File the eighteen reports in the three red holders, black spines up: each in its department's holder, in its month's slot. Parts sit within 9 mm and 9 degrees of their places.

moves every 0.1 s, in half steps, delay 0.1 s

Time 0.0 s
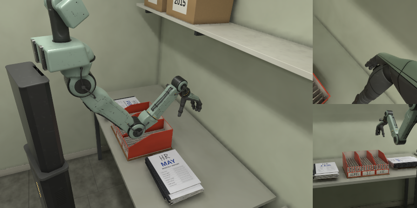C530 R561694561500600500577500564115t519487648i527625649m505626650r484626645e482691507

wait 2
Ri501500500m501500500r500488501
Ri502500500m502500500r500451492
Ri503500500m502500500r502430465
Rm502500500r503441438
Rr503473445
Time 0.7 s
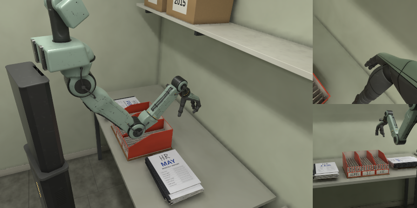C530 R561694561500600500577500564115t519487648i530625649m507626650r484562623e482691507

hold
Rr500500491
hold
B499500497
B498500488
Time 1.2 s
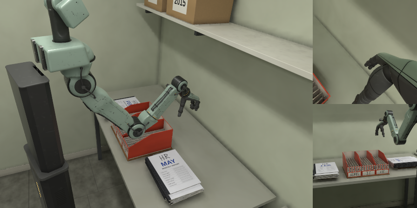C530 R561694561500600500577500563115t519487647i530625649m508626650r486548580e482691507

B496500476
R501498496 B493500465
B491500456
R501498496 B489500448
B489501443
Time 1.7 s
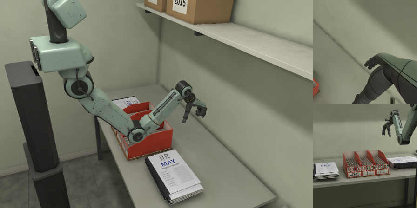C530 R569694540500600500584500554115t519487647i530625649m508626650r487548580e484691498

B488501440
R500500498 B488501440
B488501441
R498500500 B489501444
B490501451
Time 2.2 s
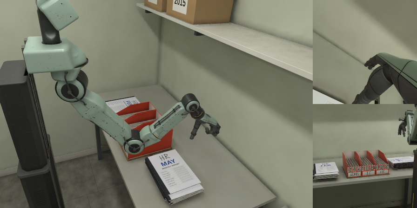C530 R576694494500600500595500531115t519487647i530625649m508626650r487548580e483691473

B492500459
R501500504 B493500468
B495500479
R499500504 B498500491
R499500504
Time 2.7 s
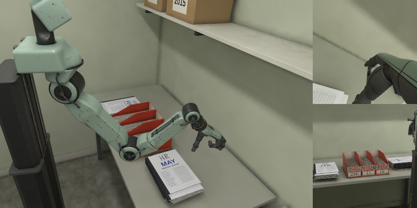C530 R576694475500600500598500521115t519487647i530625649m508626650r487548580e481691464

hold
hold
hold
hold
R500496500
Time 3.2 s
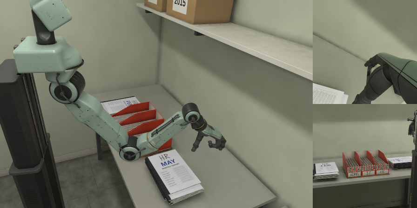C530 R576694475500600500598500521115t519487647i530625649m508626650r487548580e481691464

R500486500e500486500
R500470500e500468500
R500456500e500458500
R498452500e502456500
R498454500e502458500
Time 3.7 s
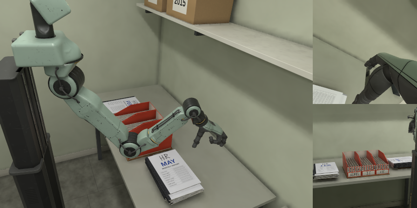C530 R576686475500600500598500521115t519487647i530625649m508626650r487548580e481685464

R500464500e498462500
R502480500e496474499
hold
hold
hold
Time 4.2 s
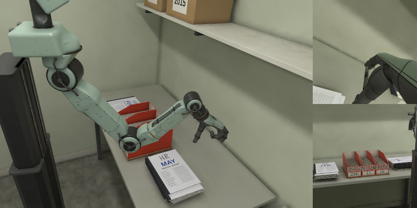C530 R576680475500600500598500521115t519487647i530625649m508626650r487548580e481677464

hold
R498500502500498500500i500499500
R489508506496492499500t500504501i500494501m500496500
R479520512490484500500t500507501i500491501m500493500
R470528517484476501500t500510501i500489500m500490500
R464534520482470501500t500510500i500490500m500490500
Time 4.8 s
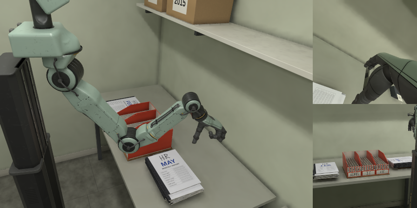C530 R574682476500600496596501527110t520491648i530619650m508622650r487548580e479679465

R461536521482466501500t500510500i500497500m500490500
R462536519482466501500t500504500i500497500m500495500
R462534517482466501500i500499500m500499500
R462534517484466501500t500506500i500495500m500498500r500500499
R462534517484468501500t500501500i500499500m500499500r500501500
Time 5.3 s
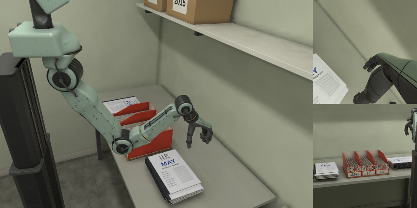C530 R564692481504598479583508555089t520502649i530609650m508610650r487548580e471685468

R461534515484468501500t500504500i500498500m500497500
R461534515484466501500t500499500i500501500m500499500r500500501
R463534513484466501500
R463534513484466501500
R461534513484466501500
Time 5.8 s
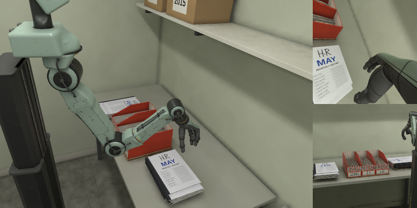C530 R553701485513593466562519576084t520505649i530608650m508608650r487548580e461690469

R461534511486466501500
R461534511485466503500
R461532511485466503500
R461532511486466501500
R461532511487464502500
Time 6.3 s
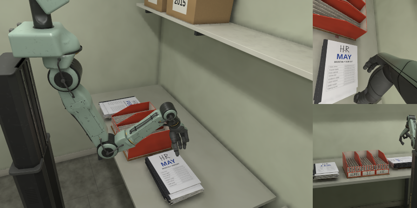C530 R542711488526587458531533589084t520505649i530608650m508608650r487548580e450694470

R462532509487464502500
R462532509487466502500
R462532509487466502500
R462532507487464504500
R460530507489464504500
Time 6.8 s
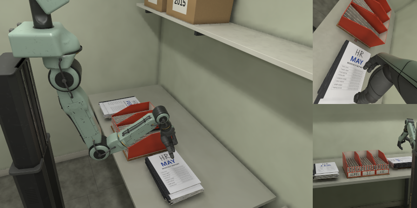C530 R533719490539582459503544590084t520505649i530608650m508608650r487548580e441697470

R460530509489466504500
R460532507489466504500
R462530507489464504500
R460530507491464502500
R460532507491464502500
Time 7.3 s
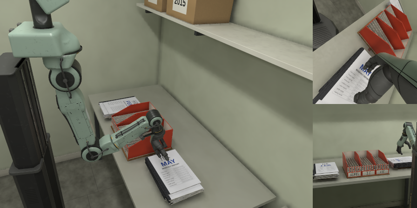C530 R523727493550580465471553580084t520505649i530608650m508608650r487548580e432699468

R460530507491464504500
R458530505491464504500
R458530505493464505500
R460530505493464505500
R462528505495466505500
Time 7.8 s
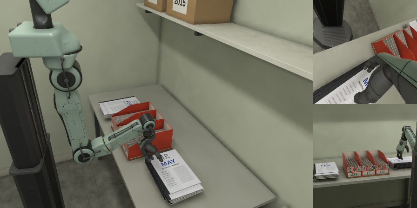C530 R512736495557579477445558560084t520505649i530608650m508608650r487548580e423700466

R469522502495474505500
R477514502497482504500
R489506502500490502500
R498502500
hold
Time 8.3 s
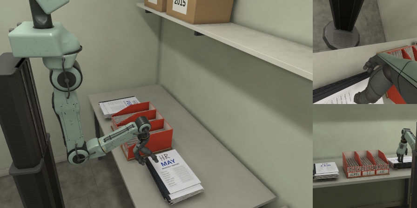C530 R505741496559580488431557544084t520505649i530608650m508608650r487548580e418700464

hold
hold
R500528500
R502556502498502502500
R504572503
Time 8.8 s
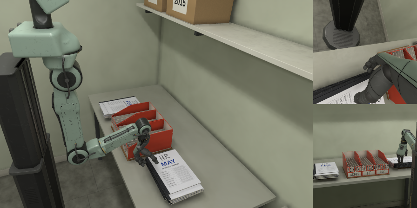C530 R505745496558580487431557544084t520505649i530608650m508608650r487548580e417700464

R506572503
R511556506
R521532510
R525514517
R524504523500504500500
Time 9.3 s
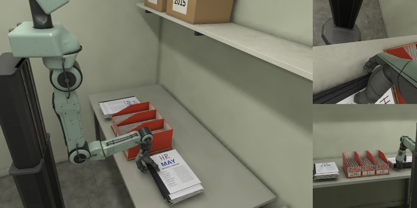C530 R508759498558580486431557544084t520505649i530608650m508608650r487548580e419700464

R525502529500508498500
R528502534500510498500
R530502534500510500500
R530502534500510500500
R531502532498510498500m499498500
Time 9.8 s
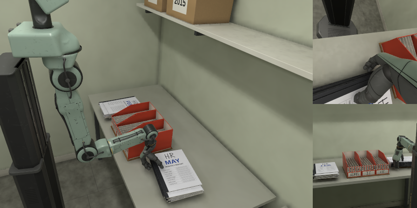C530 R514759505557581483434557549085t520505649i530608650m509610650r487548579e426699468

R531502530498510498500m498498500r500501501
R529502528500510498500m498497500
R526502523500508498500
R518500513
Rm499497501
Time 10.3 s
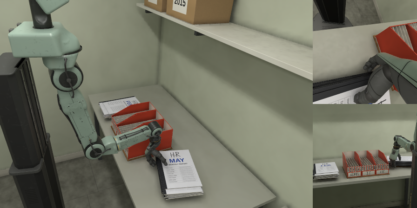C530 R521760512556580479438557553085t520504649i530608650m508610650r487549580e435698473

Rm499496501
hold
hold
R517500509500506500500
R529498518500510500500m499495500
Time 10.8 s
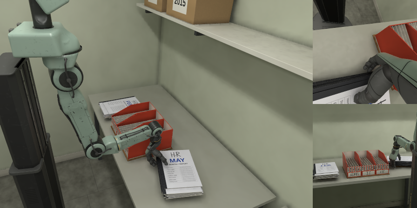C530 R522760513555581478438557554085t520504649i530608650m508610650r487549580e436698473

R536498523500510498500m499495499
R538498525500510498500
R538498523500512498500m499494499
R539498521500512498500
R539498521500510498500
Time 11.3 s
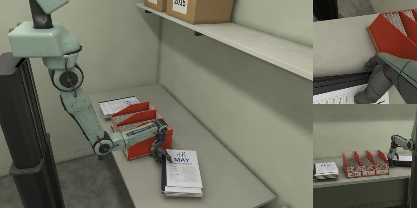C530 R531760519553580473444557560085t520504649i530608650m508610650r487549580e445695479

R541498520500510498500
R541498518500510498500m499493500
R542498516500510498500
R542498516500510500500m499492500
R544498514500510498500
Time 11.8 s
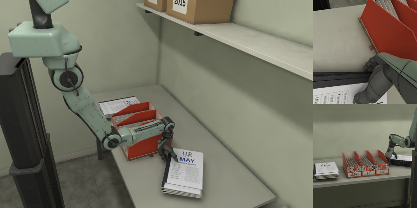C530 R539760523551580469448557564085t520504649i530608650m509610650r487548580e453691483

R545498512500510498500
R545498510500510498500
R545498508500510498500m498492499
R544496506500510498500m498491499
R544496506500510498500t499500500
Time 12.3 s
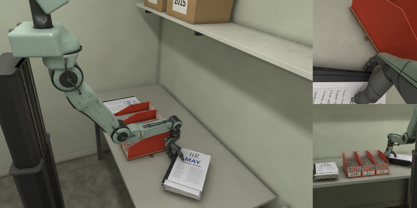C530 R550760526548580465454558568085t520504649i530608650m508609650r487549580e464685489

R542494506500510498500r500500499
R519480510500508498500t499500500
R495460513m500492500
R486436510
R489420504m500496500
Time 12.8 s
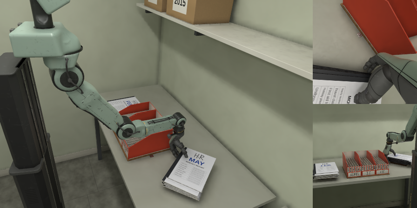C530 R554753529547580461459558570083t519504649i530608650m507604650r487549579e469682492

R495426503m500498499
R497444506m500499499
R498476502m501505500
R500494500m501506501
hold
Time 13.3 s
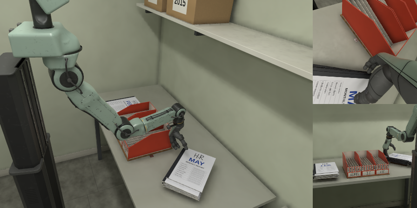C530 R553741529547580462459558570083t519504649i530608650m508605650r487549579e468682491

Rm500502500
hold
hold
R515496483508506499500t500503500i500497500m500497500
R536490462515512497500t500507500i500494500m500493500
R551488442522518492500t500510500i500491500m500490500
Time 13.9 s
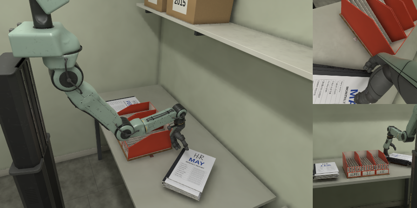C530 R557740526546581464463554575079t519507649i530605650m508605650r487549579e469682489

R561486432527520489500t500511500i500490500m500489500
R564484428527522489500t500510500i500489500m500489500
R564484430525522486500t500510500i500489500m500489500
R563486432525522484500t500509500i500489500m500489500
R562486430525522484500t500509500i500489500m500489500
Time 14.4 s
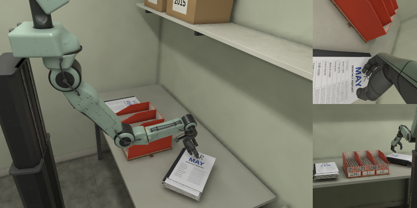C530 R572737509548584474483538591049t519521649i530590650m508589650r487549579e471683479

R562486430523522484500t500510500i500489500m500489500
R564486430522522482500t500510500i500494500m500495500
R561486432522522482500t500505500i500495500m500496500
R556488437520520481500t501506499i500495499m500495499
R544490451515516484500t500501500i500498500m500498500
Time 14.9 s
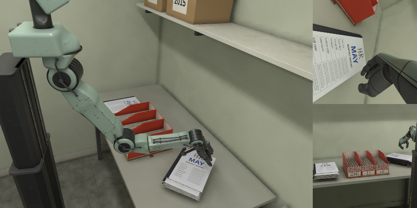C530 R590733490556581481508517598025t519533649i530577650m508577650r487549579e474683468

R529494467510510488500t500501500i500499500m500499500
R515496484505506493500t501510497i500495498m500496498r500500498
R503500496500502498500t500502500i501500500m500501500r500500501
R500500502
Ri500503501
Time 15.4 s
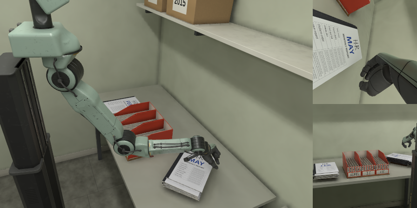C530 R596731484560578482516510598017t520538648i531575650m508575649r487549580e475682464

hold
hold
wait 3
R493524505
R484550509
R480564510
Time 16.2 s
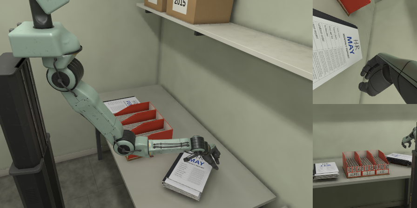C530 R595733485560578482516510598019t519537649i531575650m508576650r487549580e474683464

R480562510500498498500
R482552511
R488534508
R495516503
hold
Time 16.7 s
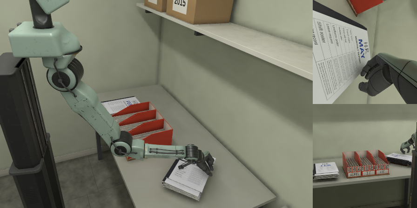C530 R591748487561577483515510598020t520537649i531575650m508576650r487549580e470685465

hold
hold
R500502500
R500506500
R500510500
R500510500
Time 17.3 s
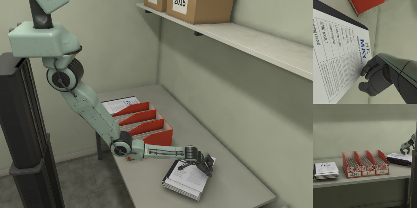C530 R591749488561577483515510598019t520537649i530575650m508576650r487549580e470685465

R500512500
R500500500
Ri501502501
Ri501502501
hold
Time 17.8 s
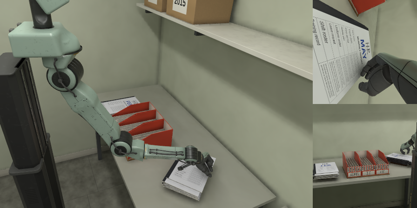C530 R591750488561577483515510598019t520537649i531575650m508576650r487549580e470685465

hold
hold
R507478495
R514454492i500502500
R520430491498502500500i500500499
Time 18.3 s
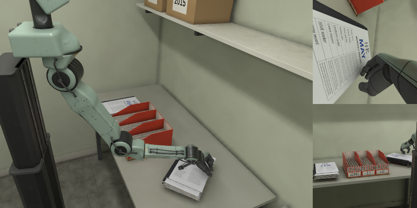C530 R592745487561577483515510598020t520537649i531576650m508576650r487549580e471685465

R520422490
R518432491i500499500
R513460494
R509504496
R505544497
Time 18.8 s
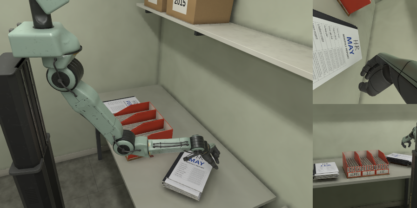C530 R596731485561577482516511598020t519537649i531576650m508576650r487549580e474683464

R503570496
R503574496
R500566498
R498548502
R493526505
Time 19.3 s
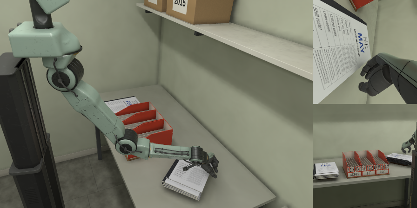C530 R597749484561577482516511598020t520537649i531575650m508576650r487549580e477681464

R484508507
R475500512
R466500516
R462502519
R461502521i500501500
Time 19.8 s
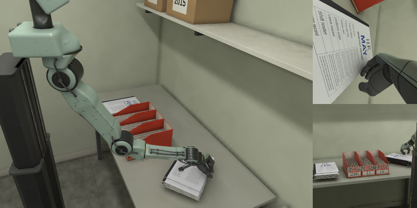C530 R590751488561577482516511598019t520537649i531574650m508576650r487549580e469686465

R461502521
R464500520
R473486513i500502501
R484474509498498502500
R482476511491488502500
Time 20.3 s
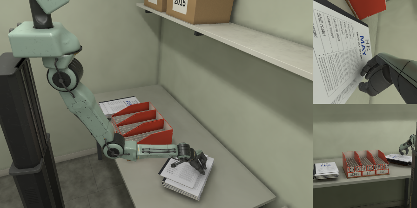C530 R582748492561577482516511598020t520537649i530576650m508576650r487549580e461690467

R471488515485480503500i500499500
R464494520483474503500
R461492523481472503500
R459492525479472502500
R459494525480472500500
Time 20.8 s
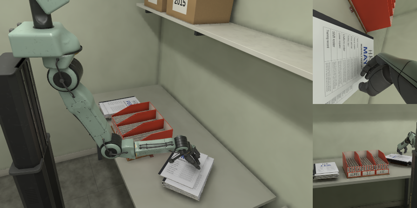C530 R573745497563576483494526596020t520537649i530575650m508576650r487549580e458691468

R461496525480470498500
R461496523478470498500
R459498523478472498500
R457500523480472496500
R457502523481472494500
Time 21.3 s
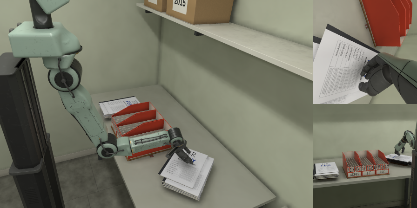C530 R561744504570570488468547582020t520537649i530575650m508576650r487549580e450694471

R459504523481472494500
R459504523481472492500
R459504523481472492500
R460504521483470491500
R460504521484470489500
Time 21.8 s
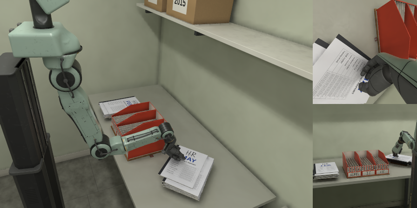C530 R551744510577564495453562563020t520537649i530575650m508576650r487549580e443696472

R458506521484472489500
R459504523484472487500
R459504523484472487500
R458506521486472487500
R460506519486472485500
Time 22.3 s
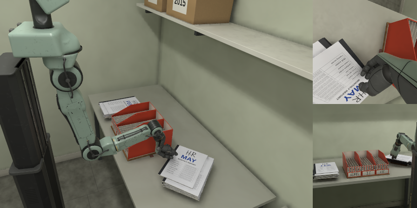C530 R539745517584554508447576538020t520537649i530575650m508576650r487549580e432698470

R464508518488474486500
R471526515494484491500
R478546510
R491550504
R500546498
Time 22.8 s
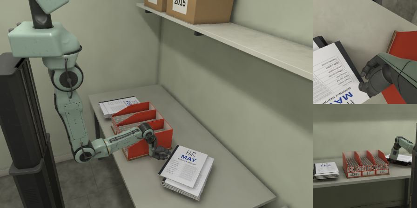C530 R531752521586548517449582525019t520537649i530574650m508576650r487549580e423700467

R518526491
R532508483
R532498483
R525498486
R514500492
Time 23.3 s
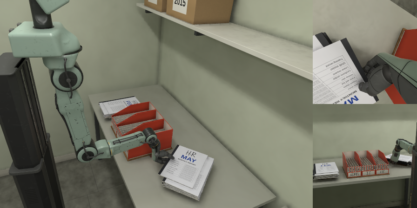C530 R537757518586548517449582525020t520537649i530575650m508576650r487549580e426699468

R507500497
hold
hold
hold
R498498500t500504500i500495500m500497500
R496494501502500500500t500505500i500494500m500495500
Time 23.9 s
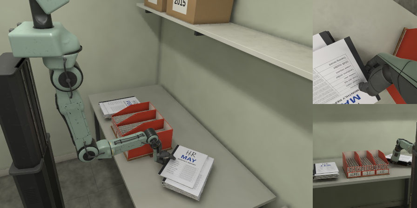C530 R539757518586548517449582525019t520537649i530575650m508576650r487549580e427699468

R495484503t500505500i500493500m500495500
R498472502t500505500i500493500m500495500
R500458500t500504500i500493500m500500499
R502446498t500505500i500494499
R507440497498500498500t500505498m500496498r500500499
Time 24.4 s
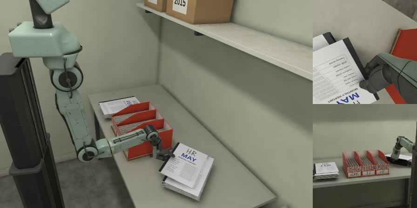C530 R538748518586548518449582526005t520544649i531565651m508572650r487549580e427699468

R511438496t501515494i498492496m499490497r500500497
R513442494499500496500t503524490i497487494m499486495r500500496
R513452494497500495500t503526489i496485493m499488495
R511466494497502495500r500500497
R509476496499502496500t503526489r500500497
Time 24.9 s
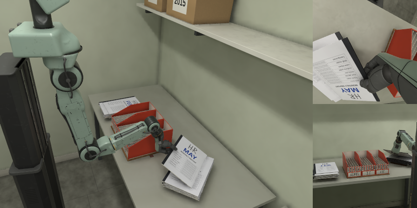C530 R541734516587546517451584524000t520547648i530564650m508566648r487549576e430699469

R504486499r500500497
Rm499492497r500500497
R500498500r500501497
hold
Ri497484493r500501497
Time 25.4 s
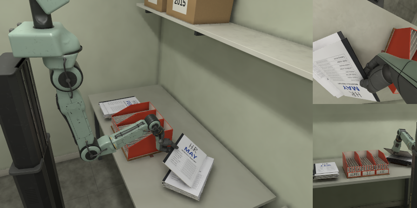C530 R542732516588545516452584525000t520546648i530564650m507565648r487550571e430699469

hold
R498496500t502524490i497485494m500493497r500501497
R490482508503504507500t502522491i497487494m500495497
R480464519508510514500t501520492i497488495m500496498r500502499
R475448528512516521500t501519493
R469440533514520525500t501518494m500497499
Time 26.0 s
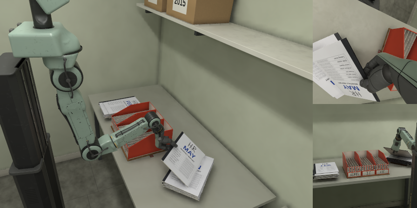C530 R539727518585550514448580530000t520546648i531565650m507565648r487552567e433698471

R469436535516520525500t501517494i497488496
R469436535518520526500
R467436535520520524500t500517493
R468436533522520524500
R468436533522520524500i498489495m500498499
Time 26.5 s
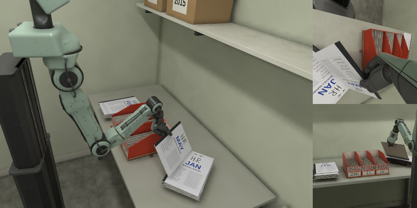C530 R530712527575566509440562551000t520546648i530564651m507565648r487552567e441696476

R468436533522520522500
R468436533523520520500m500498500
R468436533523520520500t501517494i498490496
R468436531525518519500
R468438531527518519500
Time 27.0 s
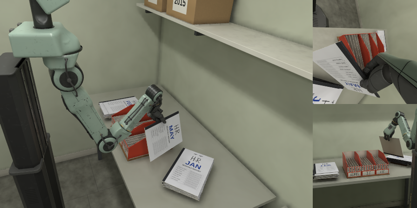C530 R520694536560579512442533574000t519546648i530564650m508566649r487552568e450693481

R466442532527520519500
R461446535527520517500
R459454537526518513500
R459464535524516513500
R464476532521514510500
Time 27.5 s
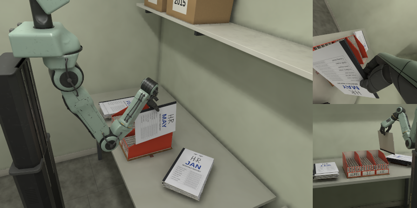C530 R510681545551584521453507588000t519546648i530564650m508567649r487552568e450693481

R468486529517510507500
R473494524511506504500
R483498515508504503500t501516494m500496497
R491498506
R498498502502500500500
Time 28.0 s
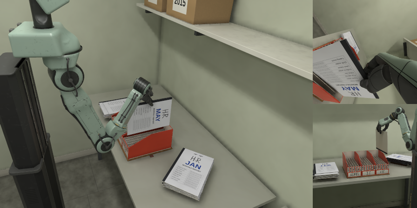C530 R502678553547584528461492592000t519546648i530564650m508567649r487552568e444695481

hold
hold
hold
hold
hold
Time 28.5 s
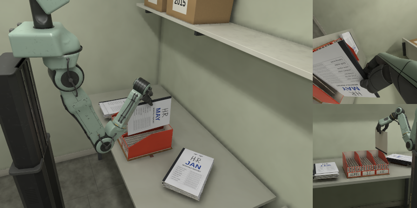C530 R502678553547584528461491592000t519546648i530564650m508567648r487552568e444695480

R500500500502504500500
R500502498502508502500
R500504498502508502500
R502506498504508503500
R504526501502504502500
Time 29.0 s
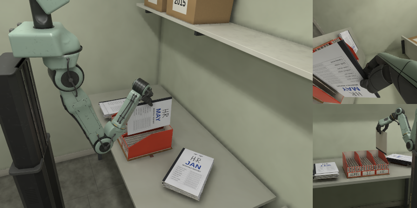C530 R502678553547584527466489593000t519546648i530564650m508567648r487552568e442696479

R504548501
R509560504500500502500
R515564507499500504500
R513564506497500504500
R508562503
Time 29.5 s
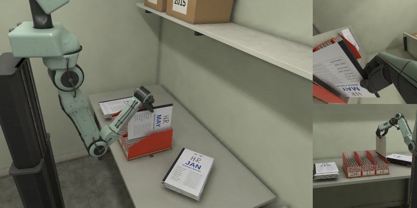C530 R505693554545585526467489594000t519546648i530564650m508567648r487552568e435698475

R504556501
R500550498
R500528500
R500508500
hold
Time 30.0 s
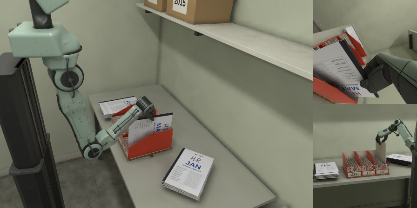C530 R505705554545586526467489594000t519546648i530564650m508568648r487552568e431699472

hold
hold
hold
R492522497503500496500
R485546493503500494500
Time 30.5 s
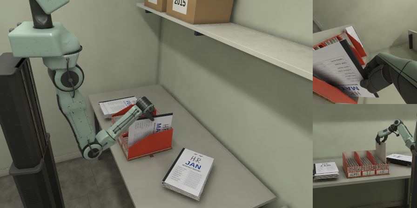C530 R505707554545585526467489594000t519546648i530564650m508568648r487552568e429699471

R487552494
R494544497
R500538500
R500530500500500498500
R498524500
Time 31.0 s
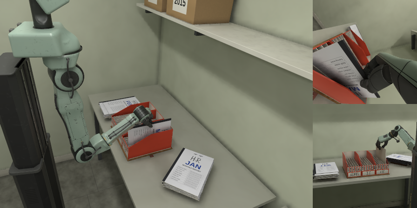C530 R504719553547584527467489594000t519546648i530564650m508567648r487552568e423700467

R498520498
R498510498t503515495i499491497m500494498
R500502500
hold
hold
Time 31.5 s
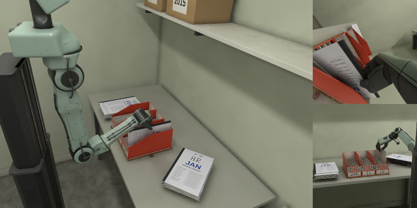C530 R504722553547584527467489594000t520546648i531563650m509567649r487552568e421700466

R498500500t501512496i498494497m499496498
R498500502t500504499i499498499m500499499
Rt500499500i500501500m500501500
R500500502
R500496502t500499500i500501500m500501500
R500490502i500501500m500501500
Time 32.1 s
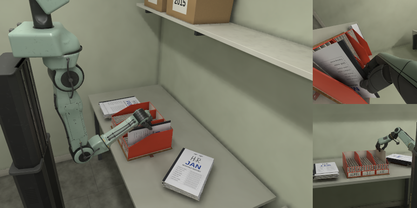C530 R503722554547584527467489594003t519544648i531565650m509568649r487552568e421700466

R500468502t500497500i500503500m500503500
R502448500t500493500i500508500m500507500r500498503
R512430492500502500500i500510500m500507501r500497507
R524428478498504500500m500504501r500497508
R548454460496508497500r500498507
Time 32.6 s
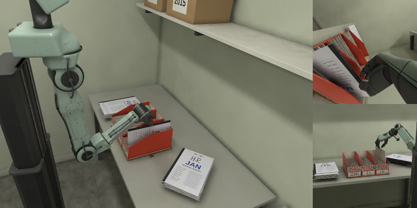C530 R504712553548584527467489594016t519538648i531572650m509575649r487550571e425699468

R567486443496512497500r500499505
R577500435494512497500i499500500
R577502433495512495500r500500502
R577504433495514495500
R575506435493514495500
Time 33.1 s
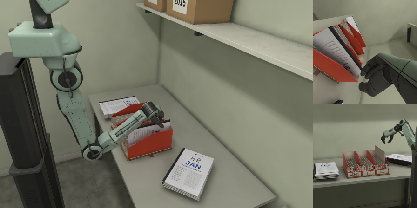C530 R524706536553583518477493597020t519537648i530576650m509576650r487548579e435698470

R575506435493514495500
R575510435494514497500
R575516435494514497500
R575522437493514495500
R572528438493512495500
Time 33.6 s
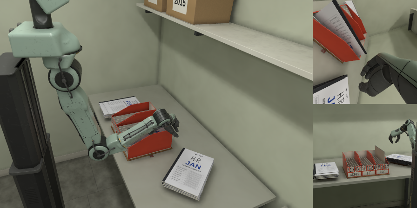C530 R543708520557582508488498599020t519537648i530576650m509576650r487548579e443696469

R570532438494512497500
R570536438494512497500
R572536440495512495500
R572536440495512495500
R572536440494512497500
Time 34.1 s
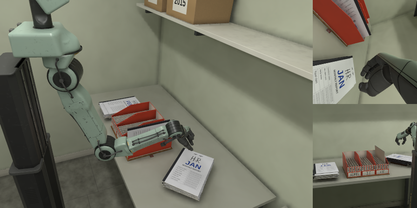C530 R563717502559580498500503600020t519537648i530576650m509576650r487548579e452694466

R572536440492512497500
R570536440492512497500
R568536441494512497500
R563532447494510497500
R550524460496508497500
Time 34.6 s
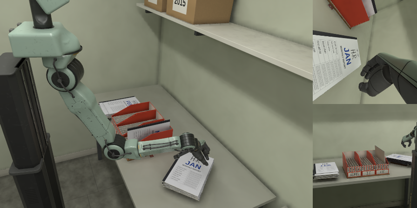C530 R583727484560579487511508599020t519537648i530576650m509576650r487548579e464688463

R534516472496506497500
R517508487
hold
hold
R500500502
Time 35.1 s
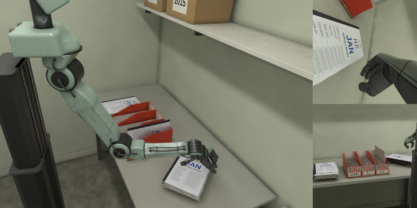C530 R591731477561578482515511598020t519537648i530576650m509576650r487548579e470685461

hold
hold
R500526502
R500552502
R501568504
R501570504500502498500
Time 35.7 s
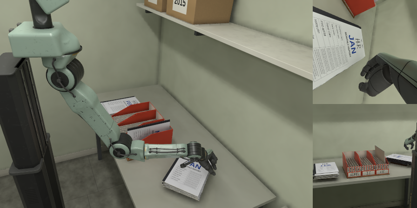C530 R591737478561578482515511598020t519537648i530576650m509576650r487548579e470685461

R500562502
R496548501
R491524502
R484508507
R473500515
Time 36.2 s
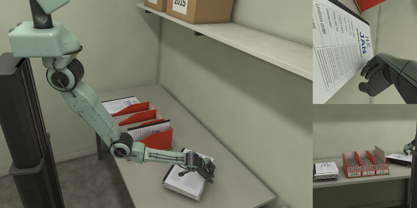C530 R591752479561577482516510598020t519537648i530576650m509576650r487548579e471685462

R460502521
R455500524
R455498522i501501500
R468486517
R484476509500498502500
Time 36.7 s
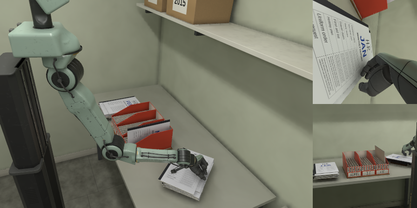C530 R580751484561577482516510598020t519537648i530575650m509576650r487548579e458691464

R482478511493490503500
R470488517485480503500
R463492522481474503500
R461492523479472502500
R459494523479470502500
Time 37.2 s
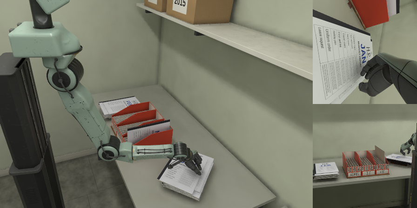C530 R572746489563576483500522598020t519537648i531576650m509576650r487548579e454693466

R459494523480470500500
R459494523480472498500
R459496523480472498500
R459498525480472498500
R459500525480472496500
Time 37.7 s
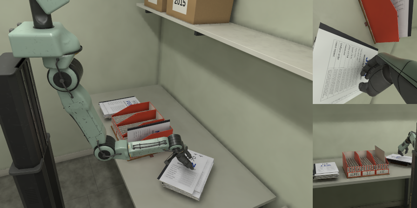C530 R562745494567573486477539589020t519537648i531576650m509576650r487548579e449695467

R459502523481472494500
R459502523481470494500
R457504523481470492500
R459504523481472490500
R459506523481472490500
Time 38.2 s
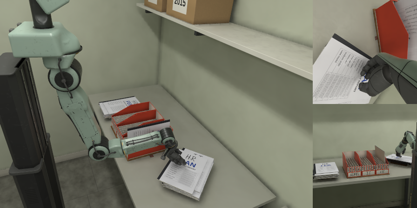C530 R551745501574566493457556571020t519537648i531576650m509576650r487548579e441697469

R459504523481472490500
R460504521484472489500
R458506521484472487500
R458504521484472485500
R460504521486470485500
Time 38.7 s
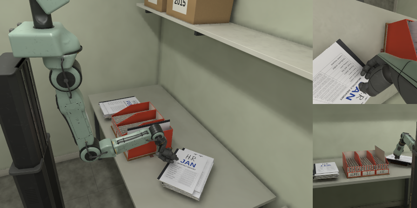C530 R539746508583556505448573544020t519537648i531576650m509576650r487548579e427699467

R461504521488472486500
R464508520488476486500
R469528515493484493500
R478546510498494498500
R491550504
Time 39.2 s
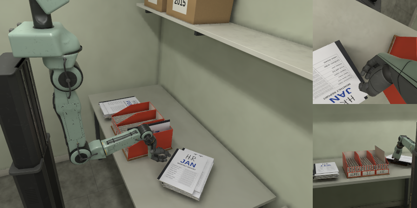C530 R529750514586548517449582526020t519537648i531576650m509576650r487548579e418700464

R502544498
R518524491
R530506483
R532500483
R527500487
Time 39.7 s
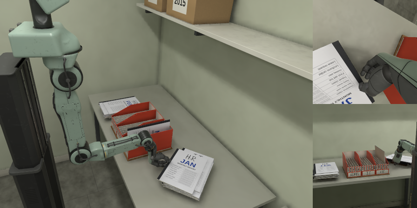C530 R532757512586548517449582526020t519537648i531576650m509576650r487548579e420700465

R516500493
hold
hold
R500498500
hold
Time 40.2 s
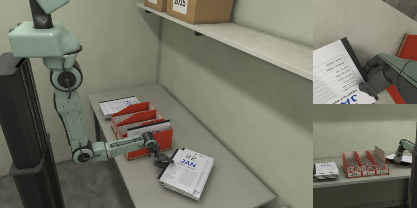C530 R536757511586548517449582526020t519537648i531576650m509576650r487548579e423700466

hold
hold
R505502497t500503500i500496500m499496500
R507500495t500504500i500495500m499495500
R505488497t500504500i500495500m500495500
R500474500t500504500i500495500m500495500
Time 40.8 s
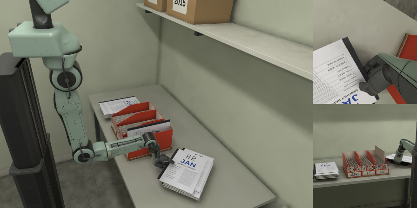C530 R537757510586548517449582526013t519540648i531572650m508573650r487548579e423700466

R500458500t500504500i500495500m500499499
R502446500t500504500i500494500m500500499
R507440497498502498500t500504500i500494500
R511438494t500504500i499495500
R513444494499500496500t500504500i499499499
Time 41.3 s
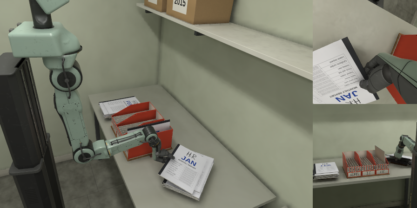C530 R537746510586548517450582526005t520545649i532566651m508572650r487548579e424700466

R513452494497500495500t500504499i499495498m500498499
R511464496497500495500t501514495i498489496m499493497r500501498
R507476497499500496500t502523490i496483494m499489495r500500496
R505486497t503526488i495482492m499489495
Rt503526488i495481492r500500497
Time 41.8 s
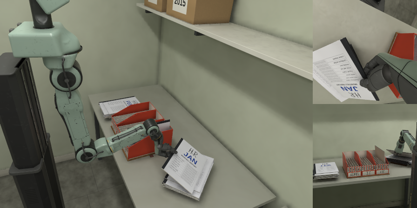C530 R540734508588545516453584525000t520548648i531566651m508568648r487549577e426699467

Rr500500497
R500500500498500500500r500500497
Rr500501497
R500498500r500501497
R498494502t503524490i496483493m500492497r500501497
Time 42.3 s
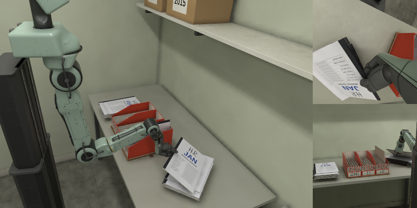C530 R541733508588545516453585524000t520548648i531565651m508567648r487549572e426699467

R492476513505506505500t502522491i496484494m500494498r500501497
R485454528510512514500t502520492i496485494
R480434543515516519500t501519493m499495498r500501498
R478422551518518522500t501518493m500496498r500502499
R476418553520518524500m500497499
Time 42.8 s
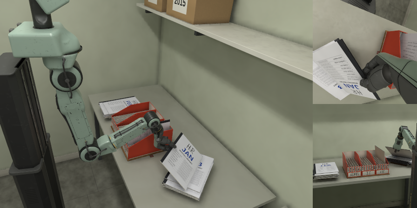C530 R537725513585552512448578534000t520547648i531565651m508567648r487550568e431699469

R476418553522520524500t501518493i497486495
R476416551522520522500i497487495m500498499
R474416550525520521500
R474418550525520519500
R474418550525518519500
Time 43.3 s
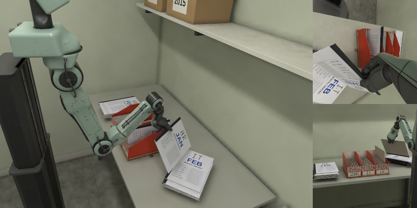C530 R530703527574567510442556559000t519546648i531564651m508567648r487552568e445695477

R474418550527518519500
R474418550527520517500
R474418550528520515500
R472418550528520515500
R467424555527518519500i497489496
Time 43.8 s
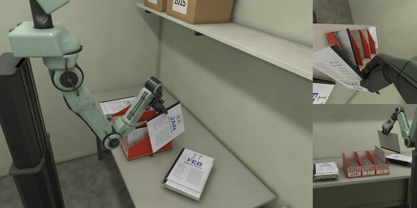C530 R523682541564575514447530580000t519547648i531564651m508568648r487552568e455690484

R460432560525518521500
R449444568523518520500
R438458570521516518500
R431474567518514513500
R430484558514512511500t503517494m499495499
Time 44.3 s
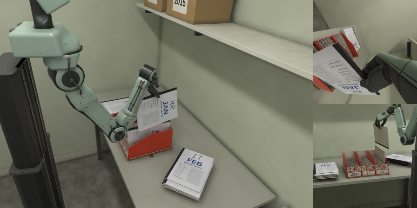C530 R508665560552583522461500592000t518547648i531564651m508569648r487552568e456687494

R441494546513508508500
R453500536509504504500
R467500524506502503500
R479500514504502503500
R491500506
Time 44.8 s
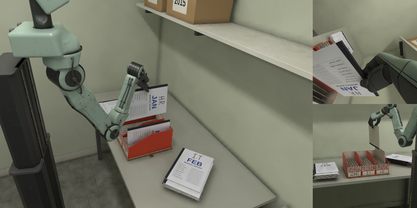C530 R495664571548584525467490594000t519547648i531564651m508568649r487552568e450689496

R496500501502500500500
R500498500
hold
hold
hold
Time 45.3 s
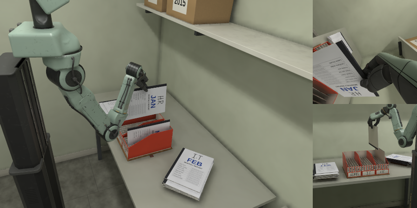C530 R493664572548584526468489594000t519547648i531564651m508569649r487552568e448689496

hold
R500500498502500500500
R500500498504502501500
R500502498504502503500
R500508498504502503500
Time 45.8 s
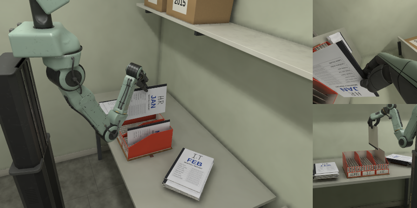C530 R493664572548584527469487594000t519547648i531564651m508569649r487552568e448690495

R500532500t504517494m500494497
R500558500
R500574498
R502582498
R507580505500500502500
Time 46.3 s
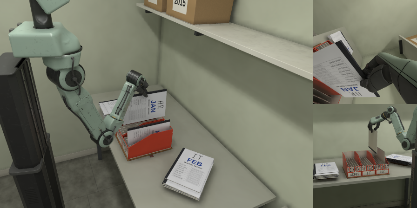C530 R494676572547584528469486594000t519547648i531564651m508568649r487552568e441694488

R512574512497498504500
R512570512497498504500
R510568510
R506564503
R500554498
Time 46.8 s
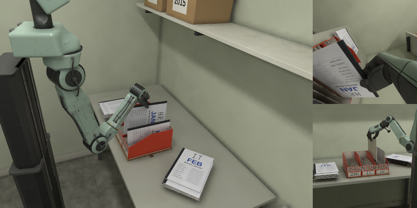C530 R497699575544585527469487594000t519547648i531564651m508568649r487552568e433697479

R498530498
R500508500
hold
hold
R494524497502500498500
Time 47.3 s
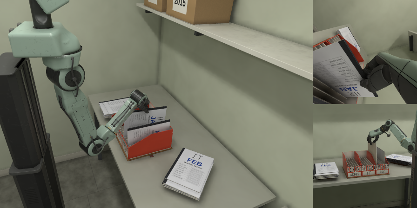C530 R496705574545585527469486594000t519547648i531564651m508568649r487552568e431698478

R489548492503500494500
R489554492
R494548497
R498540500
R500530500
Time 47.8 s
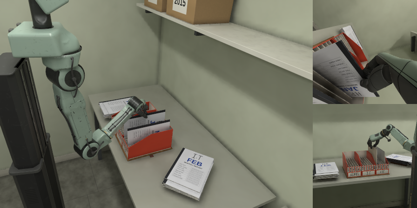C530 R495716573547584528469486594000t519547648i531564651m508568649r487552568e425699472

R500522500
R498520498i498490496
R498510498
hold
R500500500500502500500
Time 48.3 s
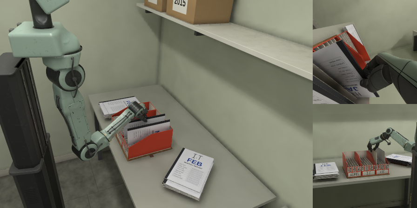C530 R495722573547584528469486594000t519547648i531564651m508568649r487552568e424699471

hold
hold
R498502502t503513496i498493498m499496498
Rt501504499i499498499m500498499
R500500502t500499500i500500499m501500500
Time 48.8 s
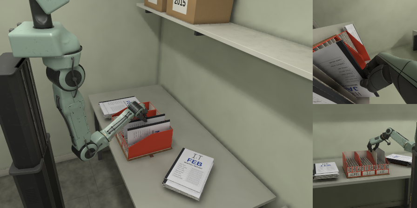C530 R494722573547584528469486594001t519546649i531564651m508569649r487552568e424699470

R500500502i500501500m500501500
R500498502t500499500m500501500
R500490502i500501500m500501500
R500468502t500497500i500503500m500503500
R500444500t501493500i500509500m500507500r500498503
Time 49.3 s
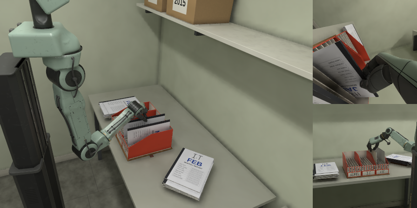C530 R494720574547584528469486594004t519544649i532566651m509570649r487552568e424699471

R514432488500502500500t501492500i500511500m500508501r500497507
R531432475498504498500i499507499m500505501r500497508
R553460455496508497500t500498500r500499507
R570492438494510497500m500499500r500499505
R578510431494510497500m500498500r500500503
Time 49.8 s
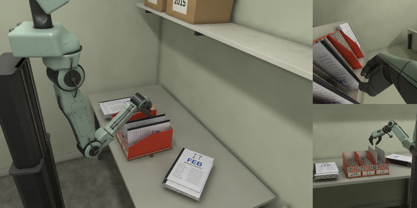C530 R505706565550583524474488596021t519537649i531576650m509578650r487549578e430698474

R576514431495512495500
R576518433495512495500r500500501
R576520433495512495500
R577522435493510495500
R577522435492510497500
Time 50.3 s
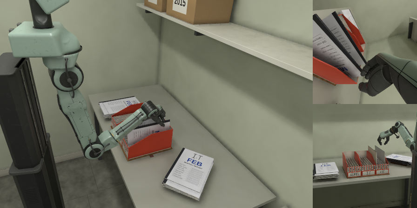C530 R526711546555582515483493598020t519537649i531576650m508576650r487548580e434698472

R576524433494512497500
R576524433495512495500
R575524435495512495500
R575524435492512497500
R575524435492510497500
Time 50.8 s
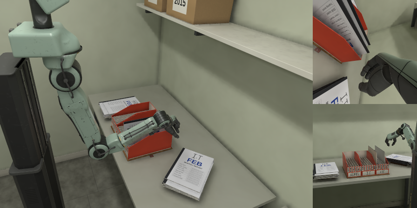C530 R548718527558581505493498600020t519537649i531576650m508576650r487548580e443696471

R575524435494510497500
R575524435494512497500
R575522435492512497500
R573522434492510497500
R575522435494510497500
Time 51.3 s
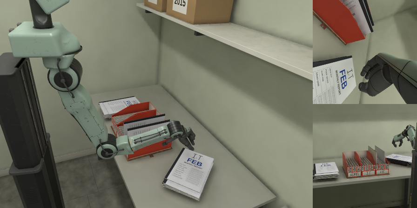C530 R567724510560580496502504600020t519537649i531576650m508576650r487548580e452694469

R577524435494512497500
R575524435494512497500
R573522436494510497500
R568520441494510497500
R553516455494508497500
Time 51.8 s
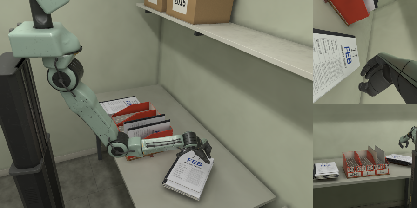C530 R589731490561578485513509599020t519537649i531576650m508576650r487548580e469686465

R536510470
R519504487498502498500
hold
hold
hold
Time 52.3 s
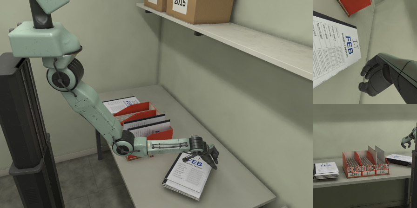C530 R595732486561577483515510598020t519537649i531576650m508576650r487548580e473683464

hold
hold
R500526500
R500554500
R502572500498500502500
R504574501
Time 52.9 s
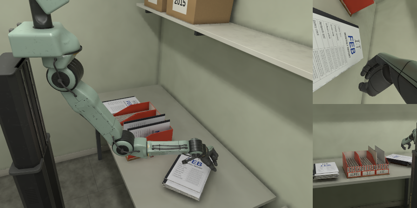C530 R594738486561577483515510598020t519537649i531576650m508576650r487548580e473683464

R500564500500500500500
R496548501
R491524502
R484508507
R471502515
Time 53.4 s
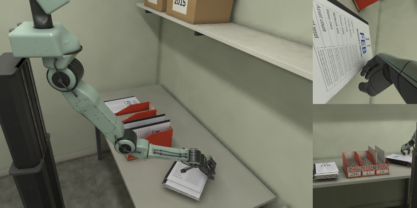C530 R594753486561577482515511598020t519537649i531576650m508576650r487548580e475682465

R457500523
R451500525
R453498524
R468486517
R484474509
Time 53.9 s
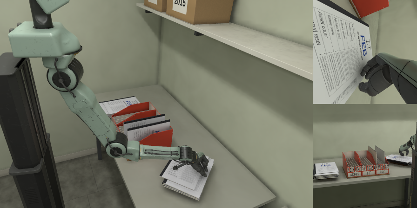C530 R583752492561577482515511598020t519537649i530575650m508576650r487548580e462690467

R482478511493490503500
R470488517485480503500
R464492520481474503500
R461492523479472502500
R459492525480470500500
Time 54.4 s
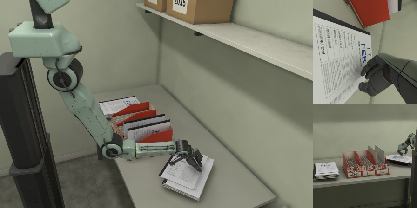C530 R576748495562577483502520598020t519537649i530576650m508576650r487548580e459691468

R459494523480470500500
R459496523480472500500
R461496523480472498500
R459498525480472496500
R459498523478472496500
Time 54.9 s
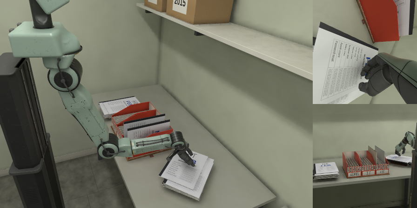C530 R565746502567573486476539589020t519537649i530576650m508576650r487548580e453693470

R459502523478470496500
R459504523481470494500
R460504521483472493500
R460504521481472490500
R459504523481472490500
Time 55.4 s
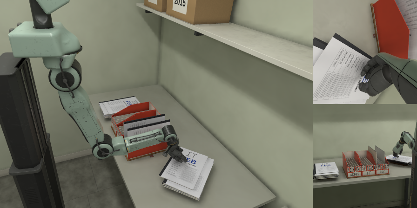C530 R554746509574567493456556570020t519537649i530576650m508576650r487548580e445696472

R457504523483472491500
R458504521484472489500
R460504521484470487500
R460506521484470485500
R460506521486472485500
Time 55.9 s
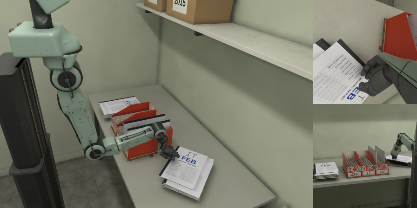C530 R543747515582558504447572546020t519537649i530576650m508576650r487548580e434698471

R460504521488474486500
R462508519488476486500
R471528515494484491500
R480546510
R491550504
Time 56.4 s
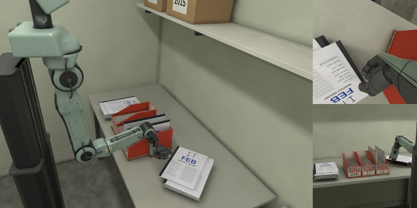C530 R532751521586548517449582526020t519537649i530576650m508576650r487548580e423700467

R500542498
R518524489
R530508483
R532500483
R527498487
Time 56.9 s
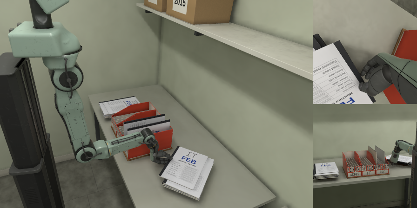C530 R535759520586548518449582526020t519537649i530576650m508576650r487548580e425699468

R516500493
R505500497
hold
R500498500
hold
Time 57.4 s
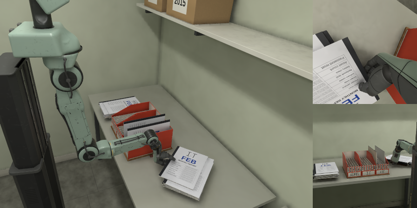C530 R538759518586548518449582526020t519537649i530576650m508576650r487548580e427699468

hold
R500488500t500503500i500497500m500497500
R500472500t500505500i500496500m500495500
R502458500t500505500i500496500m500499500
R504446499t500505500i500496500
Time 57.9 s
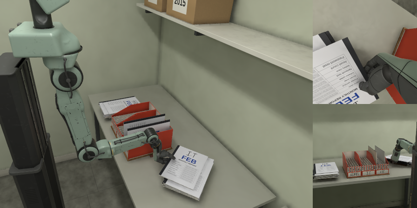C530 R539755518586548518449582526014t519540649i530573650m509574650r487548580e427699468

R509440496498500500500t500504500i500496500
R511438496498500498500t500504500i500495500
R513444494499500496500t500504500i500501500
R513454494497500495500t500504500i500501500
R511466494497500495500t500504500
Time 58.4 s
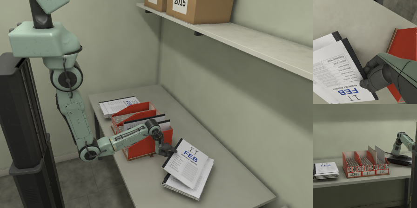C530 R541739517587547517450583525007t520546649i531571650m509575650r487548580e429699469

R507476497499500496500t500502499i499495499m499498499
R504486499t501510496i499491498m499494498r500500498
R502494498t502519492i498486496m499489496r500500496
Rt503525489i497484494m499488495
Rr500500496
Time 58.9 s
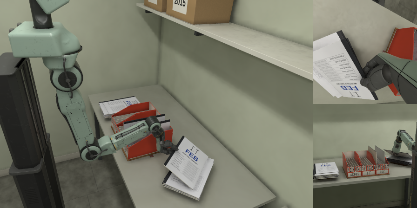C530 R543735516588545517452584524000t520551648i531569650m508571649r487548577e430699470

Ri497484494r500500497
Rt503524489r500500497
R498494502500502500500t503523490i497485494r500501497
R494474513505506507500t503520492i497486495m500492497r500501497
R489450526510510514500t502518492i498487495r500501497
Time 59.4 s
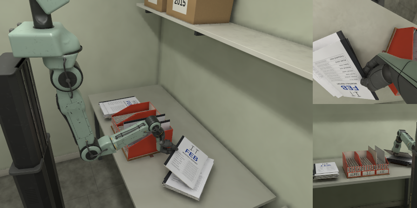C530 R542734516587546516451584525000t520551647i530569650m507570649r487549572e430699470

R485428538515514519500t502517493i498488495m500493497r500501497
R479416545518518524500t502516493m500494497
R479410547522520526500t501516494i498489496m500495498r500501498
R479410545522520524500m500496499r499502499
R479408545524520523500t501516494m500497499
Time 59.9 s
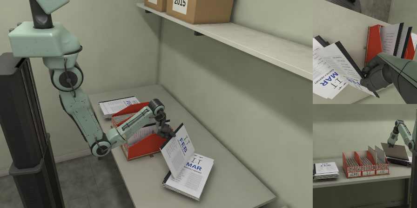C530 R536711528578562511441565548001t520549648i531569650m508569648r486551568e444695477

R479408547524520523500
R479410545525520521500t501517493
R479410545527518521500i498490497
R479410545527518519500
R479412545527520519500
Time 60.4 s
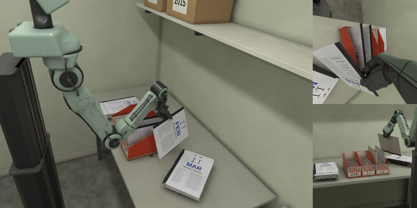C530 R531690539567573514441541569000t520550648i531569650m508570648r486552568e455691483

R477412545527520519500
R475414548527518517500
R465422557527518519500
R455434567523516520500
R443450575517512517500
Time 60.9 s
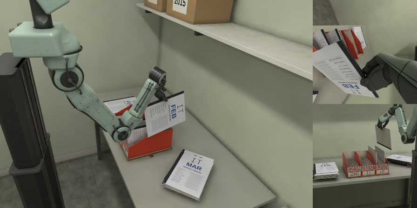C530 R522668553556580521451512586000t520550648i531568650m508570649r486552568e464685490

R434466579516510513500t501515494
R429482578513508508500
R425494578509506506500
R425500578507504505500
R425502578505502505500
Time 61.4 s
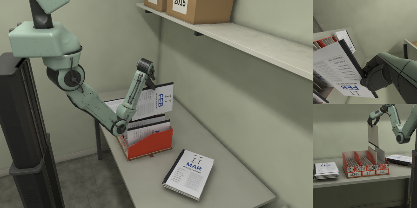C530 R503662576550583526458497591000t520550648i531568650m508571649r486552568e458684501

R430504572505502505500
R435504567506504503500
R445502555506504503500
R456500543
R468500529504500501500
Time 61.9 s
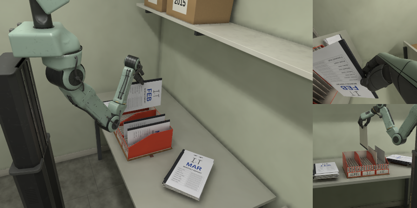C530 R486663594547584527461492592000t520550648i531568650m508571649r486552568e448684509

R480500519504500501500
R490500508
hold
R500498500
hold
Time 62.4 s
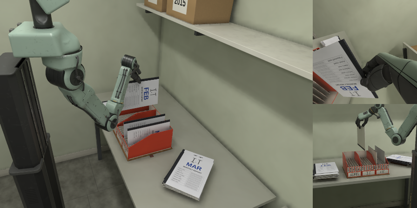C530 R482663598547584528461491592000t520550648i531568650m508571649r486552568e445684510

hold
Rt502514495i497490496m500494498
hold
hold
R501500494502502502500
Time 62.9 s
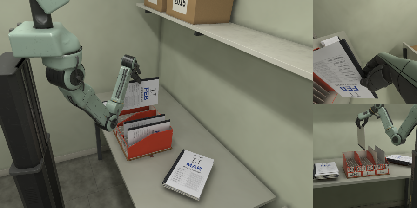C530 R482663598547583529461490592000t520550648i530568650m508571649r486552568e445684510

R503506492504502503500
R501530494504502503500
R501556496
R500576498
R500584500
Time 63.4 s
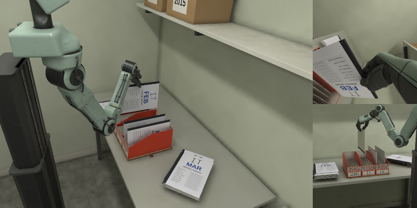C530 R482672597546584529463488592000t519550648i530568650m508571649r486552568e442688505

R506580503500500502500
R513574506499502504500
R515570507499502504500
R513568505
R506564501
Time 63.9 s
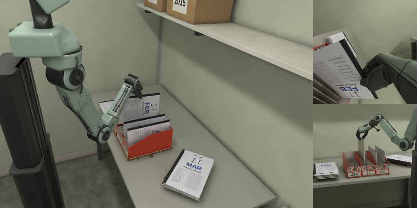C530 R485694598544585528464488593000t519550648i530568650m508571649r486552568e437693495

R500554498
R498532498
hold
hold
hold
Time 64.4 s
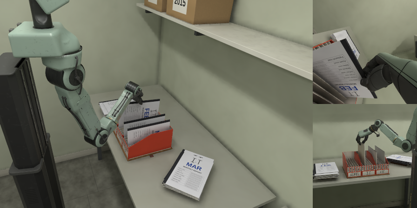C530 R485704598544585528464488593000t519550648i530568650m508571649r486552568e434695490

R492530497501500496500
R485560493501498494500
R487564494501498494500
R494552497
R498542500
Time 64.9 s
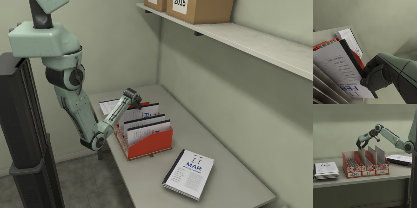C530 R483715598547583529463489592000t519550648i530568650m508571649r486552568e431697485

R498530500t503515495i499491497m499494497
R498514500
hold
hold
hold
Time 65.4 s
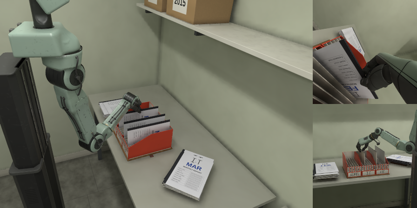C530 R483721598547583529463489592000t520550648i531568650m508571649r486552568e429697483

R500500500t502511496i499493497m500495497
R500500502t501504499i499498499m500498499
Rt500499500i500501500m500501500
R500500502
R500496502t500499500i500501500m500501500
R500488502t500499500m500501500
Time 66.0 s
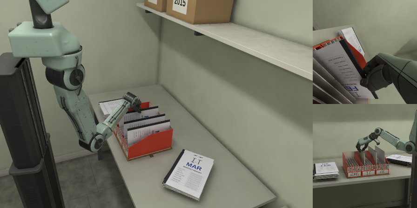C530 R483721598547583529463489592003t520548648i531570651m508572649r486552568e429697484

R500466502t500497500i500503500m500503500
R502446498t500490500i500506500m500506500r500498503
R515436483500502500500t500490500m500506500r501497507
R534440461498506500500r501497508
R554464441496508497500t500496500m500500501r500499507
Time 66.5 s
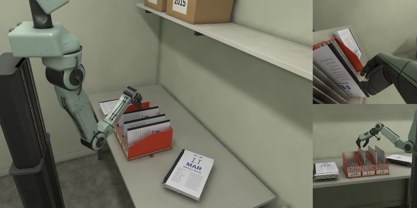C530 R487707594548583528465489593020t519538648i531576650m508579649r487549574e432696486

R566490427496510497500r500500505
R572502420496512497500m500497500r500500503
R572504420494512497500i500499499
R569504421495512495500r500500501
R569508421495512495500
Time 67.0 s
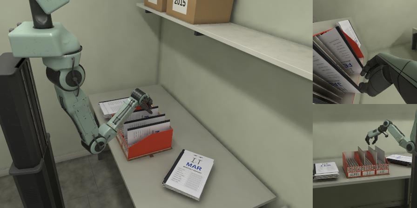C530 R504706575552583522473492596020t519537648i531575650m508577650r487549579e433697481

R572510420494512497500
R572512420494510497500
R571516422494510497500
R569520423494512497500
R569522423494512497500
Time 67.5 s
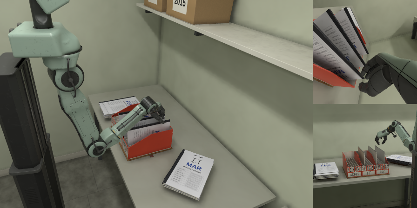C530 R525710551556582512483497599020t519537648i531575650m508576650r486549579e436697475

R567524423496510497500
R569526423496510497500
R569526425494510497500
R567526423494512497500
R567524423494512497500
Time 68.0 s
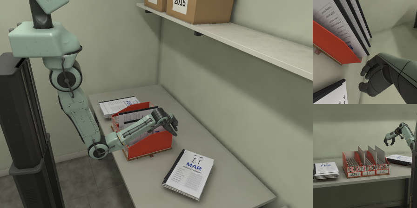C530 R545717529558581504493501600020t519537648i531575650m508576650r486549579e441697472

R569524425494510497500
R569526425494510497500
R569526423494510497500
R569526423494510497500
R569524425496510497500
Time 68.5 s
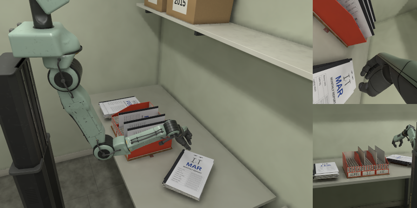C530 R562723510560580496501505600020t519537648i531575650m508576650r486549579e448695469

R567524425496510497500
R567524423494512497500
R567524425494512497500
R566524427494510497500
R564522430494508499500
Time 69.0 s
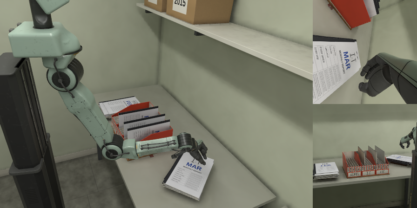C530 R581730488561578487511508599020t519537648i531575650m508576650r486549579e460690465

R549516446496508499500
R533512463
R515506483
hold
hold
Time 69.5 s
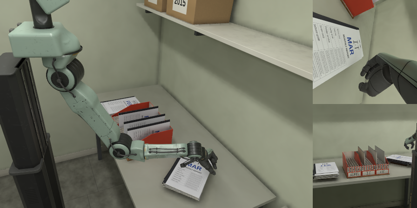C530 R591734477560578483515510598020t519537648i531575650m508576650r486549579e470685461

hold
hold
R504526503
R506552503498502500500
R505570505
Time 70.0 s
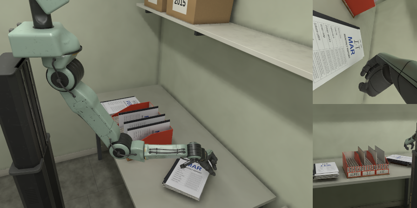C530 R591738477560578482515510598020t519537648i531575650m508576650r486549579e470685461

R505572505500500498500
R501562504
R496548501
R491526504
R484510507
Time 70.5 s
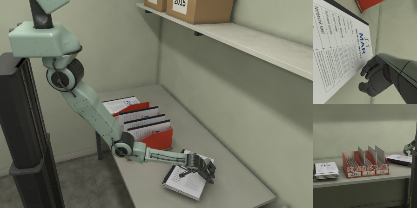C530 R592754478561577482516511598020t519537648i531575650m508576650r486549579e472684462

R470500517
R457500523
R451500523
R453500524i500501501
R466488518i500502501
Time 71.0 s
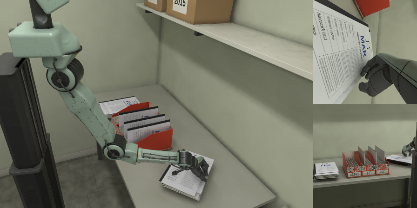C530 R582754483561577482516510598019t519537648i531574649m508576650r486549579e463689463

R482476511498498502500
R482476511491490502500
R472488517485480503500
R463492522481474503500i500499500
R461492523481472503500
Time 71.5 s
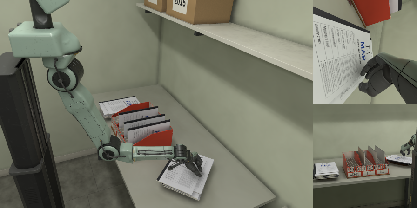C530 R575750488562577482505519598021t519537648i531576650m508576650r486549579e456692465

R459494523479472502500
R459494523480470500500
R461494523480470498500
R459496523480472498500
R459498523480472498500
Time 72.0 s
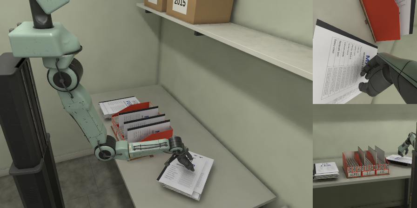C530 R562747495567572486477539589020t519537648i531575650m508576650r486549579e449695468

R459500525480472496500
R459502523479472494500
R459504523481472494500
R459504523481472492500
R460504521481472490500
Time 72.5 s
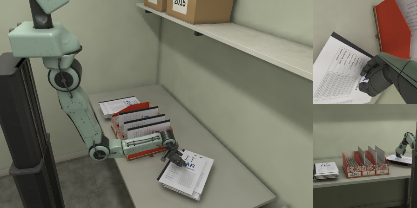C530 R552748501574567491459555573020t519537648i531575650m508576650r486549579e443696469

R460504521481472490500
R459506523483470491500
R459504523484470489500
R458506521484472487500
R458506521484472487500
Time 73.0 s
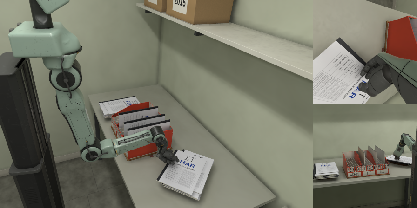C530 R540749508582557503448572546020t519537648i531575650m508576650r486549579e429699468

R460504521486472485500
R462504519486472485500
R464508520488474486500
R470528517493484493500
R480546510498496498500
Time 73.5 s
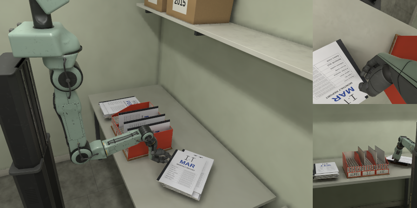C530 R531750514586548516449582526020t519537648i531575650m508576650r486549579e420700465

R491550504
R500544498
R516524491
R532506483
R534500482
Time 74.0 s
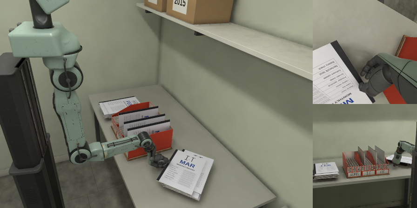C530 R532760513586548517450582526020t519537648i531575650m508576650r486549579e420700465

R525500486
R514500492
R507498497
hold
R500500500
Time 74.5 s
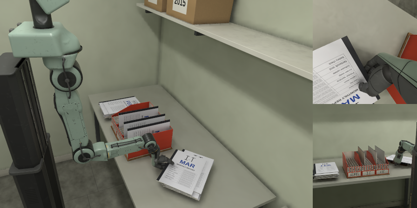C530 R536760511586548517449582526020t519537648i531575650m508576650r486549579e423700466

hold
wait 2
R498498500500498500500t500503500i500496500m500497500
R498496500500496500500t500504500i500494500m500495500
R498486500i500494499
R498474502t500504500i500494499m500495500
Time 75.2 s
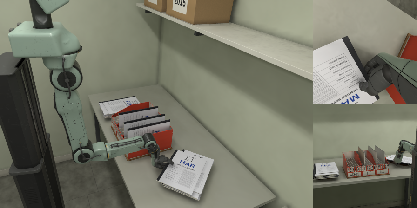C530 R536759511586548518449582525012t520540648i531570650m508573650r486549579e423700466

R500458502i500494500m500500499
R504446499t500503500m500500499
R509440496500500498500t500504500i500495500
R511438496499500496500i500500499
R513444494t500504500
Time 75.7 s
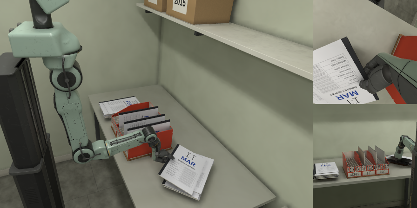C530 R537746510586547518449583525005t520544649i531565651m508573650r486549579e423700466

R513452494499500496500t499500500i499497499
R511464496497500495500t501509497i498491498m500495498r500500498
R507476497497500495500t502519492i497485495m500491496r500500496
R504486499t503527488i496483493m499488495
Rm499492496r500500497
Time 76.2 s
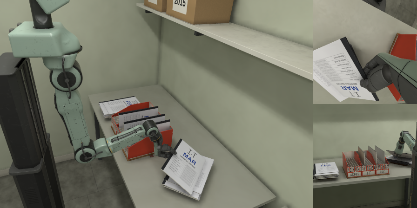C530 R539736509588545518452585523000t520548648i532566651m508568647r487549577e425699467

Ri495482493r500500497
R500498500r500500497
Rr500501497
Rr500501497
R498496502500502500500t503523490i496483493m500494497r500501497
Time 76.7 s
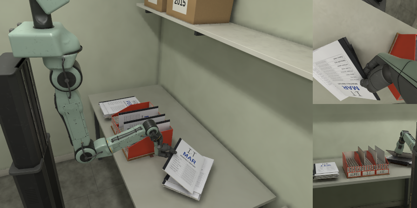C530 R540736509588545518452585523000t519548648i531565651m507567647r486550571e425699467

R494476513505506505500t503521492i497484494m500495498r500501497
R489454528510510514500t502519493i497485494m500496499r500501497
R484434542513516519500t502518493r500501498
R481422549516518521500t502517493i497486494m500497499r500501499
R478418551520520524500m500498499
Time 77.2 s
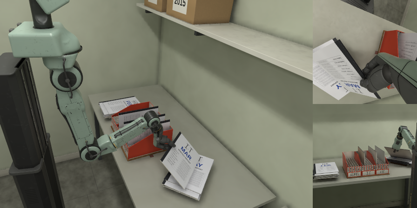C530 R536723517583554513445575537000t519547648i531565651m508567647r486551568e433698471

R478416551520520524500t502517493i497487495
R480416551522520522500t502517494i497489496
R480416551522520522500
R478416551522520522500m500498500
R478416551525518521500m500499500
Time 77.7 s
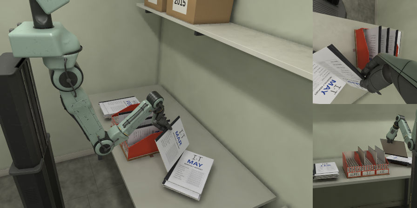C530 R530703529573568510441554559001t519546648i531564651m508567647r486552568e445695477

R478418551525518519500
R479418549525520517500m500498499
R479418549527520517500
R476418551527520517500
R474422554525520517500
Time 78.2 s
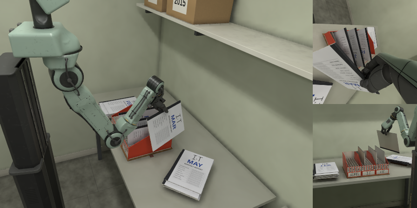C530 R524681543562577515447527580000t519546648i531564651m508568648r486552568e456690485

R468428561523518518500
R456440571521516520500
R449454576519514518500
R440468580516510513500
R434480579513508508500
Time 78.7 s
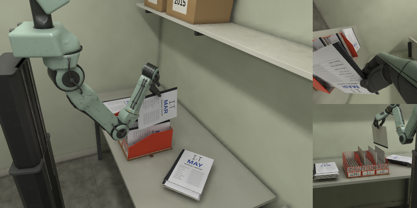C530 R510665565550584522459501591000t519547648i531564650m508569648r486552568e460685497

R431490579511508506500
R431498577509506504500
R434500573508504503500
R439500566508504503500
R449502554506502501500t503515494m499495498
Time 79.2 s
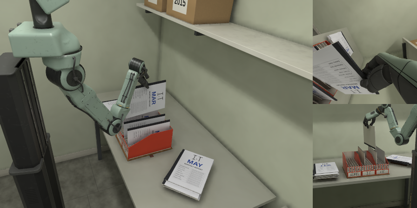C530 R493664584548584525464493593000t519547648i531564650m508569648r486552568e451685504

R459502543506502501500
R472500529
R483498517
R490498508502500500500
hold
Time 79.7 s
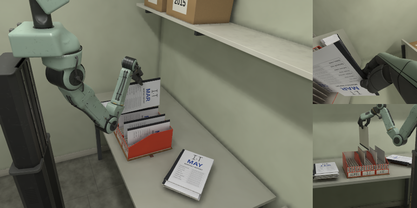C530 R484664594548584527466489593000t519547648i531563650m507569648r486552568e445686508

hold
hold
hold
hold
hold
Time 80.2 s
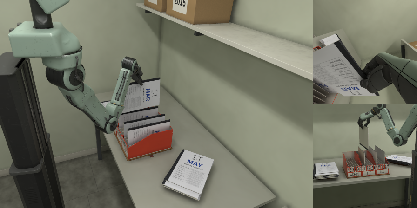C530 R484664593548584527466489593000t519547648i531563650m507569648r486552568e445686507

R500500498502502502500
R500500498504506503500t504515495
R500500498504506503500
R498506498504506503500
R498530498502504502500
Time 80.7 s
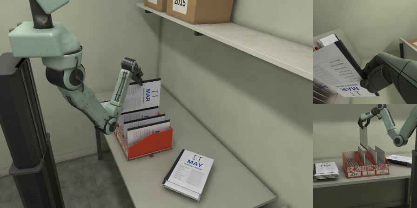C530 R485665593547584527470486594000t519547648i531563650m507569648r486552568e444687506

R498558500
R500576500
R502582500
R508580501500498502500
R515576505497498504500
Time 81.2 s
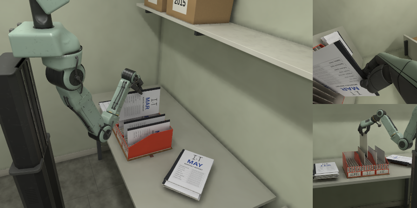C530 R485683593546585527471486595000t519547648i531563650m507569648r486552568e438692497

R517570507497498504500
R511566506
R504564501
R502554498
R500532498
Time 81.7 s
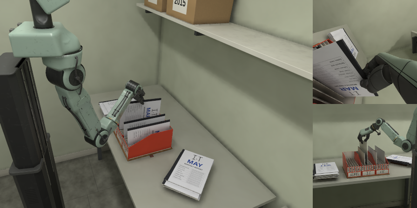C530 R488702595544586526470487594000t519547648i531563650m507569648r486552568e435695490

hold
hold
hold
R493522493502502498500
R488546488507502497500
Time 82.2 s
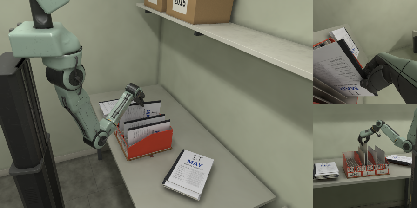C530 R487707594544586526471486595000t519547648i531563650m507569648r486552568e432696486

R490554488507502497500
R495546493
R498538498500500498500
R500530502
R498526500
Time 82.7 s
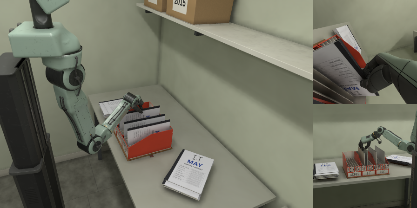C530 R486718593546584528471484594000t519547648i531563650m507568648r486552568e428698480

R498520500
R498514498
hold
R500512500496500501500
hold
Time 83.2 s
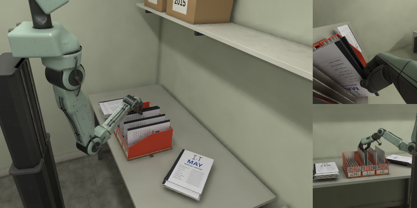C530 R486720593547583530471483594000t519547648i531563650m507569648r486552568e427698479

hold
Rt503511496i498492497m501496498
R498512500t501504499i499497499m500499499
R498512502t500499500i500501500m500501500
R497512504
R498508502i500501500m500501501
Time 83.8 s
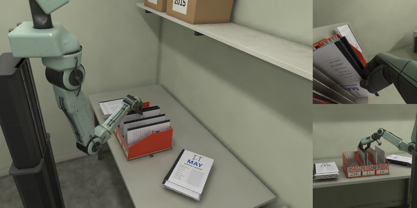C530 R486720593547583529471483594003t519544648i531564650m507570648r486552568e427698479

R500500502t500500499i500501500m500501501
R500476502t500498500i500504500m500503500
R502450500t500493500i500510499m500508500r500499503
R520436481496502499500i500512500m501508501r500499506
R542442461496506497500i500508500r500499506
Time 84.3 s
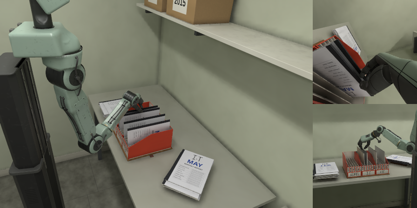C530 R486713593546584528471485594014t519540648i531571650m507576648r486551569e429698481

R560468440496508497500m501501501r500499507
R572492428494510497500i499500500m501498501r500499506
R577502423494510497500t501499501r500498505
R577502423493510495500i500499500m500497500
R575504424493510495500
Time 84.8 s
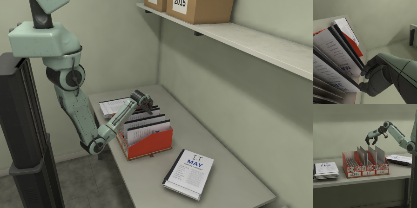C530 R505707575551584521478489597021t519537649i530576650m508577650r487549579e432697479

R575508424493510495500
R577512425494510497500
R577516425494510497500
R575522424493510495500
R573526426492510497500
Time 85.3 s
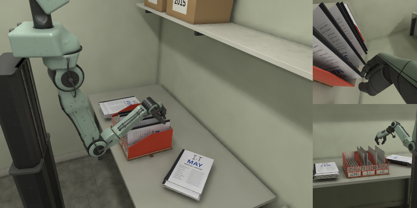C530 R526710554555582512486494599020t520537649i531575650m508576650r487548580e436697476

R573526426494510497500
R573526426494510497500
R575526426492510497500
R575526426493510495500
R572526428495510495500
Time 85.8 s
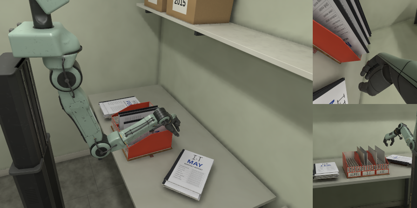C530 R546718533558581503495500600020t520537649i531575650m508576650r487548580e442696473

R572526428494510497500
R573526426492510497500
R575526426492510497500
R575526426494510497500
R575526426494508497500
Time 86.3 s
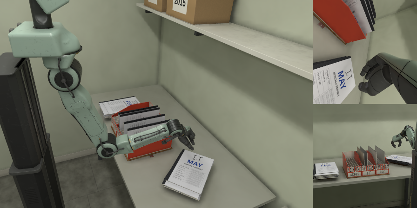C530 R569726510560579492505506600020t520537649i531575650m508576650r487548580e454693470

R572526428494508497500
R572526428494510497500
R572524430494510499500
R567522433494508499500
R553518447494506497500
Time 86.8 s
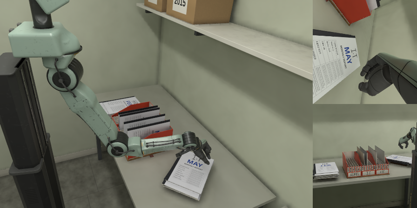C530 R588732492560578485512510599020t520537649i531575650m508576650r487548580e466687467

R537514464496506497500
R517506485
R505500497498500500500
hold
hold
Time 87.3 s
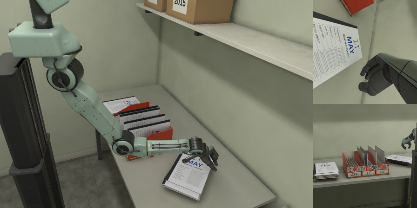C530 R594735485561577481515512598020t520537649i531575650m508576650r487548580e473683464

hold
hold
hold
R502526502
R503554505502498498500
R505570507
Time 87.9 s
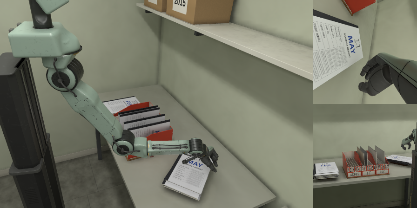C530 R595740486561577482515512598020t520537649i531575650m508576650r487548580e474683465

R505574505502498498500
R501564504502498500500
R495548503
R491524504
R484510507
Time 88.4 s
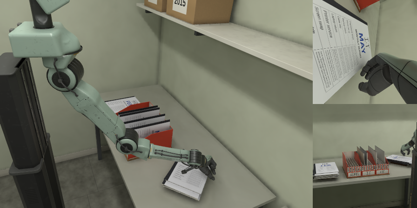C530 R595755487561577483514510599020t520537649i531575650m508576650r487548580e477680465

R478502510
R471500515
R464502518
R464502518i500501500
R465502516
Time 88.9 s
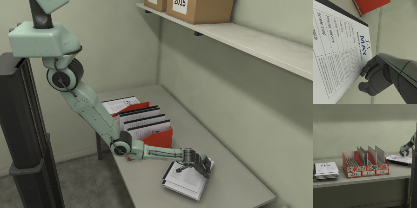C530 R588755490561577483514510599019t520537649i531574650m508576650r487548580e470685466

R467498514i500502500
R477486512
R486474510498498500500
R482476511492488501500
R471488515485480503500
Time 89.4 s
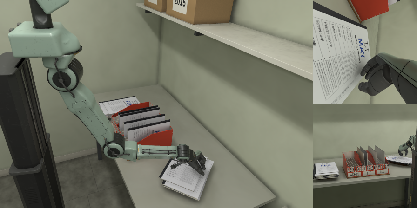C530 R580751494562577484510513599020t520537649i531576650m508576650r487548580e461690467

R462494519481474503500
R459492523481472503500i500499500
R459492523480472500500
R460494521480472500500
R459496523480470498500
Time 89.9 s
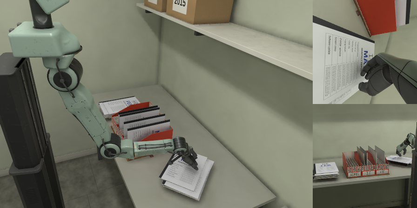C530 R569749500565574486484531594020t520537649i531575650m508576650r487548580e455692469

R461496523480470498500
R459498523478472496500
R460498521479472494500
R457502523481472494500
R459504523481472494500
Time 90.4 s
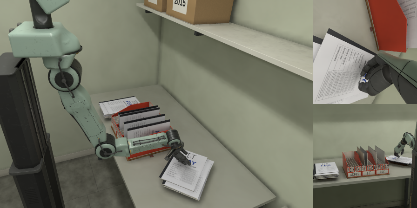C530 R558748506572569491462550578020t520537649i531575650m508576650r487548580e448695471

R460504521481472492500
R460504521483472491500
R458506521483472491500
R458504521482472488500
R458504521484470489500
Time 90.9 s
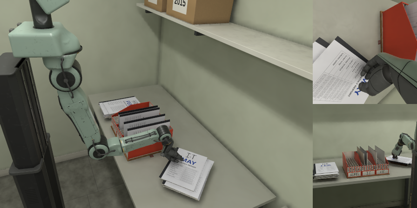C530 R548749512578562499450564558020t520537649i531575650m508576650r487548580e440697471

R458504521484470487500
R460504519484472485500
R460506521486472485500
R460506519488472486500
R462508517488476486500
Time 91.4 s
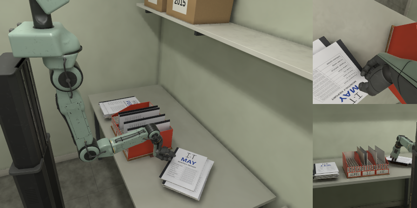C530 R536750519585551515447579531020t520537649i531575650m508576650r487548580e426699468

R471526515494486491500
R478546510498494498500
R489552504
R502544500
R518524491
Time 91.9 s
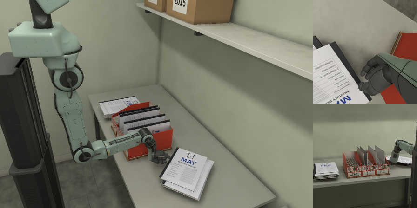C530 R531759521586548519448582525020t520537649i531575650m508576650r487548580e422700466

R532506483
R532500483
R527500487
R516500493
hold
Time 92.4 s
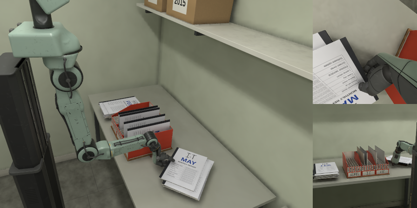C530 R538761518586548520448582525020t520537649i531575650m508576650r487548580e427699468

R500498500
hold
hold
hold
R502488498t500505500i500497500m500497500
R502472498t500506500i500496500m500495500
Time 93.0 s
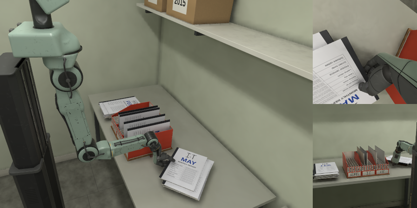C530 R538761518585548520448582525019t520537649i531575650m508575650r487548580e427699468

R502458498t500506500i500495500m500499500
R504446499t500506499i500495500
R509440496498500498500t500505499i500495500m500501499
R511438494499500496500t500505500i500495500
R513444494499500496500i500500499
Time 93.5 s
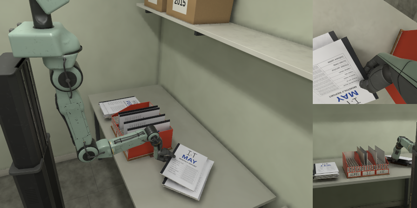C530 R539749517586548519449582524008t520545648i531569650m508575650r487548580e428699468

R513452494497500495500t500503500i500501499
R511464496497500495500t500504498i499495498m500498499
R507476497499500496500t501514494i498488497m500493497r500501497
R504488499t502523490i497483495m499488495r500500496
R502494498t503525489i497483494m499489496
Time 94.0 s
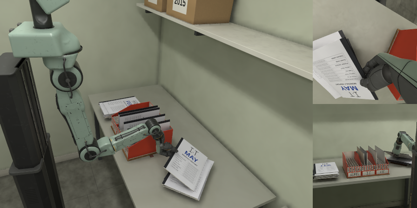C530 R542738516587545519452585523002t520550648i531569650m508572648r487548579e429699469

Rt503525489m499492497r500500497
Rr500500497
Rr500500497
Rr500501497
R498496502500502500500t503523490m500493497r500501497
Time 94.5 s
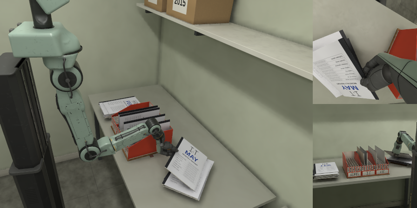C530 R543737515588545519452585523000t520550648i532568650m507570648r487548573e430699469

R494474513503506507500t502521491i496486494m500495497r500501497
R487450526510510514500t502519492i496487495m500495498r500501497
R483428536515516519500t502518493m500496499
R480416543518520524500t502517493i497487495m500497499r500501498
R479408547520520526500t502516494r500502499
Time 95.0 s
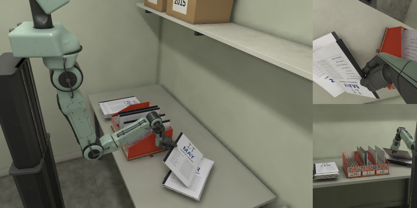C530 R540728520584551515447578532000t520550648i531568650m508569648r486550569e434698471

R479408545520520524500i498488496m500498499
R479408545522520522500
R479410545522520522500
R477410545524520523500m500499500
R478410543525520521500
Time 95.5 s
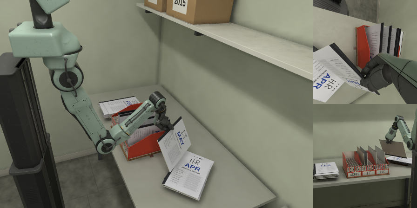C530 R533702533572568512440554559001t520549648i531567650m508569648r486552568e451693481

R480410543525520519500
R478410543527522517500
R478410543527522517500
R476412542527520517500
R469418549527518519500
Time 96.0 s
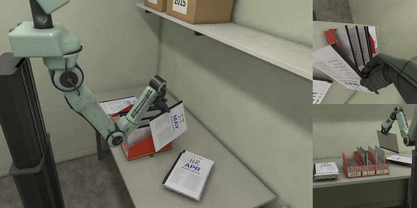C530 R526678545562577516447526581000t520549648i531567650m508571648r486552568e461687488

R459428557525518519500
R447442567521516518500t502516494i497490496m499496498
R436456573519514516500
R427474574516512513500
R422490571512510510500
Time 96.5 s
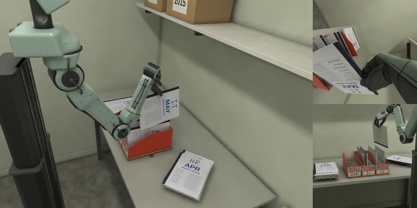C530 R514663561552582523457502590000t519549648i530567650m508571648r486552568e462684495

R424498567511508508500
R430502560509506506500
R442504552508504503500
R454502540506502503500
R466500528504502503500
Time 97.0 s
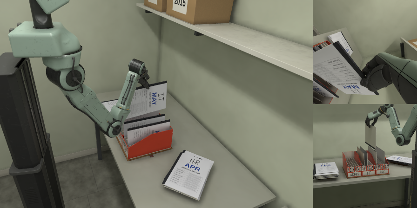C530 R493663580548584526465491593000t519549648i530567650m508571648r486552568e449687502

R479500516
R490500508502500500500
R496498501
hold
R500498498
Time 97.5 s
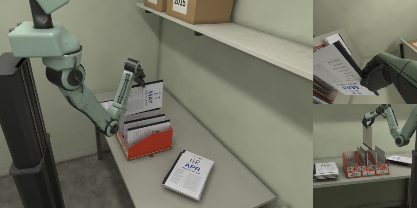C530 R489663583548584527466489593000t519549648i530567650m508571648r486552568e447687503

Rt504515494
hold
hold
R500500498500502502500
R501502496500506502500
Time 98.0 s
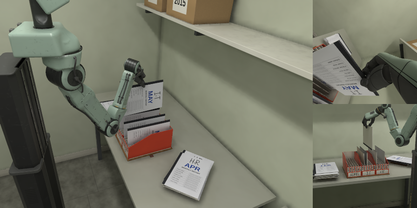C530 R489663583547584527466489593000t519549648i530567650m508571648r486552568e448687503

R501502496500506502500
R499506496498506502500
R498530498
R498556500
R500574500
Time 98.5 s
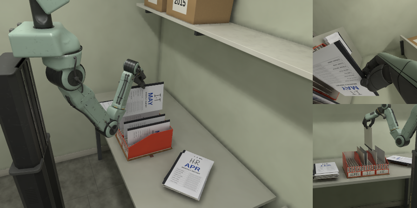C530 R489668583547585524471490595000t519550648i530567650m508571648r486552568e444690499

R502582500
R508580501500498502500
R515576505499498504500
R517572507497498504500
R513568506497498504500
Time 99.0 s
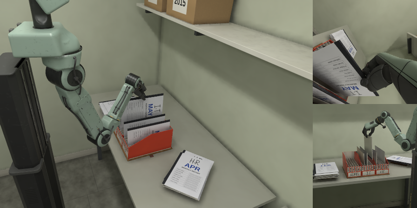C530 R491690583545586523470490595000t519550648i530567650m508571648r486552568e437695489

R506562503
R500554500
R504542499500500498500t502514495
R508530501
hold
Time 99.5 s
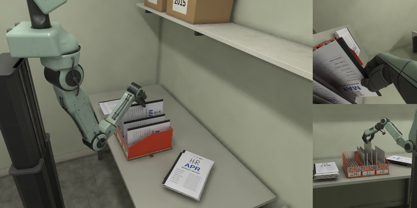C530 R491701584545586524469490594000t518551647i530567650m508572648r486552568e434696485

hold
R506498501
R506482499
R500470498500502500500
R493462495502504500500
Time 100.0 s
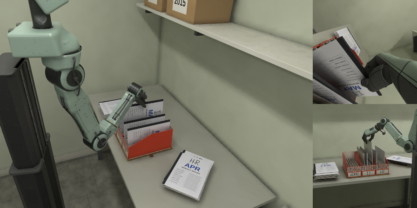C530 R492700584545586523469490595000t518550647i530567650m508572648r486552568e435696486

R487470492504504499500
R487480492502504498500
R493490495
hold
hold
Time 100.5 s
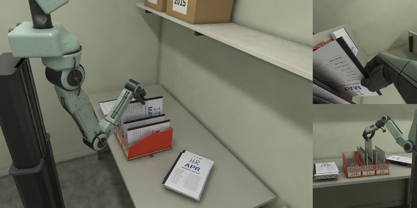C530 R490694582546586524472489595000t518550647i530567650m508572649r486552568e434696486

hold
hold
hold
hold
hold
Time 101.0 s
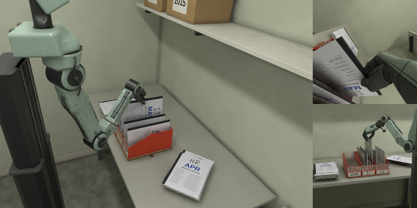C530 R490694582546586524472489595000t518550647i530567650m508572649r486552568e434696486

R502500502502500500500
R506504503504500503500
R506522501
R506542501
R502552502500500498500
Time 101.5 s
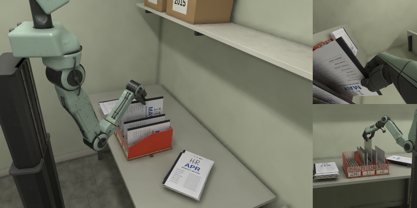C530 R491698583545586525472487595000t518550647i530567650m508572649r486552568e433696484

R498548500
R498534498t503514495i499491497m500494498
hold
hold
hold
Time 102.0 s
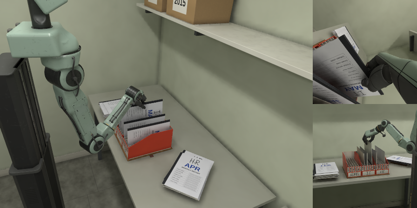C530 R491703583546585526472486595000t516551647i531567650m508572648r486552568e431697481

R504506499
R502490498t506513496i498490497
R502478500
R500470500
R494472497500502502500
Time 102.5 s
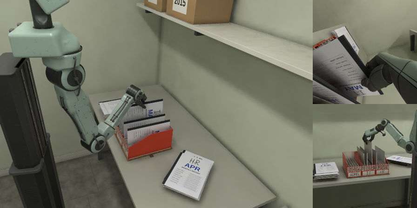C530 R492701583545586525472487595000t517551648i531567651m508572649r486552568e433697483

R492480497
R496490497t506514494
hold
hold
hold
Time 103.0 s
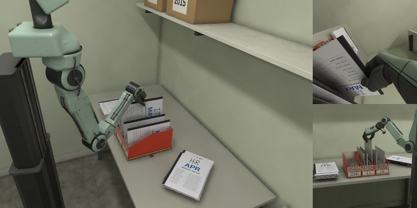C530 R491698583545586524473487595000t517550647i532567651m508572649r486552568e433696484

hold
hold
hold
hold
R503498505500500502500
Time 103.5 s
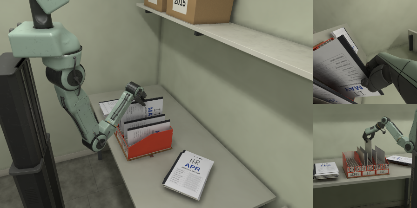C530 R491698583545586524473487595000t517550647i532567651m508572649r486552568e433696484

R507500507499502504500
R507518507
R506540503500500500500
R502550500
R500548498500500498500
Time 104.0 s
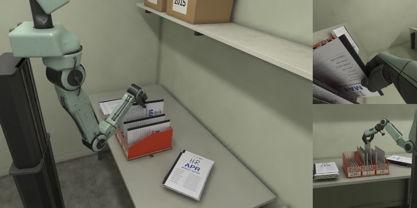C530 R492703585544587524474487596000t518551647i532567651m508572649r486552568e433696484

R502544498
Rt505513496
hold
hold
R505500497
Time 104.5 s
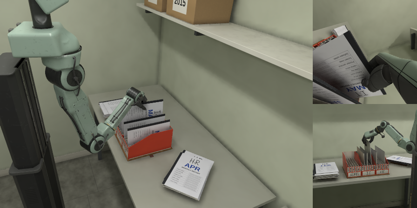C530 R492706585545586525474486595000t516552647i531567651m508572649r486552568e431697482

R503480496
R501464496497498504500
R495452493497496506500
R492460488497496506500
R494474491497496504500
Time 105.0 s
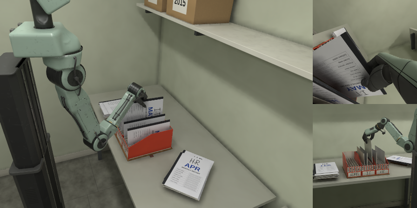C530 R491699583541588523472488595000t517551647i532567651m508572649r486552568e435696485

R497486495
hold
R500500500
Rt503514495m500495498
hold
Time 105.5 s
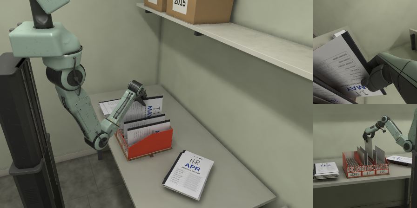C530 R491697582540588523471488595000t517551647i532567651m508572649r486552568e436696486

hold
hold
R506498503500504502500
R509500506
R507520505
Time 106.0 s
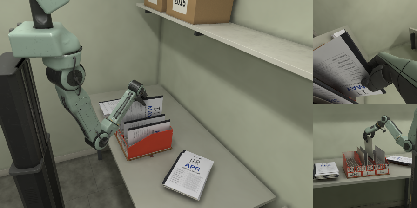C530 R492697583540589522473488596000t517551647i532567651m509572649r486552568e436695486

R506542503500502500500
R502552500
R500548498500500498500
R500528498
R498516498
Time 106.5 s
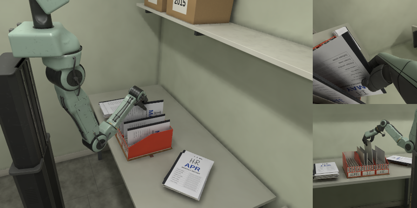C530 R492708583541589522473488596000t516551647i532567651m509573649r486552568e433697483

Rm499493497
hold
hold
hold
hold
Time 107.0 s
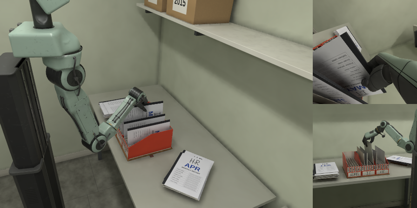C530 R493708583541589522473489596000t516551647i531567651m508573649r486552568e433697483

R500496500
hold
hold
hold
R489524494503500496500
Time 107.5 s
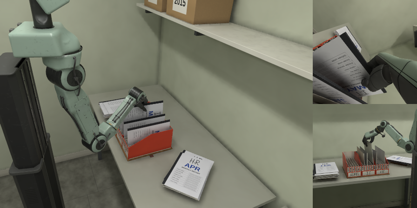C530 R493708584541589522473488596000t516551647i531567651m508573649r486552568e433697483

R483548491503500494500
R487552494
R494540499
R498536500
R498534500
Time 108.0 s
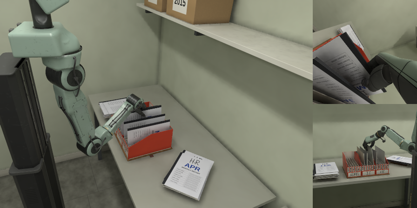C530 R490719582543587523473488596000t516551647i531566651m508573649r486552568e428698477

R498530500t505514495i498492497
R496536499
R498532502
Rt508514495i498493497
hold
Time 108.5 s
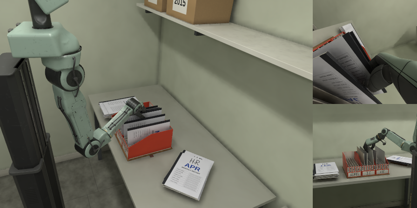C530 R491724582544587524474487596000t513550647i531565650m508571649r486552568e427699475

hold
hold
R497510508t506510497i499497499m500497499
R496508509500498500500t501503500i500499500m500499500
R494504511t500501500i500501500m500501500
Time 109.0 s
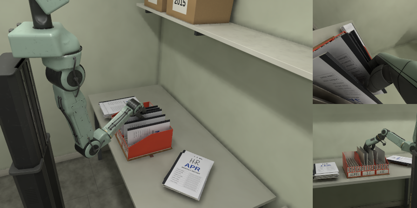C530 R491725582544587523473488596001t513547648i530564650m508570648r486552568e427699475

Rt500501499m500502500
R499498508i500502500m500503500
R499490506t501504498i500502500
R497466506t501503498i500505500m500504500
R497440504t504498499i500509501m500507501r500498504
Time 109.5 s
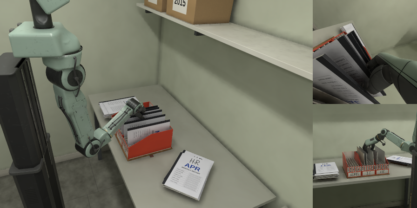C530 R490724583543587523473488595009t512541648i530566650m508573648r486552568e427699476

R507418497t506497499i500508500r500497507
R519414483498502500500t507496500m500503501r500497508
R543444457496506497500m500500501r500499506
R565482433496510497500t502498501m500498500r500499505
R573500422495510495500t500499501m500498500
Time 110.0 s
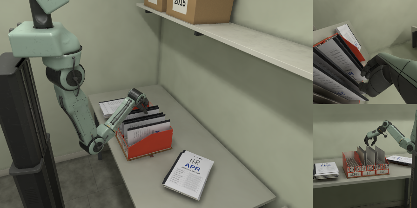C530 R499707575546586521476489597021t520537648i530575650m508578650r487549577e432698478

R573506422495510495500m500498500r500500502
R573512424495510495500m500498500
R573516426495510495500
R573520426495510495500
R573524424495510495500
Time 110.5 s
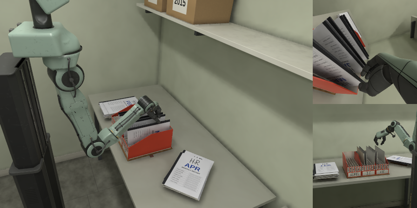C530 R517710555551585514484493598020t520536649i530575650m508576650r487548579e433698475

R573524426495510495500
R573526426495510495500
R570526428493508495500
R570526428493508495500
R572526428495510495500
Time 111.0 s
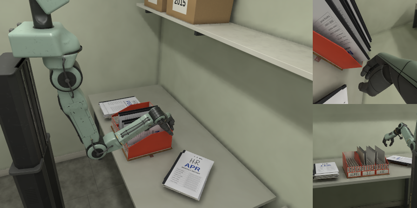C530 R539717532555583505492499600020t520536649i530575650m508576650r487549579e439697472

R573528426495510495500
R573526426495510495500
R570526428494510497500
R570526430494510497500
R570526428495508495500
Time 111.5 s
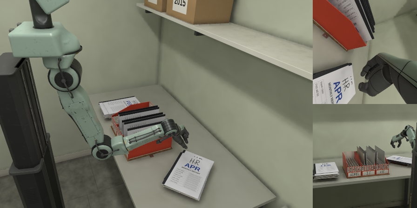C530 R558724514558582498500503600020t520536649i530575650m508576650r487549579e446696470

R570526428495508495500
R572526428492510497500
R572526428492510497500
R572526428495508495500
R570526430495508495500
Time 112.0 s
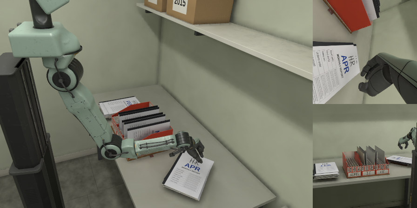C530 R578732493560579489508507599020t520536649i530575650m508576650r487549579e459691466

R565524435494508497500
R550518448496508497500
R535512466496506497500
R517506483
hold
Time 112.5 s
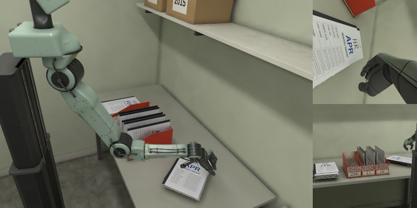C530 R592737479561578483515511598020t520536649i530575650m508576650r487549579e470685462

hold
hold
hold
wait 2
R500500502
hold
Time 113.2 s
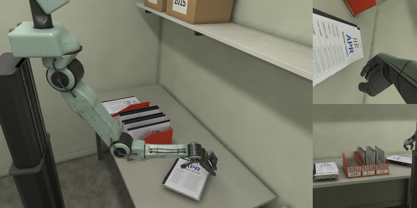C530 R592737479561577482515511598020t520536649i530575650m508576650r487549579e471685462

R500502502
hold
hold
hold
R498522502
R494548501
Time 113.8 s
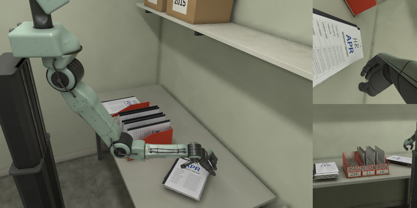C530 R592738479561577482515511598020t520536649i530575650m508576650r487549579e471685462

R491564502
R491566502
R491558502500498500500
R493546503
R493526503
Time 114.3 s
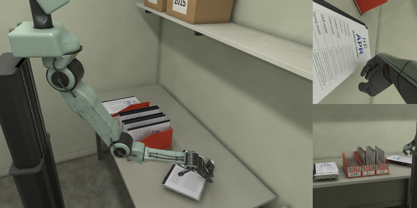C530 R590754480561577483514511598020t520536649i530575650m508576650r487549579e471684462

R486510508
R473500513
R462498517
R458502521i501501501
R460500519i501502501
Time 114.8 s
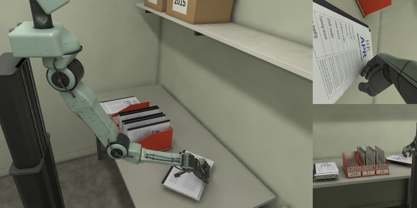C530 R585756482561577483514511598019t520536649i530574649m508576650r487549579e466688463

R471488515
R482476509500498500500
R482476511494490501500
R471488515485480503500
R464492520481474503500
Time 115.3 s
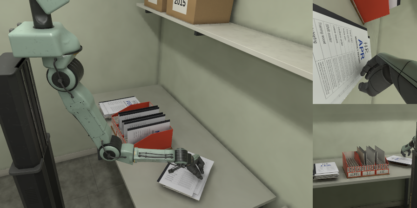C530 R577752486561577483511513599020t520536649i531576650m508576650r487549579e457692464

R461492523479472502500
R459494523480472500500
R459494523480472500500
R459494523480470500500
R459496523480470498500
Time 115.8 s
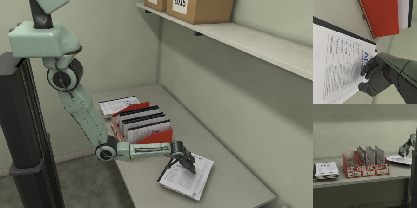C530 R566750492565575485485531594021t520536649i531576650m508576650r487549579e452694467

R459500523480472496500
R459500523479472494500
R459502523481472494500
R460502521481472494500
R460504521481472492500
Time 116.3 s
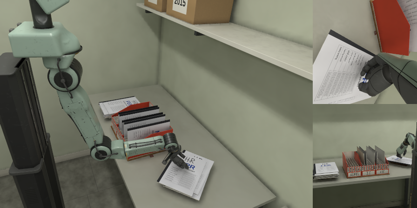C530 R555750499572569490463550578021t520536649i531576650m508576650r487549579e444696468

R458504521481470490500
R458504521481470490500
R460506521484472489500
R460504521484472487500
R460504521484472487500
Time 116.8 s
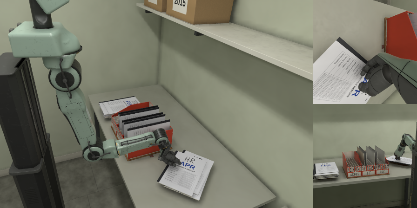C530 R543750506580560501449567553021t520536649i531576650m508576650r487549579e431699468

R458506521484472487500
R458506521486472485500
R462504519488472486500
R464508518488474486500
R471526515494484491500
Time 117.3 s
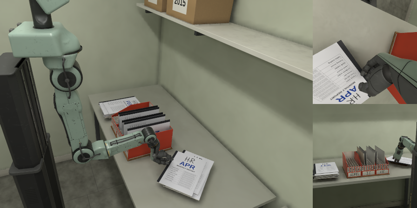C530 R533751511585551514447579531021t520536649i531576650m508576650r487549579e422700466

R478546510
R491550504
R500544500
R518524491
R532508483
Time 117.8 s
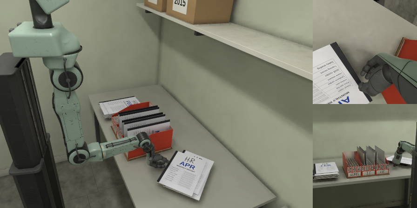C530 R529761514586548519449582525021t520536649i531576650m508576650r487549579e418700464

R532500483
R525500486
R516500493
R507498497
hold
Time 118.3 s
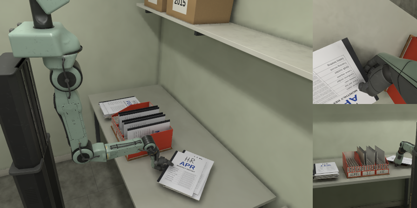C530 R536762510586548519449582525021t520536649i531576650m508576650r487549579e422700466

hold
hold
R502488500t500502500i500497500m500499500
R502474500t500505500i500494500m500496500
R502458500t500505500i500494500m501500500
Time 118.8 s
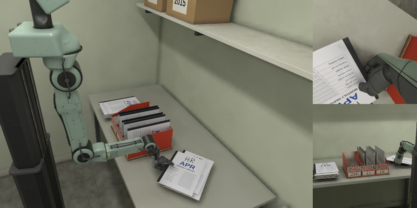C530 R536760510586548519449582525017t520538649i531573650m508576650r487549579e422700466

R504446499500502500500t500505500i500494500m500500499
R507440495498502500500t500505500i500494500m500501500
R511438496498500498500t500505500i500498500
R513444494499500496500t500505500
R513454494497500495500t500505500i499500499
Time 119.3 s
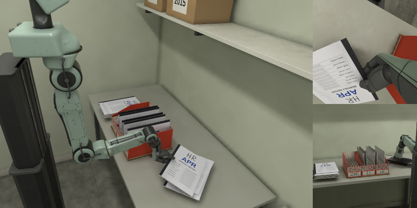C530 R538745509586547518449583525008t520545649i531569651m508576650r487549579e423700466

R509466494497500495500t499505500
R507476497499500496500t500505498i499493498m500496499r500500499
R504486499t501514493i498487496m499491496r500500497
Rt503523489i497483494m499487494r500500496
R502498498t503525488i497483493m499490495
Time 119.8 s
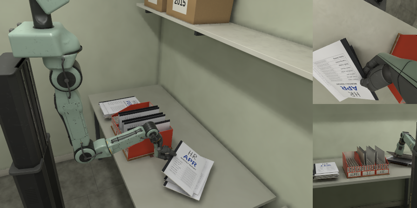C530 R540738508588545517452584524000t520550647i531568651m508570648r487549577e425699467

R500498500498500498500m500492497r500500497
R500498500t503524489r500500497
Rr500500497
R500500500500500500500r500501497
hold
R497486506502502502500t502521491i495485494m499494497r500501497
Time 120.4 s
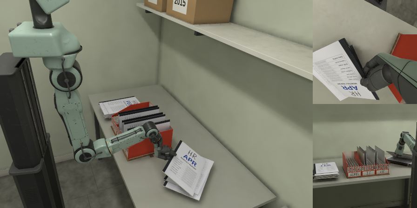C530 R540738508588545517452585523000t520551647i532568650m508570648r487549572e425699466

R491466517506508509500t502519492i496486495m499495498r500501497
R484444530511514516500t502517493m499496498
R481428539514516521500t502516493i497487495r500501498
R479420545518518524500t502515494i497487495m500497499r500501499
R479418545520520524500
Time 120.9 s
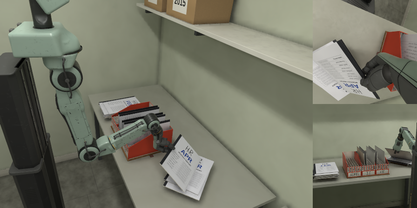C530 R536726515583555513445575537000t520549648i531568651m507569647r486551568e433698470

R477418545520518522500i498488496m500499500
R478418543521518520500
R478416543523520520500
R478418543523520520500t502516494
R480418543523518518500
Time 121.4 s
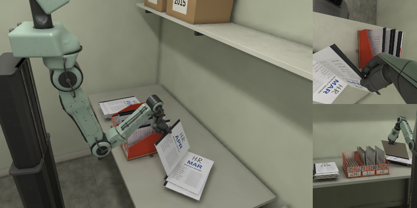C530 R529704527572568511440553560001t520549648i531567650m508570648r486551568e446695477

R478418543525518517500
R478418543525518517500
R478420541528518515500
R476420542528518515500
R476420542525518517500
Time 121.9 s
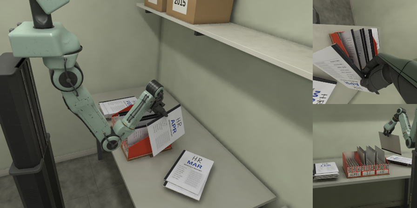C530 R523685537563576516445530578001t519549648i531567650m508570648r486551568e454692481

R471426546525518519500
R462434550523518518500
R454444550521518518500
R444458549519516518500
R443474542516512515500
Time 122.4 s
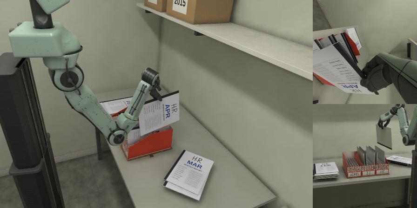C530 R514666550553582523458502591000t519549648i531566650m508571648r486551568e459688488

R447488531512508510500
R460496521509506508500
R473500513505504505500
R484502509504502503500
R493500503t503514495m500496498
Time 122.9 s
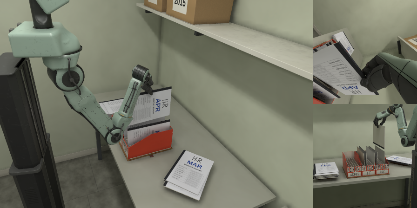C530 R500663559547584527466489594000t519549648i531566650m508571649r486551568e453690490

hold
hold
hold
hold
hold
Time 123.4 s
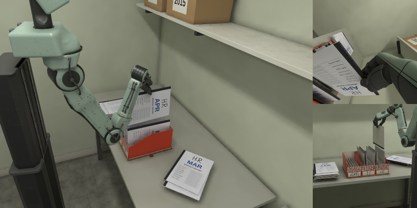C530 R500663559547584527466488593000t519549648i531566650m508571648r486551568e453690490

hold
R496500497502502500500
R493502495504506499500
R491502494504506499500
R489504494502506498500
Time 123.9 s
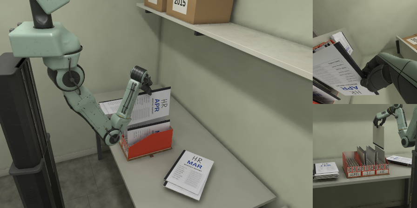C530 R500663559547584527468487594000t519549648i531566650m508571648r486551568e451691489

R489516494503504496500
R489530496503502496500
R494542497
R504554499500500502500
R514566501497500506500
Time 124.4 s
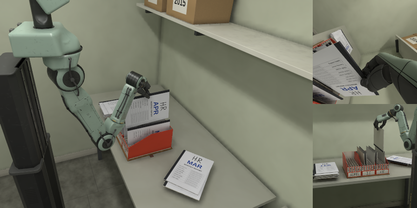C530 R497670558550582528471486595000t519549648i531566650m508571648r486551568e443695483

R522572502496498509500
R524572504497498508500t504514495m500495498
R522566504497498506500
R514564503497498504500
R510562502
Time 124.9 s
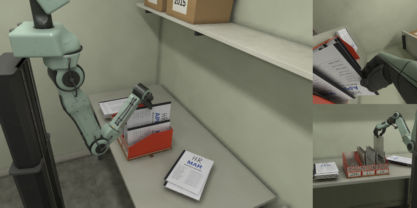C530 R503691558543586525471487595000t519549648i531566650m508571648r486551568e436697477

R504558501
R500550500
R500528500
R500508500
hold
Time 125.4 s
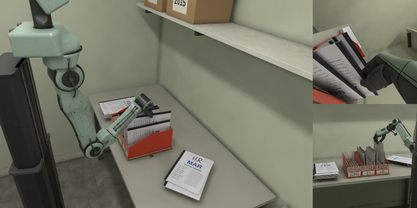C530 R504704559543587525470487595000t519549648i531566650m508571648r486551568e432698474

hold
R489522504497500495500
R480546507494502491500
R481554505
R491550502499502496500
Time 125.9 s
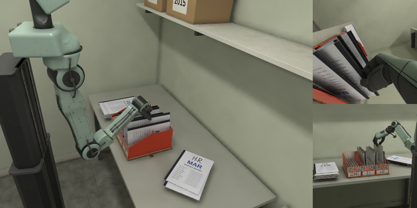C530 R501710560547585522471491595000t520549648i531566650m508571648r486551568e428699472

R498542498502500498500
R502532490504500501500
R504522489506500503500
R504516489506500503500
R501510494
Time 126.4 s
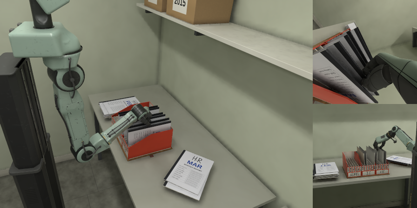C530 R501719558547585525471488595000t519549648i531566650m508571648r486551568e423700468

Rt506512496
hold
hold
R500510498t503506498i499494498m500497499
R500510500t499500500i500499500m500499500
Rt500499500i500501500m500501500
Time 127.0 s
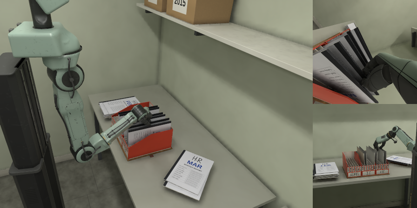C530 R501719558547585525471488595001t518549648i531567650m509572648r486551568e422700467

R500508502
R500504502t501498500i499501499m500501499
R500496500
R500472500t502493501i500505500m500505500r500500501
R502448498t502488501i500508500m500508501r500498506
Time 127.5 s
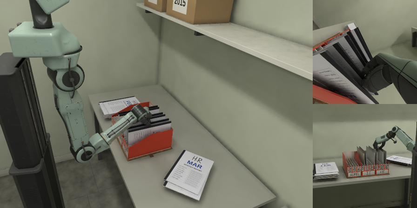C530 R501720559546585525471488595004t517548648i531569650m509573648r486551568e422700467

R517444487500502500500t501490501i500506500m500506502r500499506
R536454472498506498500r500499507
R557484458496508497500m500499500r500499506
R571514444494510497500r500499505
R578526439495510495500m500497500r500499503
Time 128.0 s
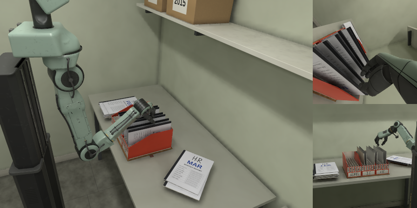C530 R511709551549585522475489596022t519537649i531576650m509580650r487549577e429699470

R576528439495510495500
R576528439495512495500m500497500r500500501
R578528439495512495500
R578528439493512495500
R576526441493512495500
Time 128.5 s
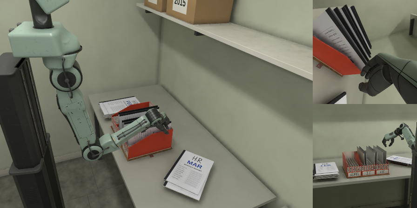C530 R530716536553583514484494598020t519536649i531576650m509577650r487549580e434698470

R576526441495512495500
R578526441495512495500
R576528441492512497500
R578528441492510497500
R578528439493510495500
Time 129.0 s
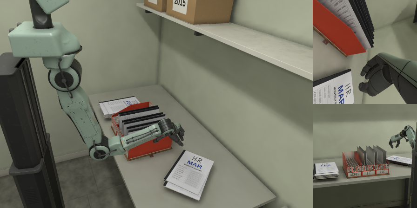C530 R552724519557582504494499600020t519536649i531576650m509576650r487549580e444696469

R576526439495512495500
R576526439494512497500
R578526441492512497500
R578526441493512495500
R578526441495512495500
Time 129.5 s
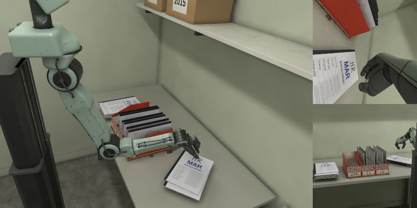C530 R574731501559580493505505600020t519536649i531576650m509576650r487549580e458691467

R576526443494510497500
R569524448494510497500
R554518459494508497500
R538512472496506497500
R519504487
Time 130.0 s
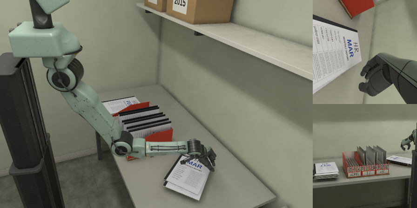C530 R593738486560578484514509599020t519536649i531576650m509576650r487549580e472684464

R505500497
hold
hold
R497524504498502500500
R495550505498504500500
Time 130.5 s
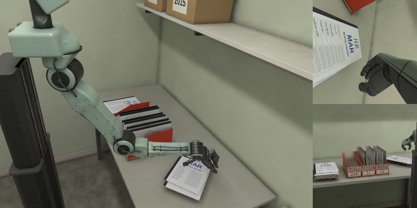C530 R596739484561577482516510598020t519536649i531576650m509576650r487549580e474682464

R491564504500504500500
R491566502500504500500
R493560503
R495546503
R493526505
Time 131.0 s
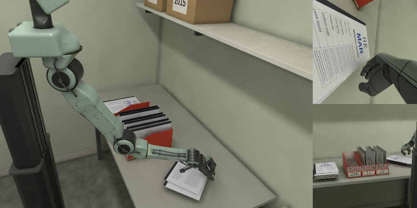C530 R594755485560577480519511598020t519536649i531576650m509576650r487549580e475682465

R484510507
R470500517
R457498525
R450500527
R453498526
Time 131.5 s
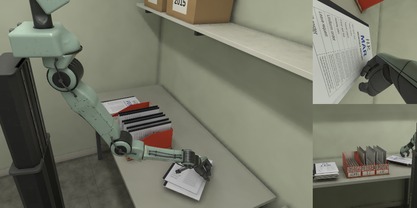C530 R588758489560577480519511598020t519536649i530575650m509576650r487549580e469686466

R468486519
R484474509498500500500
R482478511491490502500
R472488517485480503500
R465492522483474503500
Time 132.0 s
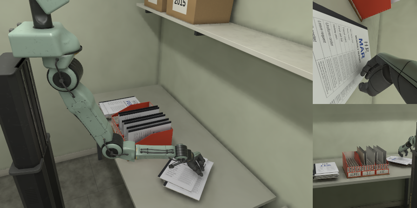C530 R578754494561577480514515598020t519536649i531575650m509576650r487549580e458691468

R461492523481472505500
R461494525479472502500
R463494526480472500500
R461494523480472500500
R461496525480470500500
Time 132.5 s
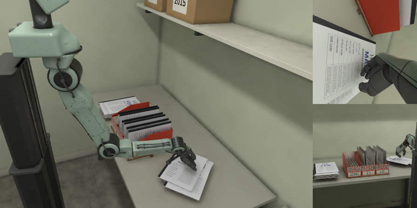C530 R569752500564574482490532594020t519536649i531576650m509576650r487549580e454693470

R461500525480470498500
R461500525480472496500
R459502525480472496500
R461502523479472494500
R461504523479472492500
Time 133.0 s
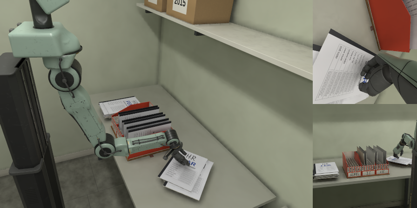C530 R558751507571569487467550580020t519536649i531576650m509576650r487549580e448695472

R461504523481472492500
R459504523483472493500
R459504523483470491500
R459506523484470489500
R461504523484472487500
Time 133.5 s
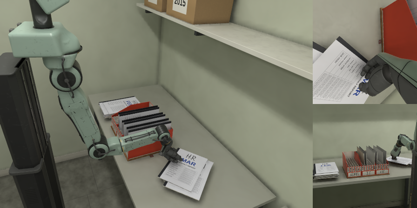C530 R547752514579561495452566558020t519536649i531576650m509576650r487549580e439697472

R461504523484472487500
R460506521484472487500
R461506521486472485500
R464508520488474488500
R471526515493484493500
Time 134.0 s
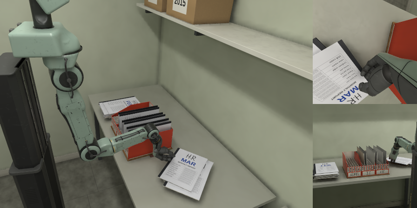C530 R537753521586551510449579533020t519536649i531576650m509576650r487549580e428699469

R479546512
R491552504
R502542498
R518524489
R530508483
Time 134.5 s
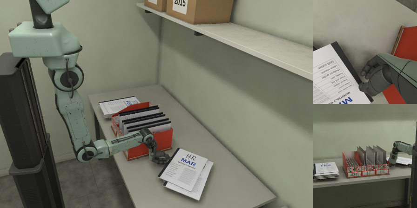C530 R533764523586548514450582527020t519536649i531576650m509576650r487549580e426699469

R530500481
R525498484
R516498493
R505500497
hold
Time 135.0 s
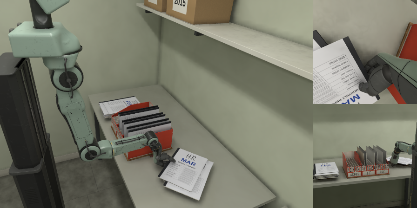C530 R539764519586548514450582527020t519536649i531576650m509576650r487549580e429699470

R500500500
hold
hold
R496486501t500504500i500496500m500497500
R493470503500500498500t500505500i500495500m500495500
R496458501t500505500i500495500m500499500
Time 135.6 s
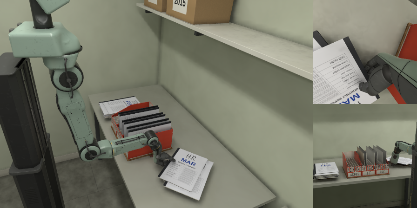C530 R539761519587548514450582527015t519539649i531573650m509575650r487549580e428699469

R502446500t500505500i500494500m499501500
R509440498t500505500i500495500
R511438494498500498500t500505500i500499500
R513444494497500495500t500505500
R513452494497500493500t500505500
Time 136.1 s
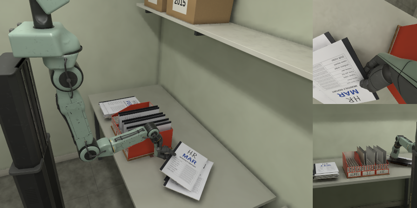C530 R541745519587547514451583526007t519547649i531570651m508576650r487549580e429699469

R509464494t501503499i499495499m500497499
R507478495499500496500t501510496i498490497m500493497r500500497
R504488499t502519491i498486495m500489495r500500496
R502492500t503526488i497484494m500489495
Rr500500497
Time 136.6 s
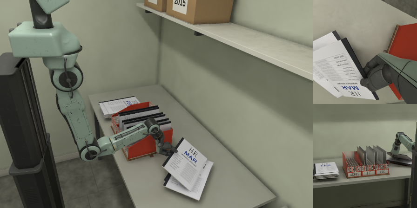C530 R542740518589544514454585526000t520551648i531568651m508570648r487549576e429699470

Ri496483493r500500497
Rt503524489r500500497
Rr500501497
R498496500t503522490i498484494m499492497r500501497
R494476509503506507500t503520492i498485495m499493498r500501497
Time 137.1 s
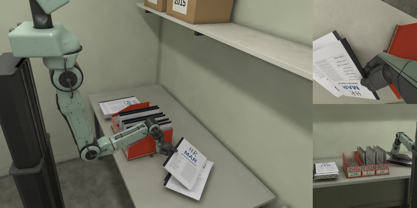C530 R542739518589544514454585526000t520551647i531568650m508570648r487550571e429699470

R488452520510510514500t502518493i498486495m499494498r500501497
R484430530515514519500t502517493i497487495m499495498r500501497
R481416535518518522500t501516493m500496498r500501498
R479410537520518524500t501516494i497488496m500497499r500501499
R479410535522518524500
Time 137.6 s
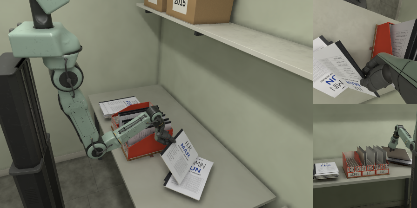C530 R537721525581558509444570544000t520549648i531568650m508569648r487551568e439697475

R479410535522518522500i498489496m500498499
R479410535523520520500
R479410535523520520500i498490496
R479410535525518521500
R479412535527518519500
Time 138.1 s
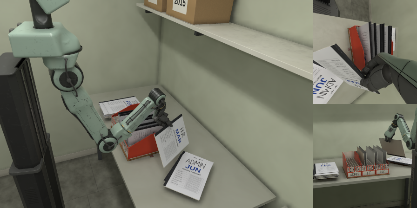C530 R531700534570571509442549565001t519549648i531567650m508570648r486551567e449694480

R479412535527518517500
R480412533527518517500
R477412534527518517500
R473416538525518517500
R466422540525518517500
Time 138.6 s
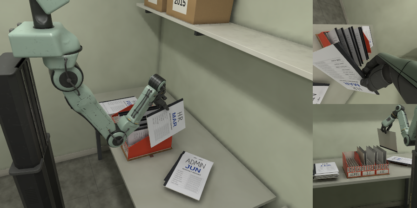C530 R524674545559579517450518585000t519550648i531567650m508571648r486551567e461687486

R451436546525518517500
R436450551523516518500
R427466552519514516500t502515494
R428482548516510513500
R438496537510506510500
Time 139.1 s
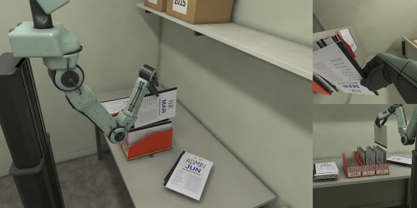C530 R506663558549583525463494593000t519550648i531567650m508571648r486551567e457688491

R452502528507504507500
R466502518505504505500
R477502512
R489500506
hold
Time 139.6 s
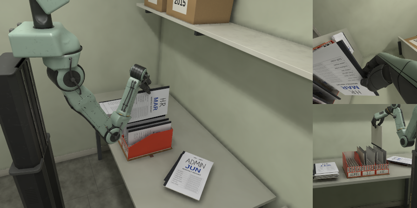C530 R498664563547584527466489593000t519550648i531567650m508571648r487552567e452690492

R498498500502500500500
R500498498
Rt503514495m499494498
hold
hold
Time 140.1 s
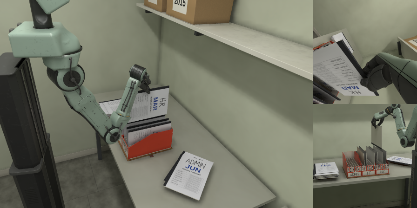C530 R498663563547584527466489593000t519550648i531567650m508571649r486551567e452690492

R494504497502504498500
R489510492505506495500
R485520491505504493500
R487528492503502492500
R494542497500500498500
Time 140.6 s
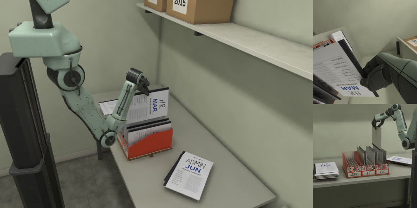C530 R496667562551581528468487594000t519550648i531567650m508571649r486552567e446693488

R506556501498500502500
R516568503497500506500
R520572504496500509500
R520570504497500508500
R519566506497498506500
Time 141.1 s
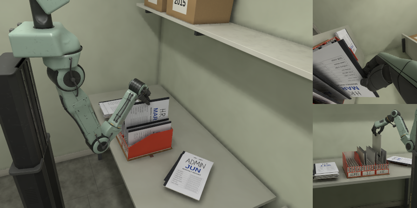C530 R499684563547584526469488594000t519550648i531567650m508571649r487552567e438696481

R513566505
R510562502500500502500
R504558501
R500550500
R498530498
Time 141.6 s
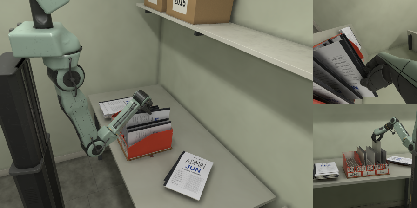C530 R501703563545586525469489594000t519550648i531567650m508571649r486552567e432698475

hold
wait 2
R500498500
hold
R496512501498500498500
R487534504499500494500
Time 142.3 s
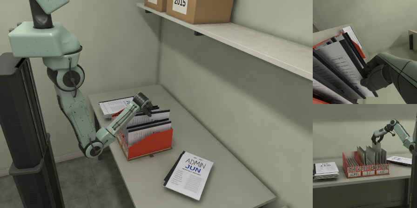C530 R501705563545586525468489594000t519550648i531567650m508571649r487552567e430698474

R483550505499500492500
R489550502499500494500
R496544499
R500534498502500500500
R501526496
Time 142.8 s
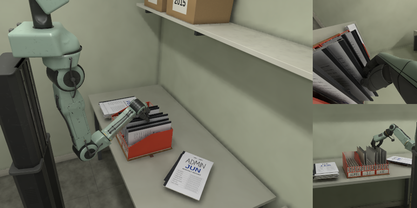C530 R499717564549584525468491594000t519550648i531567650m508571649r486552567e424699469

R501520494504500501500
R499516496
hold
hold
hold
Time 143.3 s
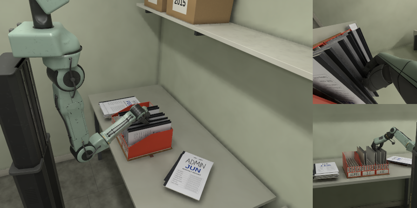C530 R499721563548584526468489594000t519550648i531567650m508571649r486552567e422700468

R500498498
hold
hold
R500500502t502509497i499494498m500496498
Rt501502499i500499499m500499499
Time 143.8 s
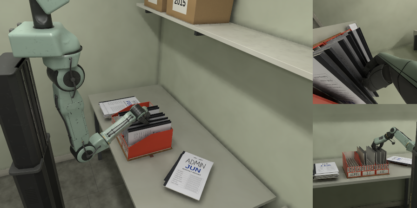C530 R499721563548584526468489594000t519550648i531567650m508571649r486552567e422700468

R498500502t500499500i500501500m500501500
R498498502
R500496502i500501500m500501500
R500488502t500499500i500501500m500501500
R500466502t500497500i500504500m500504500
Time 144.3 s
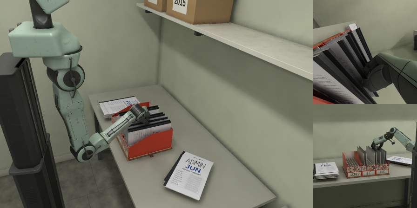C530 R499721564548584526468489594004t519548648i531569650m508572649r486552567e423699468

R502444500t500489500i500507500m500507501r500498504
R515434486500502500500r500497507
R532440471498506500500i499503500r500497508
R552472451496508499500m501500500r500499507
R569506435494510497500m500499500r500500505
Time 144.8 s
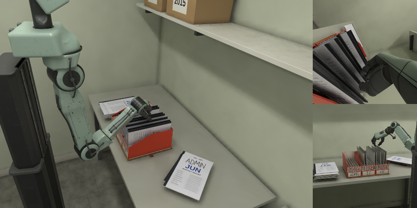C530 R504706560550583525471489595021t519537648i531576650m508580650r487548575e428699472

R576524429495512495500m500498500
R576528429495512495500m500497500r500500502
R574528428495512495500
R574530428494514497500m500498500
R576530429494514497500
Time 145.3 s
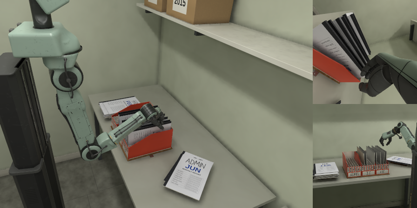C530 R522712542554583517479494598020t519537648i530575650m508577650r487548580e431699470

R576530431495512495500
R574530430493512495500
R574530428492512497500
R574530430494512497500
R576530431494512497500
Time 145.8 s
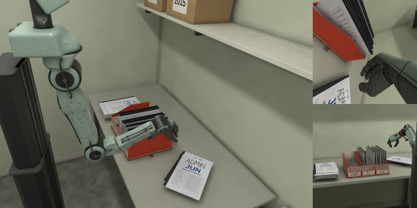C530 R543720522558582506490499600020t519537648i530575650m508576650r487548580e438697469

R576530431492512497500
R576530431493514495500
R574530430495514495500
R574530430494512497500
R574528430492512497500
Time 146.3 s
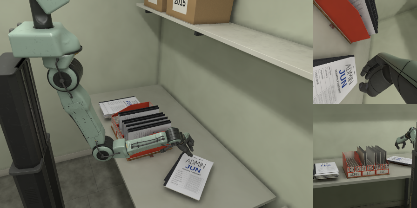C530 R567730500560580495503504600020t519537648i530575650m508576650r487548580e453694466

R574528430492512497500
R574528432494512497500
R569526437494510497500
R554520451494508499500
R537514466496506499500
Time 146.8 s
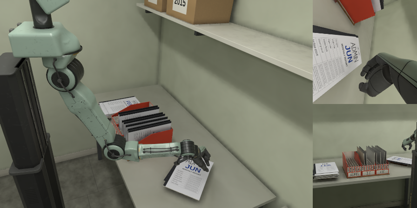C530 R585737483561578485512509599020t519537648i530575650m508576650r487548580e464688463

R519508483
hold
hold
hold
hold
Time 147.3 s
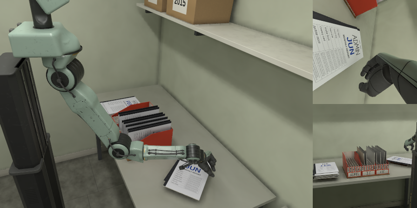C530 R590739478561578482515511598020t519537648i530575650m508576650r487548580e469686461

hold
R504526503
R507552507
R508568510500498498500
R508572510500496498500
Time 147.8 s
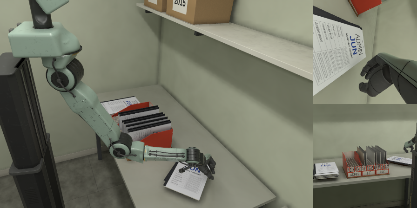C530 R591748479561577483515510598020t519537648i530575650m508576650r487548580e471684462

R503562505
R498546502
R491526504
R484508507
R471500515
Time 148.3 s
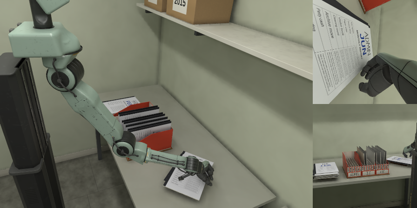C530 R591759480561577484513510599020t519537648i530575650m508576650r487548580e474683462

R458500521
R449502525
R451500523
R466488516i501502500
R480476509498498500500
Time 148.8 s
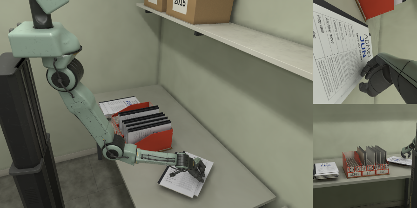C530 R579758486561577484513510599019t519537648i530575650m508576650r487548580e461690464

R480476510494488501500
R466488516485476503500
R459492523481470503500
R456492527479470502500i500499500
R455492524479468502500
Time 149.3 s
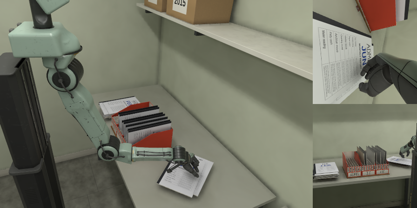C530 R571754490564576486495522598020t519537648i531576650m508576650r487548580e455692465

R455494524480468500500
R457496525478468498500
R455498524478468496500
R457498523480468496500
R455502524481468494500
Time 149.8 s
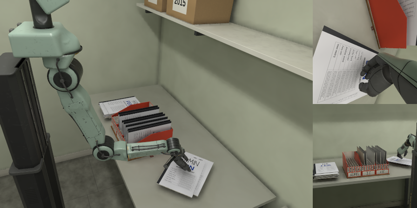C530 R559752497569572491468541585020t519537648i531575650m508576650r487548580e448695468

R457502525481470492500
R453506524481470492500
R455504522481468490500
R455506522481468490500
R455504522482468488500
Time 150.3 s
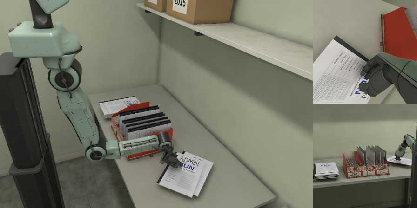C530 R546753504576565500449559563020t519537648i531575650m508576650r487548580e439697469

R455504522484468487500
R455506522484468487500
R455506522486470485500
R455506522488470486500
R460508519488472486500
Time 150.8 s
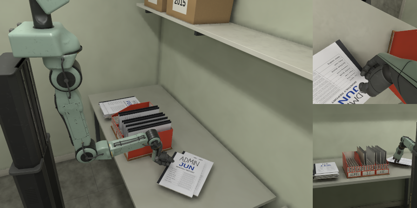C530 R534754511581556515443573537020t519537648i531575650m508576650r487548580e426699467

R469526515494484491500
R478546510498494498500
R489550504
R502542500
R518524491
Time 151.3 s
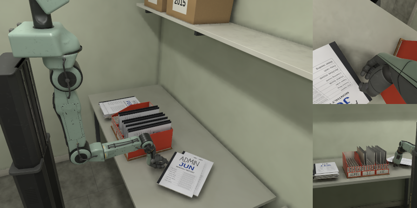C530 R528763514582552521443578527020t519537648i531575650m508576650r487548580e419700465

R531506485
R532500483
R527500487
R516500493
hold
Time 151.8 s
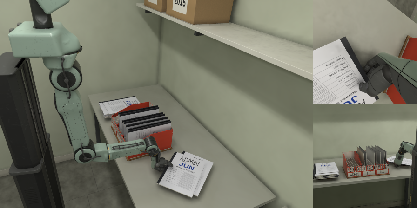C530 R535765511582553521443578527020t519537648i531575650m508576650r487548580e425699466

R500498500
hold
hold
hold
R500488498t500502500i500497500m500497500
R502474498498500500500t500504500i500495500m500495500
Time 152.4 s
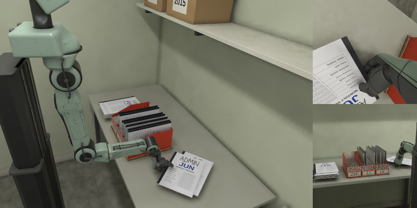C530 R535765510582553521443578527020t519537648i531575650m508576650r487548580e425699467

R502460500495500493500i500495500m500499500
R502446500494500487500t500503500i500495500
R505440497496500489500t500503500i500495500
R509438496497500493500t500503500i500495500m500500499
R513444494497500495500t500503500i499500499
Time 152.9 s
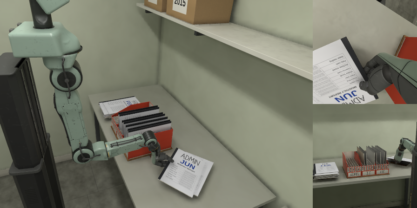C530 R536751510586548520449582524011t519542648i531569651m508575650r487548580e423700466

R513454494499500496500t500503500i499501499
R511466496499500496500t500503500
R507478497497500495500t500503500
R504486499t500503500
R502494498t500503500
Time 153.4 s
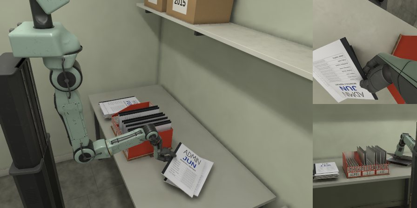C530 R539742509587545519452585522008t519546648i531571650m508575650r487548580e424699466

Rt500503500
Rt500503500i500499500
Rt500504498i499496499m500497499r500500499
Rt502514494i498491497m499492497r500500497
Rt503523489i498485494m499488495r500500496
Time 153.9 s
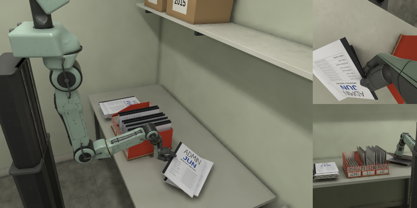C530 R540741508587545519452585522004t520550648i531571650m508575649r487548580e424699466

R500498500t503523489i498485494r500500496
Rt503522490m500490496r500500496
Rr500500497
Rr500501497
Rm499491496r500501497
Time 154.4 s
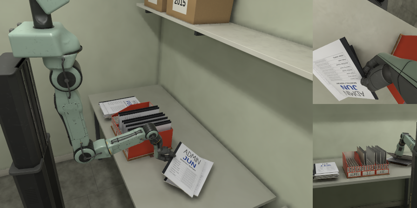C530 R540741509587545519452585522000t520552647i531570650m509571648r487548573e424699466

hold
R500496502502502500500t502520491i497486495r500501497
R495476513505506507500t502518493i497487496m499493497r500501497
R491450525510510514500t502516494i498488496
R487428536515516519500t502515494i498489496m499494498r500502498
R484416544518518524500t501514494m500495498
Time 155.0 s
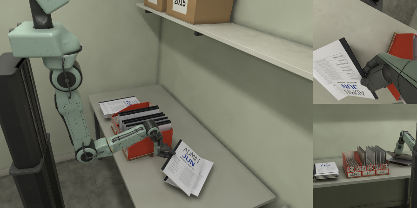C530 R538734512585550516447580530000t520552647i531570650m508571648r487550568e429699468

R483408546520520526500i498490496m500496498
R486408544520520524500t501514494
R485408546522520522500m500498499
R483410546522520522500
R484410544524518523500t501515494i498491497
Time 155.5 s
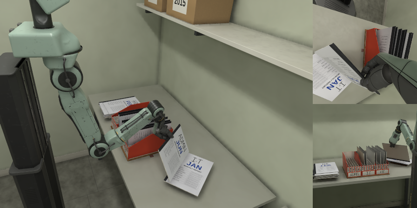C530 R533710524575565512440559554001t520550648i531570650m508570648r487552567e444695476

R484410544525518521500
R484410544525520519500
R484410544527520519500t501514495i499491497
R484410542527520517500
R484410542527520517500
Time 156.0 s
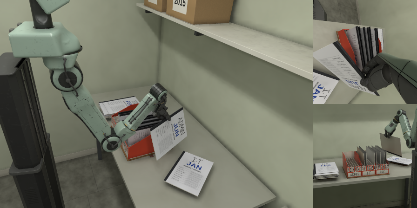C530 R528689535564575516442535574001t520551647i530570650m508571648r487552567e455691481

R481414549527518517500
R476418554525518519500
R466430565521516520500
R456444575517512517500
R446462582514510513500i498491497m499495498
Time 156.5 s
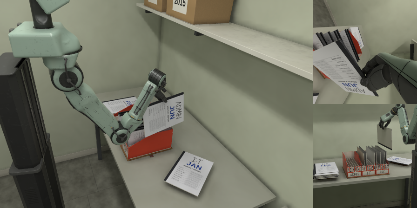C530 R520666552553582523454504589000t520551647i531569650m508572648r487552567e464684491

R440474584510508510500
R436488584507504507500
R436496584506502503500
R434500583506502501500
R433500585506502503500
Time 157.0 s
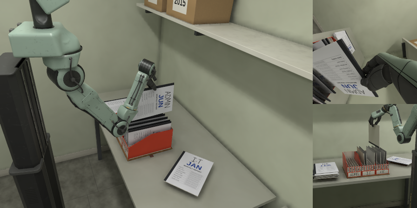C530 R505661573548584526459495591000t519551647i531569650m508572648r487552567e459684500

R434500583504502503500
R434502581504502501500
R437502578506502501500
R444500573
R454498561504500503500
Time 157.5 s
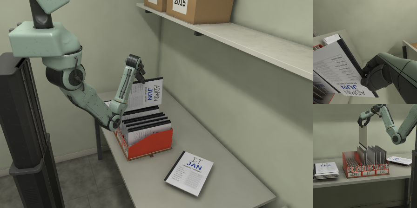C530 R485662598547584527462491592000t519551647i531569650m508572648r487552567e446683513

R463498546
R474500532502500500500
R484500521
R492498509502500500500
hold
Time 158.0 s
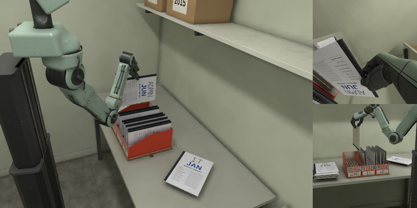C530 R477662608546584528463490592000t519551647i531569650m508572648r487552567e443681517

hold
hold
hold
hold
hold
hold
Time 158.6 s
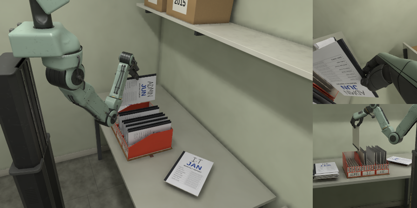C530 R477662608546584529463489592000t519551647i531569650m508572648r487552567e443681516

hold
R500498498
hold
hold
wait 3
R498502502498502500500
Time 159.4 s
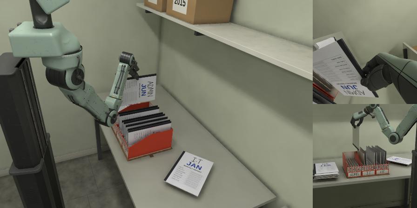C530 R477662608546584529463489592000t519551647i531569650m508572648r487552567e443681516

R495510503496504499500
R498534502
R498558500
R500576498
R502582498500500500500
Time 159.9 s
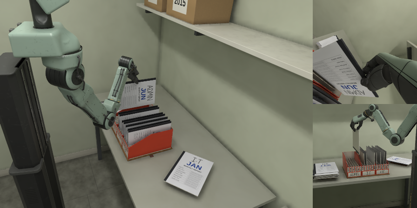C530 R477674609547584526464491593000t519551647i531569650m508572648r487552567e439686511

R510582500500500502500
R518574501499500504500
R518570501499502504500
R514568501499502504500
R506562499
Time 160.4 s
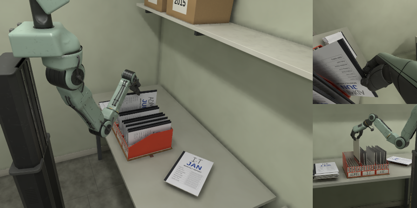C530 R481696609545586524466491594000t519551647i531569650m508572648r487552567e437690502

R500552498
R498530498
R500510498
R500500500500500498500
R500498500
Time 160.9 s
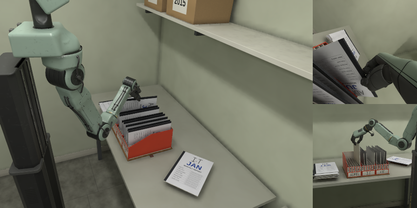C530 R481703609545586524466491594000t519551647i531569650m508572649r487552567e435692499

hold
hold
hold
R492528497502498498500
R485558495503496494500
R487566495
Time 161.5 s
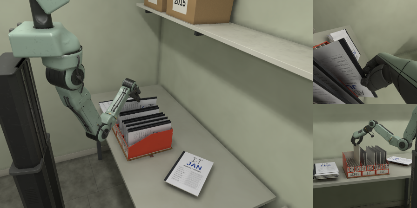C530 R480708609545585525465491593000t519551647i531569650m508572649r487552567e434692498

R494554497
R498544498
R498530500
R498514500
hold
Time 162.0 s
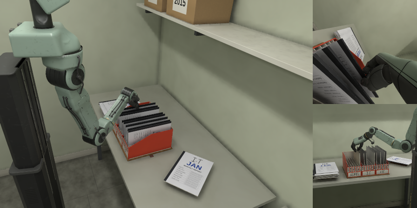C530 R479720608547585526464491593000t519551647i531569650m508572648r487552567e431695492

hold
hold
R500500500t501509497i499493498
R500500502t500503499i500498499m500498499
Rt500499500i500501500m500501500
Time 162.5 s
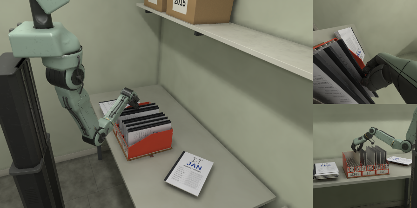C530 R479720609547585526464491593001t519551648i531569650m508572648r487552567e431695492

R498498502
R498494502i500501500m500501500
R500488502t500500499i500501500m500501500
R500472502t500497500i500503500m500503500
R501458496t500495500i500504500m500504500
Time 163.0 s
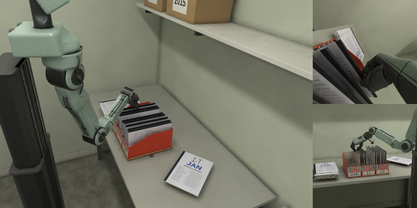C530 R478717609547584526464491593005t519549647i531572650m508575649r487552567e432694493

R511450476t500495500i500503500r500499502
R522452449t500493501i500501500r500498506
R532470425498498498500t500493501m500500501
R539492410r500499506
R541502412498498498500m500498501r500499506
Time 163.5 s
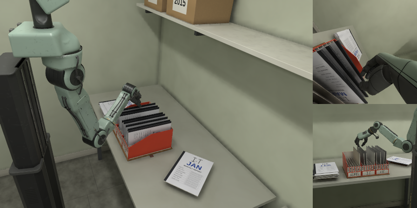C530 R484708597547584527463492592017t519540648i531575650m508578649r487550573e432695489

R535504421r500499506
R527510440t501499500m500498500r500499504
R517514461498500500500
R510510481
R503504494
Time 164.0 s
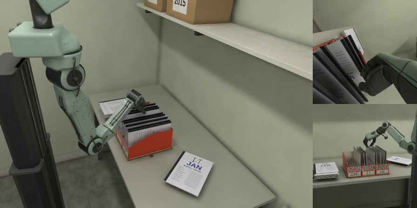C530 R491709580548584527462492592018t520538648i531574650m508575650r487549579e430698478

hold
hold
hold
R496516497
R495530495
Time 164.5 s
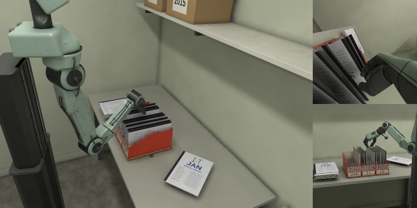C530 R491710580548584527462492592018t520538648i531574650m508575650r487549579e430698479

R495532495
R498526498
R500526500
R500524500
R500522500
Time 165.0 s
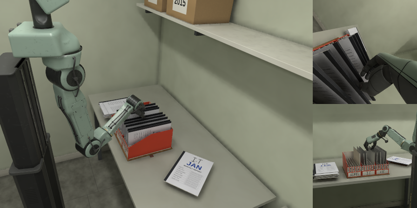C530 R490719579548584527462492592018t520538648i531574650m508575650r487549579e427699475

R500520500
R500516498
Rt502497501
R502502498
Rt501496501
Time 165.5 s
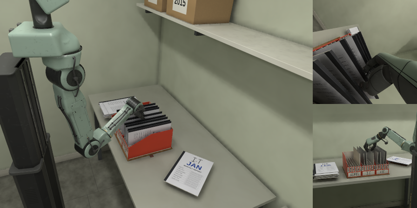C530 R490721580548584526462493592016t519540648i531574650m508575650r487549579e426699475

Rt501499501i500498500m500498500
R503502494502500500500t501503501i500495500m500495500
Ri500495500
R503500494t500504500i500494500m500495500
R503500494t500505500i500494500m500495500
R503500496t500504500i500494500m500495500
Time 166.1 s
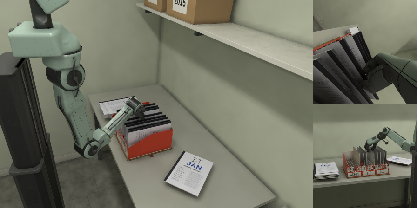C530 R491721579548584527462492592005t520545649i531568650m508569650r487549579e426699474

R503500496t500499500i500498500m500499500
Rt501507497i499497498m500497498r500500499
Rt501513495i498494497m500495497r500500496
Rt502517494i498492497m500492496
Ri498492497r500500496
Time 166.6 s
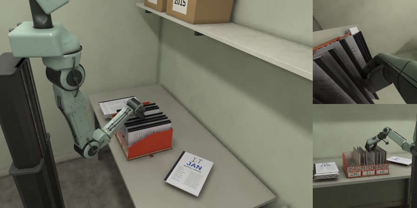C530 R491722578548584527462492592000t519547648i531566650m508568650r487549577e426699474

Ri498491497m499492496r500500497
Rr500500497
Rr500501497
hold
R500496498r500501497
R500486498
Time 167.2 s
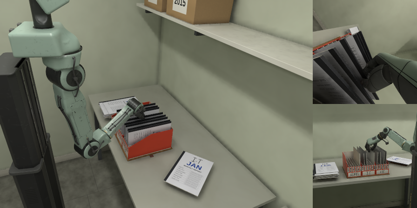C530 R491722578548584527462492592000t519547648i531565650m508567650r487549571e426699474

R502470500r500501497
R502450500
R500434500
R500424500r500501499
R500420500
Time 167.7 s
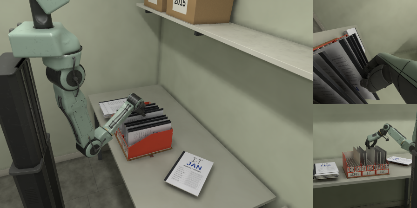C530 R491712578548584527462492592000t520547648i531565650m508567649r487551568e428698476

R500420500
R498424502
R494440513502502500500
R491458525502504502500
R489476524
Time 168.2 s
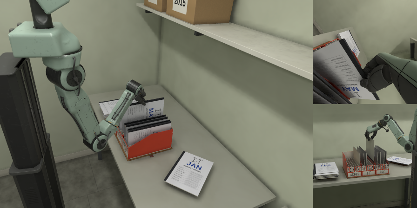C530 R490691580548584527463491592000t520547648i531565650m508567649r487551567e436696486

R492486519502502502500
R496494509
hold
hold
hold
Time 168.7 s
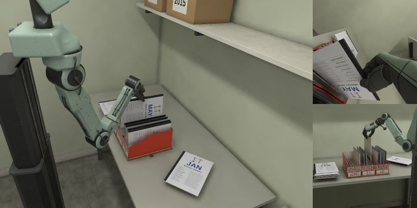C530 R489688583547584527464490593000t520547648i531565650m508567649r487551567e437695488

hold
hold
hold
R504504501500498502500
R508512503497494504500
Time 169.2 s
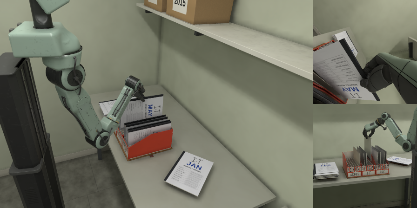C530 R489688583547584527464490593000t520547648i531565650m508567649r487551567e436695488

R511516504497492506500
R511520504497494506500
R508532503
R504546501500498500500
R502552500
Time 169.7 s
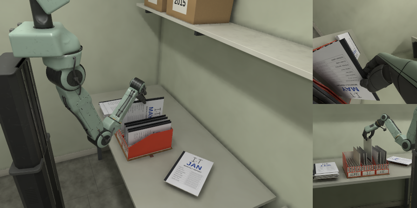C530 R492695585542586527460491591000t520547648i531565650m508567649r487551567e438694489

R500548500
R500528500
hold
hold
hold
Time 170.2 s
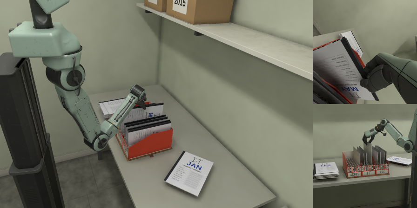C530 R492704585542586528460491591000t520547648i531565650m508567649r487551567e435696485

R494522497503500496500
R487546494503502494500
R489554494503502494500
R494548497
R498538498
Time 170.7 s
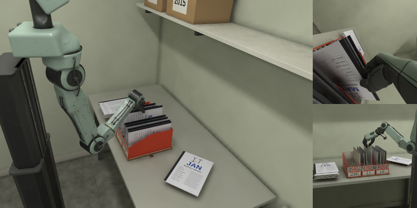C530 R490712584545585529460490591000t520547648i531565650m508567649r487551567e431698480

R500530498
R500524500
R498520500
R498510500
hold
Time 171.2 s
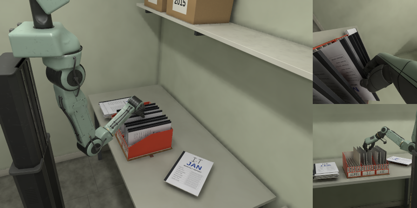C530 R490721584545584529460490591000t520547648i531565650m508567649r487551567e428698477

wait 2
R500500500t500508497i499495498m500496498
Rt501500500i500499500m500499500
R500498502t500499500i500501500m500501500
R498498502i500501500
R498496502t500500499i500501500m500501500
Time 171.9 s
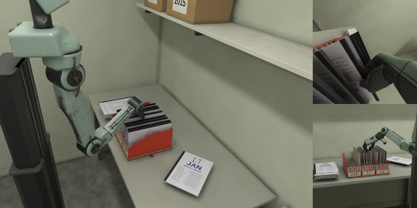C530 R490721584545584529460490591003t520545649i531566651m508568650r487551567e428698477

R500488502i500501500m500501500
R500464502t500496500i500505500m500505500r500500501
R500442498498498500500t500490501i500509500m500508500r500498506
R513432484492494497500i500509500m500508500r500497508
R529438465485488493500r500497508
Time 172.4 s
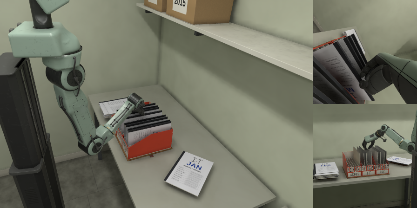C530 R490712584545584529459491591016t520539649i531574650m508575650r487550571e431697481

R547462446479484490500r500499506
R558488429474480487500r500500504
R561502422472478487500
R561504422472476485500
R562506420473476483500r500500501
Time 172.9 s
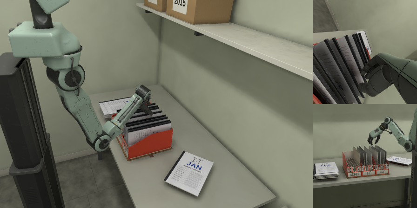C530 R504705566551584520444515581023t520535649i531577650m508578650r487548579e441695484

R562508420473478481500
R560520420473478481500
R560534420475478479500
R557552423479480480500
R554566429481482480500
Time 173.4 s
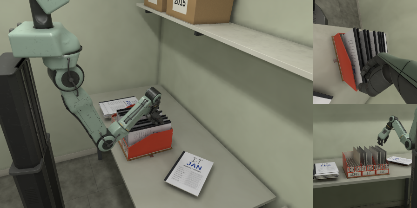C530 R521711545562577515433542561024t520535649i531577650m508578650r487548580e445695481

R549578432481484480500
R547584435483484483500
R544586437487484483500
R544586437487484481500
R542584439487484481500
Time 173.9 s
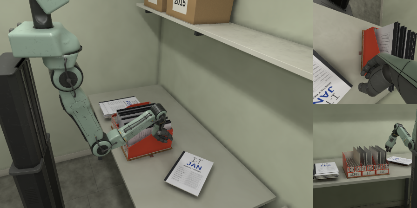C530 R535732527572568515433561543024t520535649i531577650m508578650r487548580e440697474

R539578442489486484500
R531564453490490486500
R520546467494492489500
R510526481
hold
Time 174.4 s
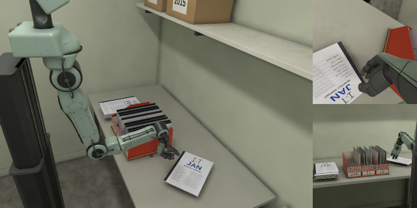C530 R543747516578560518438571532024t520535649i531577650m508578650r487548580e438697471

hold
hold
hold
hold
R499512504500502500500
R496524509500504500500
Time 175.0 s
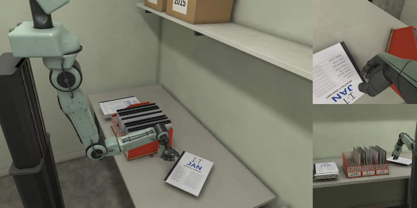C530 R544749515578559518438572532024t520535649i531577650m508578650r487548580e438697471

R494532513498504500500
R492538513500504500500
R490546510500504500500
R491550506
R496546501
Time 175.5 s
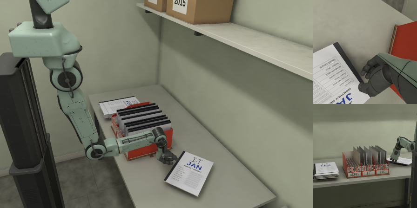C530 R542761518579560514440572533024t520535649i531577650m508578650r487548580e436698472

R503540496
R516522489
R530506483
R532500481
R527500485
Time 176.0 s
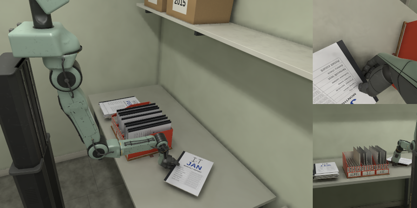C530 R547766515579559515439572533023t520535649i531577650m508578650r487548580e440697472

R518500491i500501500
hold
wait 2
Ri500502500
R500500498
hold
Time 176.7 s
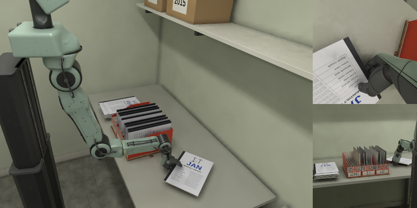C530 R549766514579560515439572533023t520535649i531577650m508578650r487548580e442696472

R500500500
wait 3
R500500502
hold
Ri501502500
hold
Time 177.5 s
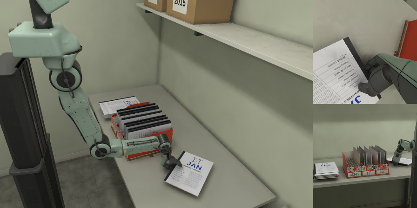C530 R549766514579560515439572533024t520535649i531578650m508578650r487548580e442696472

hold
R498494500499498496500t500504500i500498501m500497500
R496484501496498489500t500506500i500497501m500495500
R493476503491498480500i500495500m500499500
R493472503489498473500t500505500i500493500m500501500
R495472503487498471500t500505500i500493500
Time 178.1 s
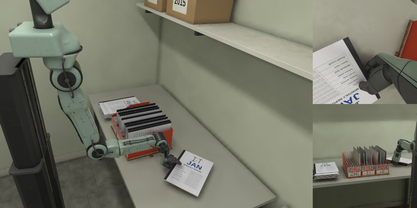C530 R548762514585551513447580529016t520540649i531574650m508577650r487548580e438697472

R498472502487498471500t500505500i500494500
R498478502488498475500t499505499i499498499
R496486501490498480500t499505500i499499499
R498490500491498484500t500504500
R498496500494500489500t500504500
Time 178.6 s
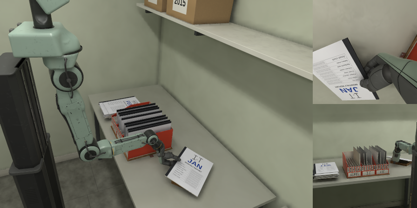C530 R548755515594532510466592518007t519548649i531571650m508578650r487548580e429699469

R500496500498500491500t501504498i499495499m500496499r500500499
R500498500499500496500t502513494i498490497m500491497r500500497
R498498500t503522489i498485494m499487494r500500496
R498498500t503524489i497484494m499489495
R500496500i497484494r500500497
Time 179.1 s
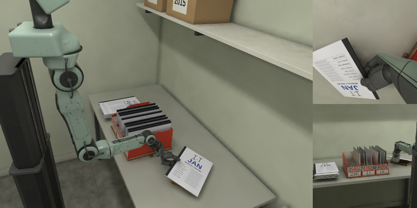C530 R548754514596528510471594516000t520552647i531569650m508572648r487548576e427699469

Rr500500497
Rr500500497
R500498500r500501497
Rr500501497
hold
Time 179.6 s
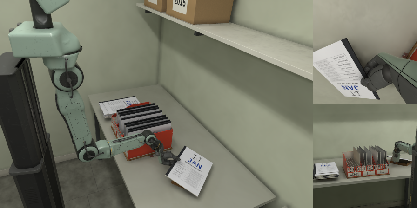C530 R548754514596528510471594516000t520552647i530569650m507571648r487549572e427699469

R498496502t503521491m500493497r500501497
R494474513503504507500t502519492i498486495m500494498
R487448524509510516500t502517493i498487495m500495498r500501498
R483424536514516523500t502515494r500502499
R482412541516518525500i498488495m500496498
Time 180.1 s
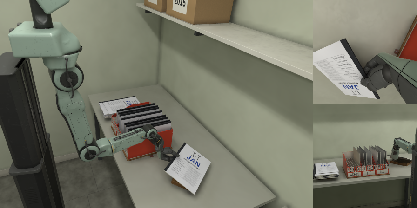C530 R546747518593535506464591522000t520552647i531569650m508572648r487551568e428699470

R482408543518518526500t501514495i498488496
R482406543519518528500m500497499
R482406543522518526500
R482408541522520524500
R480408541522520524500t501515494i498489496m500498499
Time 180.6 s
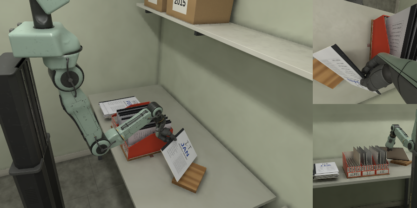C530 R539723529582557500449573545001t520550648i531569650m508571648r487552568e439696477

R480406543524518525500i498490496
R480406541524518523500
R483406539524518523500
R480408541526518523500
R481408539527520521500
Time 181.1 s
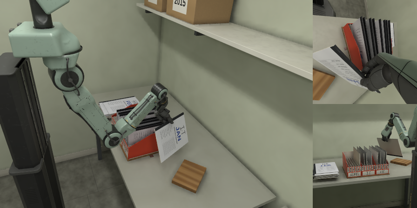C530 R533699541567574502445548568001t520550648i531569650m508572648r487552568e453691486

R481410539529520520500
R478410541529518518500
R474412544529518518500
R466416551530518516500
R454428561526516513500
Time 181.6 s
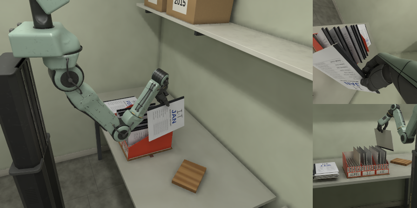C530 R526675553554583512453518587001t519551648i531569650m508572648r487552568e464684492

R440444570522512512500
R433462575519510508500
R427476578515508505500
R425490578511506504500
R423498577508504503500t502513495m499495499
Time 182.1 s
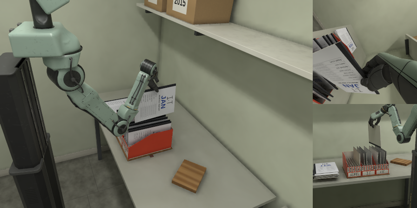C530 R508664573549584521463498593000t519551647i531569650m508573648r487552568e460683500

R423502577508502503500
R423500575508502501500
R428500572506502501500
R433500567506502501500
R443500557506502501500
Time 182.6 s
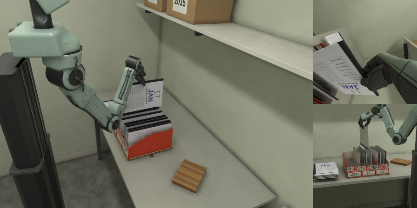C530 R488664594548584524466493594000t519551647i531569650m508573649r487552568e448684509

R455500545506502501500
R470498531
R480498519504500501500
R490498508
hold
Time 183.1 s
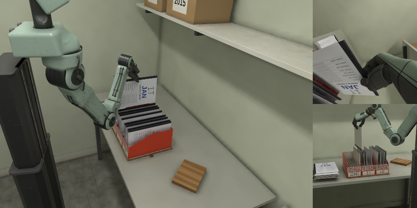C530 R478664604548584526467489594000t519551647i531569650m508573649r487552568e442684513

hold
hold
hold
hold
hold
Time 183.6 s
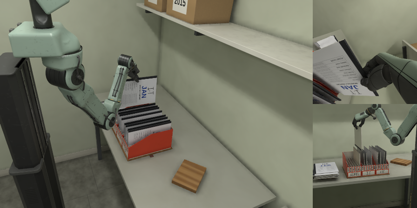C530 R478664604548584527467489594000t519551647i531568650m508573649r487552568e441684513

hold
R498498498
hold
hold
hold
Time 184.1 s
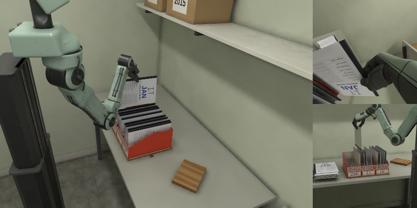C530 R478664604548584527467489594000t519551647i531568650m508573649r487552568e441684513

hold
Rt502512495i497490496m500495497
hold
hold
hold
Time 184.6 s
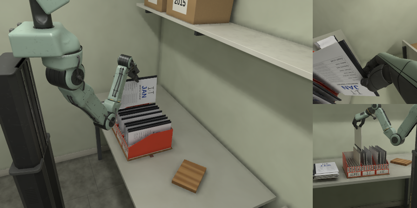C530 R478664604548584527467489594000t519551647i530568650m508572648r487552568e441684513

hold
hold
hold
R497500493500500498500
R496504491501502494500
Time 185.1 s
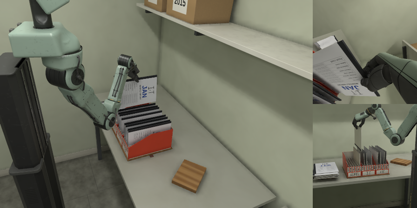C530 R478664604548584527467489594000t519551647i530568650m508572648r487552568e441684513

R492516490501502492500
R487528492503500494500
R495542495500500498500
R506554499497500504500
R517566497497500508500
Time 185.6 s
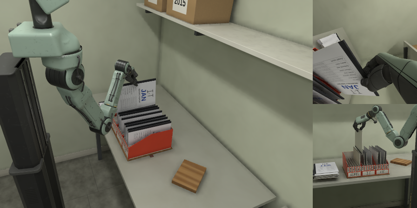C530 R477674602550582527467489594000t519551647i530568650m508572648r487552568e437689505

R523574494497500508500
R522570502499500508500
R519566510499500506500
R512564510497498504500
R507564507
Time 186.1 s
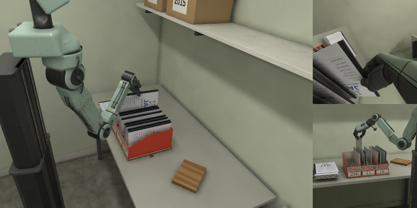C530 R482692603545586525468490594000t519551647i530568650m508572648r487552568e436692499

R503558505
R500550500
R498530498
R500508498
hold
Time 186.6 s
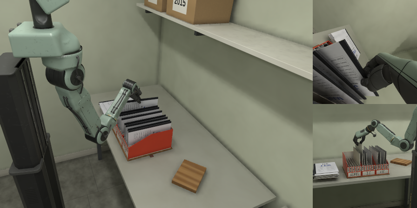C530 R482705604545586524467490594000t519551647i530568650m508572648r487552568e434694495

hold
R490526500501502496500
R482554501501502492500
R484560499
R494550497
R501538496502500500500
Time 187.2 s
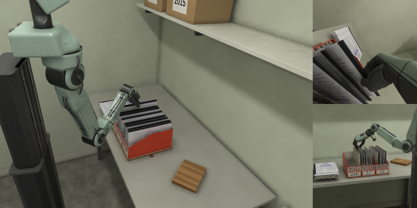C530 R480714604548584524468491594000t519551647i530568649m508572648r487552568e431695490

R503528494504500501500t503512496i499490497
R501520494
hold
hold
R500504502t502509497i499493498m500496499
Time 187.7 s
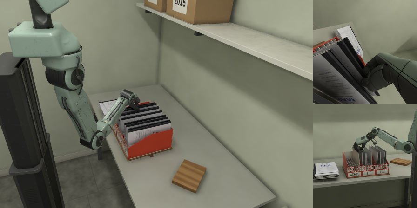C530 R480720603548584526468489594000t519550648i531568650m508572648r487552568e429696487

R500504502t501503499i499498499m500499499
R500504502t499500500i500501500m500501500
R499504504t500499500
R499500504i500501500m500502500
R499494504t500500499i500502500m500503500
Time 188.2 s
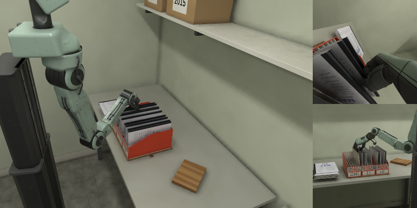C530 R480720603548584526468489594003t519548648i531568650m508572648r487552568e429696487

R499480504t500498499i500505500m500505500
R499462504t500492500i500509500m500508501r500498503
R498440502t501488500i500510500m500506501r500497507
R500428500t501491501i500504500m500503501r500497508
R500436498m500500501r500499507
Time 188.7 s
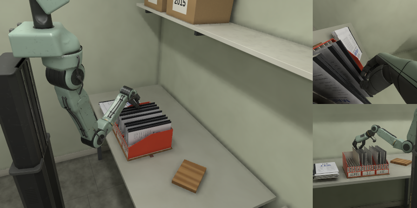C530 R480710604548584526468489594021t519539648i530577650m508580649r487549573e431695491

R502452500t500499501i500498500m500498501r500500505
R500476500r500500503
R500492500m500497500
Rm500497500r500500501
hold
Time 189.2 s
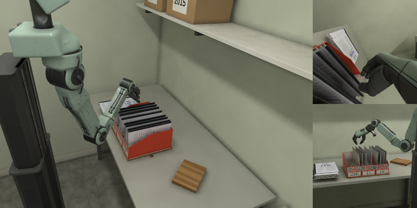C530 R480701604548584526468489594022t519536649i530576650m508578650r487549579e432694494

hold
Ri500502501
Rt500487502i501518501m501508501r500500503
Rt498462501i501546496m500533500r499504522
Rt498440491i499565483m499553492r496539551
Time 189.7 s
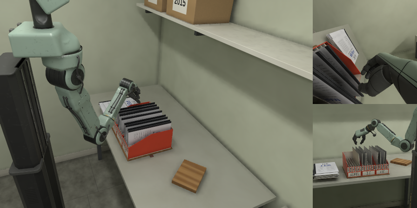C530 R480701604548584526468489594051t519521651i531596651m508588651r487548587e432694494

Rt498438478i497555478m497562480r495583547
Rt500460480i496531483m497548477r496597518
Rt501479483i497515489r501565493
Rt502491491r503527490
Rr502511493
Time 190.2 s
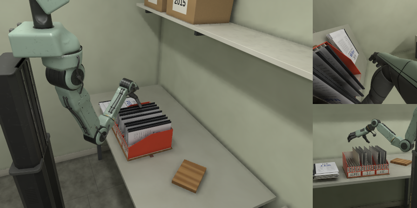C530 R480701604548584526468489594115t518457627i527654627m505655627r483650626e432694494

Ri500501499
R505500495500504502500t500503502i500497503m500497503r500501500
R515500483500512502500t500503502i500498502m500499501
R528498471497522504500t500501501i500499501r500500501
R538498458497530506500t500501501i500499501m500499501r500499501
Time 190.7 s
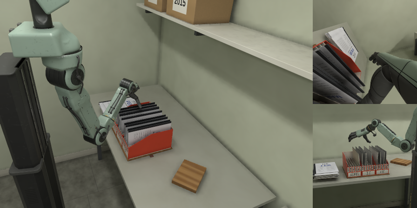C530 R483701600548585521477490597115t519459628i527653628m505655628r484654624e432694493

R543498453497536506500t500504503i500496502m500498501
R544500451497536506500t500500499i500499500m500501500
R544500451497536504500t500500499i501500500m500499501
R544500451497536504500t500499499i500502500
R544498451499536506500
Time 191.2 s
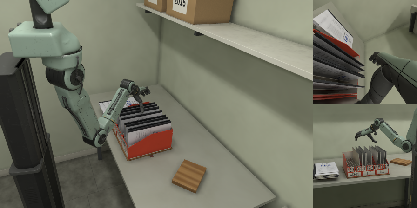C530 R494701587548588504508491599115t519460628i527652629m505654629r484653625e432695490

R546498451499536506500
R548500452499536506500
R546498451499536504500
R546500451499536504500
R546502451499536506500
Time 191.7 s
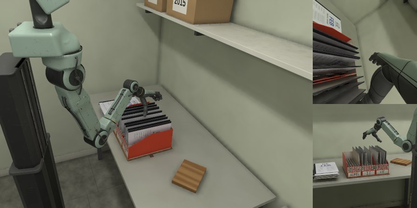C530 R507701573541590489541492591115t519460628i527653629m505653630r484653625e434695489

R548504450501536506500
R548512450501536504500
R548522448501536504500
R547530446501536504500
R549538446501536504500
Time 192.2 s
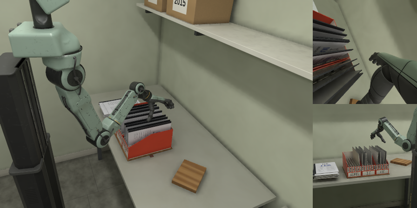C530 R521706557528593477573495568115t519460628i527653629m505653630r484653625e438695488

R551544446503536505500
R551548444504534503500
R549552444504534503500
R549552444504536503500
R549552444504536503500
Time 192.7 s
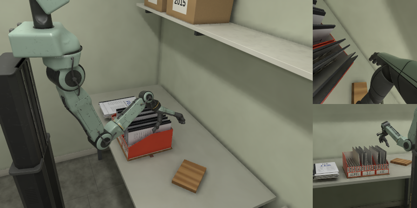C530 R533718543517595473590496543115t519460628i527653629m505653630r484653625e440695486

R551552444506536503500
R551552444506536501500
R551550444504534501500
R549550444504534501500
R549550442506536501500
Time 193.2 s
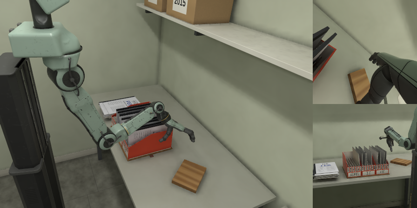C530 R546733527504596474600498509115t519460628i527653629m505653630r484653625e445693485

R549552442506536499500
R549552442506534499500
R549550444506534499500
R549550444504534499500
R547548446504534499500
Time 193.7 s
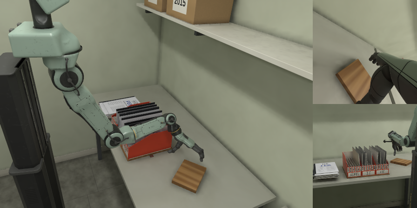C530 R561748510494598480596500472115t519460628i527653629m505653630r484653625e458689485

R541542453505530497500
R531532465505522497500
R520528479502514498500
R508536491
R500548498
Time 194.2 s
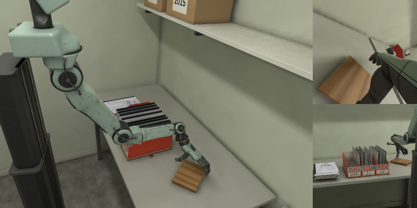C530 R568758502491598485589501454115t519460628i527653629m505653630r484653625e466685486

R498554502
R500550502
R502538500
R500524500
R500510500
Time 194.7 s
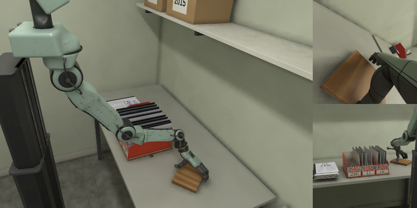C530 R568771502492598484589500455115t519460628i527653629m505653630r484653625e471681488

hold
R500500500
hold
Rt500503503i500495504m500497503r500497503
R498500500t501500500i500493505m500495504r500495505
Ri500494506m500495505
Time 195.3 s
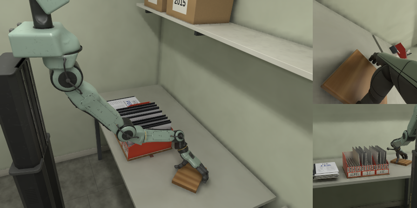C530 R568771502492598484589500455115t519460629i527650631m505651631r484652627e471681488

Rt500499499i500495504m500496504r500495505
Ri500495504m500496504r500495504
Ri500494505m500495504r500494504
Ri500495504m500495504r500494504
Ri500499500m500495504r500495504
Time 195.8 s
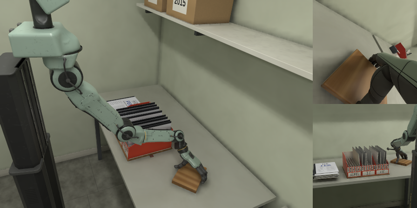C530 R568771502492598484589500455115t519460628i527642639m505643638r484643634e471681488

Rm500495504r500496503
Rm500495504r500496503
Rm500495504r500496503
R498498500500498498500t500502502m500499500
R490492498500492498500t500509506i500495502m500497499
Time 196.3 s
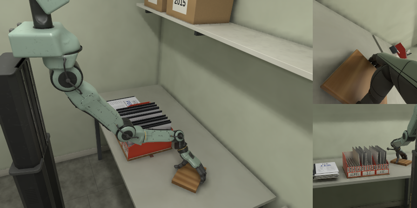C530 R568771502492598484589500455115t519459628i527641638m505637644r484637639e471681488

R482488497500486500500t500515510i500490504m500494500r500497501
R476492496500480500500t500516509i500489504m500493501r500496501
R473498493500478500500t500514507i500489505m500491503
R475500491500476498500t499513506i500486506m500487504
R477500494500476498500t496510506i500483508m500485505r500497501
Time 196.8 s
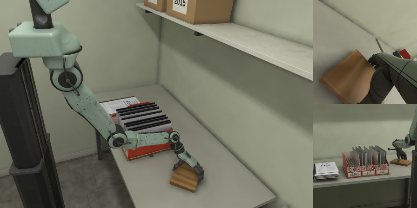C530 R563769501495599484595500470115t523473639i527639640m505637643r484635640e461688483

R473500493498476498500t494510505i500483507
R473502493498476498500t493510504r500497501
R473504491500476500500
R473504491500476500500t494510503m501488502
R473504491500476500500
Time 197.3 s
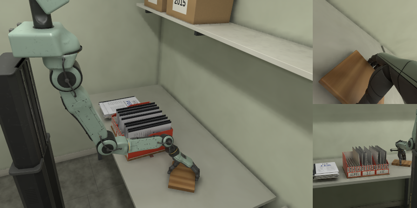C530 R556769499499599483600500492115t522471640i527637642m505635645r484634640e449694476

R473504493500476500500t493509502r501497501
R473504493500476500500
R473504493500476500500
R473504491500476500500t493507502i500483506m501486503r500495502
R473504491500476500500
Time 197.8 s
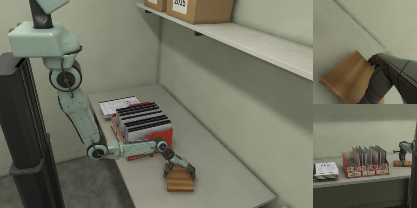C530 R549769497503599483599499517115t521472640i527638641m505636645r484634640e437698470

R473504491500476500500
R473504493500476500500r501494502
R473504493500476500500
R475506491500478500500
R479512492500482500500t494507502i500482506m501485503r500493503
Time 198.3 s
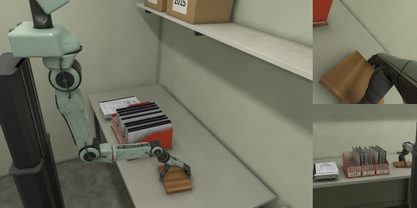C530 R543769495507598484593499536115t521472640i527638641m506635645r485634640e431699467

R485516495500488500500
hold
Rt495507502i501482506r501491503
hold
hold
R502500500500500500500
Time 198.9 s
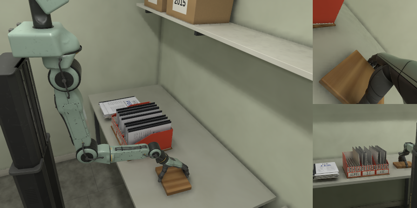C530 R541769494508598484591499542115t521472640i527638641m506635645r484634641e428699466

hold
R502502500
hold
R500500500
hold
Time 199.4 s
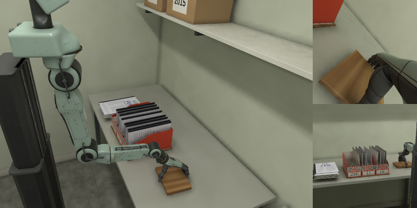C530 R541769494508598484591499542115t521472640i528637642m506635646r485633641e428699466

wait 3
R498504500t498505503i500490504m500492502r500495502
R496512499500498500500t500501500i500499500m500499500r500499500
R494516499t499500500i500501500m500501500r500501500
R494516499502498502500t500500499i500501499m500501499r500501499
Rm500500499r500500499
Rt502499498i500499500m500500499r500500499
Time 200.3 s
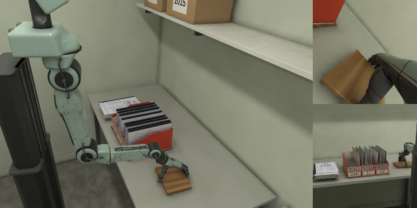C530 R540770494508598484590500543115t520470639i527641640m506638645r485636640e428699466

Rt498496497i501502497m500503497r500504497
Rt497492494i500506494m500506493r500511491
Rt498493490i500510490m500512488r500515488
Rt500496493r500509493
Rt501501499i500503498m499506496r499504497
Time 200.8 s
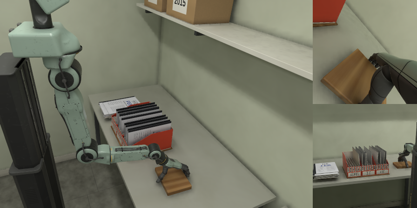C530 R540771494507599485590500543115t518461630i528649631m506647634r485649629e428699466

Rt502501501i500499502m499501500
hold
hold
hold
R500498500t501501501
hold
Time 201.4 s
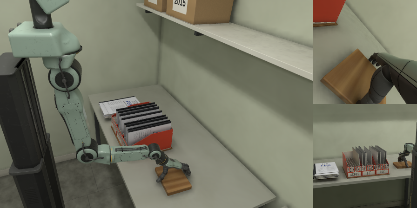C530 R540771494507599485590500543115t519462630i527650632m505650633r484650628e428699466

Rt501502501
R502498500
Rt501501500
R500496500
R500492500
R498482498
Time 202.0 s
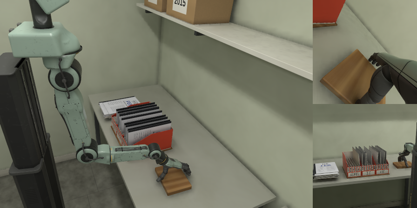C530 R540770494508599485590500543115t520463630i527650632m505650633r484650628e428699466

R496470497500498500500t499500500
R494458497
R491446494
R487436492
R479428490500498502500
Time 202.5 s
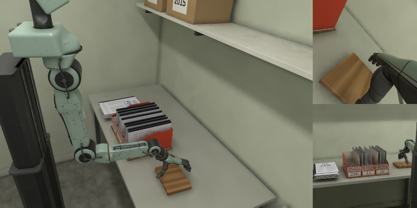C530 R539759493508599485590499544115t520463631i527650632m505650633r484650628e425699465

R476428487
R476440487
R483458491
R492480497
hold
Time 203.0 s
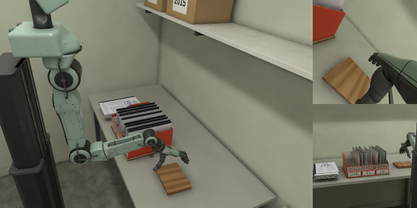C530 R533743491508599485590500545115t520463630i527650632m505650633r484650628e421700464

hold
hold
hold
Rt500500501i500499501
Rt500504505i501494506m501497503r500492504
Rt501511510i502486512m502490508r499453509
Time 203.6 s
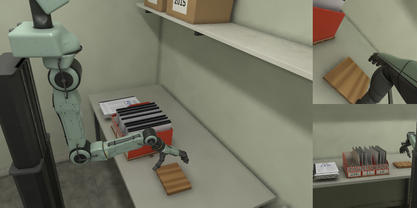C530 R533743491507599485590500545115t520463631i527649632m505650633r484650628e421700465

Rt498517513i503482514m503487512r501412485
Rt500518511i502482511m502485511r503414452
Rt502513507m501484509r503450445
Rt501507503r502486466
Ri500498501
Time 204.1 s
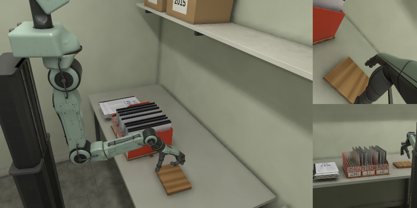C530 R533743491507599485590500544115t520485647i530627649m508629648r486549586e421700465

hold
R500488500t500503501i500497501m500496500r500500499
R500462500t500506501i500494501m500493500
R500434500t500509501i500491500m500490500
R500412502t499510500i500490500m500489500
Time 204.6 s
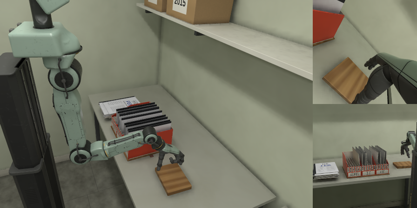C530 R533739491507599485590500545113t520490648i530622650m508622649r486548580e422700465

R500398502t499510500i500490500m500489501
R500394502t500511500i500490500m500489500
R492404511500496502500t500511500i500489500m500490500
R471426533496490501500t500511500i501490500m500490500
R449454556494482499500t500511500i501490500m500489500
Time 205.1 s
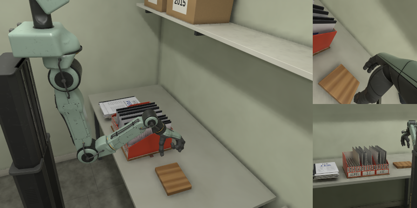C530 R532711492508598485589500546076t519508649i530603650m508603650r486548580e431699467

R434480571494476499500t500510500i500489500m500489500
R427496578494474499500t500510500i500489500m500489500
R425502578492474499500t500509500i500489500m501489500
R425504578494474499500t500509500i500489500m501489500
R427502578494474497500t500509500i500489500m500489500
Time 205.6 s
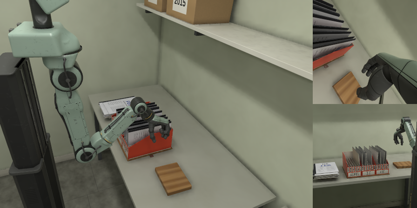C530 R515707510514597480578502563046t519522649i531588650m508587650r486548580e424699467

R426502580494472497500t500510500i500494500m500495500
R426502580494472497500t500506500
R424502580494474497500t500505499i499496499m500496499r500500499
R425504578496474497500t500500499i500498500m500499500r501500500
R425504578496472497500t500502500i500498500m500498500r501500500
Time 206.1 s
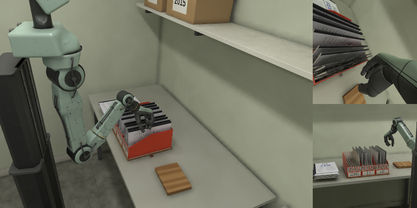C530 R493707533524595479558504581023t520535648i530576650m508577650r486548580e419700466

R427502578496472497500t501507498i500497499m500497499r500500499
R427500578497474495500t500499501i500499500m500499500r499500500
R425502578497474495500t500500501i500501500
R425500578497472495500t500504499i500498499m500498499r500500499
R427496578497472495500t500501500i500501500m500501500r500500501
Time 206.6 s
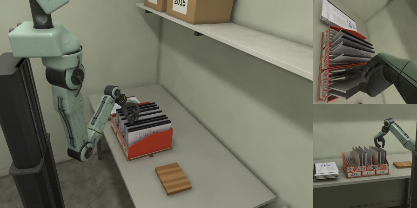C530 R475708552533593481538505592020t520536649i531575650m508575649r486548579e420700469

R427492576497474495500
R427484576499476496500r500500501
R427476576499476496500
R429472574499476496500
R432468573499478496500
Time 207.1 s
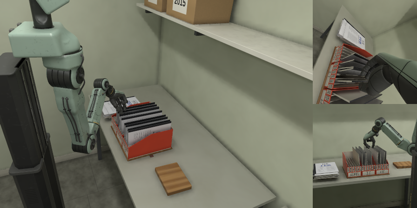C530 R453703576543590488513507599020t520537649i531576650m508576649r486548580e420698485

R432466571499478496500
R430464572499476496500
R430464572499478496500
R432464571499478496500
R432466571501478494500
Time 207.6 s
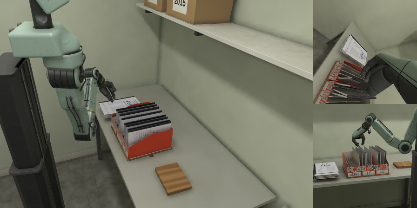C530 R434694596549587495493509599020t520537649i531576650m508576649r486548580e415692504

R432466569501478494500
R432464569501476496500
R432464569501478496500
R435466567503480494500
R442470558503480496500
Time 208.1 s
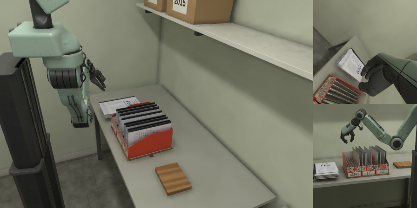C530 R417685613554584505475511596020t520537649i531576650m508576649r486548580e409685517

R457478543500484498500
R475486528502490498500
hold
hold
R502500498
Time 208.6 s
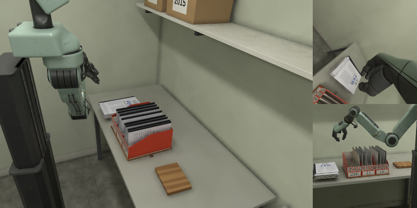C530 R407680624555582512464510593020t520537649i531576650m508576649r486548580e404679524

hold
B500500499
B499500497
B497500492
B495500488
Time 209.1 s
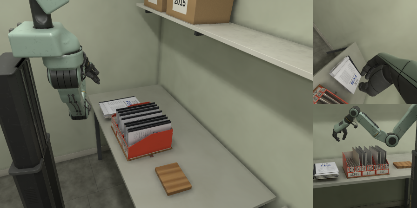C530 R408680624555583512465510593020t520537649i531576650m508576649r486548580e405679524

B493500483
B491500480
B490500475
B488500472
R502500500 B486500468
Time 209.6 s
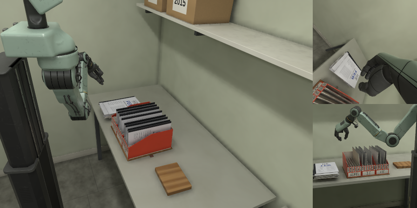C530 R417680622556582507473510596020t520537649i531576650m508576649r486548580e405679522

B485500464
B484501460
B482501457
B481501454
B480501451
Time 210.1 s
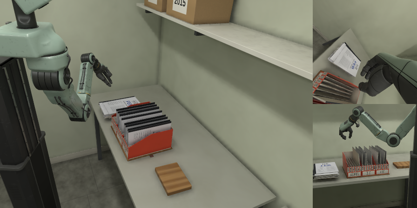C530 R431680616556583499486510599020t520537649i531576650m508576649r486548580e405679520

R500500498 B478501448
B477501446
B476501442
B475502440
B474502438
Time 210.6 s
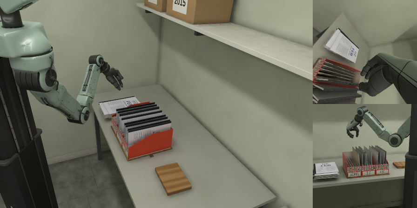C530 R451680604555583488507510599020t520537649i531576650m508576649r486548580e405679516

B473502437
B472502436
R500498500 B472502434
B471502432
B471502431
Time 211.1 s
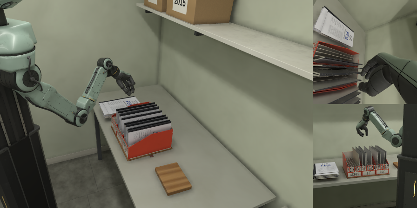C530 R472679583550583473534510593020t520537649i531576650m508576649r486548580e404679510

B471502431
B471502430
B470502430
B470502430
B471502430
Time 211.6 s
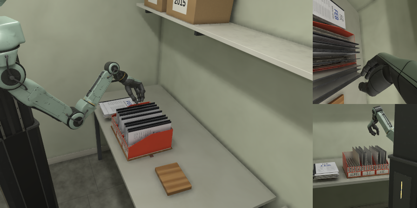C530 R485680560542583462556510582020t520537649i531576650m508576649r486548580e402679506

B471502430
B471502431
B471502432
B472502433
B473502435
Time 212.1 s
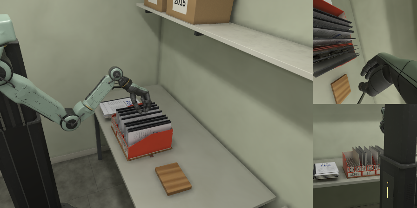C530 R492680532530583452576510565020t520537649i531576650m508576649r486548580e398679502

B473502437
B474502439
B475502441
B476502444
B477502446
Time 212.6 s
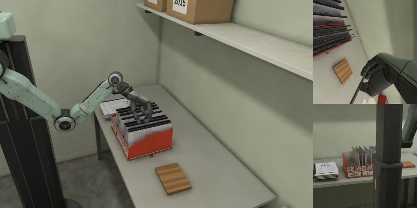C530 R493680506518583446589510545020t520537649i531576650m508576649r486548580e393679499

B478502449
B480502452
B481502455
R500500502 B482502458
B484502462
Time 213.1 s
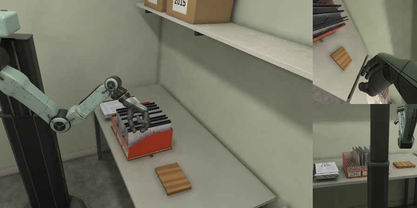C530 R488680486507583444596510527020t520537649i531576650m508576649r486548580e389679498

B486501466
B487501468
B488501471
B490501475
R500500500 B492501480
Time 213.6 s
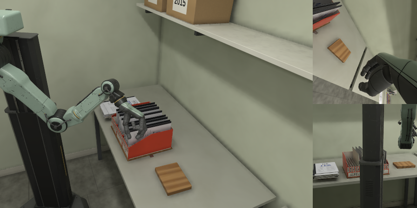C530 R483680474500583444598510515020t520537649i531576650m508576649r486548580e387679498

B493501483
R502500502 B495501487
B497501491
R500500500
B498501500
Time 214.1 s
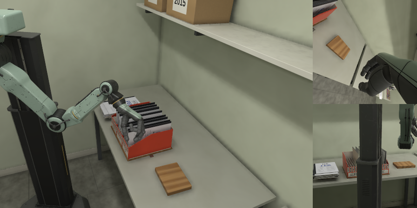C530 R481680470497582444599510510020t520537649i531576650m508576649r486548580e386679498

B495501507
B490501517
B485501529
R501498508 B480500540
B476500550
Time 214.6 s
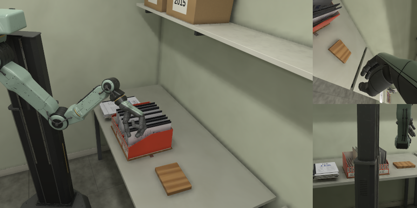C530 R484680485501583444598510516020t520537649i531576650m508576649r486548580e387679508

B473499558
R500500502 B470499565
B466498570
B464497574
R499498506 B463497576
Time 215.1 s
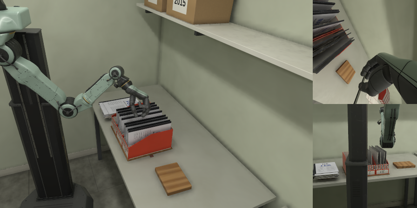C530 R488680536512583445593510536020t520537649i531576650m508576649r486548580e388679539

B462497575
B462496574
B463496573
B464496568
R498500498 B466496563
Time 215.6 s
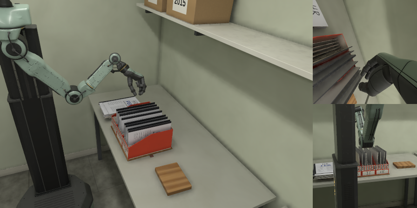C530 R480680593525582449582510556020t520537649i531576650m508576649r486548580e383679568

B468497558
B471497550
B475497543
R501498496 B479497536
B483498526
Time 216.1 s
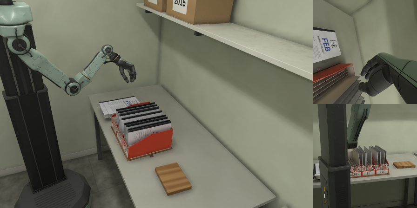C530 R462680638535582455569510572020t520537649i531576650m508576649r486548580e371679596

R503500494 B488498517
B493498510
hold
hold
hold
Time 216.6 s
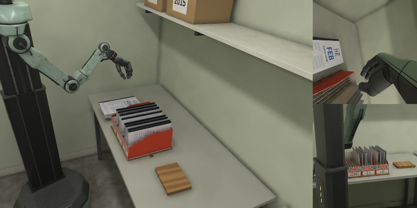C530 R456680649537582457565510575020t520537649i531576650m508576649r486548580e366679604

hold
hold
B500500500
R500506500e500508500
R500518498e500518500
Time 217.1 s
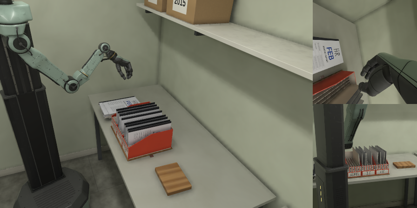C530 R456680648537582457565510575020t520537649i531576650m508576649r486548580e367679604

R500530498e500530500
R500538500e500538500
R500546500e498544500
R500554500e496546497
R500548500e496544497
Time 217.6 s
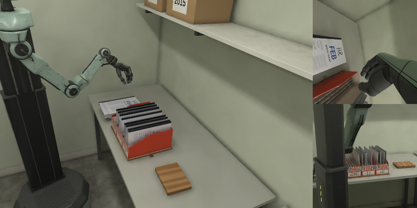C530 R456690648537582457565510575020t520537649i531576650m508576649r486548580e366688604

R500540500e500540500
R500538500e500540500
R498538500e500540500
R498540500e500540500
R500538500e500540500
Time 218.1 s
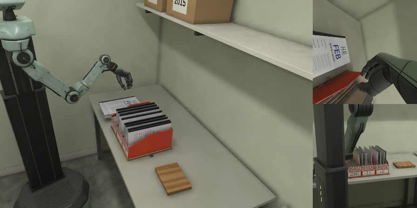C530 R456702648537582457565510575020t520537649i531576650m508576649r486548580e366699603

R500538500e500540500
R500540500e500540500
R500542500e500540500
R500538500e502540500
R500538500e502540500
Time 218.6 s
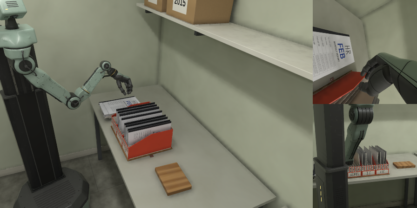C530 R456714648537582457565510575020t520537649i531576650m508576649r486548580e366712603

R500540500e500540500
R500540500e500540500
R498538500e500540500
R498540500e500540500
R500536500e502538500
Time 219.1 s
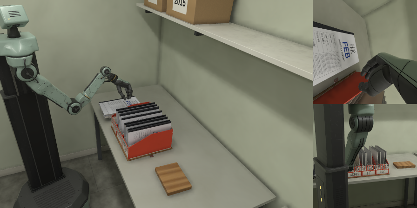C530 R456725648537582457565510575020t520537649i531576650m508576649r486548580e366724603

R500528498e506536503
R500516498e506524503
R500504500
hold
hold
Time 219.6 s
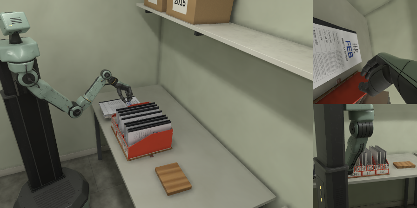C530 R456729648537582457565510575020t520537649i531576650m508576649r486548580e367729604

hold
hold
R501504496
R501504492
hold
hold
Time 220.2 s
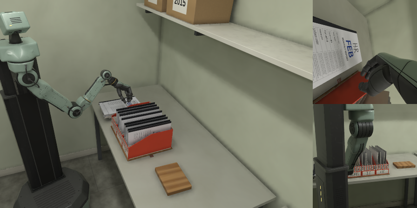C530 R456730647537583457565510575020t520537649i531576650m508576649r486548580e367729603

hold
R498526498
R499554494
R498572489498500502500
R498574491
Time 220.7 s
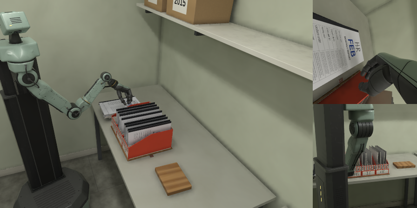C530 R456737647537582457565510575020t520537649i531576650m508576649r486548580e363732600

R497566495
R498548500
R497526508
R494510513
R487502524
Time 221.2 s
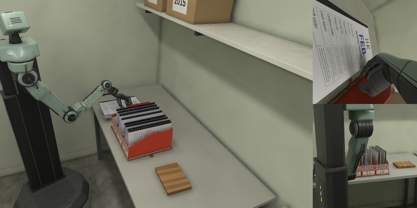C530 R456750646536582456565511575020t520537649i531576650m508576649r486548580e359735597

R482500533
R481500537
R481500537
R483500536
R484498534
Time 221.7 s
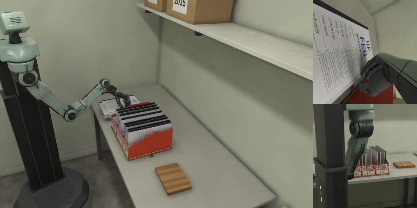C530 R451750656536582456565511575019t520537649i530575649m508576649r486548580e358734602

R487484524i501501501
R491474517500498500500
R490478521493490503500
R486486532488478508500
R483492539484472509500
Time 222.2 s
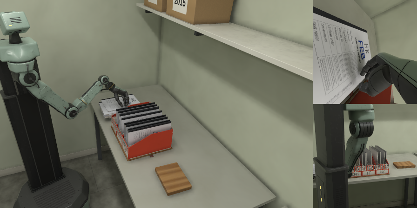C530 R448746662537582456563513577020t520537649i531576650m508576649r486548580e359732606

R480494543482470509500i499500499
R479494545480468509500
R479492545480468507500
R478494543480470507500
R480496543481470505500
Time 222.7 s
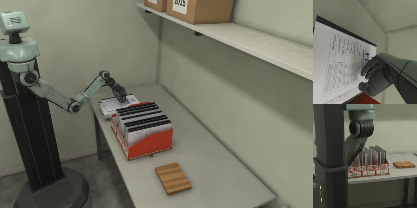C530 R443744673544577453537532587020t520537649i530576650m508576649r486548580e361726614

R480500543479468502500
R478502543479468502500
R477502545480468500500
R478502543480470500500
R478502543480470498500
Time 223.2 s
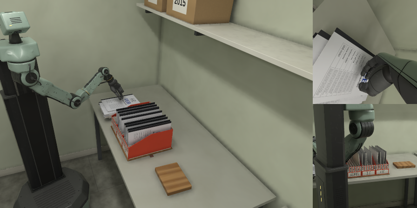C530 R438744685557568453510550586020t520537649i530576649m508576649r486548580e361720622

R478504541482468497500
R478506541482468497500
R478506541481470494500
R478504541481470492500
R476504542481468492500
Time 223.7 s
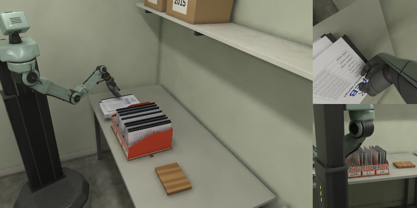C530 R432745698573556461487568572020t520537649i530576649m508576649r486548580e356715631

R476506540481468490500
R479506539484468489500
R479504537484470489500
R481508537486472489500
R484526530493484495500
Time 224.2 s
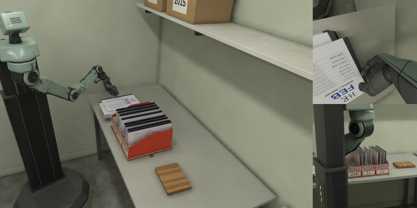C530 R426746710587543476475581554020t520537649i530576649m508576649r486548580e351713635

R488544520
R494550509500498500500
R500544498
R510526479
R517506464
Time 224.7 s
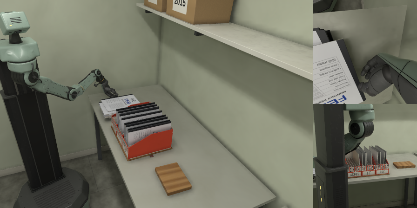C530 R425757713589540480474582550020t520537649i530576650m508576649r486548580e350715634

R517500462
R516500470
R509500483
hold
R500500498
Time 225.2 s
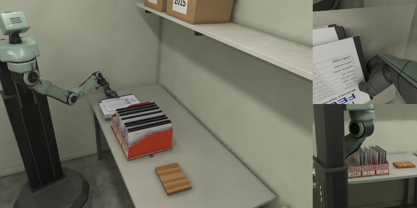C530 R429757706589541480474582551020t520537649i530576650m508576649r486548580e351719629

hold
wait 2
R500498498t500501500m500499500
R501496494t500505500i500497500m500496500
R501486496502500500500
R500474500t500504500i500497500m500496500
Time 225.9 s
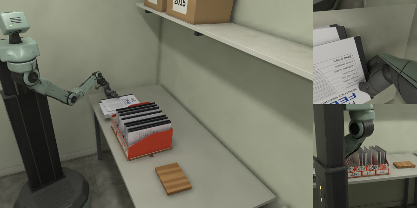C530 R429756705589541480474582551016t520539649i530575650m508574650r486548580e351720629

R502456500t500504500i500496500m499500500
R502446498t500504500
R503438492498502498500t500504500i500496500m500501500
R504438489496502497500t500504500i500496500
R504442489494500497500t499504500i500496500
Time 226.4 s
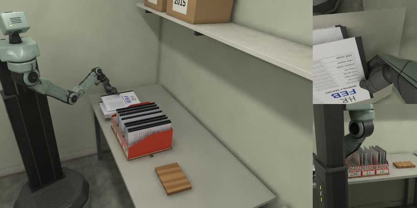C530 R429743704589540480474582551008t520545649i530570650m508575651r486548580e352717631

R506452487t499504500i500501500
R506466489496502497500t500502499i500498499m500497499
R503476492494502497500t501510496i499494498m500493498r500500497
R501486496t502518492i498488496m499490496r500500496
R500492500t503525488i497485494m499488494
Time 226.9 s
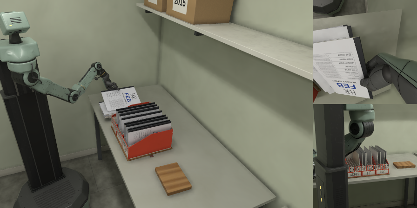C530 R431733701590538478476585548002t520550648i531570650m508572650r486548579e353716632

Rt503524489r500500496
Ri497484494
Rr500500497
Ri497485494r500501497
R501494494502500500500t503522491i497486495m499490496r500501497
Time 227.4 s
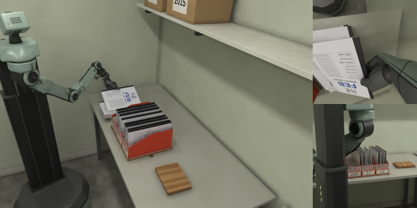C530 R431732701590537478476585547000t520551647i531569650m508570649r486549573e353715633

R512476478509500504500t502520492i497487495m499492497r500501497
R524454460517500509500t502518493i498488496r500501497
R535436443524502513500t502517493m500493497
R541424432530504514500t502516494i498488496r500501498
R544420427532504516500t501515494m500495498r500502499
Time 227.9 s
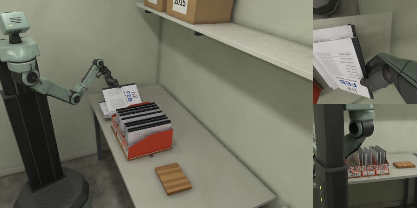C530 R437720690586549485470572562000t520550648i531569650m508569649r486551568e361717626

R546418425532504516500i497488496
R546418427532504514500m500497499
R544418427532504514500
R544418427532504516500i498489496
R544418425532504516500t501515494
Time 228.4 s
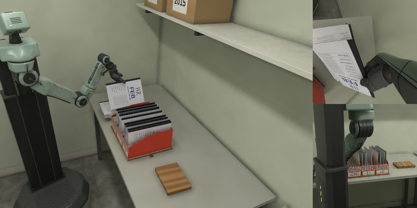C530 R448701673578562499463548580000t520550648i530569650m508569649r486552568e375715617

R546420425532504514500
R546420425534504514500
R544420427534502514500
R544422425532502512500
R543428421530504512500
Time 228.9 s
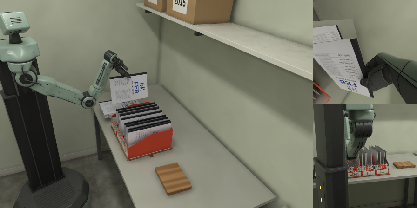C530 R461678652568570520461512591000t520550648i530569650m508570649r486552568e397704597

R544436415526504511500
R545446409523502510500
R542458404519500508500
R541472400513502505500
R539482399510502502500
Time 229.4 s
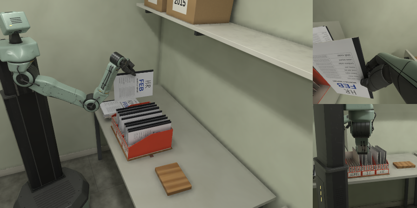C530 R473665627563571533463490592000t519550648i530568650m508571649r486552568e408697575

R537490397
R538498395502500500500
R537500397
R537500397t501513495i499491496m499494497
R535500397500502500500
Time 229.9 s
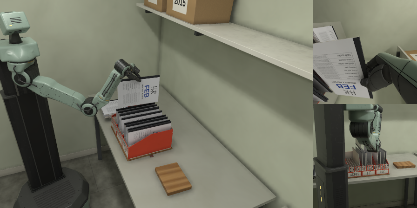C530 R482664602562570535463487592000t519550648i530568650m508571650r486552568e410694560

R535498397
R533498400502500500500
R531500410
R526500424
R521498441
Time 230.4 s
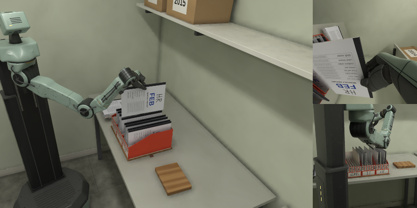C530 R493664573562570536463485592000t519550648i531568649m508571649r486552568e412684541

R514498460
R507498473500502500500
R503498486
R501498496
hold
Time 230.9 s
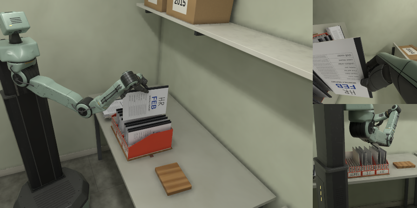C530 R495664566562570536463485592000t519550648i531568650m508571649r486552568e412681537

hold
hold
hold
hold
R494502497500500498500
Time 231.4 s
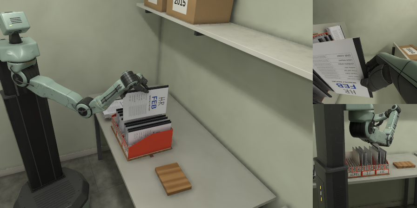C530 R495664567562570536464485592000t519550648i531568650m508571649r486552568e412681537

R489504496501498494500
R487506494501498492500
R489506494501498492500
R491504494
R494502497500498498500
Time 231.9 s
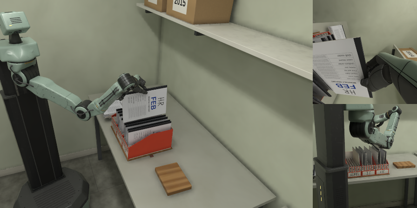C530 R493666565565566537462487591000t519550648i531568650m508571649r486552568e410685536

hold
R498500500500500498500
R498498500
hold
hold
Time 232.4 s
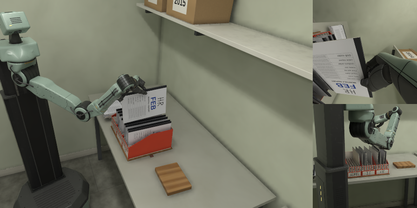C530 R492666565566565538461487591000t519550648i531568649m508571649r486552568e409687536

hold
R498502500500500498500
R498508500
R498518500500500498500
R500526500
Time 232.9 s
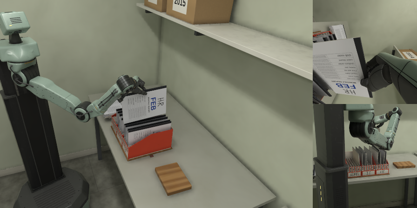C530 R492668565567564538461487591000t519550648i531568649m508571649r486552568e409689536

R504532503500500502500
R508530503499500506500
R513524496497500506500
R517520487497500506500
R515518483497500506500
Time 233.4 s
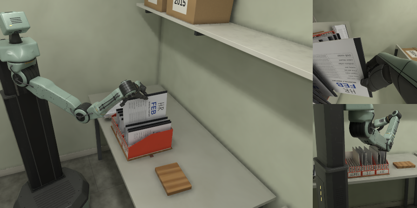C530 R495676564564568537461487591000t519550648i531568649m508571649r486552568e408689536

R513518486
R502522498500500502500
R494526511
R494530519
R499532518498500502500
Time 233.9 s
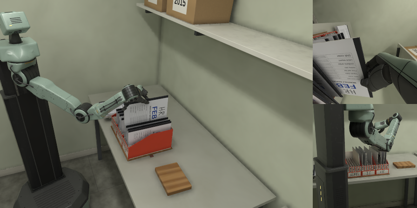C530 R496682564562569536461487591000t519550648i531568649m508571649r486552568e408690537

R503540517497500504500
R505544515499502504500
R508554512
R509562506500502502500
R504562501
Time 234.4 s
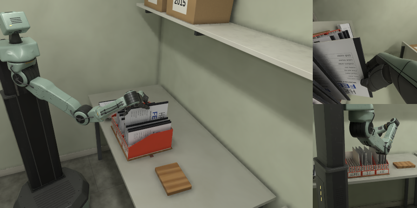C530 R498696568561571535463487592000t519550648i531568649m508571649r486552568e406696540

R500554500
R498530500
hold
R500496500
hold
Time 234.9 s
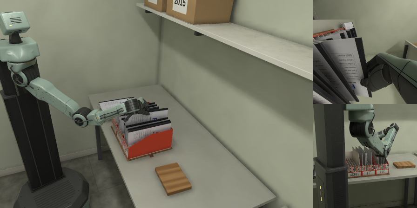C530 R498705568561572534463487592000t519550648i531568649m508571649r486552568e403701541

hold
Rt502513495i497491497
R497510495504500499500
R492530488507500495500
R491546484507498495500
R496548491505498497500
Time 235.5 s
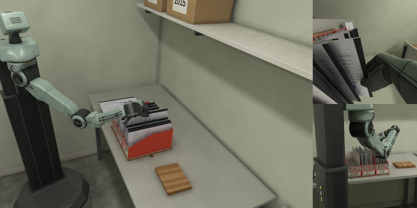C530 R497711566562569537462484591000t519550648i530568650m508571649r486552568e400705540

R498542500
R497532504498500500500
R495520503496500499500
hold
hold
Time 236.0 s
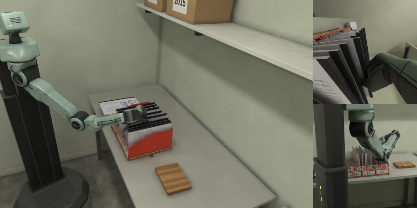C530 R497718566563568537462485591000t518550648i529567650m508571649r486552568e398708541

R500502502500500500500
hold
R497504504t502507498i500496499m500497499
Rt499500500i499500500m500499500
Rt500499500i500501500m500501500
R497504506
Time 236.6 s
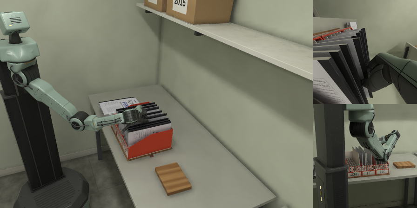C530 R496718566563568537462485591002t518548648i529567650m508571649r486552568e398708541

R499500508t501500499i501502500m500502500
R499496506i500504500m500502500
R497480508t500497499i500509500m500505500r500500501
R496454509t501491500i501512501m500506500r500498505
R492448523498508500500t501490501r500499506
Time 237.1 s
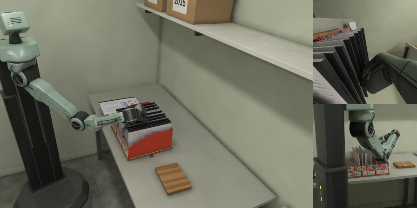C530 R496715567562569537462485591009t518545647i529572649m508575649r486552568e398708541

R481464545496518501500t501494501i501502501m500501501r500499506
R473480566493524503500m500499500r500499506
R471490580491528504500m500498500r500498505
R467496590491532504500r500498504
R464500593493534505500
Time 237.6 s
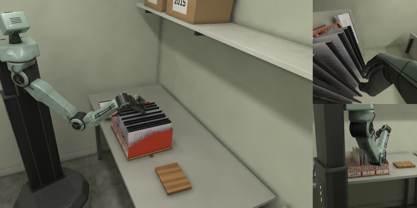C530 R489708585567572517485491598020t519537648i530576650m508576650r486549579e392718554

R466500593493536505500
R466500593493536507500
R466500593493534507500
R466500593493534507500
R468500594494534509500
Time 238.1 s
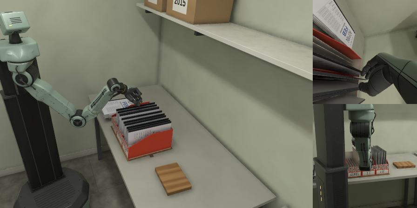C530 R481708607564576492516498599020t519537648i530576650m508576650r486548579e386725571

R468500594494536509500
R469500592494536509500
R469504592494534509500
R469510592494534509500
R469530588497532508500
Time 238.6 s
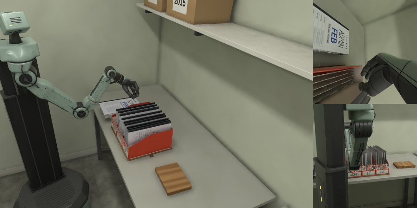C530 R471709632550581468548506588020t519537648i530576650m508576650r486548579e382723593

R473552582499528506500
R477572567499520506500
R483580548499512504500
R488572530500506502500
R492552519500504500500
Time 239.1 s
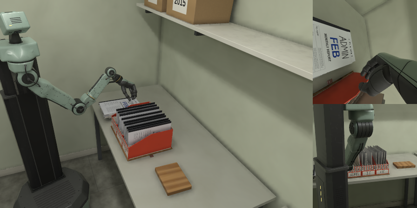C530 R465726650537582457564511576020t519537648i530576650m508576650r486548579e373723606

R496528509
hold
hold
R500500498
hold
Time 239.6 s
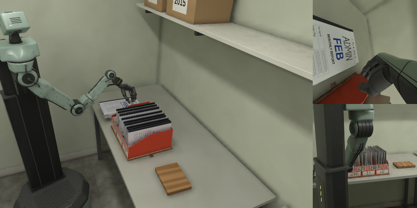C530 R464731651537582457565510575020t519537648i530576650m508576650r486548579e371725606

R491500496
R472498489500502500500
R451498479500504500500
R434498472500506500500
R434498473500506500500
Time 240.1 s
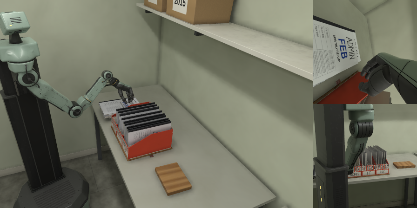C530 R454731647536582456567510573020t519537648i530576650m508576650r486548579e365730603

R447498478
R468512486500504502500
R487538494
R499560496
R501574496
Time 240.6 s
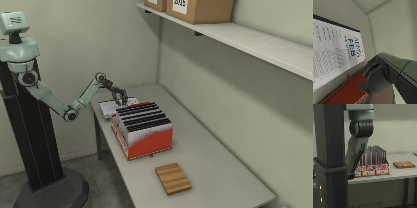C530 R446736644534583455569510572020t519537648i530576650m508576650r486548579e359735600

R501572496
R500558498
R497538504
R494520509
R493506517
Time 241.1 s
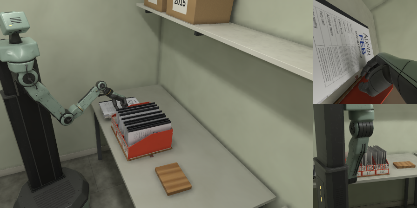C530 R446752644534583455569510572020t519537648i530576650m508576650r486548579e353739594

R489500526
R486498534
R483498536
R483500536
R484500534i501500499
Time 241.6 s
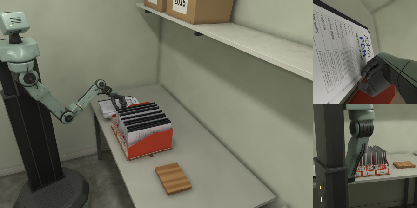C530 R443752653534582455569510571019t519537648i530575650m508576650r486548579e352738599

R486494530
R490478521i501501500
R493474517498494502500
R489482524491484506500
R485490536484474509500
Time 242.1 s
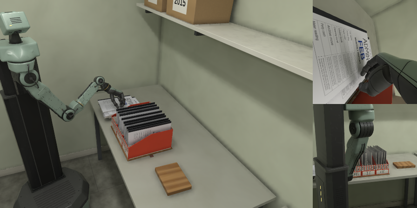C530 R439748659535582454565514575020t519537649i531576650m508576650r486548579e354735604

R484492544482470509500
R484492544482470509500
R482492543482470509500
R482494543482468507500
R482496543480468507500
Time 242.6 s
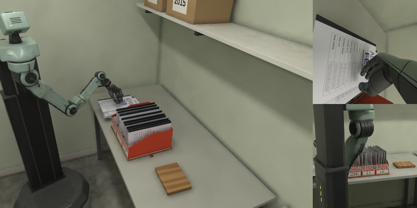C530 R435746670542577452542531585020t519537649i531576650m508576650r486548579e356731611

R480498543479470504500
R479498545481470505500
R479500545481468503500
R482502543480468500500
R480504543480470500500
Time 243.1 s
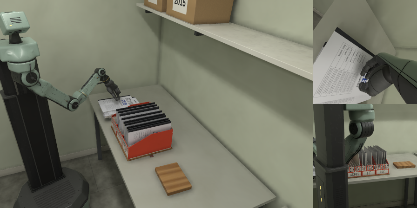C530 R431745682554569451514549586020t519537649i531576650m508576650r486548579e356725619

R480504543480470498500
R480504543480468496500
R480504541480468496500
R480504541481468494500
R480504541481470492500
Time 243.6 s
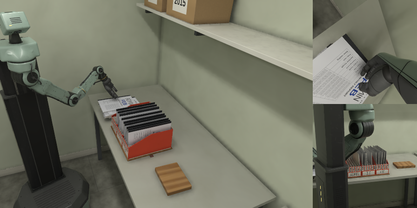C530 R426746694570557457492566575020t519537649i531576650m508576650r486548579e354720627

R480506541481470492500
R480504541483468493500
R481506539483468491500
R481506539484470489500
R484514534487476492500
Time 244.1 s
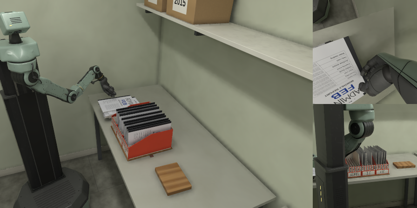C530 R421747706585544471478579557020t519537649i531576650m508576650r486548579e349717633

R487534528
R493548517
R497548506
R502536490
R511518472
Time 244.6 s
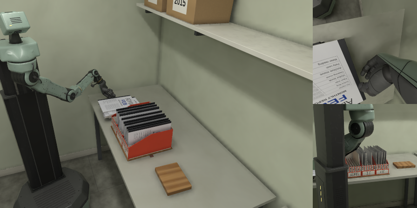C530 R419758711588541476477582552020t519537649i531576650m508576650r486548579e347717634

R517504462
R515500464
R511498474
hold
R501500496
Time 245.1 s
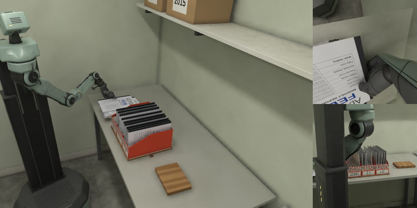C530 R422758704588541476476582553020t519537649i531576650m508576650r486548579e347722628

hold
hold
hold
R500488500500500498500t500503500i500497500m500498500
R500474500498500498500t500504500i500496500m500496500
R500458498t500504500i500495500m501500500
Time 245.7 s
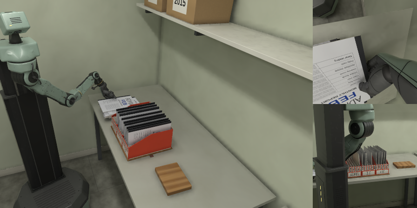C530 R423755703588540476477582552016t520539649i531574650m508576650r486548579e347722628

R503446496t500504500i500495500
R503438492t500504500i500495500m500501500
R504436491496500497500t500504500i500495500
R504442489t500504500i499500500
R505452487496502497500t500504500
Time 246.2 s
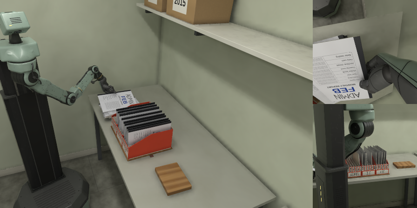C530 R423741702589539476477583551009t520545649i532569651m508576650r486548579e348720630

R506466489494502497500t500504500
R503476492t500504500
R501486496496500499500t500501499i500496499m500498499
R500494498t501509496i499492497m500494497r500500498
R500498498t502518492i498487496m499489496r500500496
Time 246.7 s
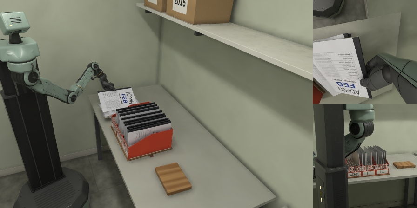C530 R424734699589537474479585548004t520549648i531570650m508575650r486548579e349718631

Rt503525489i497485494m499488495
Ri497485494r500500496
Ri497485494r500500497
R500496498502500500500t503521491m500492497r500500497
R510480481509500504500t502519492i498487495m500493497r500501497
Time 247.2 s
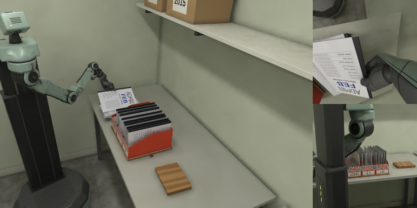C530 R424734699589537474479585548000t520552647i530569650m508571648r486548574e349718631

R521460463519502508500t502517493i498488496m500494498r500501497
R532444447526502511500t502516494r500501497
R536434436530502514500t502515494i498489496m499495498r500501497
R539428432532502514500t501514494
R539428432534502514500m500496498r500501498
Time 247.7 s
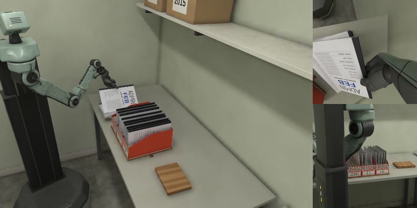C530 R431721687585550483472570566000t520551647i531570650m508570648r486550569e356721625

R539430432534502514500r500502499
R539430432534502514500
R539428432532502514500t501515494i498489496m500498499
R539428432532502514500
R539430430534500514500
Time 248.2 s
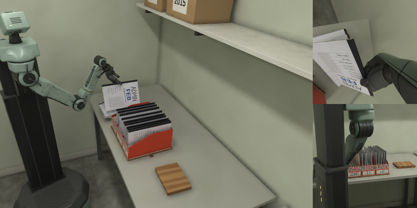C530 R441703670577564501464541584000t520550648i531569650m508570648r486552567e372720614

R541432430534500514500t501514495i498490497
R542430428534502514500
R542432426534502514500
R545438421532502512500
R546446417528502511500
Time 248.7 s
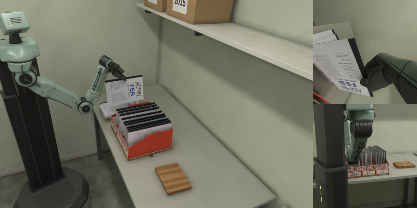C530 R452685651567570523462507592000t520551648i531569650m508571648r486552567e389714597

R546458417523500510500
R545472423517500507500
R538484436511500504500
R530490449508500501500
R521496463504502501500
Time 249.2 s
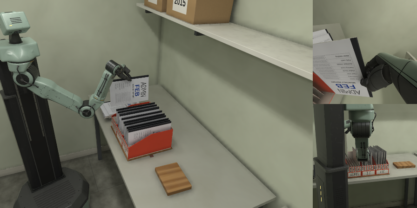C530 R464677632562570535462488592000t520551647i530568650m509572648r486552567e399710578

R513498476502502500500
R504500489
Rm499495498
hold
R500498500
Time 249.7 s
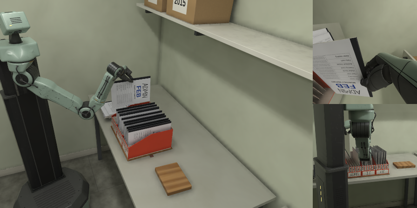C530 R466677627562570536463486592000t520551647i530568650m508572648r486552567e400710574

hold
hold
hold
R500500498500498502500
R503508496
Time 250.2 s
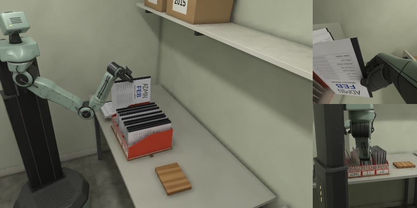C530 R466677627562570536463486592000t519551647i530568650m508572648r486552567e400709574

R503528496500498502500
R504550501500500502500
R509560504499502504500
R515562507499502506500
R513562506
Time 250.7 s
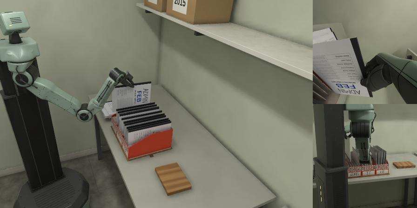C530 R469690628559573535463485592000t519551647i530568650m508572648r486552567e395715573

R507562505500502502500
R502556502
R498550500
R498530500
R500508500500500498500
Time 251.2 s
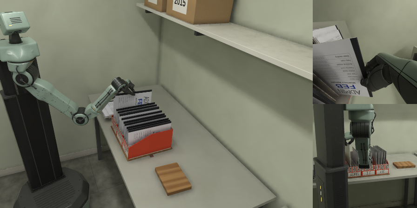C530 R470704628559573535464485592000t519551647i530568650m508572648r486552567e389722573

hold
hold
R493522495500498498500
R487544492501498496500t502512495m500494497
R489552494501498496500
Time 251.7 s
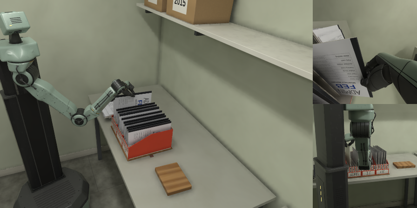C530 R469709628560572536463486592000t519551647i530568650m508572648r486552567e385725572

R492546497
R496538497
R498530500
R498526500
R498520500
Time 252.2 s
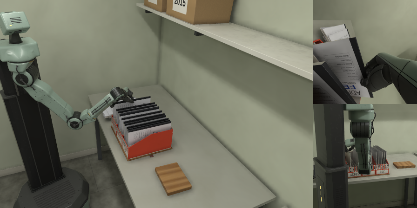C530 R468720627560571536462486591000t520550647i530568650m508571648r486552567e379730571

hold
hold
hold
R500500500t501506498i499496498m500497499
R498500502t500501500i500499500m500499500
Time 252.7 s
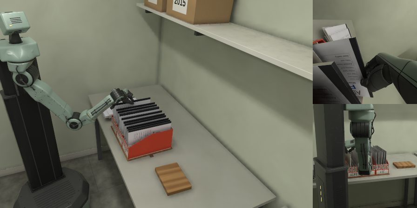C530 R468721627560571536462486591001t520550647i530568650m508571648r486552567e379730571

Rt500499500i500501500m500501500
R498498502
R498496502t500500499i500501500m500501500
R500488502t500499500i500501500m500502500
R500466502t500495500i500505500m500505500r500500501
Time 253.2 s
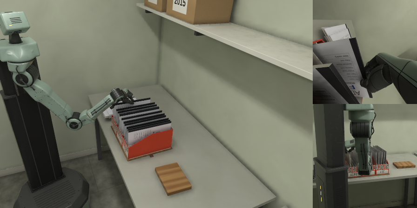C530 R468720628560571536462486591005t519548647i531570650m508573648r486552567e379730571

R497446504500502500500t500490501i500506500m500507501r500498505
R494442509498512500500t500491501m500505501r500499506
R491450517494522501500t500494501r500499506
R488472522491530502500m500500501r500499506
R487492524491534502500t500498500m500499500r500498505
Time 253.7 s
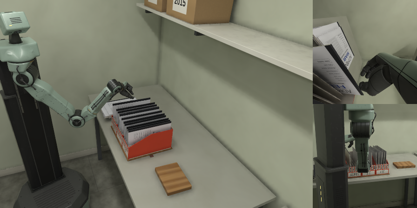C530 R467708630564572527473489596020t519538649i531576650m508580649r486550574e382727574

R487502524493534505500m500498500r500498504
R487506524493534505500m500497500
R487514524491536504500m500497500
R487520526491536504500r500500501
R487526526493536505500
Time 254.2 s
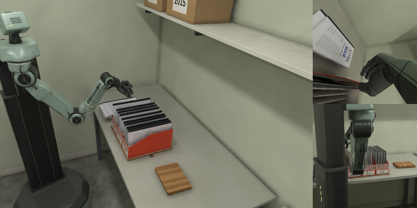C530 R463710635564577499507496600020t519537648i531576651m508576649r486548579e377729584

R489532524493536507500
R489540524493534507500
R489544526495534507500
R489544526495536507500
R489544526495536507500
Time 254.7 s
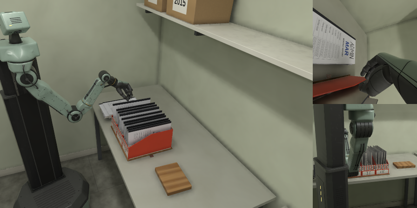C530 R460721641554580474540503592020t519537648i531576651m508576649r486548580e369731594

R491544525497532508500
R492540523497530508500
R493530517497524506500
R496522511499518504500
R497512506
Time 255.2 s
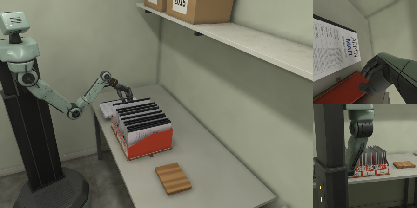C530 R457732647538582457565510576020t519537648i531576651m508576649r486548580e366730602

R498504502500502500500
hold
hold
hold
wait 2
R498526500500500502500
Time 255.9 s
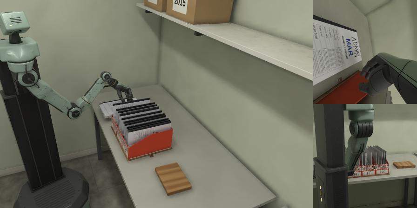C530 R457732647537582457565510575020t519537648i531576651m508576649r486548580e365730602

R494554499
R492570499
R492574499
R496564499
R498548502
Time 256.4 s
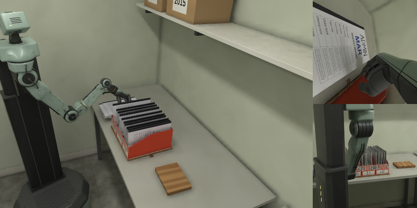C530 R455749647536582456565511575020t519537648i531576651m508576649r486548580e359735597

R495526507
R492510513
R489500524
R486498532
R482498533
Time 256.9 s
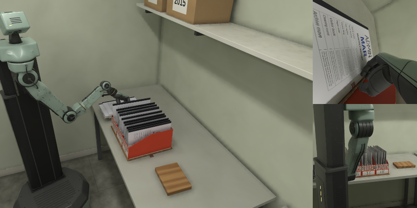C530 R453753652537582457565510575020t519537648i530576650m508576649r486548580e357736599

R482500533i500500499
R481500535
R484498534
R490484523i501501500
R493472515500498502500
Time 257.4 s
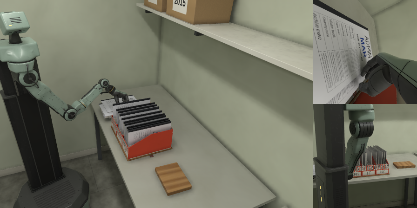C530 R449752660537582456565511575020t519537648i530575649m508576649r486548580e357734602

R490476521495490505500
R484488532488478508500
R483492539482472509500
R480492543480470509500
R479492545480470509500
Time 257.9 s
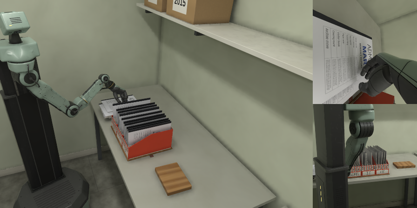C530 R445748668539580454551522583020t519537648i531576649m508576649r486548580e359731608

R479494545482468507500
R480494543483468505500
R480496541481470505500
R478500543479470504500
R478500543479468502500
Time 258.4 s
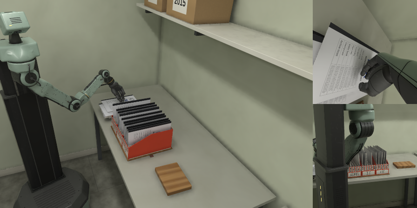C530 R439746681550572453521543588020t519537648i531576649m508576649r486548580e361723619

R478502543480468500500
R480502541480470498500
R478504543480468498500
R478504543482468497500
R478504541481468494500
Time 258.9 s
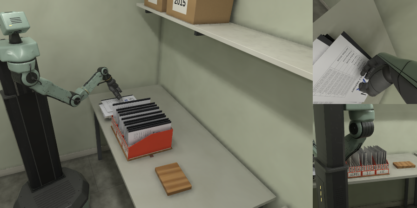C530 R434747692564563456498558581020t519537648i531576649m508576649r486548580e359719625

R478504541481470494500
R478504541481470494500
R476506540481468492500
R478504541483468491500
R479504539484470489500
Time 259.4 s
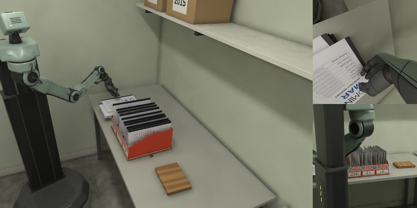C530 R429748705581550468479574564020t519537648i531576649m508576649r486548580e354715633

R479504537484470489500
R479508535486472489500
R484526530493482495500
R490546521
R494550509
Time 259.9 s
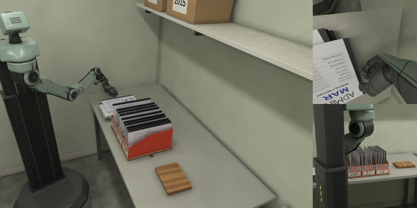C530 R425752713589541480474582551020t519537648i531576649m508576649r486548580e350714635

R500542498
R508524479
R516508466
R517502462500500500500
R516498470
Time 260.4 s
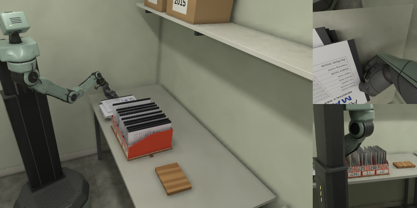C530 R426759709589541480473582551020t519537648i531576649m508576649r486548580e350717632

R509500483
R503500494
hold
hold
hold
R500500498500502498500t500503500i500498500m500497500
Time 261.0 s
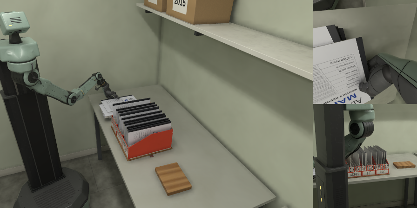C530 R428759706589541480474582551020t519537648i531576649m508576649r486548580e350720629

Rt500504500i500497500m500496500
R500488500t500504500m500496500
R500474502t500504500i500497500m500496500
R500458500t500504500i500497500m499500500
R501446496t500504500i500496500
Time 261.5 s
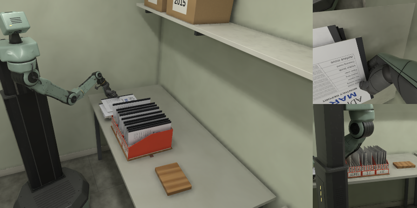C530 R428756706589541479475582551011t519542649i531572649m509572650r486548580e350719630

R503438492498500498500t500504500i499496500
R506436491496500497500t500504500i499496500m500499499
R506442489494502497500t500504500i500496500
R506452487t500504500i500501500
R504466489496500499500t500499500i500499500
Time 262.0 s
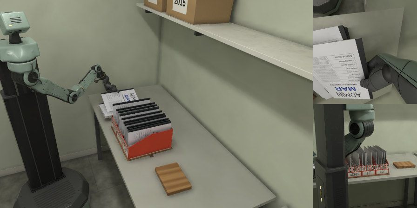C530 R430739703590539478476584549004t520548649i531569650m508573650r486548580e352717632

R503476492494500499500t501509496i498494498m500495498r500500498
R501484496t502519492i498488496m500490496r500500496
Rt503526489i497485494m499488495
R500498500t503524489r500500496
Ri497484494r500500497
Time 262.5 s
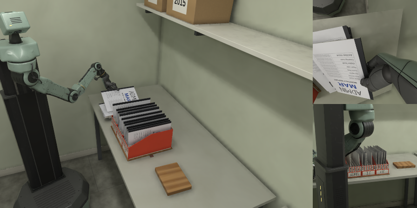C530 R430735702590538478476585547000t520551647i531569650m508570648r486548576e352716632

R500498498500500498500r500500497
Rr500501497
Rr500501497
R500496498502500500500t503522491i497485494m500491496r500501497
R509476483508500503500t502519492i497486495m500492497r500501497
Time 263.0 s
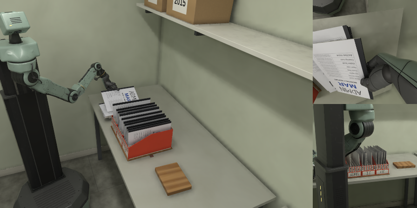C530 R430735702590537478477585548000t520551647i531568650m507570648r486549571e352716632

R521454465517502509500t502518493i497487495m500493497
R532434449524502513500t501517493i497488495r500501498
R538422438530502514500t501516494m500495498r500502499
R541418434532502514500t501515494
R540416436532502516500i497488496
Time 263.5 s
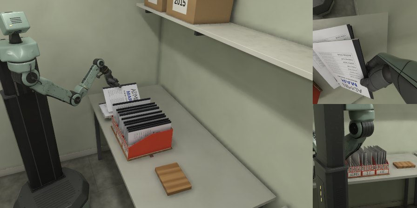C530 R437720691585550486469570565000t520550648i531569650m508569648r486551568e359718626

R540416436532502516500m499497499
R541416434530502514500
R541416432530504514500i498489496
R541416434532504516500t501515494m500497499
R541416434534502516500
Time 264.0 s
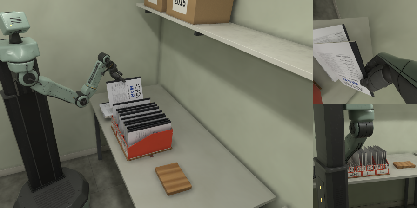C530 R449696672576565504462539584000t520549648i530569650m507569648r486552568e380712614

R541416434532502514500
R541418432532502514500
R539420432532502514500
R538426426530502514500
R537434419528502511500
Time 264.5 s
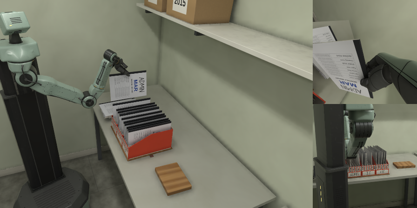C530 R459675654567571524460507591000t520550648i530568650m508570649r486552568e398703598

R535446411524502511500
R532456406521500510500
R525470409515500507500
R520482414509502504500
R513492427506502501500
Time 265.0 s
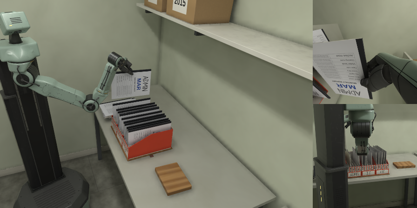C530 R466665633561571535461489591000t519550647i530568650m508571649r486552568e406700581

R509496443t501513495m500494497
R506500458
R505500472500500500500
hold
hold
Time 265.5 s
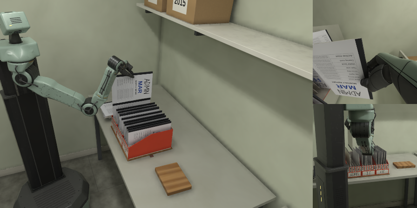C530 R469665620561570537461487591000t519550648i530568650m508570649r486552568e407700570

R498498500
hold
hold
hold
hold
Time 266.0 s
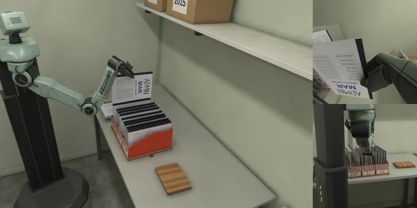C530 R469665620561570536461487591000t519550648i530568650m508570649r486552568e407700569

R497502506500498500500
R496512511500496498500
R496534509
R499558504
R500576500
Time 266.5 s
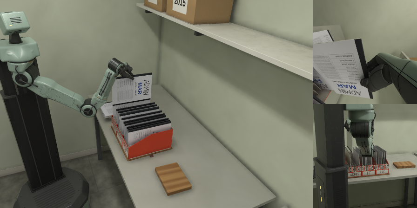C530 R468672622561570537459487591000t519550648i530568650m508570649r486552568e403705570

R500582500
R506580503500500502500
R513574506499502504500
R515570507499502504500
R509568506499502504500
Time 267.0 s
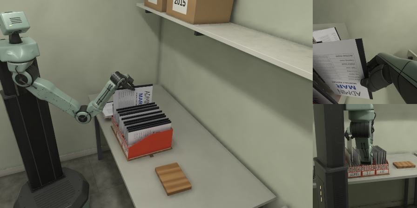C530 R470692623560571537460487591000t519550648i530568650m508570649r486552568e395715570

R504562501
R500554500
R498530500
R498508500t502513495i499491497
hold
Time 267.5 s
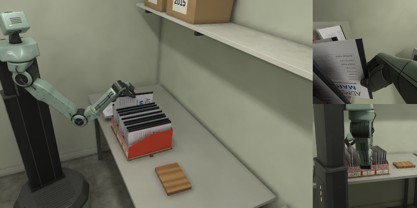C530 R471706623560572536461486591000t519550648i531568650m508571649r486552568e389722570

hold
R496522489503498496500
R491544480507498495500
R491552484505498495500
R495544493
R498538500
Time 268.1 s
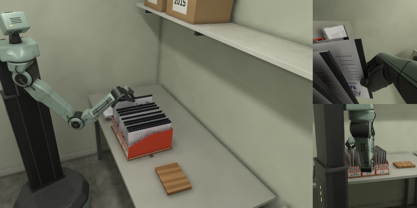C530 R470715621561569539459485590000t520550648i531568650m508570649r486552568e382728568

R500530502
R498524500
R498520500498500500500
R498512500
hold
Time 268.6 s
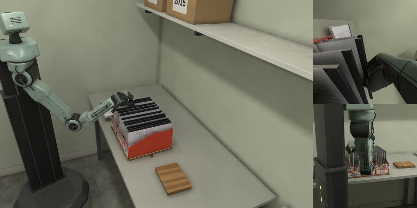C530 R470722621561569539459485590000t520550648i531568650m508570649r486552568e379730568

R500500500
hold
R500500500t501510497i498494498m499495498
Rt500503499i499498499m500498499
R498498502t500499500i500501500m500501500
R497498504
Ri500501500m500502500
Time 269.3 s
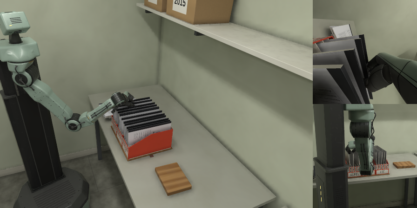C530 R470722621561569539459486590002t520548648i531568650m508570649r486552568e379730568

R497496504t500500499i500501500
R497488504t500498499i500503500m500505500
R497466504t500491500i500507500m500510501r500498503
R497444506500502500500t500490501i500506500m500511501r500499506
R497436514498510502500m500505501r500499506
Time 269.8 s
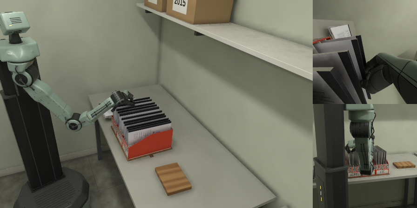C530 R470719621562569539459486590010t520544647i531572650m508575649r486551568e380729568

R496444522493520503500m500499501r500499507
R492466531491530502500
R491488535491536502500m500496500r500498504
R493500537491536504500r500499503
R493502535491536504500m500498500
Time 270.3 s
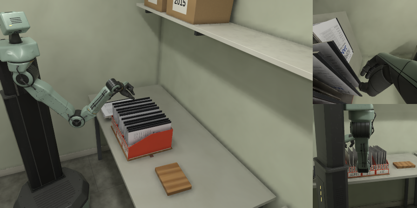C530 R469708627566572521480490598021t520537648i531576650m508578650r487549578e382728575

R493504535493536505500m500499500
R493506535493536507500
R493514537493536507500
R495522538493536507500
R495534538493536507500
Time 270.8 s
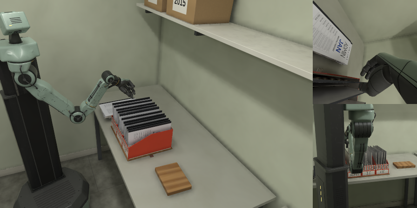C530 R467710637563577490518498598020t520537648i531576650m508576650r487548580e377728590

R495544538494536509500
R495554538494536509500
R497560540495536507500
R497562538497536508500
R496558534498534510500
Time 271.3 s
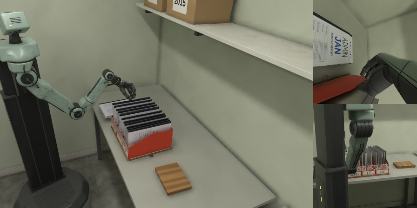C530 R465724646548581466551506586020t520537648i531576650m508576650r487548580e371727601

R497546528499526508500
R498532520499516504500
R498516510500508502500
hold
hold
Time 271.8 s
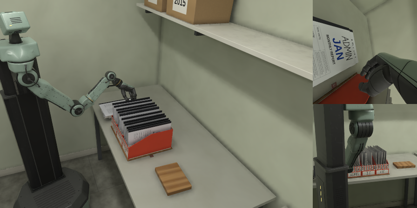C530 R464733651536582457566510575020t520537648i531576650m508576650r487548580e370726605

hold
hold
R485516491
R469532482
R454546473
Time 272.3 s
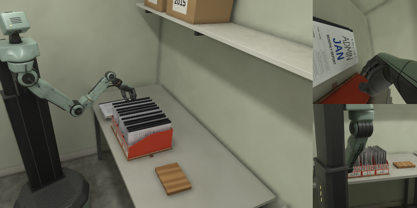C530 R462736650536583457565510575020t520537648i531576650m508576650r487548580e367729603

R449552470
R448554472
R454550475
R472548485
R490542498
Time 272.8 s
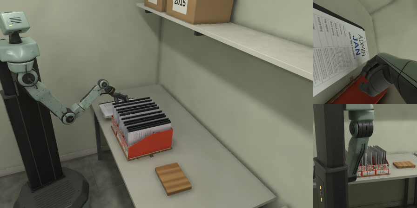C530 R450748643537582457565510575020t520537648i531576650m508576650r487548580e355738594

R497526508
R494510513
R488502522500498500500
R484500532
R481500537
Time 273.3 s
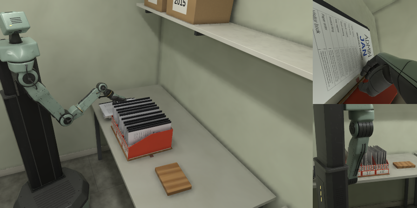C530 R447754646537582457565510575020t520537648i531576650m508576650r487548580e352739594

R481500537
R481500537
R484498534
R487484524
R491472515500498502500
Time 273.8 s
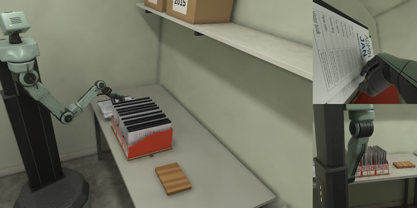C530 R442754655537582457565510576020t520537648i531575650m508576650r487548580e351738598

R490476521493488505500
R486488532486478508500
R483494539482472509500
R480492543482470509500
R478492543482470509500
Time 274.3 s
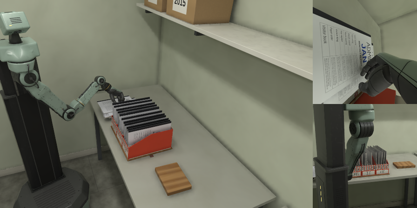C530 R439749663540580455553520583020t520537648i531576650m508576650r487548580e354735604

R480492543480470507500
R480496543481468505500
R478498543479468504500
R478498543479468502500
R478500543481470503500
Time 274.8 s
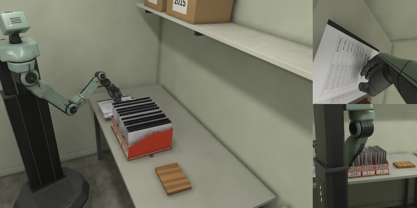C530 R433748675549574453525539588020t520537648i531576650m508576650r487548580e356729613

R478502543482470501500
R478502543480468498500
R478504543480468498500
R478504541480470496500
R478504541481470494500
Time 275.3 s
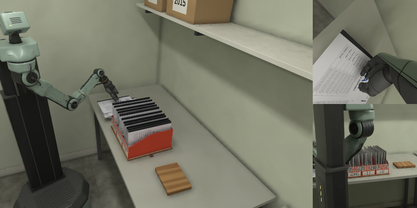C530 R428748687563564456499557583020t520537648i531576650m508576650r487548580e354725621

R476506540481468494500
R476504540481468492500
R478504541481470492500
R479506539481470490500
R479506539484468489500
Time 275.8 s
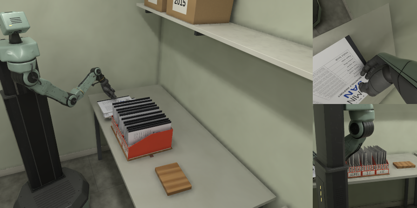C530 R422749700580551467480573565020t520537648i531576650m508576650r487548580e349721628

R479504537484468489500
R479506535486472489500
R482526529493484495500
R490546523
R496550509500498500500
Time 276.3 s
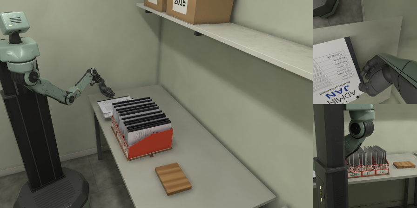C530 R417752709589541481474582551020t520537648i531576650m508576650r487548580e346720631

R501544496i500501500
R508526479
R516508466
R519500463
R516498470
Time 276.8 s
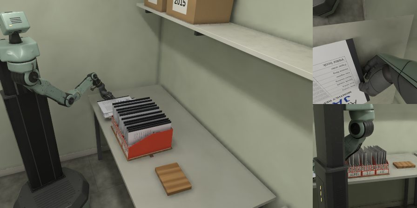C530 R419761705589541481473582551020t519537648i531576650m508576650r487548580e346724626

R509500483
R503500494
R500500498
hold
hold
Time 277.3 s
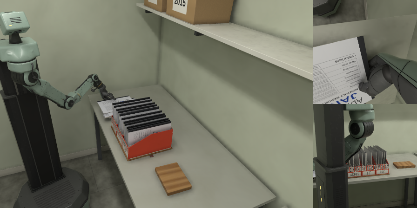C530 R421761702589541481473582551020t519537648i531576650m508576650r487548580e346725624

R500498502500502500500t500503500i500497500m500496500
R497496506t500504500i500495500m500495500
R497486506t500504500m500495500
R497474504t500504500i500495500m500495500
R500456500t500504500i500495500m500499499
R500444498t500504500i500495500
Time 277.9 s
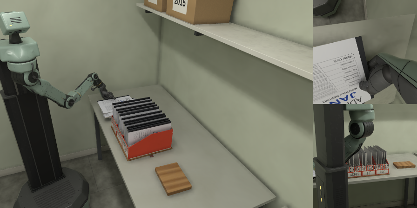C530 R421757703589541481474582551010t520541649i531570650m508571651r487548580e346724626

R503440492498500498500t500504500i500495500
R504438489496500497500t500504500i500495500
R506444487496502497500t500504500i500499500
R506452489496502497500t500505500
R506464491494500497500t500509496i498492497m500496498r500500499
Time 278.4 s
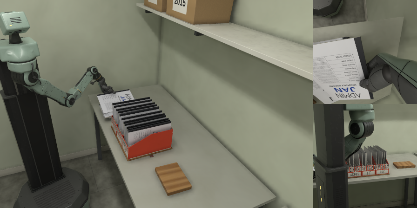C530 R422742701590539480475583550004t520546649i532566651m508572650r487548580e347722628

R503476492494500497500t501518492i496485494m499491496r500500496
R501486494t503525488i495480492m499488494
R500492498t503526489m499490496r500500496
Rm500492497r500500497
Rr500500497
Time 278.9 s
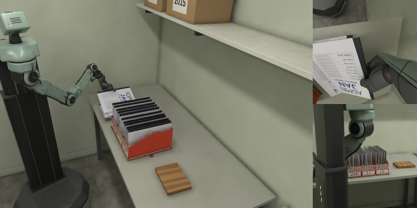C530 R423736699590537479476585547000t520548648i531566651m508568648r487549576e348721629

Rr500501497
hold
R503496496t503524490i497483494m499493497r500501497
R513478482508502503500t502521491i497485494m499494497r500501497
R525456466515502509500t502519492m499495498r500501497
R538438450522502512500t502518493i496486494m500496498r500501498
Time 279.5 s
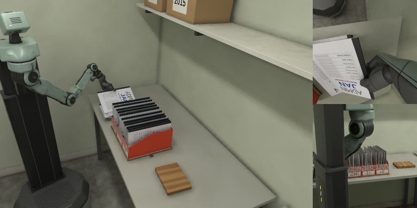C530 R424734698590539480475583550000t520548648i532566651m508568648r486550570e349721628

R546428439526504513500m500497499r500501498
R549424436528504513500t501517493m500498499
R548424438528504513500
R549422436528506513500t501517494i498486495
R549422436530506514500
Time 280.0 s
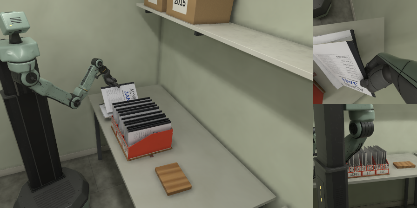C530 R436714681583555490467562571000t520547648i530566651m508567648r486551567e365720619

R549422436530504514500t501517494m500499500
R549424436528504513500i497488495
R549422436528504513500
R549424436530504514500
R549424436530504512500
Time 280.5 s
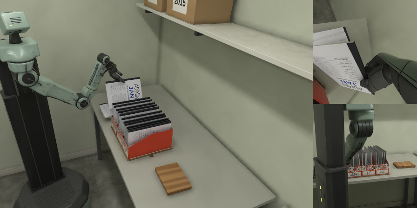C530 R449694665574567505463535586000t519547648i531565650m508568648r486551567e384712608

R549424434530504512500
R549424434530504512500
R545428435528504511500
R536434436528504511500
R528440438526504511500
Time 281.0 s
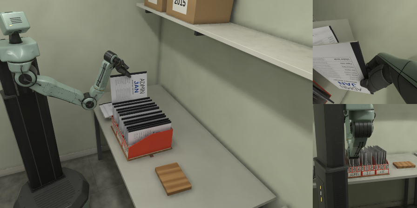C530 R462674648567571522464505593000t519547648i531564650m508569649r486551567e400703592

R514452444523504508500t503516494m500496498
R503466452517502505500
R492480466512502502500
R488492479506502501500
hold
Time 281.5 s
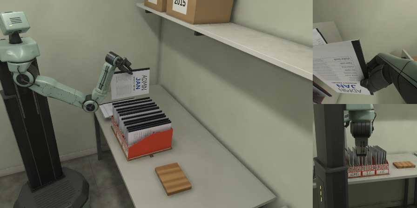C530 R464665636563570533466487593000t519548648i531564650m508570649r486551567e404702581

hold
R500500500
hold
hold
hold
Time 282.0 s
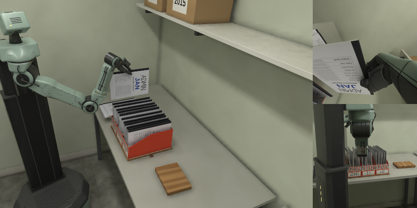C530 R463665635563570533467486593000t519548648i531564650m508570649r486551567e404702581

R498498500
hold
hold
R496500497504502499500
R495504495507504497500
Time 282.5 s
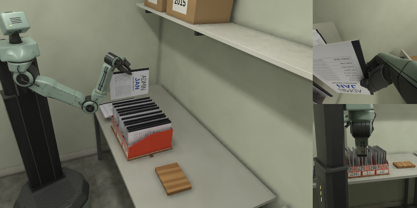C530 R463665635563570533467486593000t519548648i531564650m508570649r486551567e404702581

R495506493507504497500
R493506493505504497500
R491518494505502495500
R489528496503500494500
R494538497500500498500
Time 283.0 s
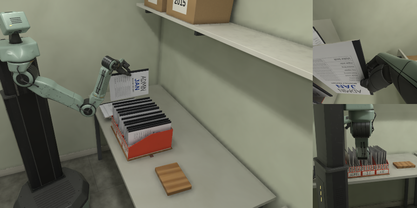C530 R461668633566566535469482593000t519548648i531564650m508570649r486551567e399710578

R504540499500500502500
R517532487497500506500
R523522474497500508500t504515494m499494498
R521518473
R513520484499500504500
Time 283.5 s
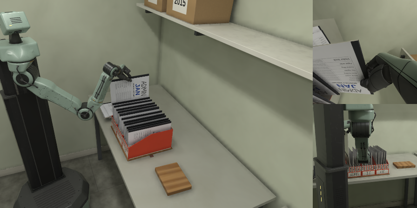C530 R464677630564568534469482594000t519548648i531564650m508570649r486551567e397713576

R502522498
R494526513
R494530519498500500500
R499534518
R503538517498500502500
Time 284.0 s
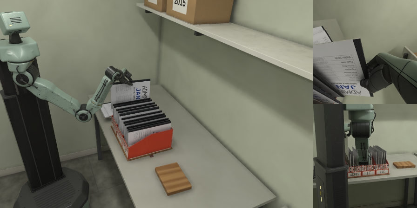C530 R465685631563570533470483594000t519547648i531564650m508569649r486551567e393717576

R505546515497500504500
R508554512499498504500
R507560507500498502500
R504562503
R500552500
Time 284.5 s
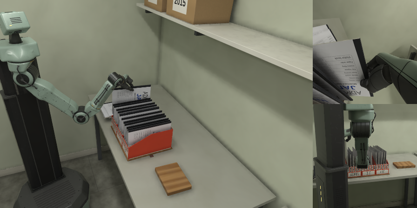C530 R467698634561572533469483594000t519547648i531564650m508569649r486551567e388722577

R498530498
hold
hold
R500498500
R498502500
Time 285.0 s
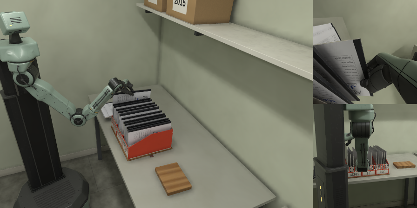C530 R467706634561572533469483594000t519547648i531564650m508569649r486551567e384726576

R490526498499502496500
R482552497499502492500
R486556497
R494546499
R498536500
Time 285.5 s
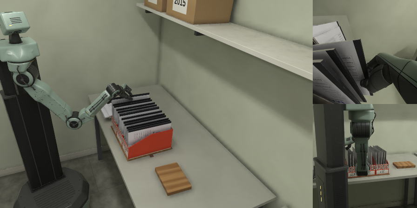C530 R465716634564570532469485594000t519547648i531564650m508569649r486551567e377731575

R498528502500502500500
R498516502
hold
hold
hold
Rt503508498i499495499m500497499
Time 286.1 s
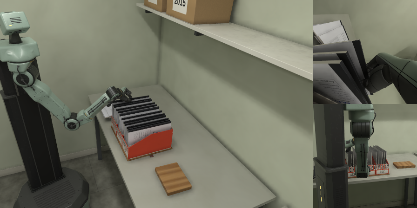C530 R465721634564570532470485594000t519547648i531564650m508569649r486551567e373734574

R500500502t499500500i500499500m500499500
Rt500499500i500501500m500501500
R498498502
R498494502t500500499i500502500m500502500
R498488502i500502500m500502500
R499470504t500497499i500505500m500505500r500500501
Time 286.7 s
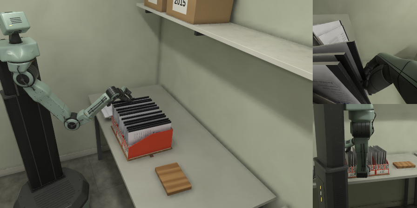C530 R464720635564570532470485594006t518543648i531566650m508571649r486551567e373733575

R499450504t501493500i500510500m500507500r500498506
R495442507498510502500t501492501
R492448511493520503500t501495501m500502501r500499506
R491468517491526502500m500499501r500499506
R490492519491530504500t500501500r500499506
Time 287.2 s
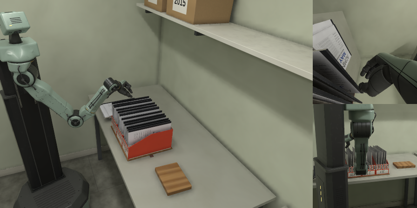C530 R463708637567572521482488598022t519536649i531575650m508577650r487549575e378730580

R492504519491532506500
R492508519491534506500
R490514519493534505500
R490520519493532505500
R490528519493532507500
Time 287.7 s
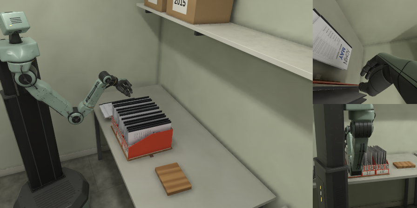C530 R461711641564576494514496599020t519537649i531576650m508576650r487548579e373731589

R492536519492534509500
R492544519492534509500
R492548519495532507500
R490550519495532507500
R490550519494532509500
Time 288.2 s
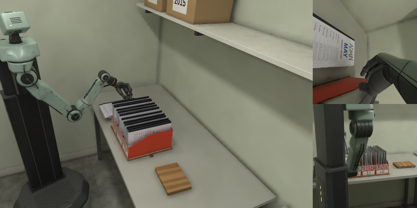C530 R459722644554580473542503591020t519537649i531576650m508576650r487548579e368732596

R492548519496532509500
R495544517497528508500
R496534511497522506500
R497524508499516504500
hold
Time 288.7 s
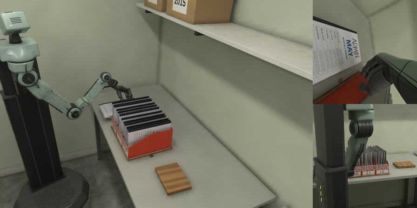C530 R456734648538582457564510576020t519537649i531576650m508576650r487548579e365731602

hold
R500500500500500500500
hold
hold
hold
R498526498
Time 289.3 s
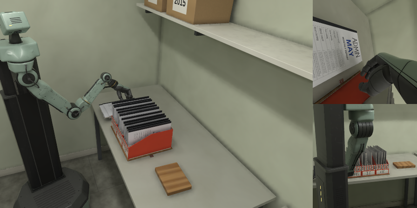C530 R456735648537582457565510575020t519537649i531576650m508576650r487548579e365731602

R497554495
R497570493
R497574493
R497566495
R498548500502500500500
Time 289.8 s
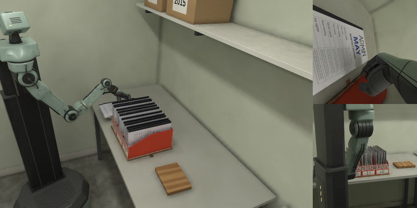C530 R456749647537582456565511575020t519537649i531576650m508576650r487548579e360735598

R497526508
R494508513
R487500524
R482500533
R481500537
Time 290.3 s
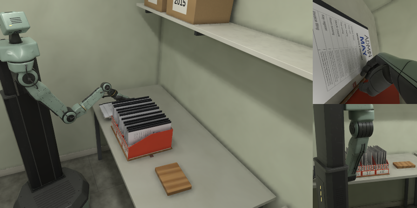C530 R454756650536583457565510575020t519537649i531575650m508576650r487548579e357736597

R481498537
R481498535
R482498533
R487486524i500501500
R493474517498498502500
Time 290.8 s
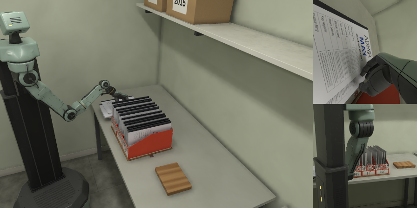C530 R449755659536583457565510575020t519537649i531575650m508576650r487548579e356735602

R490476521493488505500
R484488532488478508500
R483492539484472507500
R480492543482470509500
R480492543480468509500
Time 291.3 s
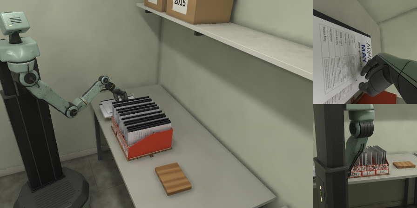C530 R445750668540580455551521583020t519537649i531576650m508576650r487548579e359730609

R479494545480468507500
R480494543481468505500
R478496543479468504500
R478498543479470502500
R478500543481470503500
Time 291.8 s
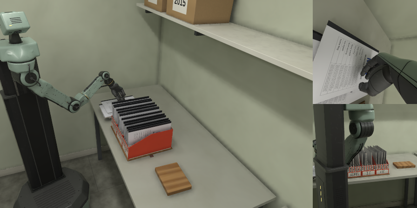C530 R440749679549574453525539588020t519537649i531576650m508576650r487548579e360725616

R478502543482470501500
R480502543480470498500
R478504541480468498500
R478504543480468496500
R478504541481468494500
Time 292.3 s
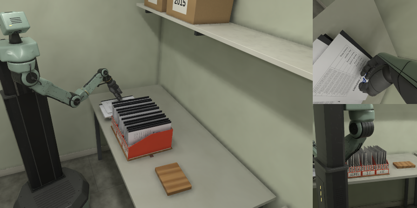C530 R435749691563564456500556583020t519537649i531576650m508576650r487548579e359720625

R476504540481468494500
R476504540481470492500
R478506541481470492500
R478506541483468491500
R479504539483468491500
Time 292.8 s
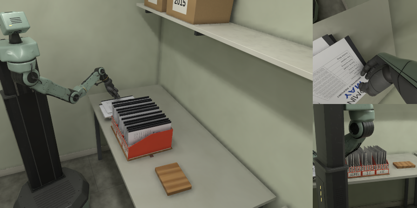C530 R429750704580551467480573565020t519537649i531576650m508576650r487548579e353715632

R479504537484470489500
R479508535486474489500
R482528529491484492500
R490544523498494498500
R494550509
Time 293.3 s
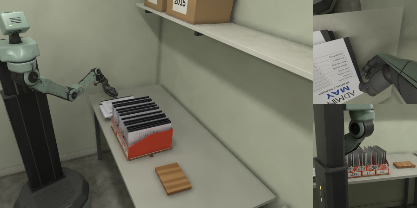C530 R424753713589540480474582551020t519537649i531576650m508576650r487548579e350714635

R501542496
R510524479
R516506466
R517502462
R516500470
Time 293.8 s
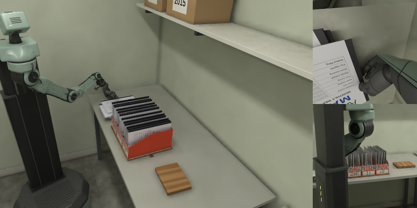C530 R426762710589541481474582551020t519537649i531576650m508576650r487548579e350718631

R509500483
R503500494
R500500498
hold
hold
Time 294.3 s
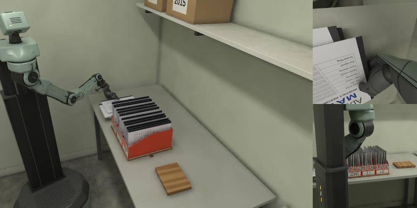C530 R428762707589541481474582551020t519537649i531576650m508576650r487548579e350720629

R500488500t500504500i500496500m501496500
R500474502498500500500t500505500i500494500m501495500
R500458502t500505500i500494500m500498500
R500446498t500505500i500494500m500500499
R503438492498502498500t500504500i500494500
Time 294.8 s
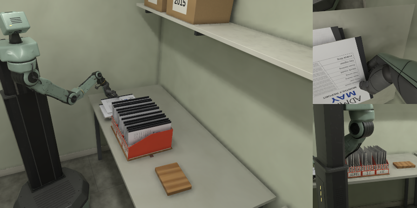C530 R428755707589541480474582551011t519542649i531570650m508574651r487548579e350719630

R506436489496502497500t500504500i500494500
R506442489496500497500t500504500i500499500
R506452489496500497500t500504500i499500499
R504466489494502497500i499498499
R503476492t501509496i498490497m499495498r500500499
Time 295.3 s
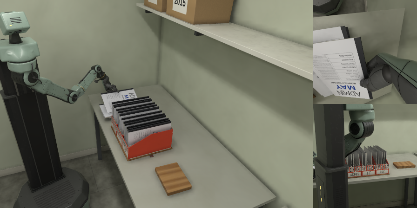C530 R429740704590538479475584548005t520548649i531569651m509575650r487548579e352717631

R501486496t502519492i497484495m499490496r500500496
R500492498498500500500t503526488i496481493m499487495
Rm499491496r500500496
Ri496481493r500500497
Rr500500497
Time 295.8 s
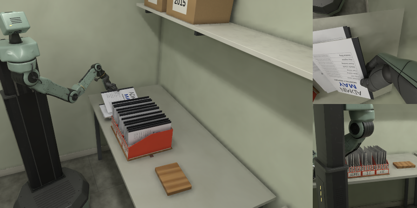C530 R430737703590538478476585547000t520549648i531567651m507569648r487548575e352716632

Rm500493497r500501497
R501494496t503524489r500501497
R507474483508500503500t502522491i496483493m500495498r500501497
R516452466519502510500t502520492i496484493m500496498r500501497
R524430449526502513500t502518493i496485494m500497499
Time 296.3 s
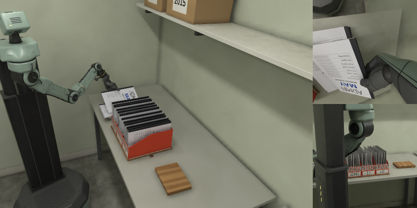C530 R431732700589542481474580553000t520549648i531566651m508569648r486550569e354717630

R527418440530504514500t502518493r500501498
R530412438532504516500t502517493r500502499
R530412438532504516500i498486494m500498499
R530412438532504514500i498486495
R530412436532504514500
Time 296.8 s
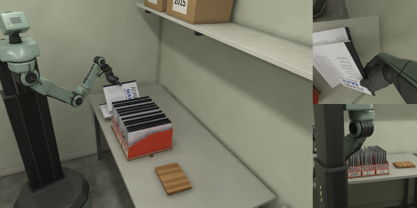C530 R439710684581558494465556575000t520548648i532566651m508569648r486552567e367717621

R530412434532504514500t501517494i497488496
R532412437532504514500
R532412437532504516500
R530412436532504516500
R530412434534504514500
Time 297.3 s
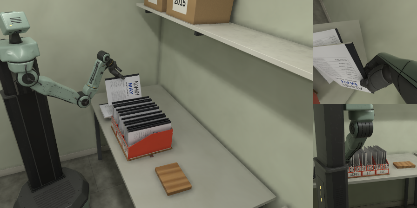C530 R446690669573568510462529588000t519548648i532565651m508569648r486552567e381712613

R531416432534504512500
R534424427530504512500
R537432421528502511500
R540444416524502511500
R543458410519502508500
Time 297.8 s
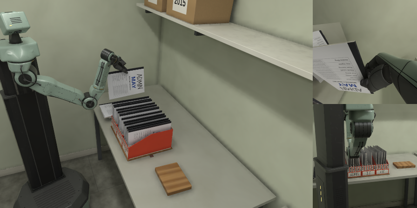C530 R455669650565571528463497593000t519548648i532565651m508570648r486552567e398705596

R544470406513502505500t503516494
R544482404508500503500
R541494410504500501500
R538498417502502500500
R531500432502502500500
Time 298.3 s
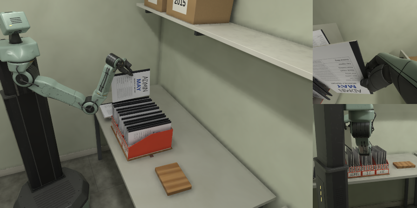C530 R467664626562570534464487592000t519548648i532564651m508571648r486552567e406700576

R524498447
R517498462
R511500476500500500500
R504500489
hold
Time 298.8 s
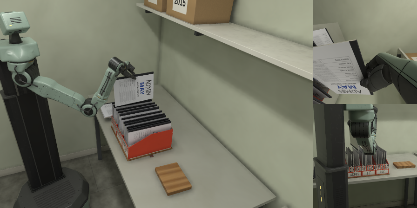C530 R472664614562570535464486592000t519548648i532565651m508571648r486552567e408699566

hold
hold
R500498500t504516494i497489495m499495498
hold
hold
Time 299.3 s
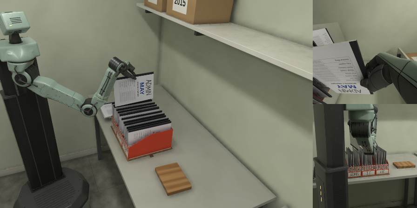C530 R472664614562570535464486592000t519548648i532564650m508571648r486552567e408699566

hold
R496500499502502500500
R496502497504504501500
R495504495506506499500
R495504495506508499500
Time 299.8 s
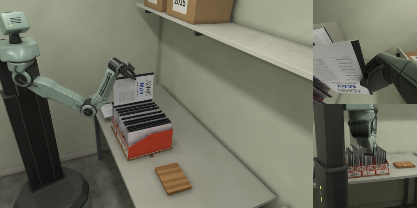C530 R472665614563569535466484593000t519548648i532565650m508571648r486552567e407700565

R494502497506508501500
R494504499504506501500
R491516496503502496500
R489530496503500494500
R494544497
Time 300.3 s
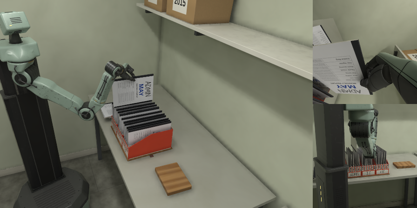C530 R470669613566567535471480593000t519548648i532565650m508571648r486552567e402707564

R504554501499500504500
R514564503497500508500
R520572502494498509500
R522572502495498507500
R520566504497498506500
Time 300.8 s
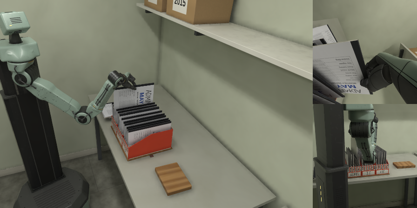C530 R473685613562571534471481594000t519548648i532565650m508571648r486552567e397713565

R513562505497498504500
R510562502
R504558501t505515495i496488496m500494498
R500550498
R498528498
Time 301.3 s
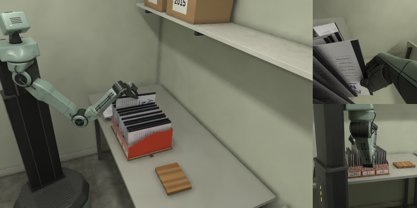C530 R477703614560573533470482594000t519548648i531565651m508570649r486552567e392720565

R500508500
hold
hold
hold
hold
R487526506497502493500
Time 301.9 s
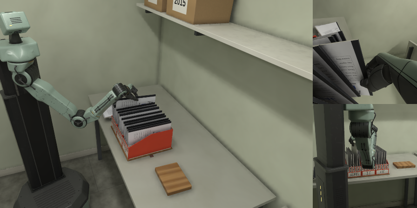C530 R477705614560573533470482594000t519548648i530565651m508570649r486552567e390721565

R475554512494504489500
R480562509
R491550502
R498540500
R500530500502500500500
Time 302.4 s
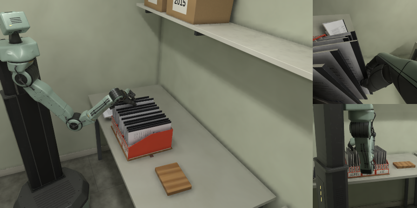C530 R473718615564570530471486595000t519548648i530564651m508570649r486552567e380730567

R498516502
hold
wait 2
Rt503508497i499495498m500497498
R498498502t499500500i500499500m500499500
Rt500499500i500501500m500501500
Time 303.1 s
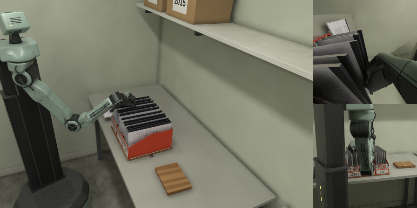C530 R473721615564570530471485595001t519547648i530564651m508570649r486552567e378731567

R498498502
R500496502t501500500i500501500m500501500
R500488502i500502500m500502500
R498466502t500496499i500505500m500505500r500500501
R497446506t500491499i500513500m500509500r500498505
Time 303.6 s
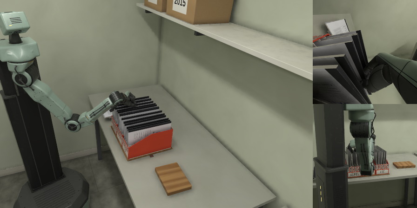C530 R473719616564570531471485595006t519544649i530566651m508572649r486552567e380730567

R495436515498508502500t500491500i500509500m500507501r500499506
R493436525493518503500t500495500i500505499m500503501r500499506
R489462537491528504500r500499506
R490488545491534504500m500498500r500498505
R489500547491536504500m500498500r500498504
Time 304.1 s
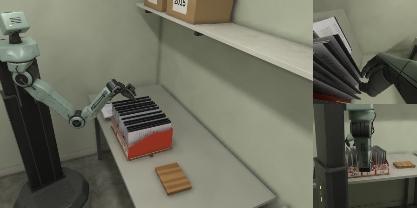C530 R472706621566573519484489598022t519536648i530576650m508580650r487550575e384726572

R490500545491536504500m500497500
R490500545493536507500
R490500545493534507500m500498500r500500501
R489500547493534507500
R489504547492536509500
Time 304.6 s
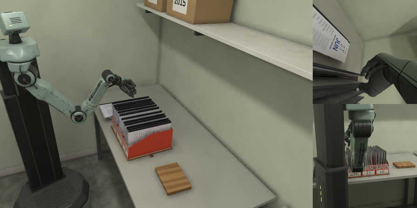C530 R469706632563577491518497598021t519536648i530576650m508576650r487548579e380726587

R492516545492536509500
R492534545494534509500
R492560545494534509500
R492580545495532507500
R492592541497526508500
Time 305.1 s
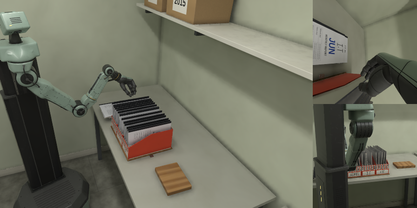C530 R466716645547581465552506585020t519536648i530576650m508576650r487548580e374724603

R494592533499520506500
R496576524499516504500
R497554516500510502500
R497528508500504502500
hold
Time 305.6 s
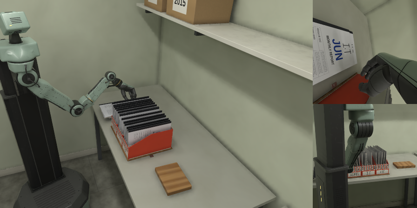C530 R464735652537582457565510575020t519536648i530576650m508576650r487548580e369726605

R500500498
hold
hold
hold
R481500490
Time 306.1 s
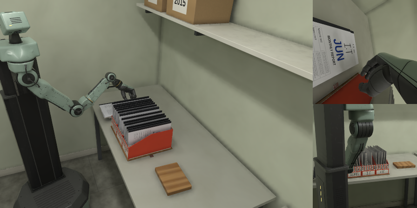C530 R464736652536582457565511575020t519536648i530576650m508576650r487548580e369727605

R461500481500502498500
R444500471
R437500468500502500500
R446500472500504502500
R463506481
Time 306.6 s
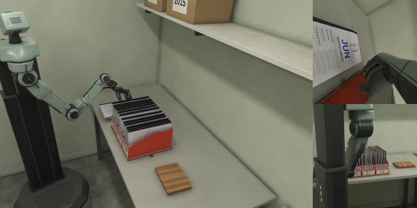C530 R453736646537582457566509575020t519536648i530576650m508576650r487548580e362733600

R484528489
R497552493
R501570494
R503574496
R500564498
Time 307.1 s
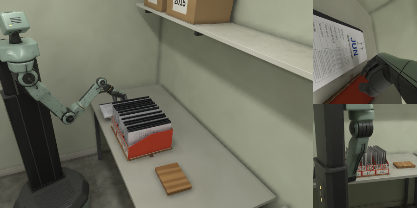C530 R448746643535582456567510574020t519536648i530576650m508576650r487548580e355738595

R498548502
R497526508
R494510513
R487502524
R483500536
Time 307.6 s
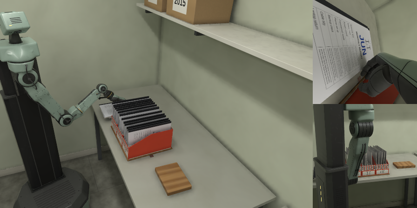C530 R447757645535582456567510573020t519536648i530576650m508576650r487548580e352740593

R481498539
R481498537
R483500538i501500500
R483498538
R487484524i501501501
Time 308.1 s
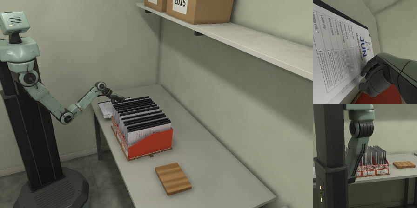C530 R443757654536582456567510573020t519536648i530575649m508576650r487548580e351738598

R491474517500498500500
R492476521493488503500
R486486532486478508500
R483492539484472509500
R482494543482470509500
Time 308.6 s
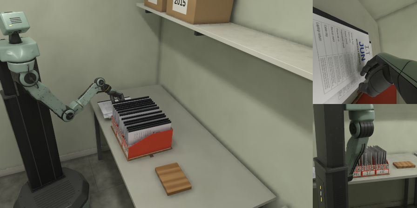C530 R439752662538581455558518580020t519536648i531576650m508576650r487548580e353735604

R482494543480468509500
R479492545480468509500
R479494545480470507500
R480498543481470505500
R480498543481468503500
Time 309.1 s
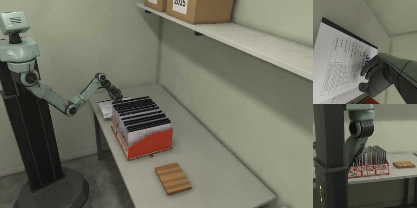C530 R434750673546575452533535587020t519536648i531576650m508576650r487548580e355730612

R480500543479468502500
R478502543480470500500
R478504543480470500500
R478504543480470498500
R480504541480468496500
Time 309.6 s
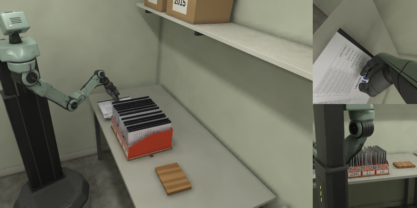C530 R429750687560565454505555583020t519536648i531576650m508576650r487548580e354724622

R478504541480468496500
R478504541481470494500
R480504541481470492500
R478506543481468492500
R478504541483468493500
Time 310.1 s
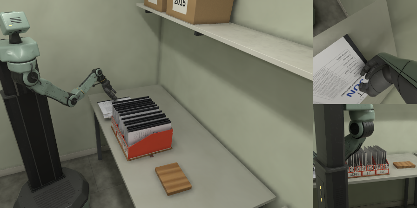C530 R424751697575554461487569571020t519536648i531576650m508576650r487548580e351721627

R478504541483468491500
R479506539484470489500
R481508535486474489500
R484526530491484494500
R490544521
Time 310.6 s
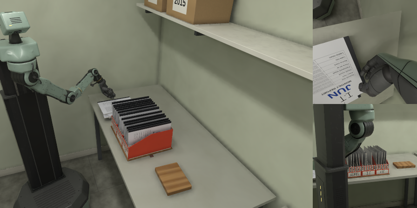C530 R419752709588541477476581553020t519536648i531576650m508576650r487548580e347719632

R496550509
R500544498502498500500
R508524479
R517506464
R517500462
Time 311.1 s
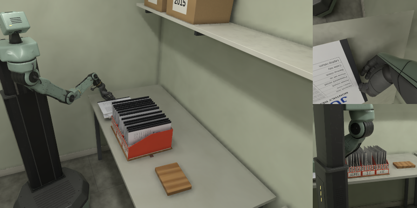C530 R419763709589540479475582552020t519536648i531576650m508576650r487548580e346721629

R514500470
R509500483
R503500494
R500500498
hold
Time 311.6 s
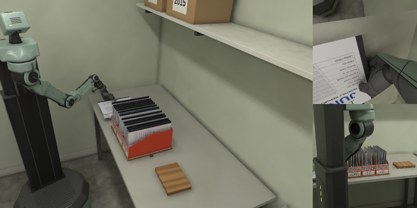C530 R422763704589540479475582552020t519536648i531576650m508576650r487548580e346724626

hold
hold
R500488502t500501500i499496499m500498500
R498474502t500504500i499493499m500495500
R498458500m500499500
R500446498t500504500i500496500m500500499
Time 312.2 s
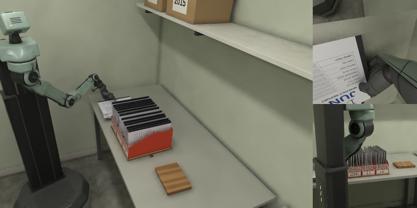C530 R422760704589540479475582552017t519537648i531572650m508575650r487548580e346724626

R503438492498502500500t500503500i500496500
R506438489496502499500t500503500i500496500
R506442489494500499500t500503500i500501500
R506452487494500497500t500504500
R506464489496502497500
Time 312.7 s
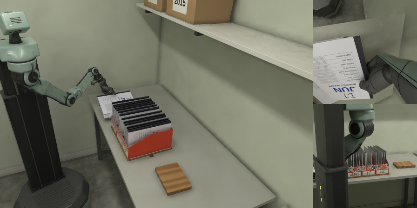C530 R423744701589539478475583549010t519543648i531570650m508575649r487548580e348721629

R503476492496502497500t500503500
R503486496t500503500
R500494498498500500500t500503500
Rt500503500
Rt500501500i500497499
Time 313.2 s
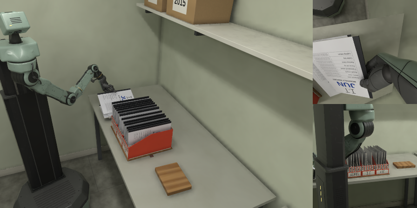C530 R424739700590538477477585548006t520548648i531572650m508575649r487548580e349720630

Rt501508497i499493498m500495499r500500498
Rt502518492i498488496m499491496r500500496
Rt503525488i497485494m499488494
Rt503523489i497485494m499490495r500500496
Rt503522490i497485494m500490496r500500497
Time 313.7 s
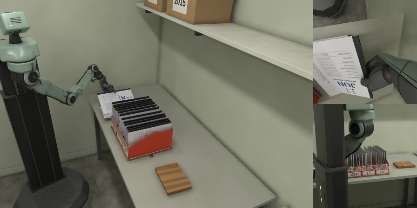C530 R424739700590538477477585548000t520552647i531570650m508572648r487548576e349720630

Rr500500497
Rr500501497
Rm499491496r500501497
hold
R501494496502500500500t503521491r500501497
R511474484509502504500t502518492i498487495m499493497r500501497
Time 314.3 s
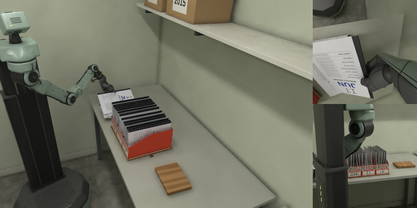C530 R424739700590538477477584548000t520552647i530570650m508571648r487550570e349720629

R522450468519502508500t502516494i498488496m500494498
R533426455526502513500t502515494r500502498
R538412446530502516500t502514494i498489496m500495498
R541406443534504514500t501514494
R543406441534504514500m499497499
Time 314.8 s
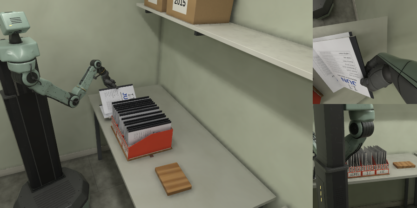C530 R431722690585551486469569565000t521551648i531570650m508570648r486552567e356721625

R543406441534504514500m500499499
R542408441534504514500
R542408441534504514500t500514494
R543406441534504514500t500514495i498490497
R543408441534504514500
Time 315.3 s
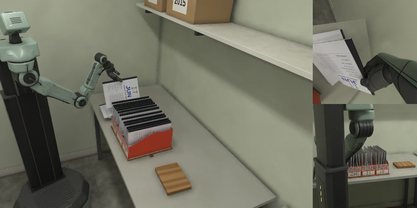C530 R443696673575566504463536586001t520551647i531570650m508571648r486552567e377714615

R542410441534504514500t501513495
R542412439534502514500
R543414435532502512500
R544422429530504512500
R545432421526502511500
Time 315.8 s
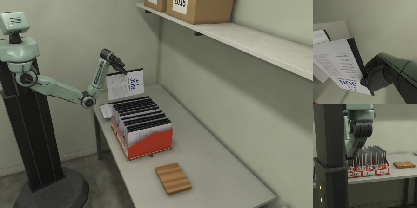C530 R454673656566571524463503593000t520551647i530569650m508572648r486552567e396705599

R547446413521502508500
R546460407517502505500
R544476402511500504500m499495499
R545486401506500501500
R543494400502502500500
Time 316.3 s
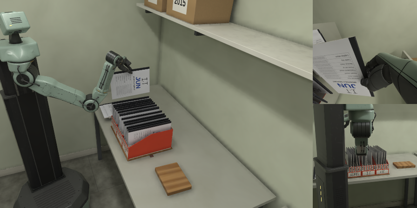C530 R465664634563570533464488593000t519551647i530569650m508572649r486552567e405700582

R543500400502502500500
R541500400
R541500398
R541498398500500500500
R541498400
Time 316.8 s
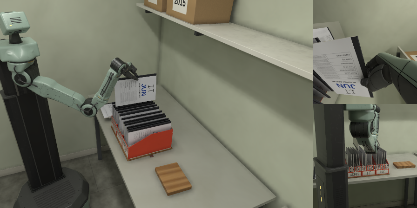C530 R479664603563570534464486592000t519551647i530569650m508572649r486552567e409695559

R540498406502502500500
R536500413
R530500428500500500500
R523498443
R516498460
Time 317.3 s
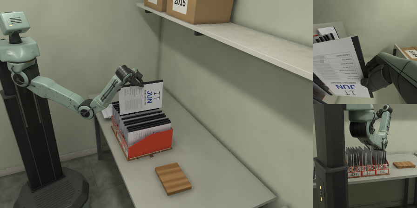C530 R488664583562570536464485592000t519551647i530569650m508572649r486552567e411690547

R509498473500502500500
R504498489
R501498496
hold
hold
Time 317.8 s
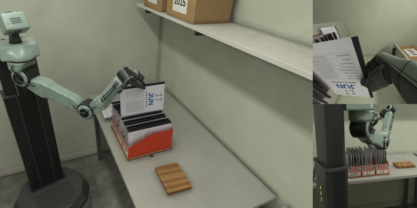C530 R490664578562570535465485592000t519551647i530569650m508572649r486552567e411687543

hold
hold
hold
R500500500500498502500
R502504500500494502500
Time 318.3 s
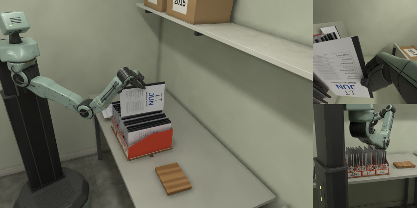C530 R490664578562570535465485592000t519551647i530569650m508572649r486552567e411687543

R502504500500492502500
R502508498500494502500
R500530498
R500558500
R500576500
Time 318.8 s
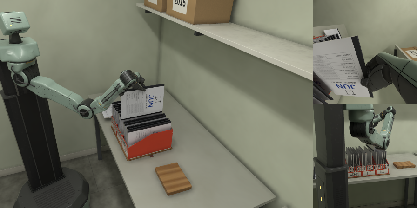C530 R490669578559571538461485591000t519551647i530569650m508572649r486552567e411687543

R500582500
R508580501498500502500
R516574501497502506500
R516570501499502506500
R512566500
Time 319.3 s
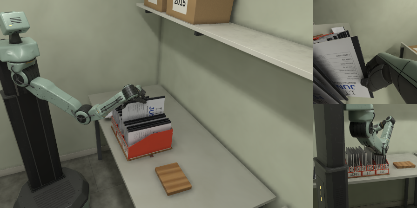C530 R493693578558573536462484591000t519551647i530569650m508572649r486552567e405700545

R506562501
R500554500
R498532500
hold
Rt501512496m500494498
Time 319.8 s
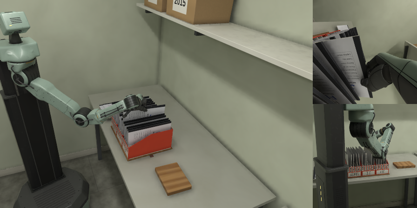C530 R494705578558573536462484591000t519551647i530569650m508572649r486552567e402705546

hold
R498502500
R490524500501500496500i499490496m500494497
R484548499499498494500
R488556498
R496548497500500498500
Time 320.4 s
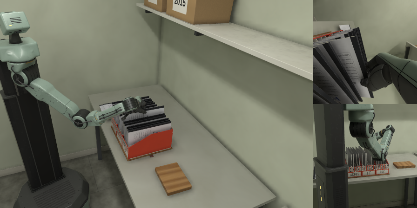C530 R492710578559572536461486591000t519550648i531568650m508571649r486552567e399709547

R498538500
R498528500
R498514500
hold
hold
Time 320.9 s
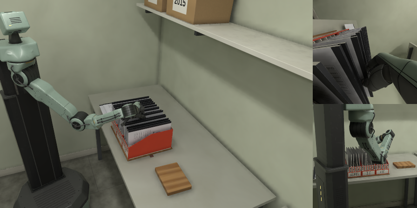C530 R492719578560571536461486591000t518551648i531568650m508571649r486552567e396713547

hold
R500508500502500500500t502506498i499495499m500497499
R500508502t500499500i500499500m500499500
Ri500501500m500501500
R502506502t500499500
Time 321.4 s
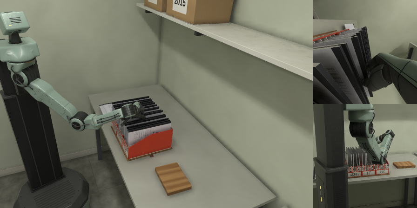C530 R491719578560571536461486591001t518550648i531568650m508572649r486552567e396713547

R502504502t501499500i500502500m500501500
R499496504t501498500i500502500m500501500
R499472504t501494500i500506500m500505500r500500501
R499448508t502488500i500510500m500506500r500498505
R487440526498510502500i500508500r500498506
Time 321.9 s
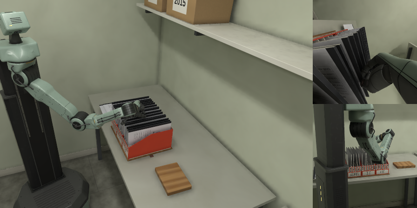C530 R492713579560571537461486591013t518543648i531574650m508577649r487552569e397711547

R475450548493522503500t501493501i500502500m500501501r500499506
R468472565491528502500m500499501r500499506
R464490573493532503500i500498500m500498500r500499506
R464500575493534505500m500497500r500498505
R464500575493534505500
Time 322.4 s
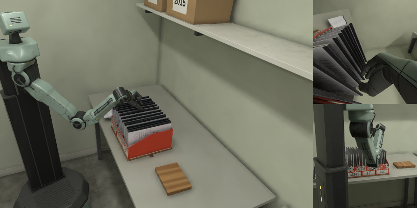C530 R484707593564575517484491598021t519536649i531576650m508578650r487549578e392718557

R464500575493534505500
R464500575493534505500
R466498575493534505500
R466498575493534507500
R466500575493534507500
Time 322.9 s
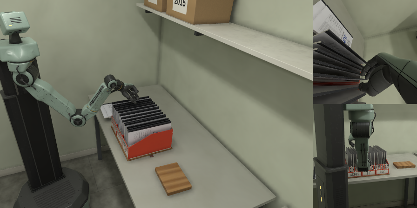C530 R474707612562578491518498598020t519536649i531576650m508576650r487548580e384725574

R466500573495534507500
R466500573495534507500
R466504573495534507500
R466522575494532509500
R468542573497532508500
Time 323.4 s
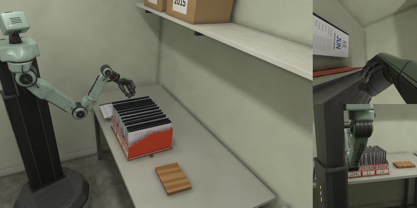C530 R464708632549581468549505587020t519536649i531576650m508576650r487548580e379724594

R473566560497526506500
R479584547497516504500
R484592534500510502500
R487588524502506502500
R491570517502504502500
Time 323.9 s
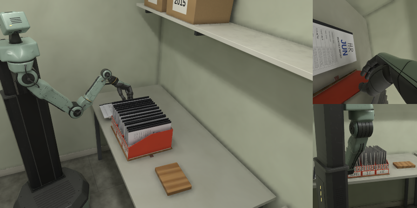C530 R458729645537583458564510576020t519536649i531576650m508576650r487548580e368728602

R494550511500502500500
R497526506
R498506502
hold
hold
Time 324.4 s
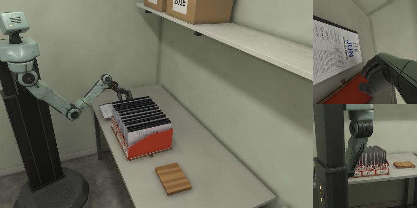C530 R456738648537583457565510575020t519536649i531576650m508576650r487548580e364732601

hold
R496526497500504500500
R493552495500506500500
R489568494498506500500
R489572496498506500500
R492564499500504500500
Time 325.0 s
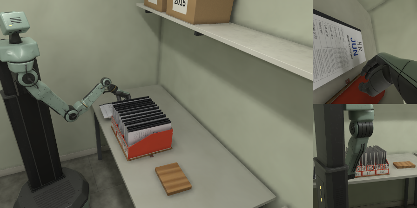C530 R455747647535583456567511573020t519536649i531576650m508576650r487548580e360735598

R498548500
R497526506
R494510513
R489500524
R486498532
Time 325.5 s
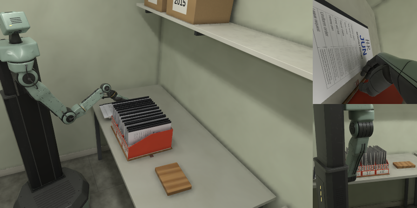C530 R453758648534583455569511572020t519536649i531576650m508576650r487548580e356737597

R484500534
R484500534
R483498536
R486496532
R489484524
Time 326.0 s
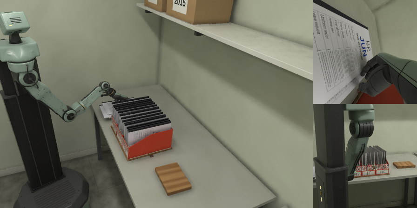C530 R449758657534583455569511572020t519536649i531575650m508576650r487548580e356735601

R493474515500498500500
R492476521493488503500
R488486532488478508500
R484492542484472511500
R481494545482470511500
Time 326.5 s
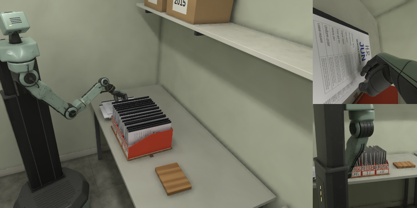C530 R446753664536581454562516577020t519536649i531575650m508576650r487548580e357732606

R481494545480470509500
R482492543480468507500
R482494543480468507500
R480498543480470507500
R479498545481470505500
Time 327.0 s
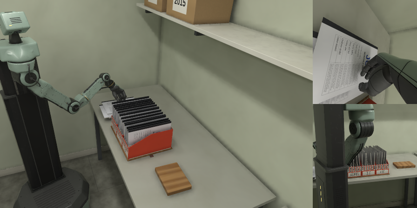C530 R441751677545574451533538587020t519536649i531575650m508576650r487548580e360725617

R482500543481470503500
R482502543482468501500
R480502543480468500500
R478504543480468498500
R480504543480470496500
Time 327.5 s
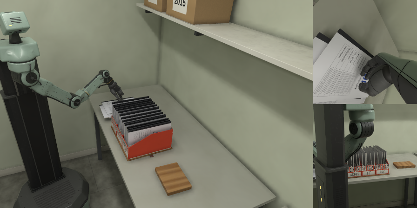C530 R437751689559565452507555583020t519536649i531575650m508576650r487548580e359719625

R480506541480470496500
R480502543480468496500
R480504541481468494500
R480504543483468493500
R480506541483470493500
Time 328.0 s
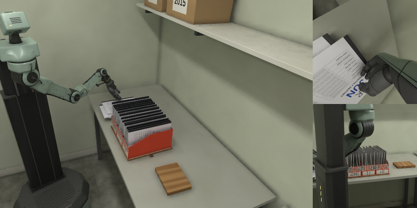C530 R432752700573555459488569571020t519536649i531575650m508576650r487548580e356715631

R480504541481470490500
R481504539484470489500
R481510535486472489500
R484528530491482494500
R490544521
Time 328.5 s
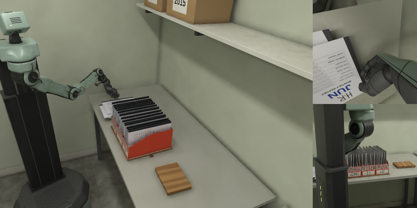C530 R428754712587542474477581554020t519536649i531575650m508576650r487548580e352712636

R496548509
R500542498
R508526479
R515508464
R517500462
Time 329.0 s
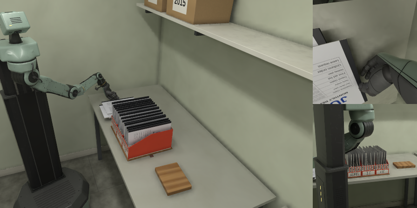C530 R427764712588541476477582552020t519536649i531575650m508576650r487548580e351714635

R514500470
R507500483
hold
R500500498
hold
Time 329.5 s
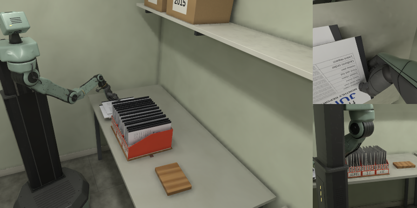C530 R430764707588541476476582552020t519536649i531575650m508576650r487548580e352717631

hold
R500486500t500504500i500497500m500496500
R500472500t500505500i500496500m500495500
R500458498t500505500i500496500m500499500
R501448496t500505500i500495500
R503440492498500498500t500505500i500495500
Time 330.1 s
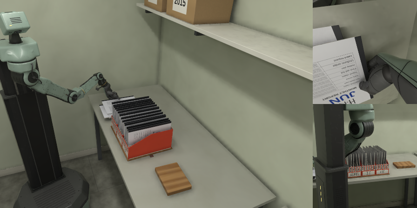C530 R430759707588541476476582552013t519541649i531572650m508574651r487548580e352717631

R504438491496500497500t500505500i500495500
R506442489496500497500t500505500i500499500
R506450487496502497500t500505500i499500500
R504464489494502497500t500502499i499497499m500498499
R503476492t501509496i498492497m499494497r500501498
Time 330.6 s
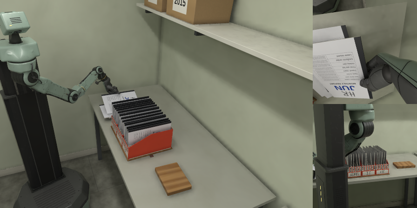C530 R431744704589539475477583550005t519548649i531569651m508574650r487548580e353716632

R501488496496500499500t502517493i498487496m499490496r500500496
R500492498t503523490i497485495m499489496
Rt503525489i497484494m500490496r500500496
Rr500500497
Ri497484494m499490496r500500497
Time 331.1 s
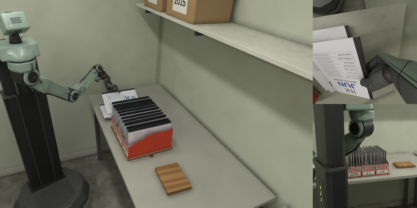C530 R432740703589538474478585548000t520550648i531568650m508569649r487548575e353715633

Rr500501497
R501496496502500500500t503523490i497485494m499491496r500501497
R507474483509500504500t503521491i498486494m500493496r500501497
R514450466517500507500t502519492i498487495m500494497r500501497
R524426449526502511500t502518493
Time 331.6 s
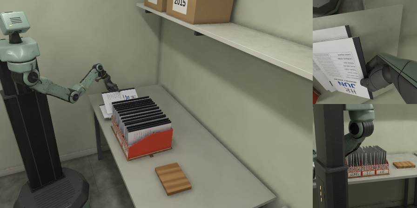C530 R433736700588541476476582552000t520550648i531568650m508569648r487550570e354716632

R527412440532502514500t501517493i497488495m500495498r500501498
R528408436532502514500m500496498r500502499
R530406436532502514500t501516494i497488496
R530406438534502514500m500497499
R530406436534502514500
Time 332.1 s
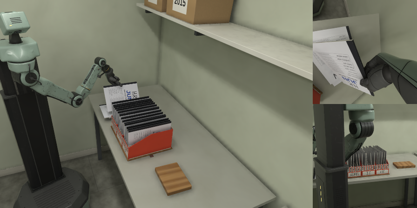C530 R440714685582557491467559574000t520549648i531568650m508568648r486552568e364718622

R530408436532502514500
R530408436532504514500
R530408436534504514500
R528408434534502514500
R530410434534500514500
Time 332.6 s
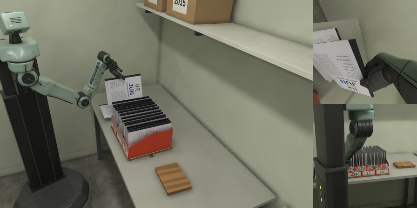C530 R447690669573568510463527589000t520549648i531567651m508569648r486552568e381713612

R531412431532500514500
R534420425530502514500
R535428419528502511500
R538444414523502508500
R541458408517500507500t501516494i498490496
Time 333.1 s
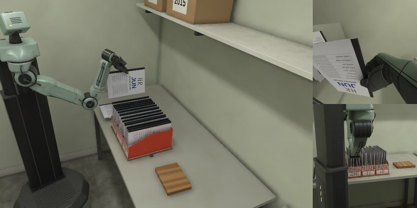C530 R456669650565570529462497592000t519549648i531567650m508570649r486552568e398704595

R544472404511500504500
R545484401506500503500
R545492401
R544498402502502500500
R543500402
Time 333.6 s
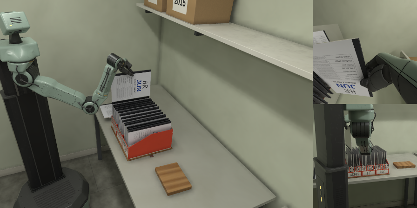C530 R469664621562570535462488592000t519549648i530566650m508570649r486552568e407699570

R543500402
R544498402500500500500
R544500402
R543500402t502515494m499494497
R543498402
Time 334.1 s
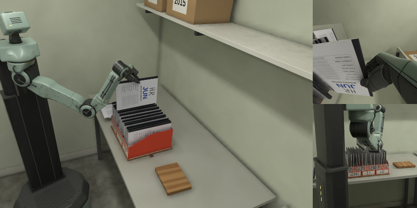C530 R481664596562570536462487592000t519549648i530566650m508570649r486552568e410694556

R543498402
R543498402500502500500
R544498402
R543498402
R539498408500500500500
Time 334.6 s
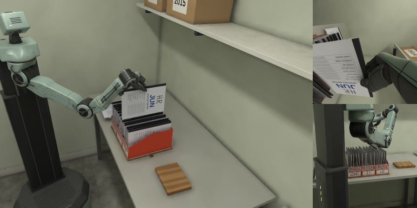C530 R493664569561570536462486592000t519549648i530566650m508570649r486552568e412684540

R536498417
R531498431500502498500
R524498446
R517498462
R511498476
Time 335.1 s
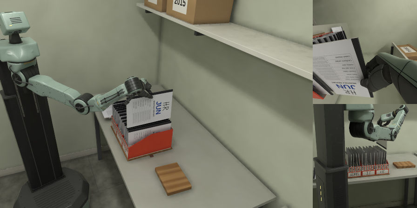C530 R502664549562570537462485591000t519549648i530566650m508570649r487552568e413670528

R504498489
hold
hold
hold
hold
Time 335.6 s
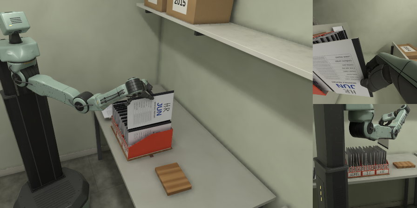C530 R503664547562570536463486592000t519549648i530566650m508570649r487552568e413667527

hold
hold
R496502499502502498500
R494510497503502496500
R491520494503502492500
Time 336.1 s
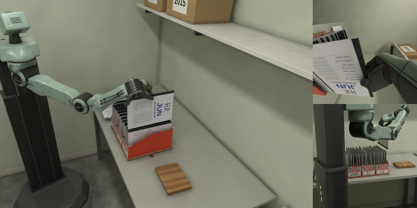C530 R503665547563569536463485592000t519549648i530566650m508570649r486552568e412668527

R489530494503502492500
R494544499500500498500
R503554505499498504500
R511564508497500508500
R517572509496500509500t503515495i499491497
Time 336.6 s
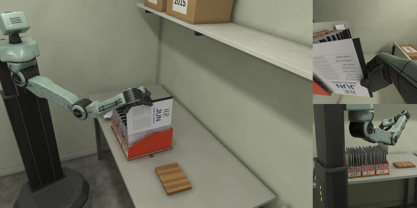C530 R503679547563568536464486592000t519549648i530566650m508570649r486552568e410679528

R519570508497500508500
R518566503497502506500
R514564503
R510562502500502502500
R504556501
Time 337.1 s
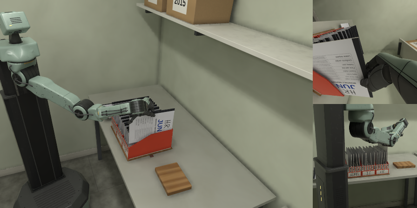C530 R507696549560572534465485592000t519549648i532566650m508570649r486552568e410681530

R500548500
R500530500
R500510500
hold
hold
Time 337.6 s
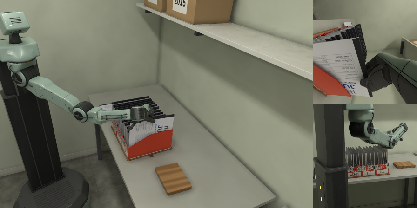C530 R507705548560572534465485593000t519549648i532566650m508570649r487552568e409684531

hold
hold
R495520495503498496500
R490542488503498494500
R490552490503498496500
R497546495
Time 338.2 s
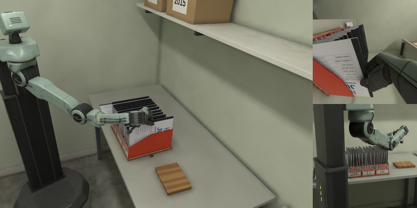C530 R506712547562570536464485592000t519549648i532566650m508570649r486552568e406688530

R498538500500500498500
R498528500
R498522498
R498518498
R500510498
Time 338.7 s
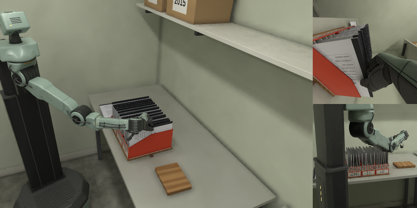C530 R506721547562570536464485592000t519549648i532566650m508570649r487552568e405691530

R500504500
hold
hold
R498500502t502511496i498493497m500495498
Rt501504499i499498499m500498499
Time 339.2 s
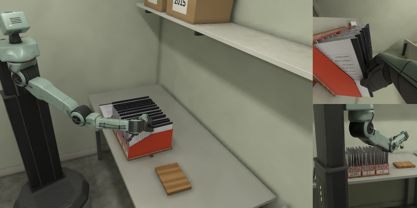C530 R506721546562570536464485592000t519549648i532566650m508570649r486552568e405691530

R499500504t500499500i500501500m500501500
R499498504
R497494504i500501500m500502500
R497488504t500500499i500501500
R500466502t500498499i500503500m500505500
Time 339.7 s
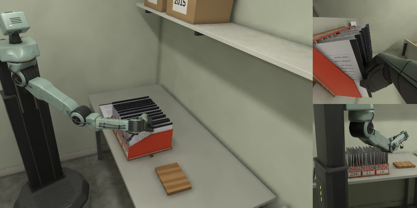C530 R505720547562570536464485592004t520546648i531568650m508571649r487552568e405692530

R499446504t500491500i500509500m500508501r500498503
R493442517500504502500t500491501r500497507
R486448532498510502500i499505500r500497508
R484456544496512501500m500501500r500499507
R480476553496514501500t500499500m500499500r500500505
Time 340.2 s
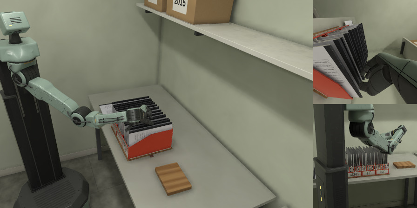C530 R503706553563571531470487594021t520538649i531576650m508579650r487549576e404696534

R476494563498516502500t500499500m500498500
R473502566498518502500m500497500r500500502
R470500574495520503500i500499500
R468500584493522503500
R465500591493524503500
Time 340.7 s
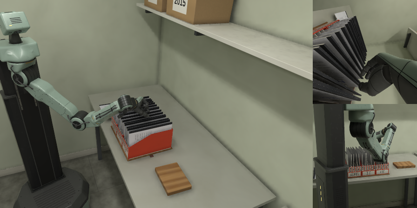C530 R496706569566573517486490598020t520537649i530576650m508576650r487549579e398710544

R463500599493526505500
R463500603493528505500
R461500603495528505500
R460500605495528505500
R462500605495528505500
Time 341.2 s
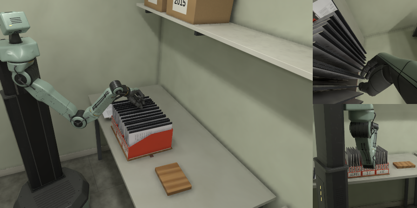C530 R486706596564577495512496599020t520537649i530575650m508576650r487549579e390721564

R463500603495528507500
R463500603495528507500
R463498603495528507500
R463498603495528507500
R463500603495530507500
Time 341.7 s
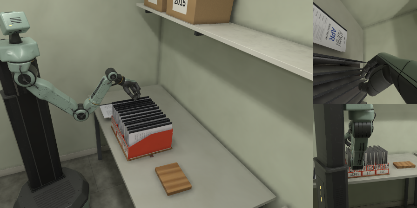C530 R475706624554580474539503592020t520537649i530575650m508576650r487549579e385723587

R463502601497530508500
R465512599497528508500
R466530593497526508500
R473556570499520506500
R484582542500514502500
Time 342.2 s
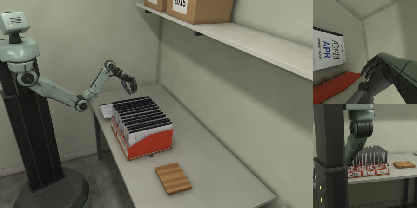C530 R464713651538582458563510577020t520537649i530575650m508576650r487549579e377718610

R495598515
R500600498500502500500
R501584492
R501562492
R501536496502498500500
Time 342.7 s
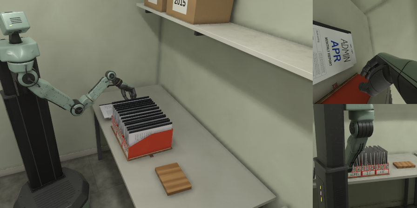C530 R464735652536582456566511574020t520537649i530575650m508576650r487549579e370725606

R500516498
hold
hold
R496498497
R479498490500502500500
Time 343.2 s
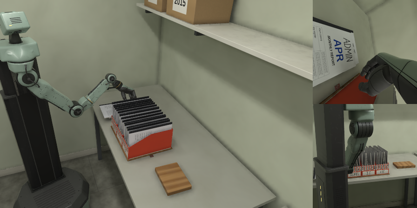C530 R464739652536583457565511575020t520537649i530575650m508576650r487549579e369727604

R459498480500504500500
R440500471500506498500
R431498467500508498500
R442498471498506500500
R461504481498504502500
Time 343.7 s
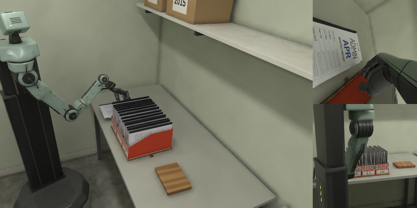C530 R450738645535582456569509572020t520537649i530575650m508576650r487549579e360734600

R479528490
R495552493
R503568494
R503576496
R500566498
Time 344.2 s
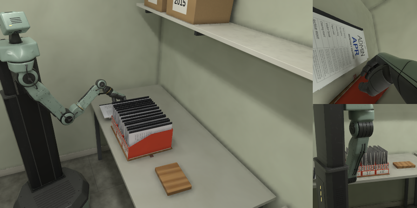C530 R447752643534582454570511571020t520537649i530575650m508576650r487549579e353739594

R498548502
R497526508
R494510513
R489500524
R486498534
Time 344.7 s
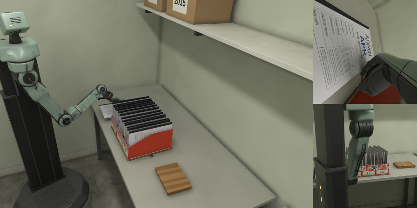C530 R446759645534582454570511571020t520537649i530575650m508576650r487549579e350740593

R483498538
R483500538
R483500538i501501500
R485498536i501502500
R489486526
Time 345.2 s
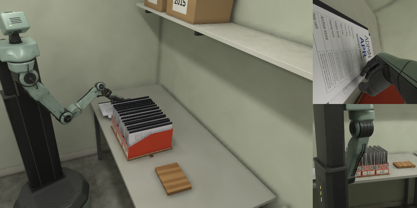C530 R441759656534582454570511571019t520537649i531575650m508576650r487549579e350738599

R493474517
R492476521495490503500
R488486532488478508500
R484492540484472509500i500499500
R484494544482470509500
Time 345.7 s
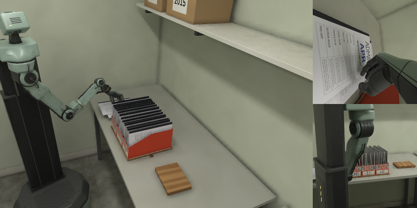C530 R438754662536581453561517577020t520537649i531576650m508576650r487549579e352736603

R482494543482468507500
R482494543482468507500
R482496543482470507500
R481496545483470505500
R482498543481470503500
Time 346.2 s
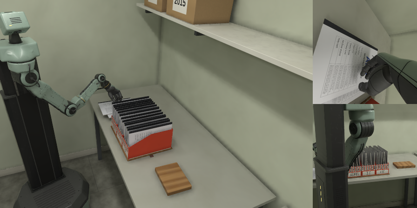C530 R434753674545575452535535587020t520537649i531575650m508576650r487549579e354731611

R482500543481468503500
R480502543481468503500
R480504543482470501500
R482504543482470499500
R482504541482468497500
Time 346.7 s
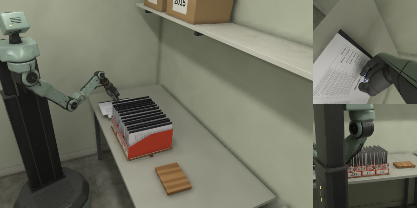C530 R429753687559566454509552585020t520537649i531575650m508576650r487549579e354726619

R480504541482468497500
R480504541482470497500
R480504543483470495500
R480504543483468493500
R481506539483468493500
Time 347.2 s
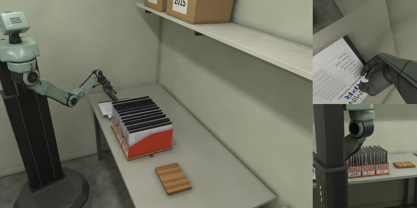C530 R424754699574556462487567574020t520537649i531575650m508576650r487549579e352721626

R483506539485470491500
R483504539486470489500
R483508538485472491500
R486526530493484495500
R490546521
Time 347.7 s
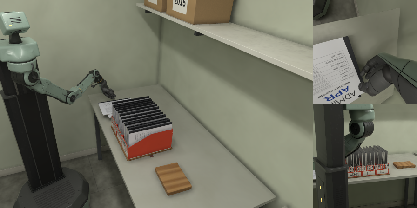C530 R420756710587544477476578558020t520537649i531575650m508576650r487549579e348719631

R494550509500498500500
R500540498
R508522479
R515506464
R515500462
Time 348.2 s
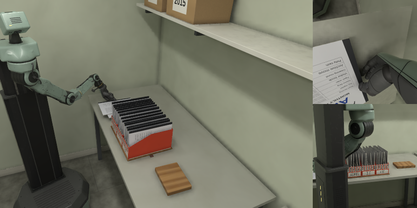C530 R421765709587544478475578557020t520537649i531575650m508576650r487549579e347720630

R514500470
R509500483
R503500494
hold
hold
hold
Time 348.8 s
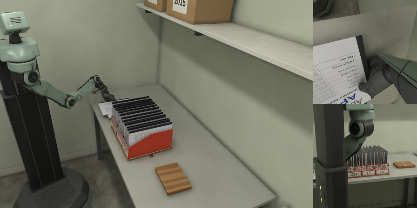C530 R423765704587544478475578558020t520537649i531575650m508576650r487549579e347724625

R500488500t500504500i500496500m500497500
R500474502500502500500t500505500i500494500m500496500
R500458502494502499500t500505500m500501500
R500446498487500495500t500505500i499494500m500501500
R501438494489500494500t500505500i500494500
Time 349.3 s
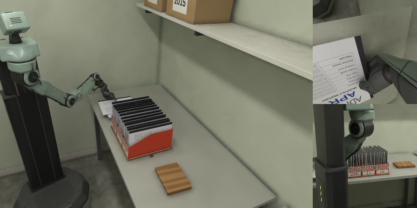C530 R423757704588542476476581554012t520542649i531569650m508577650r487549579e348721628

R502438490492502497500t500505500i500494500
R506442487t500505500i500499499
R506450487496500497500t500505500
R504466489494500497500t500505498i498493498m500496499
R501478492t501514494i497486496m500491497r500500497
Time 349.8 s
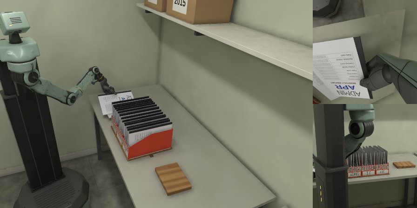C530 R424743701589538474478584550004t520549649i532569651m508575650r487549579e349720630

R503486496t502523489i496480493m499487494
R502492498498500500500t503526488m499490495r500500496
Ri495480492m499492496r500500497
Rt503526489m500493497r500500497
Rr500500497
Rr500501497
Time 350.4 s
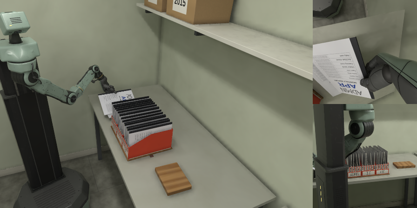C530 R425741700589538473479584549000t520549648i531566651m508569647r487549574e349719631

R501494496t503524490i496482493r500501497
R507474483508502503500t502522491i497483493m499495498r500501497
R516452468517502507500t502520492i497484494m499496499r500501497
R524430456524502511500t502519493i496485494m500497499r500501497
R530416447530504512500t501518493r500501498
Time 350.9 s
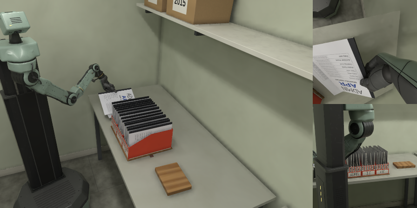C530 R426736697587542475477581554000t520549648i533566651m508569648r487550569e351720628

R533410443532504514500t501518493r500501499
R531410441532504514500t501518493m500498499
R531408441532504512500
R533410441532504512500
R533410441532504512500t502517494i497486495
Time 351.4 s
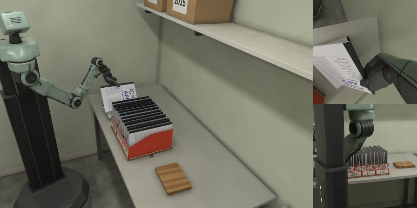C530 R435711681580560491469554578000t519548648i531566651m508569648r487552567e366720619

R533412443530504514500
R533410443532504514500
R531410441532504512500i497487495
R532412439532504512500
R534412439532504512500
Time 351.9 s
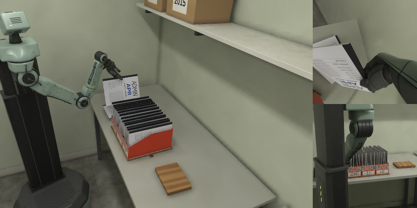C530 R443688666572569508467523591000t519548649i531565651m508569648r487552567e384712609

R536418436533504510500
R537424432531504510500
R540436424525502509500
R544448417521502508500
R547464413517502505500
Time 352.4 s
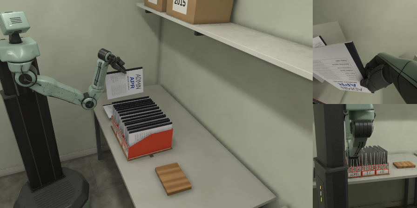C530 R452669650566571525468497595000t519548649i531564651m508570648r487552567e397705596

R549476411512502502500
R548486415508500501500
R543494422504500501500
R534500435
R526500450500502500500
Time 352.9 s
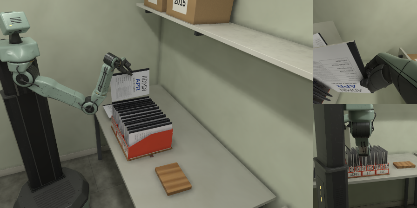C530 R465663627563570532469485594000t519548648i531564651m508571648r487552567e405701576

R519498465
R512498478500500500500t504517494i497489496
R504498489
hold
hold
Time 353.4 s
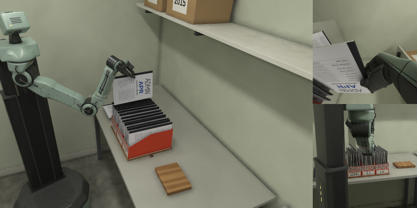C530 R470664618563570532469485594000t519548648i531564651m508571648r487552567e407700569

hold
hold
R500500500502500500500
hold
hold
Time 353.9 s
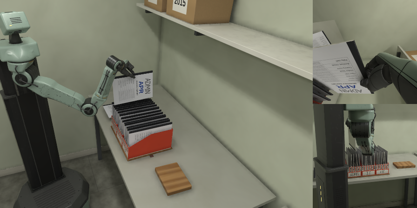C530 R470664618563570532470484594000t519548648i531564651m508571648r487552567e407700569

hold
R494500497502502498500
R491504494504504499500
R491508494504504499500
R491508494504502499500t505516494m499495498
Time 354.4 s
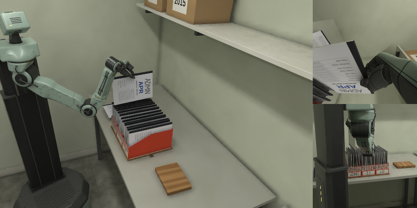C530 R469665618564569532471483594000t519548648i531564651m508571648r487552567e405703568

R493506495502502498500
R494502497502502498500
hold
hold
hold
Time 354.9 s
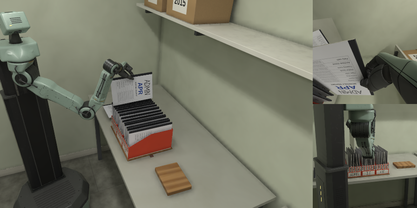C530 R468666617566568533473481594000t519548648i531565651m508571648r487552567e403705568

hold
hold
R500500498500498500500
R500500498502494500500
R500500498502494500500
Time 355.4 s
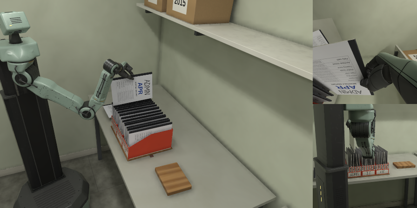C530 R468666617565568534471481594000t519548648i531565651m508571648r487552567e403705567

R500498498502496500500
hold
hold
hold
hold
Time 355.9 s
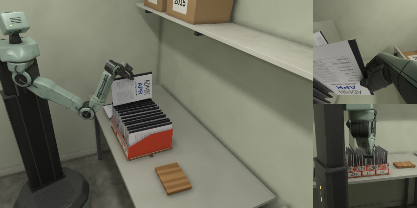C530 R468666617564568537469479593000t519548648i531565651m508571648r487552567e404705567

hold
R498504498500498498500
R496508497500496498500
R496516497
R498524500
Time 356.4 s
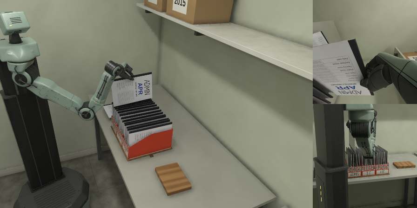C530 R468667617564567537467480592000t519548648i531565651m508571648r487552567e403706566

R504530503498500502500
R508532501497500504500
R516526491497500506500
R522520480497500508500
R520516479
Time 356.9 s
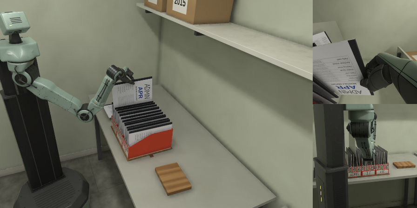C530 R471676616561570536468480593000t519548648i531565651m508571648r487552567e401709565

R513518484499500504500
R502522498
R494526513
R494530519498502500500
R499534518
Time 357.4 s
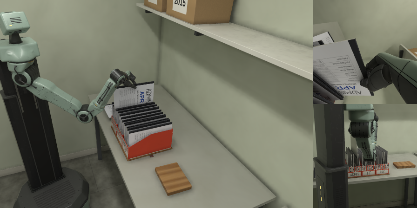C530 R473683615559572536468480593000t519548648i531565651m508571648r487552567e399712566

R503538515498500502500
R506546513497498504500
R508554510499498504500
R509562506
R506560503
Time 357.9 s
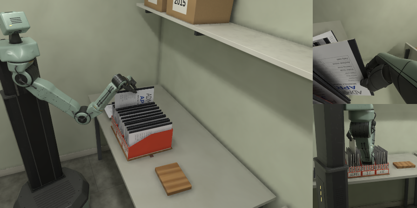C530 R474696619558574535468481593000t519548648i531565651m508571648r487552567e394717568

R500552500
R498530498
R498510498
R500498500
hold
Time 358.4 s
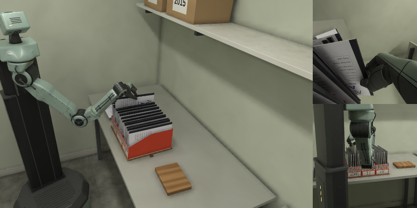C530 R475705619558574535469481593000t519548648i531565651m508571648r487552567e390721568

hold
hold
R493520495503500496500
R485544491505500495500
R487552492
R494546497
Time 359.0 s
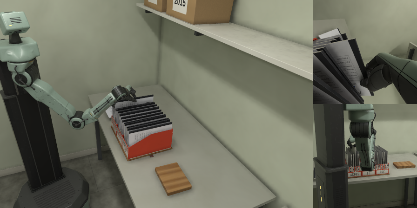C530 R473711618559572536468480593000t519548648i531565651m508571648r487552567e386725567

R498536502
R497524504498502500500
R495512503
hold
hold
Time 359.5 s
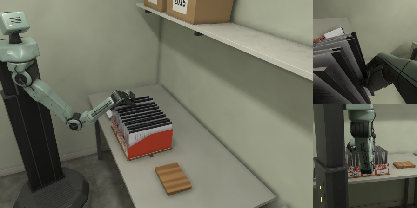C530 R472718618560572535469481593000t519548648i531565651m508571648r487552567e381729567

hold
R500502500t503508498i499494498m500497499
Rt500499500i500499500m500499500
R500502502i500501500m500501500
hold
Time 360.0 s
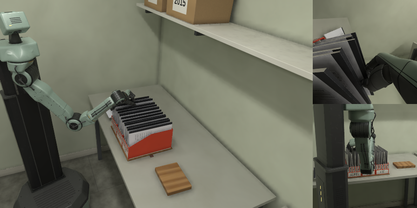C530 R472718618560572535469481593002t518547649i531566651m508571649r487552567e381729567

R500498502t501499500i499501500m500501500
R500490502i499501500m500501500
R499466504t501494500i499505499m500505500r500500501
R494446511496498497500t501490500i500511499m500510501r500498505
R477454545485498495500t500490500i501513500m500510501r500497508
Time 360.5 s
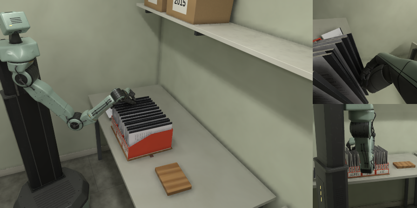C530 R472714619560572535469481593009t519544648i530569651m508575649r487551568e382728567

R463476581473496493500t500493500i500507500m500506501r500497508
R453500601467496490500r500499506
R452516603467496490500i500499499m500499500r500500504
R454530597467496490500m500498500
R454538593469496490500m500497500r500500502
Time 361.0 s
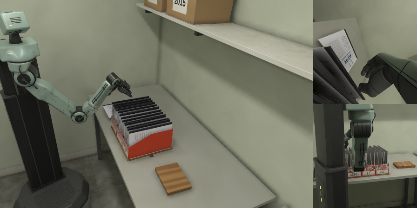C530 R460713644566574515465512593026t519535648i531578650m508582650r487548579e381725587

R455546591471496491500m500497500
R455554591471496491500m500497500
R455558589473494491500
R457556588473494491500
R458556586474496489500
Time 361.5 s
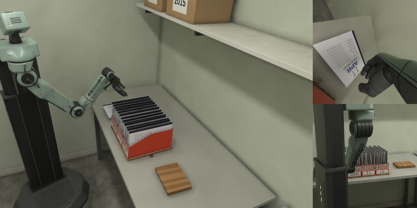C530 R448727668572570498464540584024t519535648i531578650m508578650r487548580e370727604

R457556588474496489500
R455558589474496489500
R457556588476496489500
R460556584476496489500
R463552581477496492500
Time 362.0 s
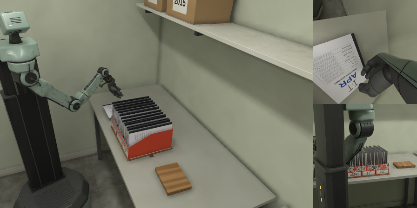C530 R438741689578560485467561571024t519535648i531578650m508578650r487548580e361724617

R468544563481496492500
R477530545489496494500
R490514523
R497504506500498500500
R500500498500500502500
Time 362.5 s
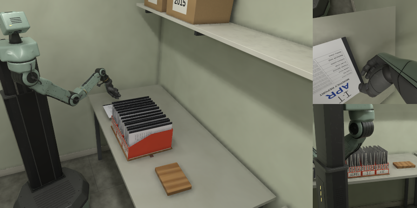C530 R432749701582553479469572562024t519535648i531578650m508578650r487548580e356719627

hold
hold
hold
hold
hold
R499524508500502500500
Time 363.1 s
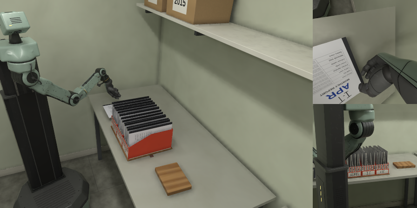C530 R432749701582554479468572562024t519535648i531578650m508578650r487548580e356719627

R495550513500506500500
R494558513
R494554511
R497548504
R503540494
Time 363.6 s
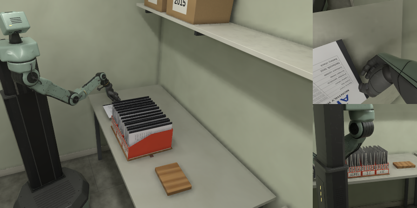C530 R431762704581554476470572562024t519535648i531578650m508578650r487548580e355719628

R510522479
R514506468
R515504462
R514502468
R510502479
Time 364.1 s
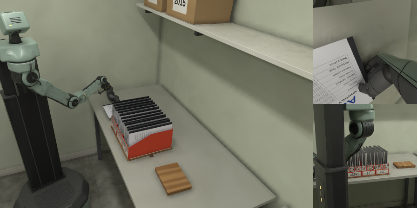C530 R434766698581554477470572563023t519535648i530576649m508578650r487548580e355722623

R506502491
Ri501503501
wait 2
R501504496t500503500i500499500m500497500
R501504496498500500500t500504500i500496500m500495500
R500496498494498497500t500504500m500495500
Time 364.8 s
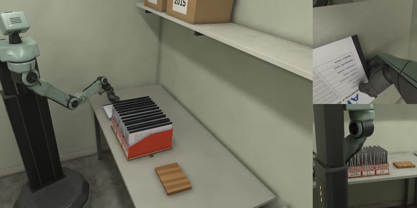C530 R435766696581554477470572563019t519537649i530574649m508575650r487548580e355724622

R498486502489498492500t500501500i500497500m500495500
R495476505482496487500i500501500m500499499
R495470505475494483500t501510497i499496498m500495497r500500498
R495470503473494481500t502521493i499490497m499491495r500500496
R498474502475494483500t503526490i498487495m499487494
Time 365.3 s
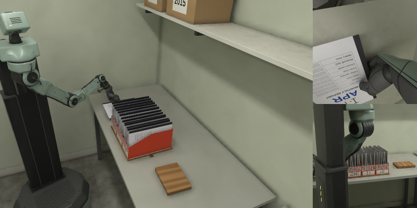C530 R435761696587541472476584549009t520543647i530572649m508572649r487548579e354721626

R498478502476492485500t502519492i499491497r500500496
R498484500480494486500t502517493i499493497m500488495r500500497
R498490502485496491500r500500497
R498492502491500494500t502518493i498491497r500501497
R500494500494500497500m499490496r500501497
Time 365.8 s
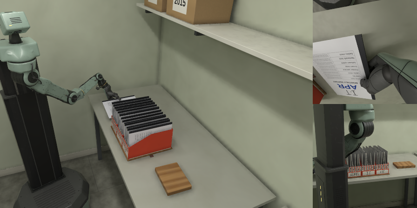C530 R435756696592525471485594532000t521549646i530567647m508568648r487548573e351718630

R500498500496500497500t501519492r500501497
R500498500
R498496500t501520492i499490497m499490496r500501497
hold
R500498500
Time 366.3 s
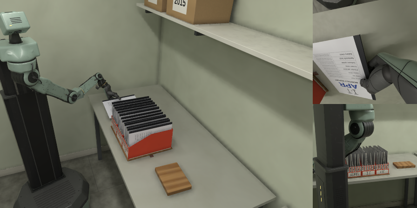C530 R434755696593523470486595530000t521548646i530566648m508567648r487550568e351717632

R500498500t501521492i498489496m499489496r500501499
hold
hold
hold
Rt500522491
hold
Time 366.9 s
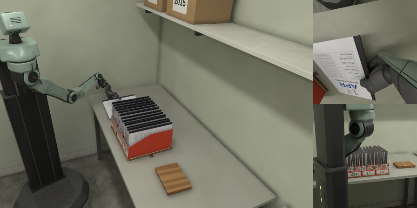C530 R435755696593523470486595530000t521548647i530566649m507567649r487551567e351717632

hold
R505474487509500504500
R511446474519500510500t500519492i499490496m500491495
R517428462526502513500t499517493i499491497m500492496
R520420459528504513500t498514494i499492497m500494497
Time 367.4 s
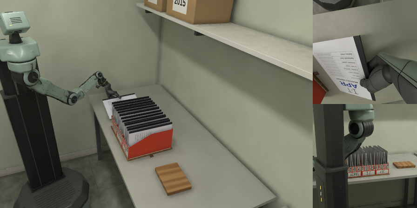C530 R436748693591530473481591538000t521548647i530567649m507566648r487551567e353721626

R522412457530504514500m500495498
R523408455532502514500t497513495m500496499
R523406453534502514500i499492497m500497499
R525404452534504514500
R526404450534504514500m500498499
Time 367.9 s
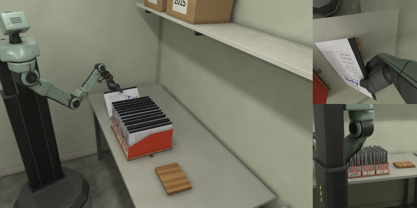C530 R441725682585550484470571564001t521546648i530567649m507565648r487551567e363722619

R523406451534504516500i499493498
R523406451534504516500
R525406452534502514500t497513495
R526406450534502514500
R524406449534504514500
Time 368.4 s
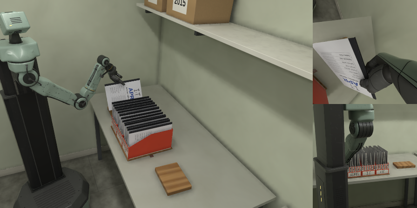C530 R447703671577563499464545582001t521547648i530567649m508566649r487551567e376717614

R524406449534504514500
R524406449536502515500
R529410442534502514500t497514495i499492497m500495498
R533416429532502514500
R538430417528502511500
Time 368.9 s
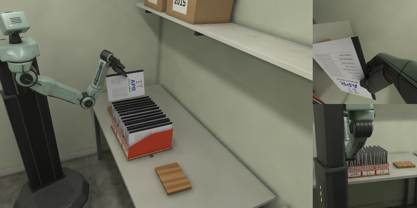C530 R453678658568571519462511592000t520547647i530566649m508567649r487551567e393707602

R541446410523500508500
R544464404517500507500
R547480401511502504500
R547492399506502501500
R545496399504500501500
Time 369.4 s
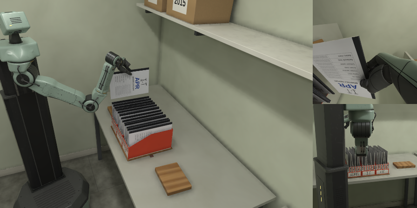C530 R464666633562571533463490592000t520547648i531565649m508567649r487551567e405701580

R545498401
R545500401502500500500
R544500404
R541498410502502500500
R535498423
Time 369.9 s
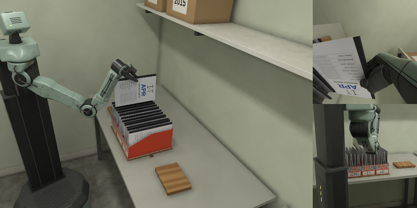C530 R478666604562570535463487592000t520547648i531565649m508567649r487551567e409696557

R528498436
R521498455
R514500470
R505498485500500500500
hold
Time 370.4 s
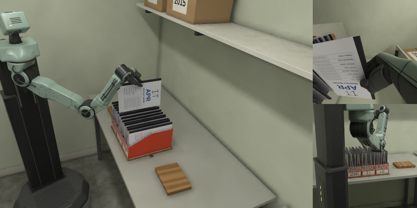C530 R485666591562570535463486592000t520547648i531565649m508568650r487551567e410693551

R498498500
hold
hold
hold
hold
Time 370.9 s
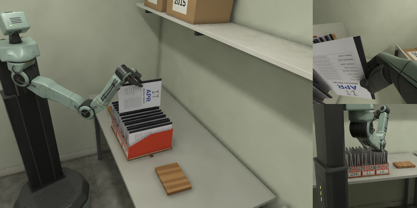C530 R485666590562570536463486592000t520547648i531565649m508568650r487551567e410692550

R498500500
R496502497498498500500
R495504495
R493506495498498498500
R491516494501498494500
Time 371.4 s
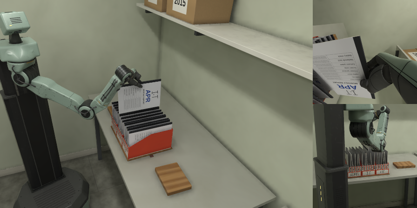C530 R484667589562570535462487592000t520547648i531565649m508568650r487551567e410693550

R489528496
R494538497
R504540499500500502500
R515532486497500506500
R523522474497500506500
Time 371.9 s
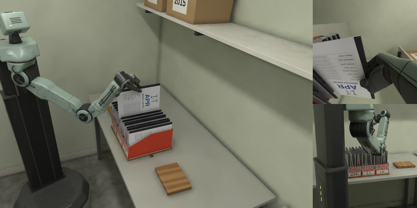C530 R484676588562570536461487591000t520547648i531565649m508568650r487551567e406699550

R521518473497500504500t499514495i498493497
R513520482497500504500
R502522500
R495524513
R494530519
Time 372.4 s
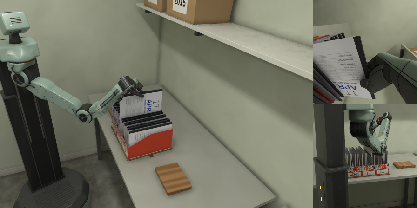C530 R487682584560572535462488592000t520547648i530565649m508568650r487551567e406698548

R497534518500500502500
R501540514499502504500
R506546513499502504500
R508554512499502504500
R509560508
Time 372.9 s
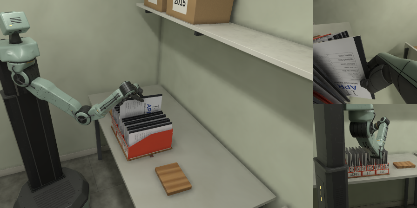C530 R488695589558574534463487592000t520547648i530565649m508568650r487551567e402706552

R504560503
R500552500
R498530498
R498510500
hold
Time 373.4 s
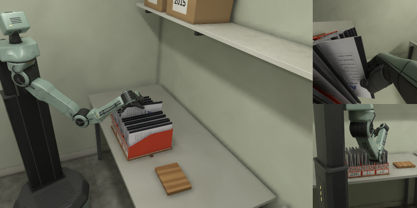C530 R489707590558574533463487592000t519547648i530565649m508568650r487551567e399711553

hold
hold
hold
R493518495503500496500
R488540490503498492500
R489548492
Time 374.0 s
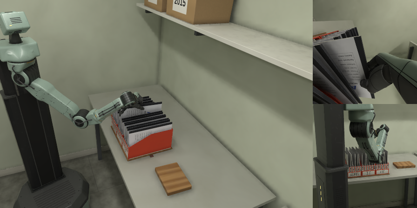C530 R488710589559573534463487592000t519547648i530565649m508568650r487551567e398712553

R494540497
R498532500
R498522500
R498512500
hold
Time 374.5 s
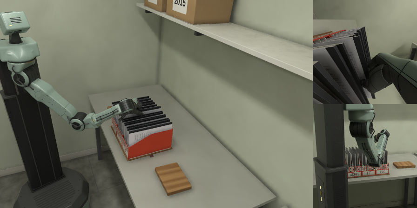C530 R487718588560572535462487592000t519547647i530565649m508568650r487551567e393718553

R500504500500500500500
Rt501513495m500493497
hold
hold
hold
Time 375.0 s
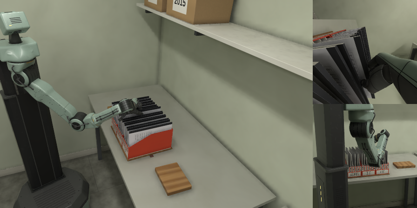C530 R487719588561572535462488592000t519547647i530565649m509568650r487551567e393718553

R500504500t501507498i499496499m500496499
R500504502t500500501i500499500m499500500
Rt500499500i500501500m500501500
R499504504
R499500504t501499499i500501499m500501499
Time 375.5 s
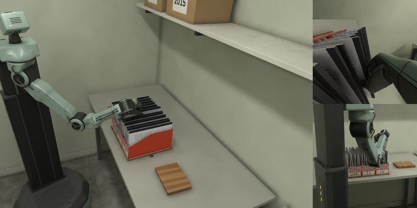C530 R487719589561572535462488592002t517546648i530566649m509569650r487551567e392718553

R500492502t501499500i500502500
R500470502t501495500i500507500m500505500r500500501
R495446503t501489500i501514501m500508500r500498506
R482426511t501487500i501515501m500511500
R463414522t501487501i500513501m500511500r500499506
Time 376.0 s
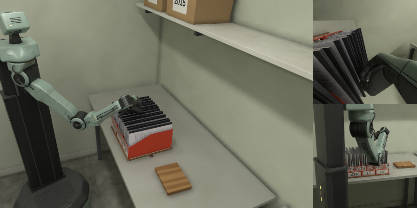C530 R486711589560572535462487592019t519538648i531576649m508576649r487550571e394716553

R438434537t500491501i500507501m500508501r500499507
R417460552
R408474558m500502500r500499504
R410478557
R424484547r500500501
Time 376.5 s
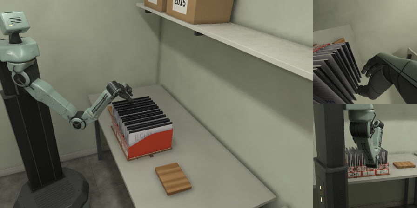C530 R466696601561571534463488592039t519527649i531585650m508586650r487548579e391720558

R443488534
R468494519
hold
hold
hold
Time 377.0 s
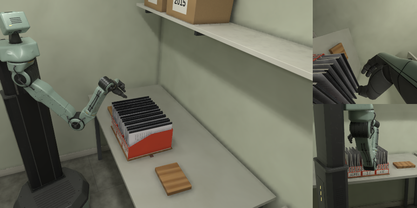C530 R456694608560572535462487592040t519527649i531585650m508586650r487548580e387724562

hold
hold
hold
hold
hold
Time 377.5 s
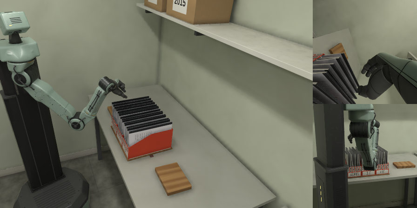C530 R456694608560572535462487592040t519527649i531585650m508586650r487548580e387724562

hold
hold
hold
hold
hold
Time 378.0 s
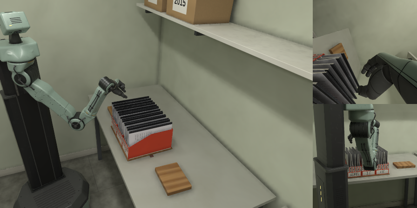C530 R456694608560572535462487592040t519527649i531585650m508586650r487548580e387724562

done
